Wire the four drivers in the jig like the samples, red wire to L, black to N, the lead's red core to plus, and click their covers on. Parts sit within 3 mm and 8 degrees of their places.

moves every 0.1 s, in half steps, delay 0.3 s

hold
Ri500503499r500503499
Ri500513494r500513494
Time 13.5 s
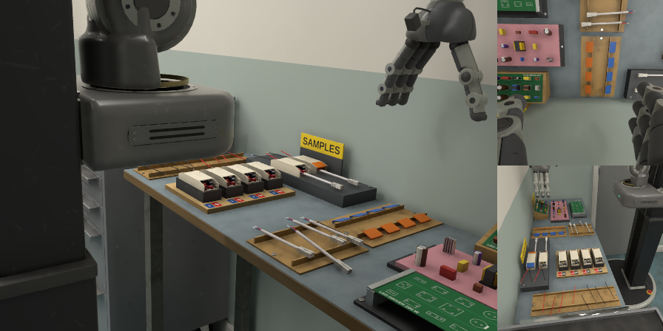C516 R586529468500600500444500583152t500408676i530590678m500590678r470590678e511410428

Ri500520490r500520490
Ri500527483r500527483
Ri500521485r500521485
Ri500513489r500513489
Ri500507494r500507494
hold
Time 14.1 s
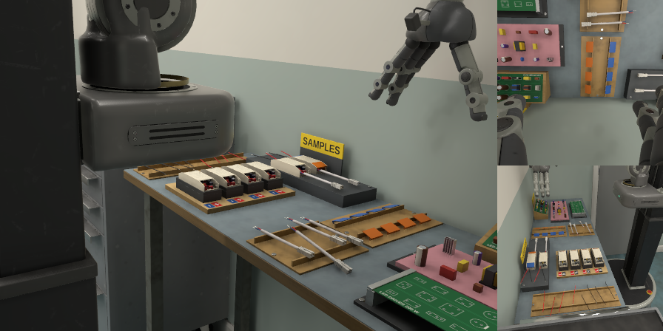C516 R586528468500600500444500583152t500407676i530615665m500590678r470615665e511410428

Rt500501500m500499500
R491500495501506498500t500509500m500491500
R476500489501514498500t500512500m500488500
R458498482502526496500t500511499m500489499
R443498476504536493500t500509499m500490499
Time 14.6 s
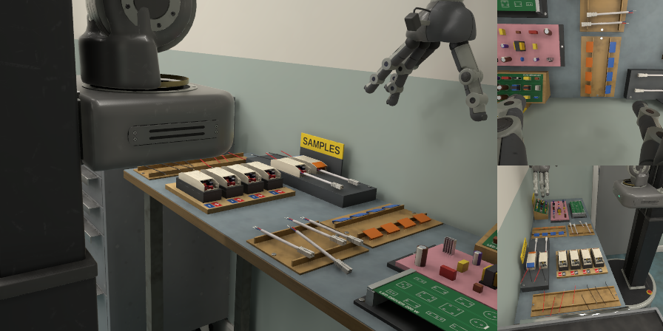C516 R586529468500600500446500584152t500410676i530625657m500587679r470625657e510410427

R427500470503544490500t500507500m500489500
R419502465503550490500t500507500m500488500
R415506464503554490500t500507500m500488500
R415508464500554491500t500507500m500488500
R422508467499550493500t500508500m500488500
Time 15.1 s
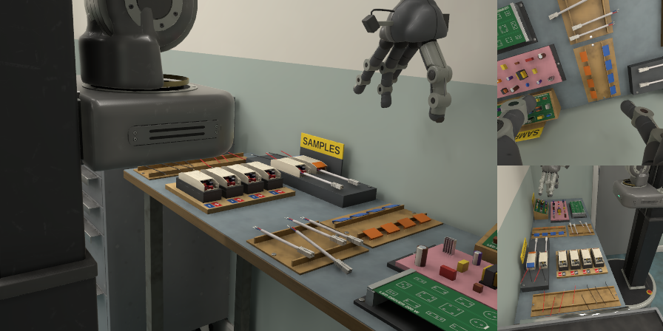C516 R569529461508600502479500598119t500425676i530625657m500568678r470625657e494402421

R433508473499542493500t500508499m500488500
R450508480498532495500t500509500m500488497
R465506486497524496500t500509500m500488491
R481502492498514499500t500510500m500487485
R495500497t500510500m500488486
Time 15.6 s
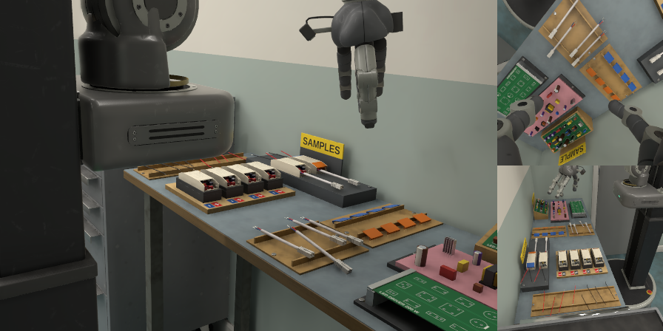C516 R551531453516599498520499598093t500435676i530625657m500551678r470625657e479398415

Rt500510500m500489491
Rt500510495m500490496
Rt500512489m500490499
Rt500512485m500495500 B500500501
Rt500513486m500495500 B500500505
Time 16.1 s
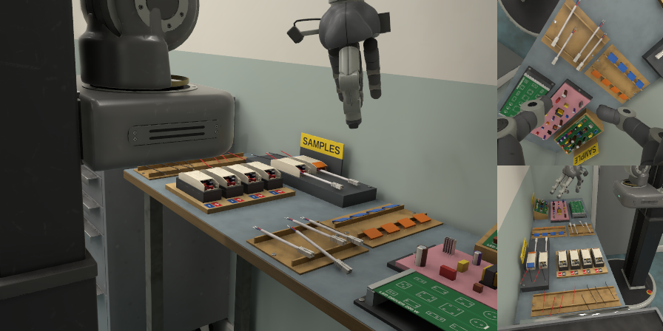C516 R548531451517598495528500596059t500448676i530625657m500531661r470625657e475397413

Rt500510491m500496500 B500500512
Rt500507496 B500500519
Rt500505500m500498500 B500500526
R497500501t500505501 B500500532
Rt500507501 B500500539
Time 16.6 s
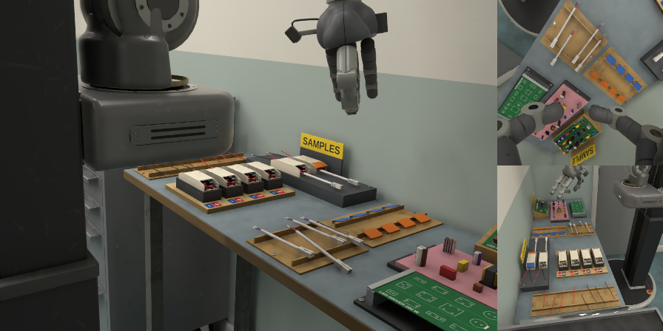C516 R546531454517599496526500597030t500468657i530625657m500521660r470625657e475397413

B500500545
Rt500505500 B500500550
Rt500503498i500498502m500494497r500498502 B500500555
Rt500501500i500500501m500499500r500500501 B500500560
R499500502t500503498i500498502m500494498r500498502 B500500565
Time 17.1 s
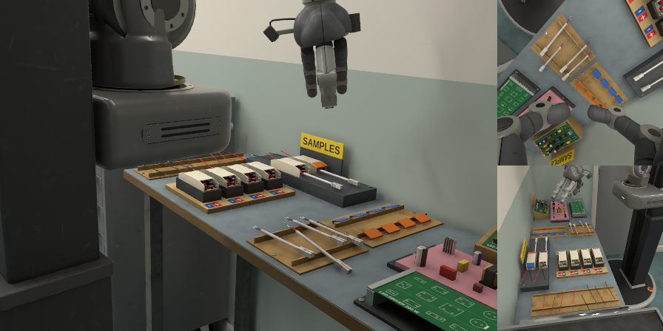C516 R536531468517599498509500600021t500476658i530625657m500520660r470625657e472397417

Rt500501501i500500499m500503502r500500499 B500500569
Rm500503501 B500500573
Ri500504496r500504496 B500500576
Ri500505496r500505496 B500500579
B500500580
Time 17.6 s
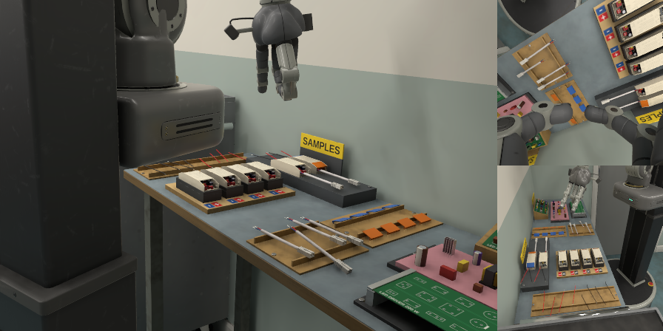C516 R518531485517599502487500599015t500478657i530621660m500517659r470621660e468397420

B500500581
Ri500501499r500501499 B500500583
B500500583
B500500583
B500500583
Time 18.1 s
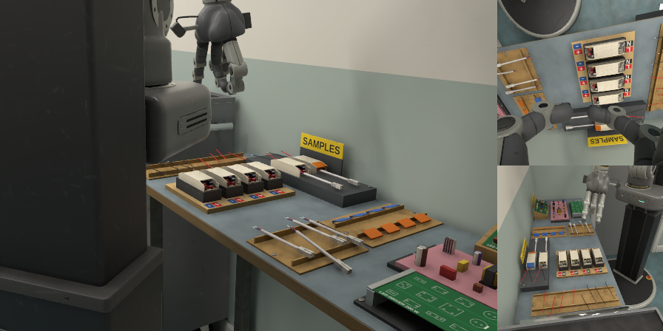C516 R488531500516599507457500590018t500478658i530625657m500520660r470625657e461397423

B500500581
B500500579
B500500576
B500500573
B500500570
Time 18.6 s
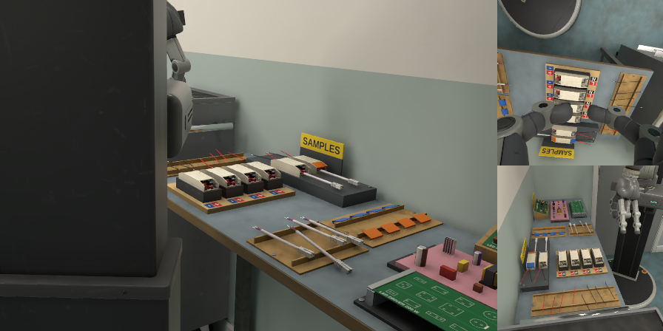C516 R455531506513599512431500573018t500478658i530625657m500520660r470625657e453397424

B500500565
B500500560
B500500555
B500500550
R502500501 B500500545
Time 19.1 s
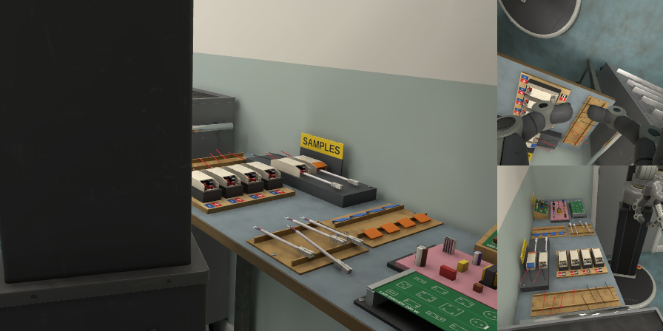C516 R426531502509599515414500552018t500478658i530625657m500520660r470625657e445397423

B500500539
B500500533
B500500526
B500500519
B500500512
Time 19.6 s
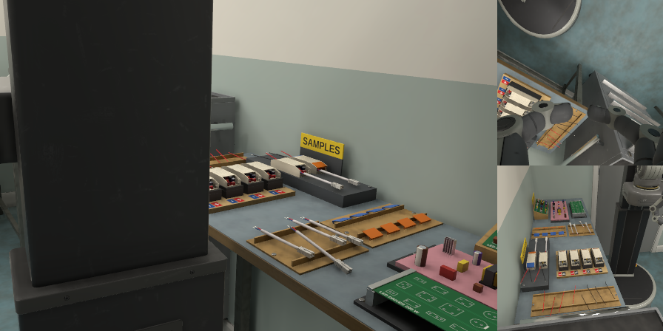C516 R408531496506599516407500536018t500478658i530625657m500520660r470625657e441397421

R502500501 B500500506
B505500506
B516500516
B529501531
B540502544
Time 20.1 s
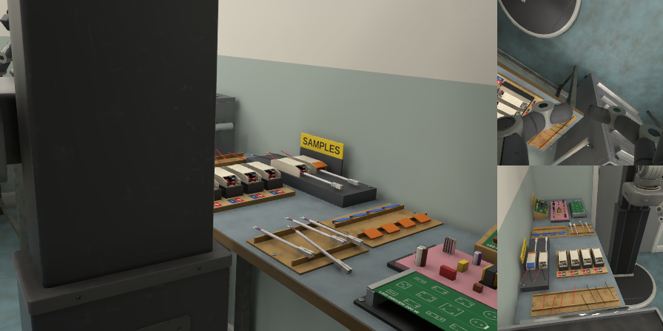C516 R403531494505599516405500531018t500478658i530625657m500520660r470625657e439397420

B550502554
R498500499 B557503560
B560504566
B561504567
B560503563
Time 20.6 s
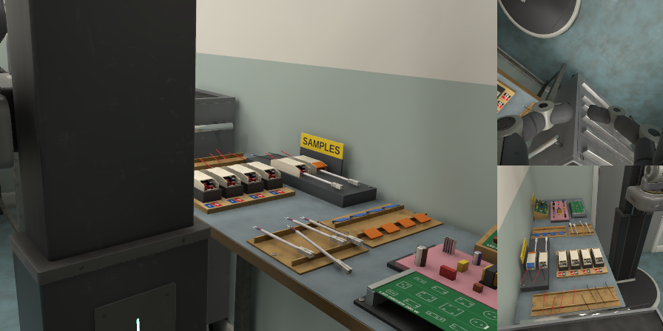C516 R373531502502599517401500513018t500478658i530625657m500520660r470625657e421397436

B555503558
B548503552
B538502541
B526501527
B513501513
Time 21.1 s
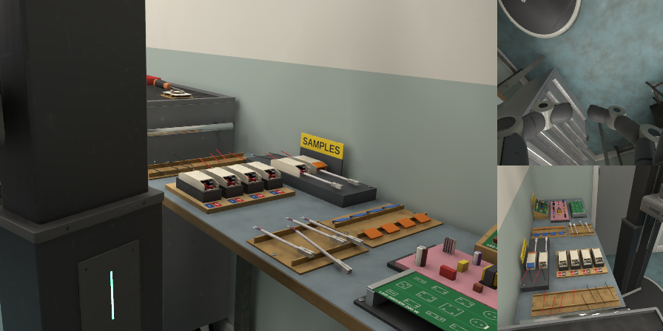C516 R333532505499599517400500491018t500478658i530625657m500520660r470625657e398397450

R504498500 B503501502
B499501493
B499501486
B500501479
B500501471
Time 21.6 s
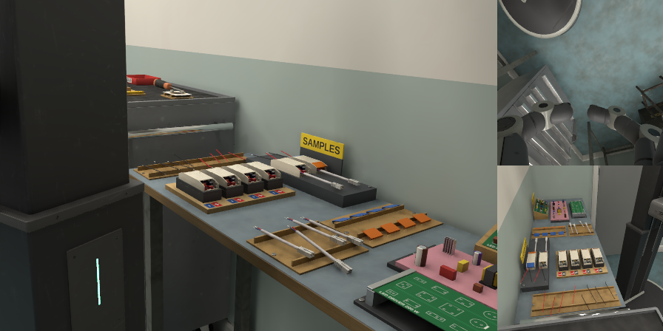C516 R322531504498599517401500485018t500478658i530625657m500520660r470625657e387397455

R502500501 B500501464
B500501458
B500501452
B500501446
R502500501 B500501441
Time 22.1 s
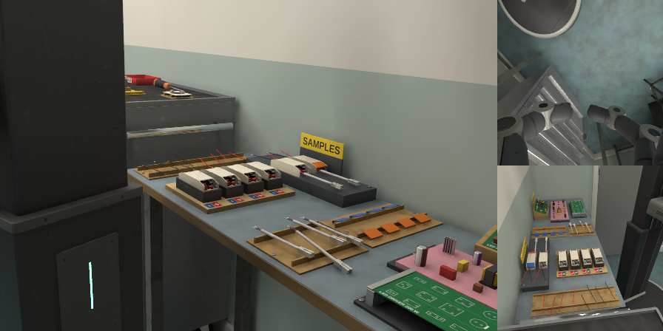C516 R329531513499599517400500495018t500478658i530625657m500520660r470625657e388397457

B500501436
B501501432
B501501427
B500501424
B500501421
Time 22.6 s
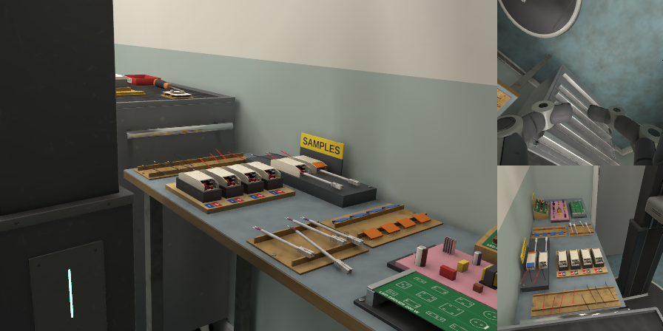C516 R347531529503599517402500518018t500478658i530625657m500520660r470625657e392397461

B501501420
B501501419
B501501418
B501501417
B501501417
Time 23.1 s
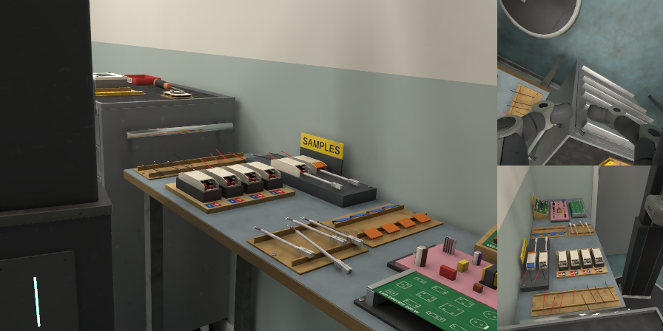C516 R376531544508599515411500546018t500478658i530625657m500520660r470625657e399397465

R502500501 B501501419
B501501421
B501501423
B501501426
B501501430
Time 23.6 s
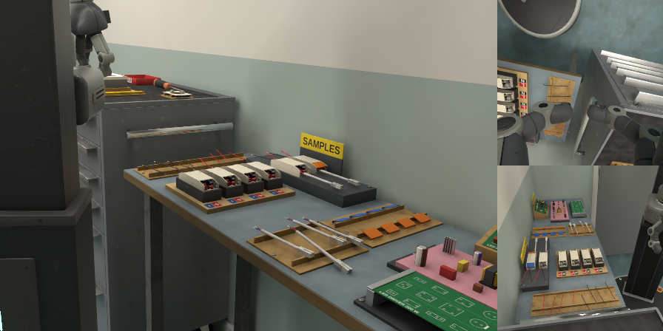C516 R410531549512599512430500571018t500478658i530625657m500520660r470625657e407397468

B501501435
R498498499 B501501439
B501501444
B501501449
B501501456
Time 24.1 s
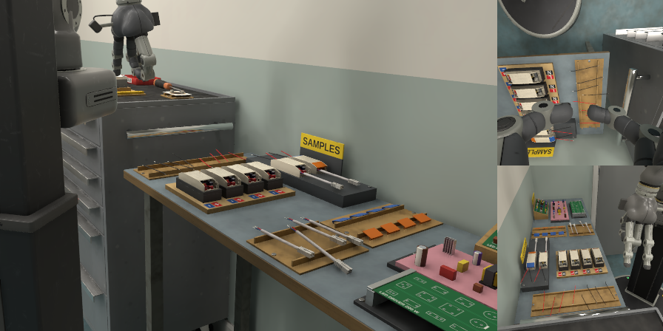C516 R439531545515599508452500588018t500478658i530625657m500520660r470625657e414397467

B501501462
R499500502 B501501469
B500501476
B500501483
R498500499 B501501490
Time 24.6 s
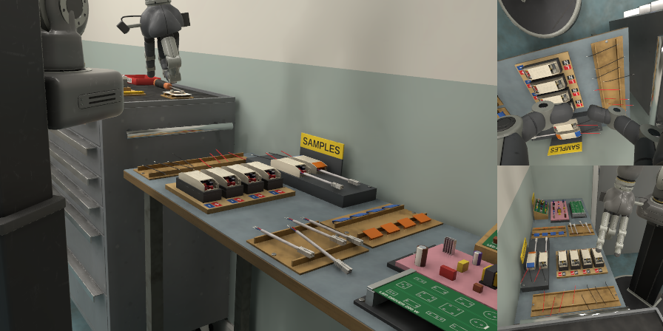C516 R456531539516599506468500595018t500478658i530625657m500520660r470625657e419397466

hold
hold
hold
R501508512499512502500 B500500500
R503516529500526504500
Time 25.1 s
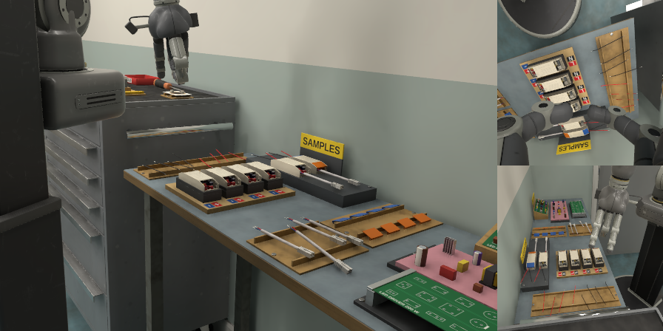C516 R461531537516599505472500596018t500478658i530625657m500520660r470625657e420397465

R507526547499542506500
R508532557499554506500
R508538566501562507500
R510542571504568509500
R509544573506572510500
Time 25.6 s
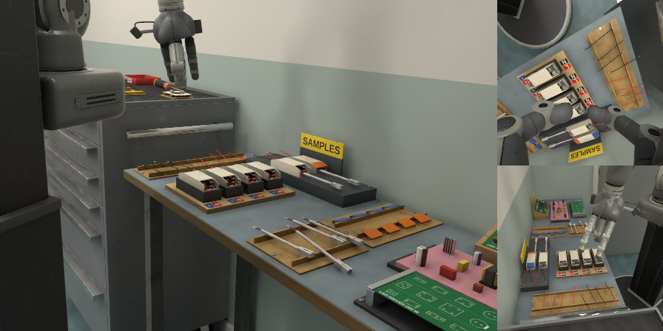C516 R462537546513599499502500600018t500478658i530625657m500520660r470625657e425400479

R509544573506570510500
R508538566505562507500
R506532553506552506500
R504522539507540504500
R504516527505528503500
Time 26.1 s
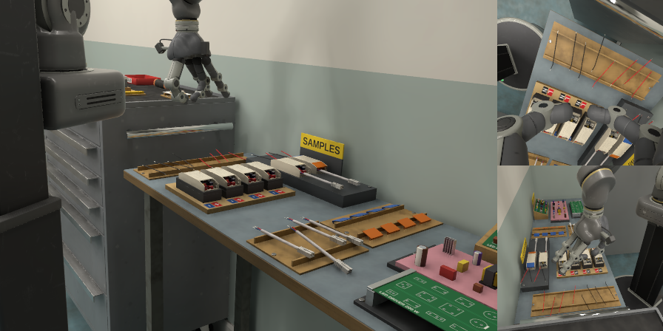C516 R464547563504600496558501581018t500478658i530625657m500520660r470625657e431409499

R502510517504518502500
R501506512504510500500
R500502504503504499500
hold
R500500500500500500500
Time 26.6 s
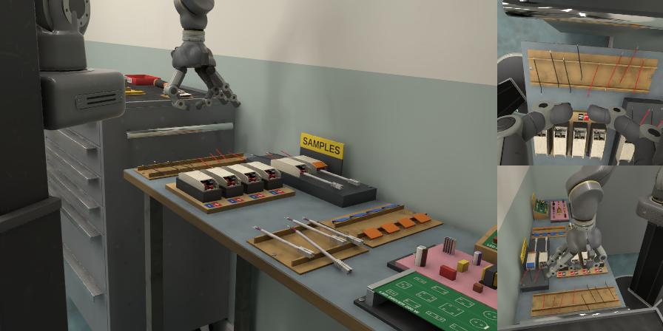C516 R464553572500600500580500560018t500478658i530625657m500520660r470625657e433415509

hold
R501498498
R503492499501502498500
R504492500502504496500
R511520501506506494500
R516554504507510490500
R519578503508514486500
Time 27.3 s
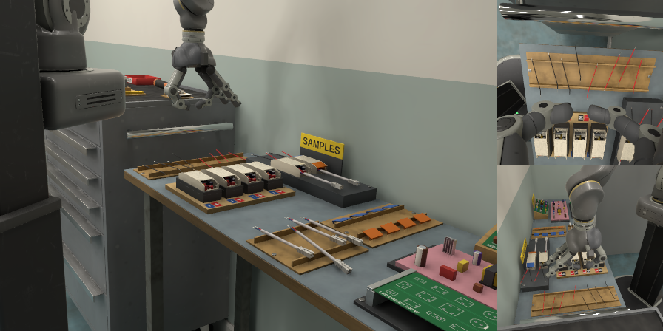C516 R465552572501600500581499559018t500478658i530625657m500520660r470625657e433414508

R519586503509516484500
R520586504509516482500
R522584505509516482500
R519578503509514484500
R512566502507510488500
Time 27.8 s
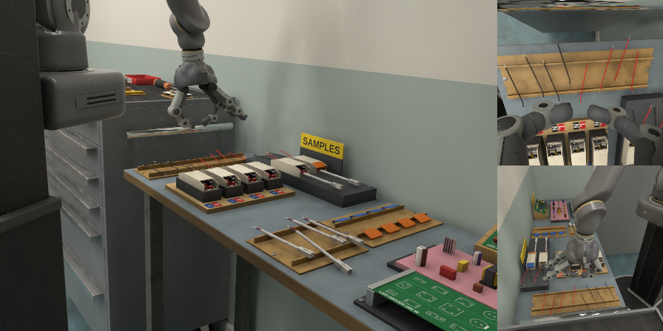C516 R469567573511599505586488549018t500478658i530625657m500520660r470625657e431420517

R506550501504506493500
R504534500502502496500
R500522500
R498514499
R500506500
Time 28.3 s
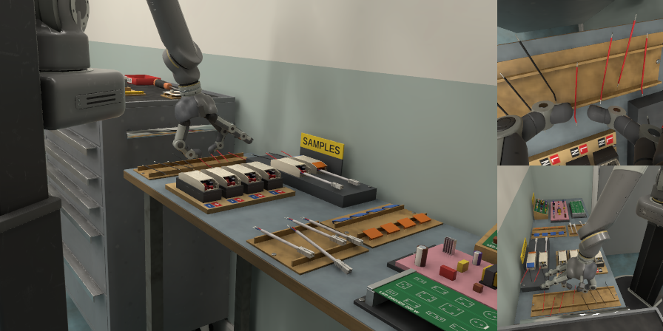C516 R474586574523597509589475538018t500478658i530625657m500520660r470625657e426433530

hold
hold
hold
R498508499t500505499m500495500
R498514499501500498500
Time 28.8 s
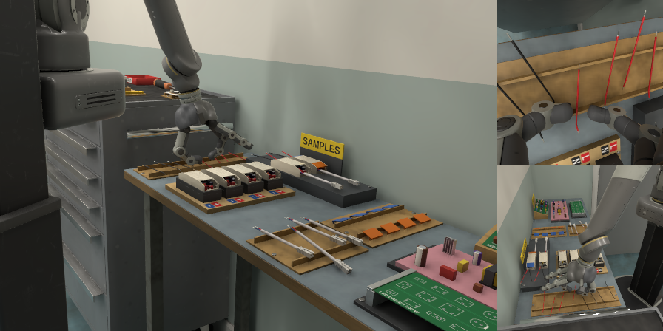C516 R474590574524597509589475538018t500478658i530625657m500520660r470625657e426436532

R500512500t500505500m500495500
R500506500t500504500m500495500
Rt500503500m500495500
R500502500t500504500m500495500
Rt500504500m500495500
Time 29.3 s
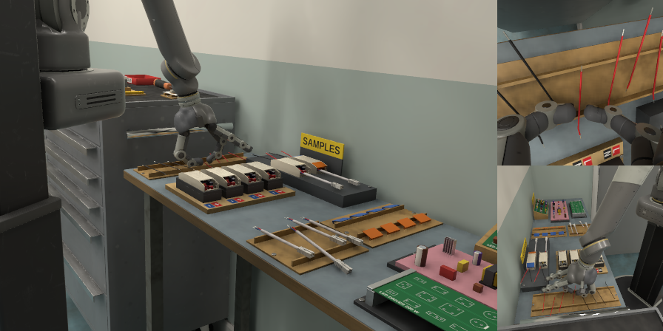C516 R474592574524597510589474538008t500483658i530625657m500515660r470625657e426437533

Rt500504500m500496500
Rt500504500
Rt500500499m500498499
Rt500501498i500497503m500495497r500497503
Rt500501498i500494505r500494505
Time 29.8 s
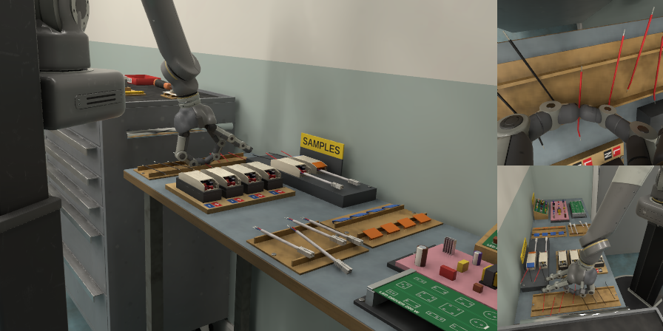C516 R474592574524597510589474538000t500488658i530625657m500508660r470625657e426438534

Rt500503499i500494505m500495498r500494505
Ri500495504m500497499r500495504
Ri500495504r500495504
Ri500494504m500496498r500494504
Ri500494505r500494505
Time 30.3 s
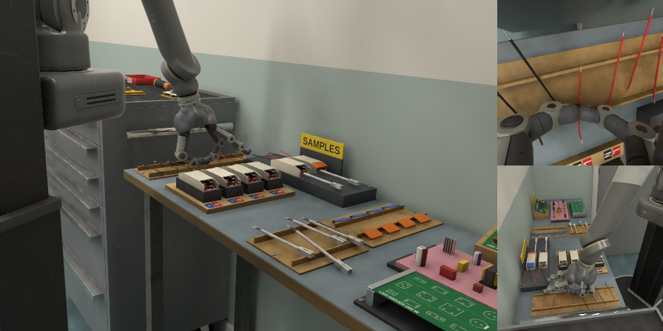C516 R474592574524597510589474538000t500489657i530619662m500506659r470619662e426438534

R501496498i500494504r500494504
R503490499i500495503r500495503
R502480501i500499500r500499500
R503472499
R508466493
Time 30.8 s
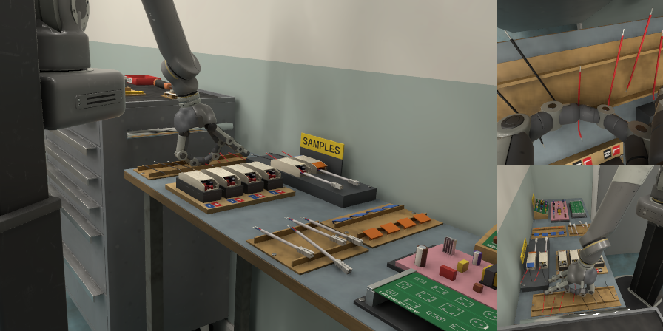C516 R474591574524597510589474538000t500489657i530610669m500506660r470610669e426437533

R514468487t500502499i500506496r500506496
R512480491
hold
hold
R500500500i500504497r500504497
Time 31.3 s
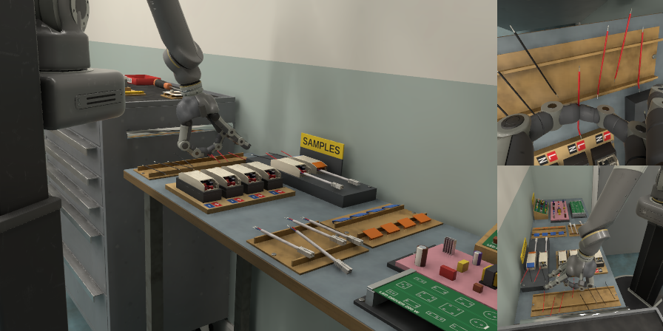C516 R476584573524596510589474538000t500489657i530607671m500506660r470607671e426432529

R503498499
R512492495i500504497r500504497
R527488492500502500500
R551494486503504499500i500505496r500505496
R569500481504504497500
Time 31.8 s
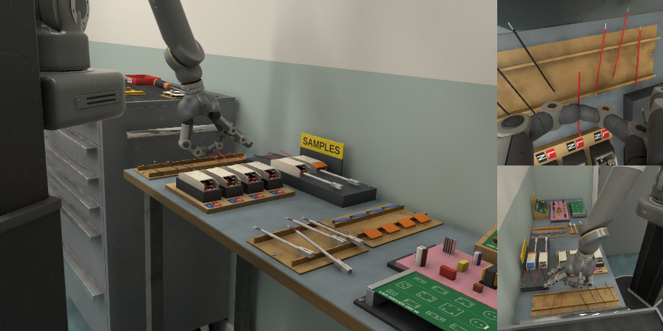C516 R476583572524596510589474538000t500489657i530608670m500506660r470608670e426431528

R575504479505504496500
R568504480505506496500i500506496r500506496
R549508481
R533512481
R519512485
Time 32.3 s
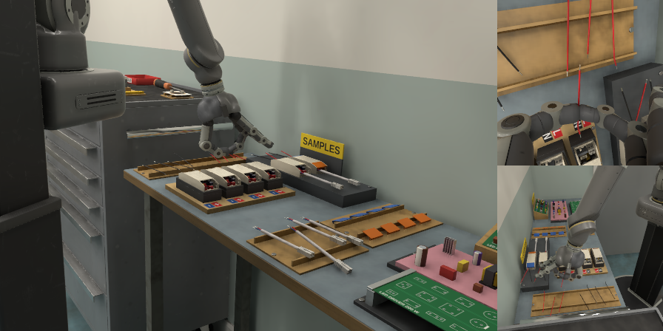C516 R493583568527596511589471534000t500489657i530608670m500506660r470608670e436431526

R509508491i500502499r500502498
R502504496
hold
hold
Ri500502498r500505496
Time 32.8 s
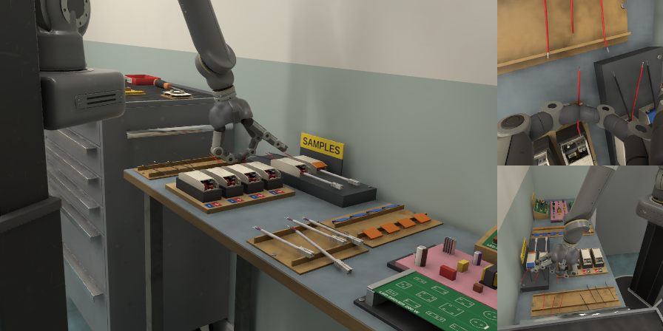C516 R499585564527595512590470533000t500489657i530614666m500506660r470613667e443433525

hold
R503500495
R506498489498500499500i500505496
R508498489r500506495
R506500492
R504500493
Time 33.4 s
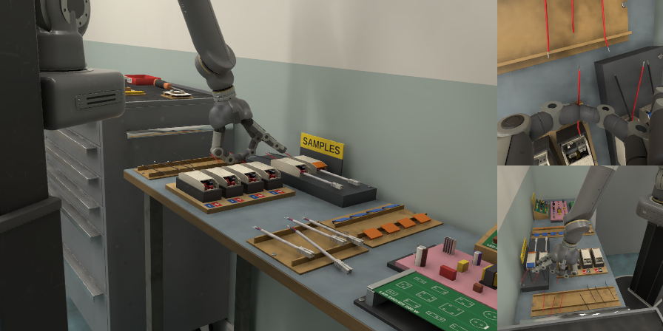C516 R499585564528595512590470533000t500489657i530610668m500506660r470610669e443433525

R503500495
R505500496
R506500494
R504500493
R503500495
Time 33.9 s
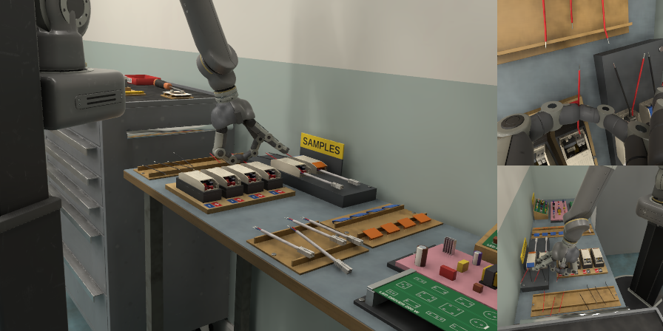C516 R501585561528595511589470533000t500489657i530612668m500506660r470610669e444432525

R502500496
hold
R500500500
hold
hold
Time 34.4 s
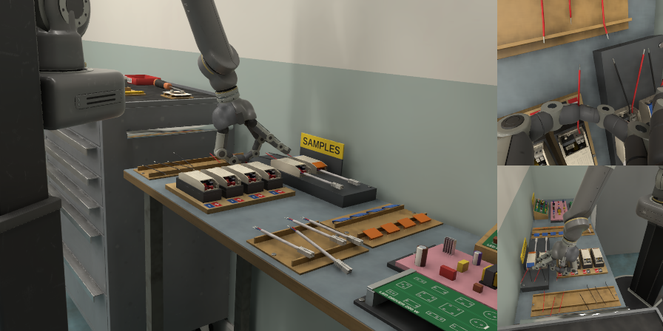C516 R502585560528595511589470533000t500489657i530612668m500506660r470610669e445432524

Rt500501500i500503498m500498499r500503498
Rt500500501i500501500m500499500r500501500
Rt500498500m500502500
Rt500497500m500503500
Rt500495500m500505500
Rt500492500i500502498m500510500r500503498
Rt500492500i500508494m500511500r500509494
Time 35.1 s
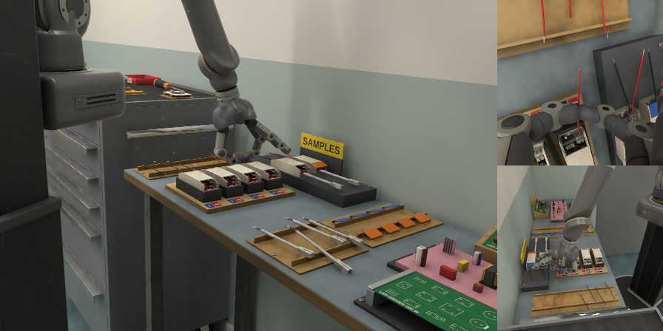C516 R502585560528595511589470533000t500488658i530612667m500506660r470611668e445432524

Ri500510492r500510492
Ri500509493r500508493
hold
Ri500503497r500505496
hold
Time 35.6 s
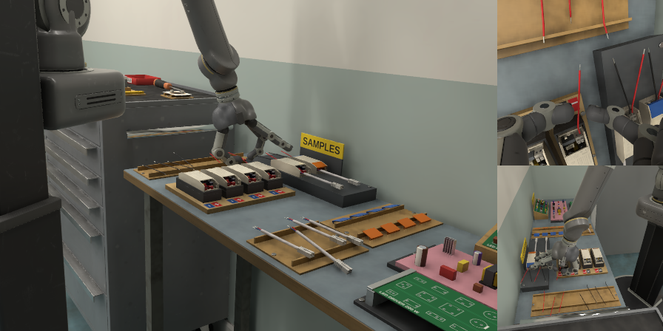C516 R502585560528595511589470533016t500479658i530620661m500519660r470618663e445432524

hold
Ri500501499r500504496
hold
Rr500504497
R499498502
R499494502r500503497
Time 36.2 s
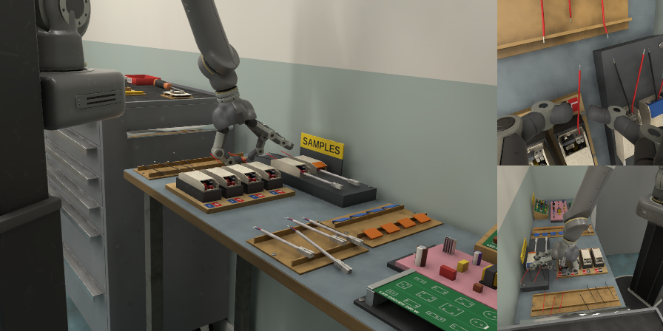C516 R502585560528595511589470533018t500478657i530624657m500519660r470621660e445432524

R496484500500498500500
R489474499
R470476497499494502500
R444490495498488504500
R422502490498484504500
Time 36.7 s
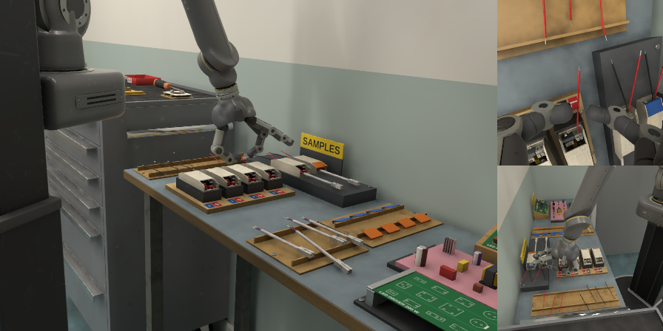C516 R501582560528595511589470534018t500478658i530624657m500519660r470624657e443430522

R413506489498480504500
R409508487498480504500
R409508487498480504500
R408508489497480505500
R406508488495480504500
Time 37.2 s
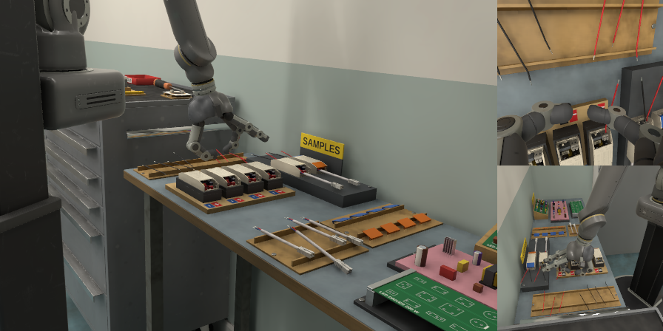C516 R482581558524596514584473547018t500478657i530624657m500520660r470624657e437425520

R408508489496480503500
R409508487498480504500
R415510489497482505500
R428510491496484503500
R448516495496488503500
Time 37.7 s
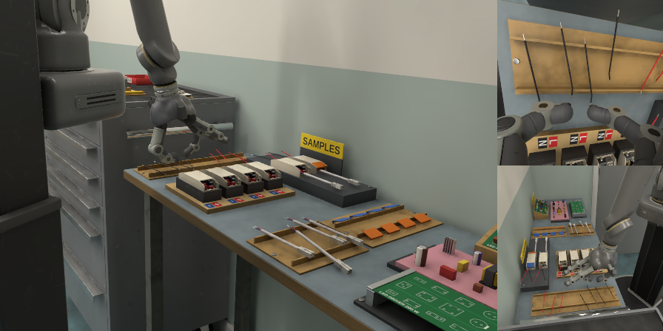C516 R454584555518597516573477564018t500478658i530624657m500520660r470624657e423422520

R471524496499494502500
R490524497
R498516499
R500508500
hold
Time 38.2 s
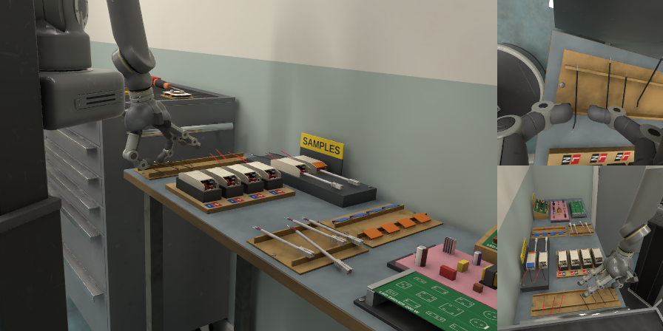C516 R442588553515598515567479571018t500478658i530624657m500520660r470624657e417424523

R500500500
R500500500
hold
R500504500t500505500m500495500
R500510500
R499512502499498502500m500495500
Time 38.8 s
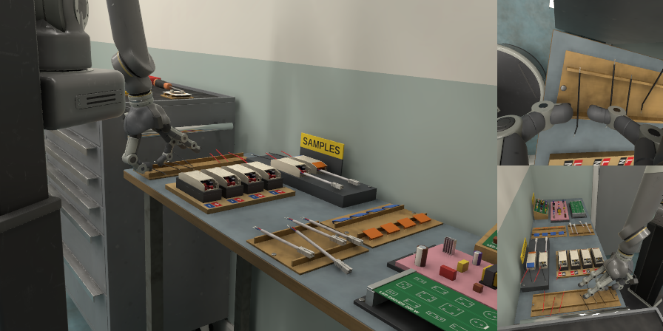C516 R442590553515598515568479571018t500478658i530624657m500520660r470624657e417426525

R500510500t500503500m500495500
R500506500500500500500t500503500m500495500
Rt500503500m500495500
Rt500504500m500495500
Rt500504500m500496500
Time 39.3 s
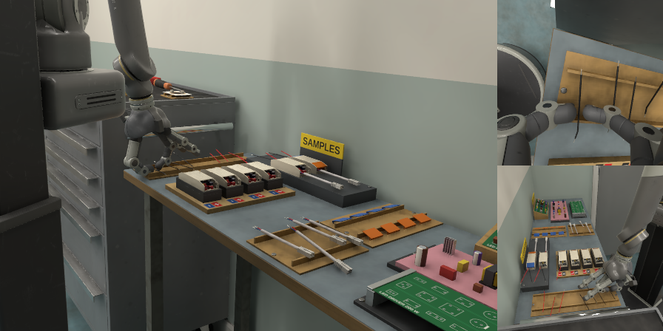C516 R442592553514598515567480571006t500483658i530624657m500513660r470624657e419428526

Rt500504500
Rt500500499m500498499
Rt500502498i500496503m500495497r500496503
Rt500504497i500493506m500491495r500493506
Ri500492506m500492495r500492506
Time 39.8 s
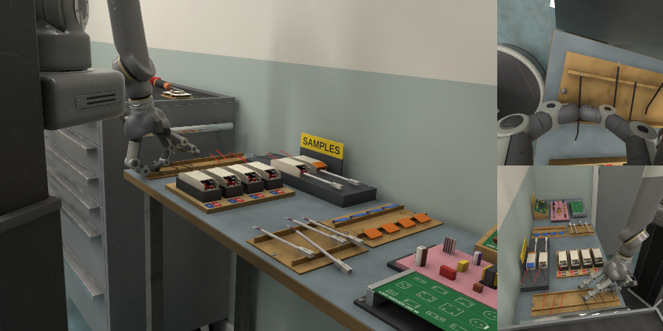C516 R442592553514598515567479571000t500488658i530624657m500508661r470624657e418428526

Rt500502499i500492506m500497499r500492506
Ri500492506r500492506
hold
Ri500496503r500496503
R500498500
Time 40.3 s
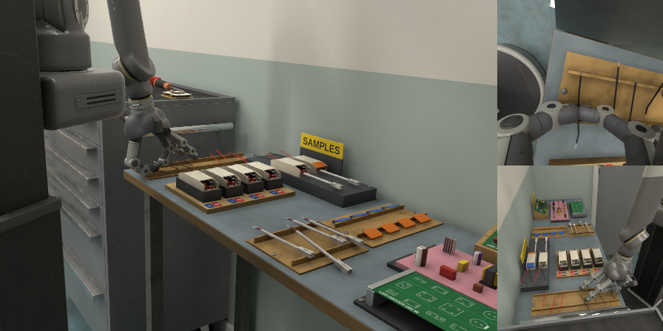C516 R442592553514598515567479571000t500488657i530615664m500505659r470615665e418428526

R500494500
R500486500
R500476500
R507468499
R519466499
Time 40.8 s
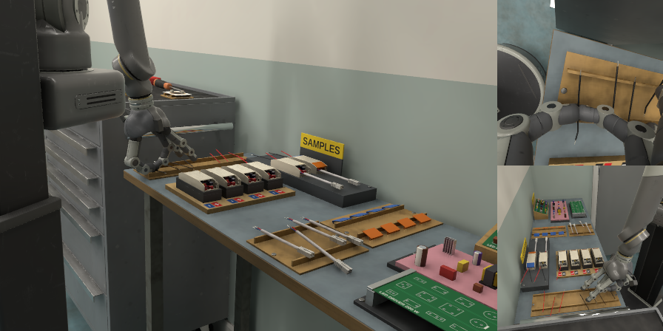C516 R442591553514598515567479571000t500488657i530610668m500505659r470610668e418428526

R521474500
R512488499
hold
hold
R510492503
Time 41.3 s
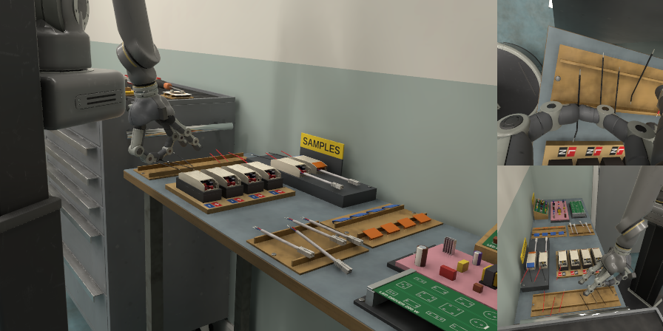C516 R445584553514598515567479571000t500488657i530610668m500505659r470610668e420422520

R524486506
R543490509501498498500
R560498514504496497500
R576502518
R585502519503498499500
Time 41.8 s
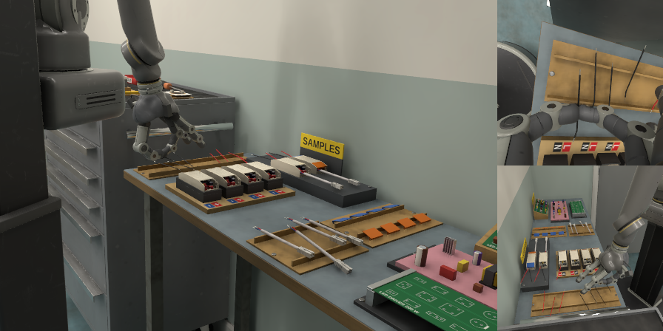C516 R448582554514598515567479571000t500488657i530610668m500505659r470610668e422420518

R589500520504496497500
R587500520504496497500
R585502519504496497500
R585502519504496497500
R575500517504496497500
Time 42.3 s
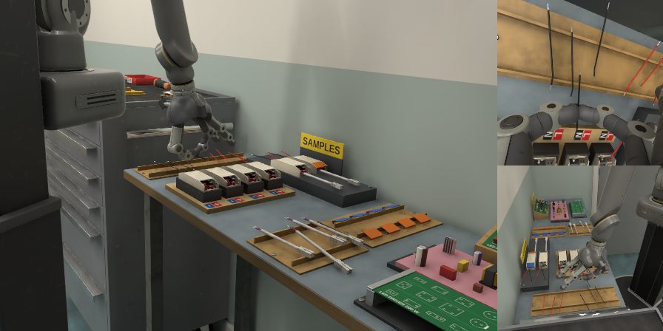C516 R470582559516597518564476573000t500488657i530610668m500505659r470610668e438423517

R563502513504498497500
R546506502
R527512492
R514510491
R507508495
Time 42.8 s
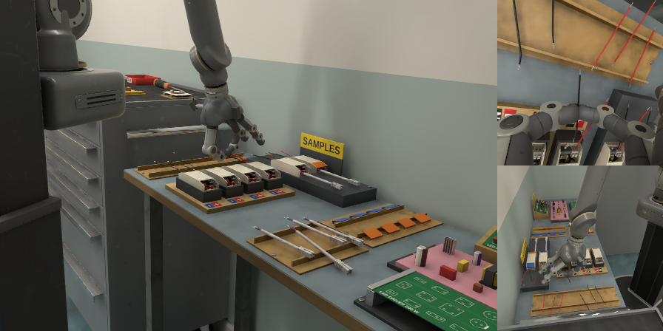C516 R491583564517596521561473574000t500488657i530610668m500505659r470610668e454427514

R502504496
hold
hold
hold
R504500493
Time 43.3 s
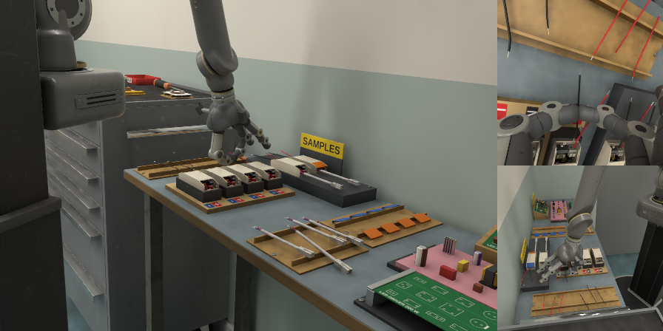C516 R494585562517596522561472574000t500488657i530610668m500505659r470610668e458429514

R508500489
R508500489
R506500492
R503500495
R503498495
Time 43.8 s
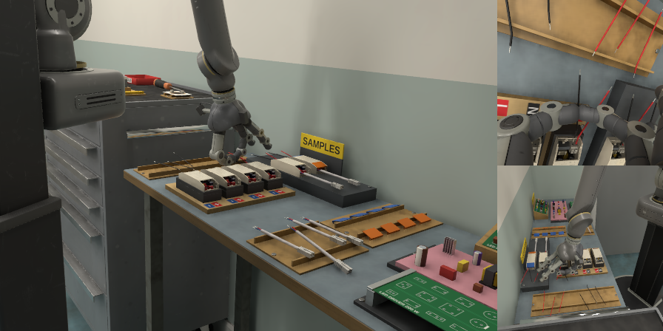C516 R495585560517596522561472574000t500488657i530610668m500505659r470610668e459429513

R505498496
R505500496
R505500496
R503500495
hold
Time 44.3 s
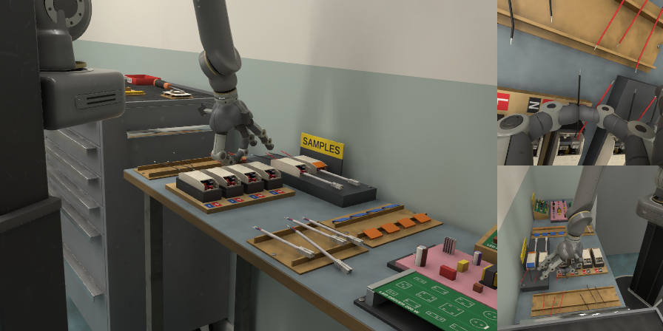C516 R496585559517596522561472574000t500488657i530610668m500505659r470610668e460428512

hold
hold
R499500502
hold
hold
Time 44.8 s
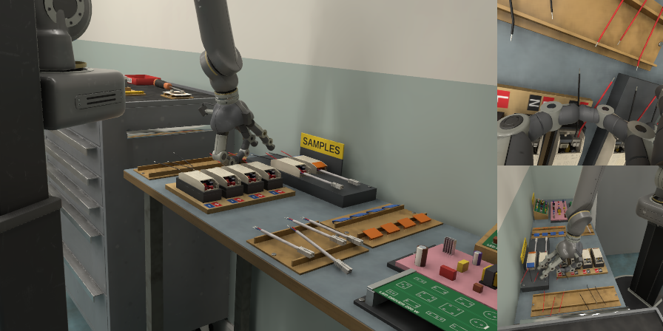C516 R496585558517596522561472574000t500488657i530610668m500505659r470610668e461428511

hold
Rt500501500m500498499
Rt500500499m500499500
Rt500498500m500502500
Rt500497500m500503500
Rt500495500m500505500
Rt500490500i500507495m500512500r500507495
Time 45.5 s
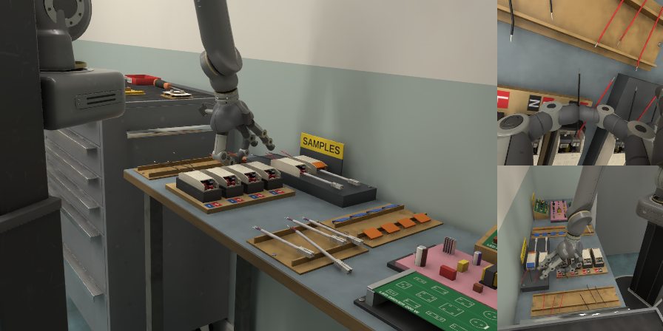C516 R496585558517596522561472574000t500488657i530610668m500505659r470610668e460428511

Rt500493501i500510492m500511501r500510492
Ri500511492r500511492
Ri500508494r500508494
Ri500505496m500502500r500505496
Rt500499500
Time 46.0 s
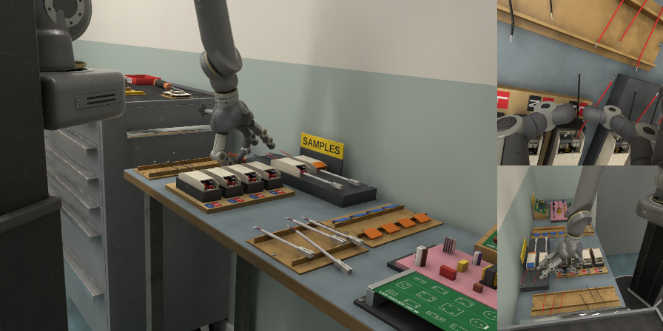C516 R496585558517596522561472574014t500480657i530617663m500517660r470617663e460428511

Rr500501499
Ri500501499r500502498
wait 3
R500496500
R500492500
R497484505
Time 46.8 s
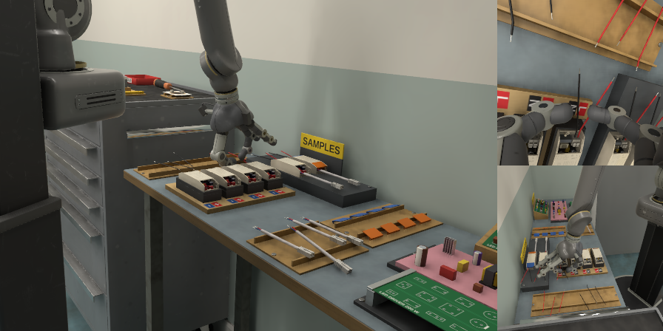C516 R496585558517596522561472574018t500478658i530624657m500520660r470623659e460428511

R492474511500504500500
R484476525498512504500
R476494544496520507500
R471508559495528509500
R468512564493532510500e469528549
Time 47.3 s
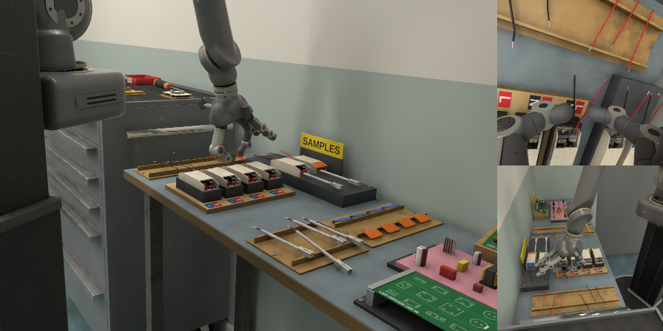C516 R495581560517596521563473573018t500478658i530624657m500520660r470623659e458426510

R464510567494532511500
R467512566497532510500
R469512563497528510500
R471510555497524510500
R478514541499520506500
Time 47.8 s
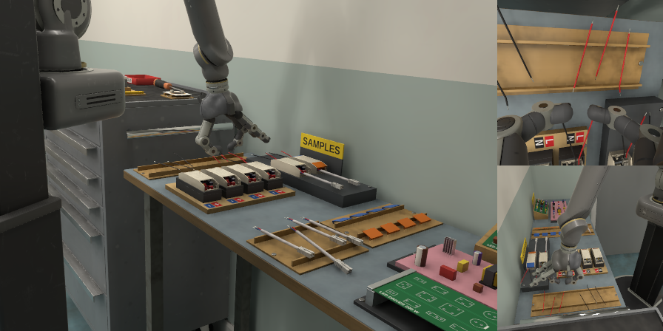C516 R486583577513598512583483553018t500478658i530624657m500520660r470623659e451431520

R489524524500512504500
R494526511
R499520502
R500510500
hold
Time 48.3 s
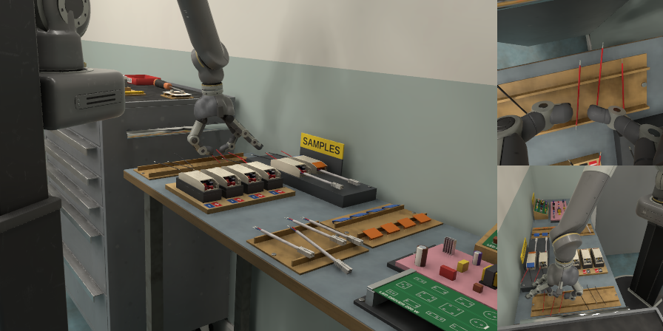C516 R480588588508599508592490537018t500478658i530624657m500520660r470623659e447440529

hold
hold
R500506500t500504500m500496500r500502498
R500514500t500505500m500495500
R500514500m500495500
R500508500t500504500m500495500
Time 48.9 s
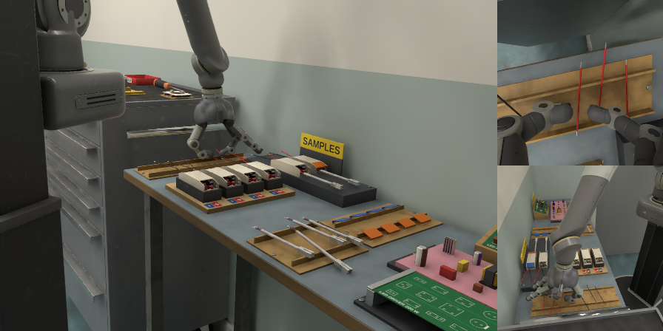C516 R480590588508599508592490537018t500478658i530624657m500520660r470623659e447441530

Rt500503500m500495500
Rt500503500m500495500
Rt500504500m500495500
Rt500504500m500495500
Rt500504500m500497500
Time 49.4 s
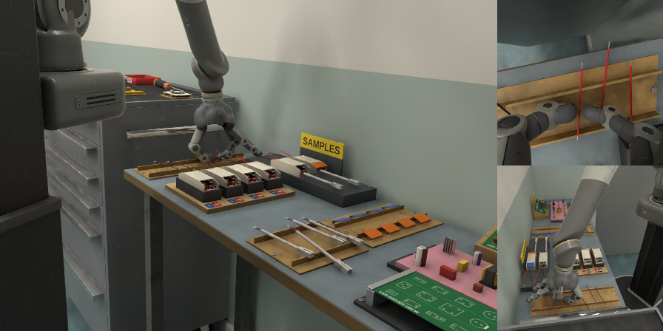C516 R480592588508599508592490537005t500484658i530624657m500513660r470622660e448443531

Rt500499500m500499500
Rt500501498i500498501m500496497r500502498
Ri500494505m500495497r500499501
Rt500503499i500493506r500498502
Ri500494505r500497502
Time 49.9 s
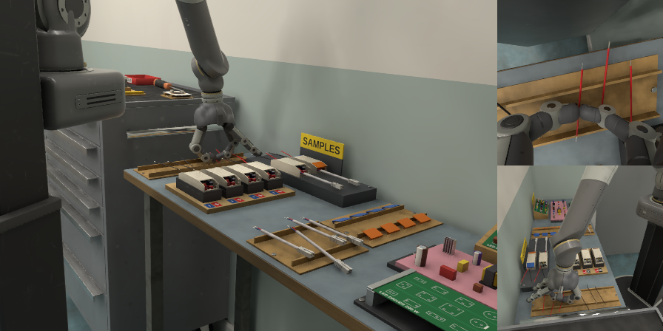C516 R480592588508599508592490537000t500488658i530624657m500508661r470622660e448443531

Ri500493505r500497502
Ri500494504m500496498r500498502
Ri500495503r500495504
Ri500497502
R500496500r500498501
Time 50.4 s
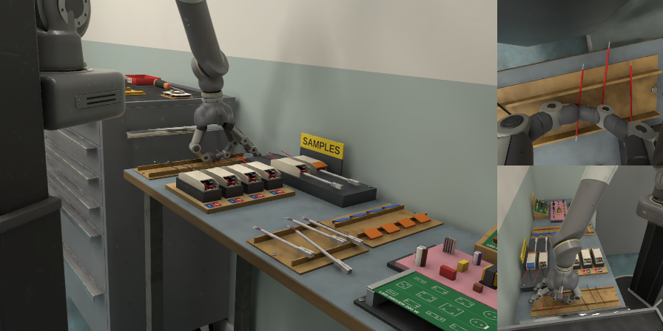C516 R480592588508599508592490537000t500489657i530615665m500506659r470617663e448443531

R501492498
R503490499499496497500t500502499r500499500
R505492498499490497500r500497502
R505496498500484496500
R507498495498480495500
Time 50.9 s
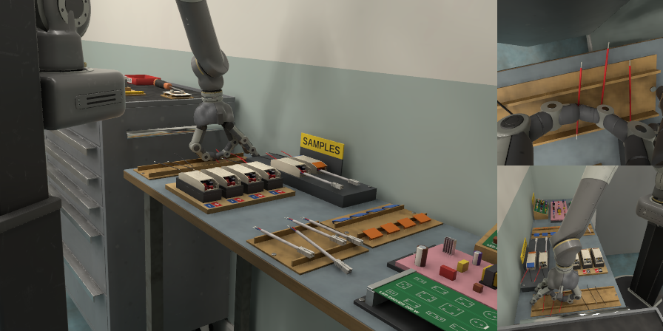C516 R480592588508599508592490537000t500489657i530611667m500505659r470613666e448443531

R505498496498480495500
R505498496498480495500
R505500496498484495500
R504502497499490497500
R500504500
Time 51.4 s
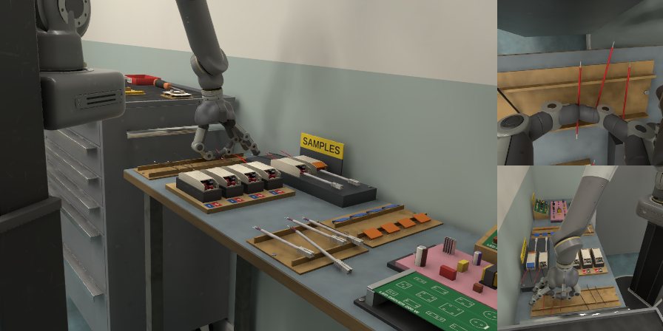C516 R482590587511599509584486552000t500489657i530611667m500505659r470611668e447441530

R500508500500498500500
hold
hold
hold
hold
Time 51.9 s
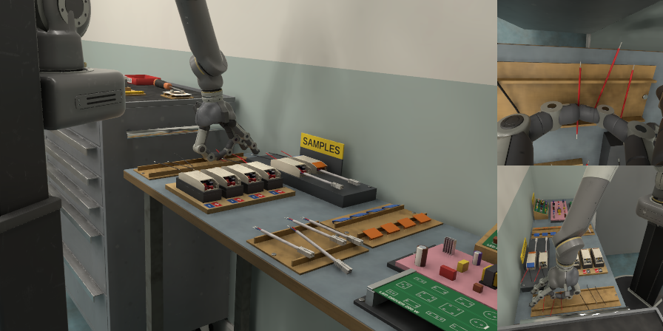C516 R483591586512599509580485558000t500489657i530611667m500505659r470611668e448442530

R503500499
R503500499501502498500t500501500m500498499
Rt500499500m500501500
Rt500498500m500502500
R500502500t500496500m500504500
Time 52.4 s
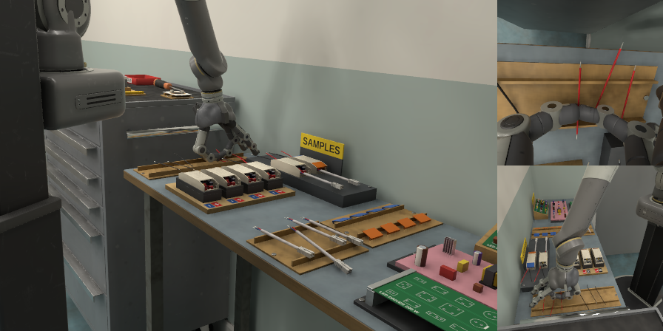C516 R483591586512599509580485558000t500489657i530611667m500505659r470611668e448442530

Rt500492500i500504497m500510500r500504497
Rt500491500i500509494m500512500r500509494
Ri500510493r500511492
R501492498i500508494r500508493
R501486498i500505496r500505496
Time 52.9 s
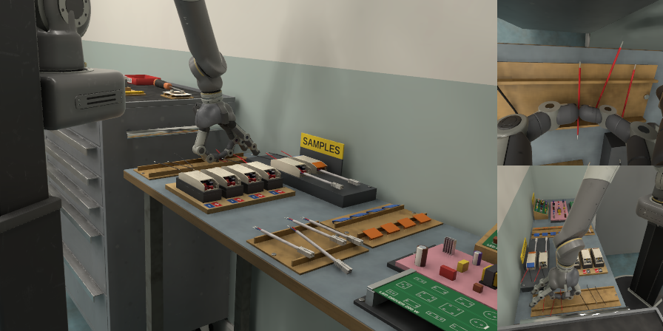C516 R483592586513599509580484558002t500485657i530611667m500510659r470611667e447442531

R500484500505500496500t500499501i500504497r500504496
R500488504507498490500
R500488525509498487500
R500488550509500487500r500505496
R503494554i500502498
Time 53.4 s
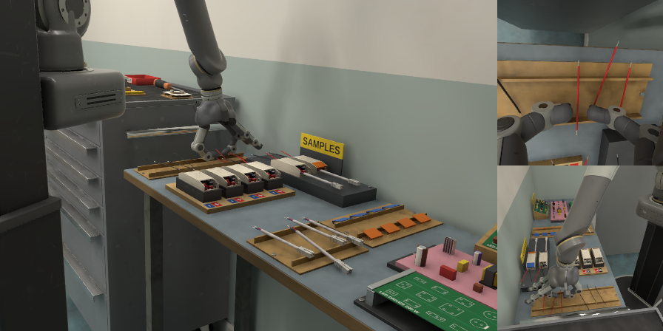C516 R483589586515598511580482557018t500478657i530624658m500519660r470621660e446440530

R503500545r500503497
R504504527
R501506512
R498506504i500503497
R498508499
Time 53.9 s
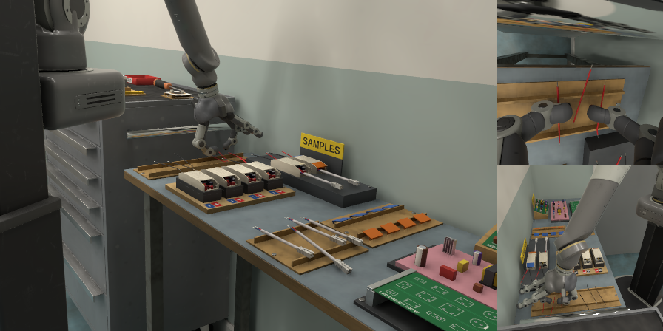C516 R484587597522596516578473556018t500478658i530623659m500519660r470625657e439442534

hold
R502502501
R505502503
R505502503
hold
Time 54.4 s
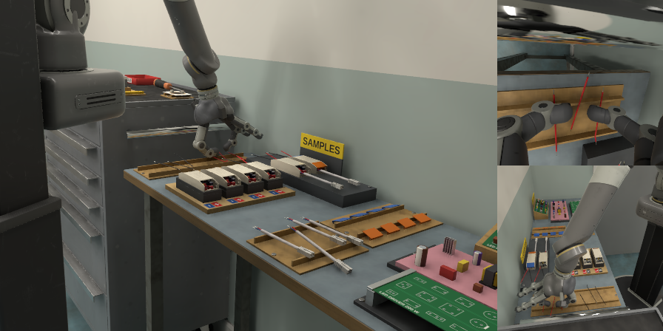C516 R483589599522596516578473556018t500478658i530622659m500519660r470625657e439444535

hold
hold
hold
R502500501
hold
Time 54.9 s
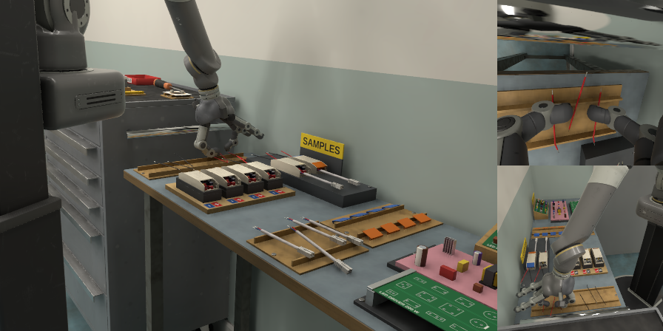C516 R484589599522596516578473557018t500478658i530622659m500519660r470625657e439444535

R502498501
R500496500
R502494501
R504492502
R504490502
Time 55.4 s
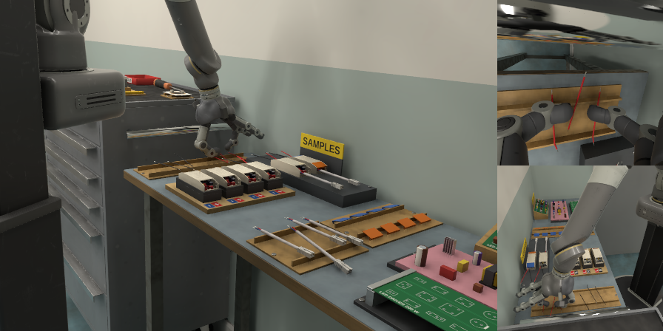C516 R485589599522596516578473557018t500478658i530622659m500519660r470625657e439444535

R500492496
R498496490
R499498486499498502500
R497498480496498503500
R495500463495500504500
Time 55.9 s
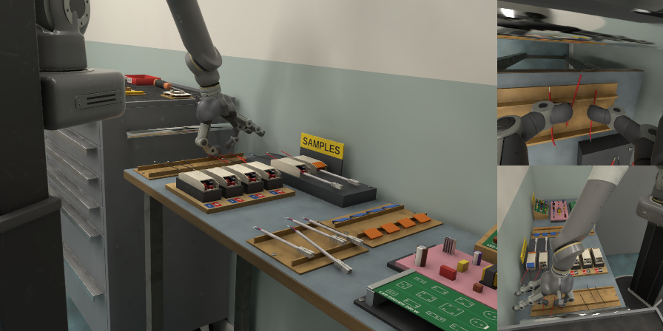C516 R485587599522596516578472557018t500478658i530622659m500519660r470625657e439443534

R491500450496500507500
R493502458497498505500
R500502475498498504500
R498508487
R498508492
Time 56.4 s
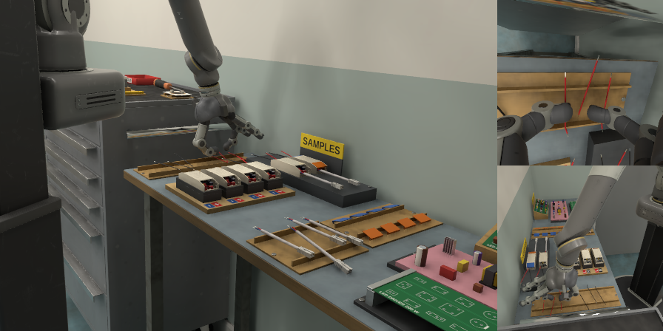C516 R483587591519597514578477558018t500478658i530622659m500519660r470625657e442439531

R499510493497502501500
R501510498
R500508500
R500506500
hold
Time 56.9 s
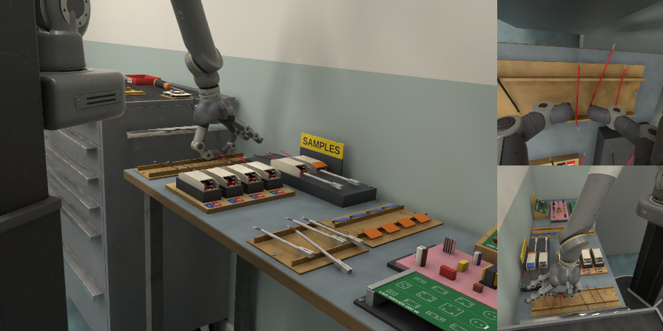C516 R483589587517598512578479558018t500478658i530622659m500519660r470625657e444439530

hold
hold
hold
R500506500t500504500i500502498m500496501
R500512500t500505500
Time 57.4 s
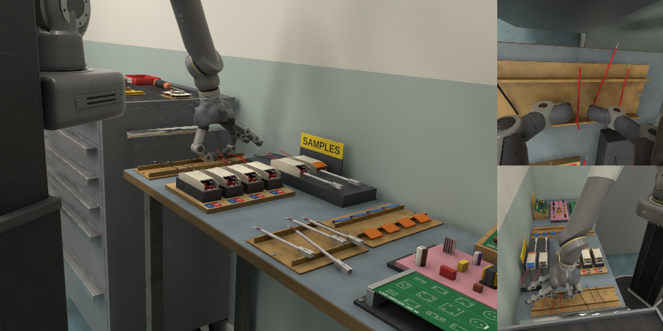C516 R483590587517598512578479558018t500478658i530622659m500519660r470625657e444440531

R500514500t500505500m500495500
R500508500t500504500i500503497m500494500
R500504500t500504500m500495500
Rt500504500m500495500
Rt500504500m500494500
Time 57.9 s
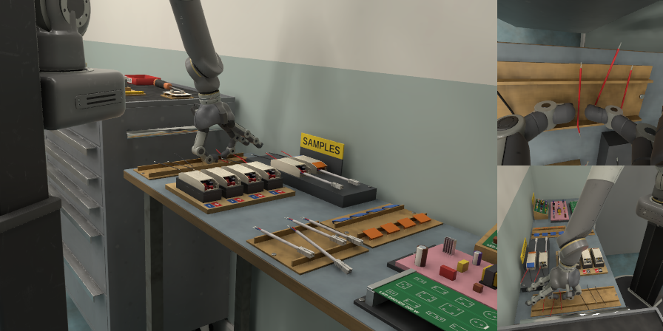C516 R483592587517598512578479558010t500482658i530621660m500516660r470625657e444441532

Rt500504500
Rt500505499
Rt500501498i500503497m500497497r500499501
Rt500503497i500499500m500493495r500493506
Rt500504496i500496503m500490493
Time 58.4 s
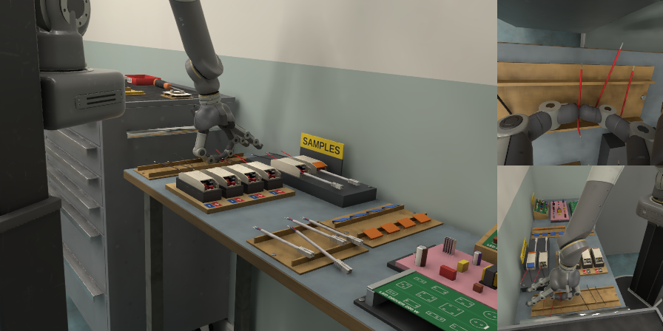C516 R483592587517598512578479558000t500487659i530621660m500508661r470625657e444442532

Rt500503498i500494504m500494497r500492506
Rt500504498i500496503m500494497r500492506
Ri500498501m500493496r500492506
Rt500505498i500500499m500492496r500492505
Ri500501499r500492505
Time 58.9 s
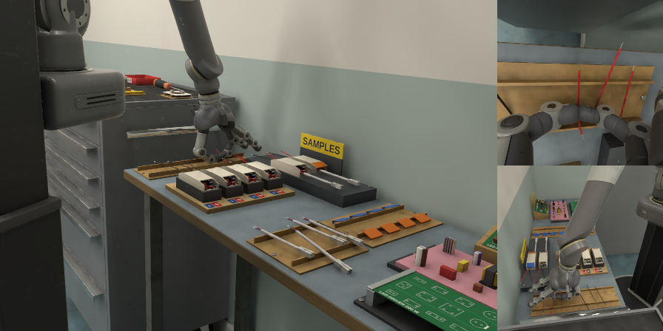C516 R483592587517598512578479558000t500489657i530612667m500506659r470618662e444442532

R500496500i500502498r500492505
R500492500502500501500r500492505
R501480498r500492505
R502470496t500503499i500507496m500495498r500496502
R501466489t500502499i500510493m500496498r500502498
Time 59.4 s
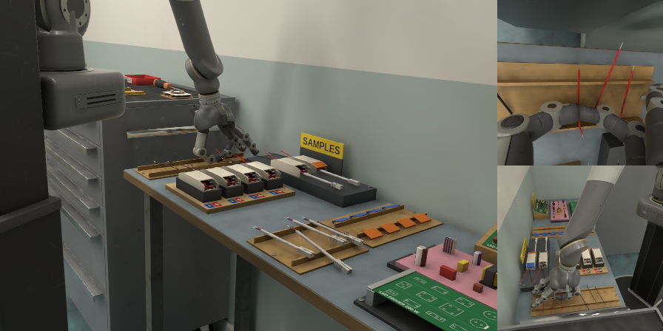C516 R483592587517598512578479558000t500489657i530604673m500506659r470606671e444441532

R500470479i500511492r500507496
R501480485t500503499i500510493r500508495
Rr500507496
hold
hold
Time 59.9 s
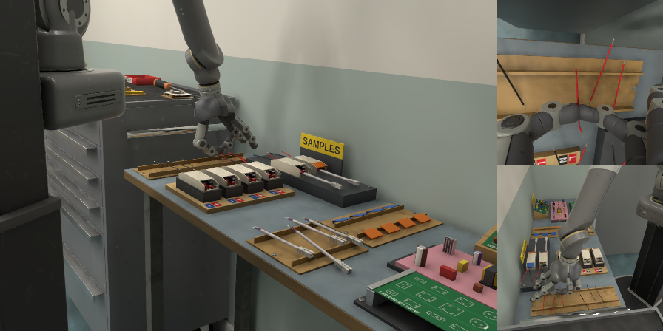C516 R483584584517598513578479558000t500489658i530607671m500505660r470604672e444435527

R501492489500504500500i500503497m500495497r500502499
R502486476501508498500
R502490458502514496500
R503498440503522495500
R507502429505528496500
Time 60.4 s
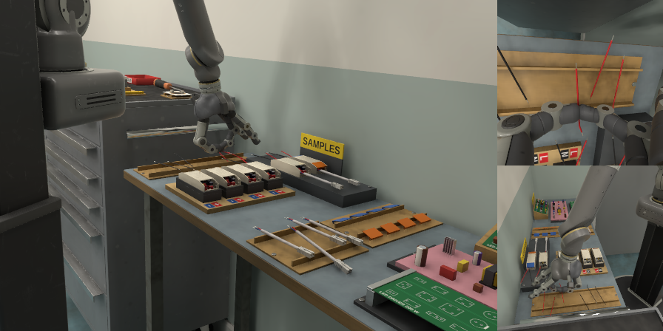C516 R483583583517598513579479557000t500489658i530613667m500506660r470609669e443434526

R506502421506530494500
R508502427504526493500
R505504439501522494500
R508508456499514497500
R510512469501508498500
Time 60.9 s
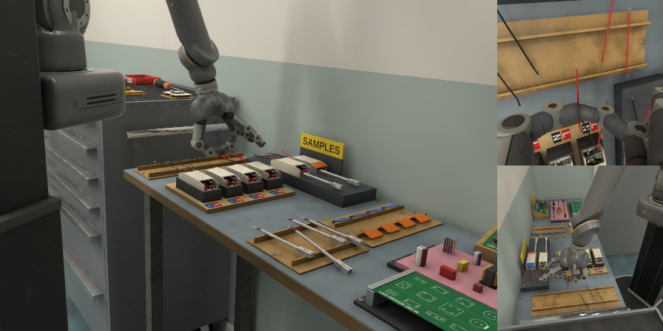C516 R485582566524596513588473538000t500489658i530610669m500506660r470610668e437428524

R510512478
R506508489498500499500
R502504496
R500502500500500500500
hold
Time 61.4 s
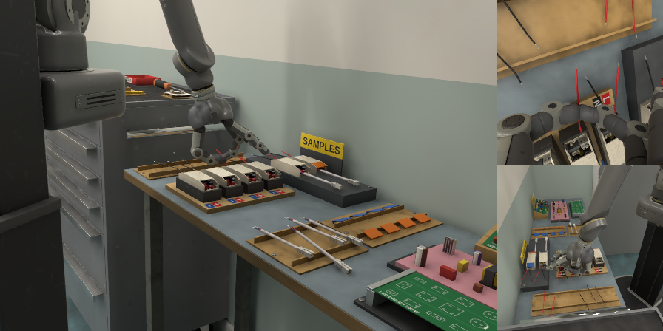C516 R487585555528595511592470527000t500489658i530610669m500506660r470610668e435429524

R501500498
hold
R505500496
R506500492
R506500489
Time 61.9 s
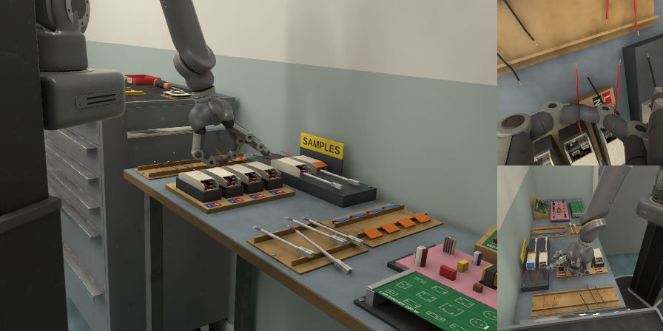C516 R487585554528595510592470527000t500489658i530610669m500506660r470610668e435429524

R505500491
R504500493
R505500496
R505500496
R503500495
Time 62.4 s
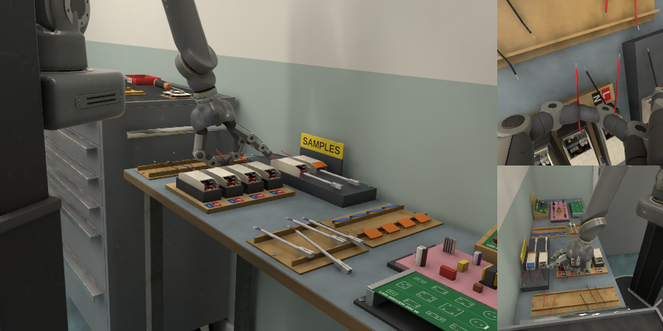C516 R489585552528595510592470527000t500489658i530610669m500506660r470610668e437428524

R503500495
R505500496
hold
R502500496
R501500498
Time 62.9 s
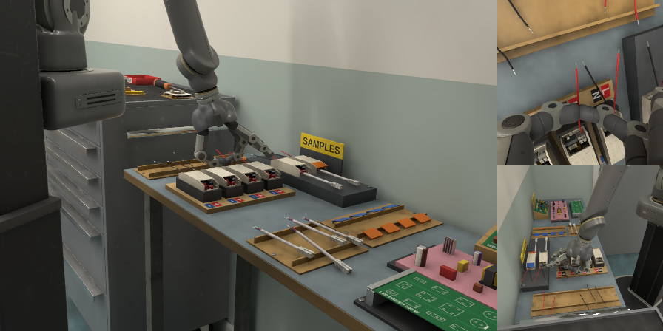C516 R490585551528595510592470527000t500489658i530610669m500506660r470610668e438428523

R500500500
hold
hold
Rt500501499i500503498m500497498
Rt500500501i500501500m500499500
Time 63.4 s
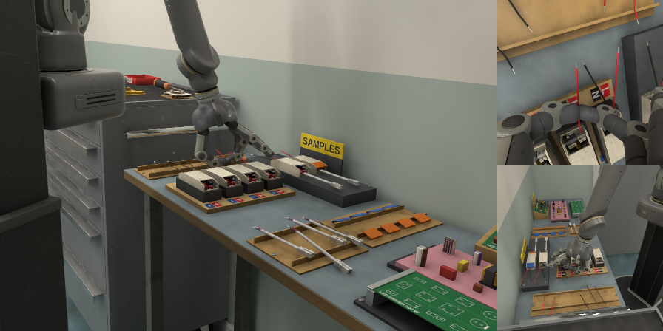C516 R490585551528595510592470527000t500489658i530610669m500506660r470610668e438428523

Rt500498500m500502500
Rt500497500m500503500
Rt500495500m500505500
Rt500490500i500506496m500511500r500506496
Rt500492500i500510493m500511500r500510493
Ri500510492r500511492
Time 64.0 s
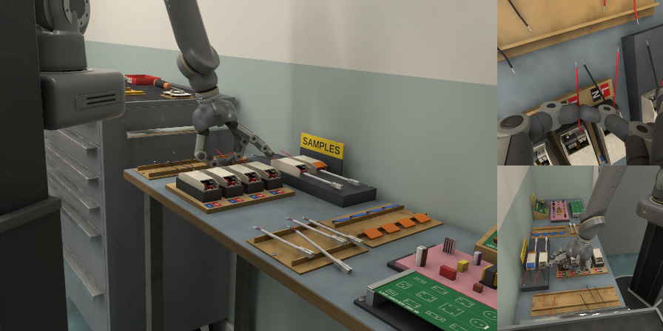C516 R490585551528595510592470527000t500487658i530611668m500508660r470610668e438428523

Ri500507494r500508494
Rr500504496
Rt500499500i500505496r500503497
Ri500505496
hold
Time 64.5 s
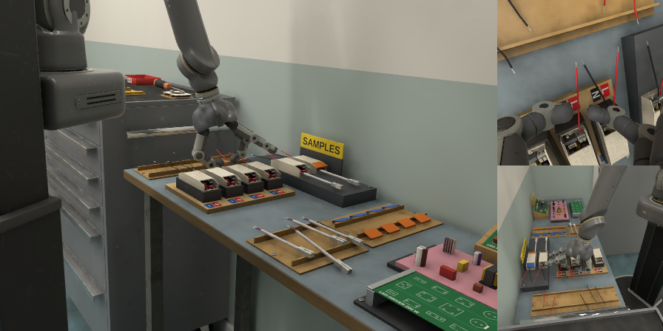C516 R490585551528595510592470527017t500479658i530620662m500519660r470622660e438428523

hold
Ri500502498
hold
R500498500
R500492500
R495484502500498500500
R488474505500496500500
R475476509499490502500
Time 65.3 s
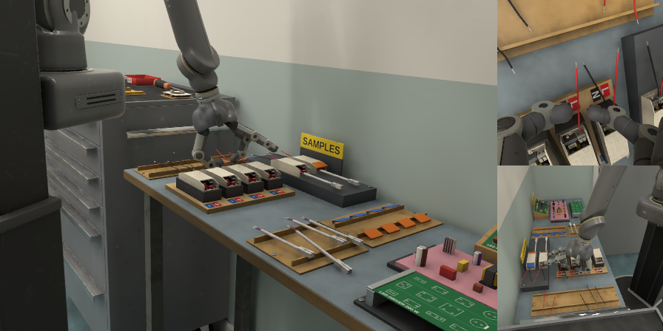C516 R490585551528595510592470527018t500478658i530623659m500519660r470624657e438428523

R454492514498480504500
R438504519498474504500
R430508524496470503500
R426510524495470504500
R425510521497470505500
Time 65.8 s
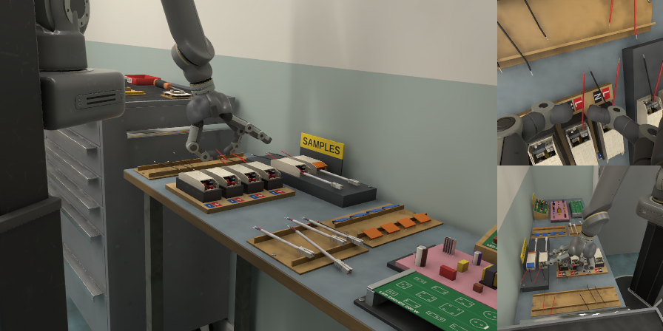C516 R482581553525596513588472537018t500478658i530623659m500519660r470624657e434424520

R427510522497468505500
R427510522495468504500
R431510522496472503500
R441510521496476503500
R456514515498482504500
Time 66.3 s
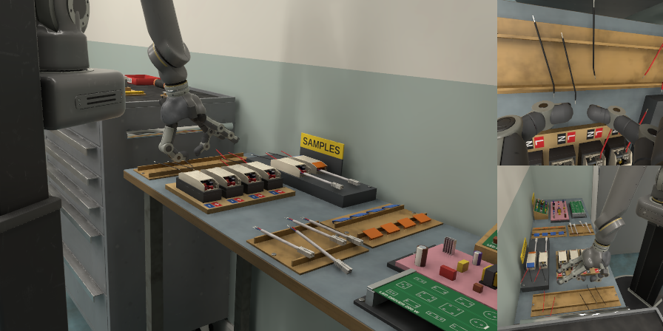C516 R464583559518597516576476560018t500478658i530623659m500519660r470624657e429424521

R477524506499490502500
R490526502
R496518503500498500500
R500510500
hold
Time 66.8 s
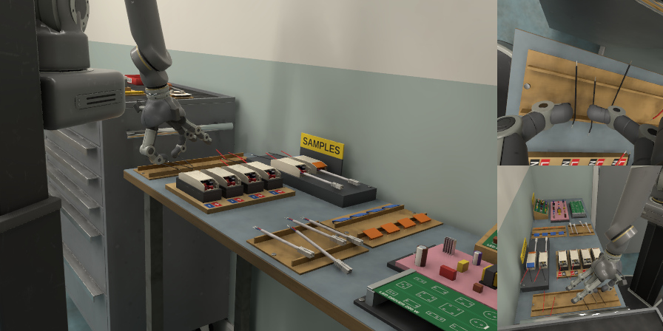C516 R450587563514598516563479575018t500478658i530623659m500519660r470624657e425426524

hold
hold
R500506500t500505500i500502498m500495500
R500512500
R500512500m500495500
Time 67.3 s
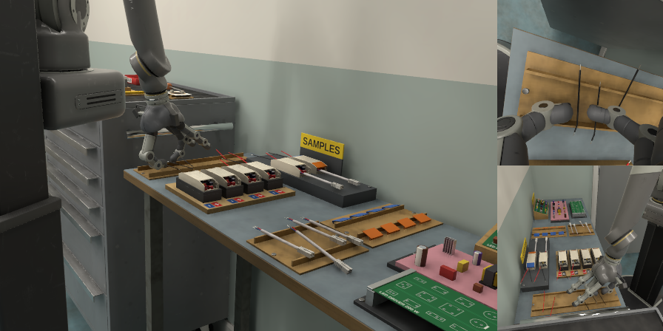C516 R449590564513598516562479576018t500478658i530623659m500519660r470624657e425428526

R500508500t500504500m500495500
Rt500503500m500495500
Rt500504500m500495500
Rt500504500m500495500
Rt500504500
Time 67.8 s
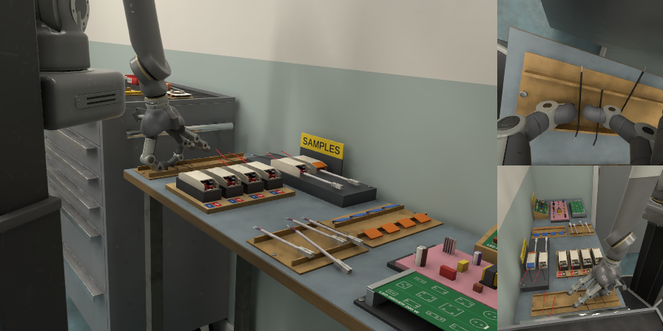C516 R449592564513598516562479576006t500484658i530622659m500513660r470624657e425430528

Rt500504500
Rt500501499i500502498m500497498
Rt500502497i500499500m500493495r500495504
Rt500504496i500495504m500490493r500493506
Rt500503497i500493505m500494496r500492506
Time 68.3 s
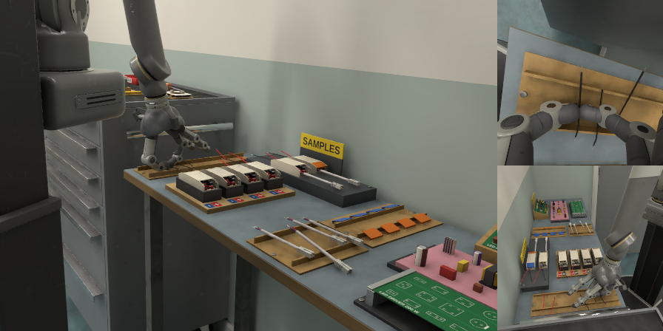C516 R449592564513598516562479576000t500488659i530622660m500509661r470624657e425430528

Rt500501500i500497502m500497499r500492506
Ri500502499r500492506
Rr500494504
Ri500506495m500496498
R500498500
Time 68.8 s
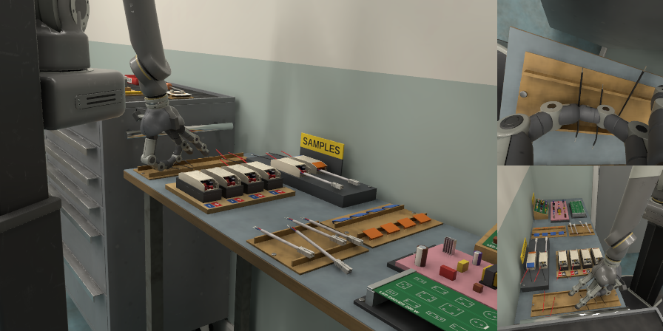C516 R449592564513598516562479576000t500489657i530610669m500506659r470614665e425430528

R500492500
R500480500
R503470499
R512466495
R520468493
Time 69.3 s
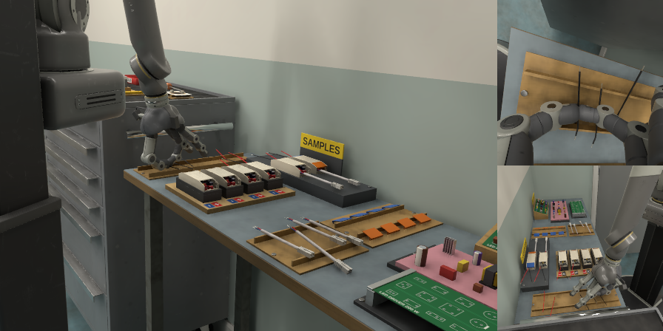C516 R449590564513598516562479576000t500488657i530610669m500505659r470609668e425428526

R514482494
hold
R500500500
hold
R503498499
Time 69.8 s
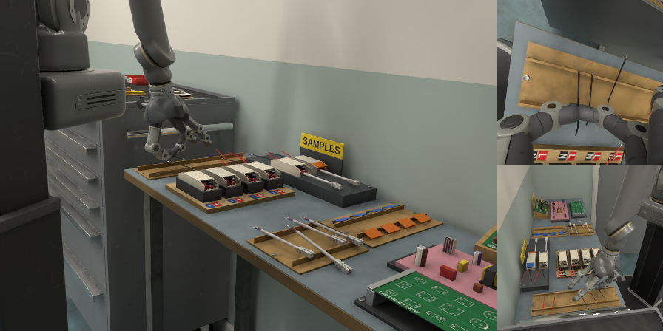C516 R452584562513598516562479576000t500488657i530610669m500505659r470609668e427424521

R511492497
R522486493503502499500
R543490487505502498500
R565498480506502497500
R580502477507502495500
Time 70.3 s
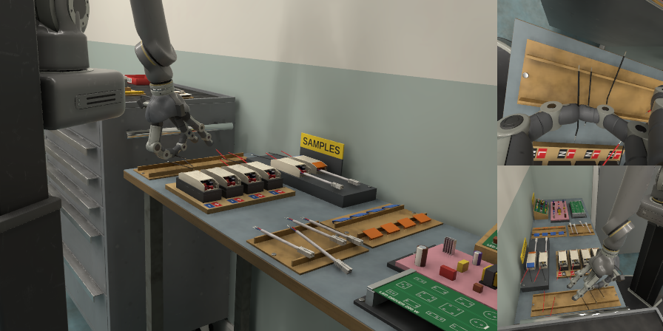C516 R454583562514598516562479575000t500488657i530610669m500505659r470609668e428423520

R586504476509502496500
R577504475509502496500
R566504479506502497500
R545506483504502497500
R526510485
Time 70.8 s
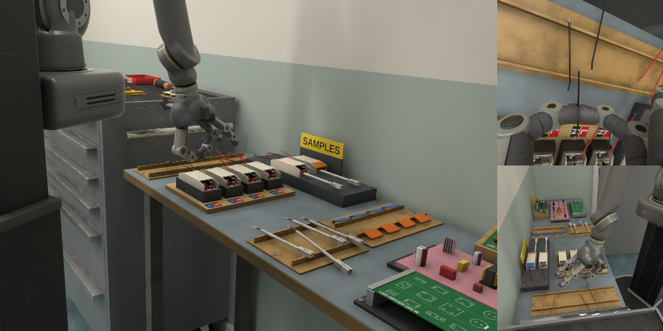C516 R473583557517596523563471572000t500488657i530610669m500505659r470609668e440423516

R514512487
R507508490
R503504495e494504506
hold
hold
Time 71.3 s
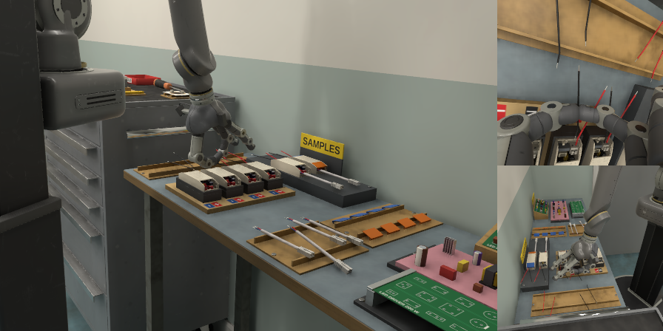C516 R482585553519595525563469571000t500488657i530610669m500505659r470609668e449425515

hold
R505500496
R507498490501500498500
R507498490
R506500492
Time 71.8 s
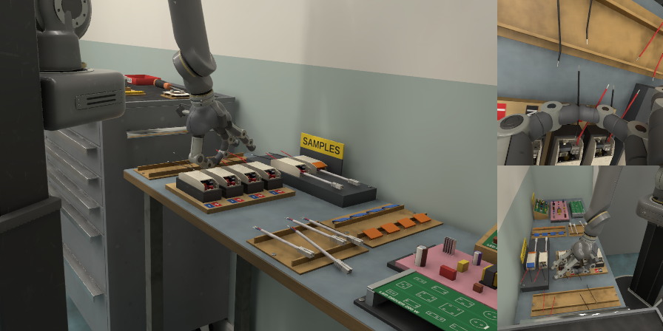C516 R483585552519595525563469571000t500488657i530610669m500505659r470609668e448425515

R506500494
R503500495
R503500495
R504500493i500506495m500495497r500501500
R504500493
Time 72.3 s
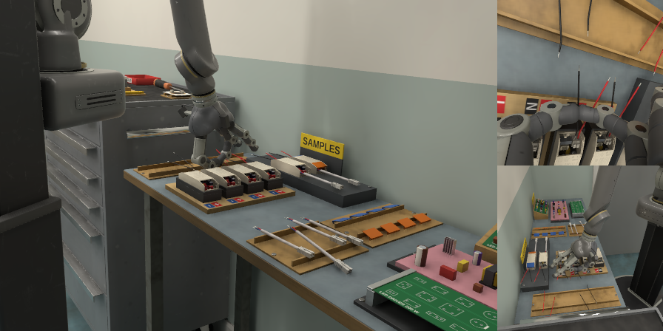C516 R485585550520595525563468571000t500488657i530610669m500505659r470609668e449425514

R506500494
hold
hold
R500500500
hold
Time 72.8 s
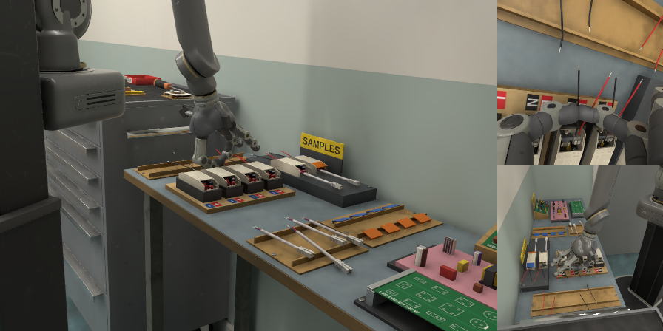C516 R485585549520595525563468571000t500488657i530610669m500505659r470611668e450425514

hold
R497502501t500501500i500503498m500498498
Rt500501500i500501500m500499500
R500500500t500498500m500502500
Rt500497500m500503500
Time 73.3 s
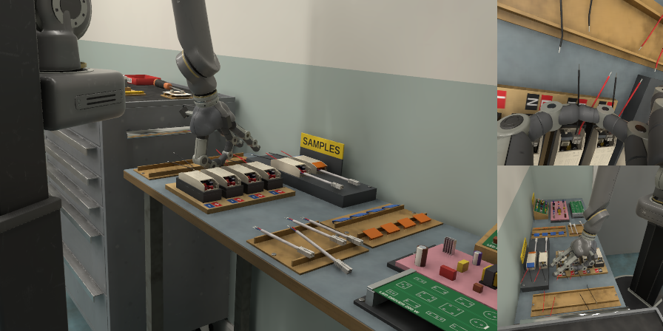C516 R485585549520595525563468571000t500488657i530610669m500505659r470611668e450425514

Rt500495500m500505500
Rt500491500i500504497m500511500r500505497
Ri500509493m500511500r500509493
Rt500495501i500511492r500510492
Ri500509493m500504501r500505496
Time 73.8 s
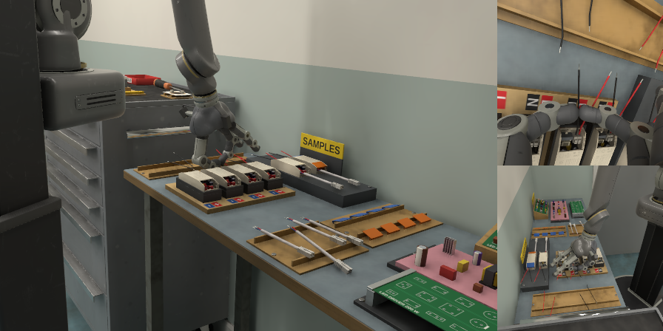C516 R485585549520595525563468571001t500485657i530611668m500509659r470611668e450425514

Ri500505495r500509492
Rt500499500i500503497r500505496
Rr500505496
hold
hold
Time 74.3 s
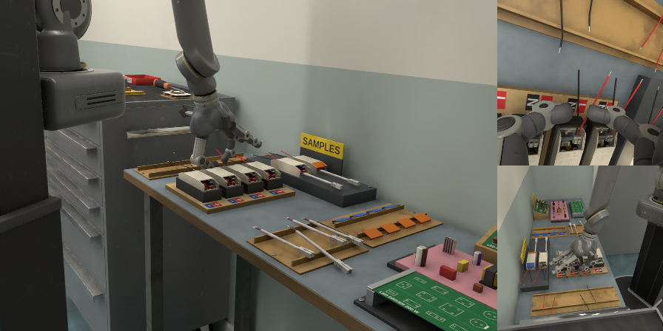C516 R485585549520595525563468571017t500479658i530622659m500519660r470621661e450425514

Rr500502498
hold
R500498500r500503497
R500494500
R495484502500502500500
R490472506499504502500
R482476520499508506500
R474494540497514510500
R478508563496520512500
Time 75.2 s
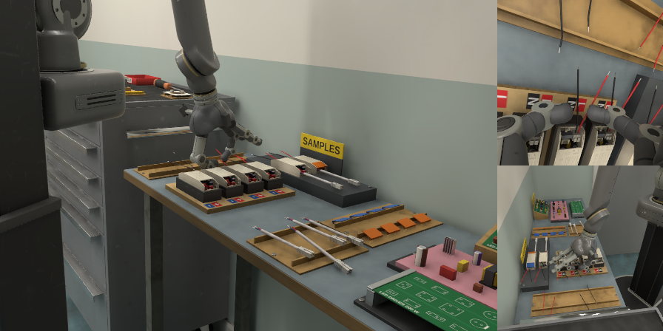C516 R485583549520595525563468571017t500478658i530624657m500519660r470622659e449423513

R487512584497522514500
R498512592497524514500
R507510592499524515500
R509510593500522513500
R517510591500520513500
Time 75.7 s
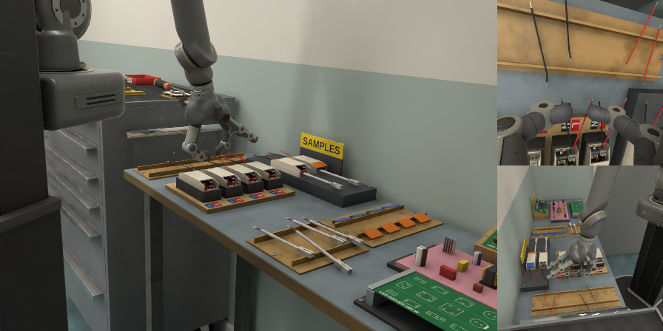C516 R480582562514597520576476561017t500478658i530624657m500519660r470622659e450425514

R522510582501516512500
R529510568502510508500
R525514547503506504500
R515522526504504502500
R506522510
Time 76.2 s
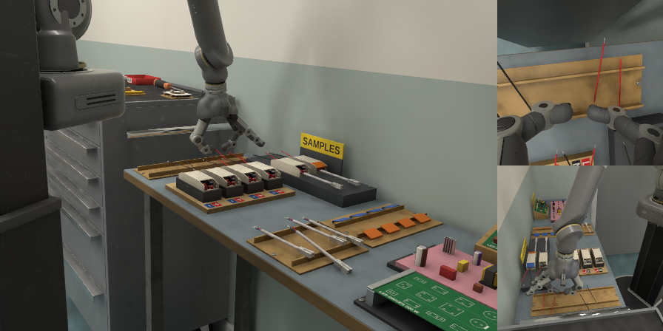C516 R483585587505599516589488544017t500478658i530624657m500519660r470622659e457437522

R504516502
R500508500
R500504500
hold
hold
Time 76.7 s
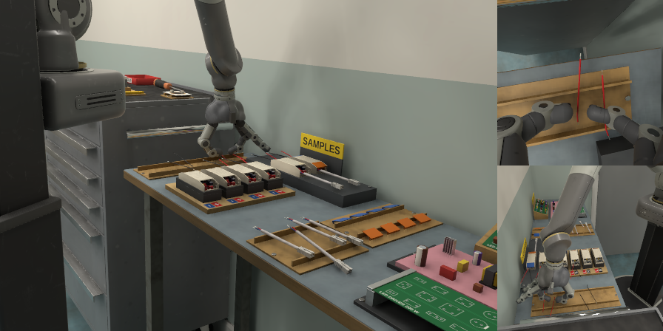C516 R487590594503598517590490541017t500478658i530624657m500519660r470622659e461444525

hold
R498506499t500505500m500495500r500502498
R499512497
R501512498m500495500
R502508501t500504500m500495500
R500504500m500495500
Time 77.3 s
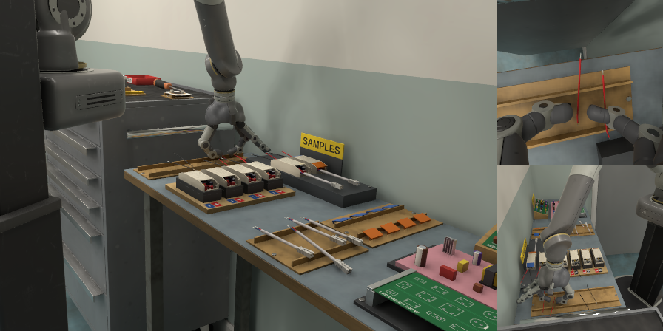C516 R487591594504598517590489541016t500479658i530624657m500518660r470622659e461445526

Rt500503500m500495500
Rt500504500m500495500
Rt500504500
Rt500504500
Rt500500499m500498498
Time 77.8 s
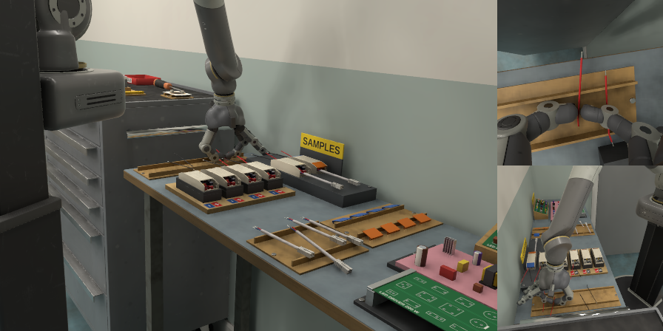C516 R487593594504598517590489541002t500485658i530624657m500510660r470621660e461446526

Rt500501498i500497503m500494496r500501499
Ri500493506r500499501
Rt500502498m500496498r500498502
Ri500495504m500498500r500498502
Ri500495504r500498502
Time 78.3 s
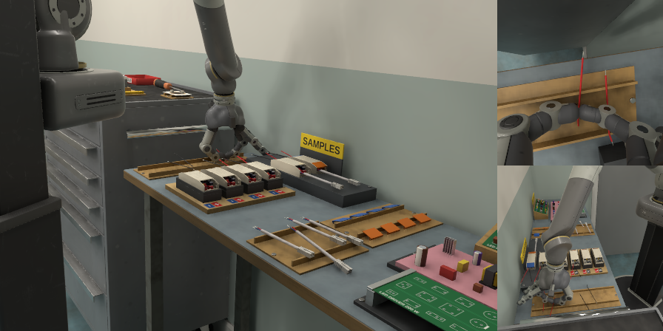C516 R487593594504598517590489541000t500487658i530624657m500507659r470621660e461446526

Rt500502500i500495504
Rr500499501
Ri500499501m500498499
Rm500497499
Rt500502499i500501499
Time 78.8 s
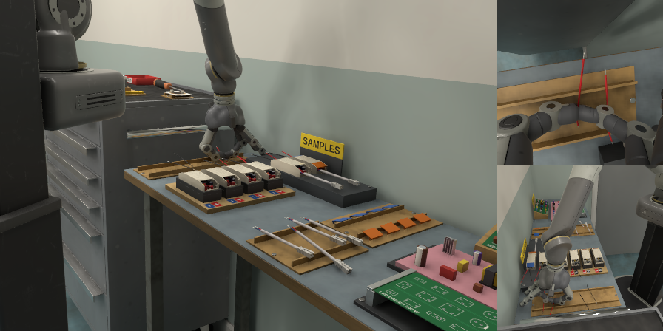C516 R487593594504598517590489541000t500488657i530614666m500505659r470617663e461446526

Ri500502498
hold
Ri500499501
Ri500496502
R500498500i500497502
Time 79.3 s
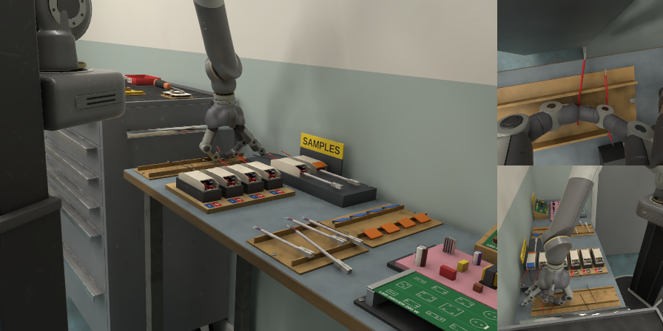C516 R487593594504598517590489541000t500488657i530614666m500505659r470617664e461446526

R500494500
R500486500i500499501
R500478500
R506474494
R512476486
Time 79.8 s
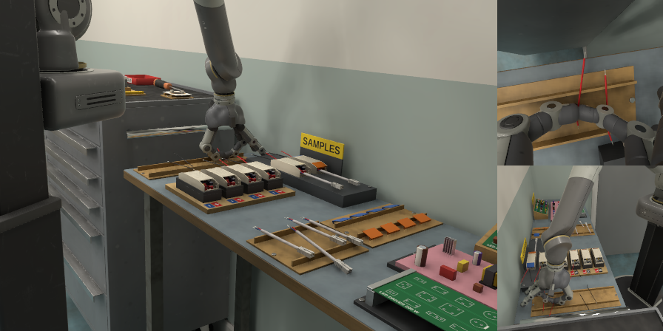C516 R487592594504598517590489541000t500488657i530612667m500505659r470617664e461446526

R510484485
hold
hold
hold
hold
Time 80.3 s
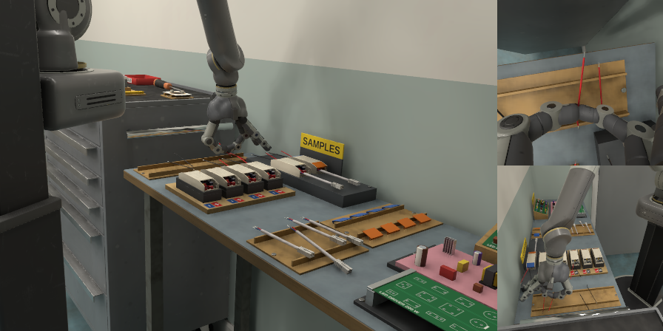C516 R488586592504598518590489541000t500488657i530611668m500505659r470617664e461441523

R500494500
R500490500498500499500
R502494496496496498500
R501502494496490495500
R500510491493484492500
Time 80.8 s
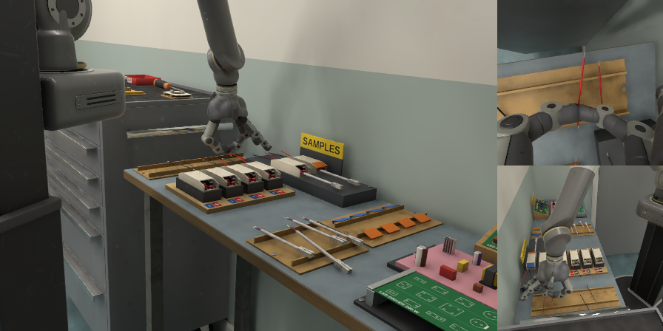C516 R488586591504598517590489541000t500488657i530611668m500505659r470617664e461441523

R499514488491480491500
R499516488491480491500
R502514488492482489500
R498512490494486490500
R498508495497490494500
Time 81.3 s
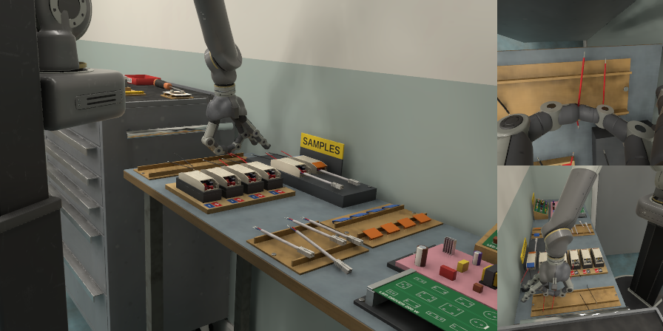C516 R488587589507599513585487552000t500488657i530611668m500505659r470617664e458441525

R499508497
R502510496498498499500
hold
hold
hold
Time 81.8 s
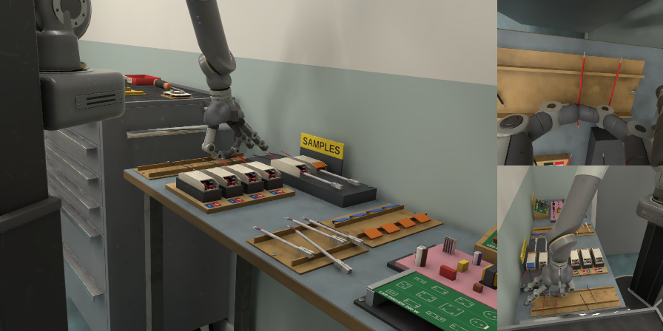C516 R489591587512599509577484562000t500488657i530611668m500505659r470617664e455443528

hold
Rm500498499
R500500500t500501500m500499500
Rt500499500m500501500
Rt500497500m500502500
R500502500t500496500m500504500
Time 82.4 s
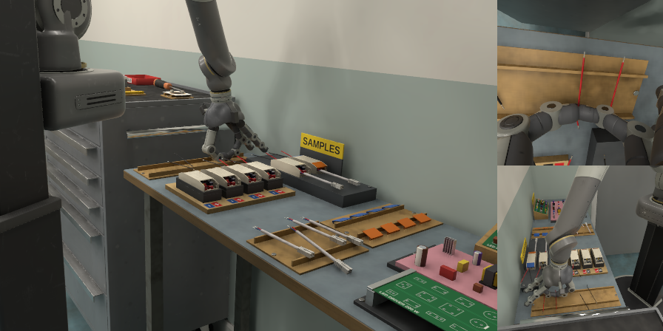C516 R489591587513599509577485562000t500488657i530611668m500505659r470617664e455443528

Rt500492501i500504497m500510500r500502498
Rt500492500i500509494m500512500r500505496
Rt500494500i500510492
R500492500t500497500i500509493
R500486500501500498500i500506495r500505496
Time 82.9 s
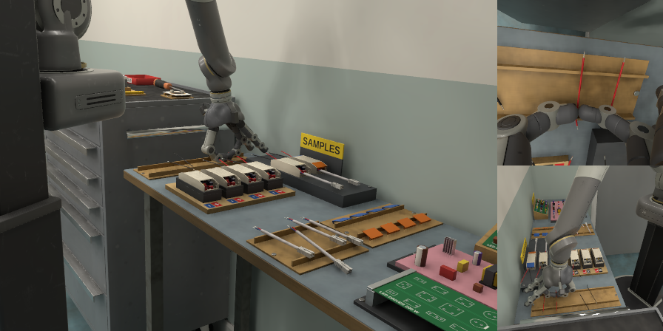C516 R489591587513599509577485562002t500484657i530612667m500510660r470617664e455443528

R498484499506502494500m500501500r500504496
R498488504510506490500i500501499
R496490532511506488500i500502498
R496492559508506489500
R497496564i500503497
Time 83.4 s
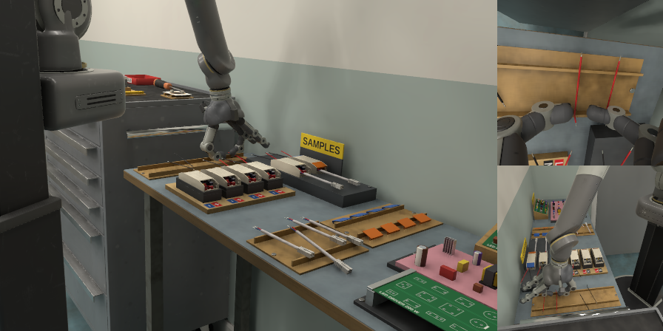C516 R489589587516598512577480561017t500478658i530622659m500519660r470623658e451440528

R498500551
R499502531
R497506514
R497508505
R498506499
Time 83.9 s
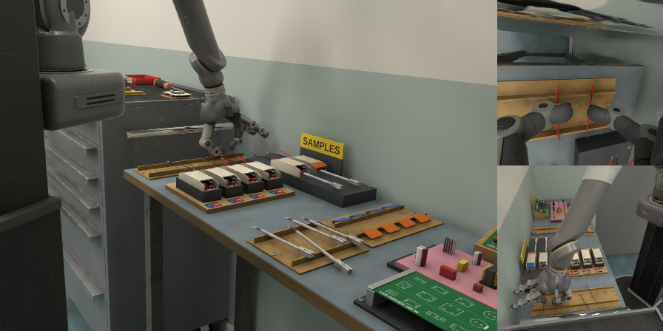C516 R488587600522596516578473557018t500478658i530622659m500519660r470624657e444444533

R497504496
R495502497
hold
R498500499
hold
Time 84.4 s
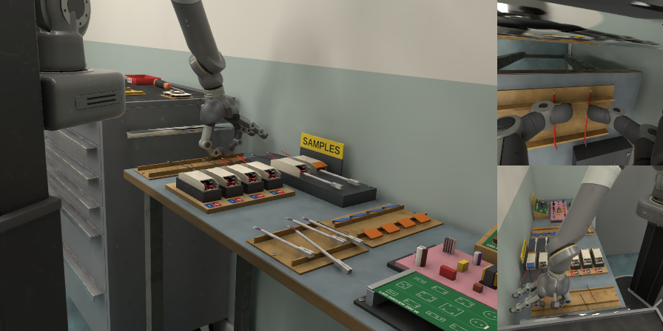C516 R487589601522596516578473557017t500478658i530622659m500519660r470624657e444446535

hold
Rt500499501
R502500501
hold
R504502502
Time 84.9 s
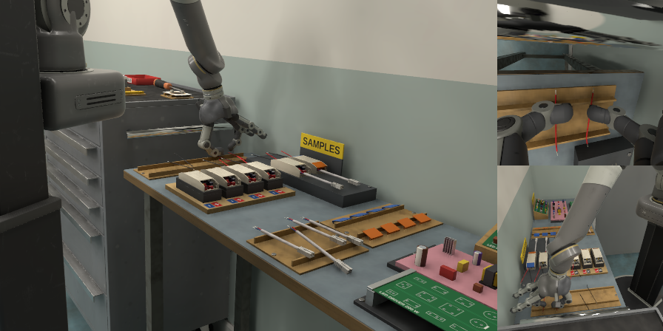C516 R487589601522596516578473557017t500479657i530622659m500519660r470624657e444446534

hold
R502500501
hold
hold
hold
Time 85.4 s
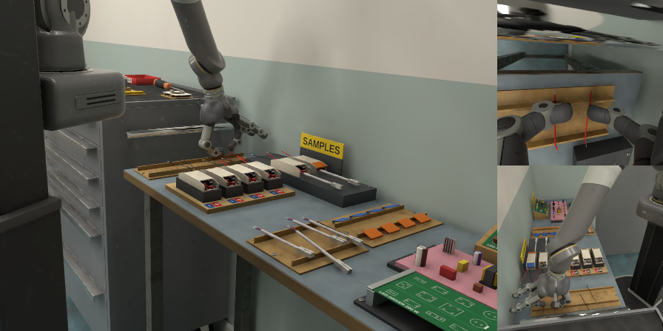C516 R487589601522596516578473557018t500478658i530622659m500519660r470624657e444446535

hold
R502502501
R502500501
hold
R502498501
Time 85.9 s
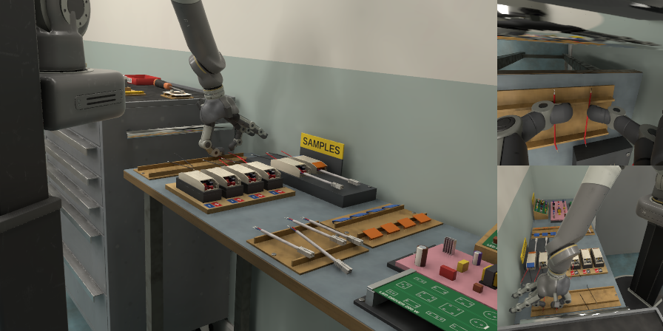C516 R487589601522596516578473557018t500478658i530622659m500519660r470624657e444446534

R502496501
R504490502
R504488502
R502490496
R498496490
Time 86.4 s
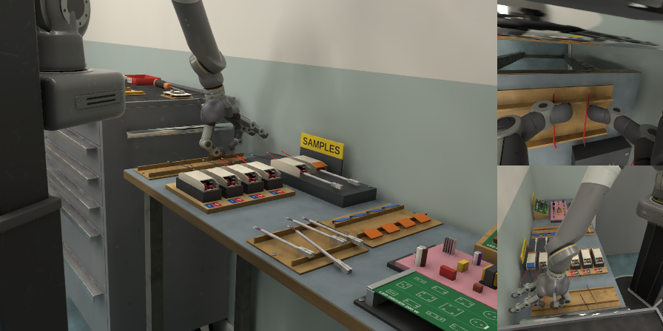C516 R488588602522596516578473557018t500478658i530622659m500519660r470624657e444446534

R499498486499502502500
R497498480498502504500
R495500463497502505500
R493502449496502507500
R495500459497500505500
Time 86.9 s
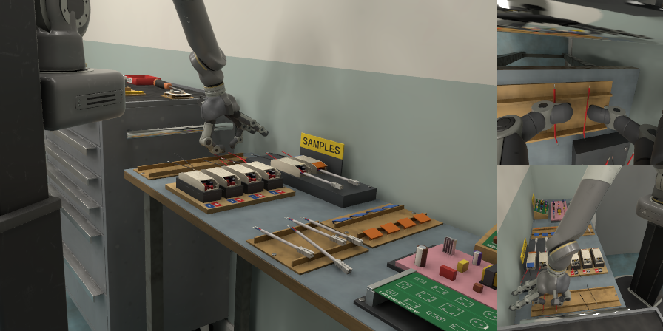C516 R488587600522596516578473557018t500478658i530622659m500519660r470624657e445444533

R498502474498500504500
R498506487
R498508492497502501500
R498510495
R499510497499500502500
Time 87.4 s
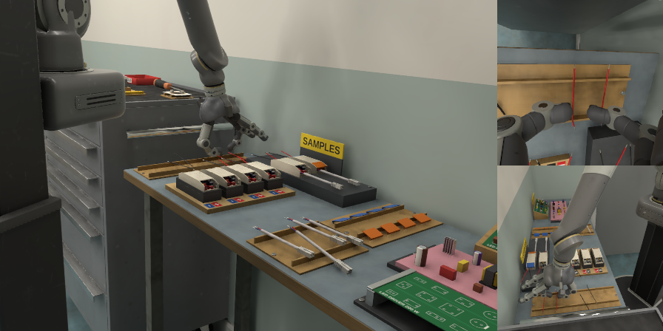C516 R487587590517598513580478556018t500478658i530622659m500519660r470624657e448440529

R500508500
R502506501
R500504500
hold
R501500498
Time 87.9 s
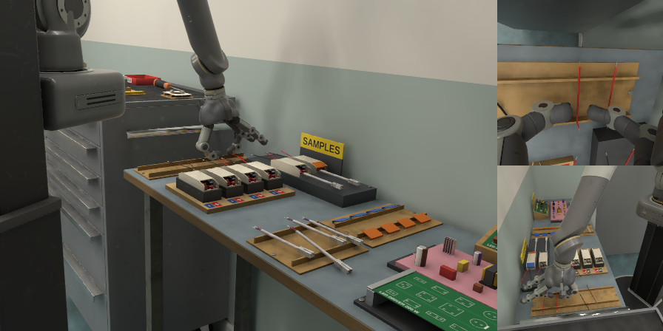C516 R486589589517598512580480556018t500478658i530622659m500519660r470624657e448441530

hold
hold
R500506500t500505499i500502498m500495500
R500514500
R500514500t500505500
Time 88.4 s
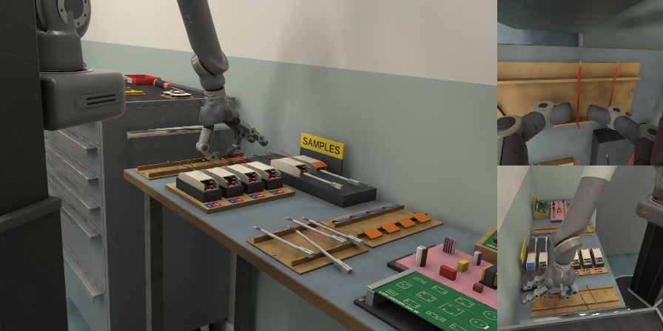C516 R486590589517598512580480556018t500478658i530622659m500519660r470624657e449442530

R501506503t500504500i500503497m500495500
R500502500t500503500m500495500
Rt500504500m500495500
R500500500t500504500m500495500
Rt500504500m500496500
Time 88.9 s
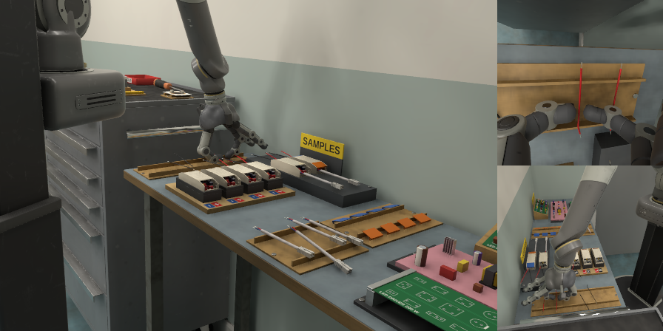C516 R487592589517598512580480556007t500483658i530621660m500514660r470624657e449443531

Rt500504500
Rt500501499m500498499
Rt500502497i500501499m500495496r500495504
Rt500504496i500497503m500491494r500493506
Rt500503497i500494505m500494496r500492506
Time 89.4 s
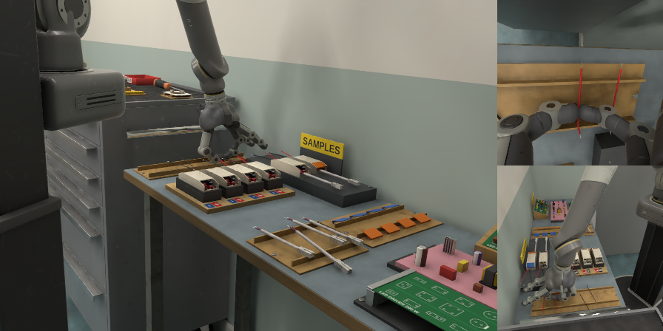C516 R486592589517598512580480556000t500488659i530621661m500508661r470624657e449443531

Rt500502499i500494504m500495498r500492506
Rt500503499i500495504r500492506
Ri500496503m500494497r500492505
Rt500504499i500494504r500492505
R500498500i500497502r500492505
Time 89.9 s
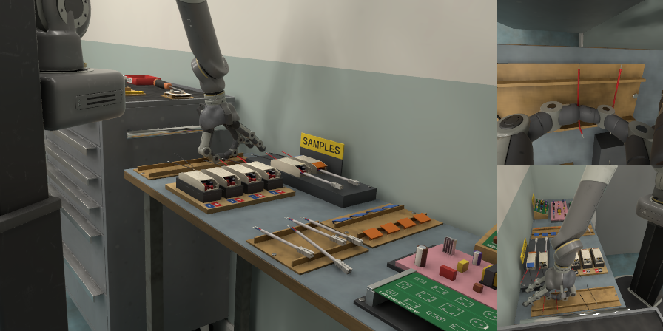C516 R486592589517598512580480556000t500489656i530615665m500506658r470616664e449443531

R500492500t500504498m500493496r500493504
R500480500t500505498i500497501m500492496r500492504e503486490
R499470497t500502499i500498501m500495498e501478485
R498466487m500496498r500501500e496472482
R495470479i500499500r500507497e493470480
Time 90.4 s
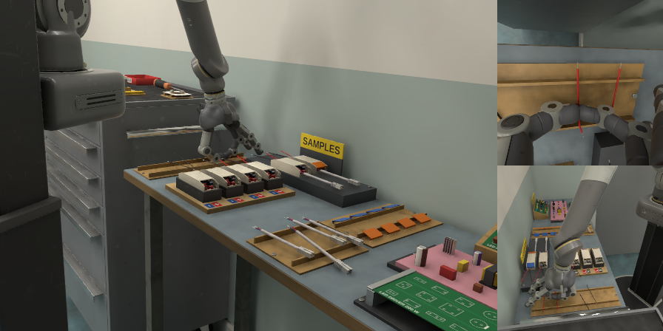C516 R486592589517598512580480556000t500489657i530609669m500506659r470604672e449443531

R496480486i500501499r500508496e496480486
Re498494495
R500500500i500503498r500504497
hold
R501496498
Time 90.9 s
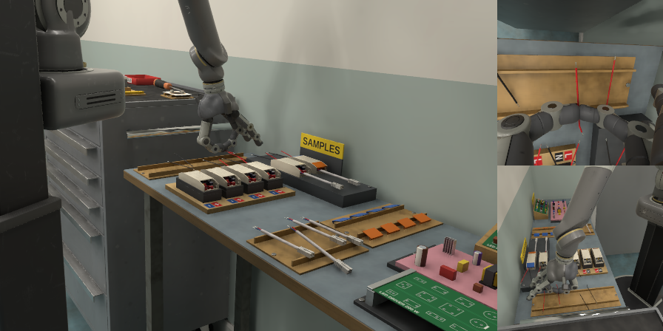C516 R486584586517598512580479556000t500489657i530606671m500506660r470605671e448436526

R498488492501502498500
R493478480501504498500
R484476457501510498500
R480482435504516497500t500502499i500501499r500501500
R475492421505520496500
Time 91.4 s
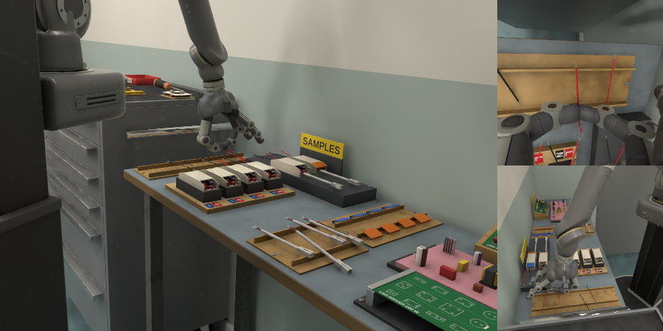C516 R486583585517598512580479556000t500489657i530609669m500506660r470609668e447435526

R470496411503522495500
R470500409502522496500
R471506410502520496500
R476514421502518496500
R481520438502516496500
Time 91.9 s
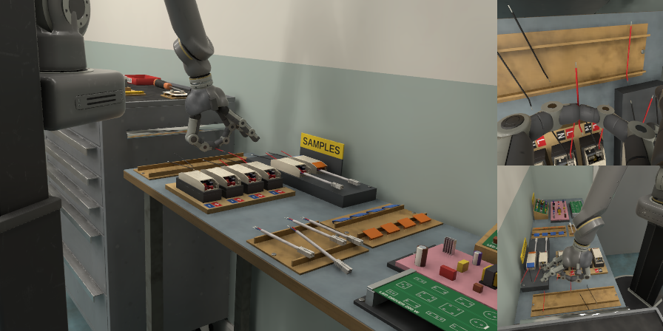C516 R479579565523597512588474540000t500489657i530610668m500506660r470610668e434424520

R492524455499510497500
R503522470
R505514482
R505508491500500500500
R502504496
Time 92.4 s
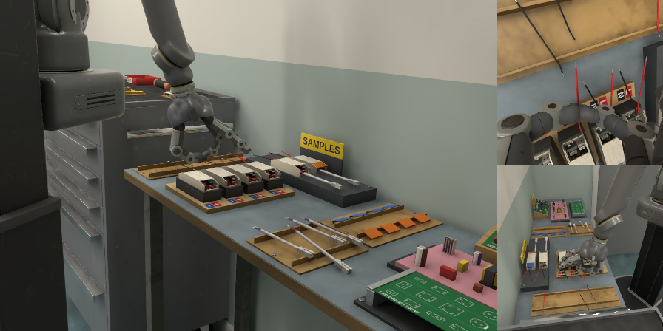C516 R474583548527596511592471527000t500489657i530610668m500506660r470610668e427424521

R501502498
hold
hold
R505500496
R507500490
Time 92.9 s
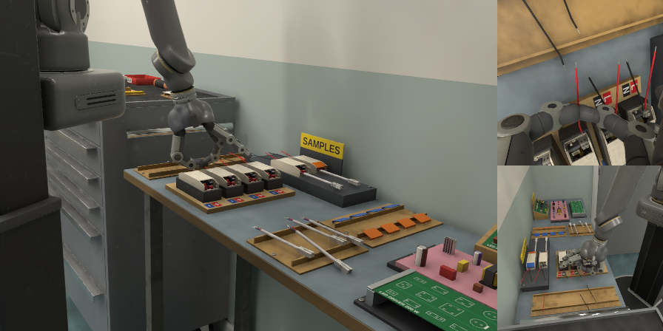C516 R475585545527596511592471527000t500489657i530610668m500506660r470610668e428426523

R507500490
R504500493
R503500495
R504500493
R506498494
R505498496
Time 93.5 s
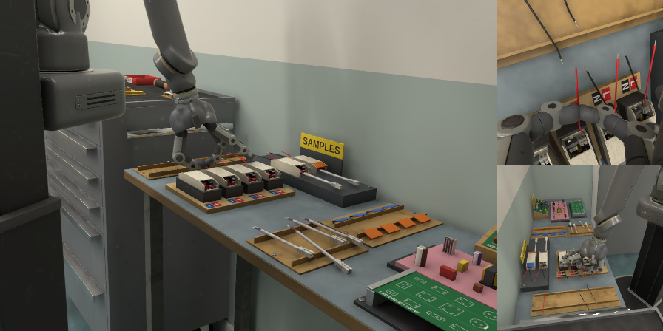C516 R477585544527596511592471527000t500489657i530610668m500506660r470610668e429425522

R503500495
R503500495
hold
hold
hold
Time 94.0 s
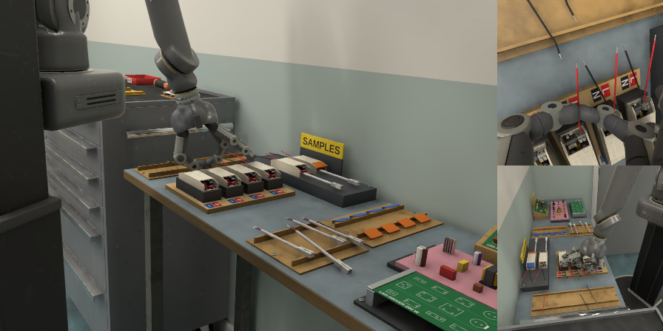C516 R478585542527596511592471527000t500489657i530610668m500506660r470610668e431425522

R500500500
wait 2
Rt500501500m500498499
Rt500501500m500499500
Rt500498500m500502500
R500500500t500497500m500503500
Rt500495500m500505500
Rt500489500i500507496m500512500r500506495
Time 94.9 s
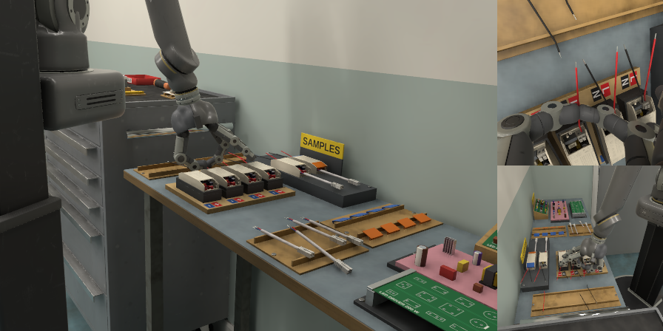C516 R478585542527596511592471527000t500489658i530610668m500506660r470610668e431425522

Rt500492500i500510493r500510492
Ri500510492r500511492
Ri500507494r500508494
Ri500505496r500505496
Ri500503497
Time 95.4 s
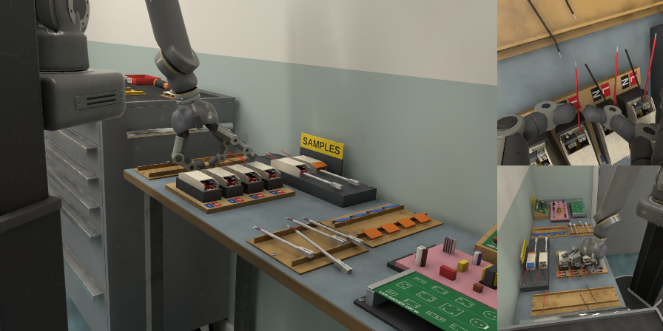C516 R478585542527596511592471527013t500480658i530616664m500516660r470615664e431425522

Rr500503497
Ri500501499
Rr500503497
Rr500504496
hold
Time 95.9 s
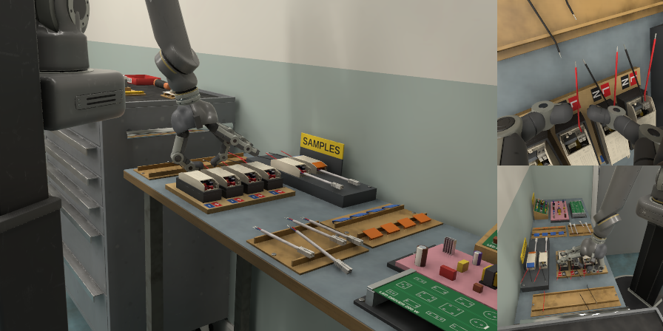C516 R478585542527596511592471527018t500478658i530623658m500519660r470622659e431425522

R500498500
R500492500
R497482505500498500500
R492474511500494500500
R479478527499484502500
R461496547496466503500
R447512565495454504500
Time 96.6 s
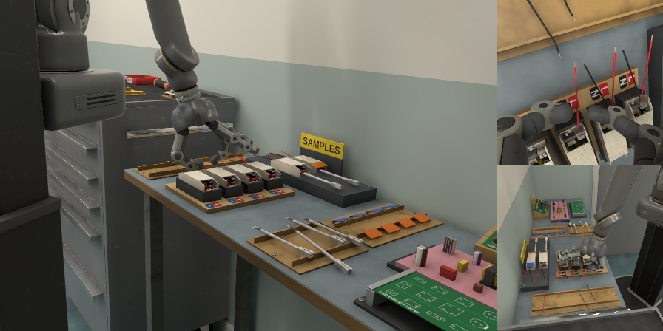C516 R478583542527596511592471528018t500478658i530625657m500519660r470622659e430424520

R440516574494448506500
R443516572494450506500
R450514564495456504500
R461518547496468503500
R480526525498484504500
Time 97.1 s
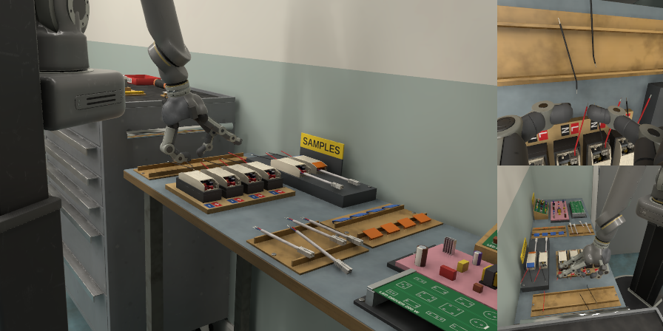C516 R466583556520597515578475557018t500478658i530624657m500519660r470622659e430423520

R493526510499494502500
R500520500
R500510500
hold
hold
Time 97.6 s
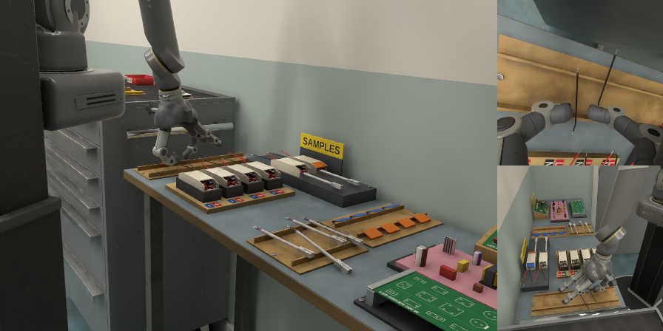C516 R457589567513598516562479576018t500478658i530624657m500519660r470622659e433428524

hold
hold
R498508499t500505500m500495500r500503497
R500514500
R500512500m500495500
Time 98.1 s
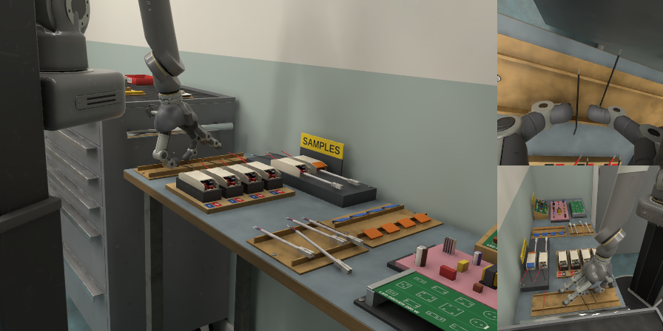C516 R458590567513598516562479576018t500478658i530624657m500519660r470622659e433429525

R500506500t500504500m500495500
Rm500495500
Rt500503500m500495500
Rt500504500m500495500
Rt500504500m500496500
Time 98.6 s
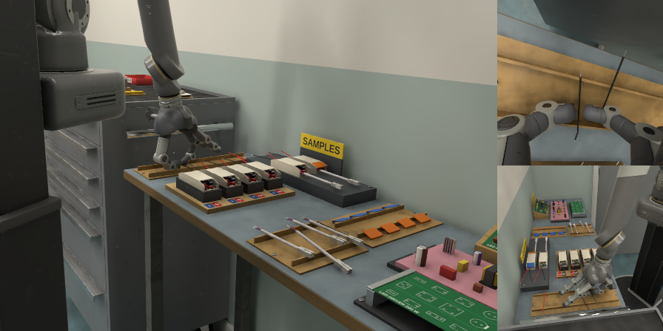C516 R457592567513598516562479576007t500483658i530624657m500514660r470621660e433431527

Rt500504500
Rt500500499m500498499r500503497
Rt500501498i500496503m500495496r500501499
Rt500501498i500494505r500499501
Rt500502499i500494505m500496498r500498501
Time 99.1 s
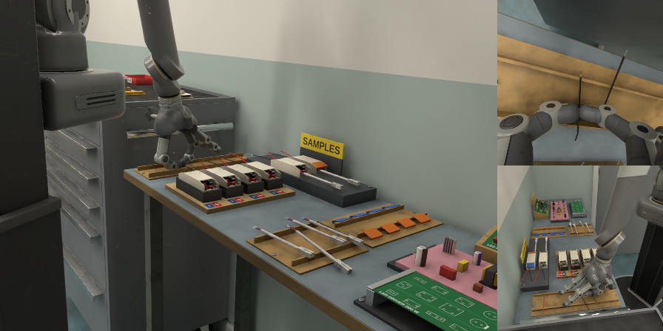C516 R457592567513598516562479576000t500488658i530624657m500508661r470621660e433431527

Ri500495504r500498501
Ri500495504
Ri500495504r500494504
Ri500495504r500494505
R500498500i500496503m500496498
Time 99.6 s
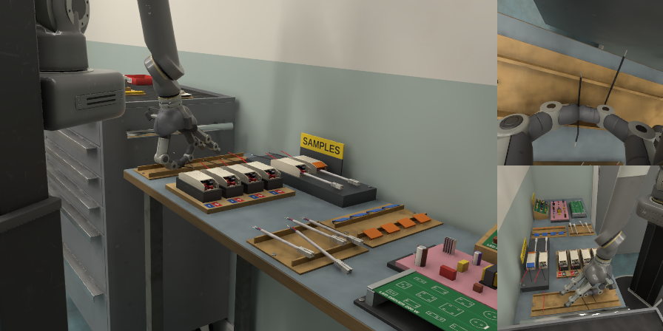C516 R457592567513598516562479576000t500488657i530618662m500505659r470618663e433431527

R500492500i500497502r500497502
R501480498r500500499
R502470496t500502499r500501499
R506466489r500499500
R509468482
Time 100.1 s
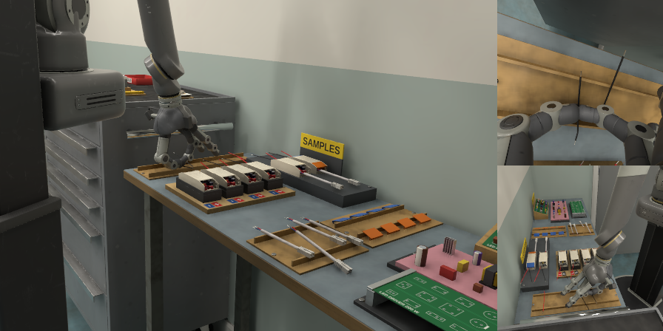C516 R457592567513598516562479576000t500488657i530612667m500505659r470611668e433431527

R507482488
R504494497
R500500500
hold
R499498497
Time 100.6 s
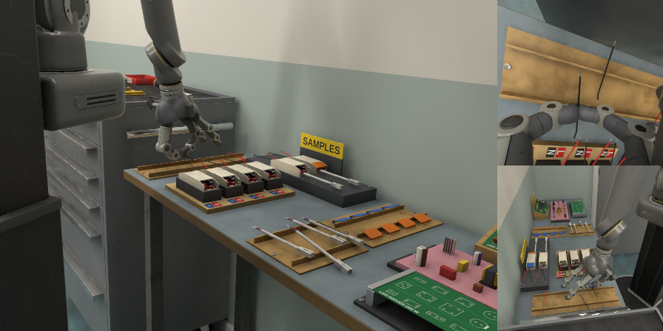C516 R459584564513598516562479576000t500488657i530611668m500505659r470610668e434424520

R505494491
R511488479503498499500
R520490459504498497500
R529498441505500496500
R532504436506502494500
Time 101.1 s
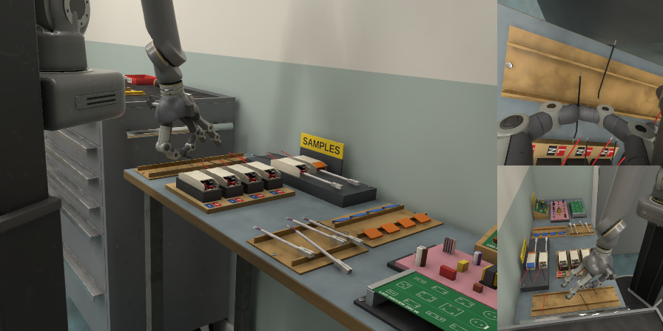C516 R459583563513598516562479576000t500488657i530611668m500505659r470610668e434424519

R529504443506500494500e489498503
R522508455504500497500e496504507
R517512468e503510511
R512512482e504510509
R507508490e503508506
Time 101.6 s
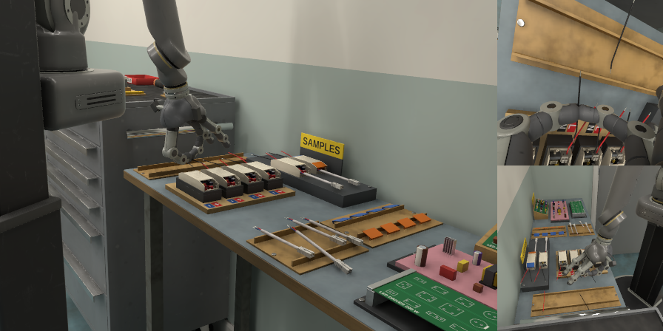C516 R466583549517596521560473575000t500488657i530611668m500505659r470610668e434421517

Re503504504
R500502500
hold
R500500500
hold
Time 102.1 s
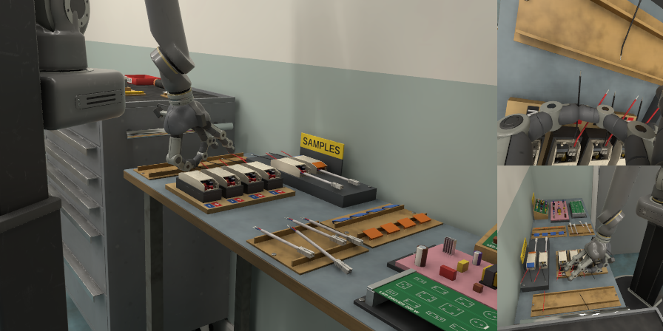C516 R469585544517596521560473575000t500488657i530611668m500505659r470610668e435423519

R505500496
R507500490
R506500489
R504498493
R505498496
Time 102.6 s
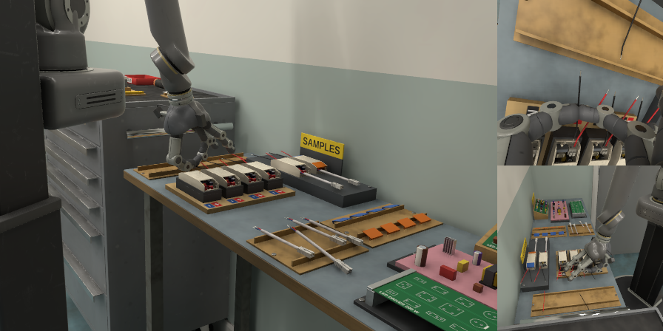C516 R470585544517596521560473575000t500488657i530611668m500505659r470610668e435423519

R506500494
R504500493
R503500495
R503500495
R504500493
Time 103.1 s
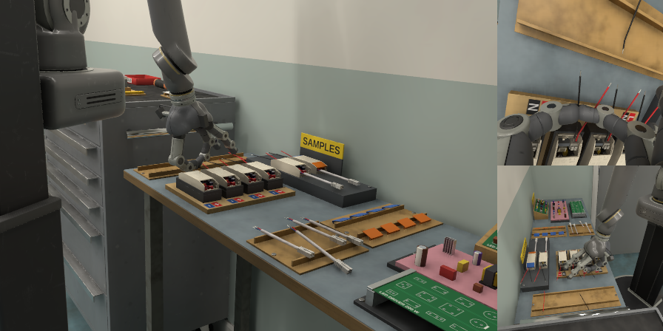C516 R471585542517596521560473575000t500488657i530611668m500505659r470610668e437423518

hold
hold
R500500500
R499500502
hold
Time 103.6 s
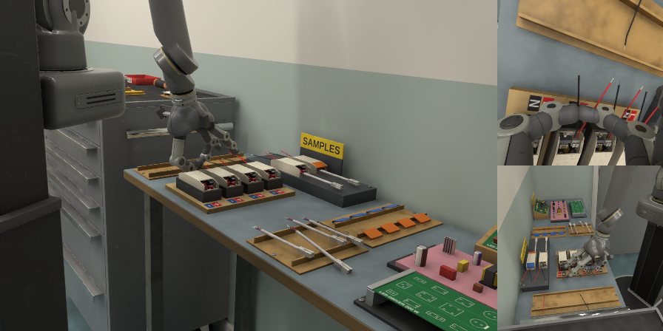C516 R472585541517596521560473575000t500488657i530611668m500505659r470610668e437423518

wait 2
Rt500501500m500498498
Rt500500501m500499500
Rt500498500m500502500
Rt500497500m500503500
Rt500495500m500505500
Rt500490500i500507495m500512500r500507495
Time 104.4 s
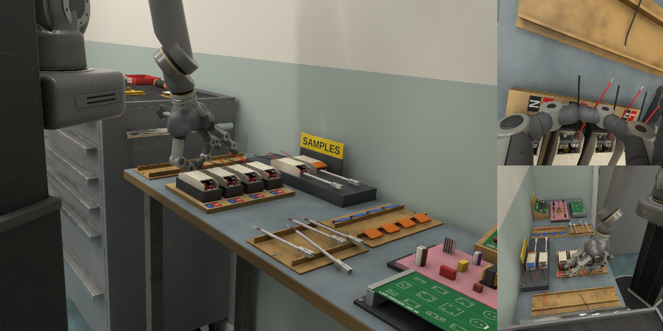C516 R472585541517596521560473575000t500488657i530611668m500505659r470610668e437423518

Rt500493500i500510493r500510493
Ri500510492r500512492
Ri500507494m500504501r500507495
Rt500499501r500505496
Rt500499501i500503497
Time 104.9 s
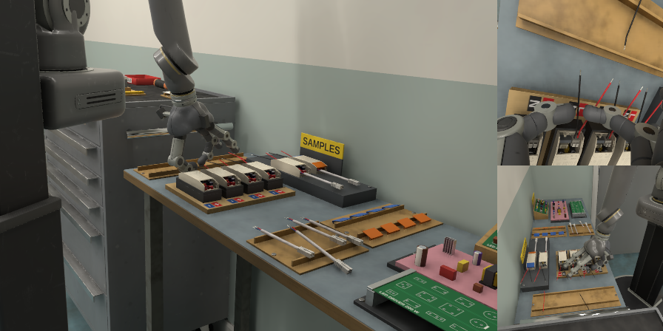C516 R472585541517596521560473575012t500480657i530617664m500516659r470615664e437423518

hold
hold
hold
hold
hold
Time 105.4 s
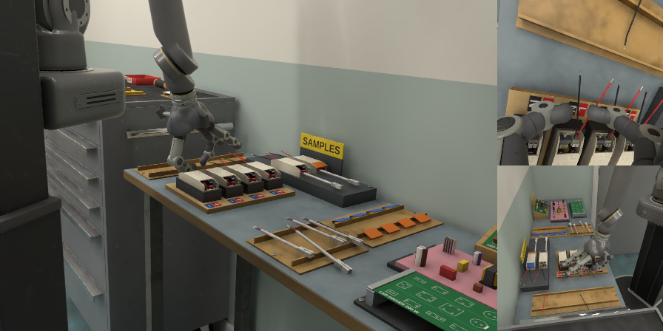C516 R472585541517596521560473575018t500478658i530624657m500520660r470624657e437423518

R500498500
R500496500
R500488500
R499478502
R499474502
R500474500
R501480498
R501488498
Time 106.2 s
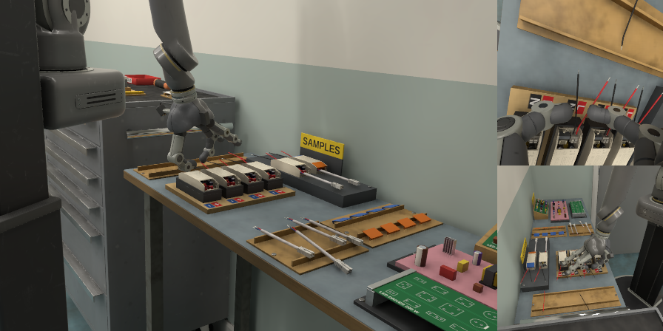C516 R472582541517596521560473575018t500478658i530624657m500520660r470624657e437420515

R500494500
R500496500
hold
hold
hold
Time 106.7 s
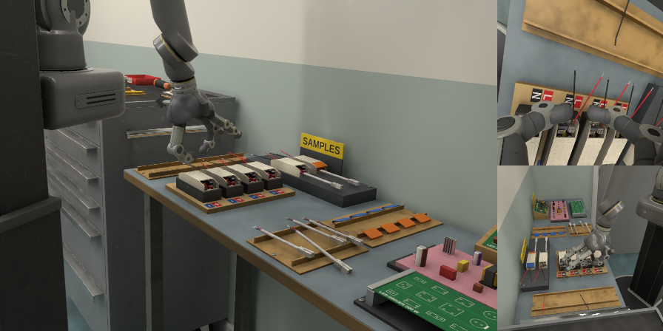C516 R472578541517596521560473575018t500478658i530624657m500520660r470624657e437416510

R500498500
R500486500e499488502
R500470500e499472502
R502458501e499458497
R500450500e499452488
R500452500e500454491
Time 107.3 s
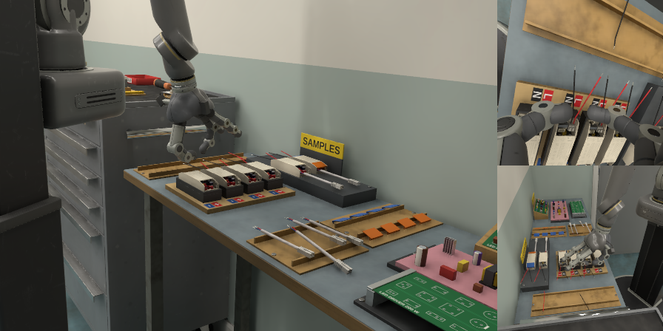C516 R472576541517596521560473575018t500478658i530624657m500520660r470624657e437415509

R500458500e502458496
R500462500e502462501
R500460500e500460500
R501460498e500460500
R501462498e501462503
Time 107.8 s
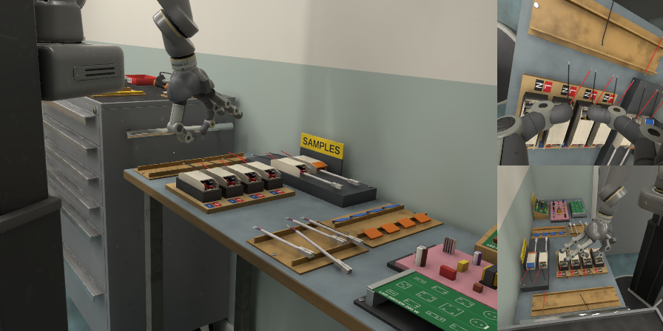C516 R472564541517596521560473575018t500478658i530624657m500520660r470624657e437403507

R500462500e500462504
R500468500e499466511
R500480500e500478516
Re500492509
hold
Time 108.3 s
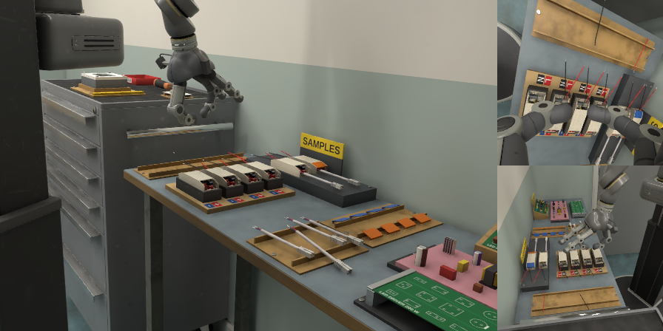C516 R472553541517596521560473575018t500478658i530624657m500520660r470624657e437392508

hold
hold
hold
R503490506500492500500
R507482513500482500500
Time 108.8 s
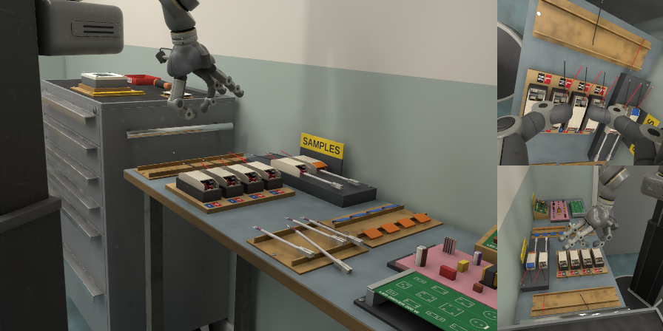C516 R472550541517596521560473575018t500478658i530624657m500520660r470624657e437389510

R512494520499472502500
R513512527496462503500
R515520531496458503500
R517520532497458501500
R515522531497458501500
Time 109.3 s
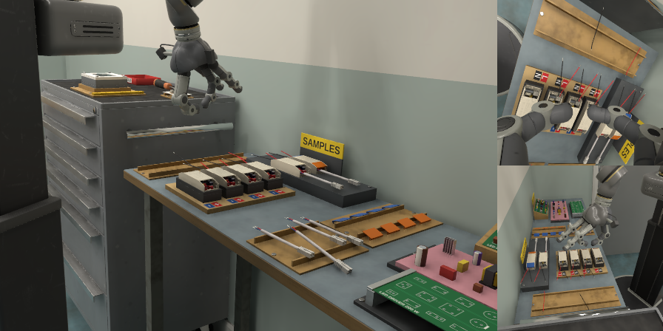C516 R473548544514596523550473582018t500478658i530624657m500520660r470624657e443388505

R515522531496458503500e597540468
R516522534496456503500e594546464
R518526539497448501500e599560464
R521530545496440500500
R524532549496436500500
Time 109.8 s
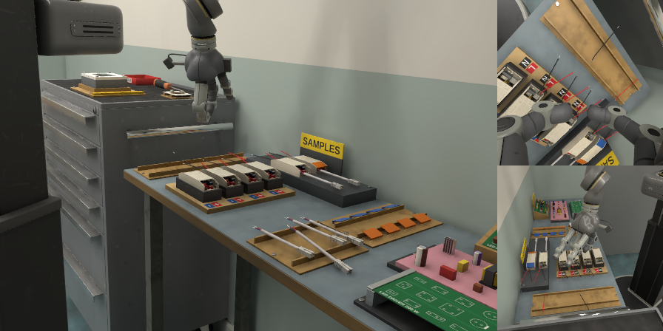C516 R477554552504597522513477596018t500478658i530624657m500520660r470624657e466396499

R524534552496434498500
R523534553495430497500
R523536555496428495500
R522538557496428495500
R523538558497424494500
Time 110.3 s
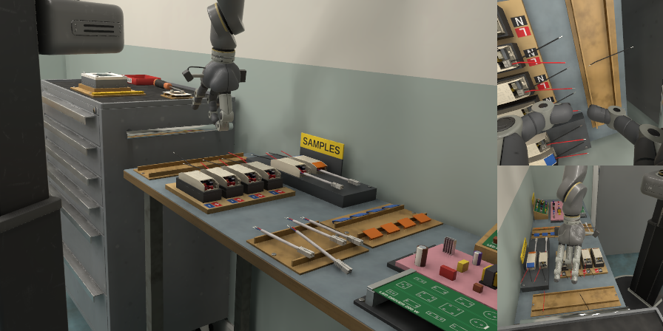C516 R483563565493598516459482589018t500478658i530624657m500520660r470624657e491417493

R524540561497422494500
R524540561499420493500
R526542562500420491500e487576554
R523540558500424491500
R520536552499432493500
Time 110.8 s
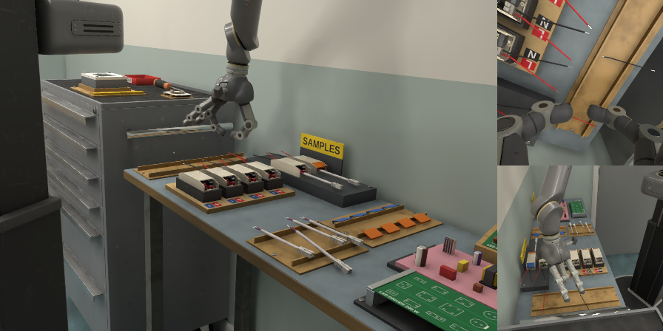C516 R489573580489599505410488541018t500478658i530624657m500520660r470624657e496440503

R517534541501448494500
R510534524503468495500
R506530510502484496500
R503520504
R502512501
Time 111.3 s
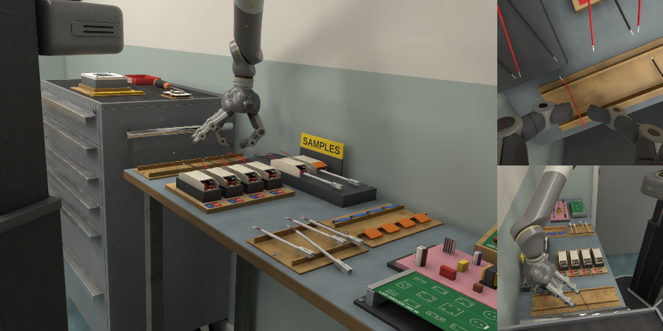C516 R495584595494600498403493476018t500478658i530624657m500520660r470624657e491458516

R500504500
hold
hold
hold
R500508500t500506500m500495500
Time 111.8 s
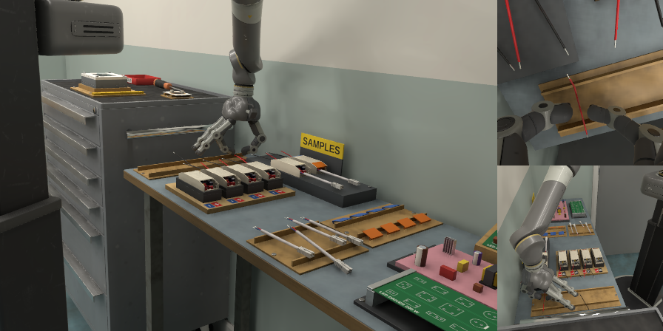C516 R496589596495600498405495470018t500478658i530624657m500520660r470624657e490462518

R500514500
R499514502m500495500
R499508502502498501500t500504500m500495500
R500504500t500503500m500495500
Rt500504500m500495500
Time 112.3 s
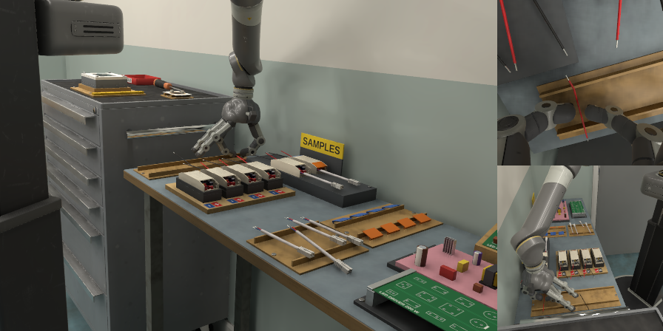C516 R496591596495600498405495470010t500483658i530624657m500516660r470624657e490463518

Rt500504500m500495500
Rt500504500m500496500
Rt500502499m500499499
Rt500501498i500499501m500496497r500499501
Rt500501498i500497503m500495497r500495504
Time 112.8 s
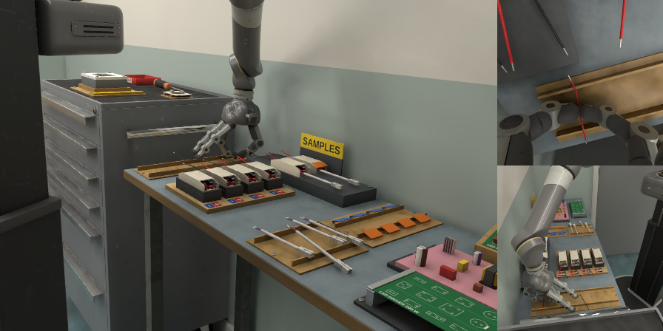C516 R496592596495600499405495469000t500487658i530624657m500509661r470624657e490464518

Rt500502499i500496504r500494505
Rt500502499i500494505r500494505
Ri500493506r500493505
Ri500492506m500496498r500494504
Ri500493505r500495503
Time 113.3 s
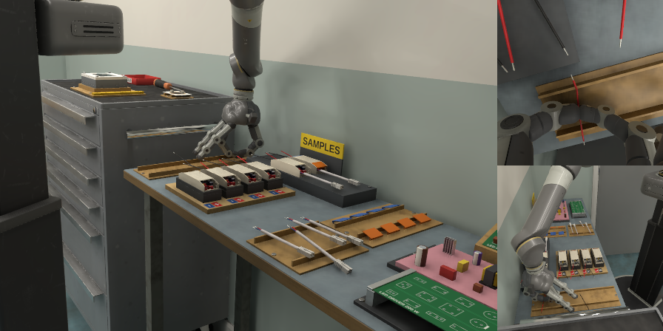C516 R496592596495600499405495469000t500489657i530620660m500506659r470619662e490464518

Rr500497502
R500496500
R500492500498502499500
R500484500
R498476499
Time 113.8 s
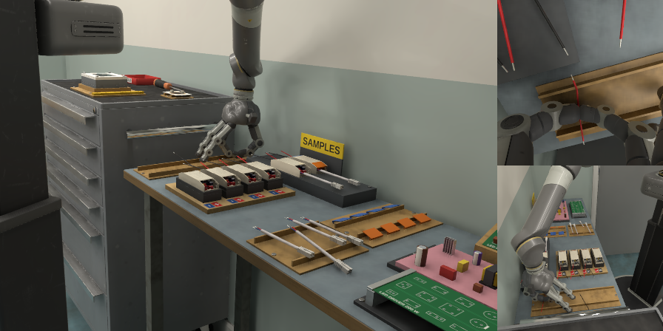C516 R496592596495600499405495469000t500489657i530612667m500506659r470611667e490464518

R498474499
R500478500
R500488500
hold
hold
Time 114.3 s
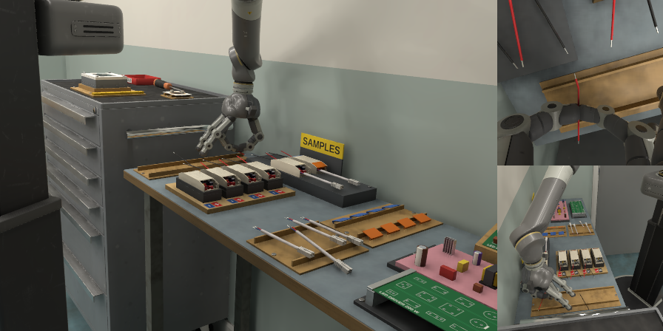C516 R496587596495600498405495470000t500489657i530611667m500506659r470611667e490460518

hold
R500494500
R498488499500498500500
R494490494499494502500
R488496489498490504500
R479506484496482507500e506508492
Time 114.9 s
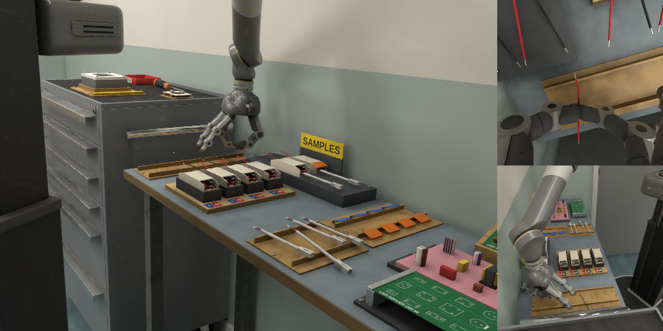C516 R496585596495600498405495470000t500489657i530611667m500506659r470611667e490459518

R470516479494476508500e503516499
R467522478494476508500e500514500
R469520481494478506500e496512507
R476518485495484504500e497514505
R485514490496488503500
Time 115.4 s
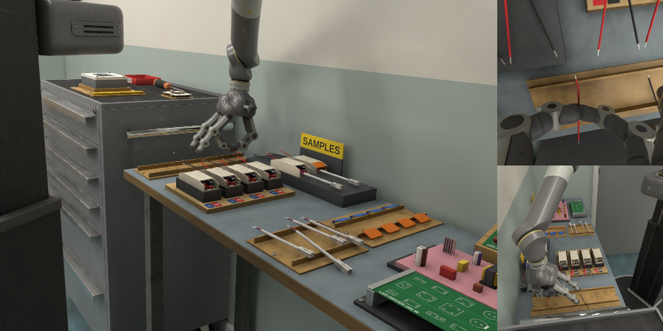C516 R490586592491599494411489455000t500489657i530611667m500506659r470611667e491459516

R494512494
R498512499
hold
hold
hold
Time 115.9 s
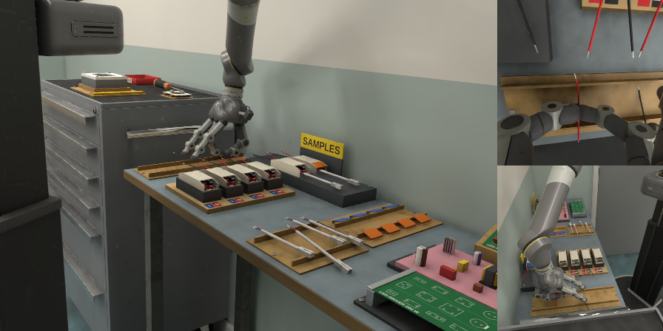C516 R486591589489599489417485446000t500489657i530611667m500506659r470611667e490462518

Rt500501500m500498499
R500502500499498502500t500499500m500499500
Rt500498500m500502500
Rt500497500m500503500
Rt500496500i500501499m500506500r500501499
R500500500t500490500i500507495m500512500r500507495
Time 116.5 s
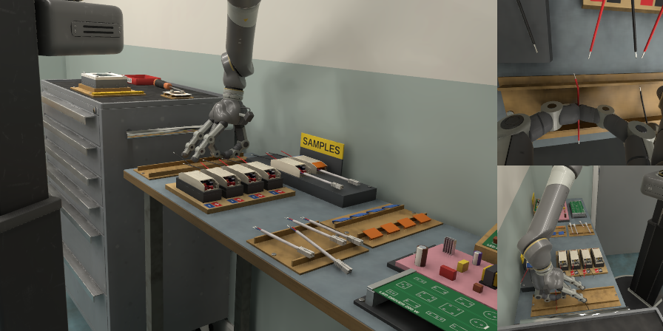C516 R486591589488599489418484445000t500489657i530611667m500506659r470611667e490463518

Rt500492501i500510493r500510493
Ri500510493r500510493
R501492498i500506495m500503501r500507495
R501484498500502500500t500499500
R500472500500506500500i500503497r500501498
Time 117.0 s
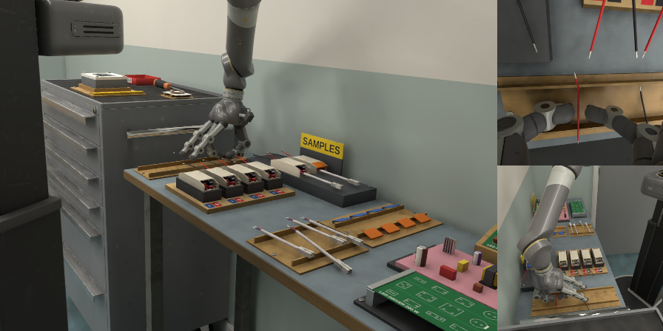C516 R486592589488599489418484445014t500480658i530620661m500517659r470619662e490464518

R498460499500514500500r500502498
R500442500500534500500r500504496
R501434498499554502500
R503444499501570503500i500504496e517456468
R503462499501578503500r500503497e519468465
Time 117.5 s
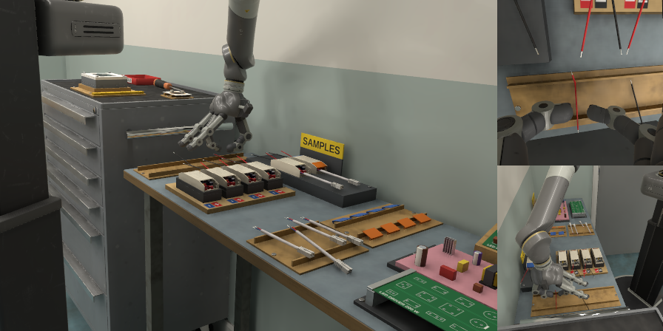C516 R486584589488599490413485453017t500478658i530622660m500519660r470621660e491459517

R501476498501580503500e516474470
R501484498501580503500i500504496e511474474
R501490498501582503500e505468478
R501492498502582501500r500503497e501468485
R501496498502580501500
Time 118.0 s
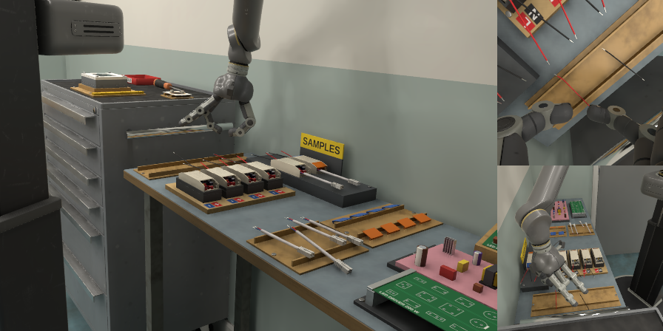C516 R486572589483599502403483520018t500478658i530622660m500519660r470621661e495447508

R499498497502578501500e477452508
R498500499502576501500r500503497e457442529
R500500500502576501500
R500502500500578500500r500503497
R501504498501578498500r500507494
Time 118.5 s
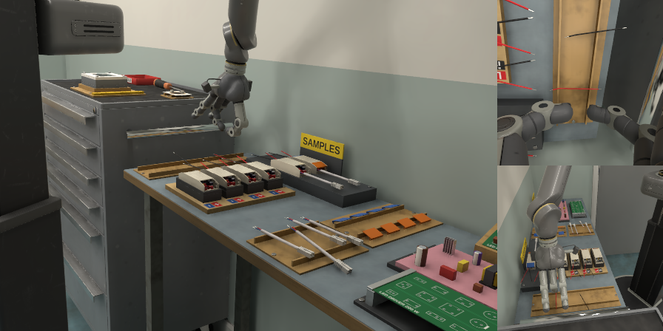C516 R486571589489598514445482581018t500478658i530622660m500519660r470619662e493437506

R500508500501578498500r500507494
R497512501501580498500r500507493
R497520501501580498500r500503497
R499526502501580498500
R499542502501574498500
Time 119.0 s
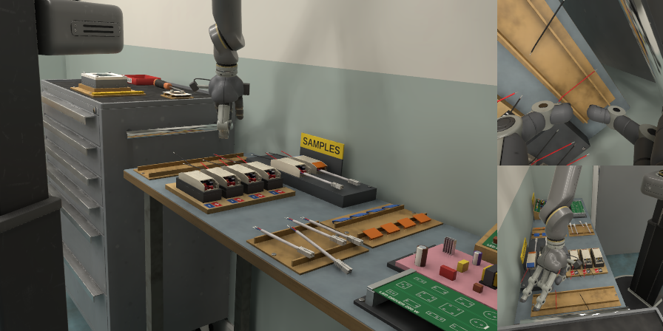C516 R487573589502598519515481597018t500478658i530622660m500519660r470623659e479425517

R499556502499564497500
R500556500499546497500
R500546500501530498500
R498532499501516498500
R498520499
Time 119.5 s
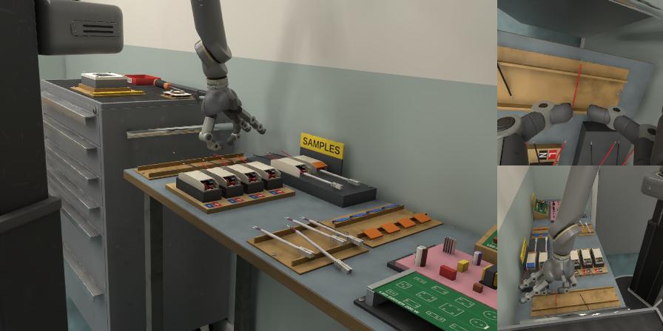C516 R487585590515598513575480563018t500478658i530622660m500519660r470625656e457431536

R500510500
hold
hold
R499508497t500502500i500503497m500498500
R501514498t500505500m500495500
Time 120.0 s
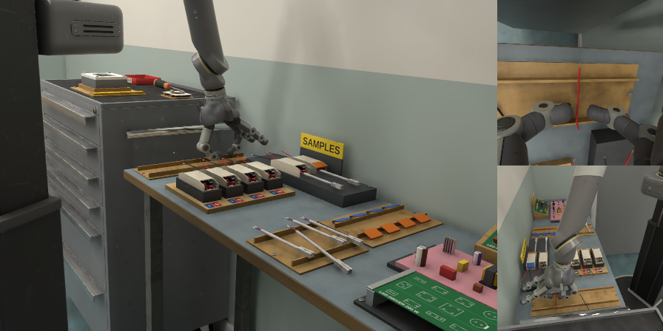C516 R487590590517598513579479558018t500478658i530622660m500519660r470625656e454435539

R500512500m500495500
R500508500t500504500m500495500
Rt500504500m500495500
Rm500495500
Rt500504500m500495500
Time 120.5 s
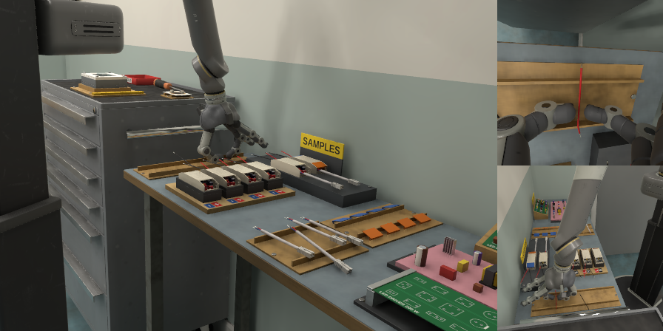C516 R487592589517598513579479558009t500482658i530621660m500515660r470625656e454437539

Rt500504500m500495500
Rt500504500
Rt500500499m500499499
Rt500501498i500502498m500496497r500497502
Rt500503497i500499501m500492495r500493506
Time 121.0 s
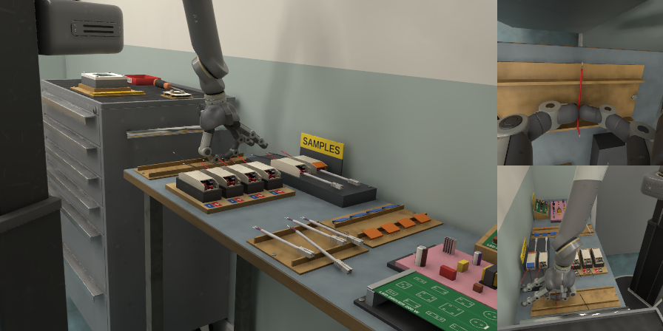C516 R487592589517598513579479558000t500487658i530621660m500508661r470625656e454437539

Rt500505497i500495504m500491495r500493506
Rt500503498i500493505m500495497r500492506
Rt500504498i500493505m500494497r500492506
Rt500505498i500492505r500492506
Ri500492505m500493496r500492505
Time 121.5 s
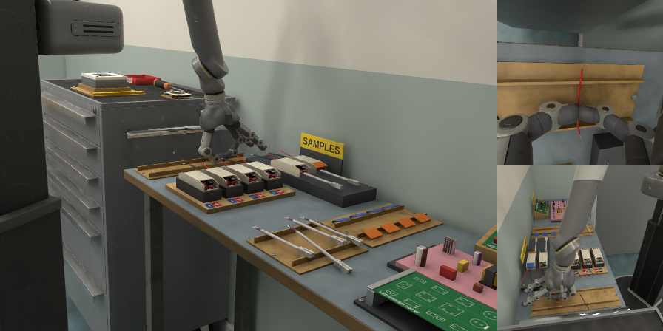C516 R487592589517598513579479558000t500488657i530616665m500505659r470617663e454437539

R500496500i500492505r500492505
R500492500i500492505m500492496r500492505
R500482500t500505498i500493504r500492505
R499470497t500503499i500496502m500495498r500492504
R495466488i500501499m500497498r500499500
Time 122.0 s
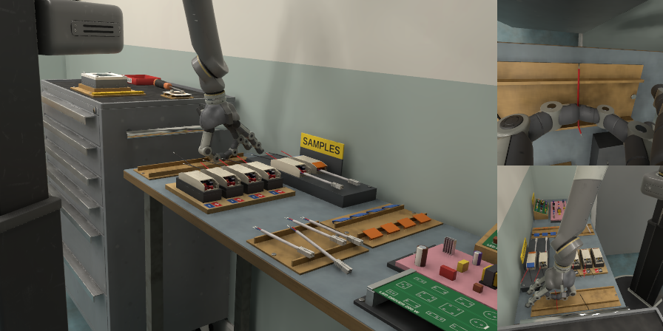C516 R487591589517598513579479558000t500489657i530604672m500505659r470605671e454436539

R492468482i500505497m500496498r500505497
R494480486i500507496r500509495
Ri500506496r500507496
Ri500505497r500505497
hold
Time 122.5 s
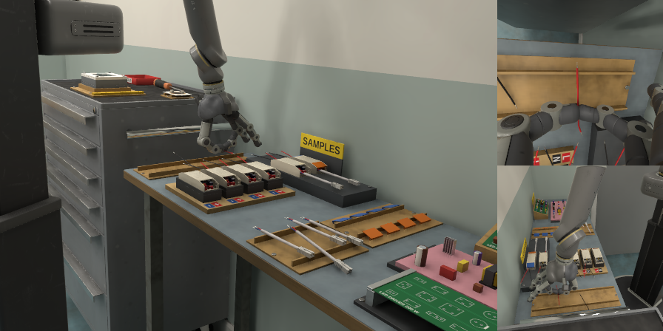C516 R486584587517598513579479558000t500489657i530603672m500505660r470603672e453430537

R498498499
R496488491500502500500
R490478481500504500500
R477478458501508498500
R468484437502512496500
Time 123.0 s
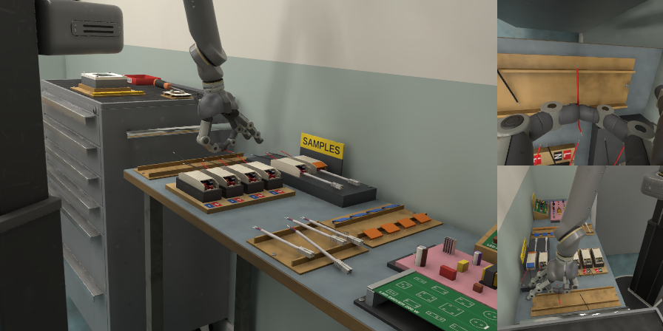C516 R485583586517598513579479558000t500489657i530609669m500505660r470609669e453429537

R460490422502514496500i500501499r500501499
R457494416502516496500
R455498410502518496500
R455502410502518496500
R454504412502516496500
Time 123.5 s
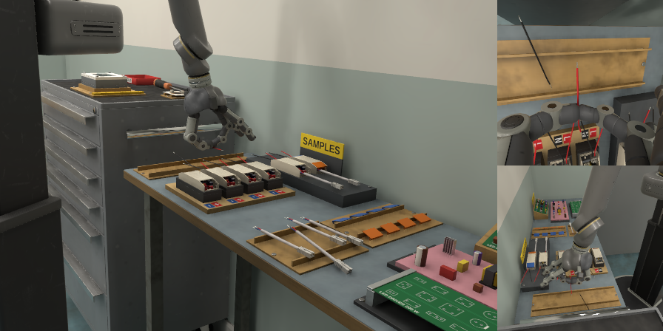C516 R478579571520597513584476549000t500489657i530610668m500505660r470609668e442420536

R455506415502516496500
R461514425499514497500
R471520437499512497500
R486522454
R498520470500504500500
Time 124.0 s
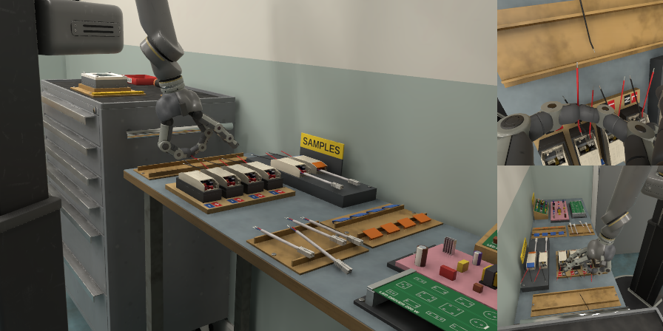C516 R465580546525596512590472534000t500489657i530610668m500505660r470610668e424417538

R503516481
R504510488
hold
hold
hold
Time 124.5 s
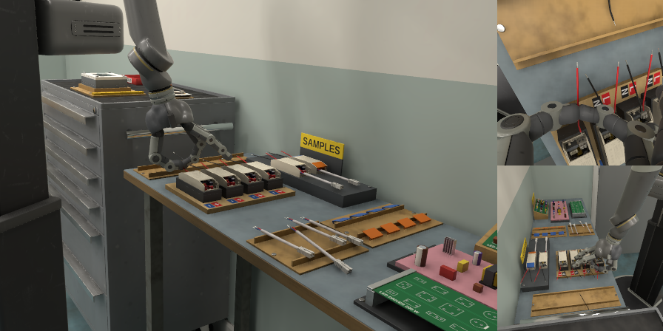C516 R463585537527596510591471529000t500489657i530610668m500505660r470610668e421423542

R503500495
R505500491
R507500490
R506500492
R506500494
R503500495
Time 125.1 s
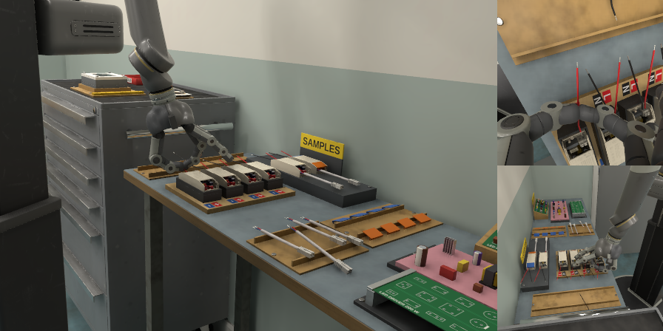C516 R464585535527596510591472530000t500489657i530610668m500505660r470610668e422424542

R503500495
R505500496
R506500494
R506500494
hold
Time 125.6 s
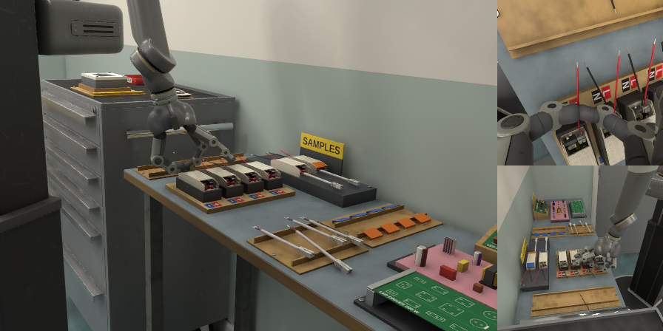C516 R465585534526596510591472530000t500489657i530610668m500505660r470610668e424424542

R501500498
hold
R500500500
R499500502
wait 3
R500500500
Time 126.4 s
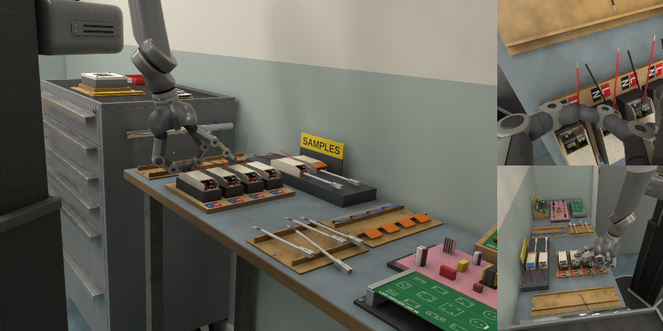C516 R466585533527596510591472530000t500489657i530610668m500505660r470610668e424424542

Rt500501499m500498499
Rt500500499m500499500
Rt500498500m500502500
Rt500497500m500503500
Rt500496500m500505500
Rt500490500i500506496m500513500r500507496
Rt500492500i500510493r500510493
Ri500511492r500510492
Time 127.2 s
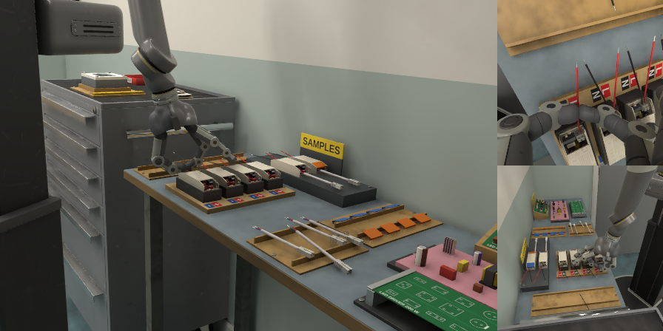C516 R466585533526596510591472530000t500487657i530610668m500507660r470610668e424424542

Ri500508494r500508494
hold
Ri500502498r500503498
Rr500501499
Rt500500501i500502498
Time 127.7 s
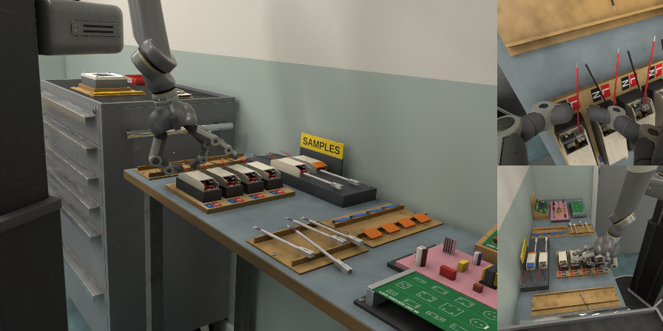C516 R466585533527596510591472530017t500479657i530622659m500519660r470621660e424424542

hold
R500498500r500503497
R500492500
R500484504500498500500
R498474512500496500500
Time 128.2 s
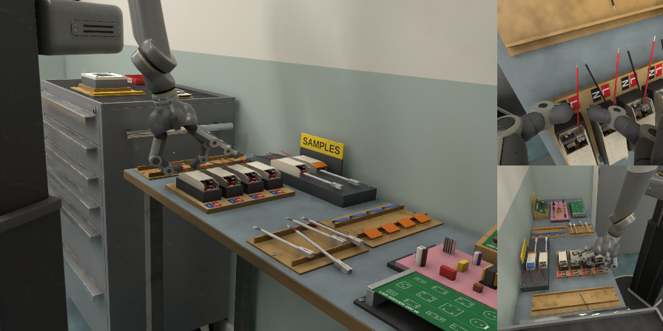C516 R466585533527596510591472530018t500478658i530622659m500520660r470622660e424424542

R496476529501490503500
R493490551501482507500
R495500568501476512500
R494502579502474513500i500503497
R492502582502472513500
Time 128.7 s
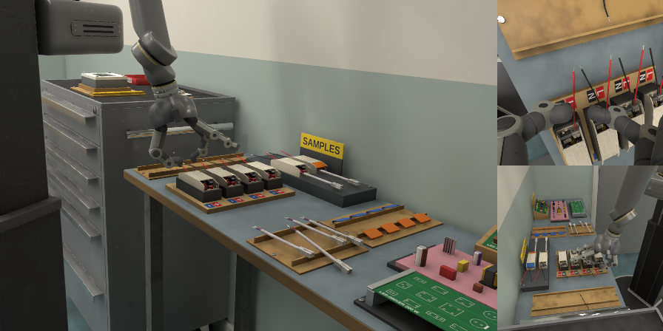C516 R465580537525596512590472533018t500478658i530622659m500520660r470622659e424419539

R492502582501470514500
R494502583501470514500i500504496
R494506583500470513500i500504496
R493514576501474512500
R497524564501478512500
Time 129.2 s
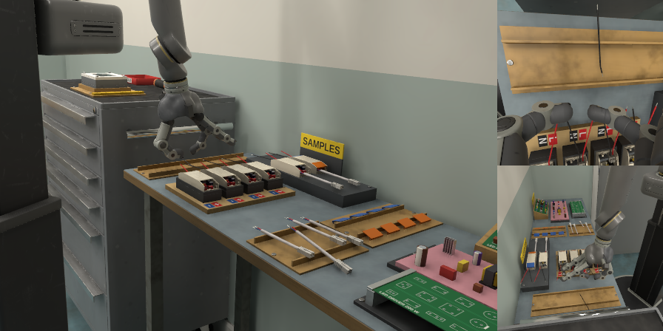C516 R462581558511598517581481555018t500478658i530622660m500520660r470622659e441416534

R497532544500484509500
R499534522500492504500
R498530508
R496520503
R498510499
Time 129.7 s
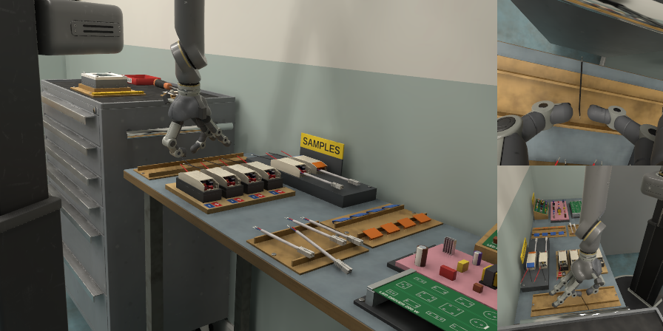C516 R461586576497599517568490572018t500478658i530622659m500520660r470622659e462425530

R501504498
hold
hold
R500508500496500495500t500505500i500503497m500495500r500502498
R500514500492500489500
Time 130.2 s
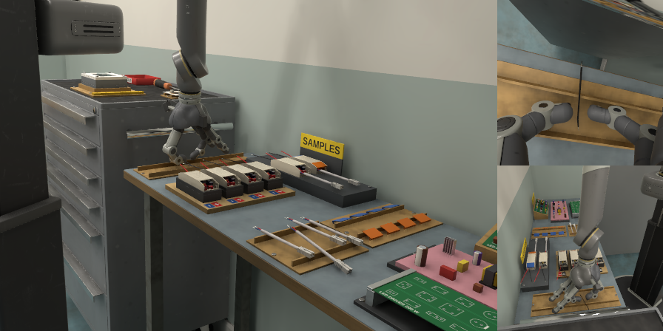C516 R461591577496598517567490573018t500478658i530622659m500520660r470622659e463430532

R497512501493500492500t500505500m500495500
R499506502t500504500i500503497m500495500r500503497
Rt500503500m500495500
Rt500504500m500495500
Rt500504500m500495500
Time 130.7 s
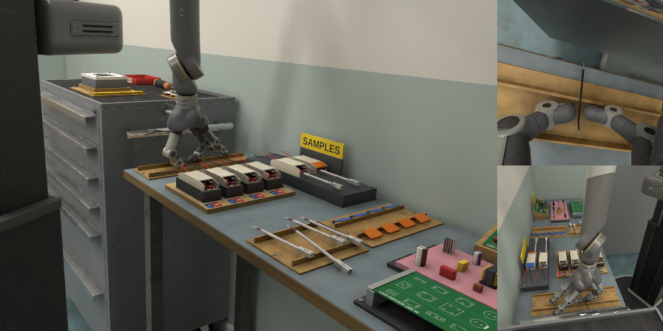C516 R461593577501599513567490574007t500483658i530621660m500514660r470621660e457431536

Rt500504500m500496500
Rt500505499m500497500
Rt500501498m500498498
Rt500501498i500501499m500495497r500501499
Ri500499501r500499501
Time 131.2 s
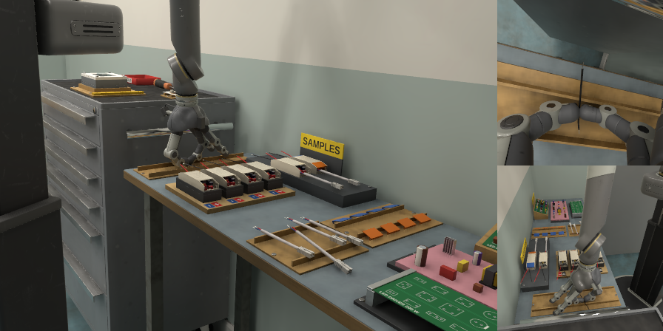C516 R461593577501599513567490574000t500488659i530620661m500509661r470621660e456431536

Rt500502499i500498501m500495498r500498502
Ri500499501r500498501
Ri500499501r500498501
Ri500496503r500498501
Ri500498501r500495504
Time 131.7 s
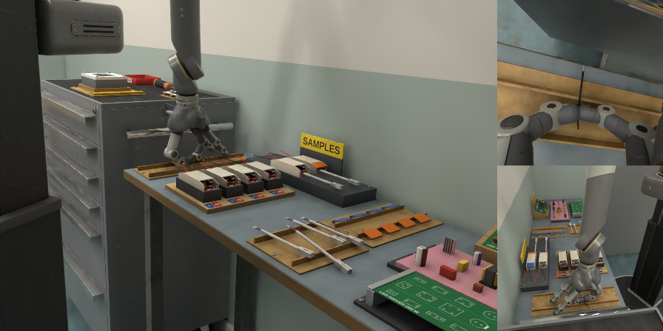C516 R461593577501599513567490574000t500488657i530618663m500506659r470619662e456431536

R500498500r500494504
R500494500i500498501
R500486500i500495503
R500478500
R504476493t500502499i500496503r500499501
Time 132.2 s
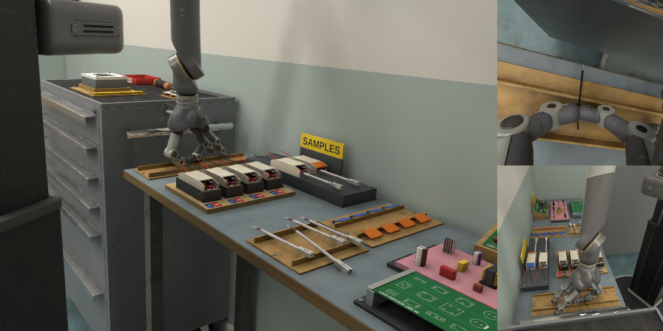C516 R461593577501599513567490574000t500489657i530615665m500506659r470611668e456431536

R511476483
R510484485i500499501
R506494494
Rr500501499
hold
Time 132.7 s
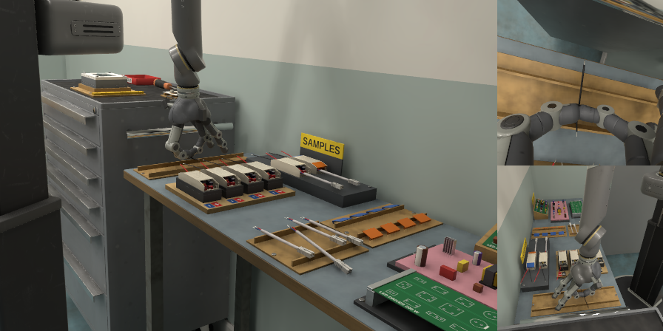C516 R463587575501599513567489574000t500489657i530610668m500506659r470610668e457426533

hold
R500496500
R500492500
R501496498499502497500
R503504495498508495500
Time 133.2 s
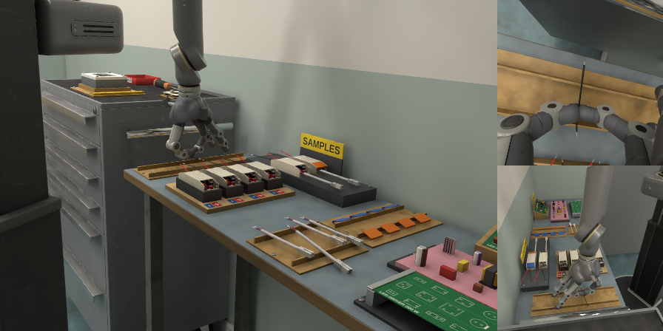C516 R463587575501599513567490574000t500489657i530610668m500506659r470610668e458425532

R506512492498514490500
R507518490497516489500
R506518492497514489500
R507514495498510492500
R506510497498506495500
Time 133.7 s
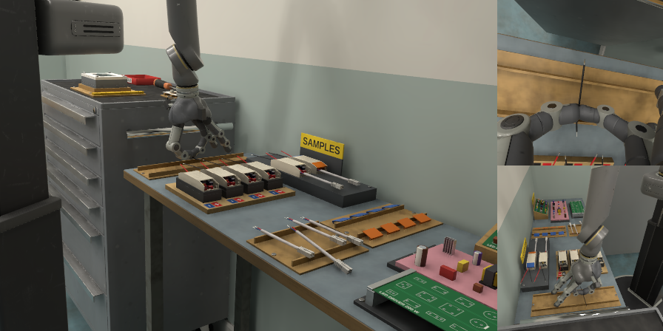C516 R464588574507599511572487569000t500489657i530610668m500506659r470611668e452425535

R504510497
R500508500499500497500
hold
R500500500500500500500
hold
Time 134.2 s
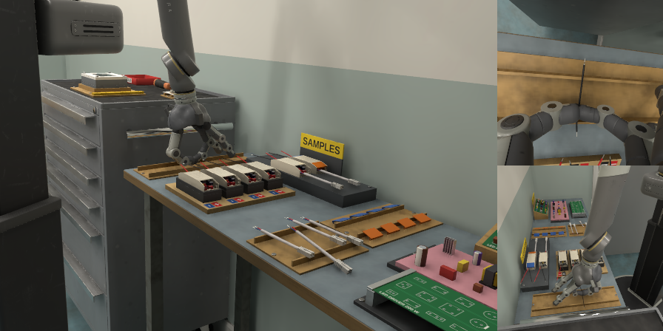C516 R466591572513599509575485564000t500489657i530610668m500506659r470611668e443428540

hold
R500500500500502500500t500501500m500499499
Rt500499500m500501500
Rt500498500m500502500
R500502500t500496500m500503500
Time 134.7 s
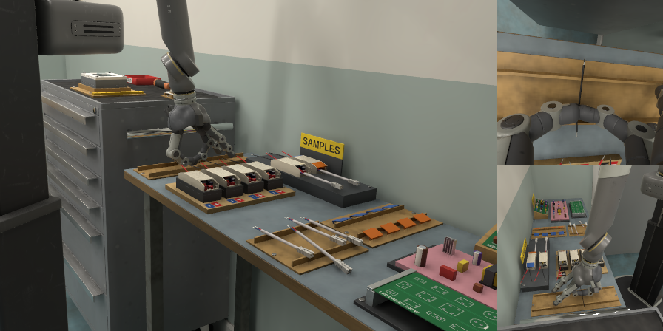C516 R465592573513599509576484563000t500489657i530610668m500506659r470611668e442429541

Rt500494500i500503498m500508500r500503498
Rt500491500i500508494m500512500r500508494
Ri500511492m500510501r500510492
Ri500510492r500509493
R500496500i500507494r500506495
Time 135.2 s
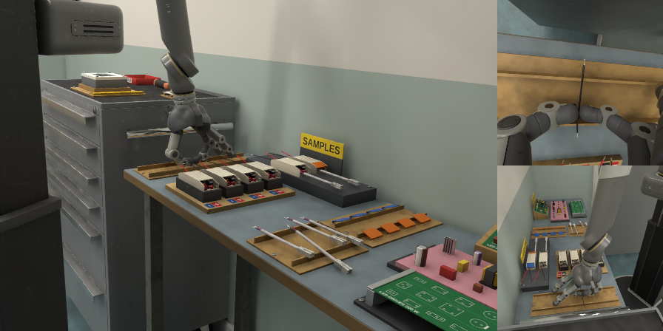C516 R465592573513599509576484563003t500484657i530611667m500511659r470612667e442429541

R500488500r500504497
R499486497504504497500t500499501i500503498r500503498
R498486499509506491500
R499488520511506488500
R500488547511506488500
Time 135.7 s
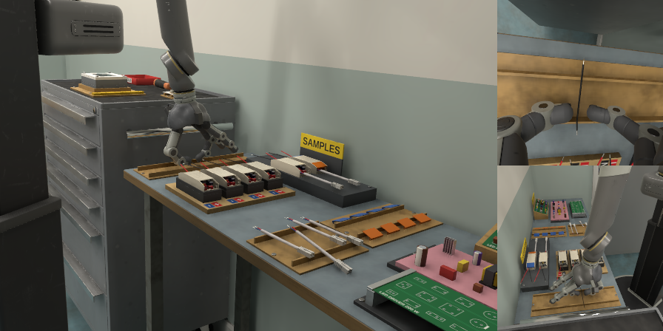C516 R466590573513599509576484563017t500478657i530623658m500519660r470624658e442428540

R504494556506504492500
R504498552
R502502535
R499506518
R497508505
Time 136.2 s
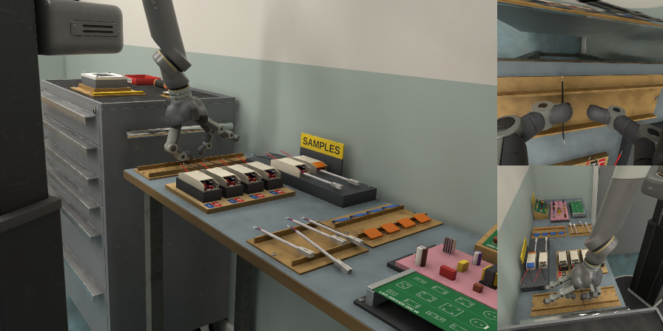C516 R466588582522596516577473557018t500478658i530625657m500519660r470625657e428428544

R498506499
R499504497
R497502496
R496502495
R495502497
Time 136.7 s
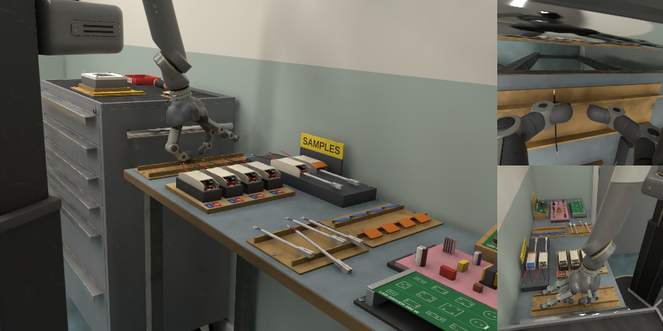C516 R466589585522596516577473557018t500478658i530625657m500519660r470625657e428431545

R496502498
hold
hold
hold
R498500499t500499501
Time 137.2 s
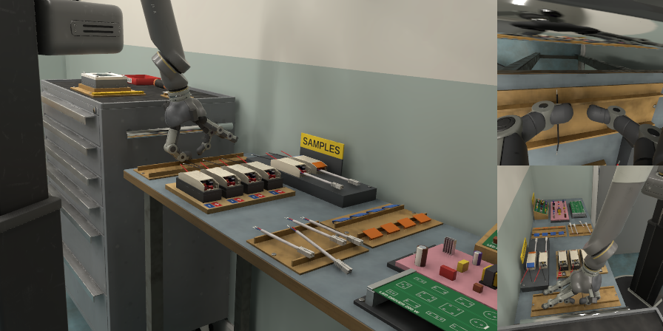C516 R465589585522596516577473557017t500479657i530625657m500519660r470625657e427431545

R496500498
hold
Rt500499501
R500502500
hold
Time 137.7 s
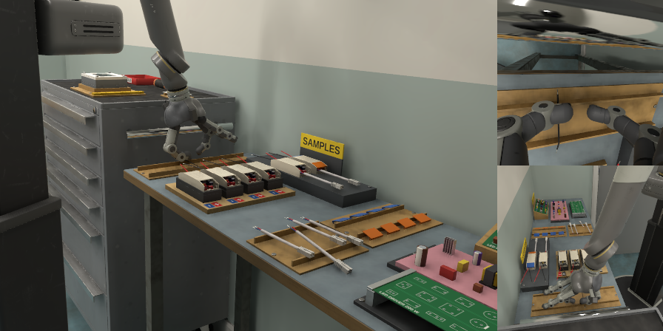C516 R464589584522596516577473557017t500479658i530625657m500519660r470625657e427431545

hold
hold
hold
R502500501t500498501
R502498501
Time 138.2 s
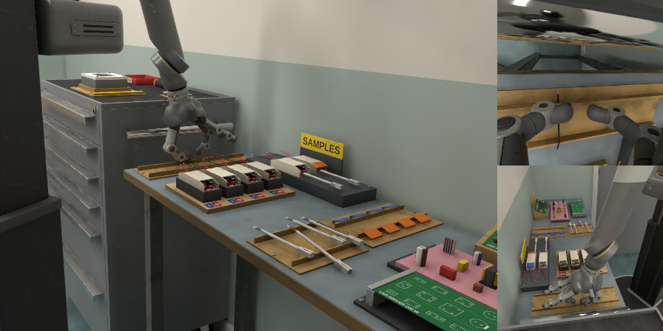C516 R464589584522596516577473557017t500478658i530625657m500519660r470625657e427431545

R502496501
R502496501
R504492502t500501500
R504490502
R500492491
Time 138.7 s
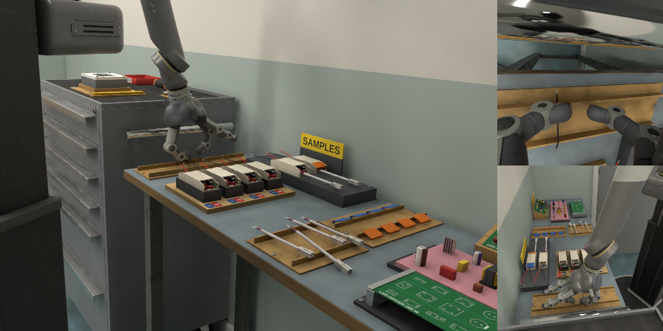C516 R464588585522596516577473557019t500477658i530625657m500519660r470625657e427430544

R499496481499500502500
R498498478498500504500
R497498476497500505500
R498500474
R498500474496500503500
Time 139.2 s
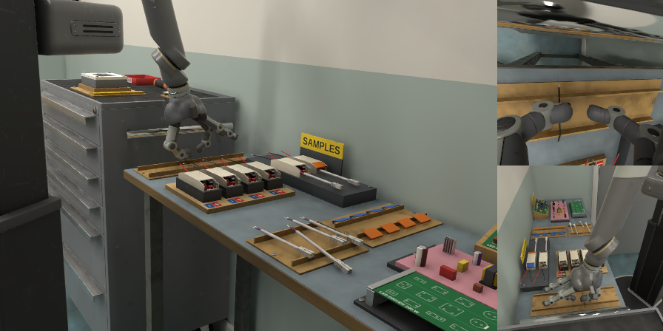C516 R465587582521596516577474557018t500478658i530625657m500519660r470625657e428428543

R495502475495500504500
R498504478
R501508485499500502500
R498512490
R499512497499500502500
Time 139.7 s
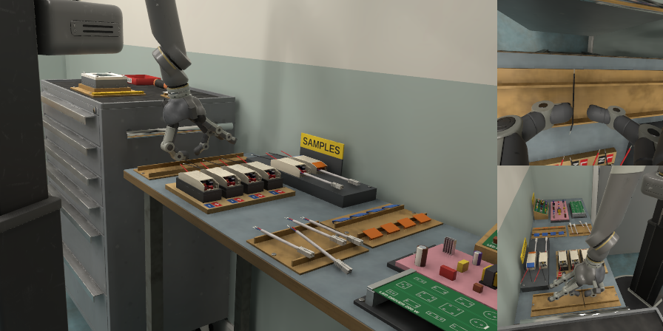C516 R464587575518598513578478558018t500478658i530625657m500519660r470625657e432426542

R500510500
R501506498
hold
hold
hold
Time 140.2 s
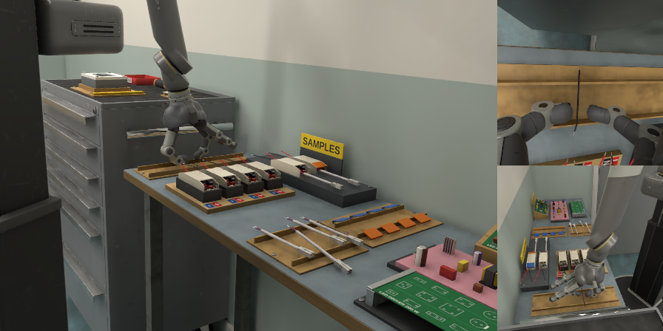C516 R464590574517598512578479558018t500478658i530625657m500519660r470625657e434428542

R502508501t500505500m500496500
R500514500m500495500
R500512500500498500500t500505500m500495500
R500508500t500504500m500495500
R500504500t500504500m500495500
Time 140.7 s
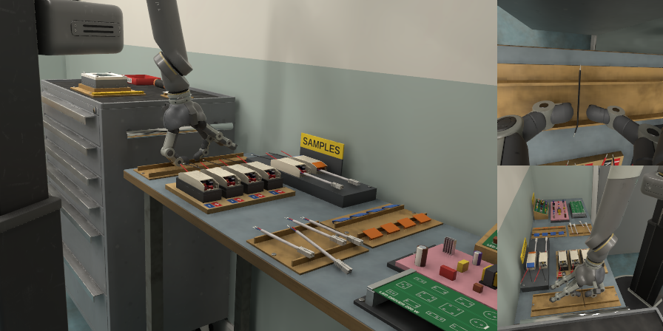C516 R464591574517598512578479558014t500480658i530625657m500517660r470625657e434428543

Rt500504500m500495500
Rt500504499m500495500
Rt500505499m500496500
Rt500502500m500499500
Rt500501498i500499501m500497497r500499501
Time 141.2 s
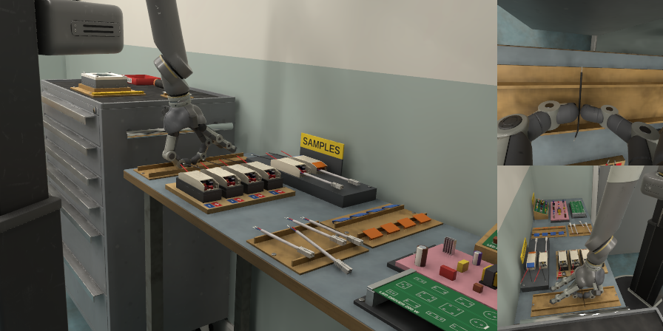C516 R464592574517598513578479559001t500486659i530625657m500510660r470625657e434430543

Rt500503497i500496504m500493495r500496504
Rt500504496i500492507m500490494r500491507
Rt500503498i500492507m500495498r500491507
Rt500501500i500493505m500498499r500492506
Ri500497502r500493505
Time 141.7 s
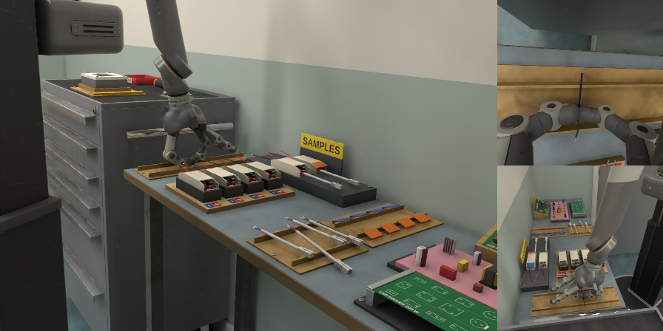C516 R464592574517598513578479559000t500489657i530622659m500506658r470622659e434430543

Rm500497499
Ri500497502
R500496500
R500492500
R500480500
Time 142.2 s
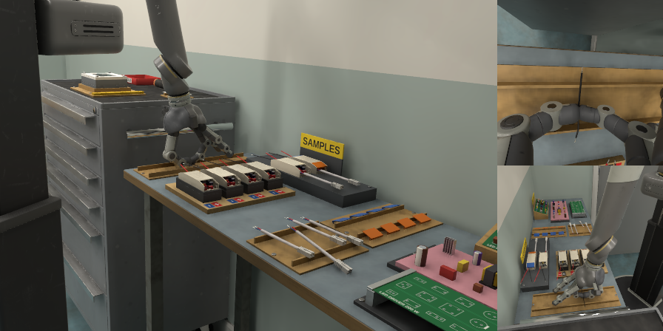C516 R464592574517598513578479559000t500489657i530615665m500506659r470611668e434430543

R501470498
R499466488
R498468478
R499480486
hold
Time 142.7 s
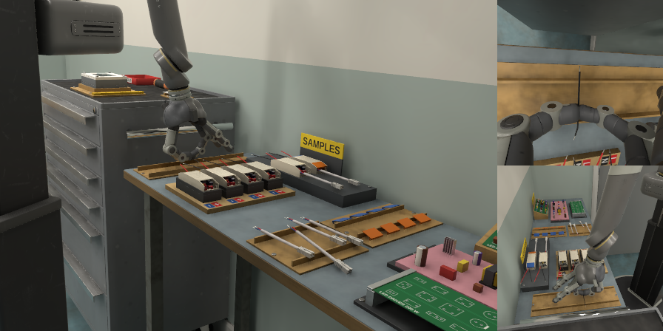C516 R464587574517598513578479559000t500489657i530612667m500506659r470610668e434426542

hold
hold
R498488492
R496476482501498498500
R493476462501492498500
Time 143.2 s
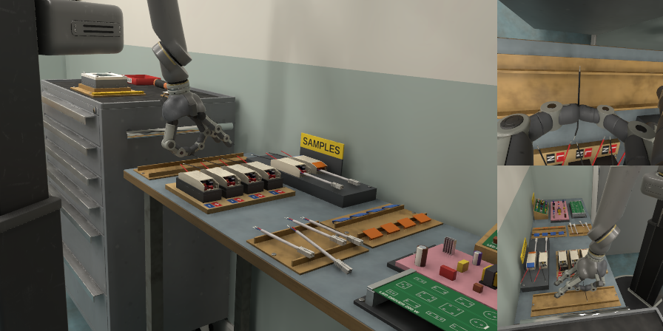C516 R463584571517598513578479559000t500489657i530612667m500506659r470610668e433422540

R487482443501490498500
R484490428504486497500
R484496419504484497500
R482502415502484496500
R484506416502486496500
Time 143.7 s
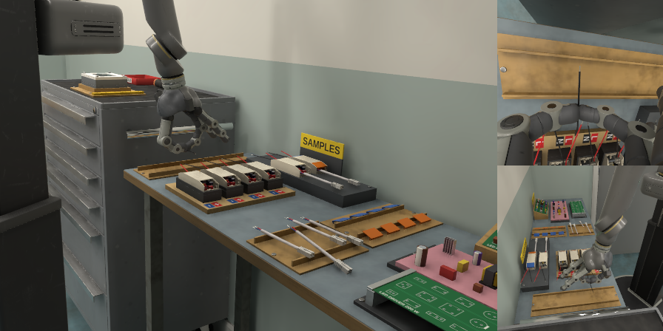C516 R461579561517597515574477563000t500489657i530612667m500506659r470610668e430417537

R486514429504488497500e469530520
R491522445503490499500e479538523
R498524461500494500500e494538520
R507520474e504530514
R509514484e509520509
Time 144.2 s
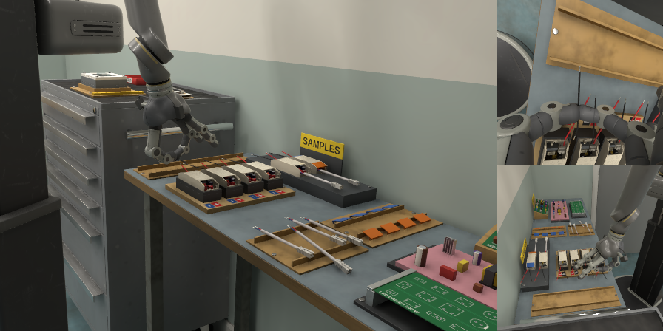C516 R457582539517596521563473573000t500489657i530611667m500506659r470610668e419421541

R505510491e509512505
Re504504502
hold
hold
hold
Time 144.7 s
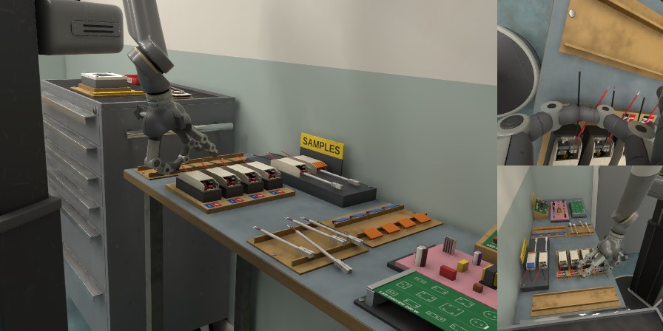C516 R458585535517596521563473573000t500489657i530611667m500506659r470610668e420426543

R503500495504496505500
R507500490510494510500t500502500i500499501m500496498r500500499
R508500489
R506500492503498504500
R503500495i500501499m500496497r500501500
R503500495
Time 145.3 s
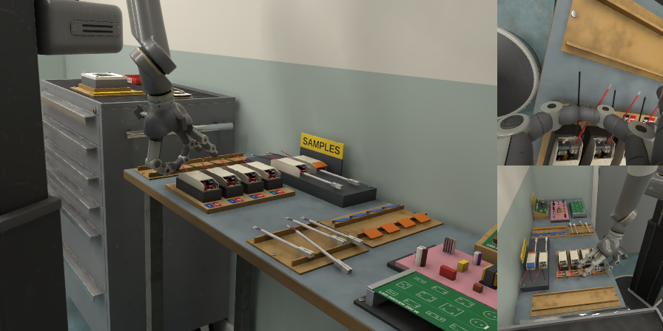C516 R459585534513596525562473574000t500489657i530611668m500506659r470609668e426427543

R506500494
R506500494i500499500
R504500493
R504500493
hold
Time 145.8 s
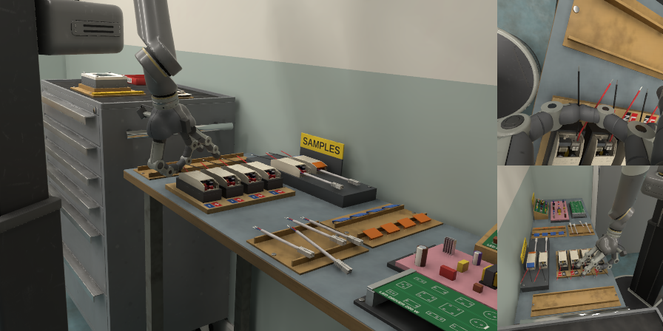C516 R460585532511596526561473574000t500489657i530612667m500506660r470611668e430427543

hold
hold
R499498502
hold
hold
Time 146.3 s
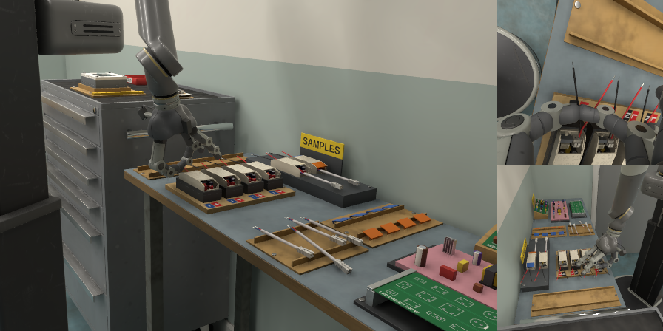C516 R461585531511596526562473574000t500489657i530610668m500506660r470610668e431427543

hold
R501500503
hold
R497500505
R493500510
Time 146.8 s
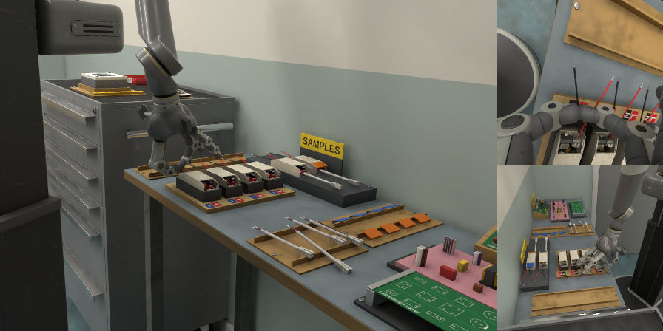C516 R461585531511596526562473574000t500489657i530610668m500506660r470610668e430427543

R492500511
R494500508
R497500505
hold
hold
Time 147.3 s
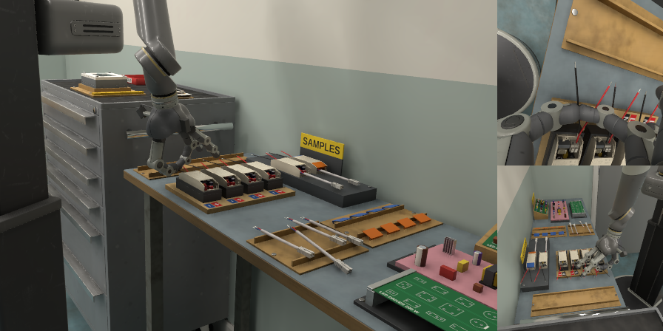C516 R459585533511596526562473574000t500489657i530610668m500506660r470610668e429426543

hold
R503500495497514496500
R506500489495524493500
R506500489495518493500
R506500492
R506500494
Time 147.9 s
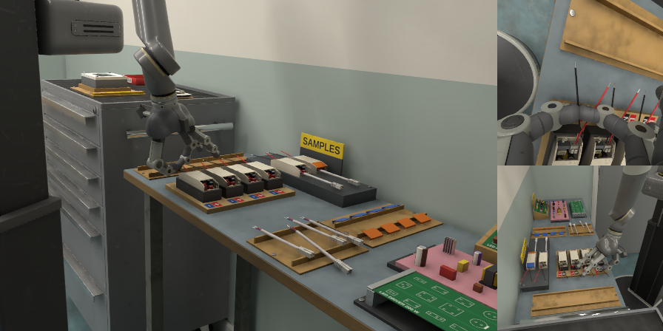C516 R460585533513596525564473571000t500489657i530610668m500506660r470610668e428426543

R506500494
R504500493
R504500493
R505500496
R505500496
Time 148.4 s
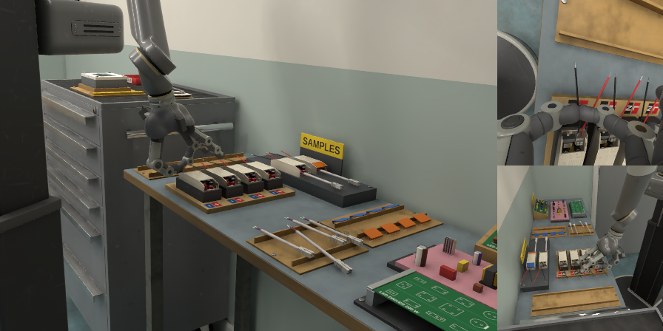C516 R461585531518596521569472567000t500489657i530610668m500506660r470610668e425427543

hold
R502500496
R501500498
R500500500
Rm500495496
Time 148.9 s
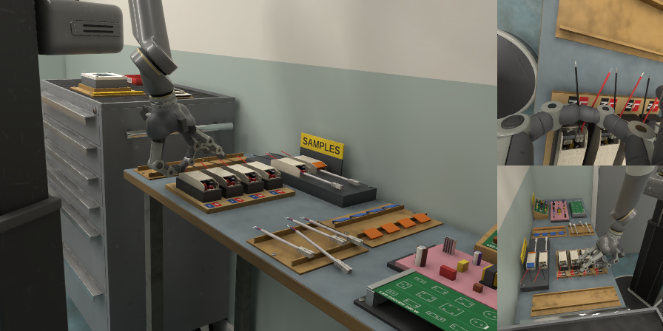C516 R462585530518596521569472567000t500489657i530610668m500506660r470610668e426427543

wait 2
Rt500501500m500497498
Rt500500501m500500501
Rt500498500m500502500
Rt500497500m500503500
Rt500495500m500505500
Rt500490500i500506496m500512500r500506495
Rt500492500i500510493r500510492
Ri500510492r500511492
Ri500508494r500508494
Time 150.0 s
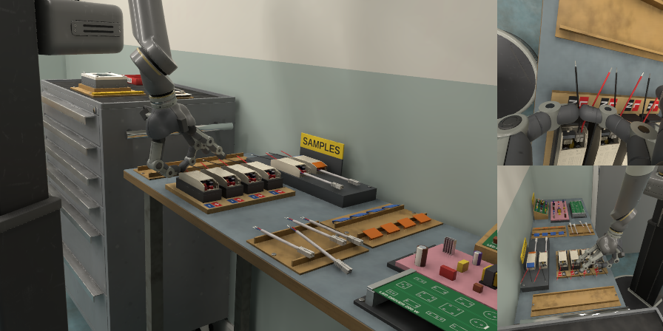C516 R462585530518596521569472567001t500485658i530610668m500510660r470610668e426427543

Ri500505496r500504496
Ri500503498
Ri500501499r500505496
Ri500501499r500505496
hold
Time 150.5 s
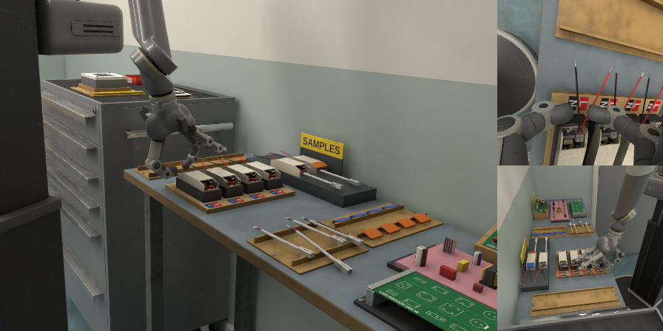C516 R462585530518596521569472567017t500479657i530623658m500519660r470620661e426427543

Ri500503497
Rr500501499
R500496500
R500492500
R501484498
R506472494499500502500
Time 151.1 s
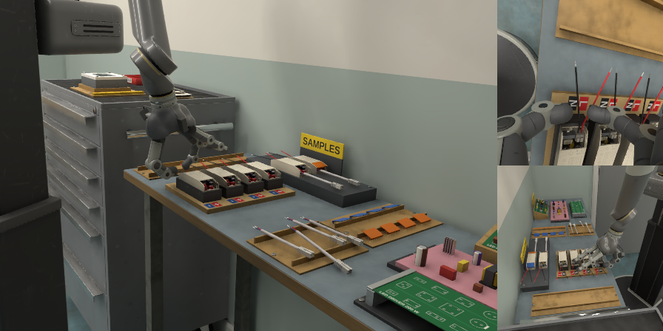C516 R462585530518596521569472567018t500478658i530622659m500519660r470624657e426427543

R520468479498502504500
R540472456496502503500e549470476
R555476441495502504500e565476471
R560476435494504506500e578476465
R563478429494506506500
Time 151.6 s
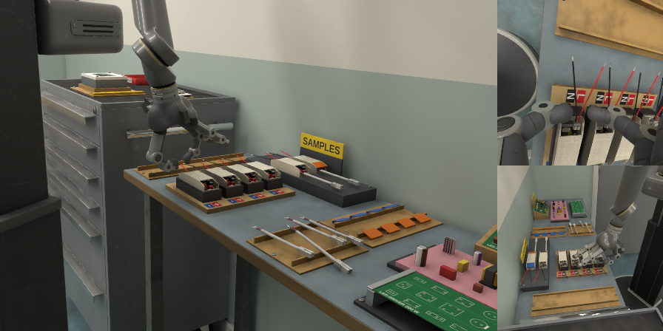C516 R464580528517596520570473567018t500478658i530622659m500519660r470625657e429420539

R566478429494504506500
R566478429493504505500
R563478429493504505500e568474441
R564478428494504506500e565476437
R563478429494504506500e560476435
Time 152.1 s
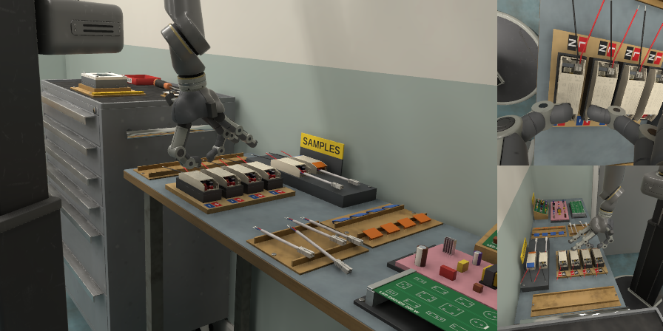C516 R480573510513598515573480566018t500478658i530622659m500519660r470625657e450414529

R566478429493504505500e553478435
R564478428493504505500e545482438
R563478429494504506500e537488447
R565478430494504506500e531496464
R563478429493504505500e525506479
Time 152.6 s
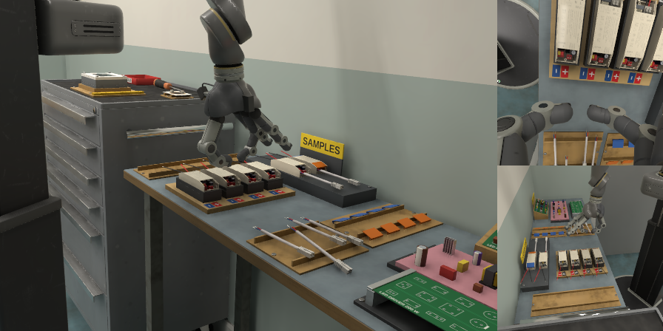C516 R498567490509599509576487564018t500478658i530622659m500519660r470625657e468407512

R563478429493504505500e525514488
R558480434494504506500
R551482443495504504500
R540486456496502503500
R529490468496502503500
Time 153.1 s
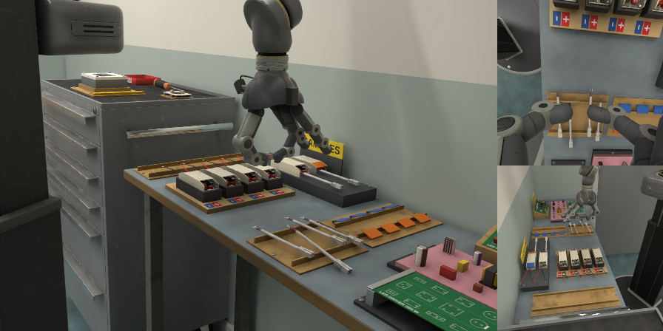C516 R516561470504600504579495561018t500478658i530622659m500519660r470625657e477407502

R519494478
R514496487
R508498493
hold
hold
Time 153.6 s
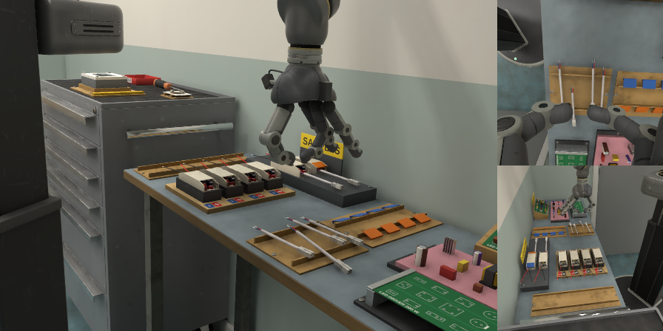C516 R526557459500600501581500559018t500478658i530622659m500519660r470625657e481411500

R495494497
R489496494501498498500
R482528491504496493500
R474562486506496492500
R471580482507494490500
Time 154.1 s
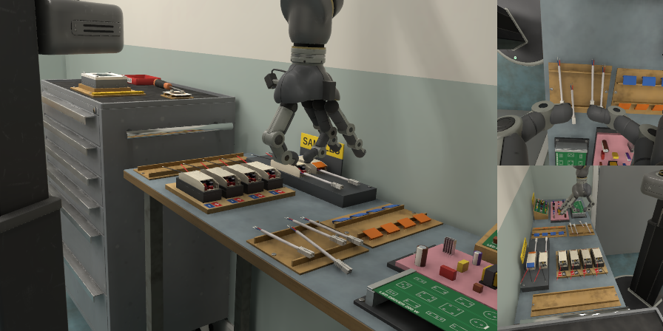C516 R526557458500600500581500559018t500478658i530622659m500519660r470625657e482410500

R469582481507494490500
R468576483506494489500e548552465
R470572484506494489500e543564482
R481560490504496493500e535560494
R491546495504498497500e526548498
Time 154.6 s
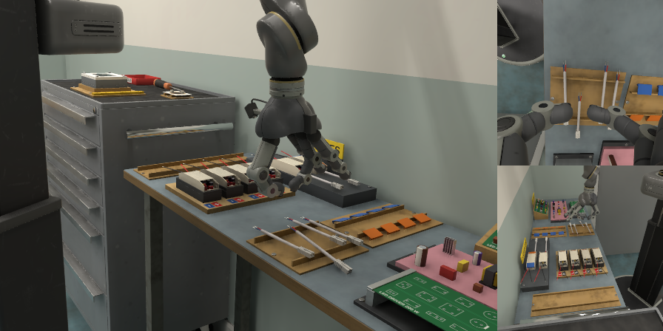C516 R519575453508599506577490563018t500478658i530622659m500519660r470625657e494419488

R496532498
R498520499501500498500
R500508500
R500502500
hold
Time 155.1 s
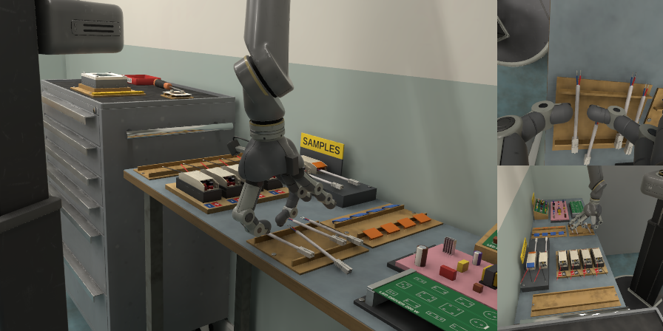C516 R515588452511599510575485565018t500478658i530622659m500519660r470625657e500430487

hold
R500506500t500505500i500502498m500495500
R500514500
R500514500m500495500
R500508500t500504500i500503497m500495500
Rm500495500
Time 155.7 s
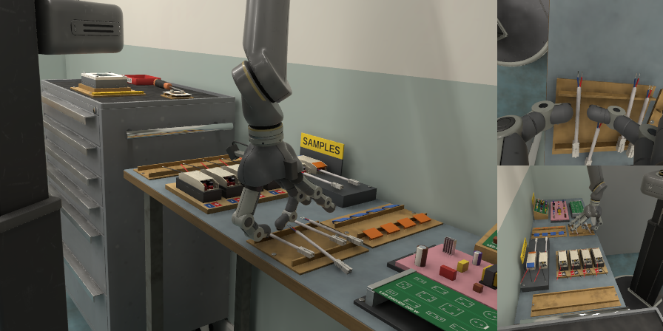C516 R515589452512599510575484565016t500479658i530622659m500518660r470625657e501432487

Rt500504500m500495500
Rt500504500m500495500
Rt500504500m500496500
Rt500500499m500498499
Rt500501498i500502498m500495497r500497502
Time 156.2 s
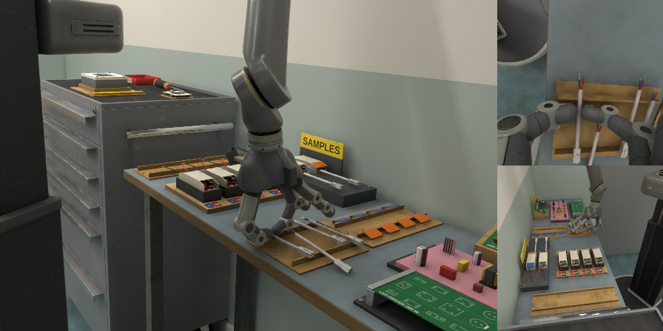C516 R515591452512599510575484565002t500485658i530621661m500510660r470625657e502434487

Ri500499500m500495496r500495505
Rt500503498i500498502m500495497r500493506
Rt500503499i500499501m500496498r500492506
R500498500i500500499
R500492500t500504499i500499501m500495498r500494504
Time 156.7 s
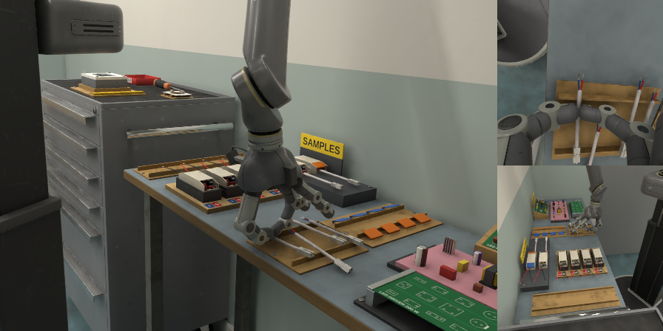C516 R515591452512599510575484565000t500486657i530619662m500508659r470622659e502434487

R500482500t500504498i500497502m500494497r500492505
R499472502t500504498i500493505m500493496r500492505
R495466509t500505497i500495504m500492495r500492505
R489466517i500499501r500492505
R491478513i500501499r500492505
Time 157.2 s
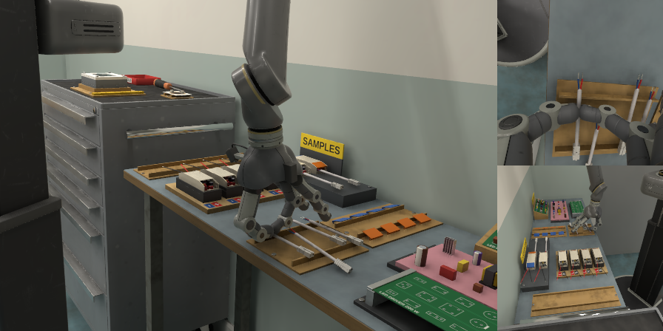C516 R515589452512599510575484565000t500487658i530616664m500508660r470611667e501432487

Rr500493504
hold
Ri500496502
Ri500495503
R496494507i500494503r500499500
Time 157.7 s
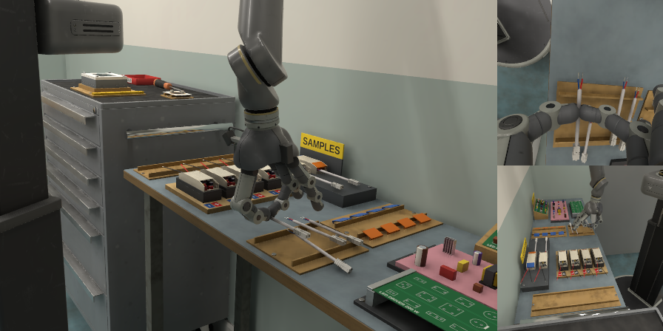C516 R514583454512599510575484565000t500487658i530608670m500508660r470598675e498425488

R489486517502502501500i500495503
R476490532503504499500i500496502r500498500
R463498548502504496500i500496502e479498539
R454502564503504495500e473504558
R450504571505504496500e470504564
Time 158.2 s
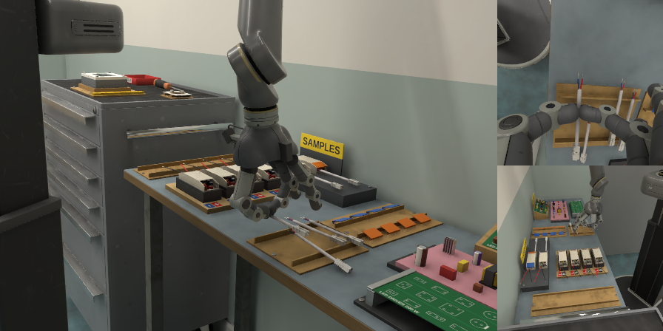C516 R512581457512599511576484563000t500487658i530601674m500508660r470596676e496422489

R448504572505504496500i500498501e467504562
R446504571503506495500
R452504565502506496500
R459504555504504497500
R469508540
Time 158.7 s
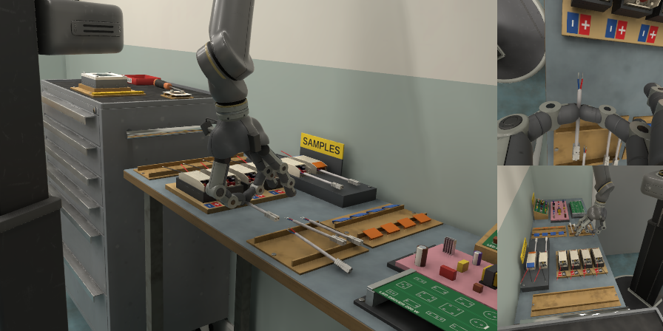C516 R500582473516598513577479560000t500487658i530598675m500508660r470594676e489423502

R480512528
R488512518
R492508511
hold
R500502500
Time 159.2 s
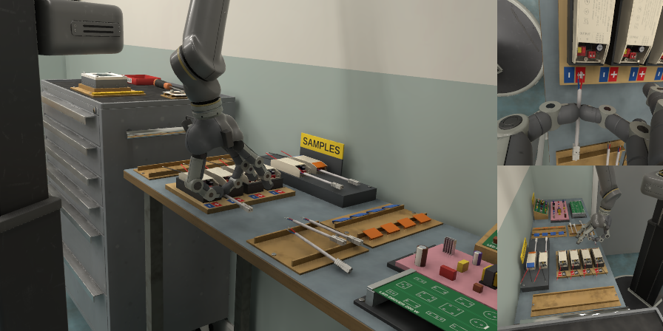C516 R490584486519597514579476557000t500487658i530597676m500508660r470594676e481425514

hold
hold
R498498504
R494498508501500498500
R494500508
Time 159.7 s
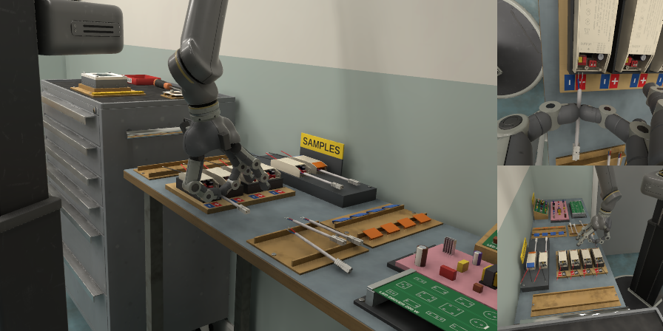C516 R489585488519597514579476557000t500487658i530597676m500508660r470594676e481426515

R494500506
R494500506
R494500506
R494500506
R494500506
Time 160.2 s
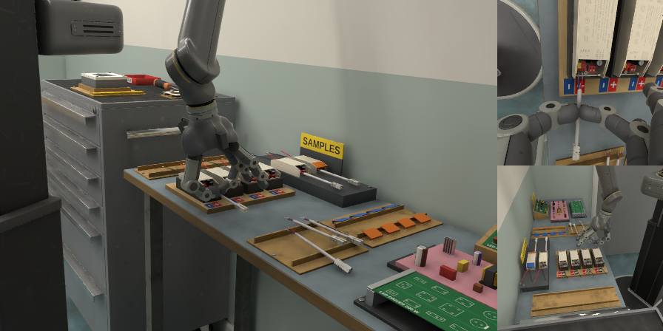C516 R488585489520597515578475557000t500487658i530597676m500508660r470594676e480427517

R494500508
R494500508
hold
R497500505
R498500504
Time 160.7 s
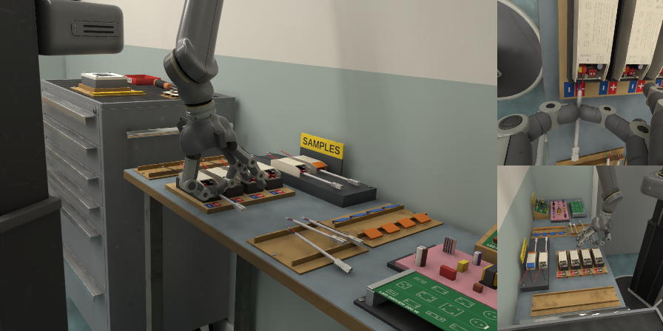C516 R487585490520597514579475557000t500487658i530597676m500508660r470594676e478426518

R499500502
hold
hold
R500500500
R501500498
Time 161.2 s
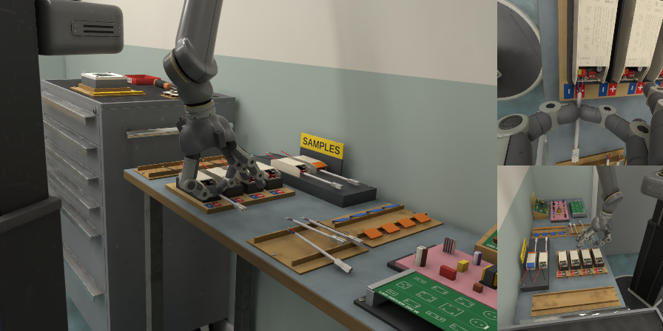C516 R487585491520597515579475557000t500487658i530597676m500508660r470594676e478426518

R503500495
R506500489
R508500489
R507500490
hold
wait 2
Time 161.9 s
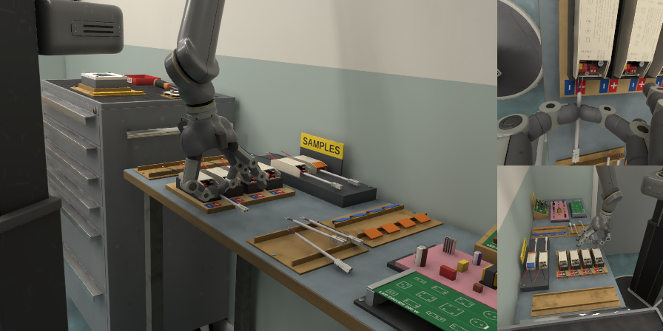C516 R488585489520597515578475557000t500487658i530597676m500508660r470594676e480427516

R499482502497500501500
R499462502495500502500e469452499
R494440506491500504500
R492424511486500506500
R488416514483500507500e420390466
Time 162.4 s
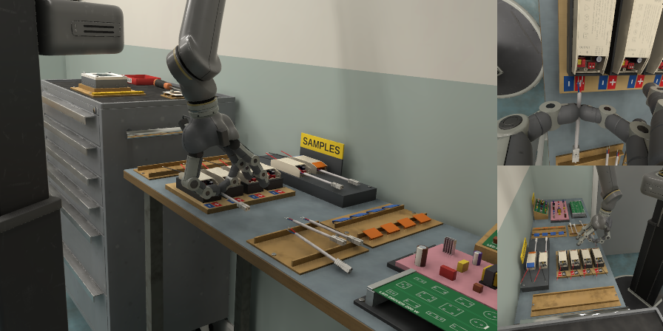C516 R489581488519597513579477557000t500487658i530597676m500508660r470594676e477422516

R487414516480500507500e423392445
R475420525482502508500e433404435
R460434540485502508500e444426440
R457474543493500510500
R460520537502500513500
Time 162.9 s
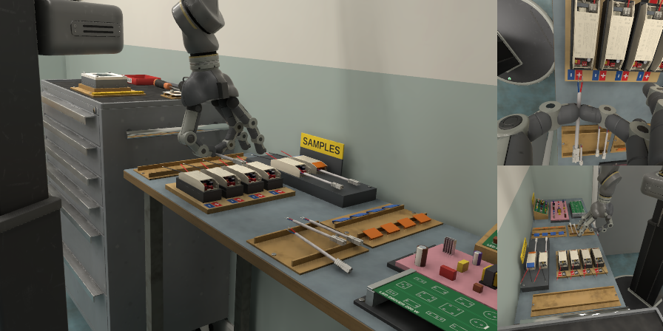C516 R485561492514599499580489559000t500487658i530597676m500508660r470594676e462399507

R472542526506500514500
R484540517507500513500
R491528509506500510500
R493516505505500507500
R496508503
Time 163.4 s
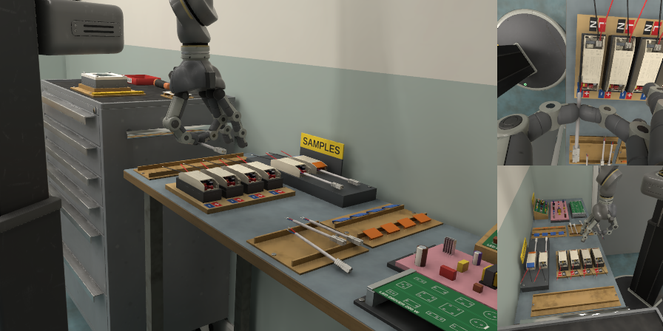C516 R476561501504600497580499559000t500487658i530597676m500508660r470594676e460393501

hold
hold
R500500500
Ri500503498m500491495r500502499
Ri500506497r500506497
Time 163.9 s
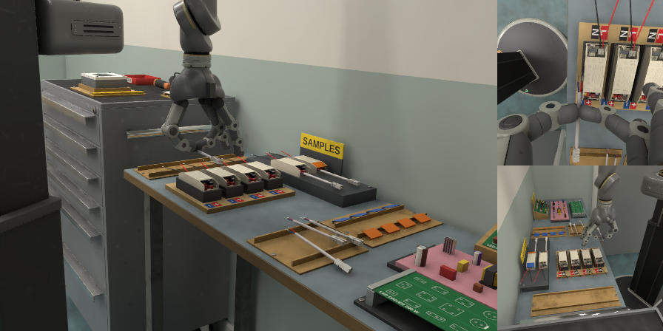C516 R474564502500600500581500559000t500487658i530597676m500508660r470594676e467396499

Ri500506497r500506497
Ri500506497r500506497
Ri500506496r500506497
Ri500506496r500506497
Ri500506496r500506497
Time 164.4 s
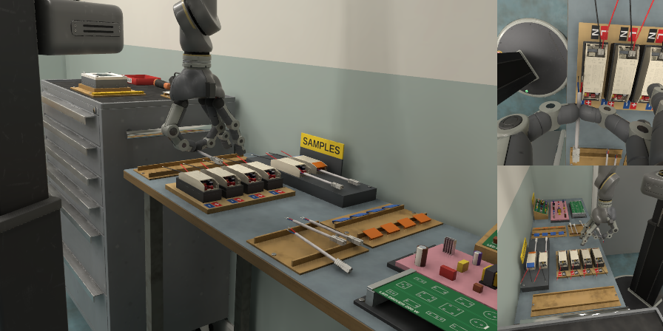C516 R474564502500600500581500559000t500487658i530602673m500508660r470600673e467396499

Ri500506496r500506496
Ri500506496r500506496
hold
hold
R506500494501500498500
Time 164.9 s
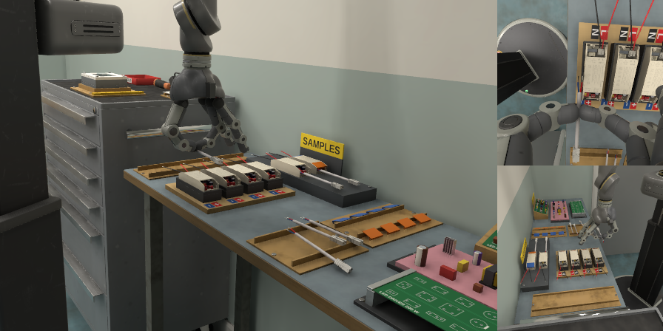C516 R474564502500600500581500559000t500487658i530611667m500508660r470608669e467396499

R515504485502500496500
R525522475506500494500e510524524
R535540464507500490500e520546543
R543552457508500489500e529566552
R547556455507500488500e539578546
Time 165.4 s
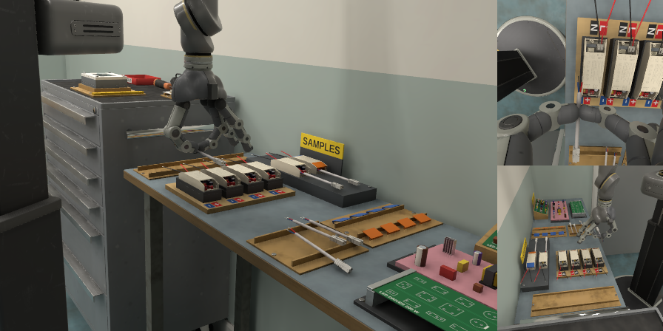C516 R476565500502600501581498559000t500487658i530614665m500508660r470612667e467397500

R543554457507500488500
R535546464506500489500
R518536483505502491500
R505526498
R497518505501500498500
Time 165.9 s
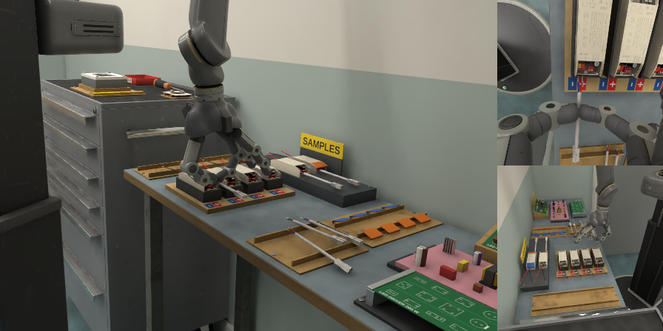C516 R488579489511599508580486559000t500487658i530614665m500508660r470612667e477414510

R494510506
R497504505
hold
hold
hold
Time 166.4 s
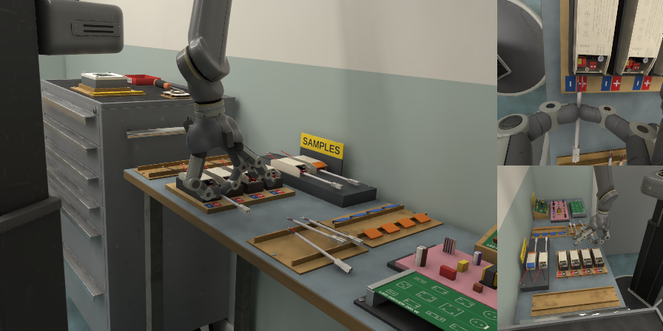C516 R489585488514599510580483558000t500487658i530614665m500508660r470612667e481423513

R495498504
R494498508
R493500510
R494500508
R494500506
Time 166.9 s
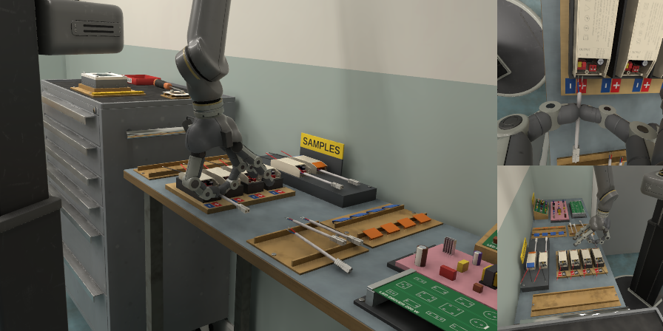C516 R488585489514599510580483558000t500487658i530614665m500508660r470612667e480423514

R497500505
R497500505
R496500507
R494500506
R495500504
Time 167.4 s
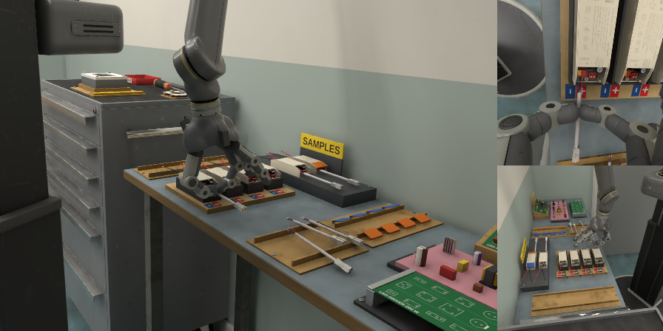C516 R487585491514599510580483558000t500487658i530614665m500508660r470612667e479423515

R498500504
hold
hold
R500498500
hold
hold
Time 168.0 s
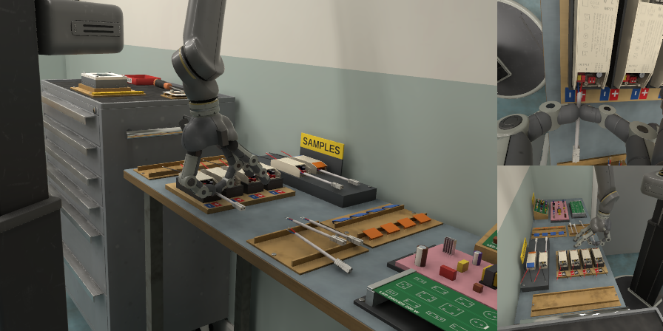C516 R486585492514599510580483558000t500487658i530614665m500508660r470612667e478423516

hold
Rt500503499i500503498m500495498r500503498
Rt500501500i500499500m500499500r500499500
Rt500498500i500499501m500502500r500499500
Rt500497500i500499501m500503500r500499501
Rt500494500i500502499m500508500r500503499
Rt500492500i500505496m500510500r500507496
Rt500494500i500507494r500509493
Ri500507494m500505500r500508494
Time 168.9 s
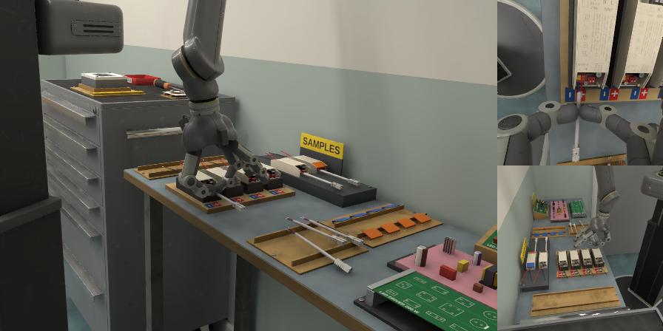C516 R486585492514599510580483558000t500486658i530615665m500509660r470611666e478423516

Rr500506495
Ri500503497
Rr500501499
Rr500504496
Ri500501499
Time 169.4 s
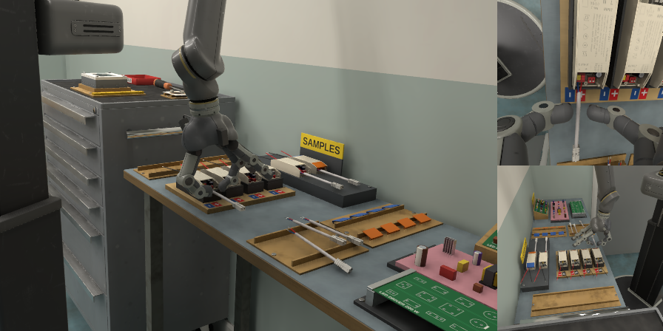C516 R486585492514599510580483558018t500478658i530623658m500519660r470623658e478423516

Rr500504496
R501498498
R501492498
R503484495
R509474487
R524476472502498501500
R545488454504498505500e546484432
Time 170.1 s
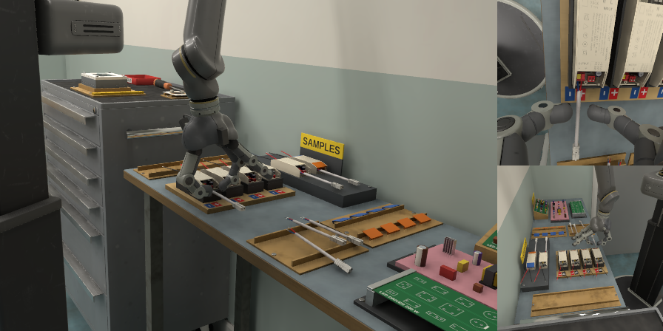C516 R487584492514599510580483558018t500478658i530624657m500520660r470622659e478422516

R561500437503498506500
R570506429503496506500
R571506427505496507500
R569504426505498507500
R570504424503498506500e535506405
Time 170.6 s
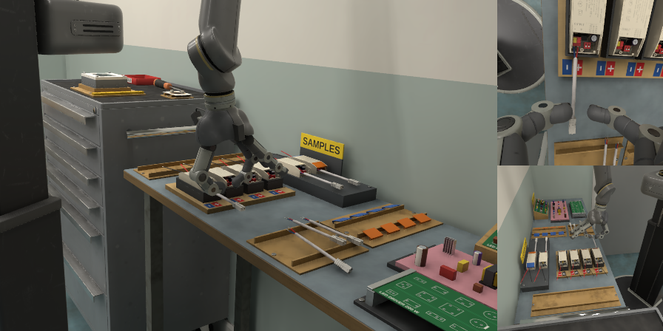C516 R498580480511599512579484559018t500478658i530624657m500520660r470622659e489417496

R569504426503496506500e527516433
R568504428503496506500e525524454
R570504424503496506500
R564506428502496508500
R555508439503496506500
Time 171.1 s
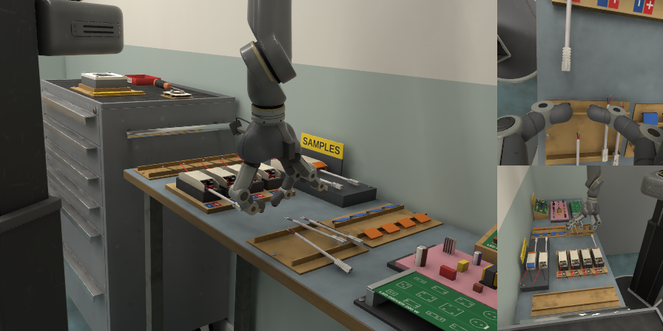C516 R515582462505599516578486561018t500478658i530624657m500520660r470622659e498418474

R542512455503498504500
R526520473
R510524490500500500500
R503520499
R502510501
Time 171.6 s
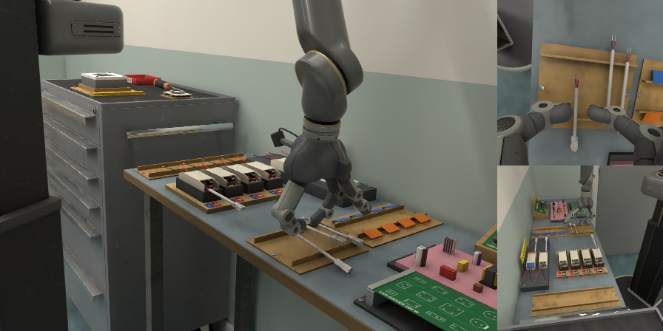C516 R531584444498598519577489563018t500478658i530624657m500520660r470622659e505428467

hold
hold
R500486504
R501474512498504499500
R501478528493512496500
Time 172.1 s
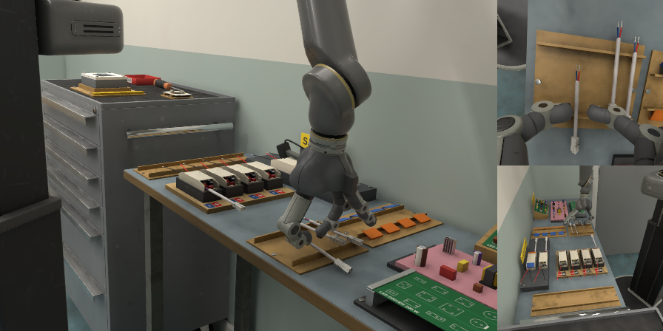C516 R533588443498598519577489563018t500478658i530624657m500520660r470622659e506432466

R502490547490518493500
R500498559489522492500
R500498564488524493500
R501500557489522494500
R501502548489518494500
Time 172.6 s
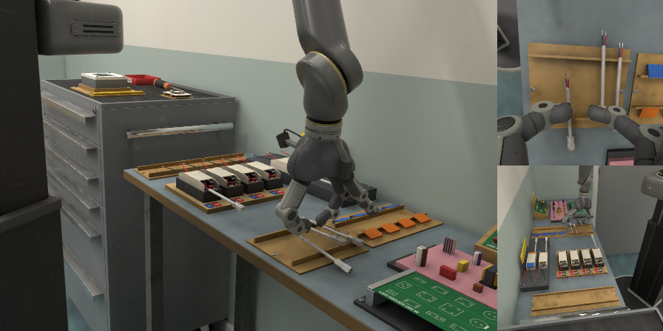C516 R533584449502599515581489557018t500478658i530624657m500520660r470622659e503427472

R500514530493512496500
R501524514
R501522503500502500500
R502514501
hold
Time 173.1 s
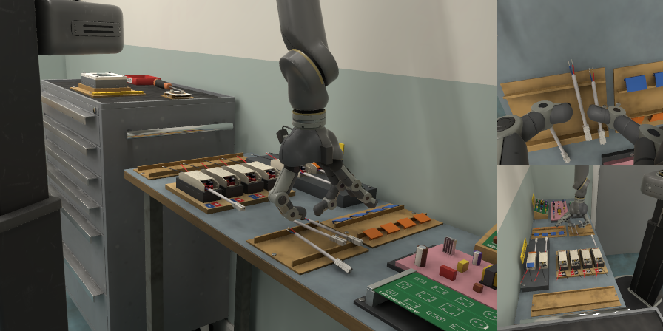C516 R533585462509599505590490542018t500478658i530624657m500520660r470622659e499425485

R500502500
hold
hold
R500506500t500504500m500496500r500503497
R500512500t500505500m500495500e507506488
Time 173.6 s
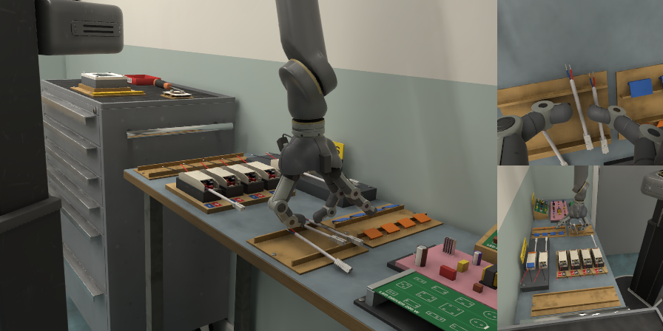C516 R534589463509599505591490541018t500478658i530624657m500520660r470622659e500428484

R498512499t500505500m500495500e507506488
R500506500t500504500m500495500r500503497e505506496
R499502502t500504500m500495500e502504501
Rt500504500m500495500
Rt500504500m500495500
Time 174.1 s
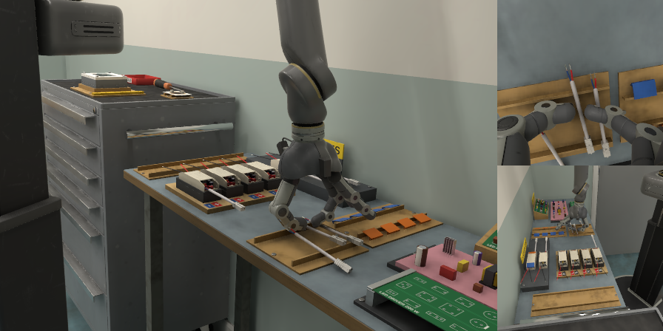C516 R534591463509599505591490541010t500482658i530624657m500515660r470621660e501429483

Rt500504500m500496500
R500500500t500505499m500499499
Rt500501498i500499501m500497497
Rt500502498i500496503m500494496r500500499
Rt500503497i500493506m500490495r500496503
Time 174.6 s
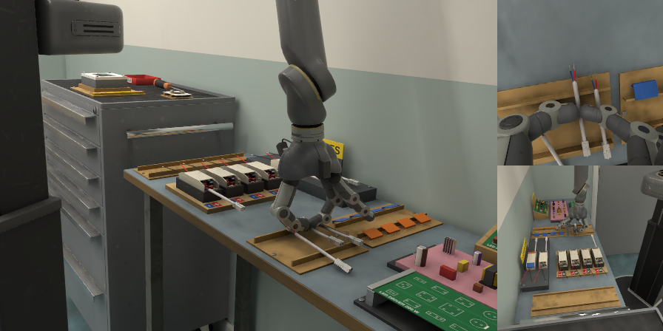C516 R534591463509599505591490541000t500487659i530624657m500509661r470621661e502430483

Ri500492506m500491495r500493505
R500498500t500505497i500492506r500495504
R500494500i500492506r500497502
R500484500i500492505
R500472500i500492505r500499501
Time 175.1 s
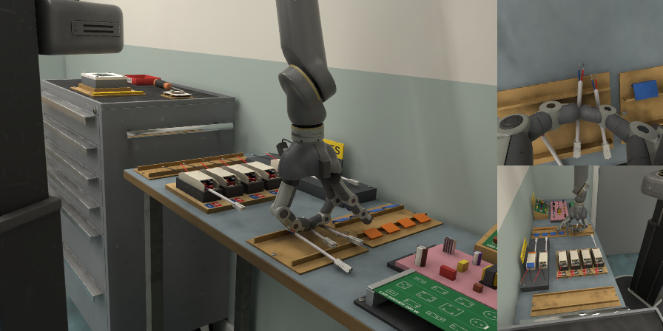C516 R534591463509599505591490541000t500487658i530617663m500508660r470611668e502430483

R494466506i500492505r500497502
R486466513i500493504r500496502
R486476513i500493504r500498501
Ri500493504r500498501
Ri500494503r500496502
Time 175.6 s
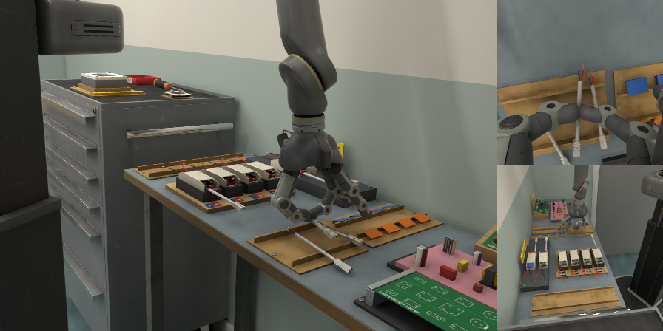C516 R533586463509599505590489541000t500487658i530606670m500508660r470608670e499425484

Ri500495503
hold
R494494506500498500500r500496502
R489488512
R474490527501494498500
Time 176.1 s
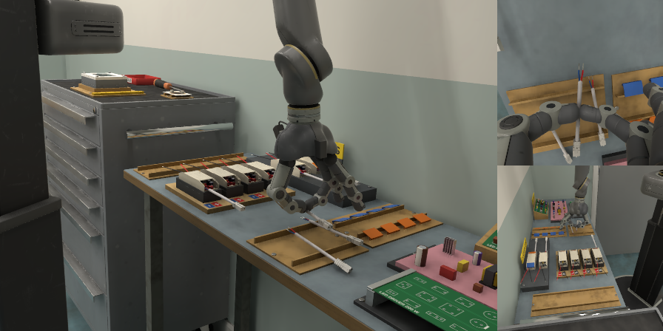C516 R532583465509599505591490541000t500487658i530596675m500508660r470602673e497422485

R458498541501490498500r500497501
R447502551501488498500
R441504559501488498500e472496556
R438506564499486497500r500498501
R435506565499486497500
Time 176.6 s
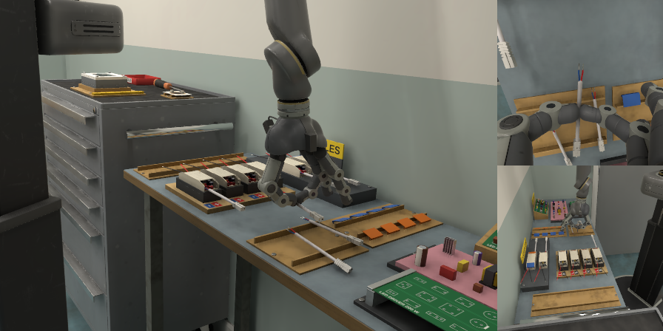C516 R526581471510599506588488545000t500487658i530595676m500508660r470598675e495418486

R443504556501488498500
R453504545501490498500
R467508537500492500500
R476512528
R485512519
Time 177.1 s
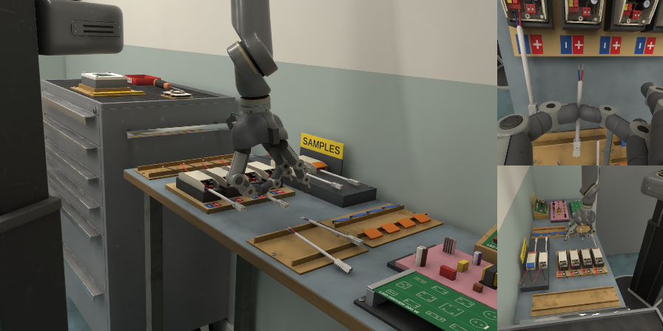C516 R509582487511599507582487556000t500487658i530595676m500508660r470595676e485419505

R493508510
R497504505
R499502502
hold
hold
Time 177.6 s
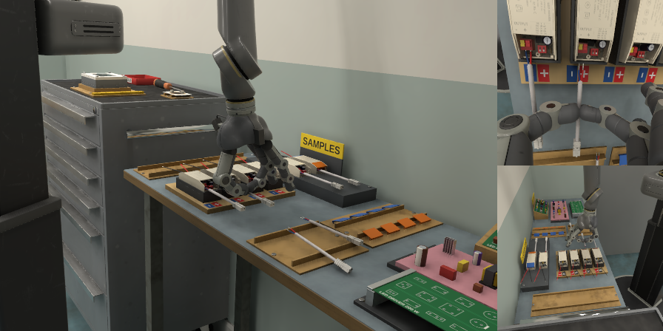C516 R503585494511599507580487559000t500487658i530595676m500508660r470595676e480421512

R495500504
R494500508503500499500
R493500510
R494500506500500500500
R497500505
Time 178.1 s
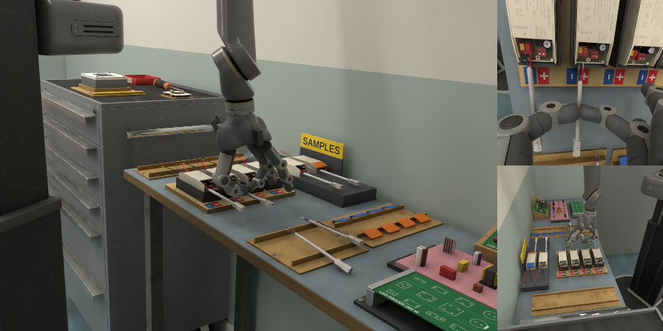C516 R503585495511599508580486559000t500487658i530595676m500508660r470595676e480422513

R497500505
R496500507e493500510
R494500506e493500510
R495500504e494500506
R497500505
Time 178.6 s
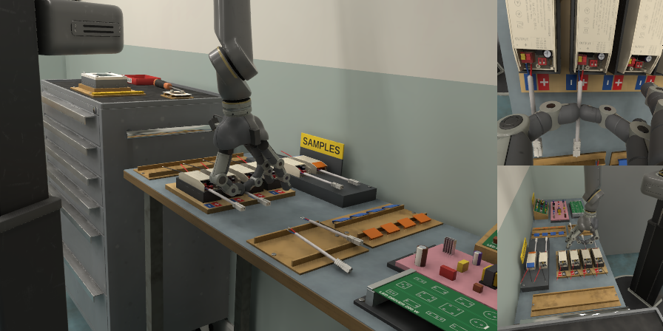C516 R501585497511599508580486558000t500487658i530595676m500508660r470595676e479422514

R498498504
hold
R500500500
hold
hold
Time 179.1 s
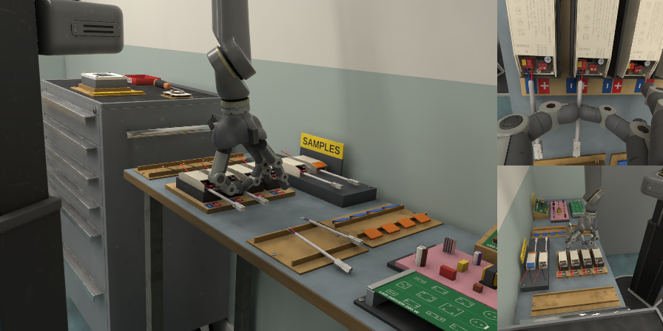C516 R501585498511599508580486558000t500487658i530595676m500508660r470595676e477422516

hold
Rt500503498m500494497
Rt500501499m500498499
Rt500499500m500501500
Rt500497500m500503500
Rt500496500m500504500
Rt500491500i500515492m500510500r500514492
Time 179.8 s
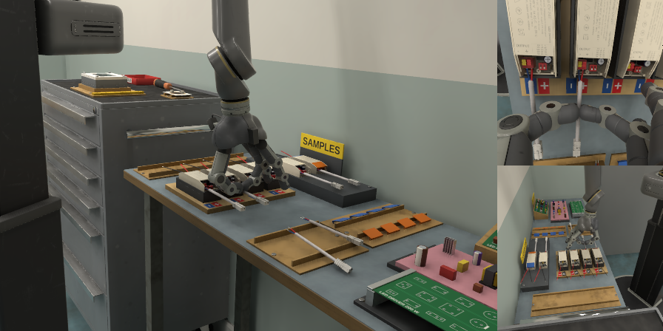C516 R501585498511599508580486559000t500487658i530595676m500508660r470595676e477422516

R501500498t500493500i500520488m500509500r500519489
Ri500520487r500520488
Ri500516489r500516488
Ri500511492r500511491
Ri500507495r500507494
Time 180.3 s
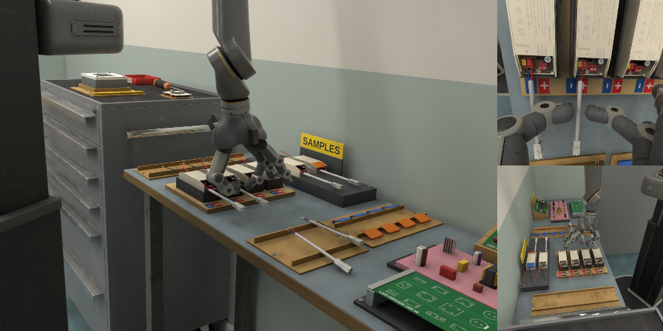C516 R501585498511599508580486559015t500479658i530610668m500518660r470609668e478422516

Rr500504497
R500498500i500501499
R500494500
R501488498i500502498
R506478492
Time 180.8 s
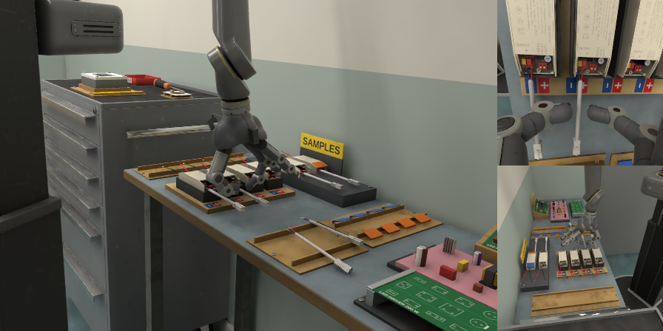C516 R501585497511599508580486559018t500478658i530623659m500519660r470624657e478422516

R517474484
R538484468i500503497
R558498452499498502500e546498440
R571506443498496504500
R575508440
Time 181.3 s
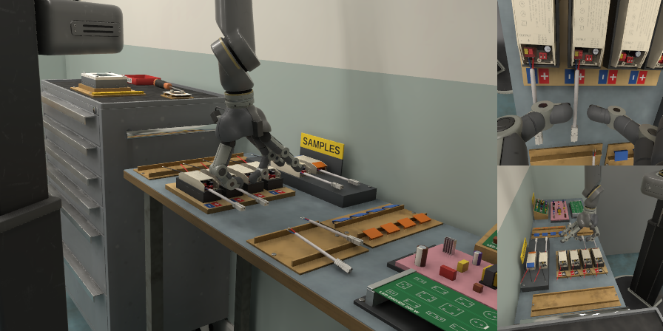C516 R504580495512599508580486559018t500478658i530623659m500519660r470624657e478417511

R574508438499498502500e547512430
R574508438499496502500
R576508439
R572506441498496499500
R563508445
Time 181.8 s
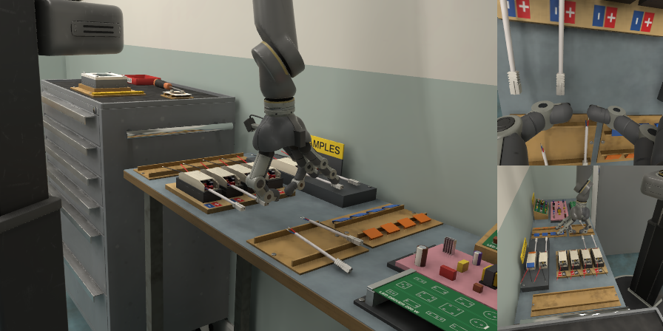C516 R523582479509599507579488561018t500478658i530622659m500519660r470624657e492418492

R550510458500498500500
R532518474
R516524491
R505522498498500499500
R500514500
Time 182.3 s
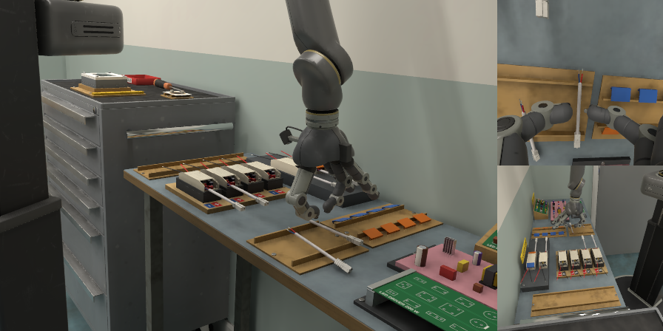C516 R541585465508599507577489563018t500478658i530622659m500519660r470624657e499427486

hold
hold
hold
R500500500t500501500i500502498m500499500
R500506500t500505500m500495500
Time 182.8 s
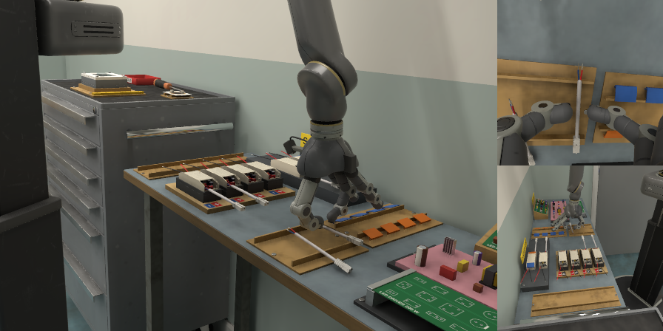C516 R542589464508599506577489563018t500478658i530622659m500519660r470624657e501431485

R498512499
R498512499t500505500m500495500
R500508500t500504500m500495500
Rt500503500m500495500
Rt500504500m500495500
Rt500504500m500495500
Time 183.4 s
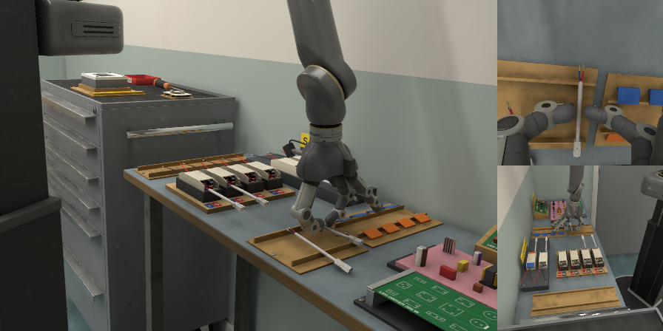C516 R541591464508599506577489563009t500482658i530621660m500515660r470624657e502433485

Rt500504500
Rt500500499m500499499
Rt500501498i500502498m500497497r500498501
Rt500502498i500499501m500495497r500495504
Ri500497502r500493506
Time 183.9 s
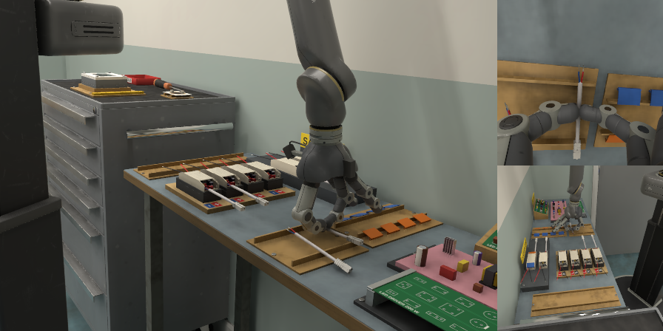C516 R542591464508599506577489563000t500487658i530621660m500508661r470624657e502433485

Rt500503498i500496503m500494497r500493506
R500498500t500504498i500495504r500492506
R500492500502500501500i500492506m500493497r500492506
R500480500t500505498i500492506m500492496r500492505
R497470501t500505497i500493504r500492505
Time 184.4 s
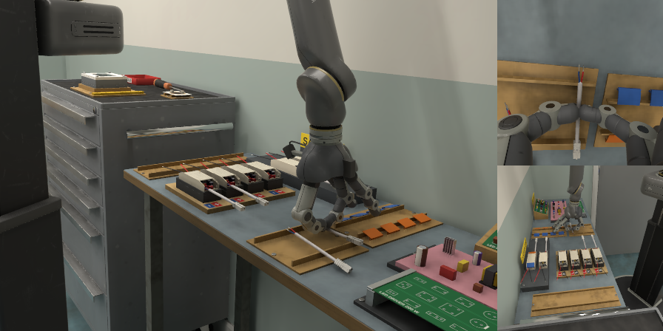C516 R542591464508599506577489563000t500487658i530618663m500508660r470618663e502433485

R494466511t500506497i500495503m500492495r500492505
R491468518i500495503r500492505
R492480514i500493504r500493504
hold
hold
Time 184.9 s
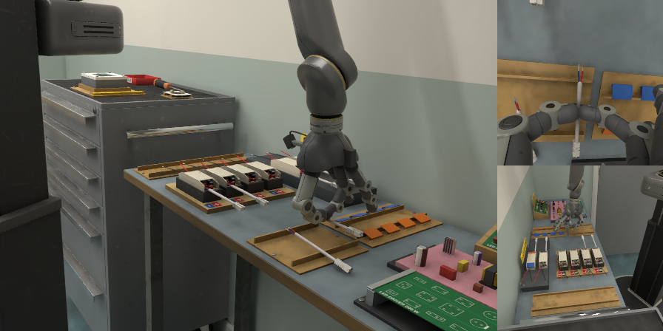C516 R541585465508599507577489563000t500487658i530607670m500508660r470605671e500428486

Ri500496502m500491495r500498501
R497498501
R493492510
R486488522
R474492540500502500500i500498501r500499500
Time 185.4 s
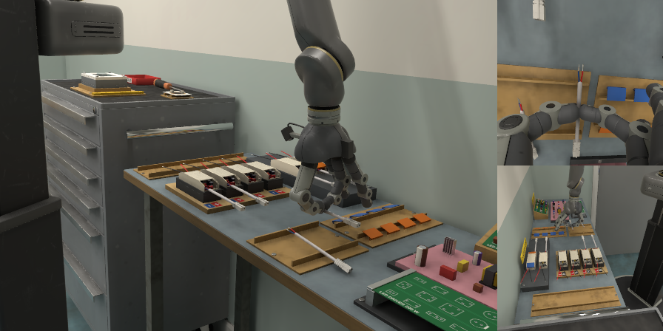C516 R540583467508599507577489563000t500487658i530600674m500508660r470599675e498426487

R463498557501504498500
R453502570
R448504576501502498500r500498501e481480519
R446504580501504498500
R447504578501504498500
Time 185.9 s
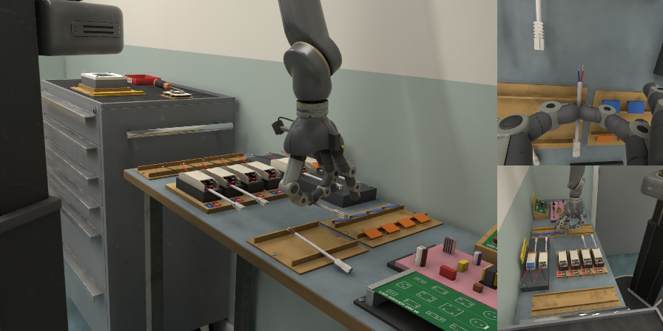C516 R534581475509599507578488562000t500487658i530597676m500508660r470597676e495422491

R453504570
R460504558503502499500
R471508541
R480512525
R489512517500500500500
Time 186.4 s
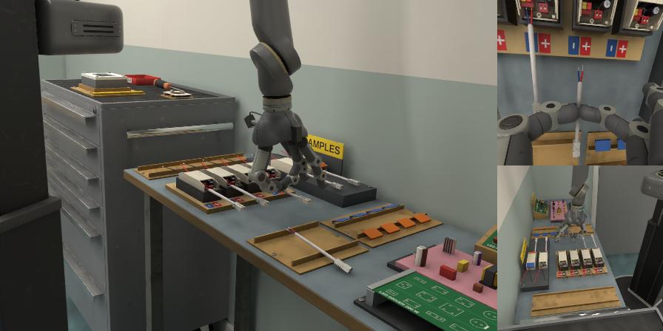C516 R519582498511599508579487559000t500487658i530597676m500508660r470595677e487418501

R494508511
R497504505
hold
hold
R497500505
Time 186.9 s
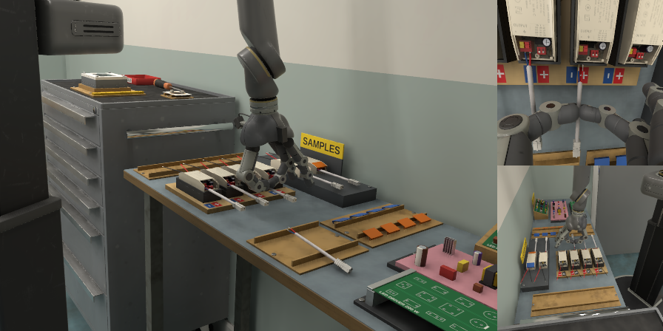C516 R515585503511599508580486559000t500487658i530597676m500508660r470595677e485421506

R494500508
R494500508
R495500509
R496500507
R495498504
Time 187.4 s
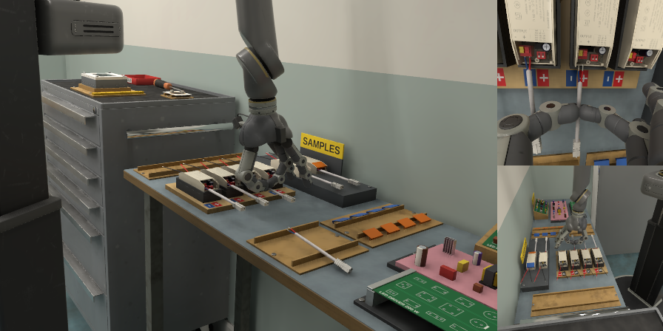C516 R515585504511599508580486559000t500487658i530597676m500508660r470595677e484421507

R495498504
R497500505
R496500507
R495500504
R496500503
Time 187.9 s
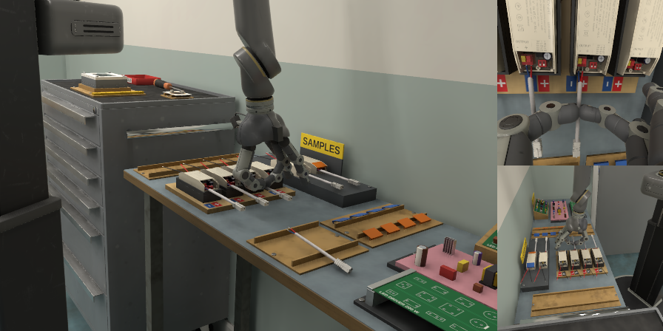C516 R513585506511599508580486559000t500487658i530597676m500508660r470595677e483421508

hold
R500500500
hold
hold
Rt500503498m500495497
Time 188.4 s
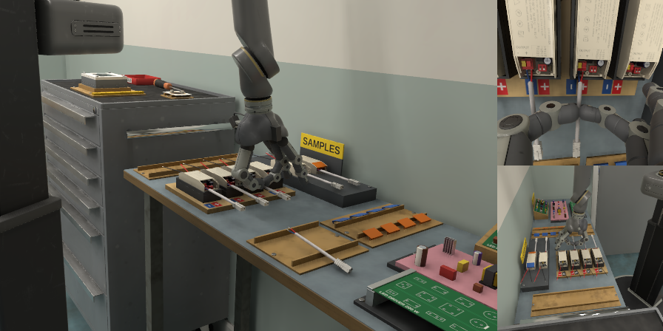C516 R513585507511599508580486559000t500487658i530597676m500508660r470595677e482421509

Rt500500499m500499500
Rt500498500m500502500
Rt500497500m500503500
Rt500496500m500505500
R501500498t500492500i500514492m500511500r500515492
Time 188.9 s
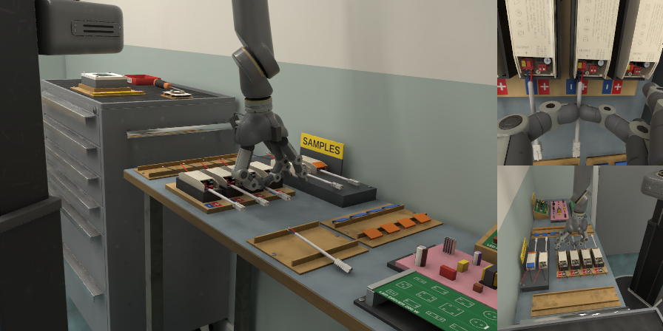C516 R513585507511599509580486559000t500487658i530597676m500508660r470595677e483421509

Rt500494500i500517490r500522487
Ri500516490r500522486
Ri500514490m500502500r500514490
Ri500511491r500509493
Ri500508493r500505495
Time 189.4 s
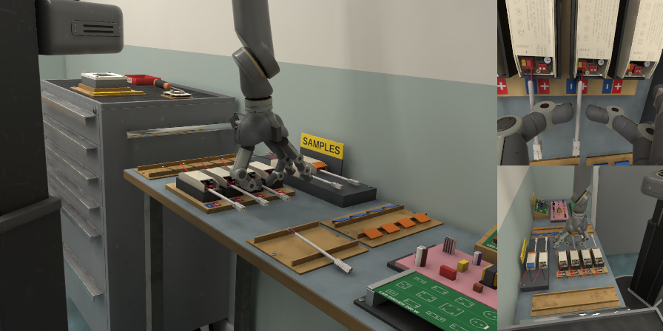C516 R513585507511599508580486559016t500479658i530610668m500518660r470611668e483421509

Rr500503497
R500496500i500503497r500504497
R500492500
R503482495r500503497
R508468486i500503497e499470472
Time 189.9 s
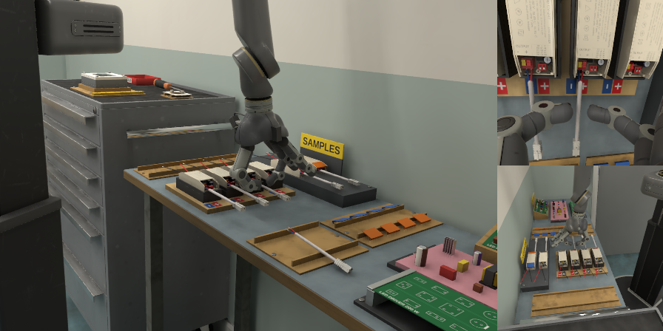C516 R513585507511599508580486559018t500478658i530620661m500520660r470620661e483421509

R516466466503500499500i500503497e506470460
R526474439507498499500i500506494e522480446
R538484416509496500500e535492435
R544492406511496501500e541500429
R544496401511498501500
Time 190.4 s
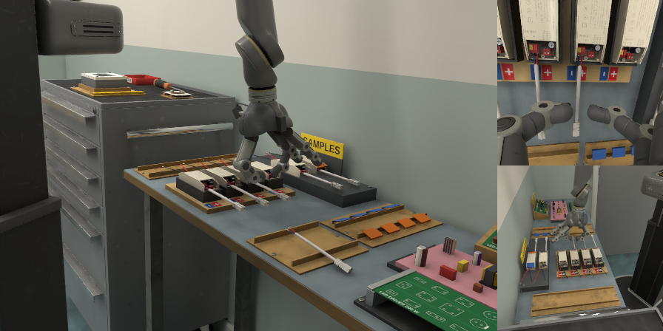C516 R515578501512599510579485559018t500478658i530617663m500520660r470624657e483415503

R545498399511498501500
R548500398509496500500
R545502399509496500500
R544506401512498499500
R546508402512498499500
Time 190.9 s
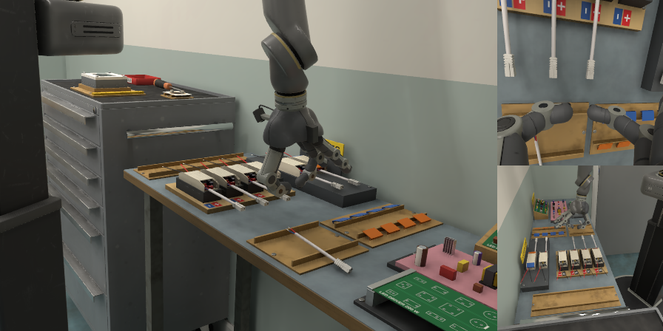C516 R528576475511597520578479560018t500478658i530619662m500520660r470624657e493415484

R540516408509498500500
R534526425507498499500
R524534447504500500500
R515534472503500499500
R507528490
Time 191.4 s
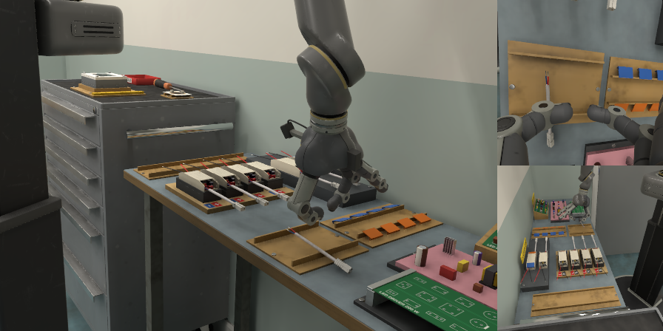C516 R540579449509595529576474560018t500478658i530619662m500520660r470624657e503424464

R501520498
R498512499
hold
hold
hold
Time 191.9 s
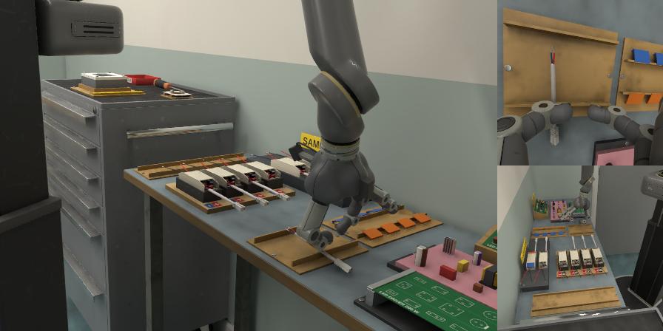C516 R542587444509595531576473560018t500478658i530619662m500520660r470624657e507433457

R500504500
R500508500
R500508500
hold
R501502503
hold
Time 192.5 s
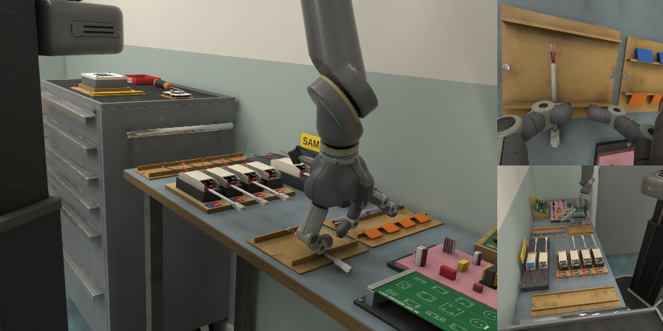C516 R542588444510595531576473560018t500479658i530619662m500520660r470624657e508435457

R503502504
Rt500499501
R502502501
R502502501
R501500503
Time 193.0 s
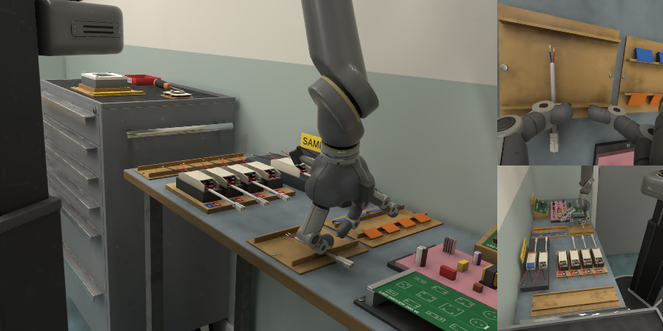C516 R543588444510595531576473560017t500479658i530619662m500520660r470624657e508435457

Rt500498501
R500494500
R496488498
R485484499495500504500t500500499
R472484497493498510500t500501500
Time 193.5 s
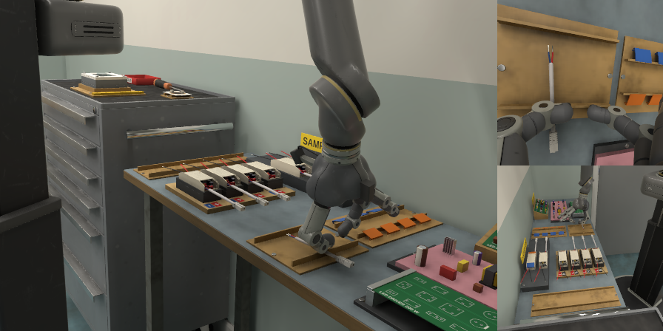C516 R543588444510595531576473560018t500478658i530619662m500520660r470624657e508435457

R465490497491496513500
R462498495489496512500
R470504497490498510500
R478506499494498508500
R489508499
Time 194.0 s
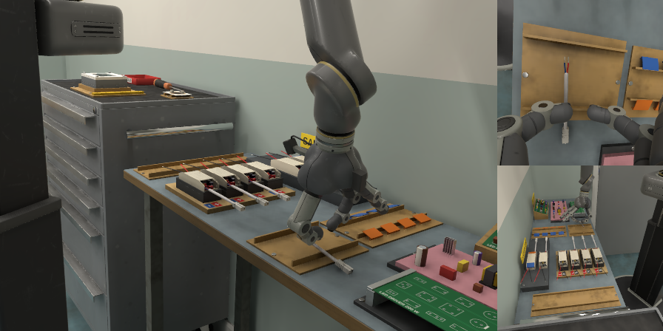C516 R537585443502597525576482562018t500478658i530619662m500520660r470624657e506431462

R496508500499500502500
hold
hold
R502500501
hold
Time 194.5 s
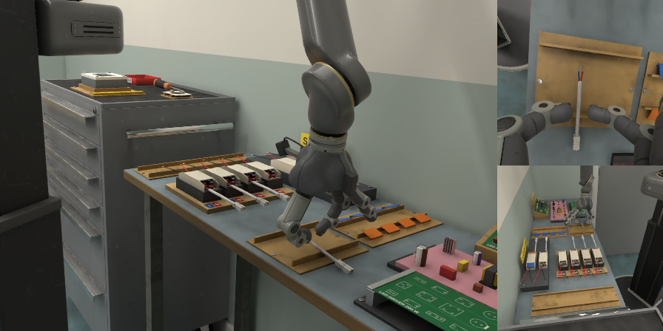C516 R533587443498598521576488563018t500478658i530619662m500520660r470624657e506433467

R500500500
R498496499504500497500
R498494499509502496500
R500496500512502495500
R501502498509502496500
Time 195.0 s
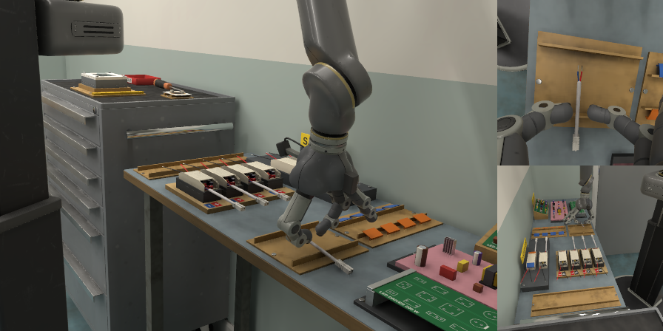C516 R533587443498598522576488564018t500478658i530619662m500520660r470624657e506433467

R501506498506502497500
R500510500
hold
R500502500
R500500500
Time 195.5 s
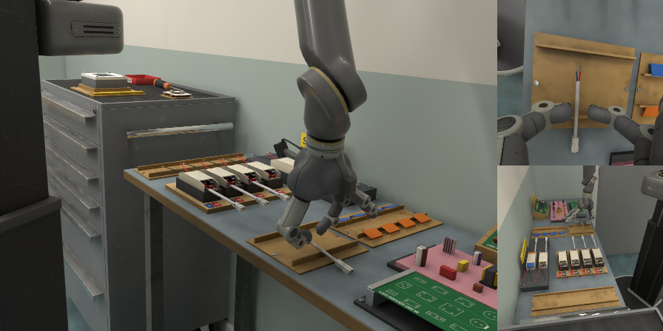C516 R533587443502596529577480561018t500478658i530619662m500520660r470624657e507432460

hold
Rt500504500m500496500
R500506500t500505500m500495500
R500512500m500495500
R500512500t500504500m500495500
R500508500t500504500m500495500
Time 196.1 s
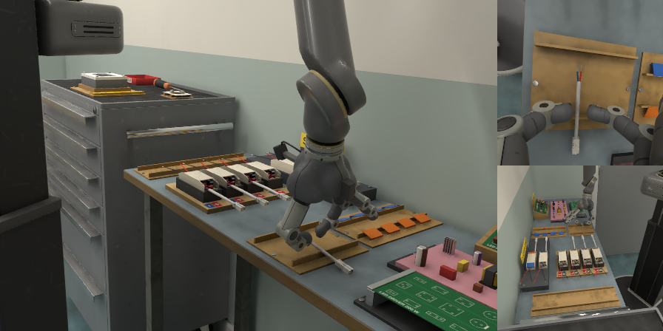C516 R533588443502596529577480561014t500480658i530619662m500518660r470624657e507433459

R497504501t500504500m500495500
Rt500504500m500495500
Rt500505499m500496499
R500500500t500505499m500497500
Rt500501498m500497498
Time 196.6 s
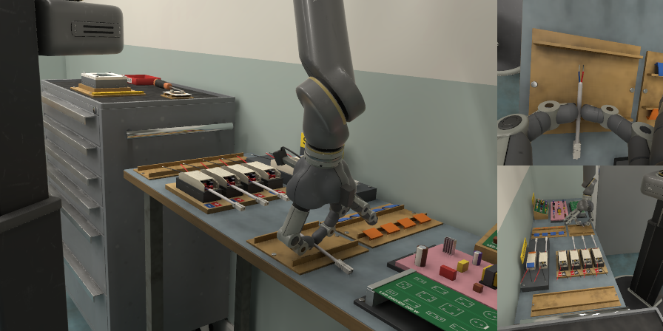C516 R533590443502596529577480561001t500486659i530619662m500510660r470624657e508435459

Rt500502497i500503498m500493496r500495504
Rt500504496i500498501m500490494r500493506
Ri500494504r500492506
Rt500506497i500492506r500492506
R500496500i500492505r500492506
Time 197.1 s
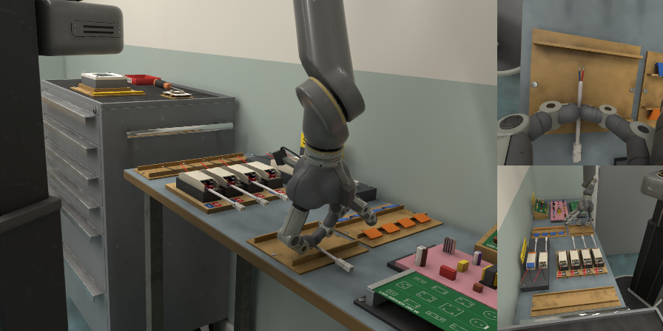C516 R533590443502596529577480561000t500487658i530619662m500508660r470620660e508435459

R500490500500498500500i500492505r500492505
R500480500i500492505r500492505
R499470502t500505497i500492505r500492505
R503466511i500492505r500492505
R506468519i500493503r500492504
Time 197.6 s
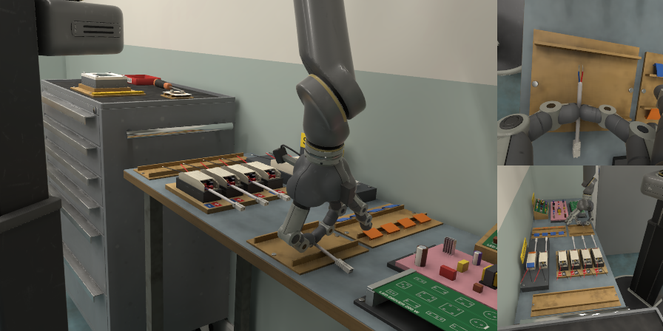C516 R533589443502596529576480562000t500487658i530608669m500508660r470609668e508434459

R503480515i500496502r500493504
Ri500497501r500494503
Ri500497501
hold
R501498503
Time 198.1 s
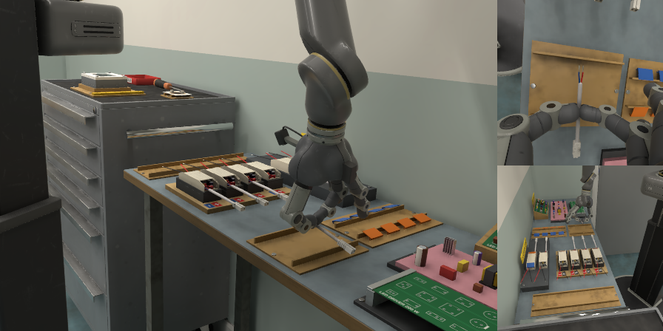C516 R533582446502596529576480562000t500487658i530598675m500508660r470598675e505428462

R501488512
R498480524499502497500
R495480547497504496500
R492484573496504495500
R493488589495504493500
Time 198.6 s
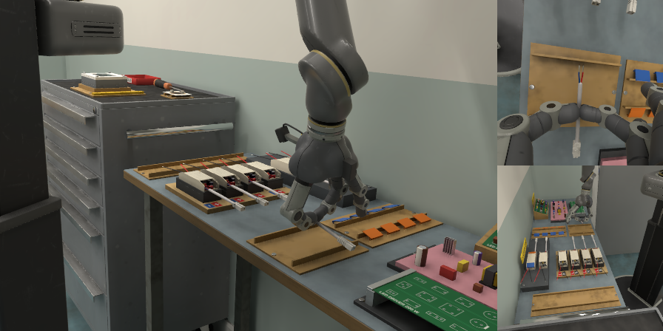C516 R534580447502596529576480561000t500487658i530595676m500508660r470595676e504427463

R491494597496504491500
R492498600496504491500
R493498601493504492500
R493500603493504492500
R492502600494504490500
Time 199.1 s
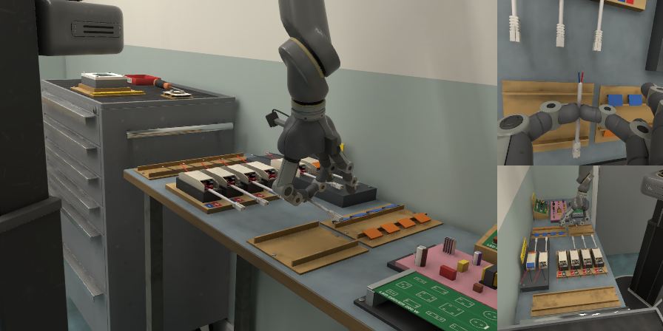C516 R532577469510596525577477559000t500487658i530595676m500508660r470595676e498419475

R492506600494504490500
R491512597495504493500
R493520585495502493500
R495526568497502494500
R493524546
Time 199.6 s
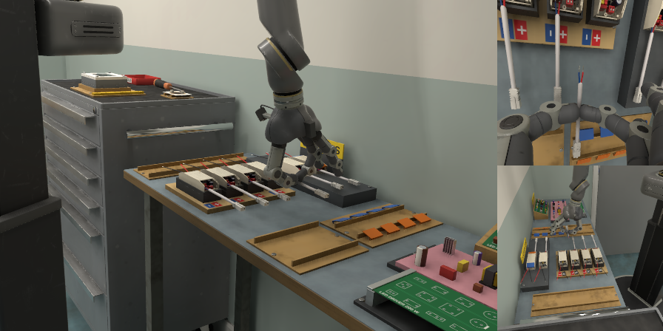C516 R530578497518596519578474557000t500487658i530595676m500508660r470595676e490416492

R491520529499500497500
R493514517
R494510511
R497504505
hold
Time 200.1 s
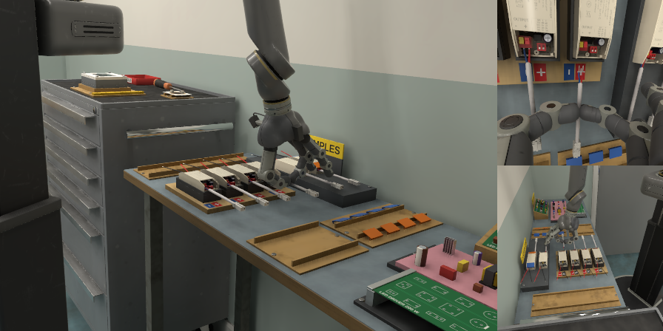C516 R527584511522596516578473557000t500487658i530595676m500508660r470595676e485423508

hold
R495500504e494502511
R494500508
R493500510
R494500506
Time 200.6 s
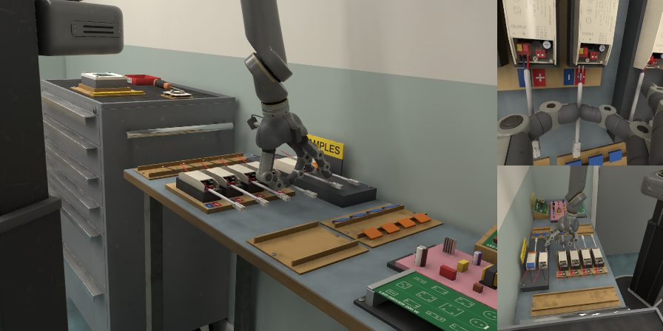C516 R527585512522596516577472557000t500487658i530595676m500508660r470595676e484424510

R495500504
R495500504
R496500507
R496498507
R497498505
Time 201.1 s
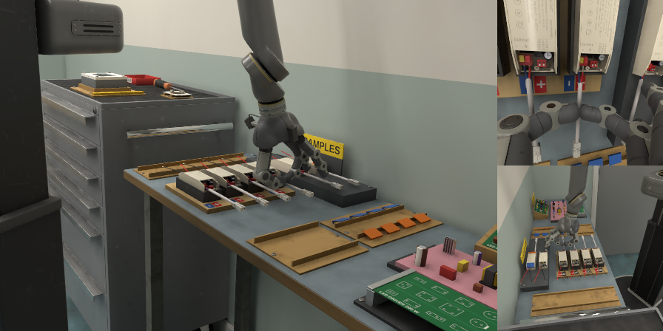C516 R525585514522596516577472557000t500487658i530595676m500508660r470595676e482424512

R495500504
hold
hold
R500500500
hold
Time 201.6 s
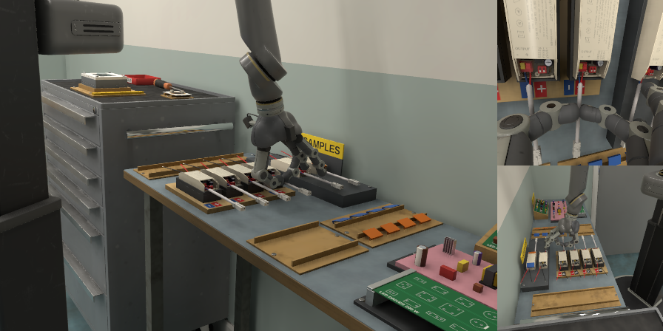C516 R524585516522596516578472557000t500487658i530595676m500508660r470595676e481424513

hold
Rt500502499m500495497
Rt500500501m500499500
Rt500498500m500502500
Rt500497500m500503500
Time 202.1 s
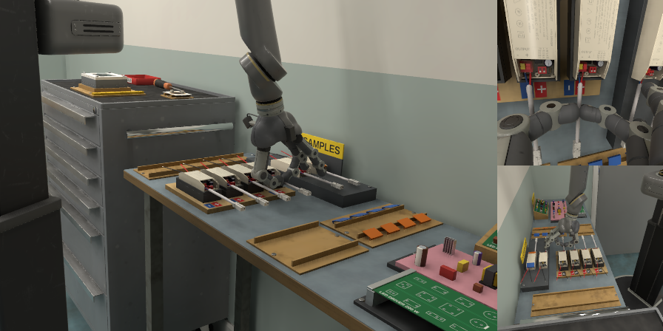C516 R524585516522596516578472557000t500487658i530595676m500508660r470595676e481424513

Rt500495500m500505500
R501500498t500492500i500506497m500509500r500508496
Rt500485501i500520489m500516500r500517491
Rt500484500i500518490m500514500r500517490
Rt500484500i500517489r500516489
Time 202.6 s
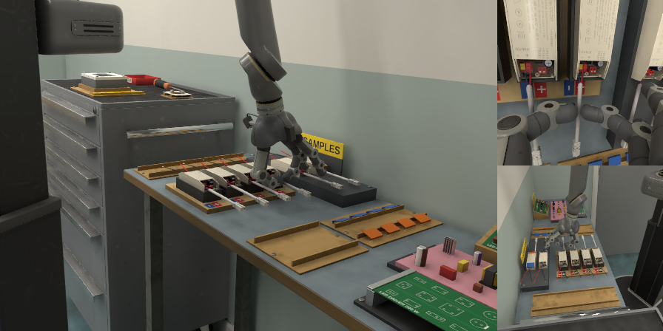C516 R524585516522596516577472557007t500483658i530596675m500513660r470597676e481424513

Rt500485500i500513490r500512490
Rt500486501r500511492
Rt500486502i500506495
Rt500486504r500504497
R489506492t500486504
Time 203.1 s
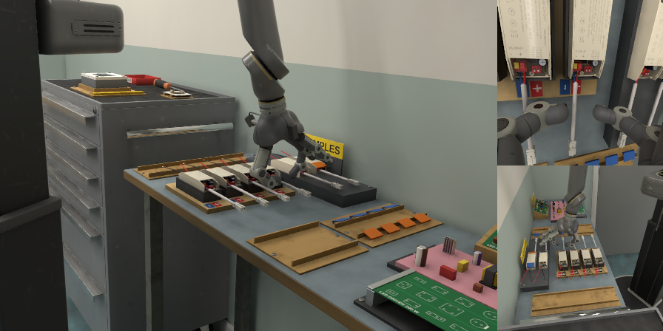C516 R526584517522596516577473557031t500473655i530620661m500527660r470619661e482423512

Rt500486505
Rt500486504
R487504491t500486504
R488500489t500486504
R490488485
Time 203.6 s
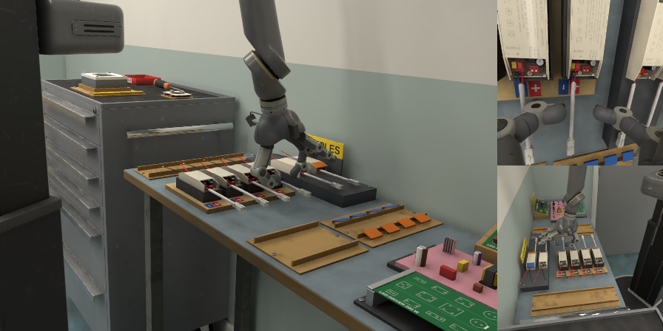C516 R526584517522596516577473557034t500470656i530624657m500527660r470625657e482423512

R497476480500502500500
R505474478499502502500
R516480483499500502500t500500501
R520490484t500510499
R520492484498500504500t500512498
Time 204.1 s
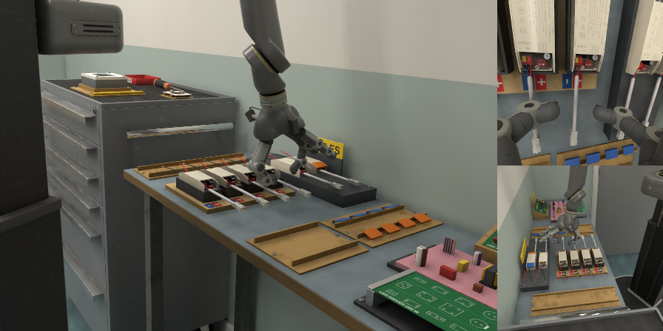C516 R526580514521597515578474557045t500459660i530624657m500527660r470624657e482420509

R520490484
R519490481498500504500
R517494482498500504500
R521494482499500502500
R520492484499500502500
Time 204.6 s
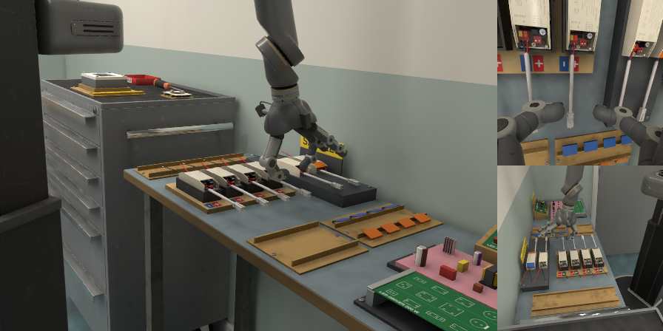C516 R531577509518597513578477558035t500469658i530624657m500527660r470624657e491415490

R520490484498500504500
R519490485498500504500
R517492484498500504500
R517494484
R518494483499500502500
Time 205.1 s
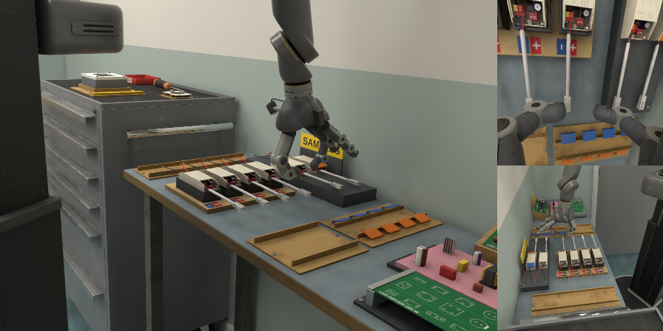C516 R537575504516598511579480558035t500469658i530624657m500527660r470624657e499417465

R523492478497500505500
R544482460495500509500
R565474442494500511500
R572472434494500511500
R570472438493500510500
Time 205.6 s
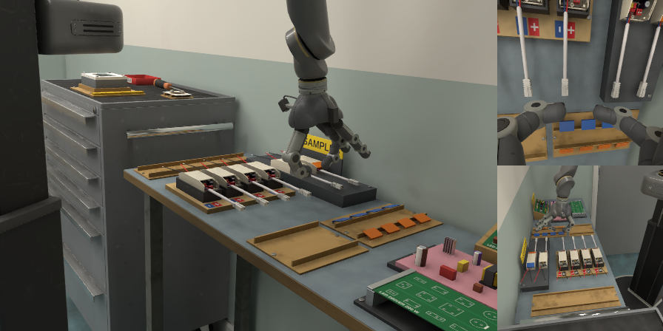C516 R544572498512599508580486559035t500469658i530624657m500527660r470624657e502420451

R562476445493500510500
R552480453494500508500
R540486464494500506500
R528488477495500504500
R517492484
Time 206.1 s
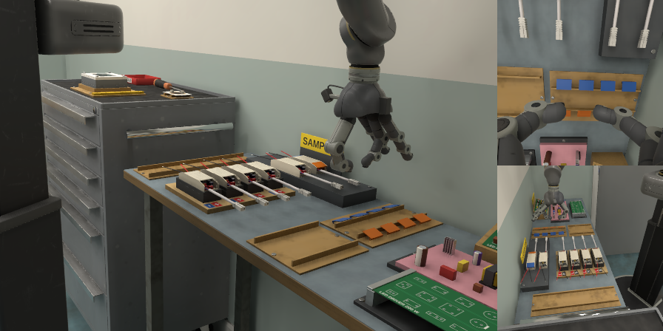C516 R560565483503600503581496559035t500469658i530624657m500527660r470624657e503426439

R509496491
R505500496
hold
hold
hold
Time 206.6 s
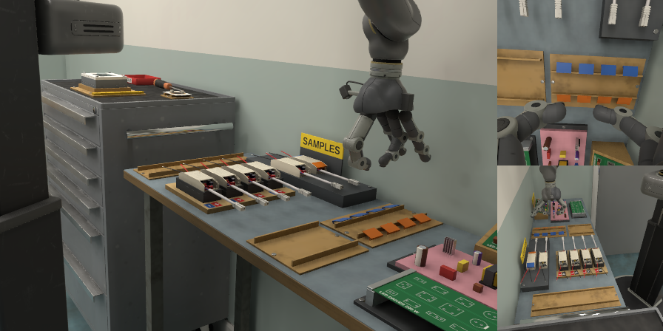C516 R566563478500600500581500559035t500469658i530624657m500527660r470624657e504428437

R496492500498500499500
R490490502495500497500
R478516504490500493500
R467550507487500491500e505500541
R458574507482500488500e512510563
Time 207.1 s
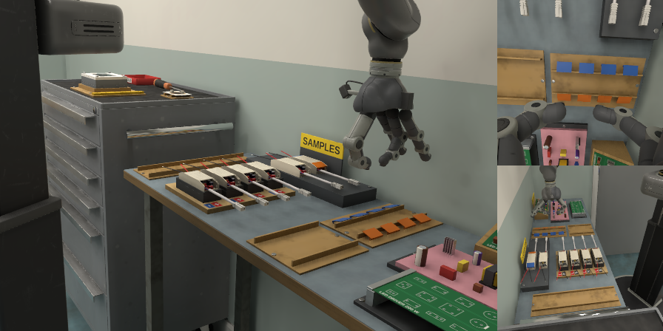C516 R565562478501600498581500559035t500469658i530624657m500527660r470624657e503426439

R455580508480500487500
R459572510483500486500
R468562505486500488500
R478548502492500494500
R491536500496500498500
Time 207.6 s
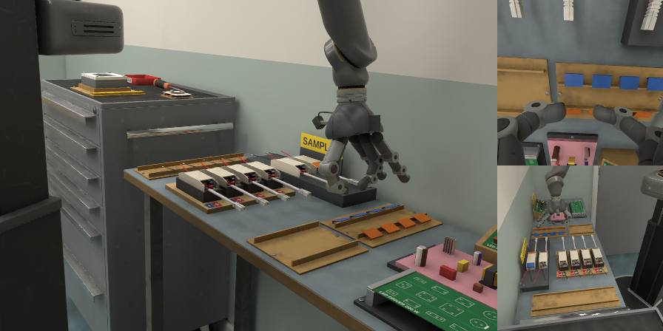C516 R556578479511598485581500559035t500469658i530624657m500527660r470624657e505428452

R500522500498498499500
R500514500
R499506502
hold
hold
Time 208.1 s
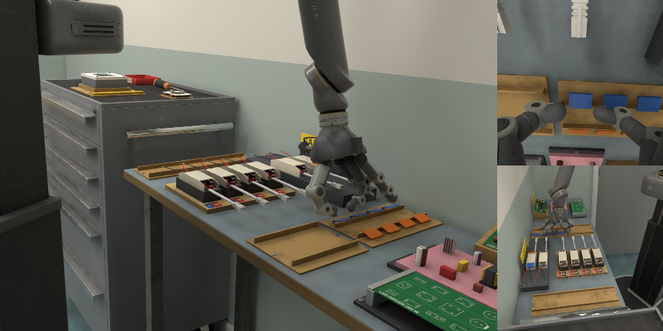C516 R553589479515597480581500559035t500469658i530624657m500527660r470624657e507434465

R500508500
R500516500502502501500
R498516499
R501510498
hold
R500500500
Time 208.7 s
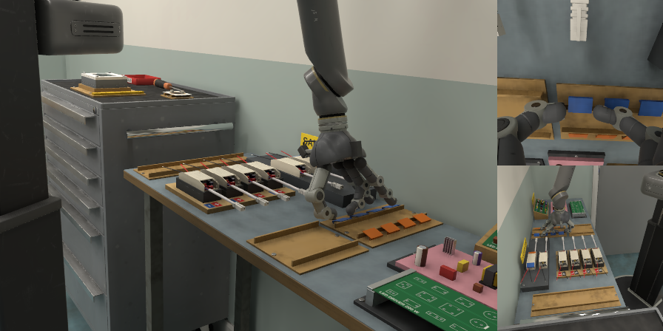C516 R553592479514597480581500559035t500469658i530624657m500527660r470624657e508437465

Rm500501500
hold
Rt500503500m500496500
Rt500505500m500495500
Rm500495500
Rt500504500m500495500
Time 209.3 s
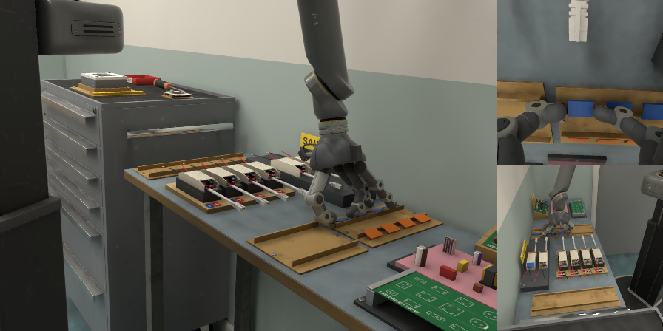C516 R553592479515597480581500559034t500470658i530624657m500528660r470624657e508437465

Rt500499499m500498499
Rt500502498i500497503m500495497r500497503
Rt500504497i500493506m500491496r500493506
Rt500506497i500493506m500491496r500493506
Rt500507497i500492506m500490496r500492506
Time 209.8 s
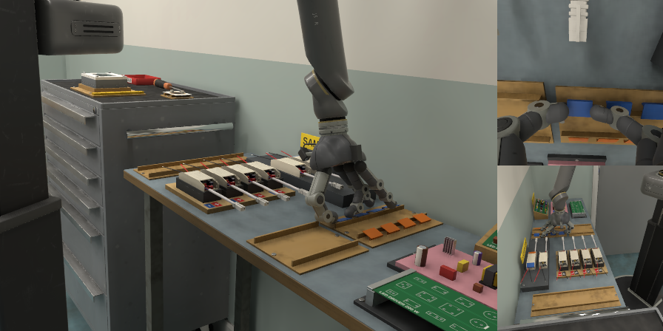C516 R553592479515597480581500559027t500473659i530624657m500523660r470624657e508437465

Ri500492506r500492506
Ri500492506r500492506
Ri500492506r500492505
Rr500492505
R498498499
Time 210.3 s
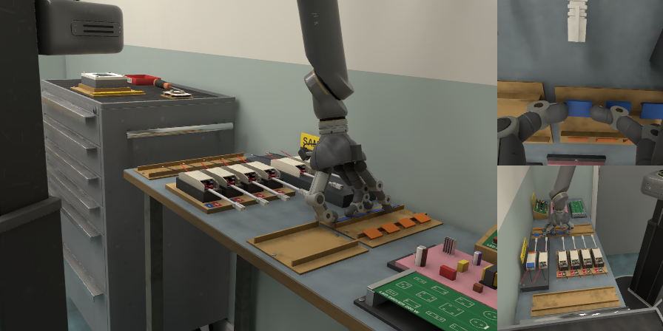C516 R553592479515597481581499559027t500473658i530617663m500523660r470612667e508437465

R498494499i500492506r500493504
R498486499
R498478499i500492505e496484486
R494468506i500496502r500497501
R492464511i500497501
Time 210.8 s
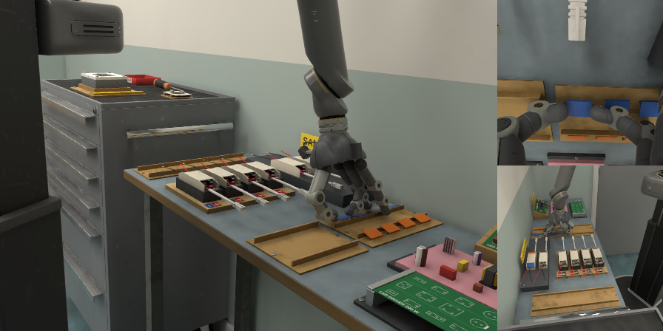C516 R553591479515597481581499559027t500473658i530612667m500523660r470602673e508436465

R494476508i500495503r500497501
R496492503i500493504r500496501
hold
hold
Ri500507496r500507497
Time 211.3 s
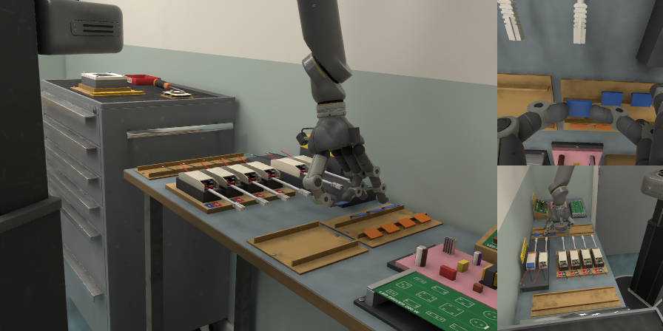C516 R551584481515597480581500559027t500473658i530603672m500523660r470597675e506430464

Ri500507496r500507497
Ri500507496r500507497
Ri500506496r500507496
Ri500506496r500507496
Ri500506496r500506496
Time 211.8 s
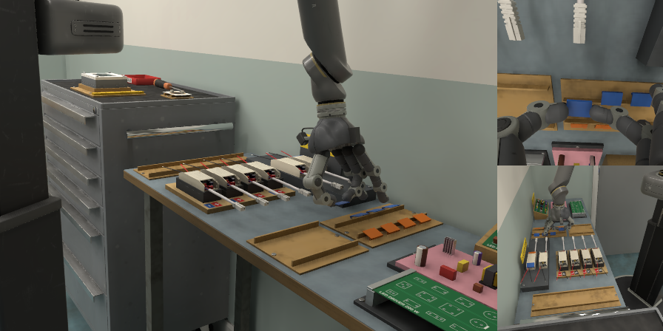C516 R551584481515597480581500559027t500473658i530605671m500523660r470600674e506430464

Ri500506496r500506496
Ri500506496r500506496
hold
hold
R494488511
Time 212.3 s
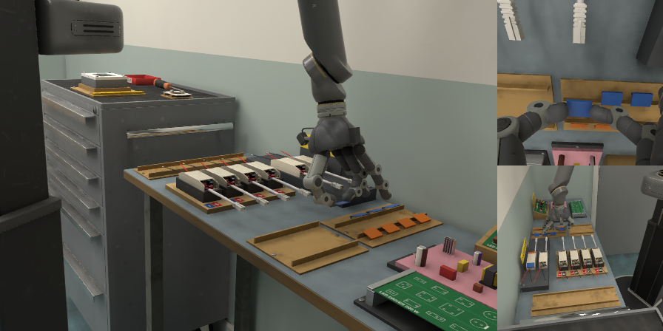C516 R551584481515597480581500559027t500473658i530614666m500523660r470610668e506430464

R486476522
R471470541501498498500
R456472560502498496500
R448480576500500496500e478474554
R441488584500500496500
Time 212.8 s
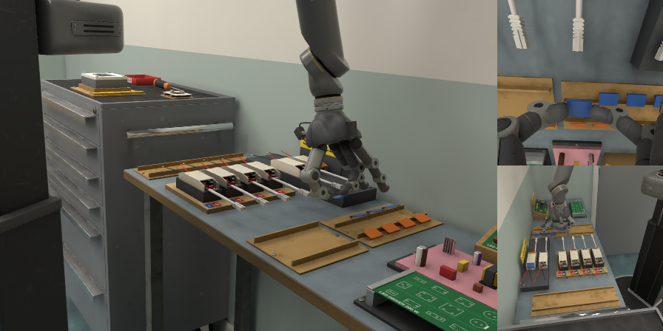C516 R549580484515597480581499559027t500473658i530617663m500523660r470613666e505428465

R439494588503500495500
R439496588503500495500
R437500589502500496500e475496564
R439500588502500496500e476502562
R438500587502500496500e473504563
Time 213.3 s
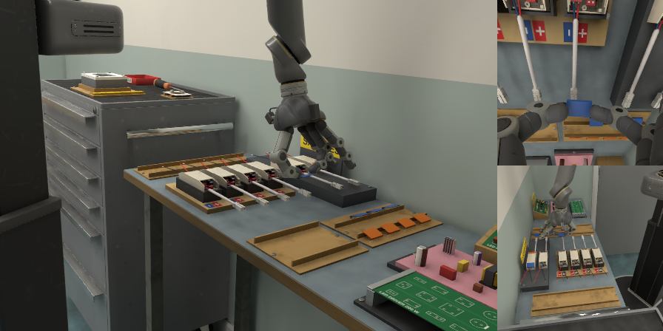C516 R534576506520596482581494559027t500473658i530617663m500523660r470613666e498421480

R438500587501500494500e469504563
R437500589501498494500e468506560
R439498588502498496500
R448498576502500496500
R457498563502500496500
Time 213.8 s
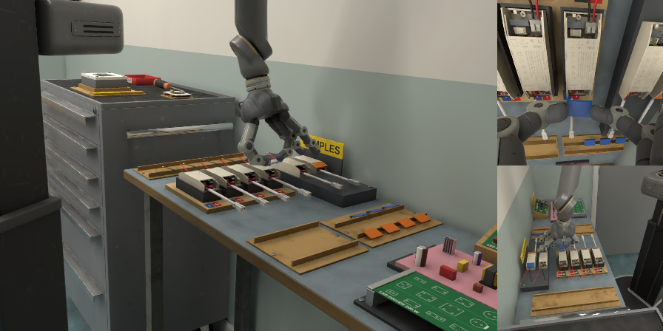C516 R517576530524596484580489559027t500473658i530617663m500523660r470613666e490421498

R469506545
R480512528501500498500
R491516513
R498514504
hold
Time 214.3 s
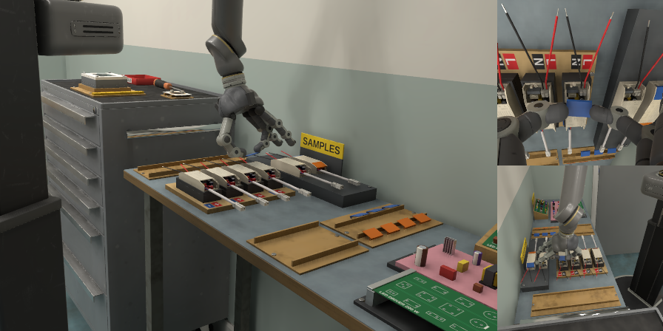C516 R505577548527595485580487559027t500473658i530617663m500523660r470613666e483423511

hold
hold
hold
R500506500
R499512497498500499500
R497510496
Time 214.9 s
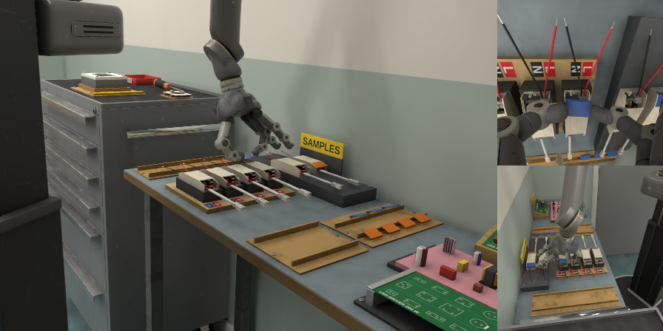C516 R504579549528595485580486559027t500473658i530617663m500523660r470613666e482426513

R495502497
R497500496494500506500
R501502498491500513500
R502504501491500513500
R501504503494500511500
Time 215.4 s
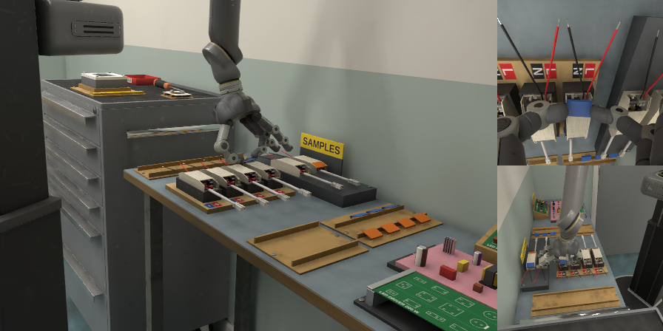C516 R504581548528595484580486559027t500473658i530617663m500523660r470613666e482427514

R499504502496500507500
R502504501
hold
hold
Rt500505498i500502499m500492497r500505497
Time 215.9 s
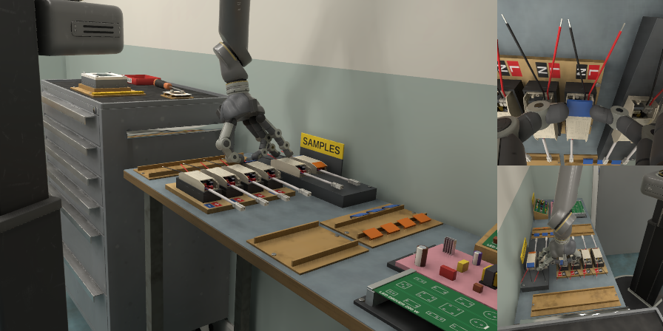C516 R504582548519596478580498560027t500473658i530617663m500523660r470613666e486431512

R500500500t500502499i500501500m500497499r500502499
Rt500499500i500499500m500501500r500498501
Rt500497500i500499500m500502500
Rt500496500i500503498m500504500r500498501
Ri500501500m500504500
hold
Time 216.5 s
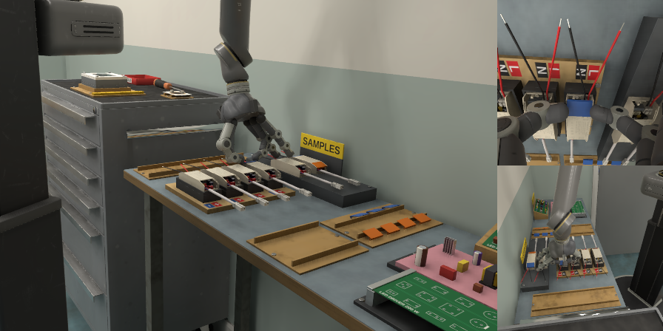C516 R504582548519596478580498560027t500473658i530617663m500523661r470615665e486431512

Ri500501499r500505497
Ri500504497r500508494
Rt500501500i500505496r500509493
Rt500501500i500505496m500500499r500507495
R500494500r500505496
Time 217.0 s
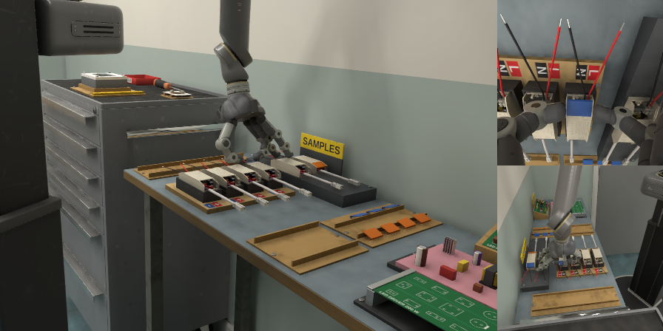C516 R504582548519596478580498560035t500469658i530619662m500527661r470615664e486431512

R501488498i500502498
R506480492
R517476482e508480477
R536486463e517484468
R552496446501500498500e523490462
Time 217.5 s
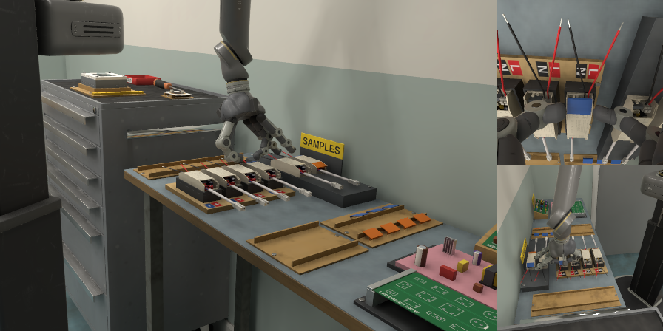C516 R504581548519596478580498560034t500470658i530624658m500527660r470624657e486430512

R564502437
R567502429
R568500428
R568500428499500497500
R567500429e523500453
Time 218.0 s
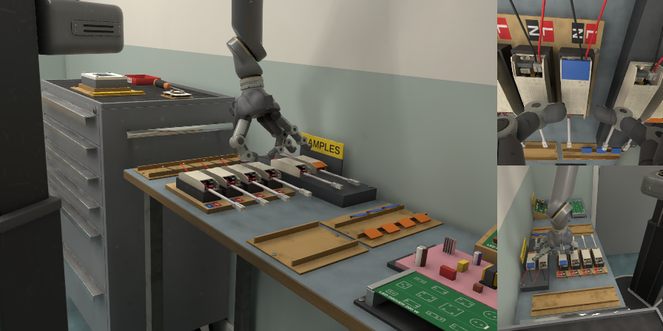C516 R515578537520596478580497560034t500470658i530625657m500527660r470624657e491426503

R567500429
R568500428
R568502428501500498500
R567504429
R567506429e522514451
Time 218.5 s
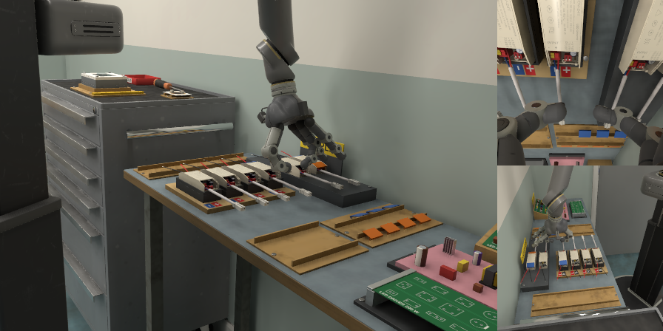C516 R536578515520595478580497560034t500470658i530625657m500527660r470624657e498426487

R569510430499500497500e523520449
R566516431
R555524443
R542532456
R526534473
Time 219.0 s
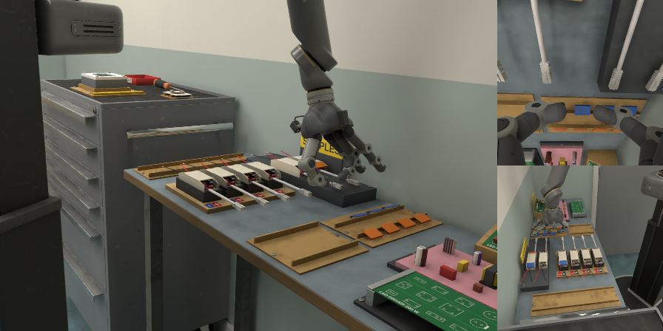C516 R553579497521595478580496560034t500470658i530625657m500527660r470624657e503429476

R514530487
R505522496
R500514500
hold
hold
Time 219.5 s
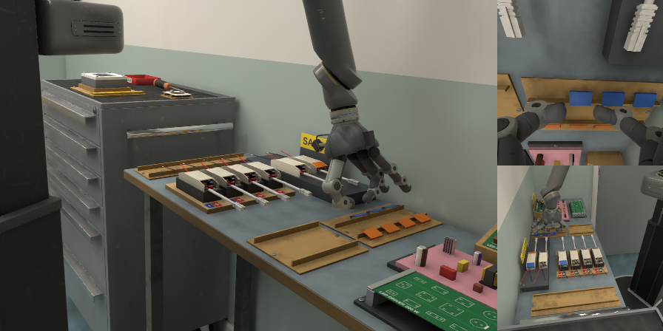C516 R563588487521595478580496560034t500470658i530625657m500527660r470624657e508438470

hold
R500500500
R500502500
R500510500502500501500
R502516501
R502514501
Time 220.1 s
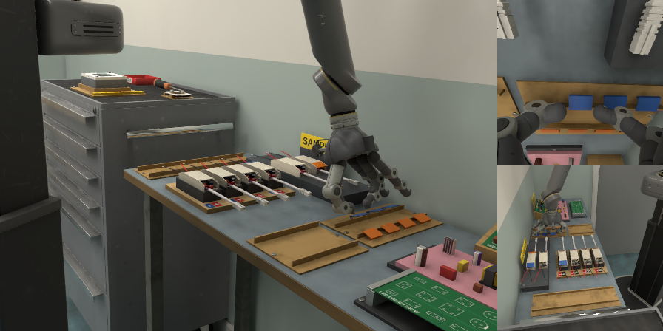C516 R563590487522595478580495560034t500470658i530625657m500527660r470624657e508439471

R500508500
R500504500
hold
R500500500
hold
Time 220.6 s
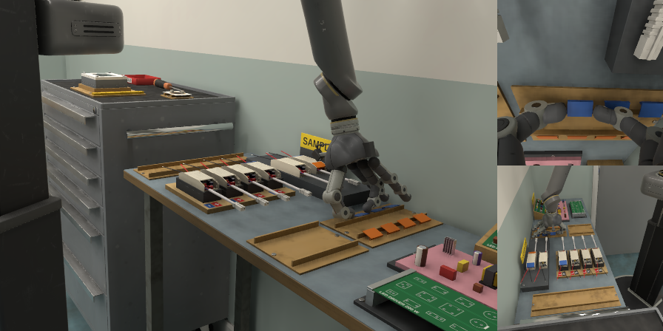C516 R564593487522595479580495560034t500470658i530625657m500527660r470624657e509442471

Rt500504500m500496501
Rt500505500
Rm500495500
Rt500499500m500499500
Rt500501499i500498502m500495498r500499501
Rt500502498i500494505m500494497r500494505
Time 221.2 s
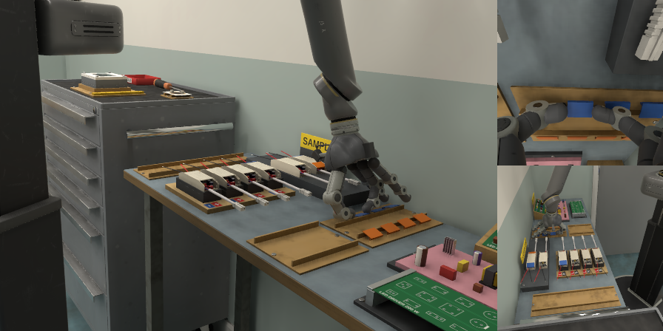C516 R564593487522595479580495560029t500472658i530625657m500525660r470624657e509442471

Rr500493506
Rt500503499i500495504m500495498r500492506
Rt500504499i500493505m500494498r500492506
Ri500492506r500492506
Rt500505498i500492506m500493497r500492505
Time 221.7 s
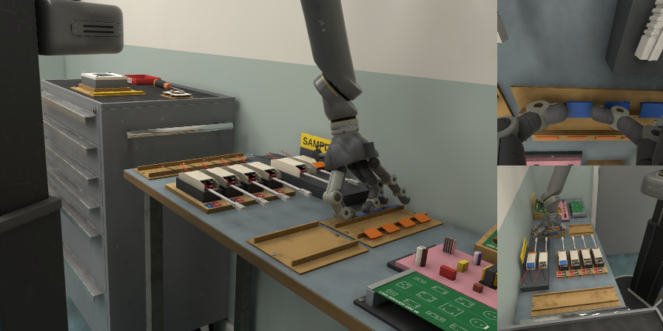C516 R564593487522595479580495560027t500473658i530619662m500523660r470619662e509442471

R498498499i500492505r500493505
R498492499500500500500i500492505m500492497r500494504
R501484498t500506497i500492505m500491496r500493504
R500476500i500492505m500490496r500496502
R494466506t500507497i500492505r500496502e494474490
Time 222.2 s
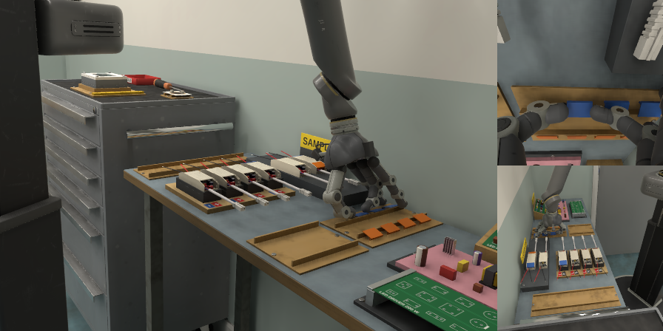C516 R564592487522595479580495560027t500473658i530612667m500523660r470607670e508441471

R492464511i500492504r500495502
R495476509
Ri500495502r500495502
Ri500496502m500489495
hold
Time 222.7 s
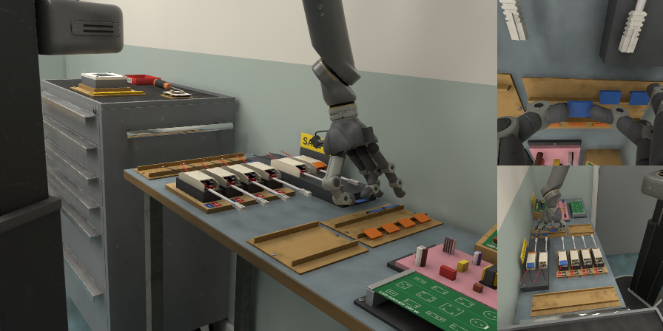C516 R563584488522595479580494560027t500473658i530600674m500523660r470599674e507435470

R497498501
R490488506
R482478513
R463472526501500498500
R444474540502500496500
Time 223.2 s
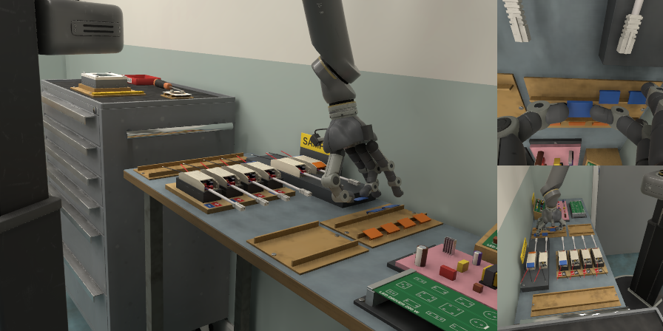C516 R562583489522595479580495560027t500473658i530595676m500523660r470596675e506433470

R431478552503500495500
R422486556502500496500e470466547
R420492557502500496500e472474548
R420496557502500496500e471480555
R419498558502500496500e469484558
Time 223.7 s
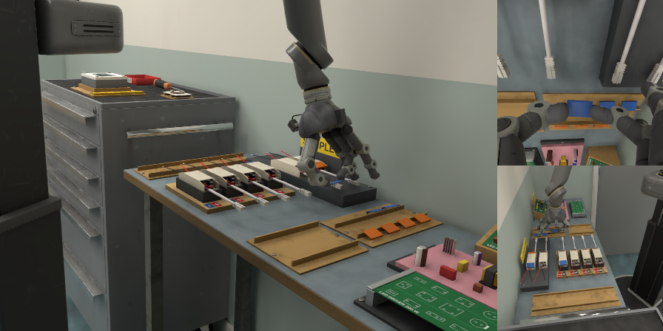C516 R546577500525595481579491560027t500473658i530595676m500523660r470596675e499423480

R419500558502500496500e468488555
R419500558503500495500e467490553
R420500557503500495500e468494551
R419500558502500496500e469496549
R419500558502500496500e469500549
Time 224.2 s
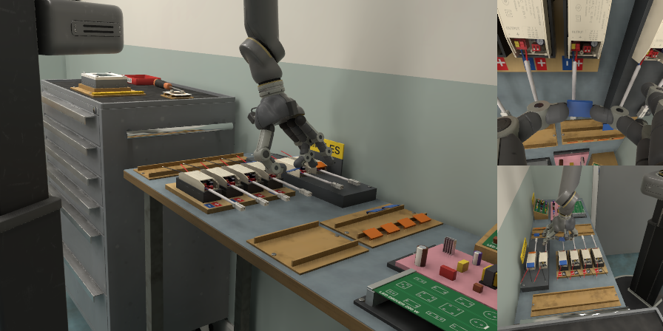C516 R524576516530594484579485560027t500473658i530595676m500523660r470596675e490419495

R419500558502500496500
R421500555502498496500
R430498551502498496500
R442500541502500496500
R459508530
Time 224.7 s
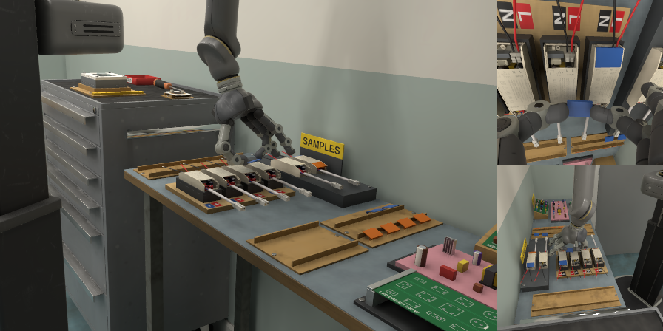C516 R504576531533593486578481559027t500473658i530595676m500523660r470596675e483418507

R474514518501500498500
R489514508
R497512501
R500506500502500501500
R502502501
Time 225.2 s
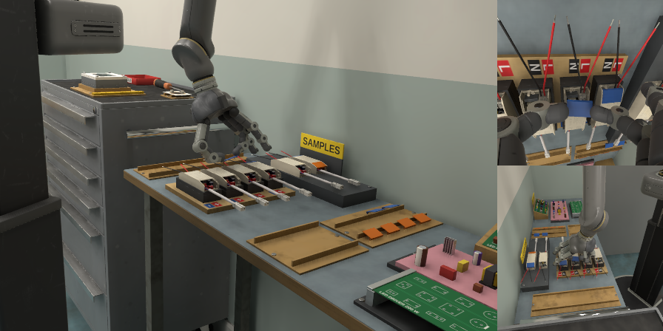C516 R492578540536592487577478560027t500473658i530595676m500523660r470596675e476421516

hold
hold
R503504499496502507500
R503508499493502512500
R501508498
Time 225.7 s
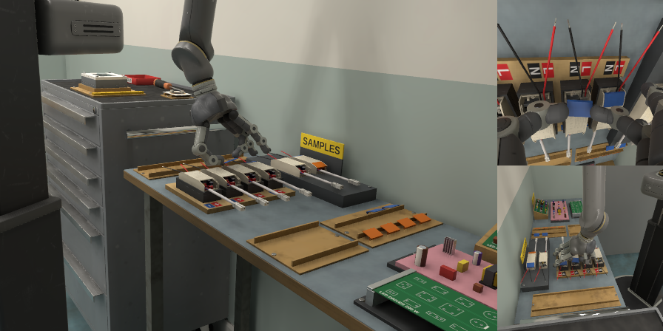C516 R492579540536593487577478559027t500473658i530595676m500523660r470596675e476422517

R495504497498500504500
R495500497494500508500
R500502500491500513500
R502504501492500511500
R502504501495500509500
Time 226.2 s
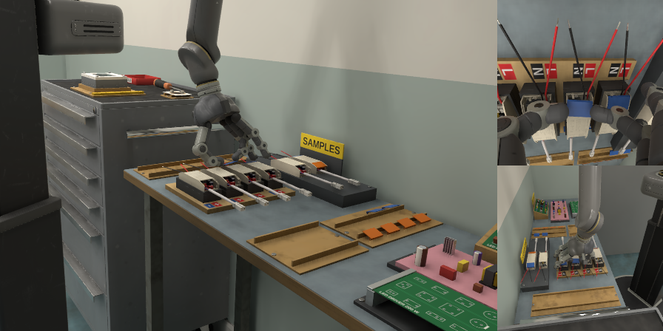C516 R491581539529594483579486559027t500473658i530595676m500523660r470596675e479424515

hold
R500502500
hold
hold
R500500500
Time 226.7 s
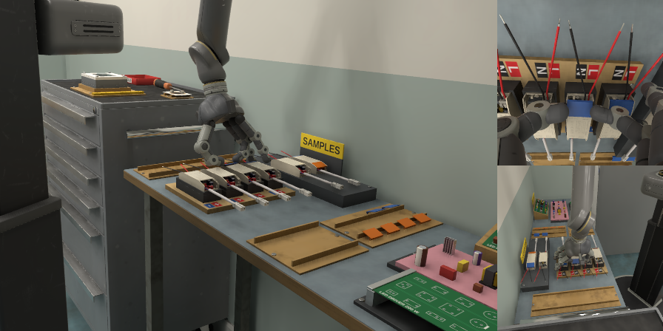C516 R492582539522595479580495560027t500473658i530595676m500523660r470596675e483426513

hold
Rt500505498m500492497r500499501
Rt500502499m500497499r500499500
Rt500499500m500501500r500500499
Rt500497500m500502500r500501500
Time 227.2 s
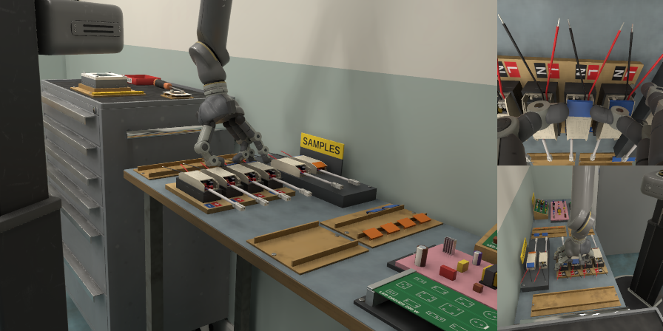C516 R492582539522595479580495560027t500473658i530595676m500523660r470596676e483426513

Rt500496500m500504500r500501500
Ri500509496m500504500r500508496
Ri500517491r500516491
Ri500520488r500520488
Ri500518487r500518488
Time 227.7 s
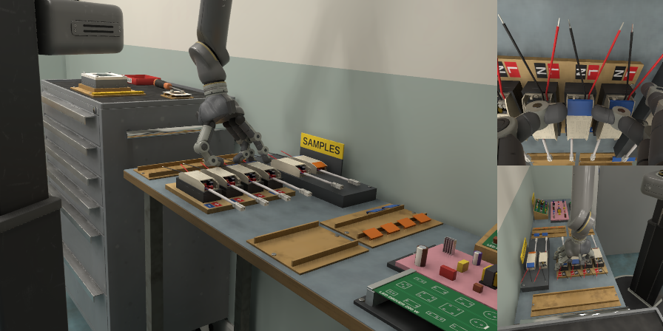C516 R492582539522595479580495560032t500471658i530595676m500526661r470596675e483426513

Ri500512490r500512491
Rt500501500i500508493r500508494
R500494500t500501500i500505496
R501488498r500502498
R509480491
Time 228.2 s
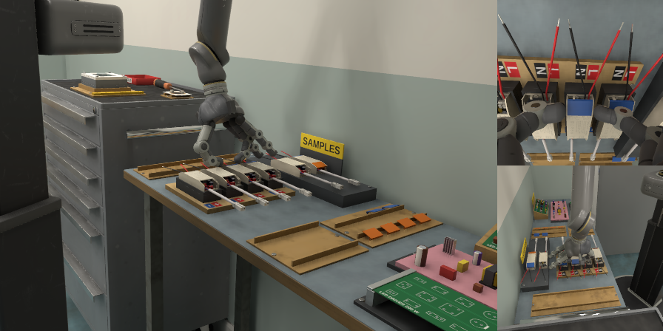C516 R492582539522595479580495560035t500469658i530620660m500528661r470621660e483426513

R524476481503500504500r500501499
R548486462508500506500e535482439
R566498445510500510500
R579504433512500511500
R584506429514502512500
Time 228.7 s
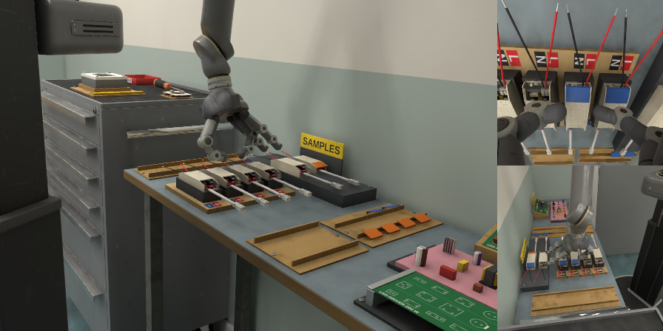C516 R497577535520596481580495560035t500470658i530624657m500528661r470625657e486422506

R584508427514502512500
R586508428515500510500e548516385
R586508428515500510500e544524376
R586506428512500511500e539532373
R585506430512500511500e531542371
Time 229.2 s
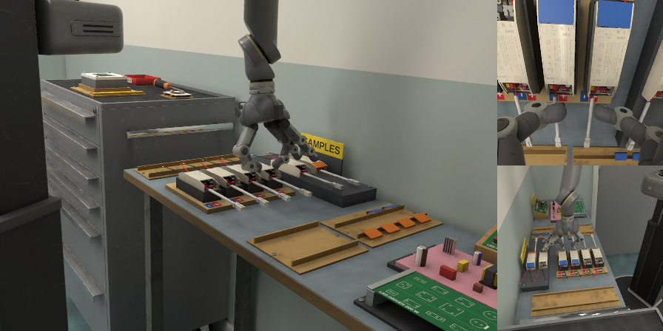C516 R517579518510599492581497559035t500470658i530624657m500528661r470625657e497421485

R585508430515500510500
R584508427515500510500
R586506428514500512500
R585508430514500512500
R585508430513500509500e501574421
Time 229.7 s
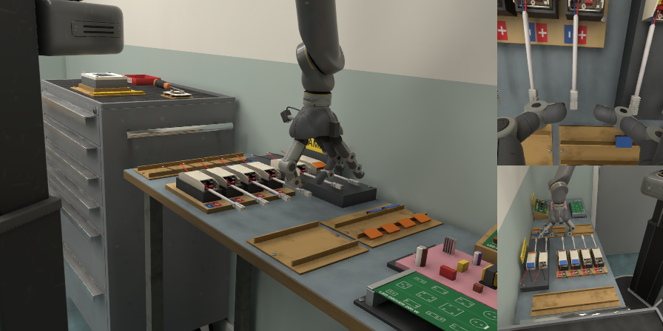C516 R543581497498600506581498559035t500470658i530624657m500528661r470625657e507435444

R584508429513500509500
R581508430513500509500
R573510440511498508500
R562512452510498507500
R542518468507500504500
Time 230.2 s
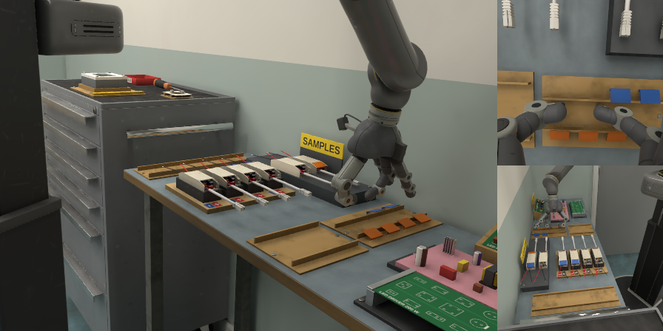C516 R566583478487597518581500558035t500470658i530624657m500528661r470625657e508455426

R521524482
R508522493500500500500
R503514499
R502506501
hold
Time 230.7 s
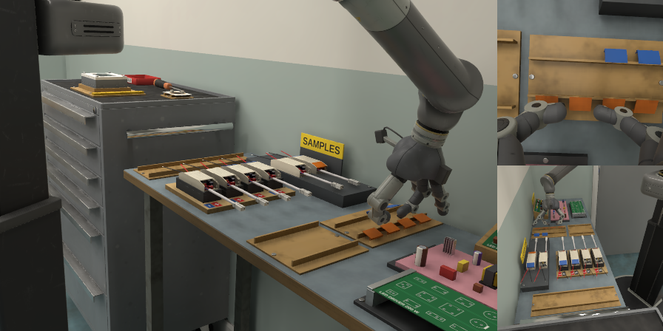C516 R576588470483596524581500559035t500470658i530624657m500528661r470625657e509468427

hold
R500500500
R500502500
R498510499
R498518499502498501500
R500516500
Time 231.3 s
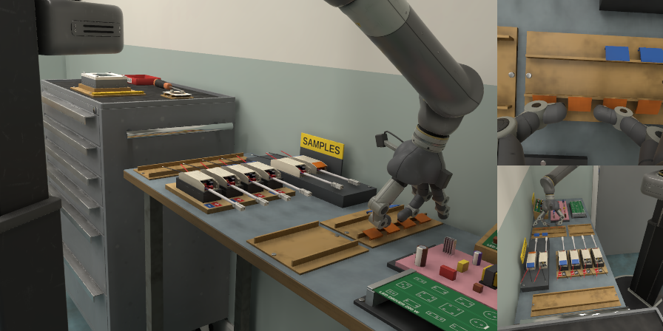C516 R576589470483596523581500559035t500470658i530624657m500528661r470625657e509469428

R500510500
hold
hold
hold
Rt500504500m500495499
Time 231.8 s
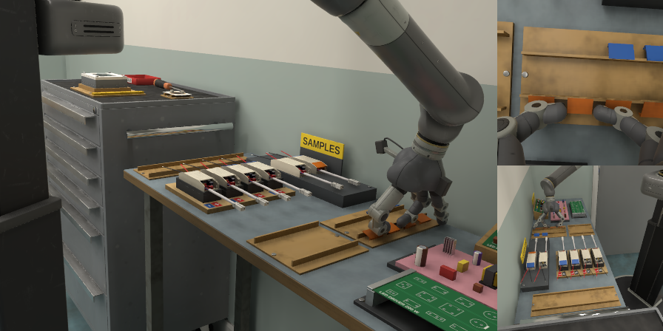C516 R576592470482595524580500559034t500470658i530624657m500528660r470625657e509472429

R500500500t500505500
Rm500495500
Rt500503500m500495500
R500500500t500499499m500498499r500499501
Rt500502498i500495504m500494497r500495504
Rt500504497i500493506m500491495r500493506
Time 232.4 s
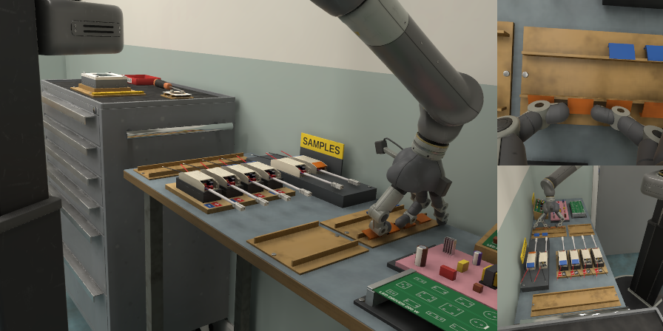C516 R576592470482595524580500559027t500474658i530624657m500524661r470625657e509472429

Ri500492506r500493506
Rt500507497i500492506m500490496r500492506
Ri500492506r500492506
Ri500492505r500492506
Ri500492505r500492506
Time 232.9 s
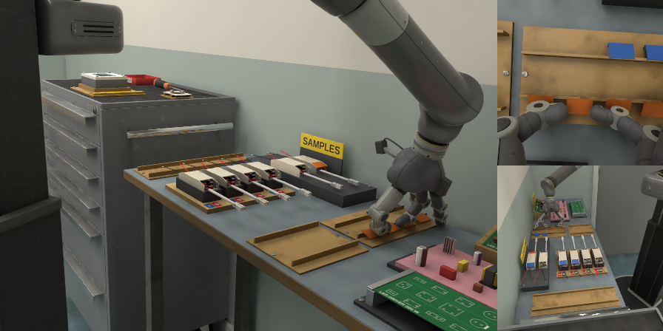C516 R576592470483595524580500559027t500473658i530617663m500523660r470620661e509472429

R497500501499500502500i500492505
R497498501i500492505r500492506
R497494501i500492505r500492506
R496484503
R496476503i500496502r500492505
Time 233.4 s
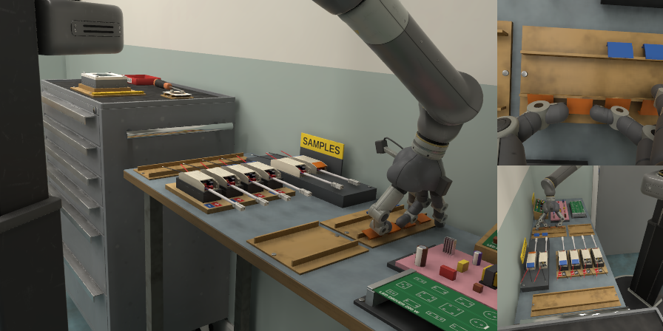C516 R576592469484596524581499559027t500473658i530605671m500523660r470616664e509471428

R494468506i500499500r500492505e498476492
R493464510i500499500r500493504e497474489
R495474509i500499500r500493504
Ri500497501
hold
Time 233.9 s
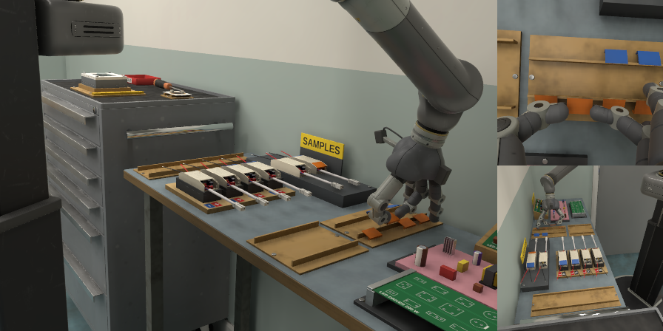C516 R575586470483596524581500559027t500473658i530597676m500523660r470606671e509467427

hold
Ri500507497r500504498
Ri500507497r500507496
Ri500507497
Ri500507496r500506496
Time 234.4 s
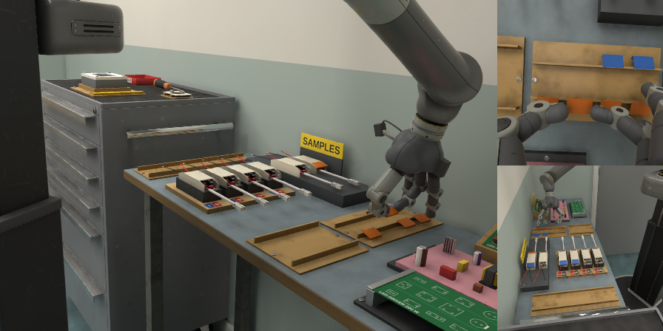C516 R575584471482595524581500559027t500473658i530596676m500523660r470601674e509465426

Ri500506496r500506496
Ri500506496r500506496
Ri500506496r500506496
Ri500506496r500506496
hold
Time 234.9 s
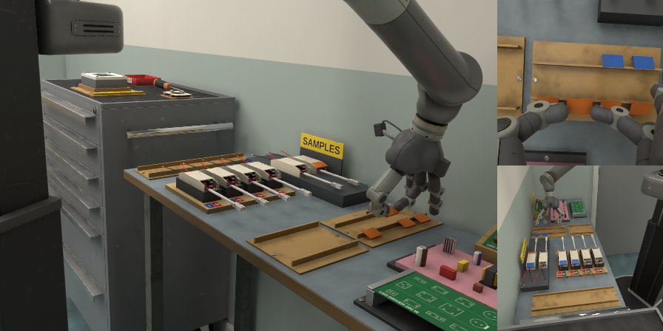C516 R575584471482595524581500559027t500473658i530607670m500523660r470611668e509465426

hold
R491490509
R480484521501500498500
R464484537502500496500
R447490553504500497500
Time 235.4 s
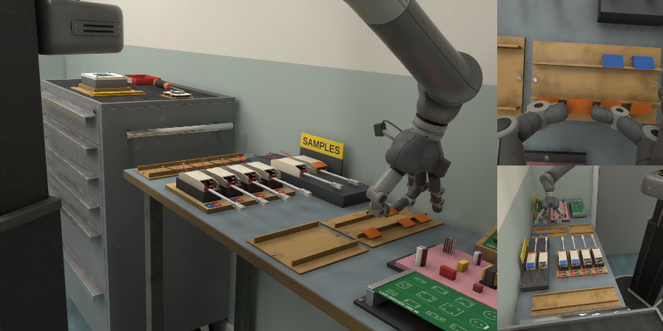C516 R574583472482595524581500559027t500473658i530612666m500523660r470617664e509464426

R435490565504500497500
R430490571504500497500e493460496
R427492572503500495500e494464499
R427492572505500496500
R429490573504498497500
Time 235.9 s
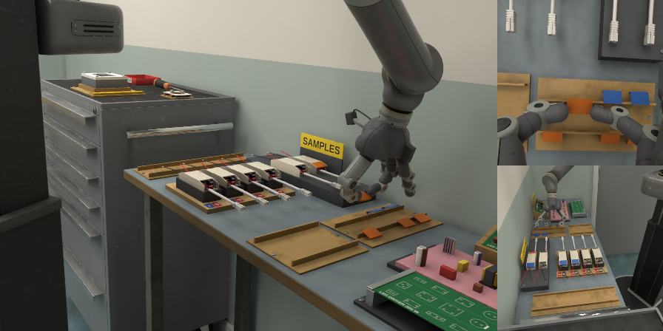C516 R562580485485595526581497559027t500473658i530613666m500523660r470617664e507455423

R429490573504498497500
R429492573505500496500
R427492572505500496500e502468535
R427492572505500496500e502470542
R430492571504500497500
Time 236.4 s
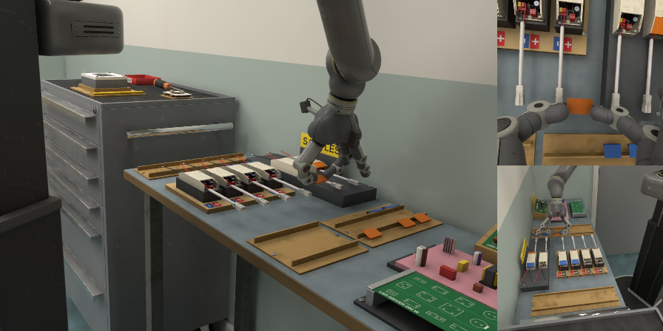C516 R542578505489595529580491559027t500473658i530613666m500523660r470617664e507444427

R436492563504500497500
R447496553
R463506535503500499500
R479514523
R490514510
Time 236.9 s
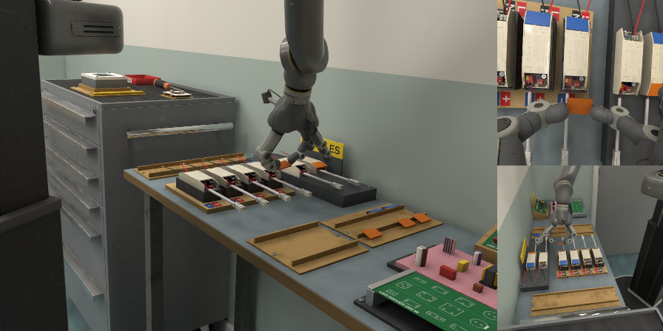C516 R522576525493594532580486559027t500473658i530613666m500523660r470617664e507433445

R498512504i500506496r500502498
Rt500504498m500495498
Ri500506495r500503498
Ri500506495r500505496
R498500499i500506495r500505496
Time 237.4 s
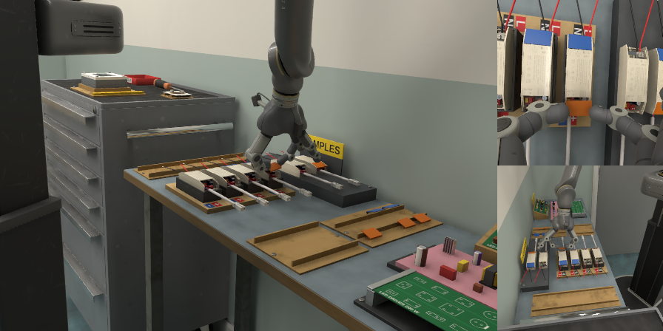C516 R519579528493594533580485558025t500474658i530616664m500522660r470617663e507434449

R498500499501500498500i500505496
R499500502502502496500
R500500504503504495500
R498506504
R499510502
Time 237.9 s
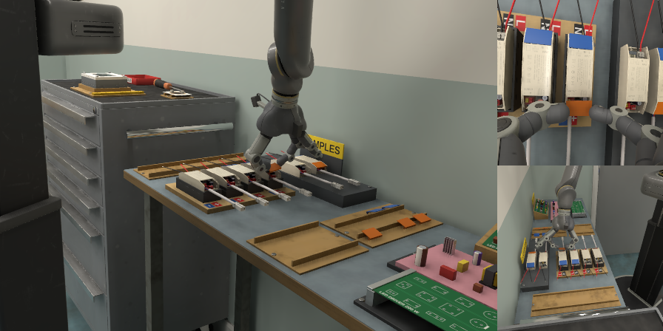C516 R519579528494594534580484558025t500474657i530624657m500522660r470623658e507434449

R497508496
R496502495499500502500
R496500498496500507500
R502502501491500513500
R504504502490500515500
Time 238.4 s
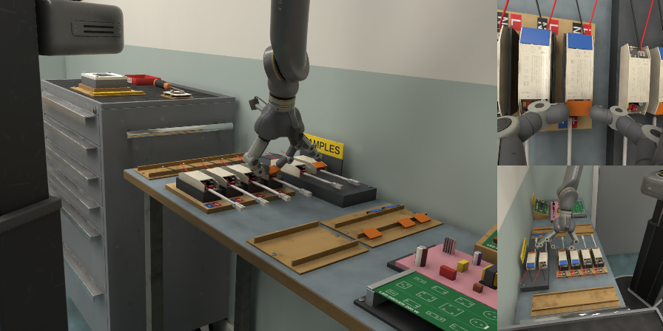C516 R518581528496594534580483557025t500474657i530625657m500522660r470623658e507433453

R501504503492500511500e508528489
R502504501
R502502501499500502500
hold
hold
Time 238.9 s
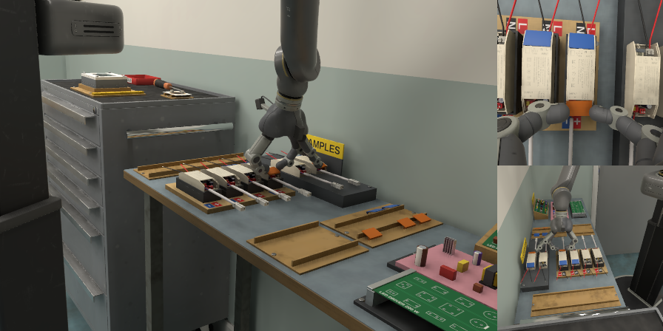C516 R518582528486595528582495558025t500474657i530625657m500522660r470623658e509439449

hold
R500500500
Rt500502499i500501499m500496499r500501499
Rt500501500i500500499m500499500
Rt500499500i500499500m500501500r500499500
Rt500497500i500500501m500503500
Rt500496500i500499501m500504500r500501499
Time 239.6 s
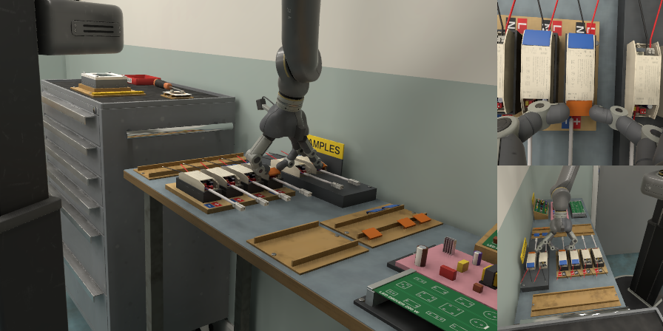C516 R519582528486595528582495558025t500474657i530625656m500522660r470623658e509440449

Rt500496500i500501500m500504500
Rt500496500r500505496
hold
hold
Rt500500501m500501500r500502498
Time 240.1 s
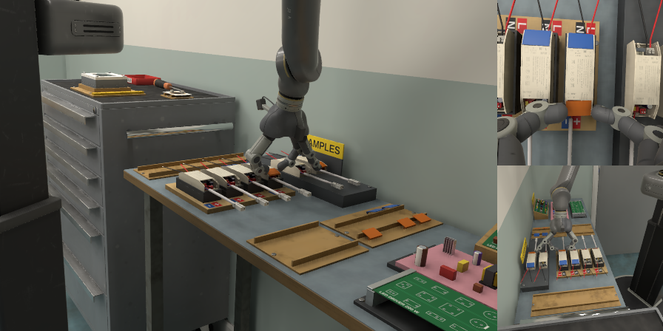C516 R519582528486595528582495558031t500471657i530625657m500526660r470619662e509440449

Rt500501501
hold
R500498500r500501499
R500494500
R502486496
R508478489
R519478474
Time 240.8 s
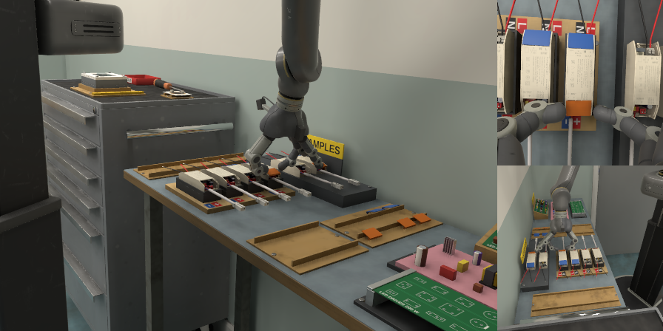C516 R519582528486595528582495558035t500470658i530625656m500528660r470624657e509440448

R534490450497500501500
R549502431497498501500
R557508419497498501500
R559510416497500501500
R559510416496500500500e493522446
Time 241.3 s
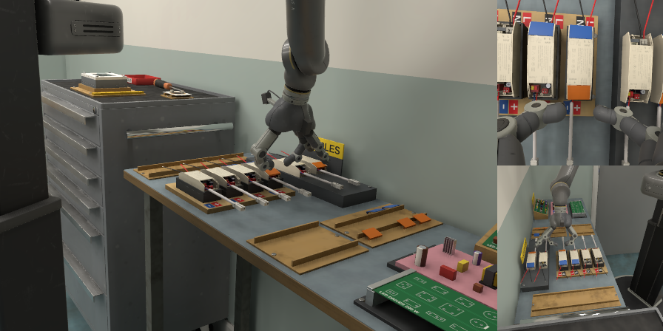C516 R523578522486595527582496558035t500470658i530625656m500528660r470624657e508438443

R560510414
R560510414496498498500
R561510412496498500500
R560510414496500500500
R559510416
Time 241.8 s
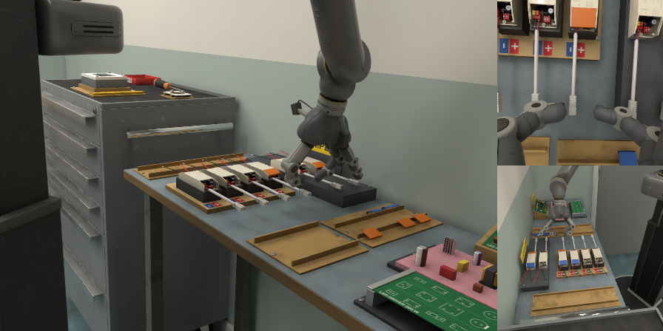C516 R539580499486596524581497558035t500470658i530625656m500528660r470624657e506444427

R560508414496500498500e496530473
R558510418496498500500
R552510428
R539514444496500498500
R524520463
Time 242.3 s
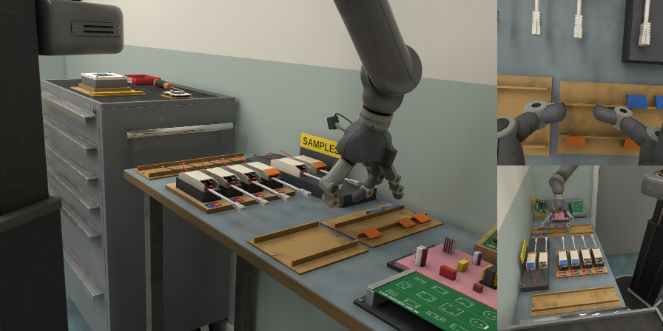C516 R558583473486597521580499559035t500470658i530625657m500528660r470624657e505452418

R511524483498500499500
R505520496
R500514500
hold
R500500500
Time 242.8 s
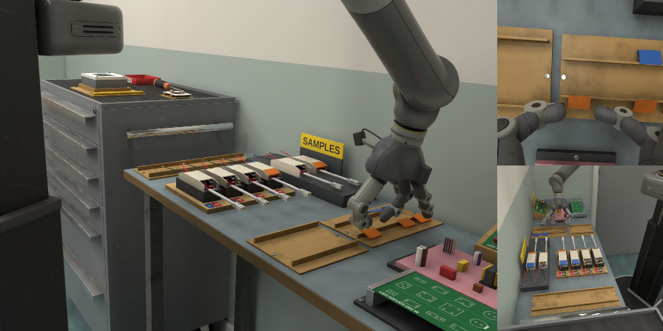C516 R565587462486597520580500560035t500470658i530625657m500528660r470624657e505458417

hold
hold
R498510499502502501500
R498518499502504501500
R498516499
R497510501
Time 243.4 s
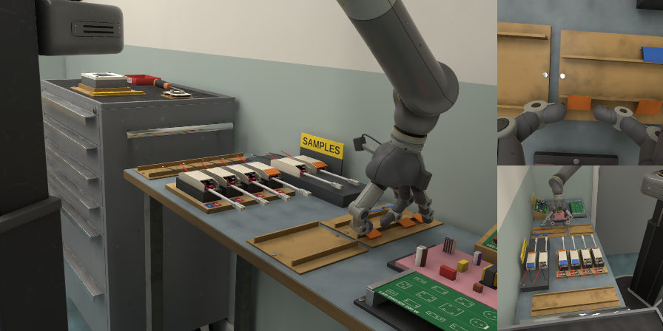C516 R565589462486597519580500560035t500470658i530625657m500528660r470624657e506459418

hold
hold
hold
Rt500504500m500495500
Rt500505500
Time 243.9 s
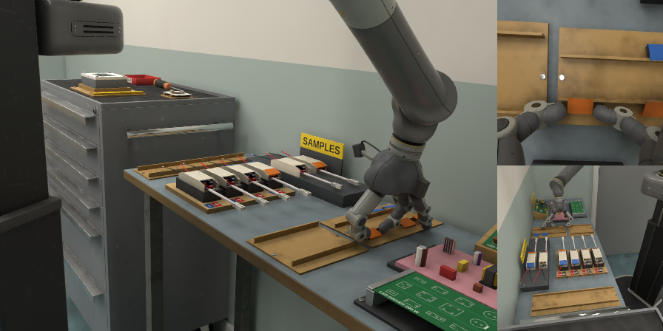C516 R565592462486597520581500558035t500470658i530625657m500528660r470624657e506462418

Rm500495500
Rt500504500m500495500
Rt500499500m500498499
Rt500501498i500497502m500494497r500496503
Rt500504497i500493506m500491495r500493506
Rt500502498i500493506m500495497r500492506
R500500500i500492506m500496499r500492506
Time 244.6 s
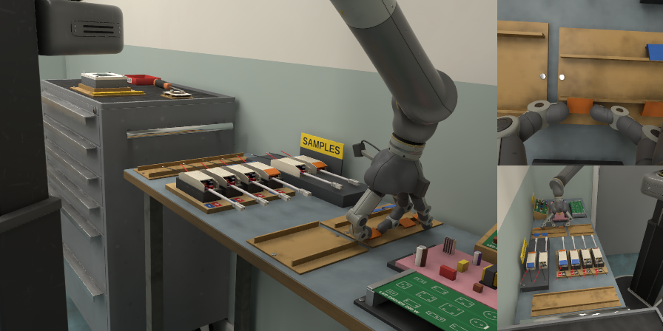C516 R565592462486597520581500558027t500473659i530625657m500523661r470624657e506461418

Ri500492506m500495498r500492506
Rt500504498i500492506r500492506
Ri500492505m500493497r500492505
Rt500505498i500492505r500492505
R497498501i500492505m500491496r500492505
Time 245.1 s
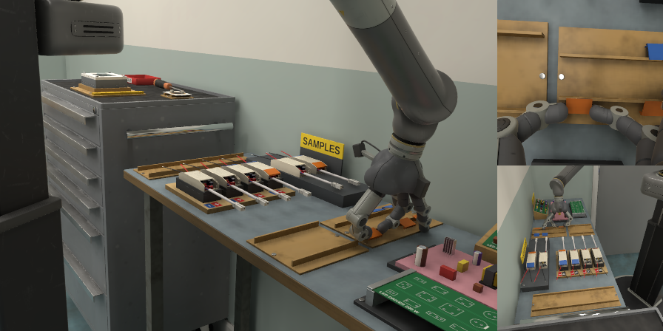C516 R565592462486597520581499558027t500472658i530613666m500523660r470616663e506461417

R497494501t500506498i500492504r500492505
R497484501t500507498i500494503m500490496r500492505
R498476504t500507497i500496502r500492505
R496468507t500506497i500495502m500491496r500492505e496478495
R493464510t500504498m500494498r500492504e495476493
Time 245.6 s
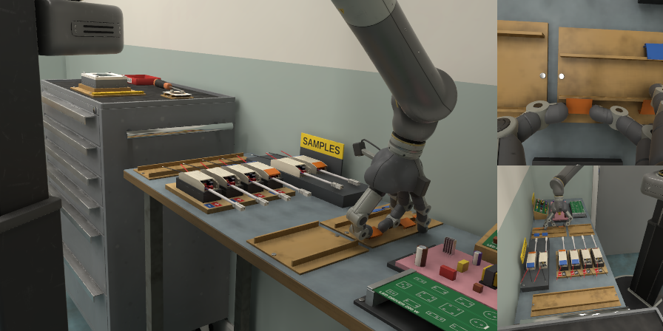C516 R565591462487597521581499558027t500472658i530602673m500522660r470611667e505460417

R494476508i500499500m500495498r500494503
Ri500504498r500498501
Ri500505498r500502500
R500500500i500504498r500502499
R497498501
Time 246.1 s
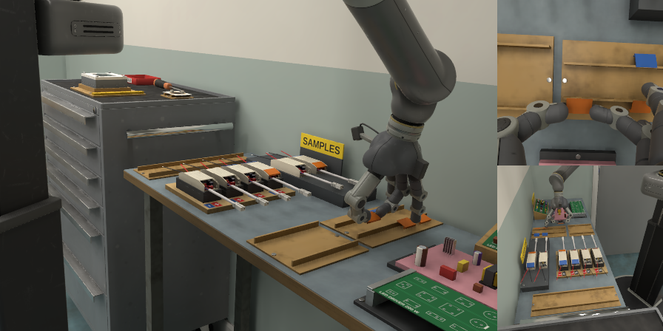C516 R564584463486597520581499558027t500472658i530595676m500523660r470599674e504455416

R491490509i500499500m500494497r500499500
R481484519r500499501
R464484537503500499500i500498501r500498501
R447488551504500497500i500498501m500493497r500497502
R435492563503500495500i500497502r500496502
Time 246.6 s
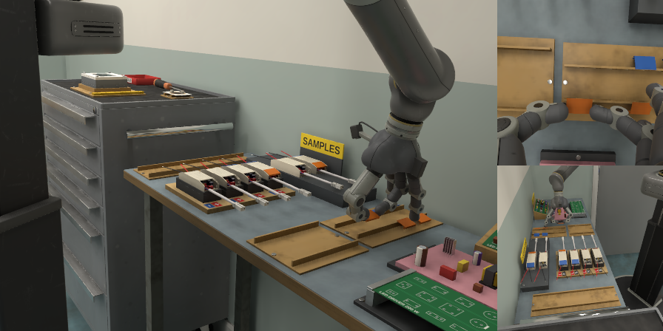C516 R563583465486597520581500558027t500472658i530600674m500523660r470600673e504452416

R429492569503498495500t500505498i500497502e495462509
R427492572505498496500e497464514
R427490572505500496500i500498501r500498501e499464522
R425490571505500496500m500492497e501462532
R425490571505500496500e502462542
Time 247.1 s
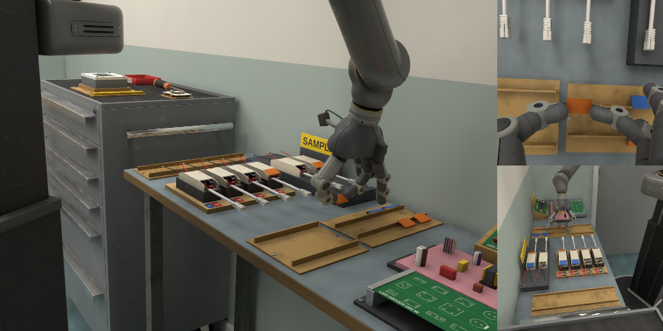C516 R548580479489597522581496559027t500472658i530597675m500523660r470596676e503444417

R427492572505500496500e504462552
R428492570504498497500e505460566
R427492572504498497500e502456581
R428492570503500495500t500506497m500491496e498454597
R435492563503500495500t500507497m500490495e493456603
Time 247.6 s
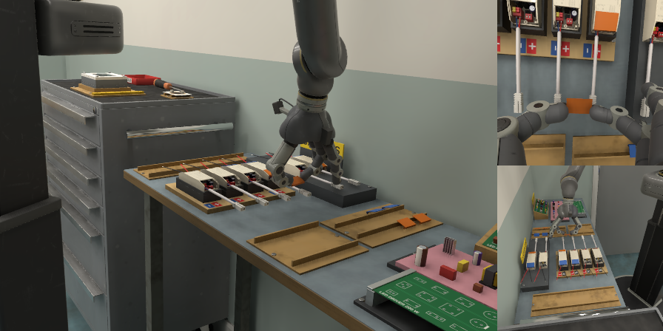C516 R528578499494596526580489558027t500472658i530595676m500523661r470595676e503433428

R445494552504500497500m500489495e488460603
R462504536e489476585
R479514523501500498500e492492566
R491516509e498502542
R496512503e501506523
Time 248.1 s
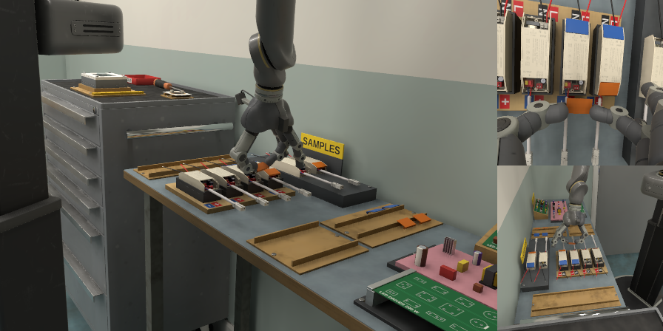C516 R510576516497596529579484559027t500473658i530595676m500523661r470595676e502420455

Re502504508
R501502498
hold
R500500500
R499502502
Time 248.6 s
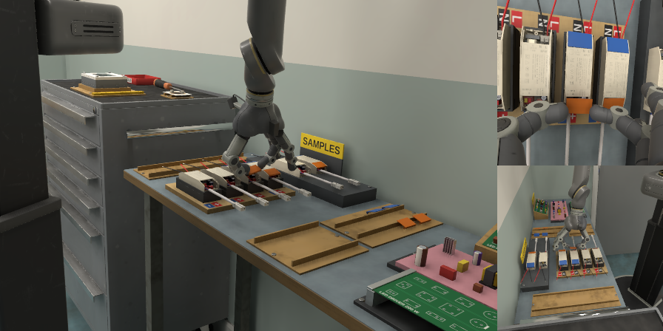C516 R507579519498595530579483558027t500473658i530595676m500523661r470595676e501420466

R500508500
R500510500
R496506498
R493504496
R493506496496500503500
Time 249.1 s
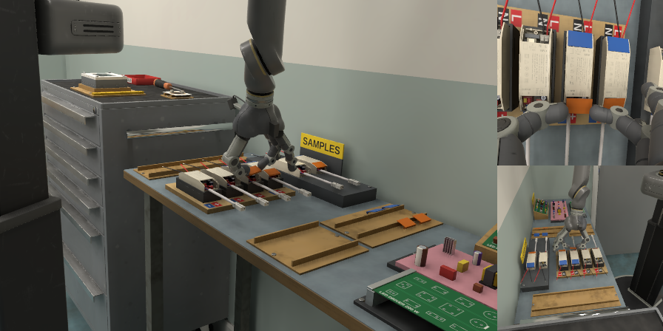C516 R507580519498595530579483559027t500473658i530595676m500523661r470595676e501420468

R498502499494500506500e526530418
R504500497494500506500e528538406
R503498499496500507500e520538425
R503500504493500510500t500505497i500499500m500491496
R501502503491500513500t500503498m500494497
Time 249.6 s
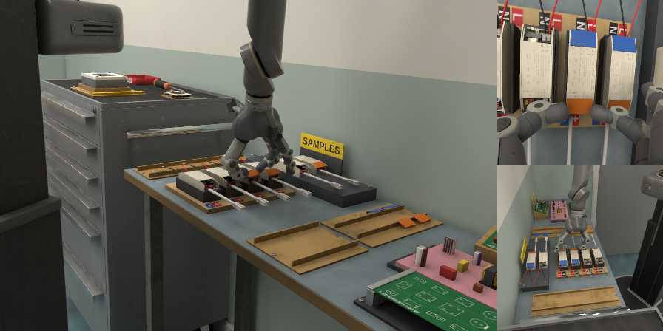C516 R506581519496596527580487559027t500473658i530595676m500523661r470595677e504425459

R502504501494500511500i500503498r500503498
R502504501i500506497r500505497
R501502503i500506497r500506497
R499500502500500500500i500505498m500495498
R500500500
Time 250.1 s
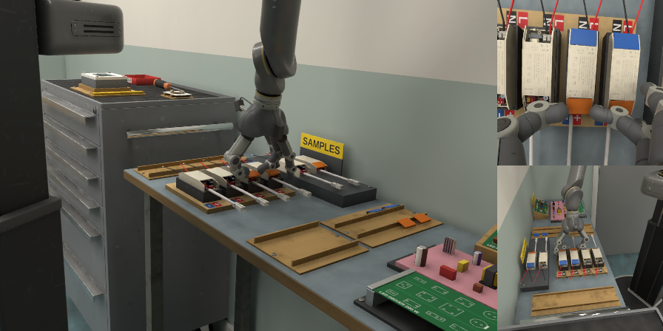C516 R507582519487597521580497559027t500473658i530595676m500523661r470595676e507433449

Ri500502499r500502499
Rt500503499
Rt500501499m500498499r500501500
Rt500499500m500501500r500499500
Rt500498500i500499500m500502500
Rt500497500m500504500
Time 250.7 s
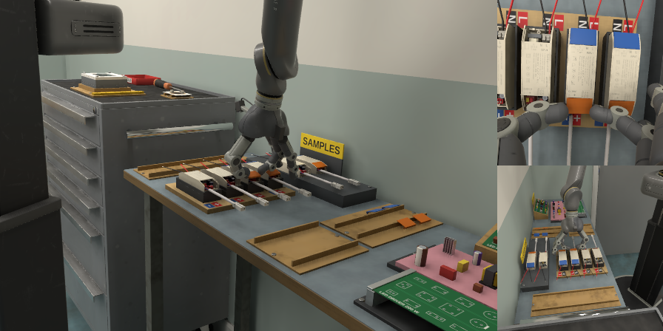C516 R507582519487597521580498559027t500472658i530602673m500523661r470602673e507433449

Ri500509495m500505500r500510494
Ri500513492r500514492
Ri500514491r500514491
Ri500512491r500512492
Ri500509493m500500499r500510492
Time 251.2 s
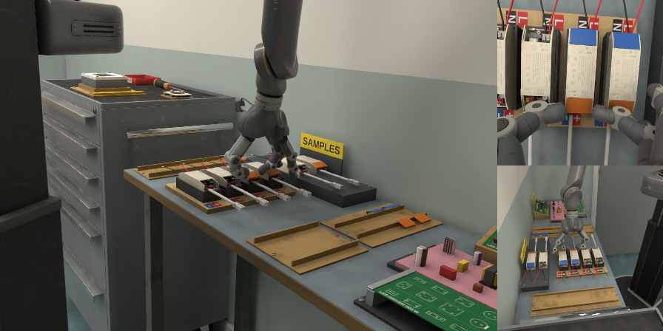C516 R507582519487597521580498559033t500470658i530603672m500526661r470603672e507433449

Ri500507495r500508494
R500496500t500501500
R500490500i500503498r500502498
R505482496498500499500
R511474488496500500500r500501499
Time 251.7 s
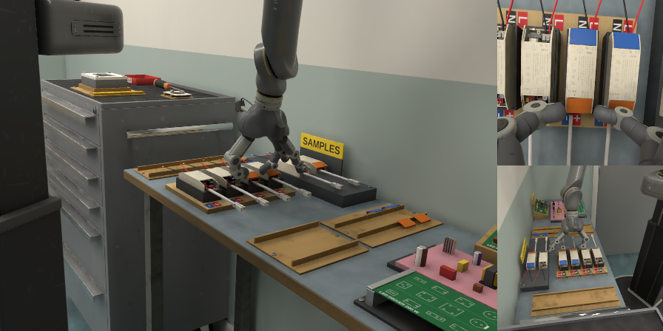C516 R507582519487597521580498559035t500469658i530622659m500528660r470622659e507433449

R529478470489500499500r500505496
R548488453483498498500r500505496e496490491
R562494440479498498500r500502498e497494496
R568496432475500496500e498494508
R568498432475500496500e500496513
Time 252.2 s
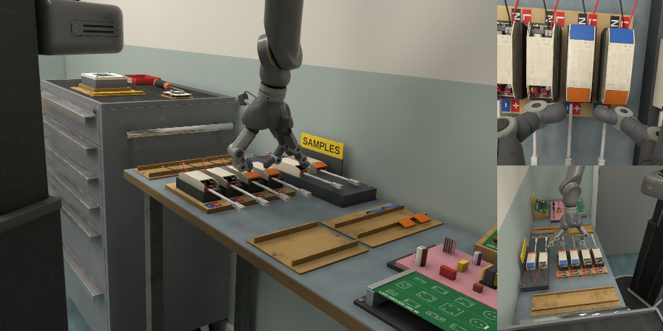C516 R512577514488598516580500560035t500470658i530625657m500528660r470624658e505429447

R569498430473500495500r500502498e501498519
R569498430472500497500
R571498431472500497500
R571498431473500495500
R569498430473500495500
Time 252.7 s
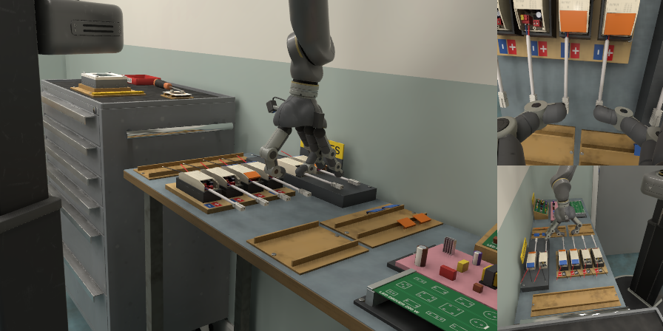C516 R530576495491599493580511559035t500470658i530625657m500528660r470623659e506429449

R564498437476502494500e507518522
R555502448480502496500
R537512461486500497500
R520522479490500497500
R508522493
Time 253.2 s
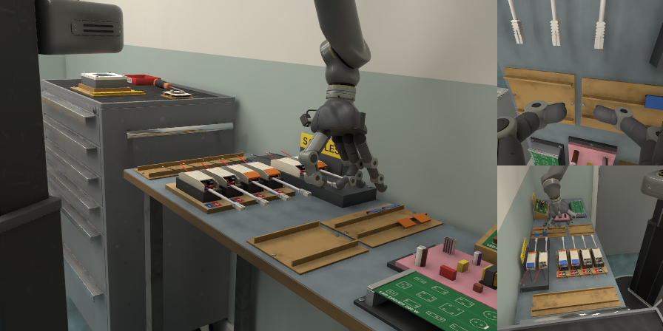C516 R547575478494596473581521554035t500470658i530625657m500528660r470623659e507432454

R503516499
R500508500
hold
hold
R498514499
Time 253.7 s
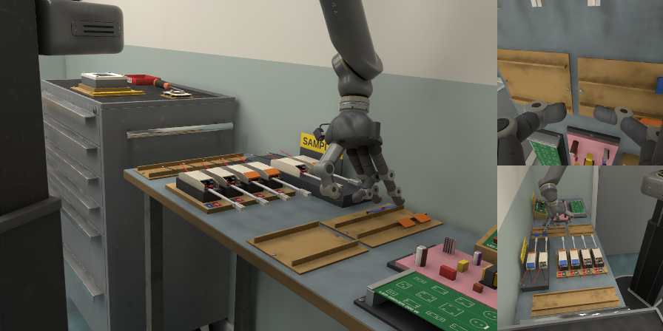C516 R553580472495594465582524552035t500470658i530625657m500528660r470623659e509437458

R498526499
R498522499
R498508499i500502498
R490504493
R484502487
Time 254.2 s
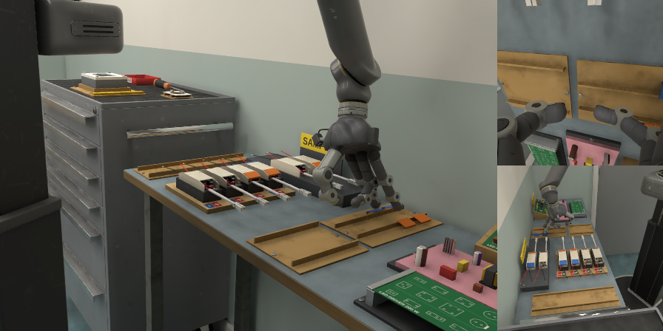C516 R553583472495594465582524552035t500470658i530625657m500528660r470623659e509440458

R470500479i500501499
R461500472i500501499e496484482
R464500474
R474500481
R487496491
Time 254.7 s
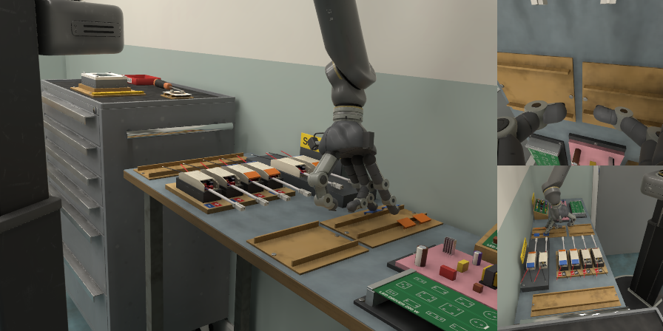C516 R549584470496594466582522553035t500470658i530627655m500528660r470623659e509438457

R498488499
R513484514502500496500i500498502
R527486530505498491500
R540500544506494485500
R550512554508494481500e505514525
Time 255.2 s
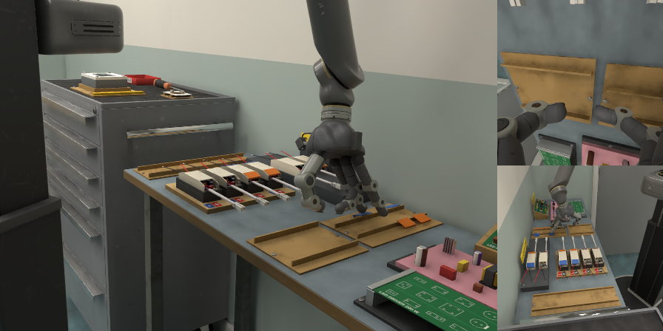C516 R544583465496594466582523553035t500470658i530627655m500528660r470623659e508434454

R551520557508494481500e507524524
R552520555508492481500
R546518550508492481500
R538514543509494484500
R527514530506496489500
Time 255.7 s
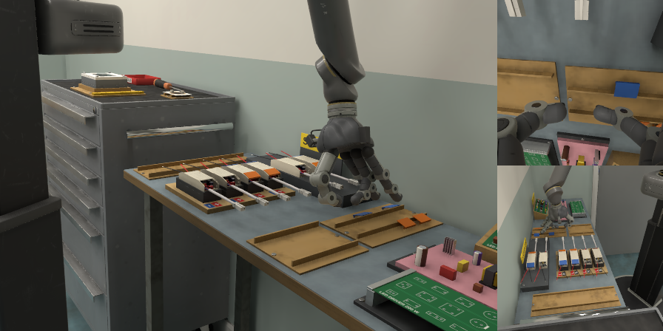C516 R555584478510595471582509557035t500470658i530625657m500528660r470623659e508436459

R517512518504498493500
R507512508
R504510502501498498500
hold
hold
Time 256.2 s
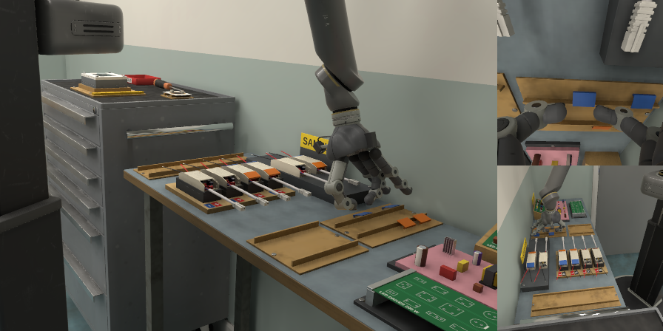C516 R565588488522595477580496560035t500470658i530625657m500528660r470623659e509441465

hold
R502510501504500497500
R504518502508502498500
R502516501
R502510501
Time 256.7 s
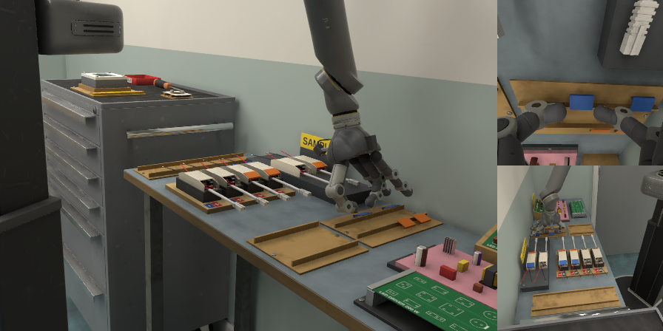C516 R565589488523595478579495561035t500470658i530625657m500528660r470623659e509442466

hold
hold
hold
Rt500504500m500496500r500502498
R498500499t500505500m500495500
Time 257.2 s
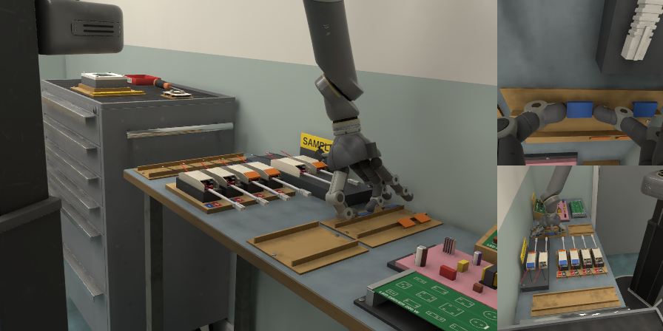C516 R566593489523595481580492560035t500470658i530625657m500528660r470623659e510444465

hold
Rt500500501m500499500
Rt500500499i500499501m500497499r500502498
R500500500t500501499i500496503m500495498r500499500
R500496500t500502498i500494505m500494498r500498502
R500492500t500503499i500495505r500498502
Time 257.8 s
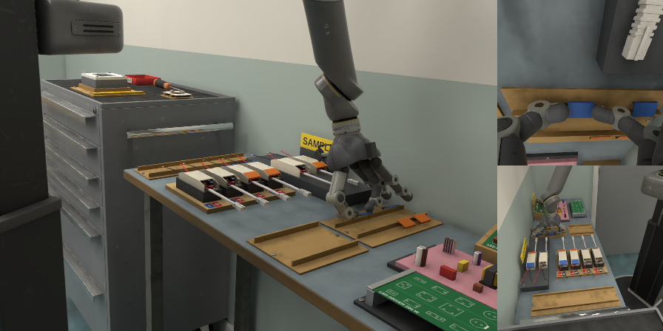C516 R566593489524595481580492560028t500473658i530625657m500525660r470622660e510444465

R500484500i500492506m500494498r500499501
R499474502t500504498r500497502e496480486
R496466507t500505498m500493497r500496503
R493464510t500506498i500501499m500492497r500496503
R494478508i500503498m500491496r500494504
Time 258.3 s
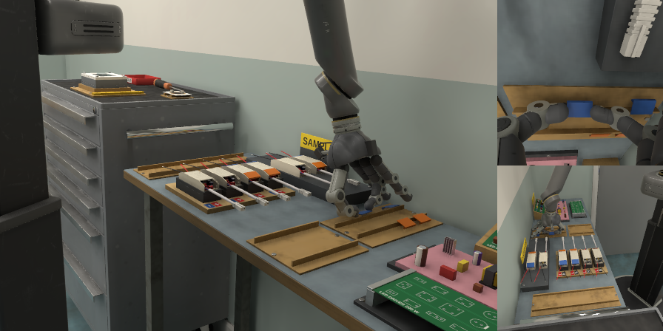C516 R566591489524595481580492560027t500473658i530618663m500523660r470618663e510442465

R498492504t500507497i500502498m500490496r500494504
Ri500501499r500494504
Rr500494504
Ri500503498r500503498
Ri500503498r500506496
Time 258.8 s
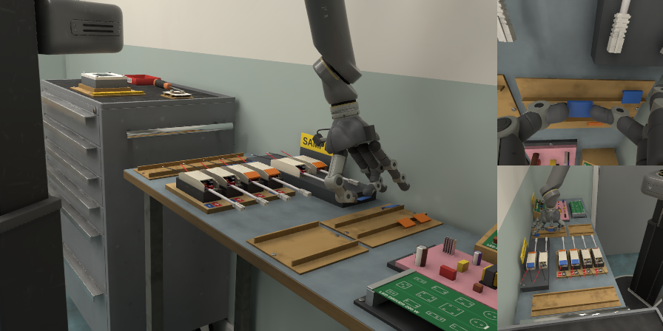C516 R564584490524595481580492560027t500473658i530607671m500524660r470609669e508437464

hold
Rr500505496
Rr500504497
Rr500505496
Ri500503498r500506495
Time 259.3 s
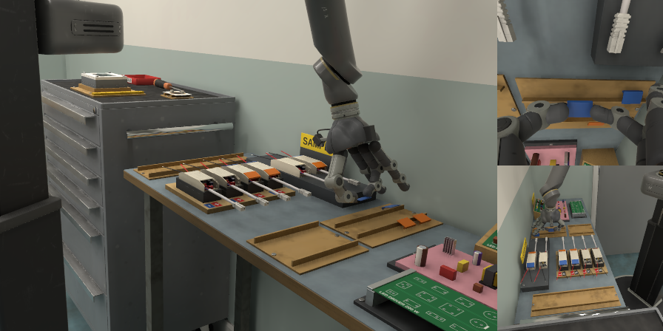C516 R564584490524595481580492560027t500473658i530604673m500524660r470612667e508437464

hold
hold
hold
R490486506
R475474512
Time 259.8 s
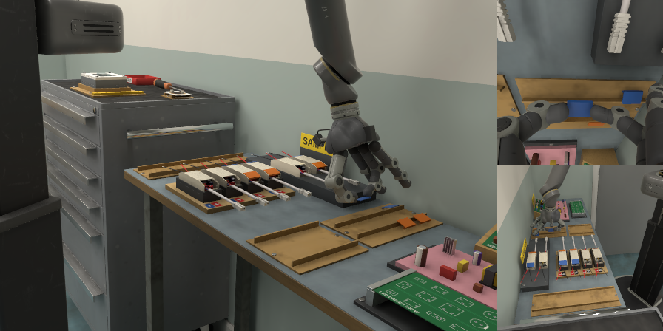C516 R564584490524595481580492560027t500473658i530604673m500524660r470619662e508437464

R454470523501500498500
R433474532502500496500
R417480540e477456531
R408486544501500498500e477466538
R406492545502500496500e477470542
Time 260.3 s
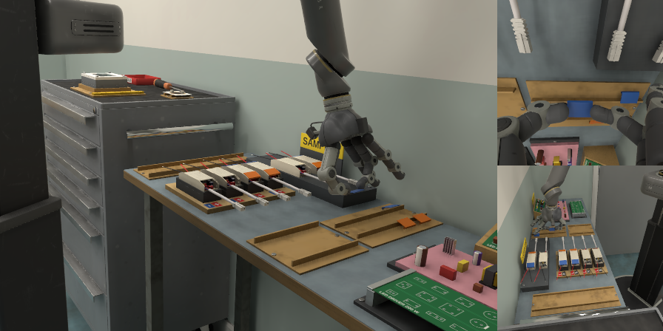C516 R559580493524595482580492560027t500473658i530604673m500524660r470620661e506431466

R405496546502500496500e478476545
R403500545502500496500e480484546
R403500545502500496500
R403500545502500496500
R405500546
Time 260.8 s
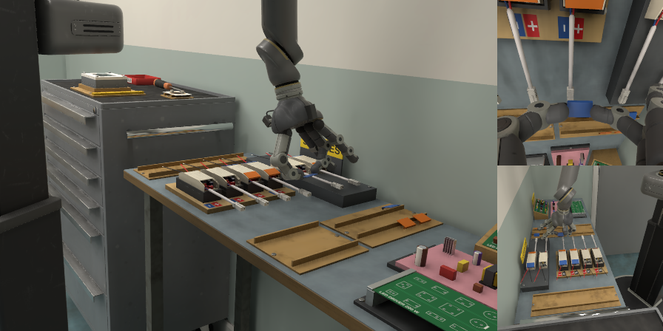C516 R534577505528595484579487560027t500473658i530604673m500524660r470620661e500422477

R405500546501500498500
R403500545502500496500e482506547
R403500545502500496500
R406498545502500496500
R416498541
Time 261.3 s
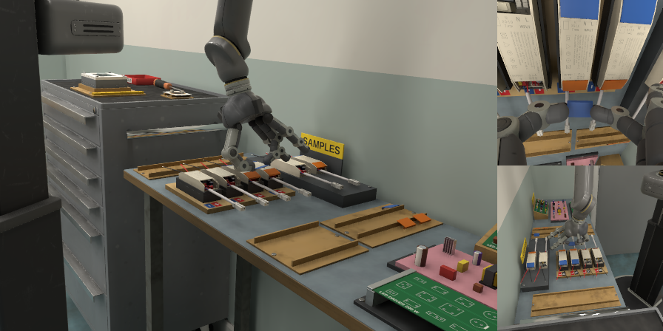C516 R508576517531594486578483560027t500473658i530604673m500524660r470620661e494420491

R430500533501500498500
R451506524
R470514513
R487516507502500501500
R496512503
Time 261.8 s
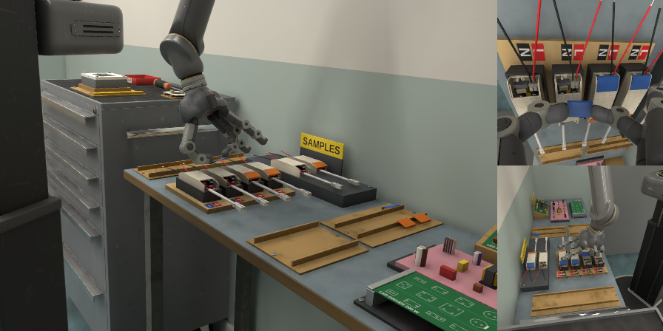C516 R484576529534593487578479559027t500473658i530604673m500524660r470620661e487422505

R500506500
hold
hold
R501506498
R501512498
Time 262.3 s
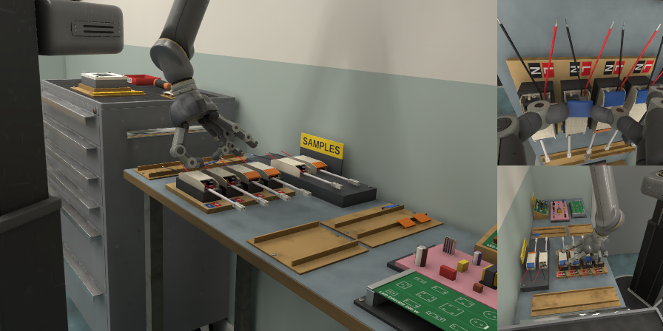C516 R480579531534593488578479559027t500473658i530604673m500524660r470620661e486426508

R496510498
R495502497497500501500
R496500498494500506500
R500502500491500513500
R502504501489500517500
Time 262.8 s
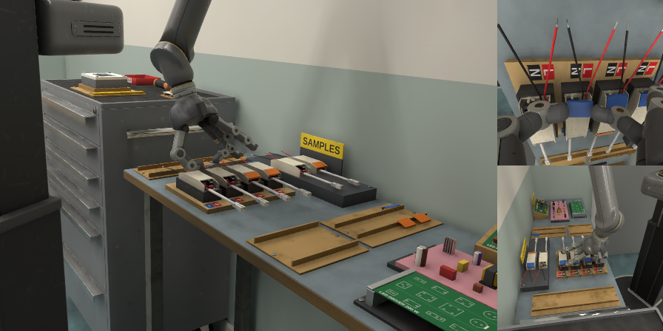C516 R479581530534593488578479559027t500474658i530604673m500524660r470620661e487427509

R504504502489500517500
R501504503493500510500
R502504501
hold
hold
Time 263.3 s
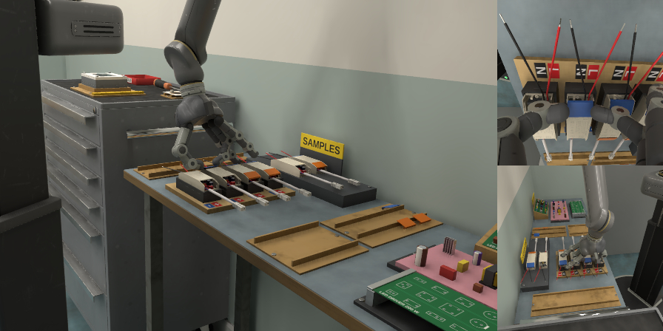C516 R479582530523595479579495561027t500474658i530604673m500524661r470620661e489429507

Rt500503499i500501499m500495498r500502498
Rt500500501i500501500m500499500r500501500
Rt500498500m500502500r500500501
Rt500497500i500502499m500503500
Rt500496500m500504500r500499501
Ri500501499r500503497
Rt500497501
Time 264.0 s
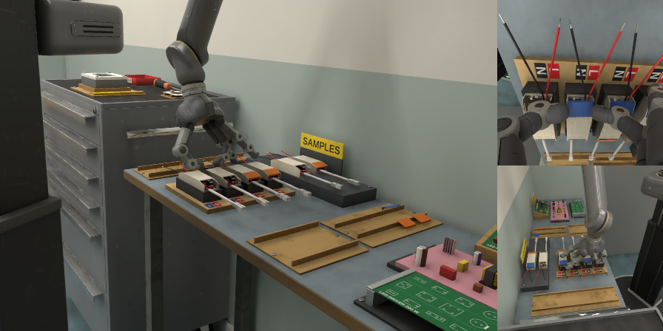C516 R479582530523595478579495561027t500474658i530603673m500524661r470622660e489429507

Ri500503498
Rt500499500i500511492r500505496
Ri500512492m500500499
R500496500
R500492500i500507495r500501499
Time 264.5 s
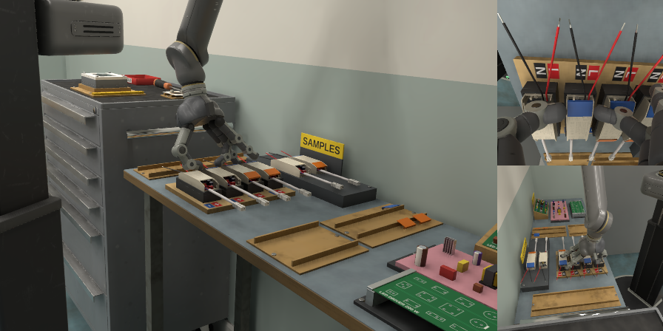C516 R480582530523595479579495561035t500470658i530606671m500528661r470620661e489429507

R505484496i500506495
R513476489499500502500i500505495e507480474
R529476475498502504500i500505495r500501499e515478460
R551484455498502504500i500504496e520480450
R568492441497502505500i500503497
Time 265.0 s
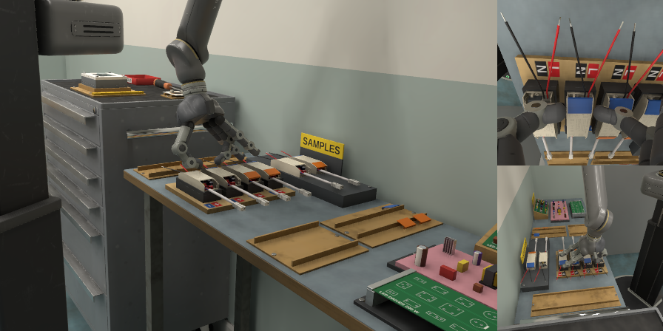C516 R480580530523595479579495561035t500470658i530619662m500528660r470624658e489427506

R574494433496502507500i500503497
R577496432496504507500
R580498432496504507500i500503497e525494432
R579498433497502505500i500503497e523498431
R578500431497502505500
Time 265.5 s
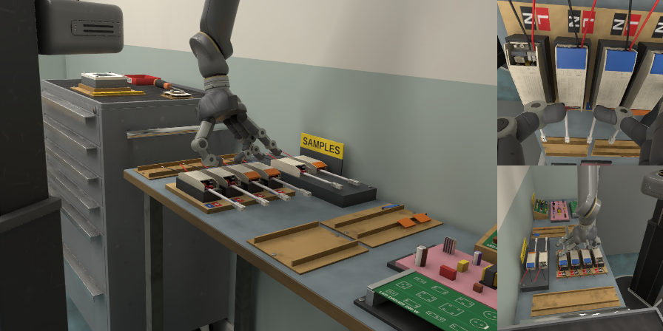C516 R494576518518595476580500560035t500470658i530618663m500528660r470625657e494422492

R578498431496502507500i500505496
R577498432496502507500i500506495
R578500431497502505500e516510441
R578500431497502505500i500505496e516516441
R578498431496504507500i500505496e514518449
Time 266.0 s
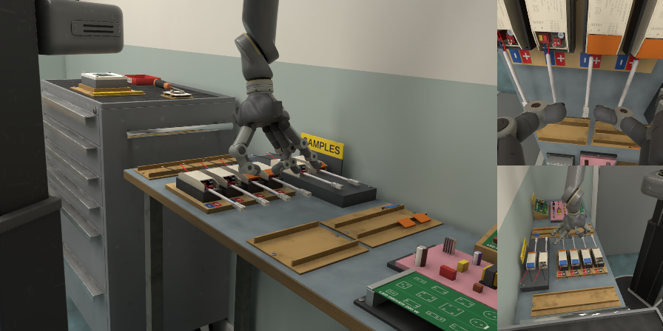C516 R516576499511596473581507558035t500470658i530616665m500528660r470625657e500421474

R577498432496502507500i500505496e512520452
R579500433497502505500i500504496e512522457
R579500433497502505500e512526461
R578498431495502504500i500503497e513532464
R577498432495502504500i500503497
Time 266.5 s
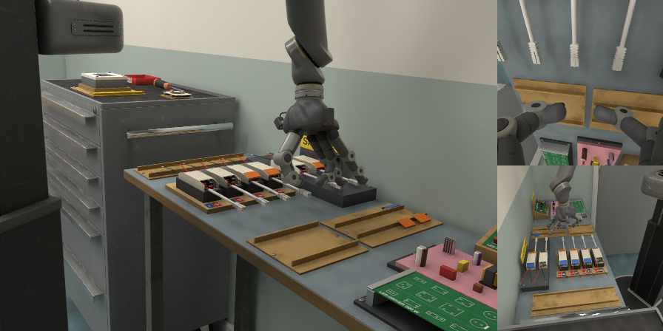C516 R537575480504595470582515555035t500470658i530622659m500528660r470625657e504426458

R573500437497502505500
R563502445497502505500
R547510459
R527518476497500501500i500503497
R511522488
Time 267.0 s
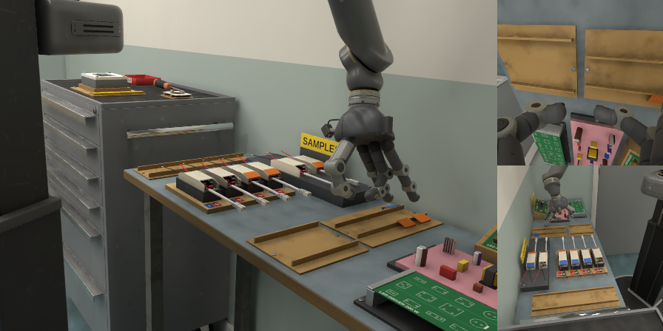C516 R559575461497594467582521553035t500470658i530621661m500528660r470625657e508434449

R504516497
R500510500i500503497
hold
R500500500i500503497
Ri500503497
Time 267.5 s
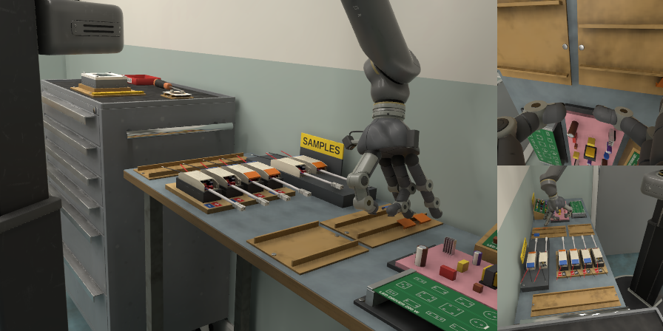C516 R566580455495594465582524552035t500470658i530619662m500528660r470625657e510442448

Ri500503497
R503504504
R507514508i500505496
R506516510i500506495
R502512505
R496504498i500505495
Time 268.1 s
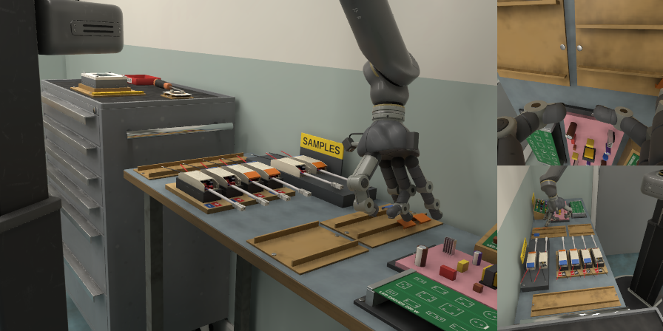C516 R566581455496594465582523552035t500470658i530615665m500528660r470625657e510442448

R487502491i500506495e499498486
R477502483i500506495
R464502474i500506495
R461500472i500505495
R468498478i500501498
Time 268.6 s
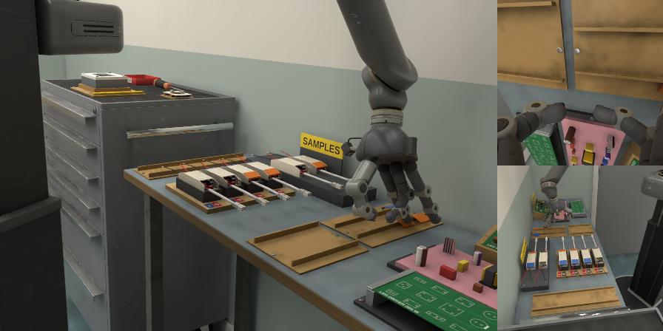C516 R565583455496594466582523552035t500470658i530621660m500528660r470625657e510444448

R483496486i500501499
R492492494i500502498
R509488509510500503500
R528488529525498504500
R546500545540498506500
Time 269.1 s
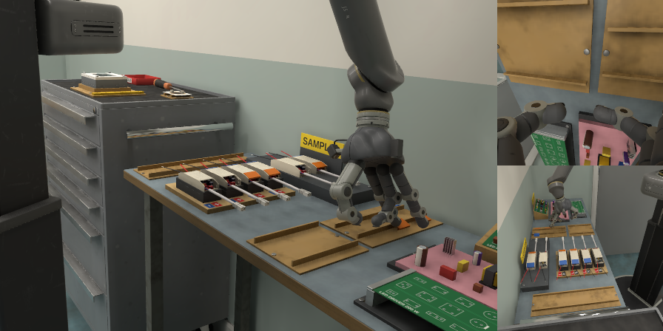C516 R557583449496594465582523552035t500470658i530623659m500528660r470625657e509439444

R561516560554498509500e501576419
R564526562557500508500e500602420
R558526552551502507500e499604447
R545522542543504505500
R532520533532504504500
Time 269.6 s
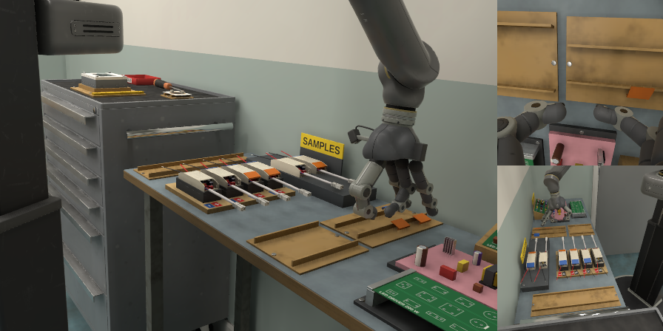C516 R568583461490599497580509559035t500470658i530623659m500528660r470625657e508447432

R519516519520504501500
R509514509510502498500
R503510504
hold
R500502500500500500500
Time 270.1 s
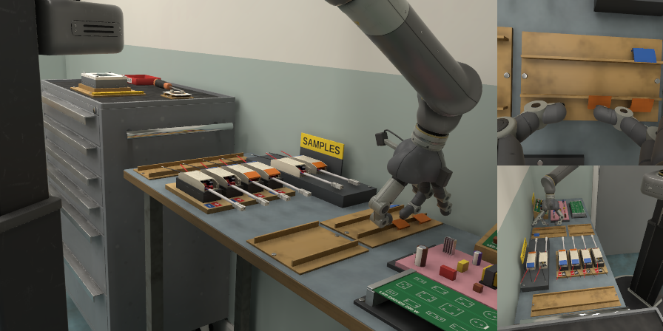C516 R577589471486595526582496558035t500470658i530623659m500528660r470625657e509468425

R500500500
hold
R498490499498500499500
R496476498496500500500
R487468486485498499500
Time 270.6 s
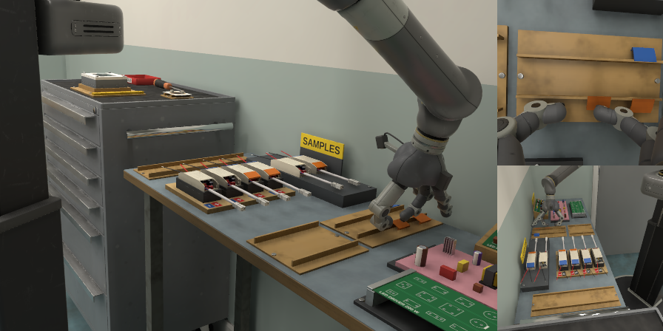C516 R578590471487595527582495558035t500470658i530623659m500528660r470625657e508470425

R470468471469496495500
R457466457454496493500
R449466447442498494500
R451466448440500493500e500410580
R457472454447502492500
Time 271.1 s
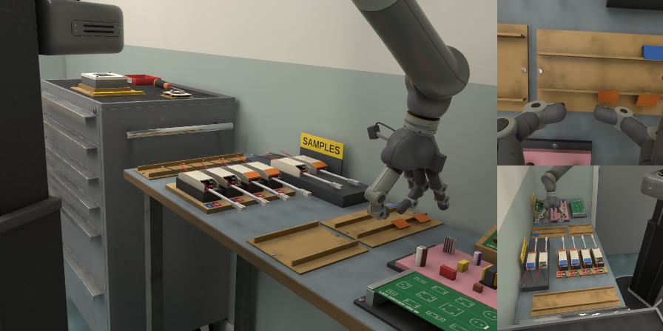C516 R573583466489599511581502559035t500470658i530623659m500528660r470625657e508458426

R468488462462502495500
R484510480478500499500
R494520494
R498518499497500501500
R500508500
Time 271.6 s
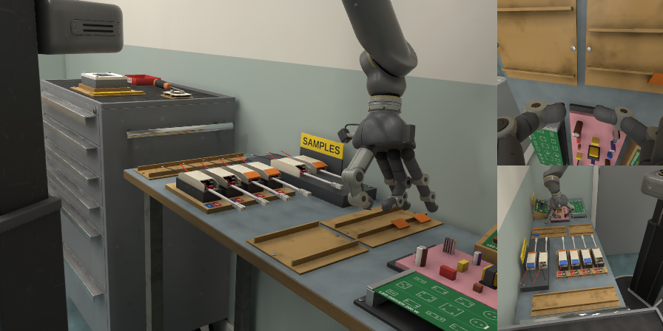C516 R562577453496595468582522553035t500470658i530623659m500528660r470625657e508437443

R500504500
hold
hold
hold
R499510502
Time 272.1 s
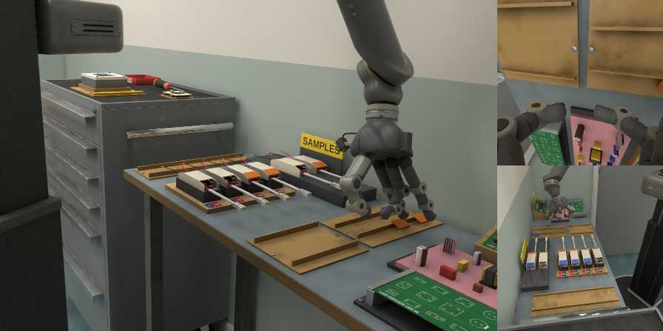C516 R562580453495594466582523552035t500470658i530623659m500528660r470625657e509440446

R498520504
R499518502
R500508500
R495504497i500502498
R489502492i500502498
R480502487i500503498
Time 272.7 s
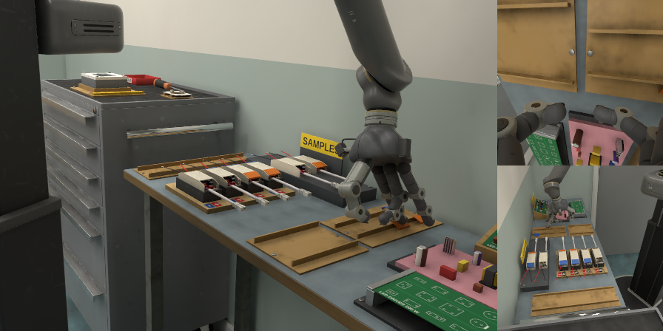C516 R562583453495594466582523553035t500470658i530623658m500528660r470625657e510442446

R475500482
R477500483497500501500i500502497
R483500489i500499500
R491494495i500499501
R500488500502500501500
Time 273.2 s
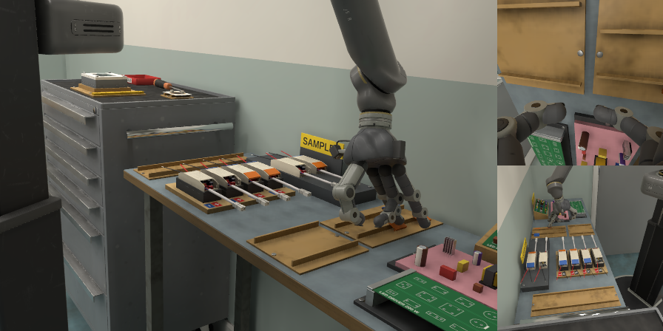C516 R558584450496594466582523553035t500470658i530626655m500528660r470625657e509440444

R514486512512500504500i500499502e496502473
R527488526522498505500e495510454
R540500540535498507500e499534443
R550512550543500509500e502560437
R556520553547500509500e503582440
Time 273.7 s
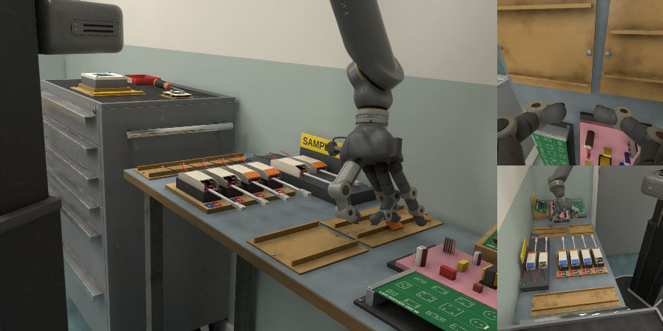C516 R557582450495595469582522553035t500470658i530626656m500528660r470625657e508438442

R556522553548502508500e501592451
R548520546542504507500e499588468
R539516537536504506500
R530516529528504503500
R519516519517504502500
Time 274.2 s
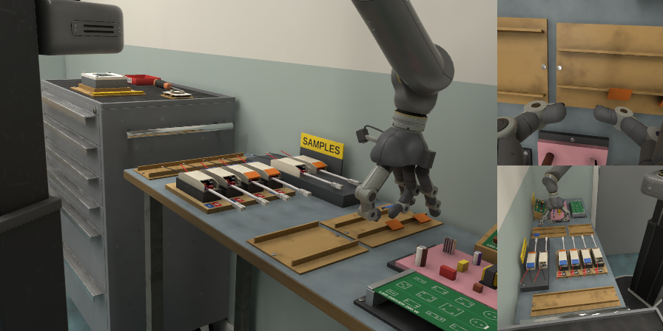C516 R570585464487599506580507559035t500470658i530625657m500528660r470625657e509455428

R509514509509502500500
R503510504
hold
R500502500
hold
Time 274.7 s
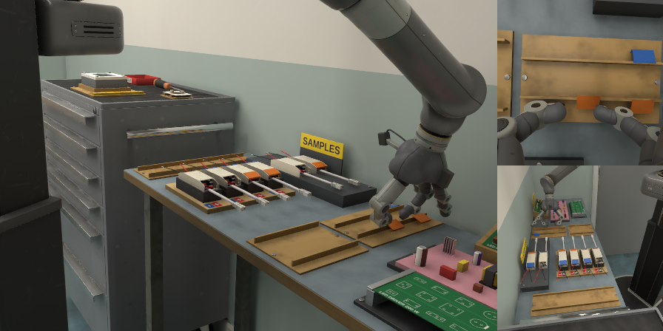C516 R577589471483595527582498558035t500470658i530625657m500528660r470625657e509471427

hold
R508502506502498501500
R516508513503496504500
R512514511503498504500
R504514505
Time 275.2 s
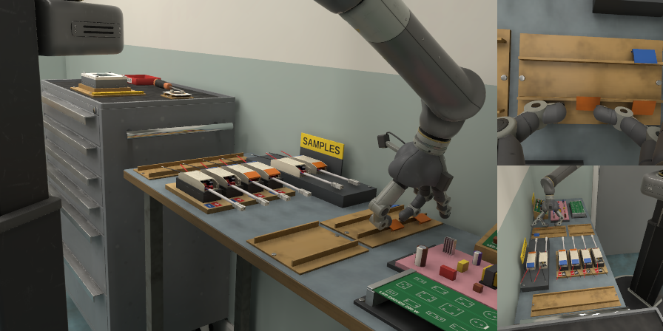C516 R577590471484595528582497557035t500470658i530625657m500528660r470625657e509471427

R500510500
R501506498
R500504500
hold
hold
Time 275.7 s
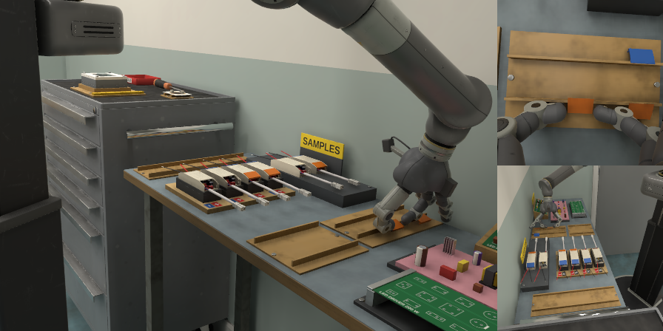C516 R580592473481594529581498559035t500470657i530625657m500528660r470625657e510477432

hold
Rt500504500m500496500
Rt500505500m500495500
Rm500495500
Rt500503500m500495500
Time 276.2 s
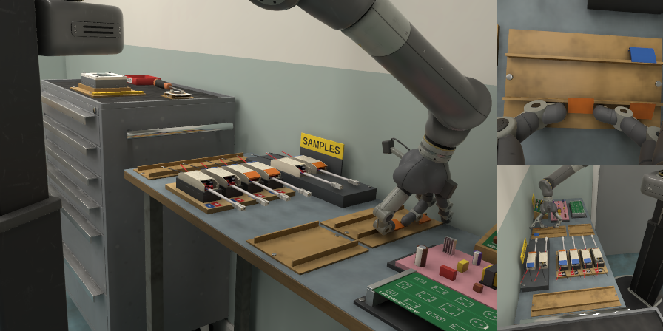C516 R580593473482594529581498559035t500470657i530625657m500528660r470625657e510478432

Rt500499500m500498499r500499501
Rt500501499i500497502m500495498r500495504
Ri500495504r500493506
Rt500503498i500495505m500495498r500493506
Rt500504498i500492506m500494498r500492506
Rt500505498i500492506
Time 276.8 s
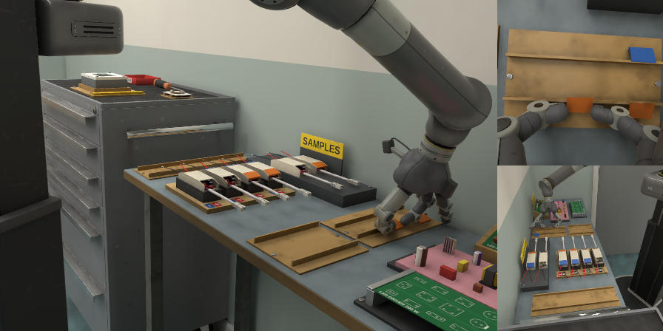C516 R580593473482594529581498559027t500473658i530624658m500523660r470624658e510478432

Ri500492506m500492497r500492506
R497500501t500506498i500492505m500491496r500492506
R497494501i500492505m500490496
R497484501t500507497i500492505r500492506
R497476501i500492505m500489495r500492506
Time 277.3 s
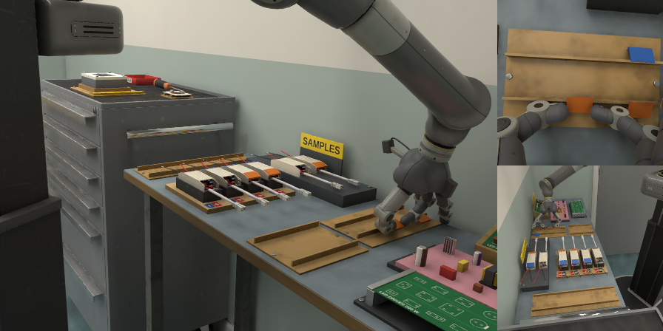C516 R580593473483594529581497559027t500473658i530613666m500523660r470620661e510477431

R494468506i500492504r500492505
R492464511r500492505
R495474509i500496502r500492505
R498490504i500497501r500492505
Ri500497501r500493504
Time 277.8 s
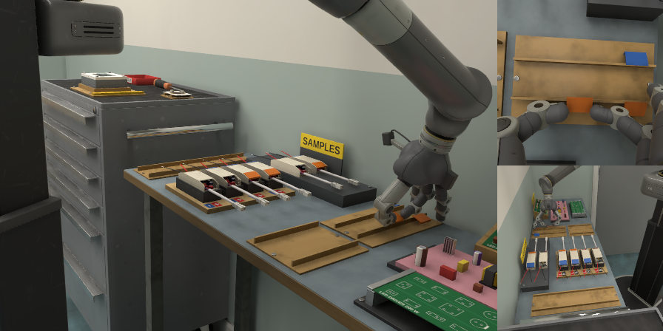C516 R579587474482594529581497559027t500473658i530599674m500523660r470608669e510470429

hold
Ri500506497r500505497
hold
Ri500507497r500507496
Ri500507496r500506496
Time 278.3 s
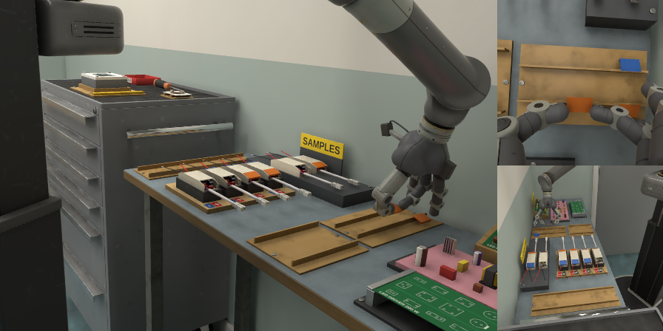C516 R578584475482594529581498559027t500473658i530595676m500523660r470599675e510469429

Ri500507496r500506496
Ri500506496r500506496
Ri500506496r500506496
Ri500506496r500506496
hold
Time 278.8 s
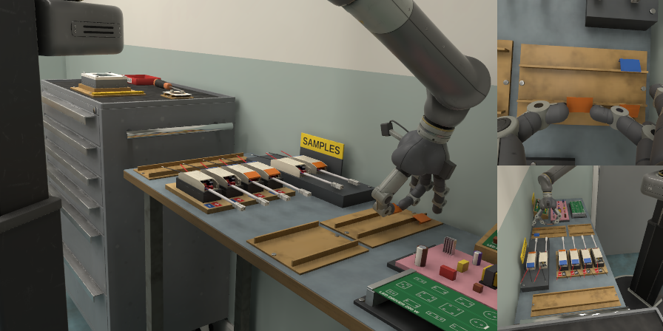C516 R578584475482594529581498559027t500473658i530605671m500523660r470608669e510469429

hold
R488492505
R474484511501500498500
R453484520500500496500e486456458
R432488529500500496500
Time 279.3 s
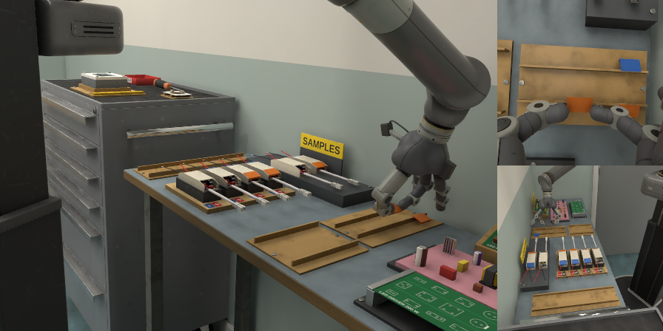C516 R578584475482594529581498559027t500473658i530612666m500523660r470615665e510469429

R416492534500502496500
R409492538500502496500
R407492538501500494500
R404492539503500495500e483448484
R404492539502500496500e486452492
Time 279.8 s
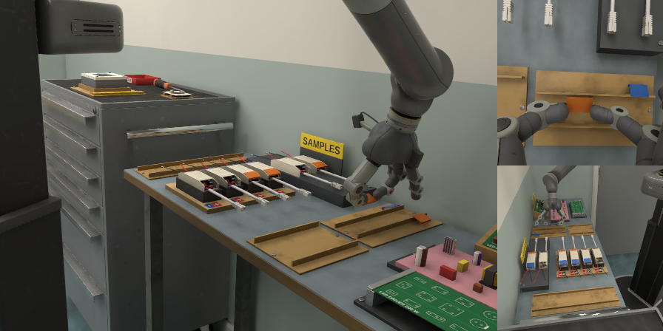C516 R564581481485595529581495558027t500473658i530613666m500523660r470615664e506457420

R403492541500500496500e491450509
R405492542500500496500
R406492540502500496500
R407492538502500496500
R409492538500500496500
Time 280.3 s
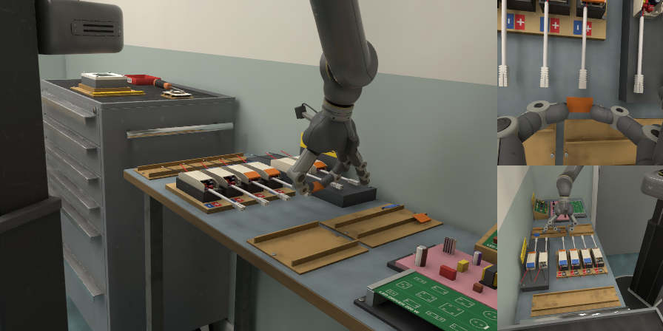C516 R538579492491595530581489557027t500473658i530613666m500523660r470615664e502441418

R426494533
R443496526499500497500e496454584
R448496520
R447496522501500498500
R447498522502500496500
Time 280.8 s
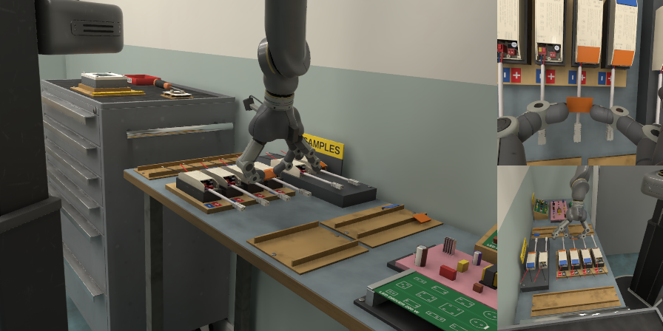C516 R512577503496595530581485557027t500473658i530613666m500523660r470615664e501422441

R449498523500500496500e475470614
R458502518
R471510512498500499500
R483516507
R491516504
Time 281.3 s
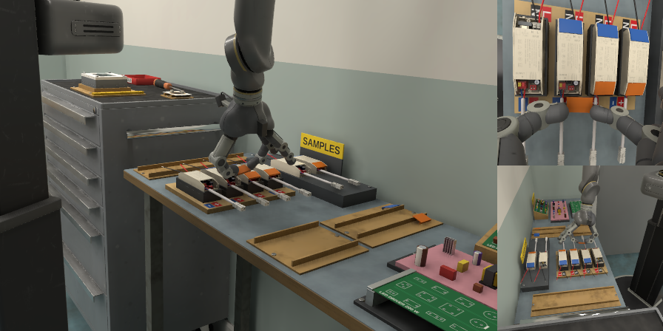C516 R499576508499595532580482557027t500473658i530613666m500523660r470615664e497414466

hold
R501502498501500498500
hold
hold
R500506500
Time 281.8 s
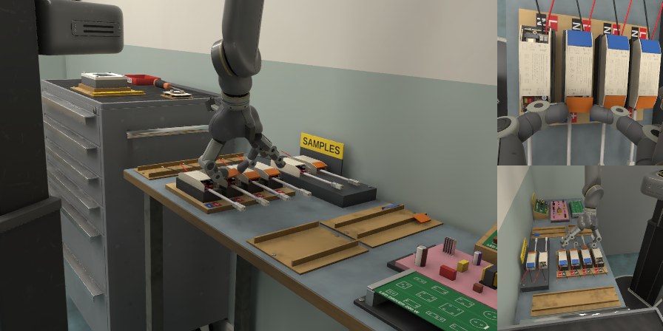C516 R495579510499595531580482557027t500473658i530613666m500523660r470615664e496416475

R500512500
R496510498
R495504497
R496500500494500506500
R497502501489500512500
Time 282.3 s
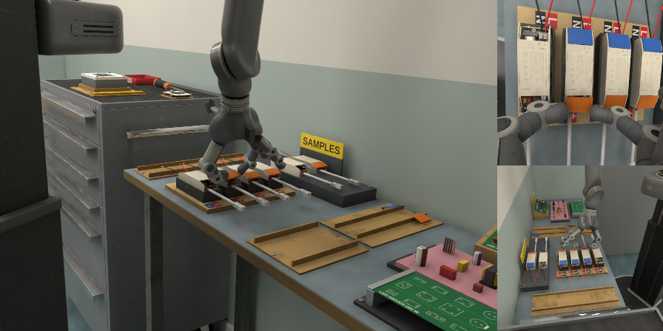C516 R495581510500595531580481557027t500473658i530613666m500523660r470615664e497417477

R502504501490500515500
R502504501492500511500
R502502501
R501502503499500502500
R502502501
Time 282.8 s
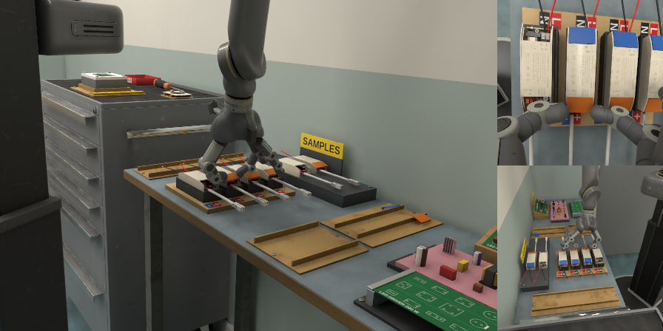C516 R494582510493596525581491557027t500473658i530613666m500523660r470615664e499419470

Rt500505498i500506496r500506495
hold
Ri500506495r500506495
Rt500504498m500491496
Rt500501500i500499501m500497499r500499501
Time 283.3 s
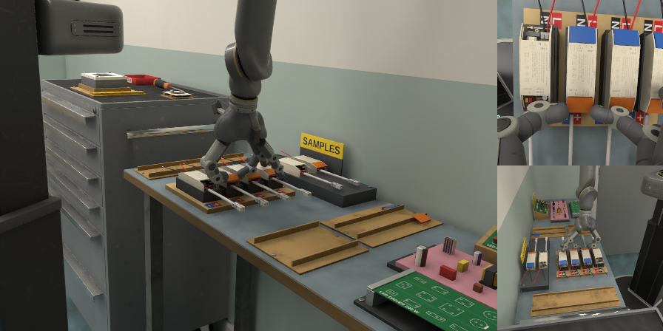C516 R495582510490597523581494558027t500473658i530614665m500523661r470617663e501420466

Rt500499500i500497503m500501500r500497503
Rt500498500m500502500
Rt500496500m500504500
hold
Rt500496501
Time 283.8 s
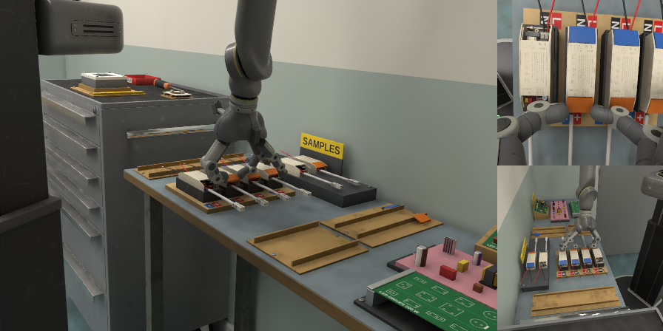C516 R495582510490597523581494558027t500473658i530618662m500523661r470621660e501420466

Ri500500499m500502500
Rt500500501i500504497r500503497
Rt500501500i500507495r500504496
hold
R500496500
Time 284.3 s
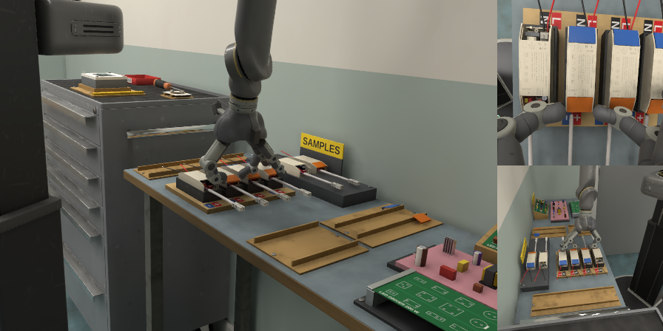C516 R495582510491597524581494558035t500469658i530616664m500527661r470619662e501420467

R500488500i500501499m500500499r500502499
R509478496498500499500i500501499
R521474491494500499500i500502498r500501499
R543480482488500501500
R567490472484498500500
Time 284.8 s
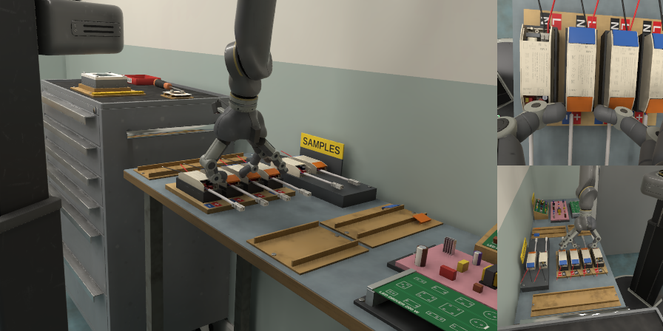C516 R495581510491597524581494558035t500470658i530623659m500528661r470623658e500419466

R582496467480498499500
R587498465479498498500e509514491
R587498465477498497500e510518498
R591498462477500497500e509518512
R591496462477500497500
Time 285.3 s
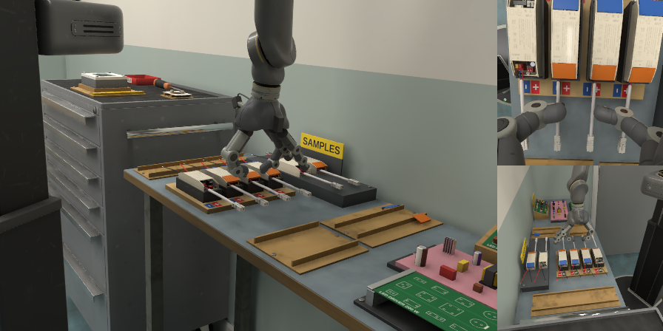C516 R509577503491599512581500559035t500470658i530625657m500528660r470624657e500418458

R590496464477500497500
R590498464477500497500
R588498463477500497500
R590498464477500497500e513538530
R588500463477502497500e516546529
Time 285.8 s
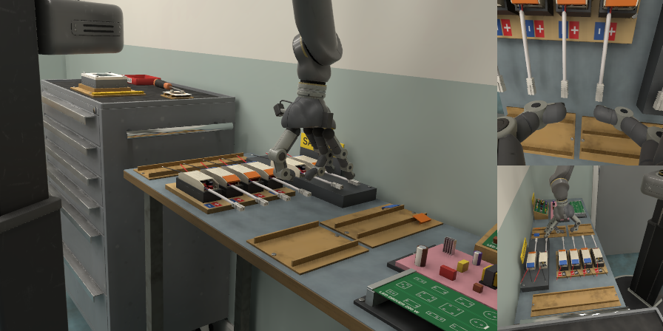C516 R534576493493599491581511558035t500470658i530625657m500528660r470624657e503424460

R579502467480502496500
R566504474483500498500
R541514483488500498500
R520522493
R506520497
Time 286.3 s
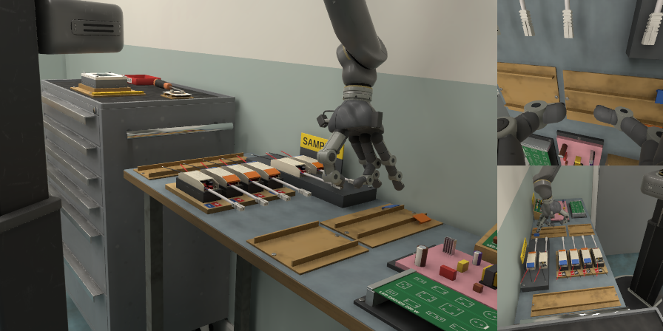C516 R557576482494595471582521553035t500470658i530625657m500528660r470624657e507435467

R503514499
hold
R499502502
hold
hold
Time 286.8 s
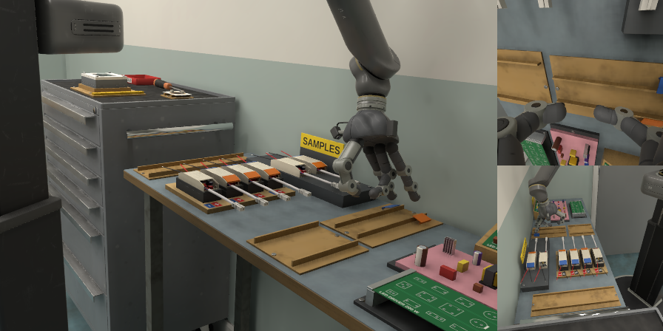C516 R563580480495594466582524552035t500470658i530625657m500528660r470624657e509442471

R498514499
R498526499498500499500
R498522499
R498508499
R492504494
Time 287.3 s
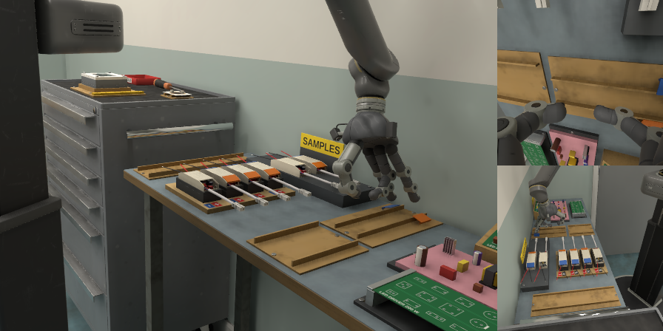C516 R563581480495594466582523552035t500470658i530625657m500528660r470624657e509443471

R483502486
R468502476
R458500468i500496503e495474479
R454500464i500496504
R454502464i500496504
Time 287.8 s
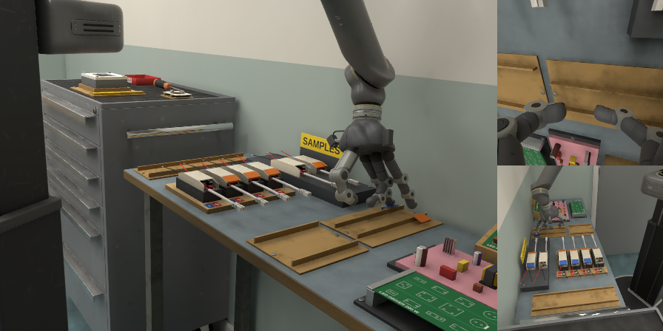C516 R561584478496594466582523552035t500470658i530627655m500528660r470624657e509442470

R454500466
R454500468i500496503
R462500473i500498502
R475500480i500496503
R488496489i500495504
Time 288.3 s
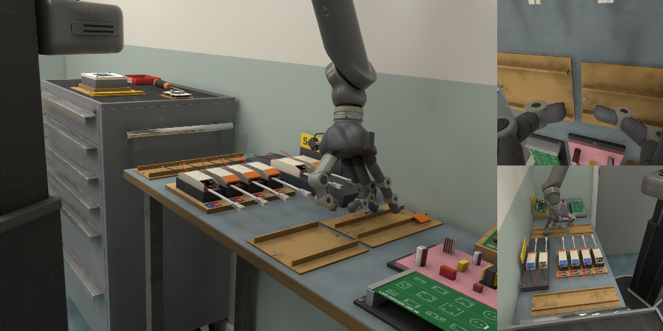C516 R550584470496594466582522552035t500470658i530627655m500528660r470624657e507435466

R496490498499500502500
R513486514502498496500i500496504
R527486530505498491500i500500501
R539498546507496488500i500502498
R549514553507494483500i500502498e504516522
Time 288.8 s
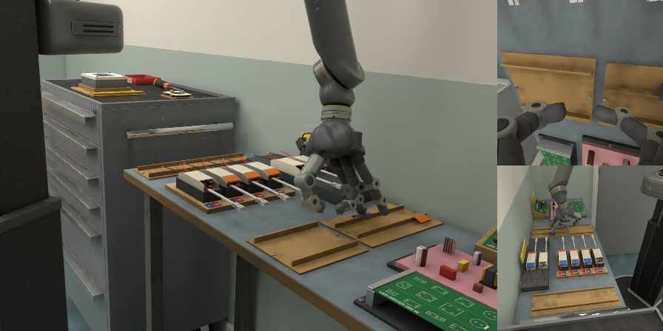C516 R544583465496594466582523552035t500470658i530622658m500528660r470624657e506431465

R553520558508494481500i500504497
R553520558510494481500
R544518549509494482500i500503497
R537514540508494486500
R529512531506496489500
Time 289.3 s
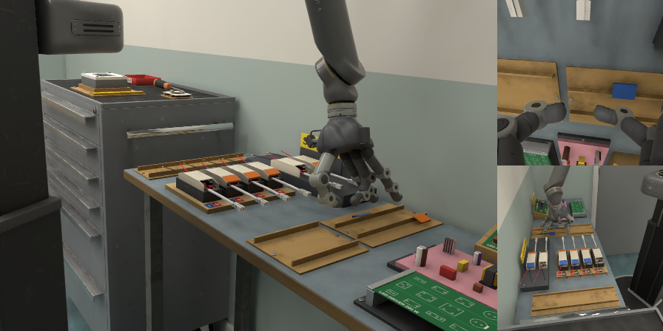C516 R555584477509595471582509557035t500470658i530622660m500528660r470624657e506433470

R519512519505498491500
R510512510
R503510504
hold
R498502499
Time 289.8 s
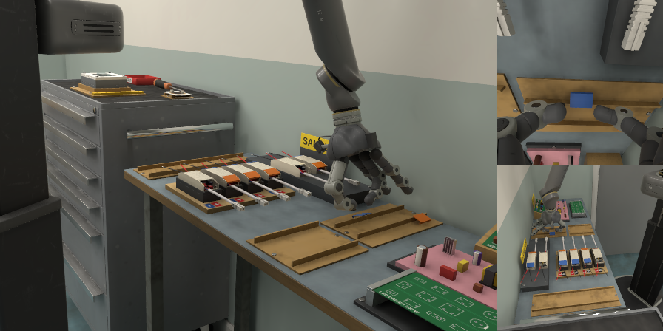C516 R565588488521595478580496560035t500470658i530625657m500528660r470624657e506438476

hold
hold
R499502497501498498500
R498506495502498496500
R497512496502500496500
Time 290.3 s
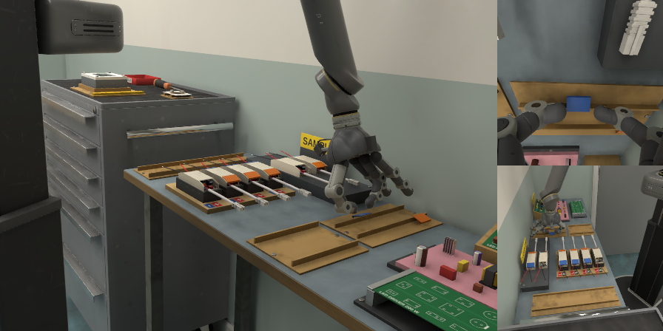C516 R565590488522595479580495560035t500470658i530625657m500528660r470624657e507439477

R498514499
R499512502
R502506501
R500502500
hold
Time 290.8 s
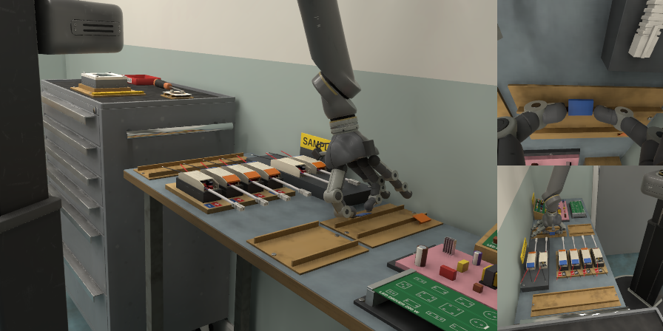C516 R564592488524595480579493560035t500470658i530625657m500528660r470624657e507440479

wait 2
Rt500505500m500495500
hold
Rm500495500
Rt500499500m500499500
Rt500500499i500499501m500497499r500499501
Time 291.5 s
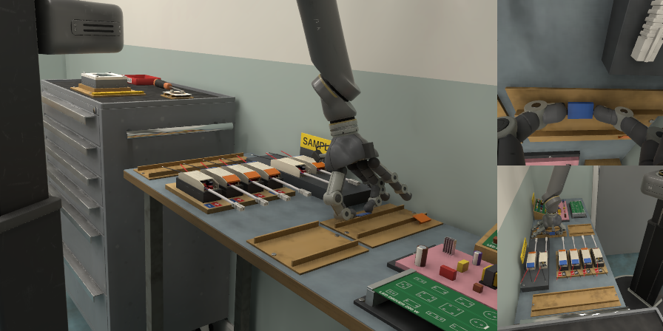C516 R564593488524595480579493560033t500471658i530625657m500527660r470624657e507440479

Rt500501499i500494505m500495498r500495504
Rt500503499i500493506m500495498r500494505
Ri500492506m500495498r500493506
Ri500492506r500494505
Rt500504499i500492506m500494498r500493505
Rt500504498i500492505m500493497r500492506
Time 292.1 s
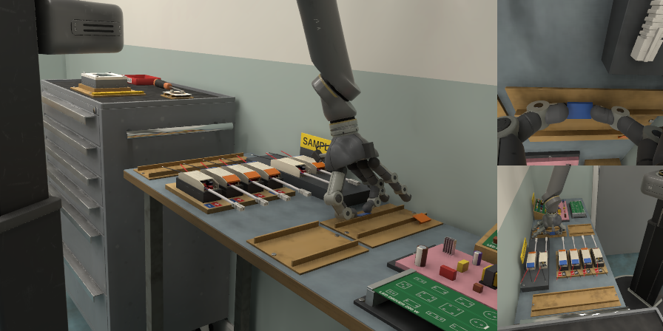C516 R565593488524595480579493560028t500473658i530620661m500524660r470621660e507440479

R500496500i500492505r500492505
R501488498i500492505m500492497r500492505
R501480498t500505498i500492505m500491496
R496470503i500492504m500490496r500493504
R492464511t500506498i500493504r500493504e490468493
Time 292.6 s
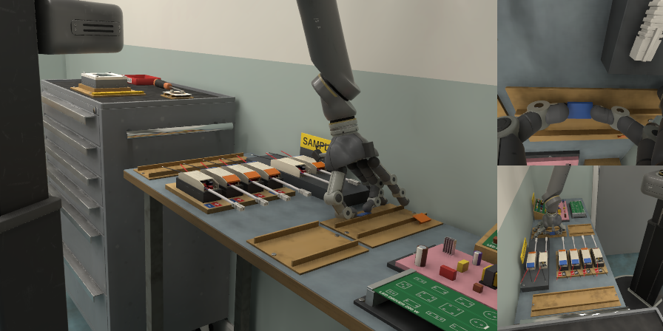C516 R565592488524595480579492560027t500473658i530611667m500524660r470610668e506440479

R492470511i500494503r500493503
R495486504i500495503m500490496r500495502
Rt500507497i500496502r500496502
hold
R500500500
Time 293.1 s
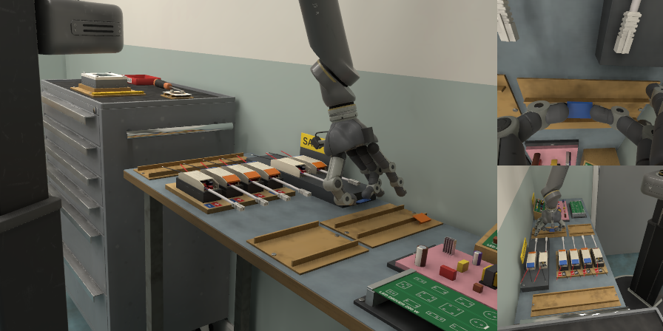C516 R563585489524595480579492560027t500473658i530599674m500523660r470599674e505433478

Ri500507497r500507497
Rr500507497
Rt500506497i500507496r500507497
Ri500506496r500507496
Ri500506496r500506496
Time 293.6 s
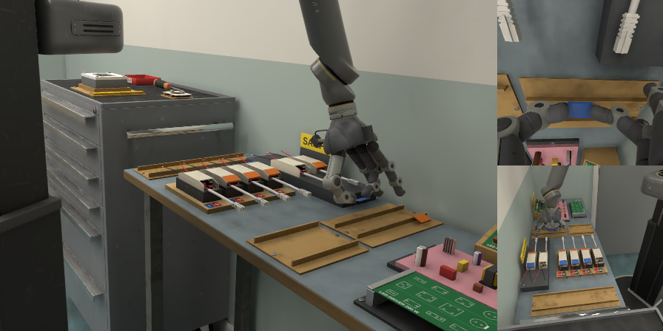C516 R563585489524595480579493560027t500473658i530600674m500523660r470599674e505433477

Ri500506496r500506496
Ri500506496r500506496
Ri500506496r500506496
hold
hold
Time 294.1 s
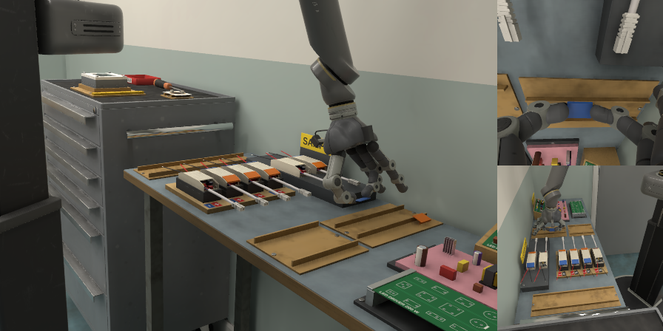C516 R563585489524595480579493560027t500473658i530609669m500523660r470609669e505433477

R489488503
R475476509
R455472517501500498500
R435474524502500496500
R416480530e458454552
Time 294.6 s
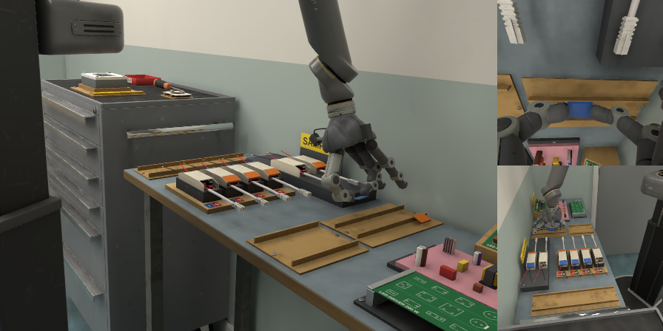C516 R562583490524595480579493560027t500473658i530613666m500523660r470614666e504432478

R405486533501500498500e453462561
R403492532501500498500e449468570
R403496532501500498500e446474575
R402498534502500496500e442480573
R402498534
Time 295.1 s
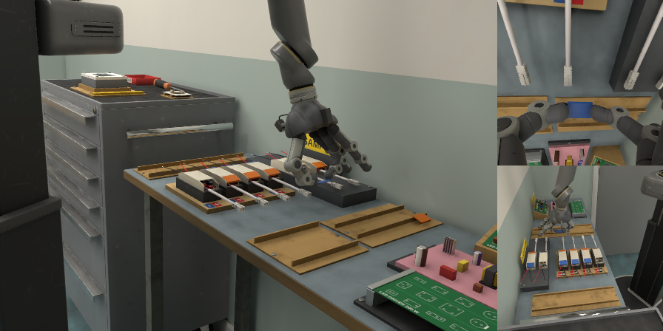C516 R541577497527595482579489561027t500473658i530614665m500523660r470614666e494420490

R401500533501502498500
R403502532502502496500
R403502532
R403502532501500498500
R402500534501500498500
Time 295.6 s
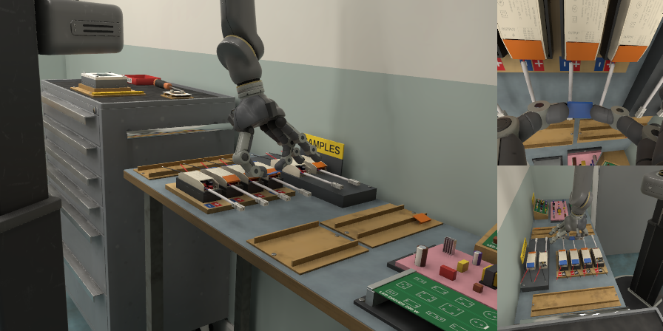C516 R514576506530594483578486560027t500473658i530614665m500523660r470614666e479415508

R403500532502500496500
R403500532
R405500533501500498500
R417498528501502498500
R431500522501500498500
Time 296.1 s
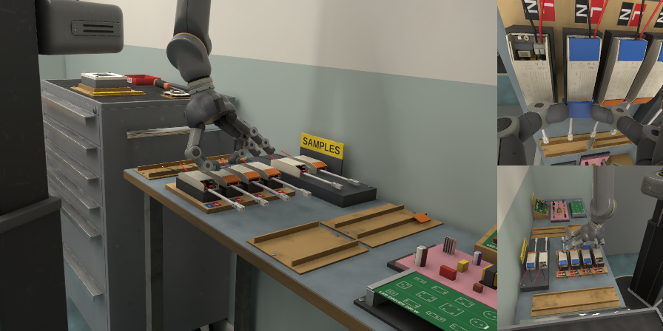C516 R487576515533593485578482560027t500473658i530614665m500523660r470614666e470414516

R450508516
R469514511502500501500
R487516507
R496514503
hold
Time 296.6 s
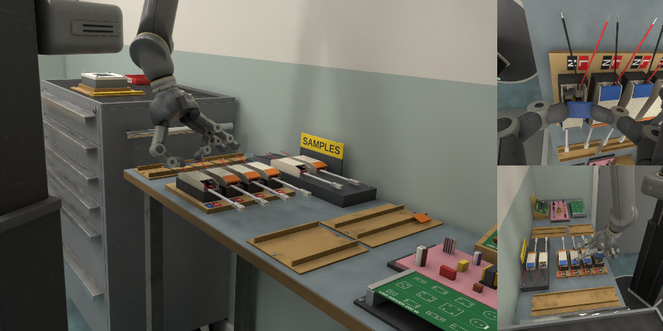C516 R468577522535593486578480560027t500473658i530614665m500523660r470614666e462416524

hold
hold
R501506498
R499510497498500499500
R496508498
R495502497
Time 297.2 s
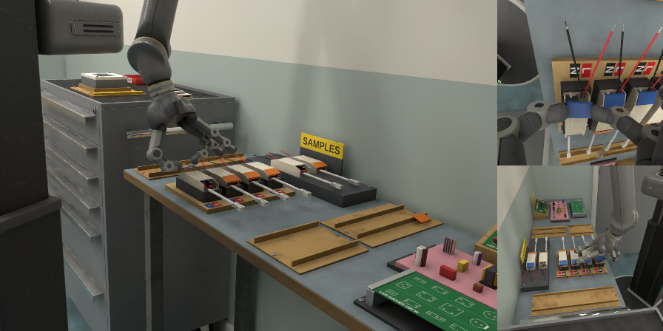C516 R467580522534593486578480560027t500473658i530614665m500523660r470614666e462419526

R496500498496500507500
R501502498491500513500
R504502502490500515500
R501504503491500513500e508498493
R501504503
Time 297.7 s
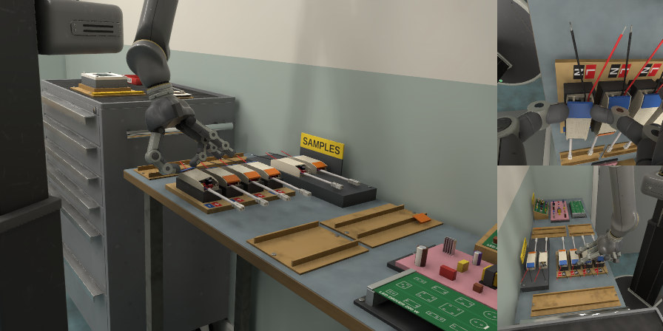C516 R466581522533593484578483560027t500473658i530614665m500524660r470614666e462420527

R500504500498500504500
hold
R500502500
hold
hold
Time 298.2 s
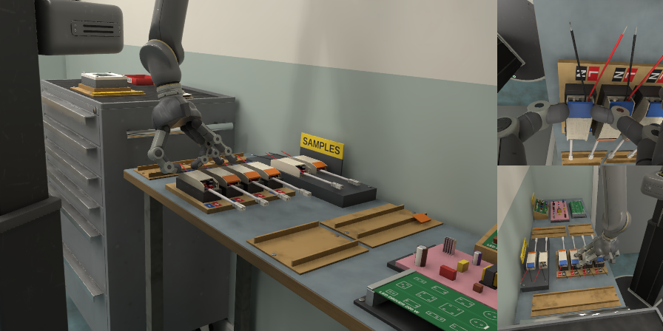C516 R467582522524595478579494561027t500474658i530614665m500524661r470614666e464419525

Rt500503499i500503498m500494498r500503498
Rt500500501i500499500m500499500r500499500
Rt500498500i500499500m500502500r500499501
Rt500497500i500499501m500503500r500499501
Rt500496500m500504500
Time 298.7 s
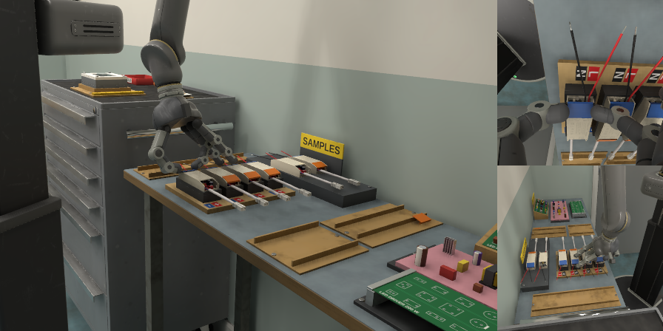C516 R467582522524595478579494561027t500474658i530614665m500524661r470615665e465420525

Rt500496500m500503500
Rt500498500
Rm500502500
Ri500502498r500502498
Rt500500501i500506495m500500499r500506495
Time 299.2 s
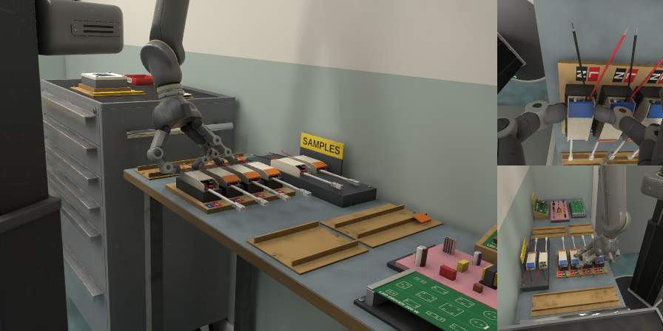C516 R467582522524595478579494561033t500471657i530614665m500527661r470614666e465420525

R500496500i500508494r500508493
R500492500i500508494r500507494
R506484497i500505496r500505496
R515476492
R533476481499502502500i500502499r500501499
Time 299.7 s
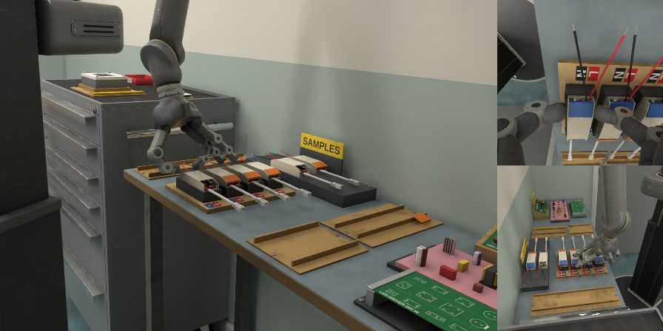C516 R467582522524595478579494561035t500470658i530620660m500528660r470620661e465419525

R558484468497502505500
R577492458497502505500r500501499
R587494452497502505500r500501499
R587496452496502507500i500501499
R590498451496502507500e559502436
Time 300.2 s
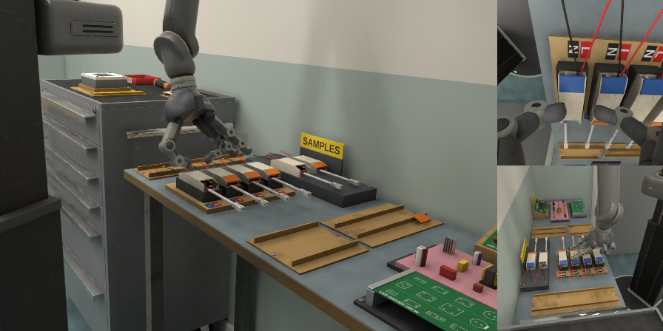C516 R477577517522595477580496560035t500470658i530624657m500528660r470624658e468414518

R592500452499502506500e557504431
R590498451499504506500e552506433
R590498451497502505500e548510432
R590498451497502505500
R592498452497502505500
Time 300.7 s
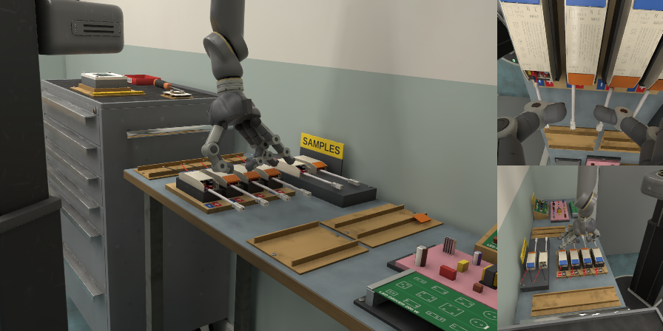C516 R501576503515595474581503558035t500470658i530623658m500528660r470624657e483414502

R592498452497502505500
R589500452496502507500
R590498451497502505500e535528439
R590498451497502505500e531530442
R590498451497500505500e527534453
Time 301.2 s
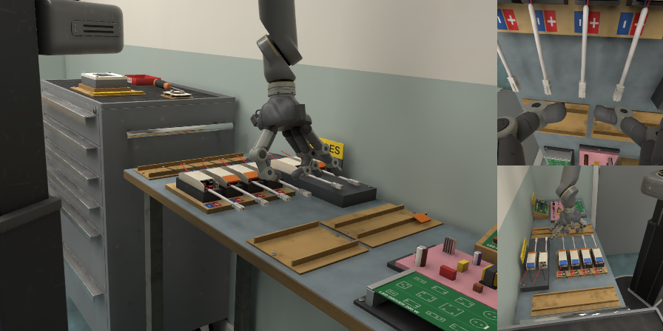C516 R526576490508595471582510556035t500470658i530623658m500528660r470624657e495417483

R589500452497500505500e525538457
R589498452497502505500e525542461
R590498451497502505500e523546465
R590498451497502505500
R584500454497502505500
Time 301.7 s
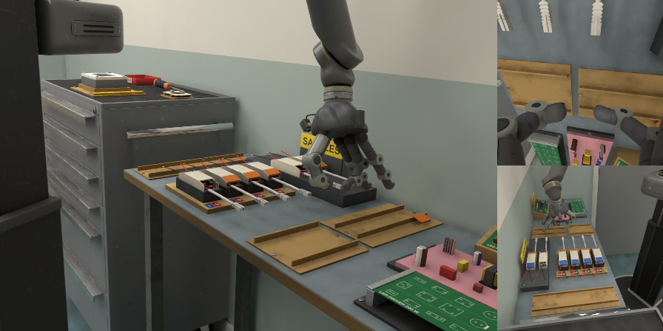C516 R551575476502595468582517555035t500470658i530623658m500528660r470624657e504427468

R574502460496500503500
R554510472497500501500
R532520483
R515522492
R504516497
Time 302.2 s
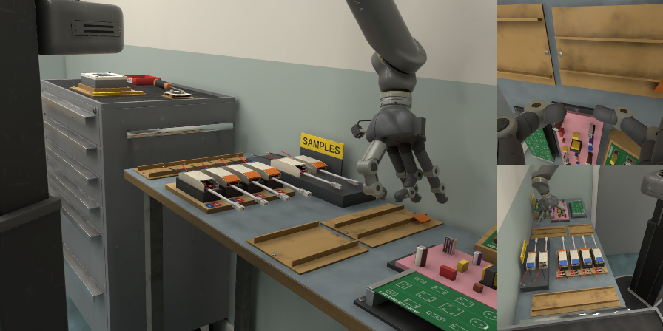C516 R574576464495594466582523552035t500470658i530623658m500528660r470624657e510444461

R500508500
R500504500500500500500
hold
hold
hold
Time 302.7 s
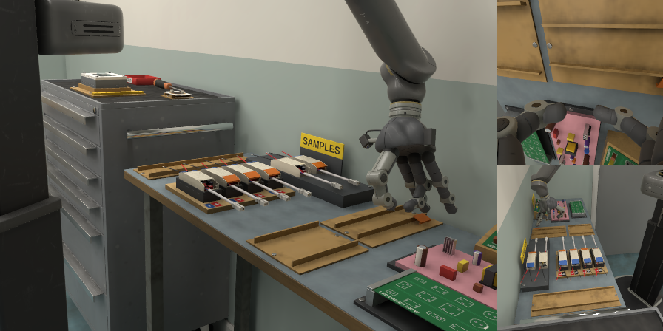C516 R576580462496594465582523552035t500470658i530623658m500528660r470624657e511448461

R499510502
R498522504
R499520502
R498508499
R491502495
R482502488i500502498
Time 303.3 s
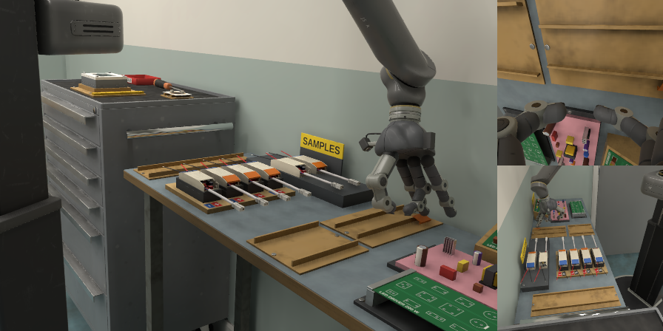C516 R576582463495594466582523552035t500470658i530623658m500528660r470624657e512450462

R469502477i500502498e497478480
R458500468i500502498e495470475
R453500466
R453500466
R454500466
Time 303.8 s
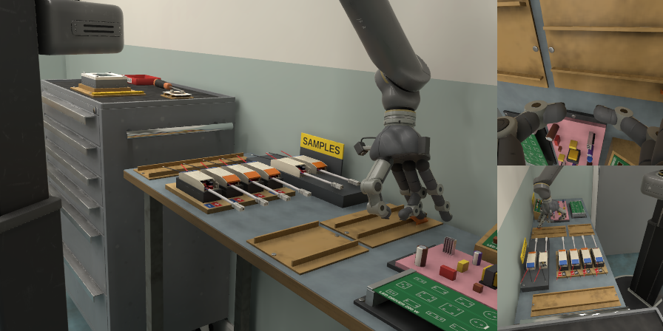C516 R573584460496594466582523552035t500470658i530625657m500528660r470625657e511447460

R456500467
R464500474
R474500481
R485494490i500501498
R498488499
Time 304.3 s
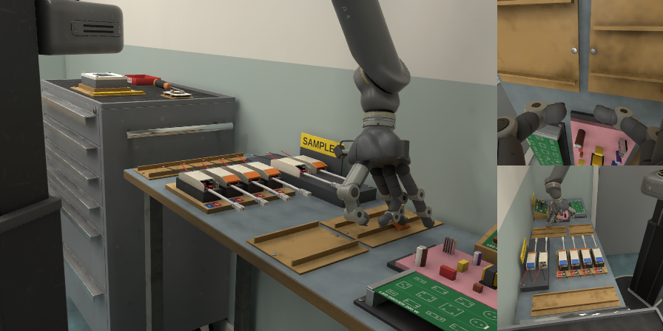C516 R559584450496594466582522552035t500470658i530625657m500528660r470624657e509437454

R513486514510498503500
R526488528522498505500i500504496
R540500540534498505500
R550514550542498507500e504552416
R556520553546500507500
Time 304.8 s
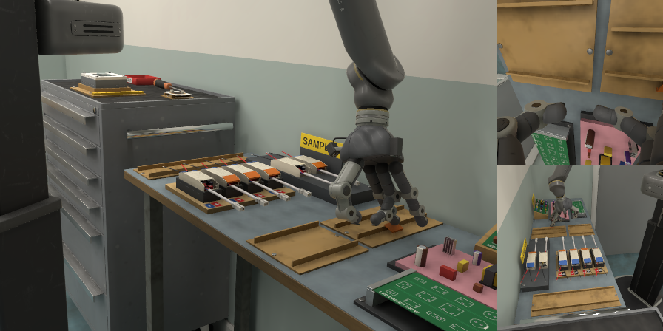C516 R558581451495595471581521554035t500470658i530621660m500528660r470624657e508435449

R557520551547500505500
R550518547543502505500
R540516540537504504500
R530516529528504503500
R520516518518502501500
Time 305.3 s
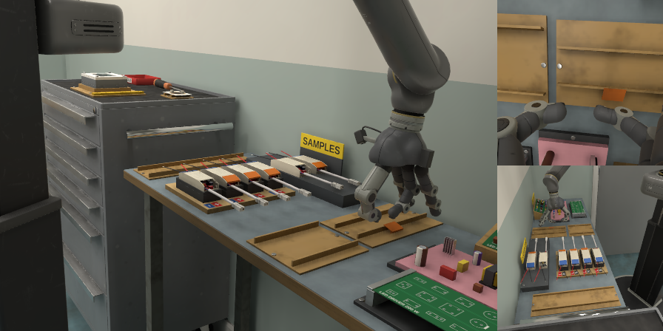C516 R570585463490599505580506560035t500470658i530622659m500528660r470624657e509450433

R510512510
R503510504503500499500
hold
R500502500
hold
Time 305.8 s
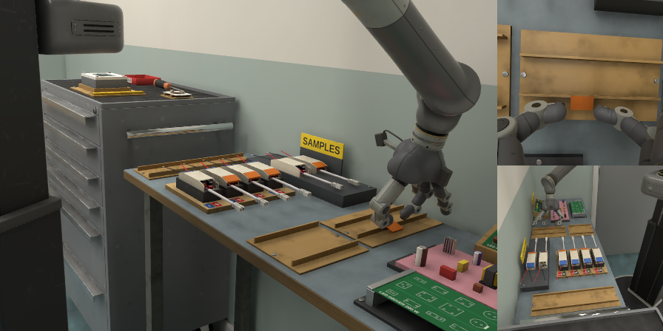C516 R578589471487596525581495558035t500470658i530622659m500528660r470625657e510464429

hold
R502510501502502501500
R504518502
R501518503502502501500
R502510501
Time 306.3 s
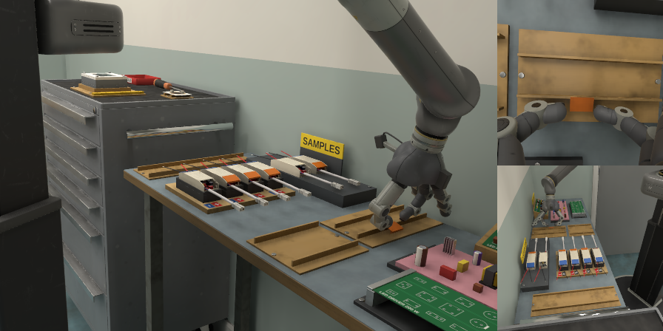C516 R578590471487596526581495558035t500470658i530622659m500528660r470625657e510465429

hold
hold
Rt500504500i500503497m500496500
Rt500505500m500495500
Rm500495500
Rt500503500i500503497m500495500
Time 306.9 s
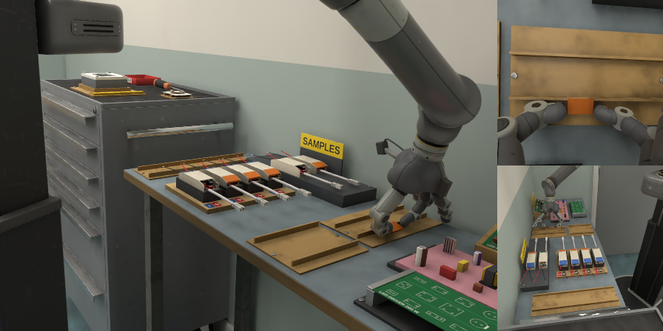C516 R578593471487595527582495557035t500470658i530622659m500528660r470625657e510469430

R499500502t500499499m500498499
Rt500501498i500501499m500495497r500496503
Rt500504497i500497502m500491495r500493506
Ri500494505m500491496r500492506
Rt500506498i500494505m500490496r500492506
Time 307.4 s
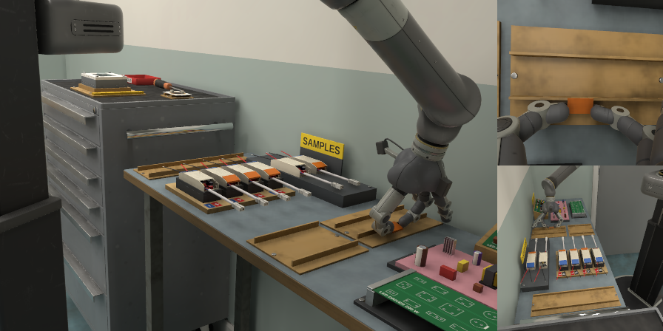C516 R578593471487595527582495557027t500473658i530621661m500524660r470624657e510469430

Ri500495503r500492506
Ri500496503r500492505
Ri500496503r500492505
Ri500495503r500492505
R497498501i500498501r500492505
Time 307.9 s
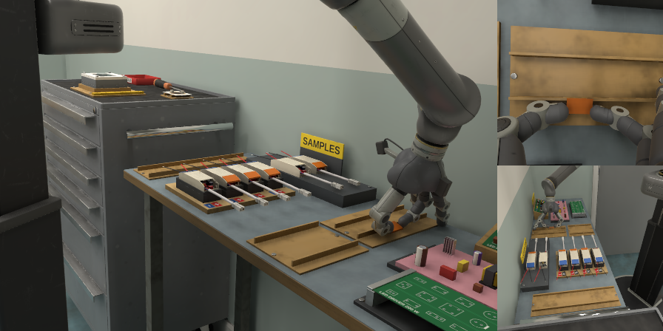C516 R578593471487595527582495557027t500473658i530610669m500523660r470614665e510469430

R497492501
R497484501i500497501r500492505
R499476502t500507497i500496502r500492505
R496466507i500495503r500492504
R492464511i500494503r500492504
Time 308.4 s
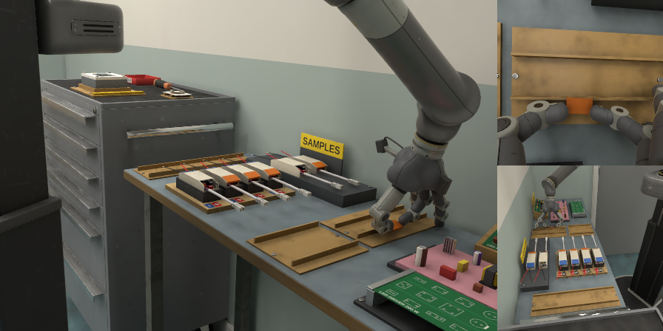C516 R578591471487595528582494557027t500473658i530607671m500523660r470607670e510468429

R494476508
R499492502
Ri500497501r500498501
R500500500
Ri500507497r500506497
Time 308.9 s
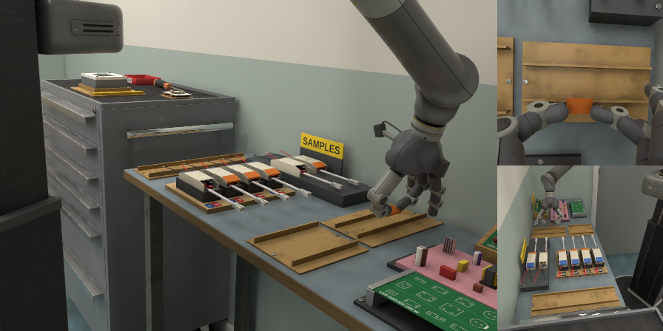C516 R577584473487595527582495557027t500473658i530598675m500523660r470596676e510461429

Ri500507497
Ri500507496r500507497
Ri500506496r500507496
Ri500506496r500506496
Ri500506496r500506496
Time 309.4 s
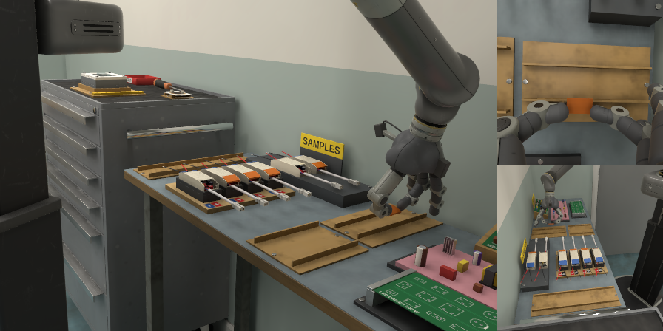C516 R577584473487595527582495557027t500473658i530603673m500523660r470600674e510461429

Ri500506496r500506496
Ri500506496r500506496
hold
hold
R489492503
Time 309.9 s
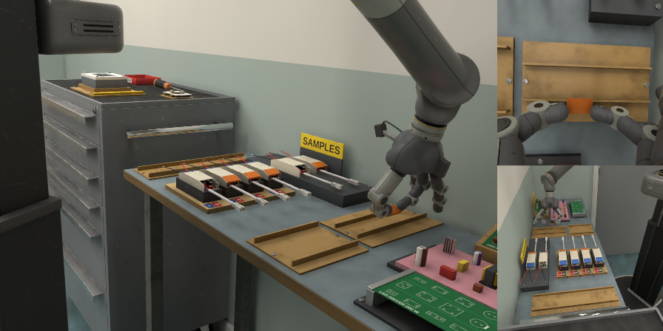C516 R577584473487595527582495557027t500473658i530611667m500523660r470609668e510461429

R473484508e491472479
R451484515501500498500
R432490520504500497500
R417492524
R409492526503498499500
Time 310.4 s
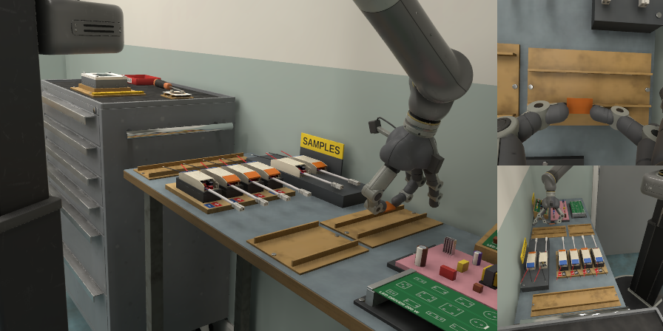C516 R571582475487595528582494557027t500473658i530614665m500523660r470612666e508455425

R405492529504498497500
R405494529504500497500
R405494529e483454493
R405492529503500499500e487460500
R405492529504498497500e487458507
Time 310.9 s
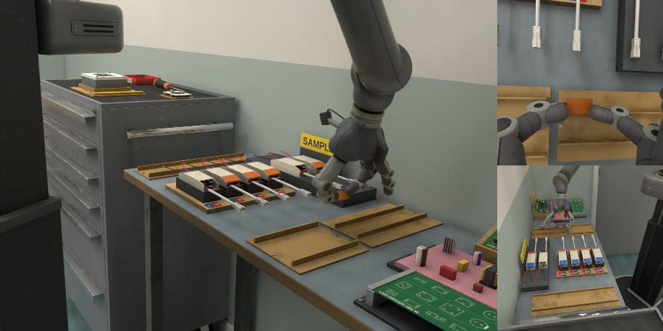C516 R549580481490595530581490558027t500473658i530614665m500523660r470612666e504443420

R405494529504498497500e491458518
R404494530e495460531
R407494529501500498500e496458541
R407494529504500497500e498458554
R405492529e498460567
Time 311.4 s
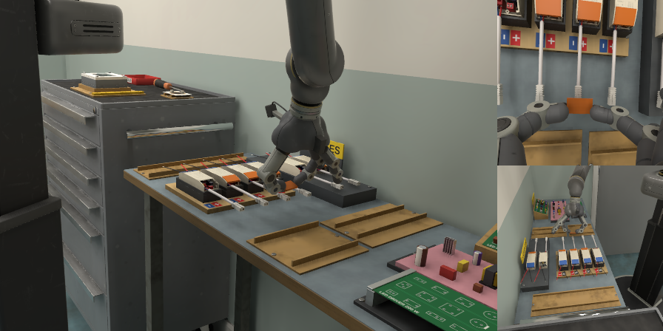C516 R523578489493594533581487557027t500473658i530614665m500523660r470612666e500430422

R406492527503498499500e499464579
R408494528501498498500e499468590
R407494529503498499500e499476595
R426500524501500498500e499488579
R451506515501500498500
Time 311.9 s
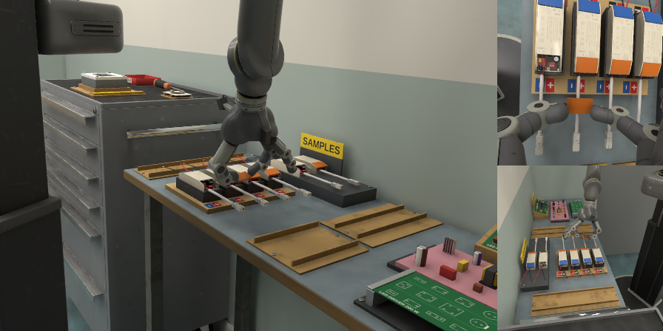C516 R495576497495594535580483557027t500473658i530614665m500523660r470613666e499417444

R471514507
R486516504
R496512503
R500506500
hold
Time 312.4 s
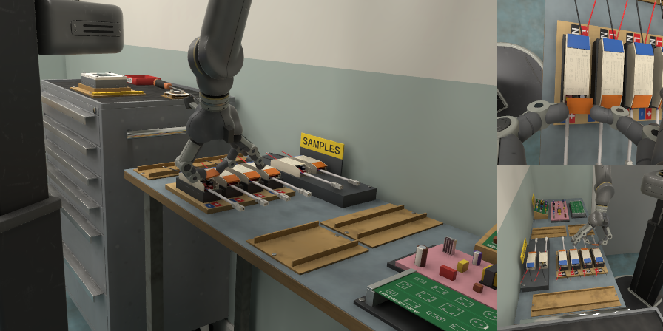C516 R483578501496593536580482557027t500473658i530614665m500523660r470613666e500417457

hold
hold
R500506500501500498500
R500512500
R496510498
R496504495497500501500
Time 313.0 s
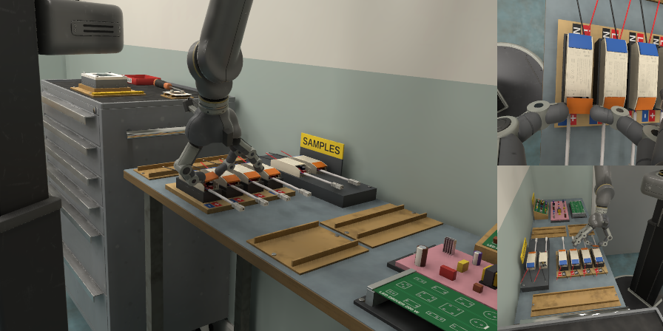C516 R483579501496593536580482557027t500473658i530614665m500523660r470613666e501419458

R497502496494500506500
R500502500491500513500
R502502501491500513500
R502502501494500508500
R502502501
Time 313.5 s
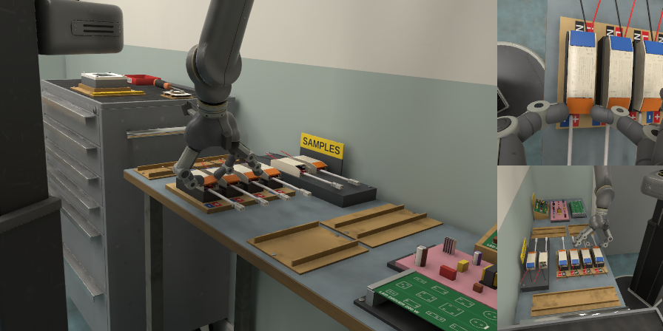C516 R482581501495594534580484557027t500473658i530614665m500523660r470613666e502420460

R501504503499500502500
hold
Ri500506495r500506496
Rt500505498
Ri500506495r500506495
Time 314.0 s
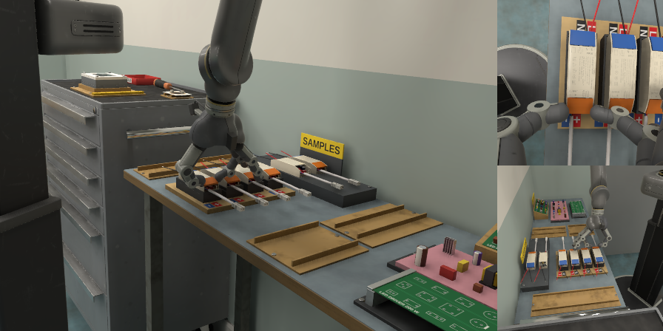C516 R482582501488595529581492558027t500473658i530614665m500524660r470613666e502421459

Ri500505496r500506495
hold
R500500500500500500500i500503498r500502498
Rt500504498i500503498r500502499
Ri500502498r500501499
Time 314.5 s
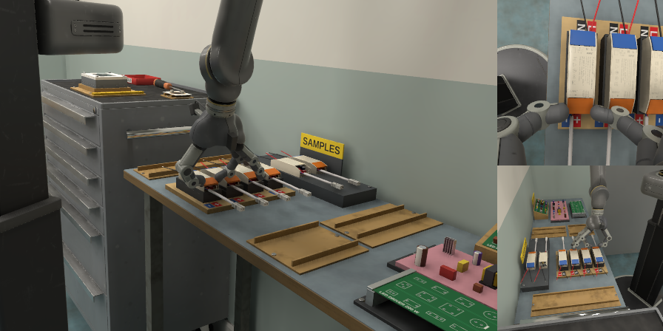C516 R482582501488595529581493558027t500473658i530621659m500524660r470620661e502421459

Ri500502498r500502499
Rr500503498
Ri500502498
R500502500i500502498
Rr500502498
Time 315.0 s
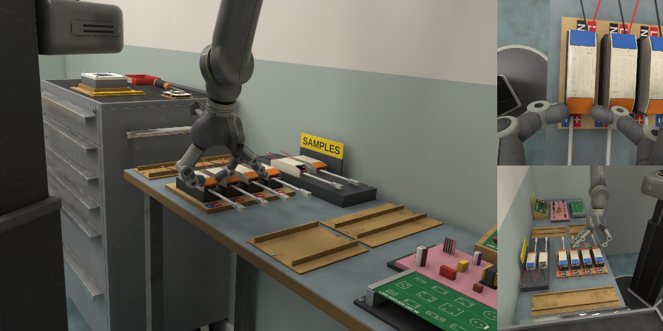C516 R482582501488595529581493558027t500473658i530624658m500523660r470624658e502421458

Rt500504499r500502498
hold
Rr500502498
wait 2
R500500500r500502498
hold
Rr500502498
Rr500502498
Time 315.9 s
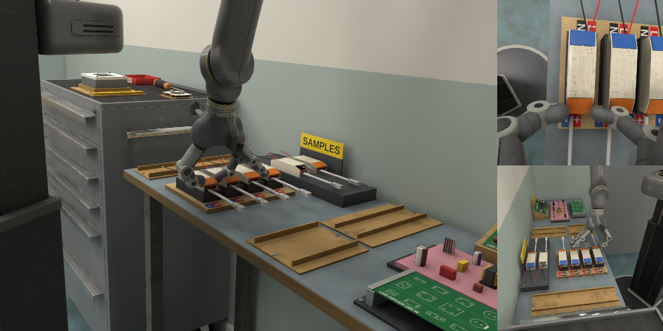C516 R482582501488595529581493558027t500473658i530624658m500523660r470627655e502421458

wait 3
R500502500
hold
hold
Rt500502499i500501499m500495498
Rt500501500i500501500m500499500
Rt500499500m500501500
R500502500t500497500m500503500
Rt500496500m500504500
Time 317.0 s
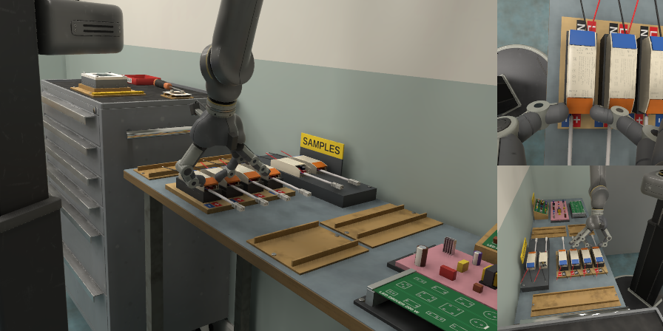C516 R483582501488595529581493558027t500473658i530624658m500523660r470629653e502421458

hold
Rt500496501
Rt500499501r500499501
Rr500497503
Rt500501500r500497503
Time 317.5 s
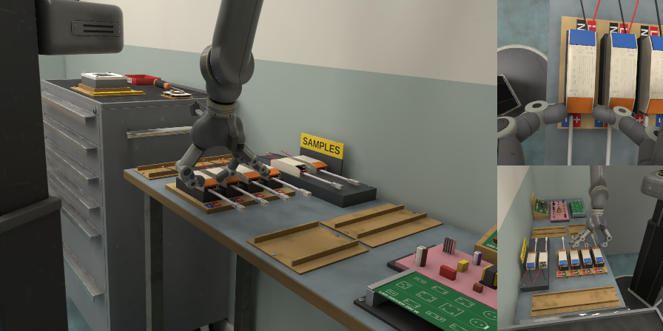C516 R482582501488595529581493558034t500470657i530624658m500527661r470629653e502421458

R500498500
R500494500r500498502
R501486503
R503474504498500499500
R509464512495500497500
R521460529487498495500
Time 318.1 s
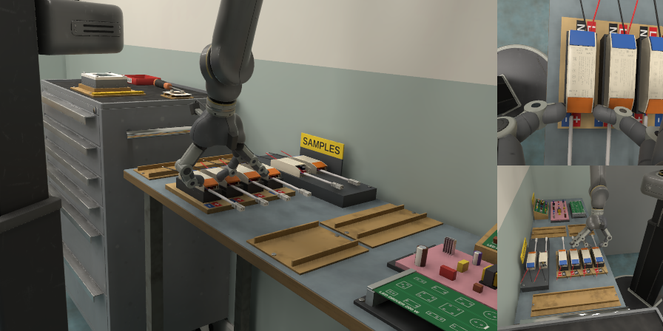C516 R483581501488595529581493558034t500470658i530624658m500527661r470625656e502420458

R531460544480498491500
R537456554476500489500
R539456555476500489500
R534460548480500491500
R529468538483500493500
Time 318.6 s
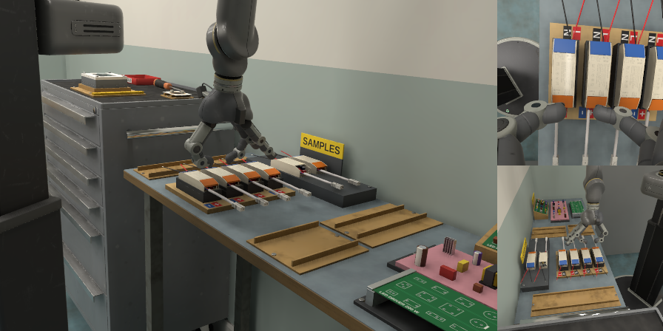C516 R488571508493598518580495559034t500470658i530624658m500527661r470625657e493409470

R522478527487500495500
R515484519491500495500
R509490512493500496500m500500499
R505494507
hold
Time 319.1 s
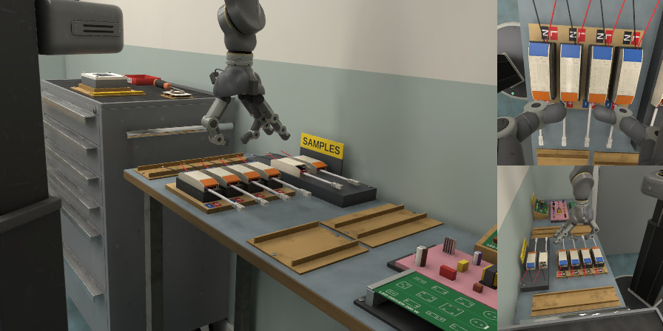C516 R496563518499600502581500559034t500470658i530624658m500527661r470625657e478400490

hold
hold
hold
Rt500503502i500497502m500500502r500496503
Rt500520508i500476517m500499512r500480515
Rt500542512i500440530m500493523r500434532
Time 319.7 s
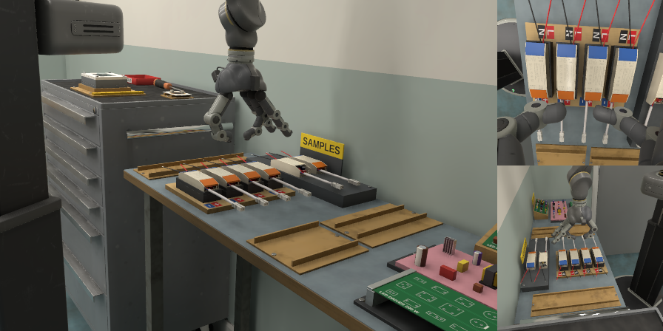C516 R497561520500600500581500559034t500470658i530624658m500527660r470625657e475399493

Rt500559505i500420526m500485524r500410529
Rt500562490i500422512m500490516r500417516
Rt500545484i500458502m500488505
Rt500532482i500480499m500486500
Rt500516488i500492498m500481499r500486497
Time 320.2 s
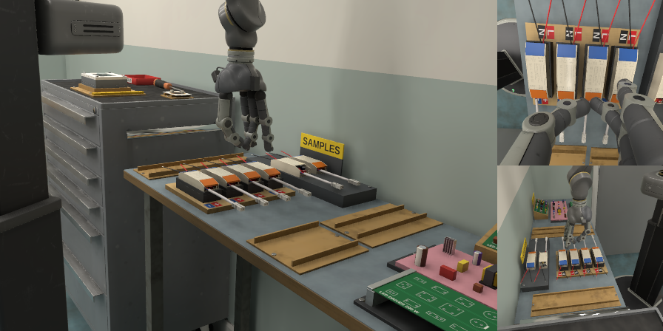C516 R497561520500600500580500559000t500511674i530550691m500525688r470553691e475399493

Rt500507492i500484491m500468491r500487491
Rt500489500i500491473m500466473r500489473
Rt500478501i500498453m500472451r500500454
Rt500474503i500511454m500482448r500506455
Rt500476505i500513472m500482457r500511475
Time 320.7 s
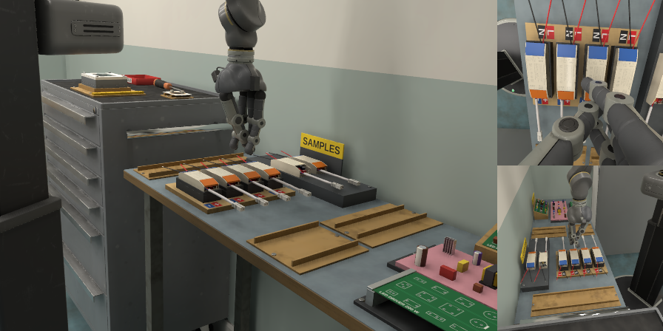C516 R497561520500600500580500559000t500523674i530505685m500536690r470507684e475399493

Rt500487503m500488473
Rt500494501i500505497m500500493r500505497
Rt500498501m500500497r500503496
R508504502m500499498
R524510506t500500501
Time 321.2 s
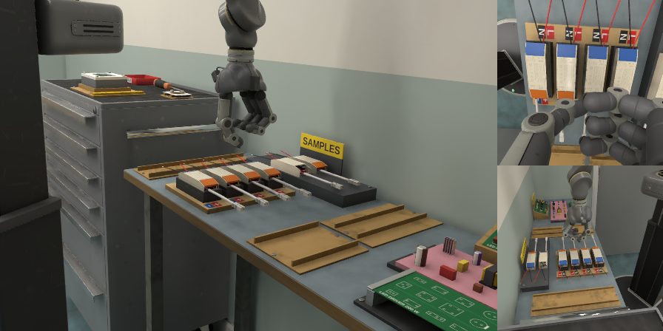C516 R497561520500600500581500559000t500500673i530513633m500517635r470513636e475399493

R543518514t500500501m500499499
R560526519t500501501m500499499
R570532522m500499499
R567536520m500499500
R552538517m500499500
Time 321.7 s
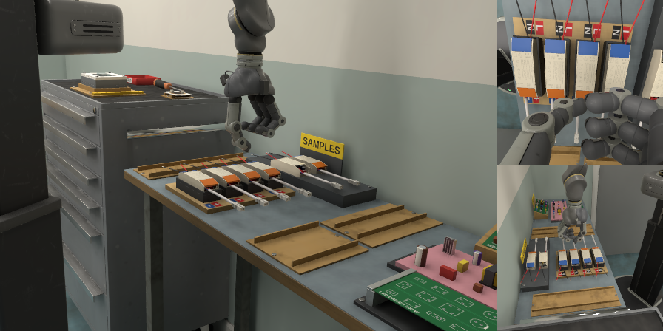C516 R503564522500600500580500559000t500498675i530514633m500516633r470514632e479403493

R528536511t500501501m500498500
R512530504
R503520499
R498514499
R498516499
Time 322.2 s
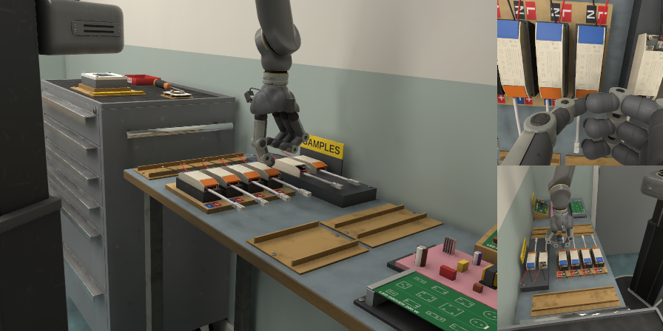C516 R517574526499600500581501559000t500499676i530514633m500515633r470515632e489415495

R499524502
R501528503
R503528504t500497502
Rt500496503
Rt500495504
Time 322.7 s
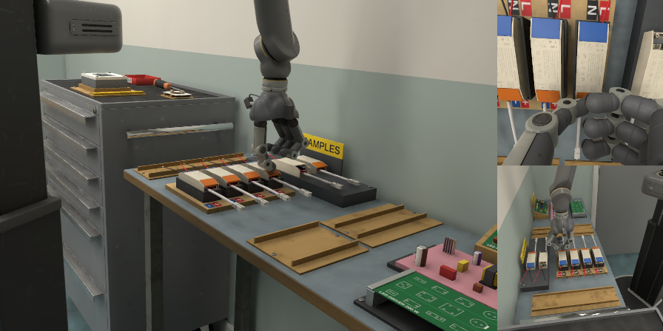C516 R517577526500600500581500559000t500503673i530514633m500514633r470515632e490418496

Rt500495505
Rt500495505
R504516505t500494506
R504500505
R497490501t500493506
R481488490t500493505
R465490477
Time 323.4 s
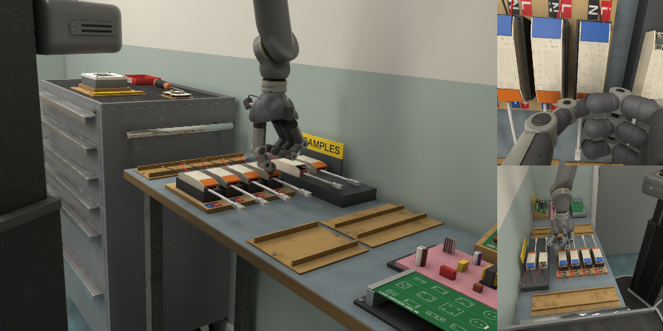C516 R517578525500600501580499559000t500503673i530514633m500514633r470515632e490418496

R454494466t500499500
R454500466t500503498
R464502474t500504497
R477504483
R490506493
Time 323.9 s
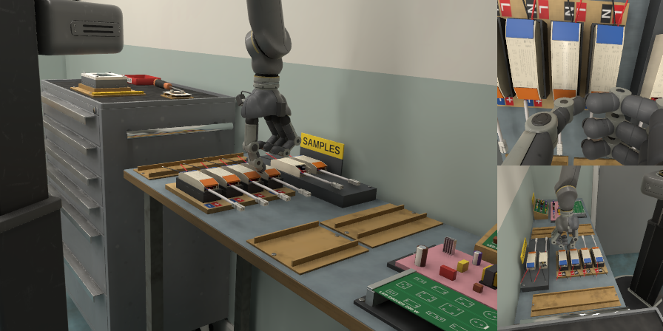C516 R510575521500600500580500559000t500496679i530514633m500514633r470515632e487414495

R496510498
R500516500
R500522500
R502528501
R504528502
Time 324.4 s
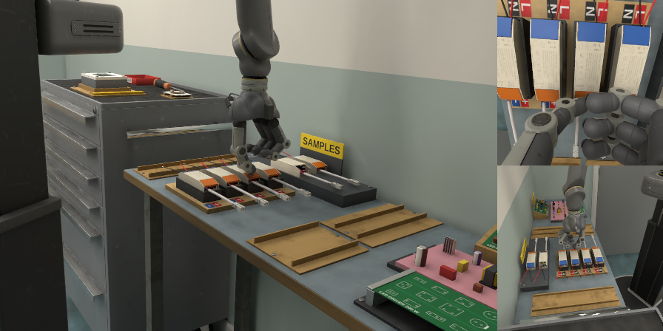C516 R505577517500600500581500559000t500500676i530514633m500514633r470515632e486413496

R506526506t500496504
hold
hold
R508506506t500494506
R506490506t500493506
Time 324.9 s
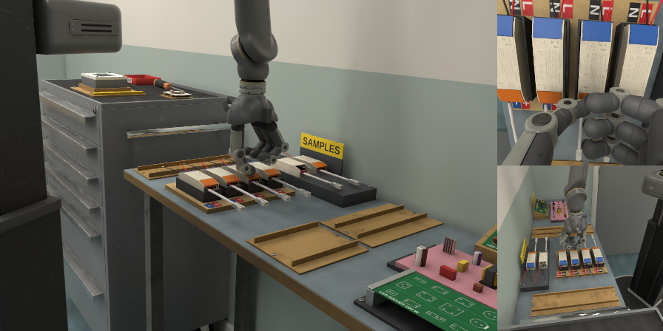C516 R504578516500600501580500559000t500504672i530514633m500514633r470515632e486414497

R491488495t500493505
R472490480t500495504
R459492471t500499501
R453498466t500502498
R461502470t500503497
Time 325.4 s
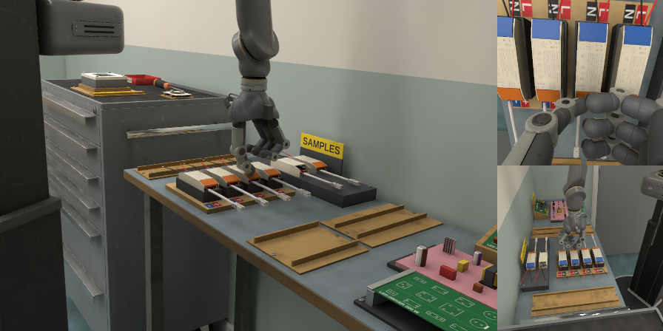C516 R504576516500600500580500559000t500499677i530514633m500514633r470515632e485412496

R473502479
R485504490t500501499
R495508497
R500516500
R500520500
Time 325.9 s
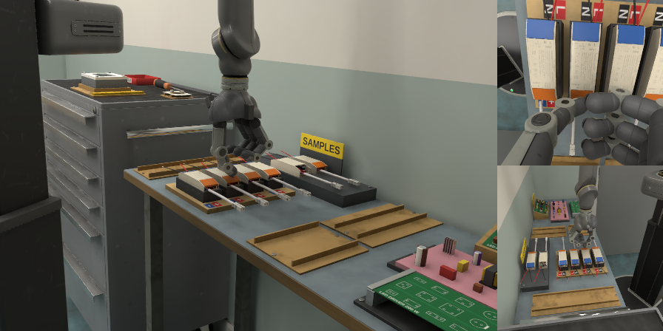C516 R494576509500600500580500559000t500499676i530514633m500514633r470515632e482409498

R502524501
R504528502
Rt500497503
R508522506
Rt500494506
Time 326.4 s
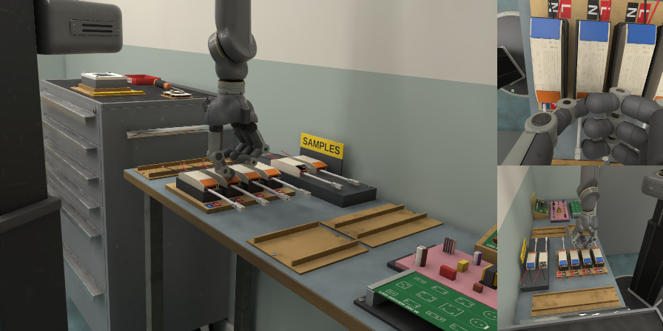C516 R492578508500600500581500559000t500504672i530514633m500514633r470515632e483411499

Rt500493507
Rt500492507
R504506509t500490508
R502490508
R491486500t500489508
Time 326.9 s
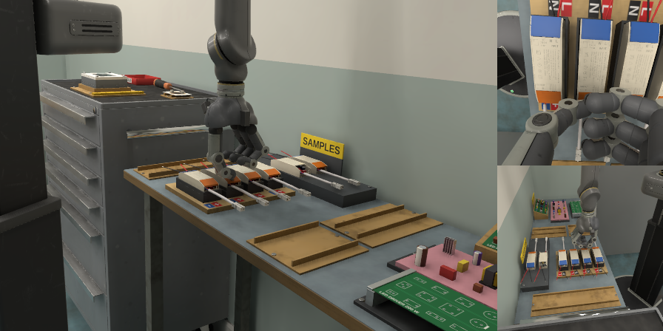C516 R492579507500600501581499559000t500506671i530514633m500514633r470515632e483412499

R474488486t500490506
R462492473
R454496466t500500499
R458500468t500505496
R466504475t500506496
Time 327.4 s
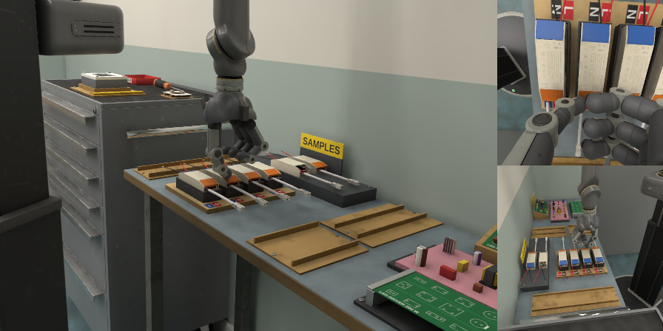C516 R491576507500600500581500559000t500496679i530514633m500514633r470515632e481408499

R480506487
R494506494
R500512500
R500520500
R502524501
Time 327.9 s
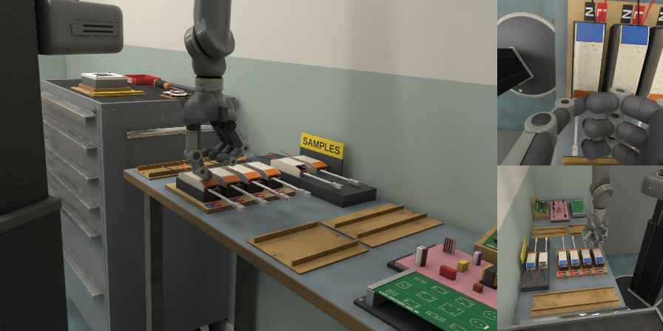C516 R481576500500600500580500559000t500499676i530514633m500514633r470515632e478408502

R503526504t500497502
R506526506
Rt500495504
Rt500493506
Rt500492507
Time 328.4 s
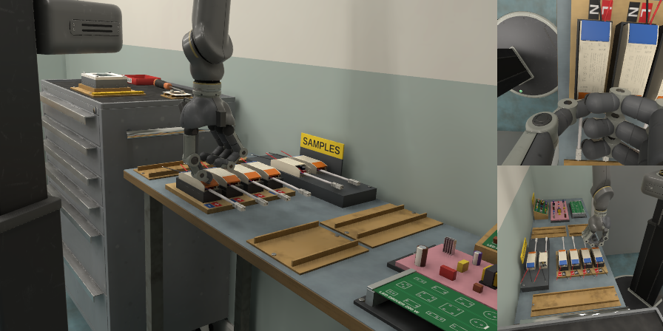C516 R480578499500600500581500559000t500505672i530514633m500514633r470515632e480410503

Rt500491507
R510508507t500490508
R509492509t500489508
R510482519t500490507
R513476534t500491506
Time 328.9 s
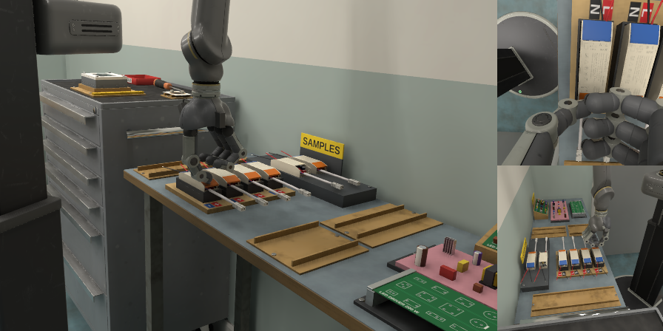C516 R480578499500600501580499559000t500505671i530514633m500514633r470515632e480411503

R524480556t500498502
R534490575t500504498
R540496587t500506496
R539498589
R538500586e506518514
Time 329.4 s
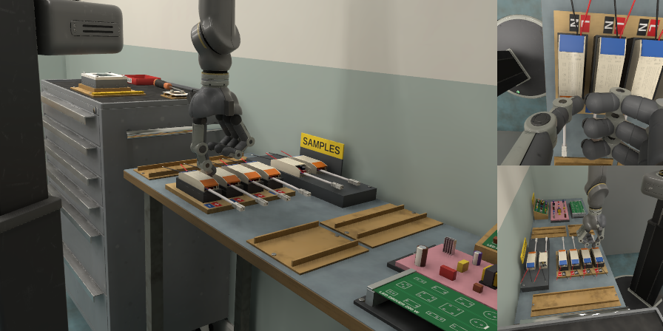C516 R485573509500600500580500559000t500494680i530514633m500514633r470515632e477406501

R537500588e508522515
R540502587e507526520
R540504587e507530524
R530508571e509532521
R521514550
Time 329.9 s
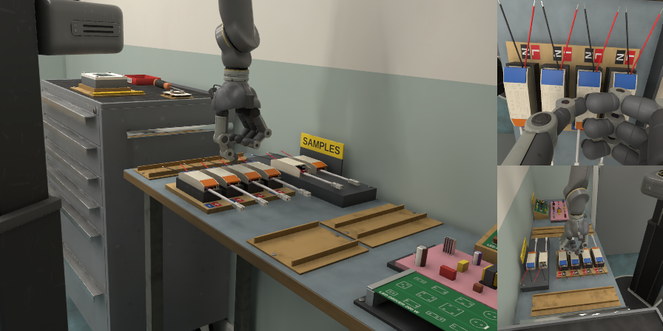C516 R497573535500600500581500559000t500500676i530514633m500514633r470515632e477411507

R511514526
R504512509
R502514501
R499518497
R499524497
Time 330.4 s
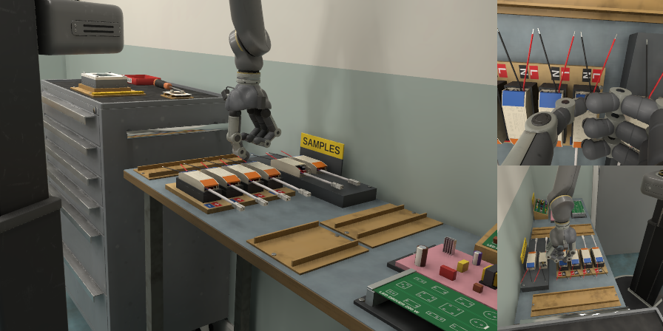C516 R501576547500600500581500559000t500500676i530514633m500514633r470515632e479417511

R503528499
R504528502
Rt500497503
hold
hold
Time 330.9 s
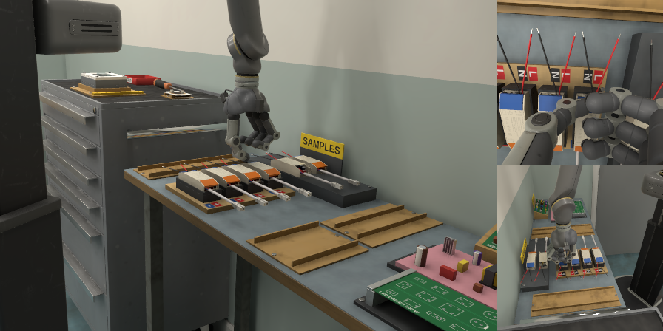C516 R501578547500600500581500559000t500503673i530514633m500514633r470515632e479419512

R508506502
R505490498t500495505
R492486489t500495505
R474488477t500495504
R459492471t500499500
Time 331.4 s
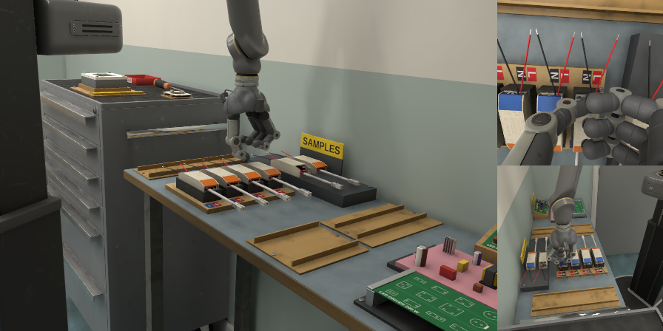C516 R501577547501600500581499559000t500502674i530514633m500514633r470515632e478419512

R453498466t500502498
R460502469
R470502479
R483504489
R496508495
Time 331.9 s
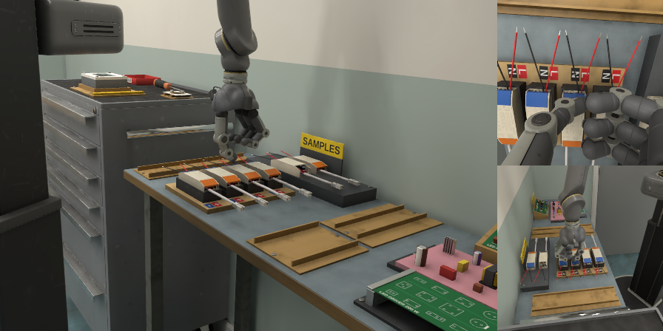C516 R492575540500600500581500559000t500499676i530514633m500514633r470515632e475414511

R501516498
R500520500
R502526501
R504528502
R507526504
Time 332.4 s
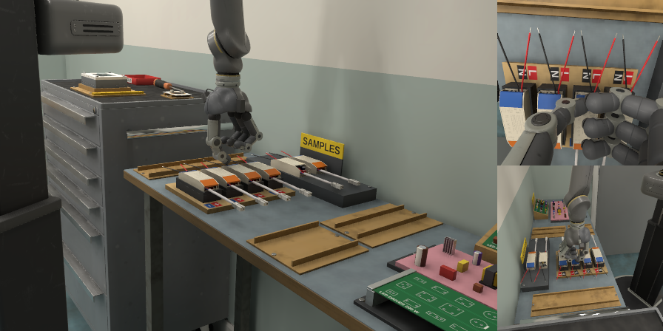C516 R489577538500600500581500559000t500501674i530514633m500514633r470515632e474414513

Rt500497504
Rt500496505
R509524505
R509522505t500494506
R510510503t500493507
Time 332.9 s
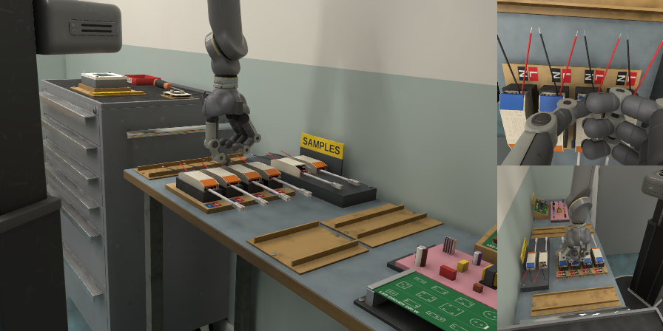C516 R488578538501600500581499559000t500505671i530514633m500514633r470515632e473415514

R510492503t500491508
R497488494t500491507
R478490481t500492505
R461492470
R453496466t500499500
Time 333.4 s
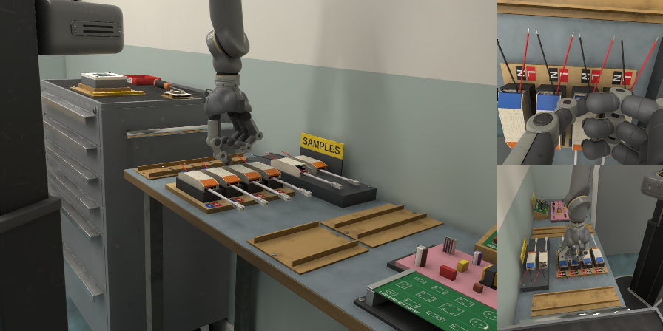C516 R489576539501600500581499559000t500501677i530514633m500514633r470515632e473413513

R458502468t500503497
R468504476t500504496
R480504487t500503497
R493506496
R500512500
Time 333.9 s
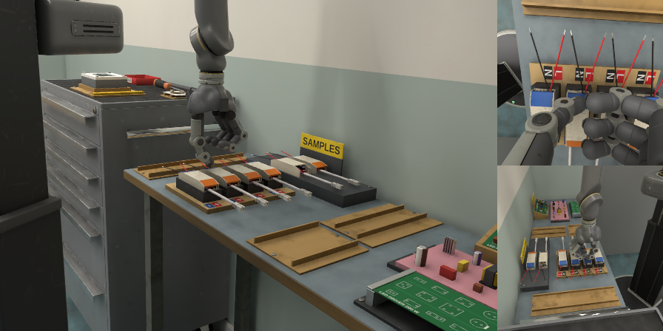C516 R479575530500600500581500559000t500497678i530514633m500514633r470515632e469410513

R501520498
R502524501
R504528502t500498502
R505526503
hold
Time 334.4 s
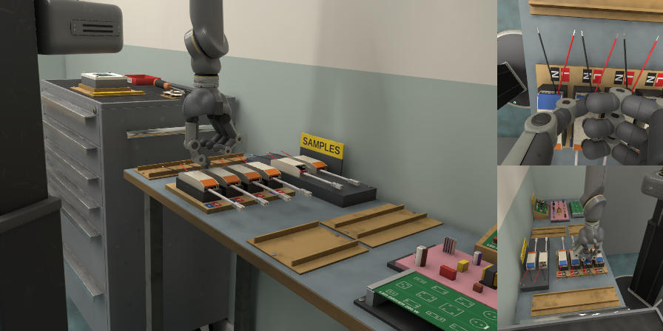C516 R477577529500600500581500559000t500503673i530514633m500514633r470515632e468411515

Rt500496505
Rt500495506
Rt500494507
R511510506t500493507
R511494506t500491508
R497490496t500490507
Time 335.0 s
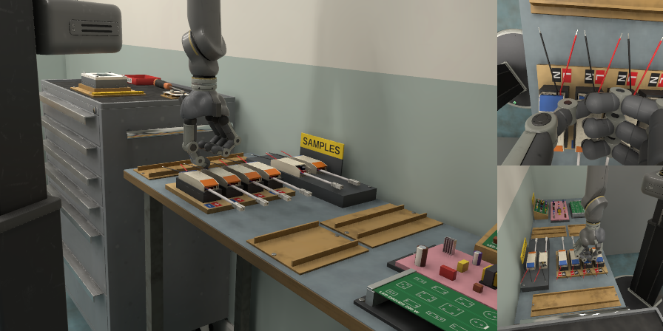C516 R476578529501600500581499559000t500505671i530514633m500514633r470515632e467412517

R479490484t500492505
R461492472
R453498466t500499500
R458502468t500504497
R468504476
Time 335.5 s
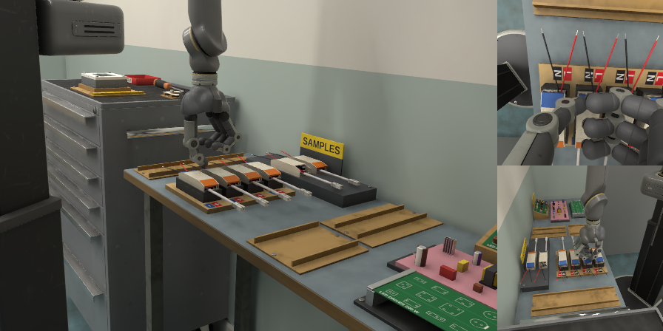C516 R475576528500600500581500559000t500497679i530514633m500514633r470515632e466409515

R481506485t500504497
R491506495t500502498
R500512500
R502520501
R502524501
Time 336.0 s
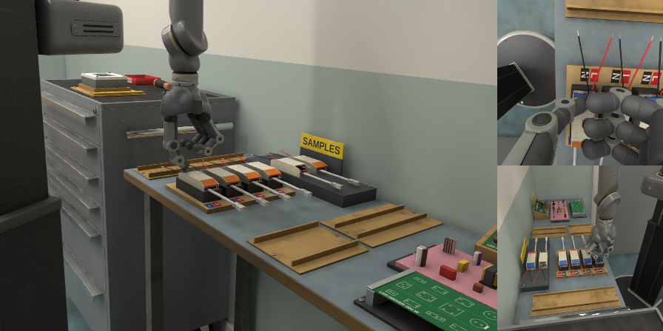C516 R465576521500600500581500559000t500499677i530514633m500514633r470515632e462408518

R504528502
R507526504
hold
hold
R510504507t500494506
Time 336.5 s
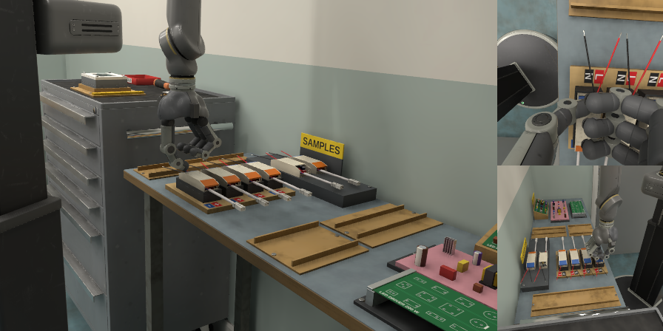C516 R464578520500600500581500559000t500505671i530514633m500514633r470515632e462410520

R511486508t500493507
R512468504t500492506
R516454500t500495503
R543452496t500500499
R573460496t500502498
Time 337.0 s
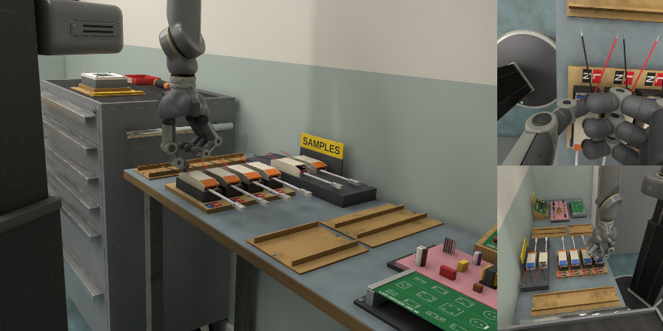C516 R465577521501600500581499559000t500501675i530514633m500514633r470515632e461409519

R592470497t500503498
R592476497
R579480497
R567484497
R549490497
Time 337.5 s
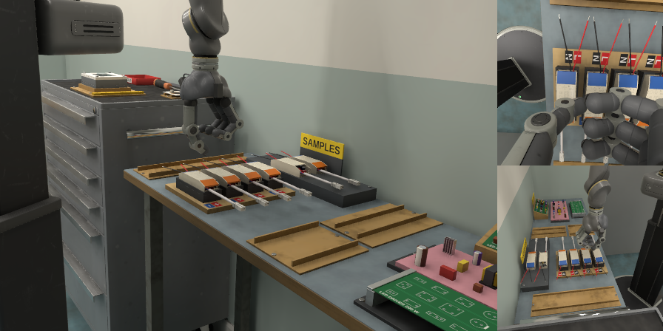C516 R480566520500600500580500559000t500499676i530514633m500514633r470515632e468400503

R532494499
R516496500
hold
hold
hold
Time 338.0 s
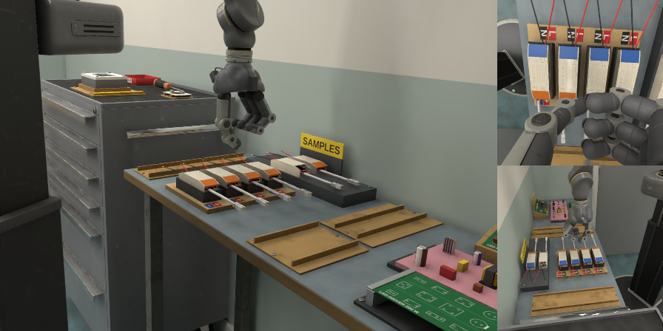C516 R496562519500600500580500559000t500500676i530514633m500514633r470515632e475399493

Rt500496502i500501504m500501504r500501504
Rt500474508i500512525m500512525r500511525
Rt500441509i500540544m500541544r500540544
Rt500429503i500560539m500560539r500560539
Rt500434494i500561518m500561518r500561518
Rt500455490
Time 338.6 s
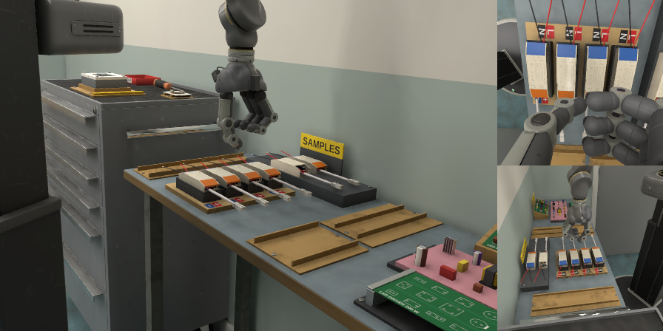C516 R497561519500600500580500559000t500494679i530517642m500516642r470517641e475399493

Ri500516497m500517497r500517497
hold
hold
Rr500501500
hold
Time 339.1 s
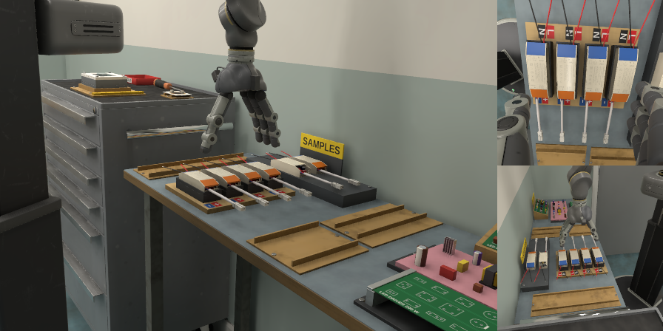C516 R497561519500600500580500559152t500411678i530589679m500589679r470588679e475399493

Rt500499499
hold
hold
hold
hold
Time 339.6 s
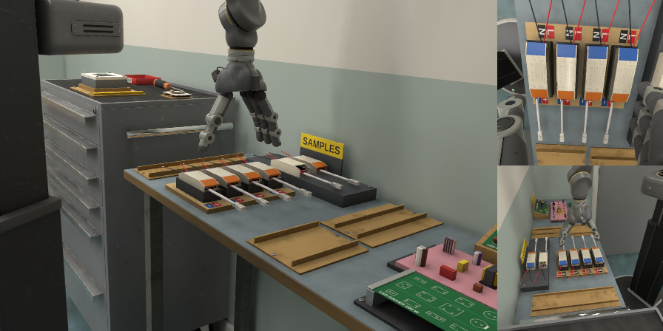C516 R497561519500600500580500559152t500408676i530590678m500591678r470591678e475399493

hold
hold
hold
hold
hold
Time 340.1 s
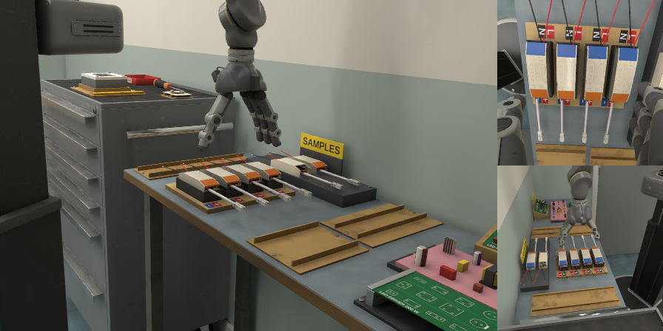C516 R497561519500600500580500559152t500407676i530590678m500591678r470591678e475399493

done
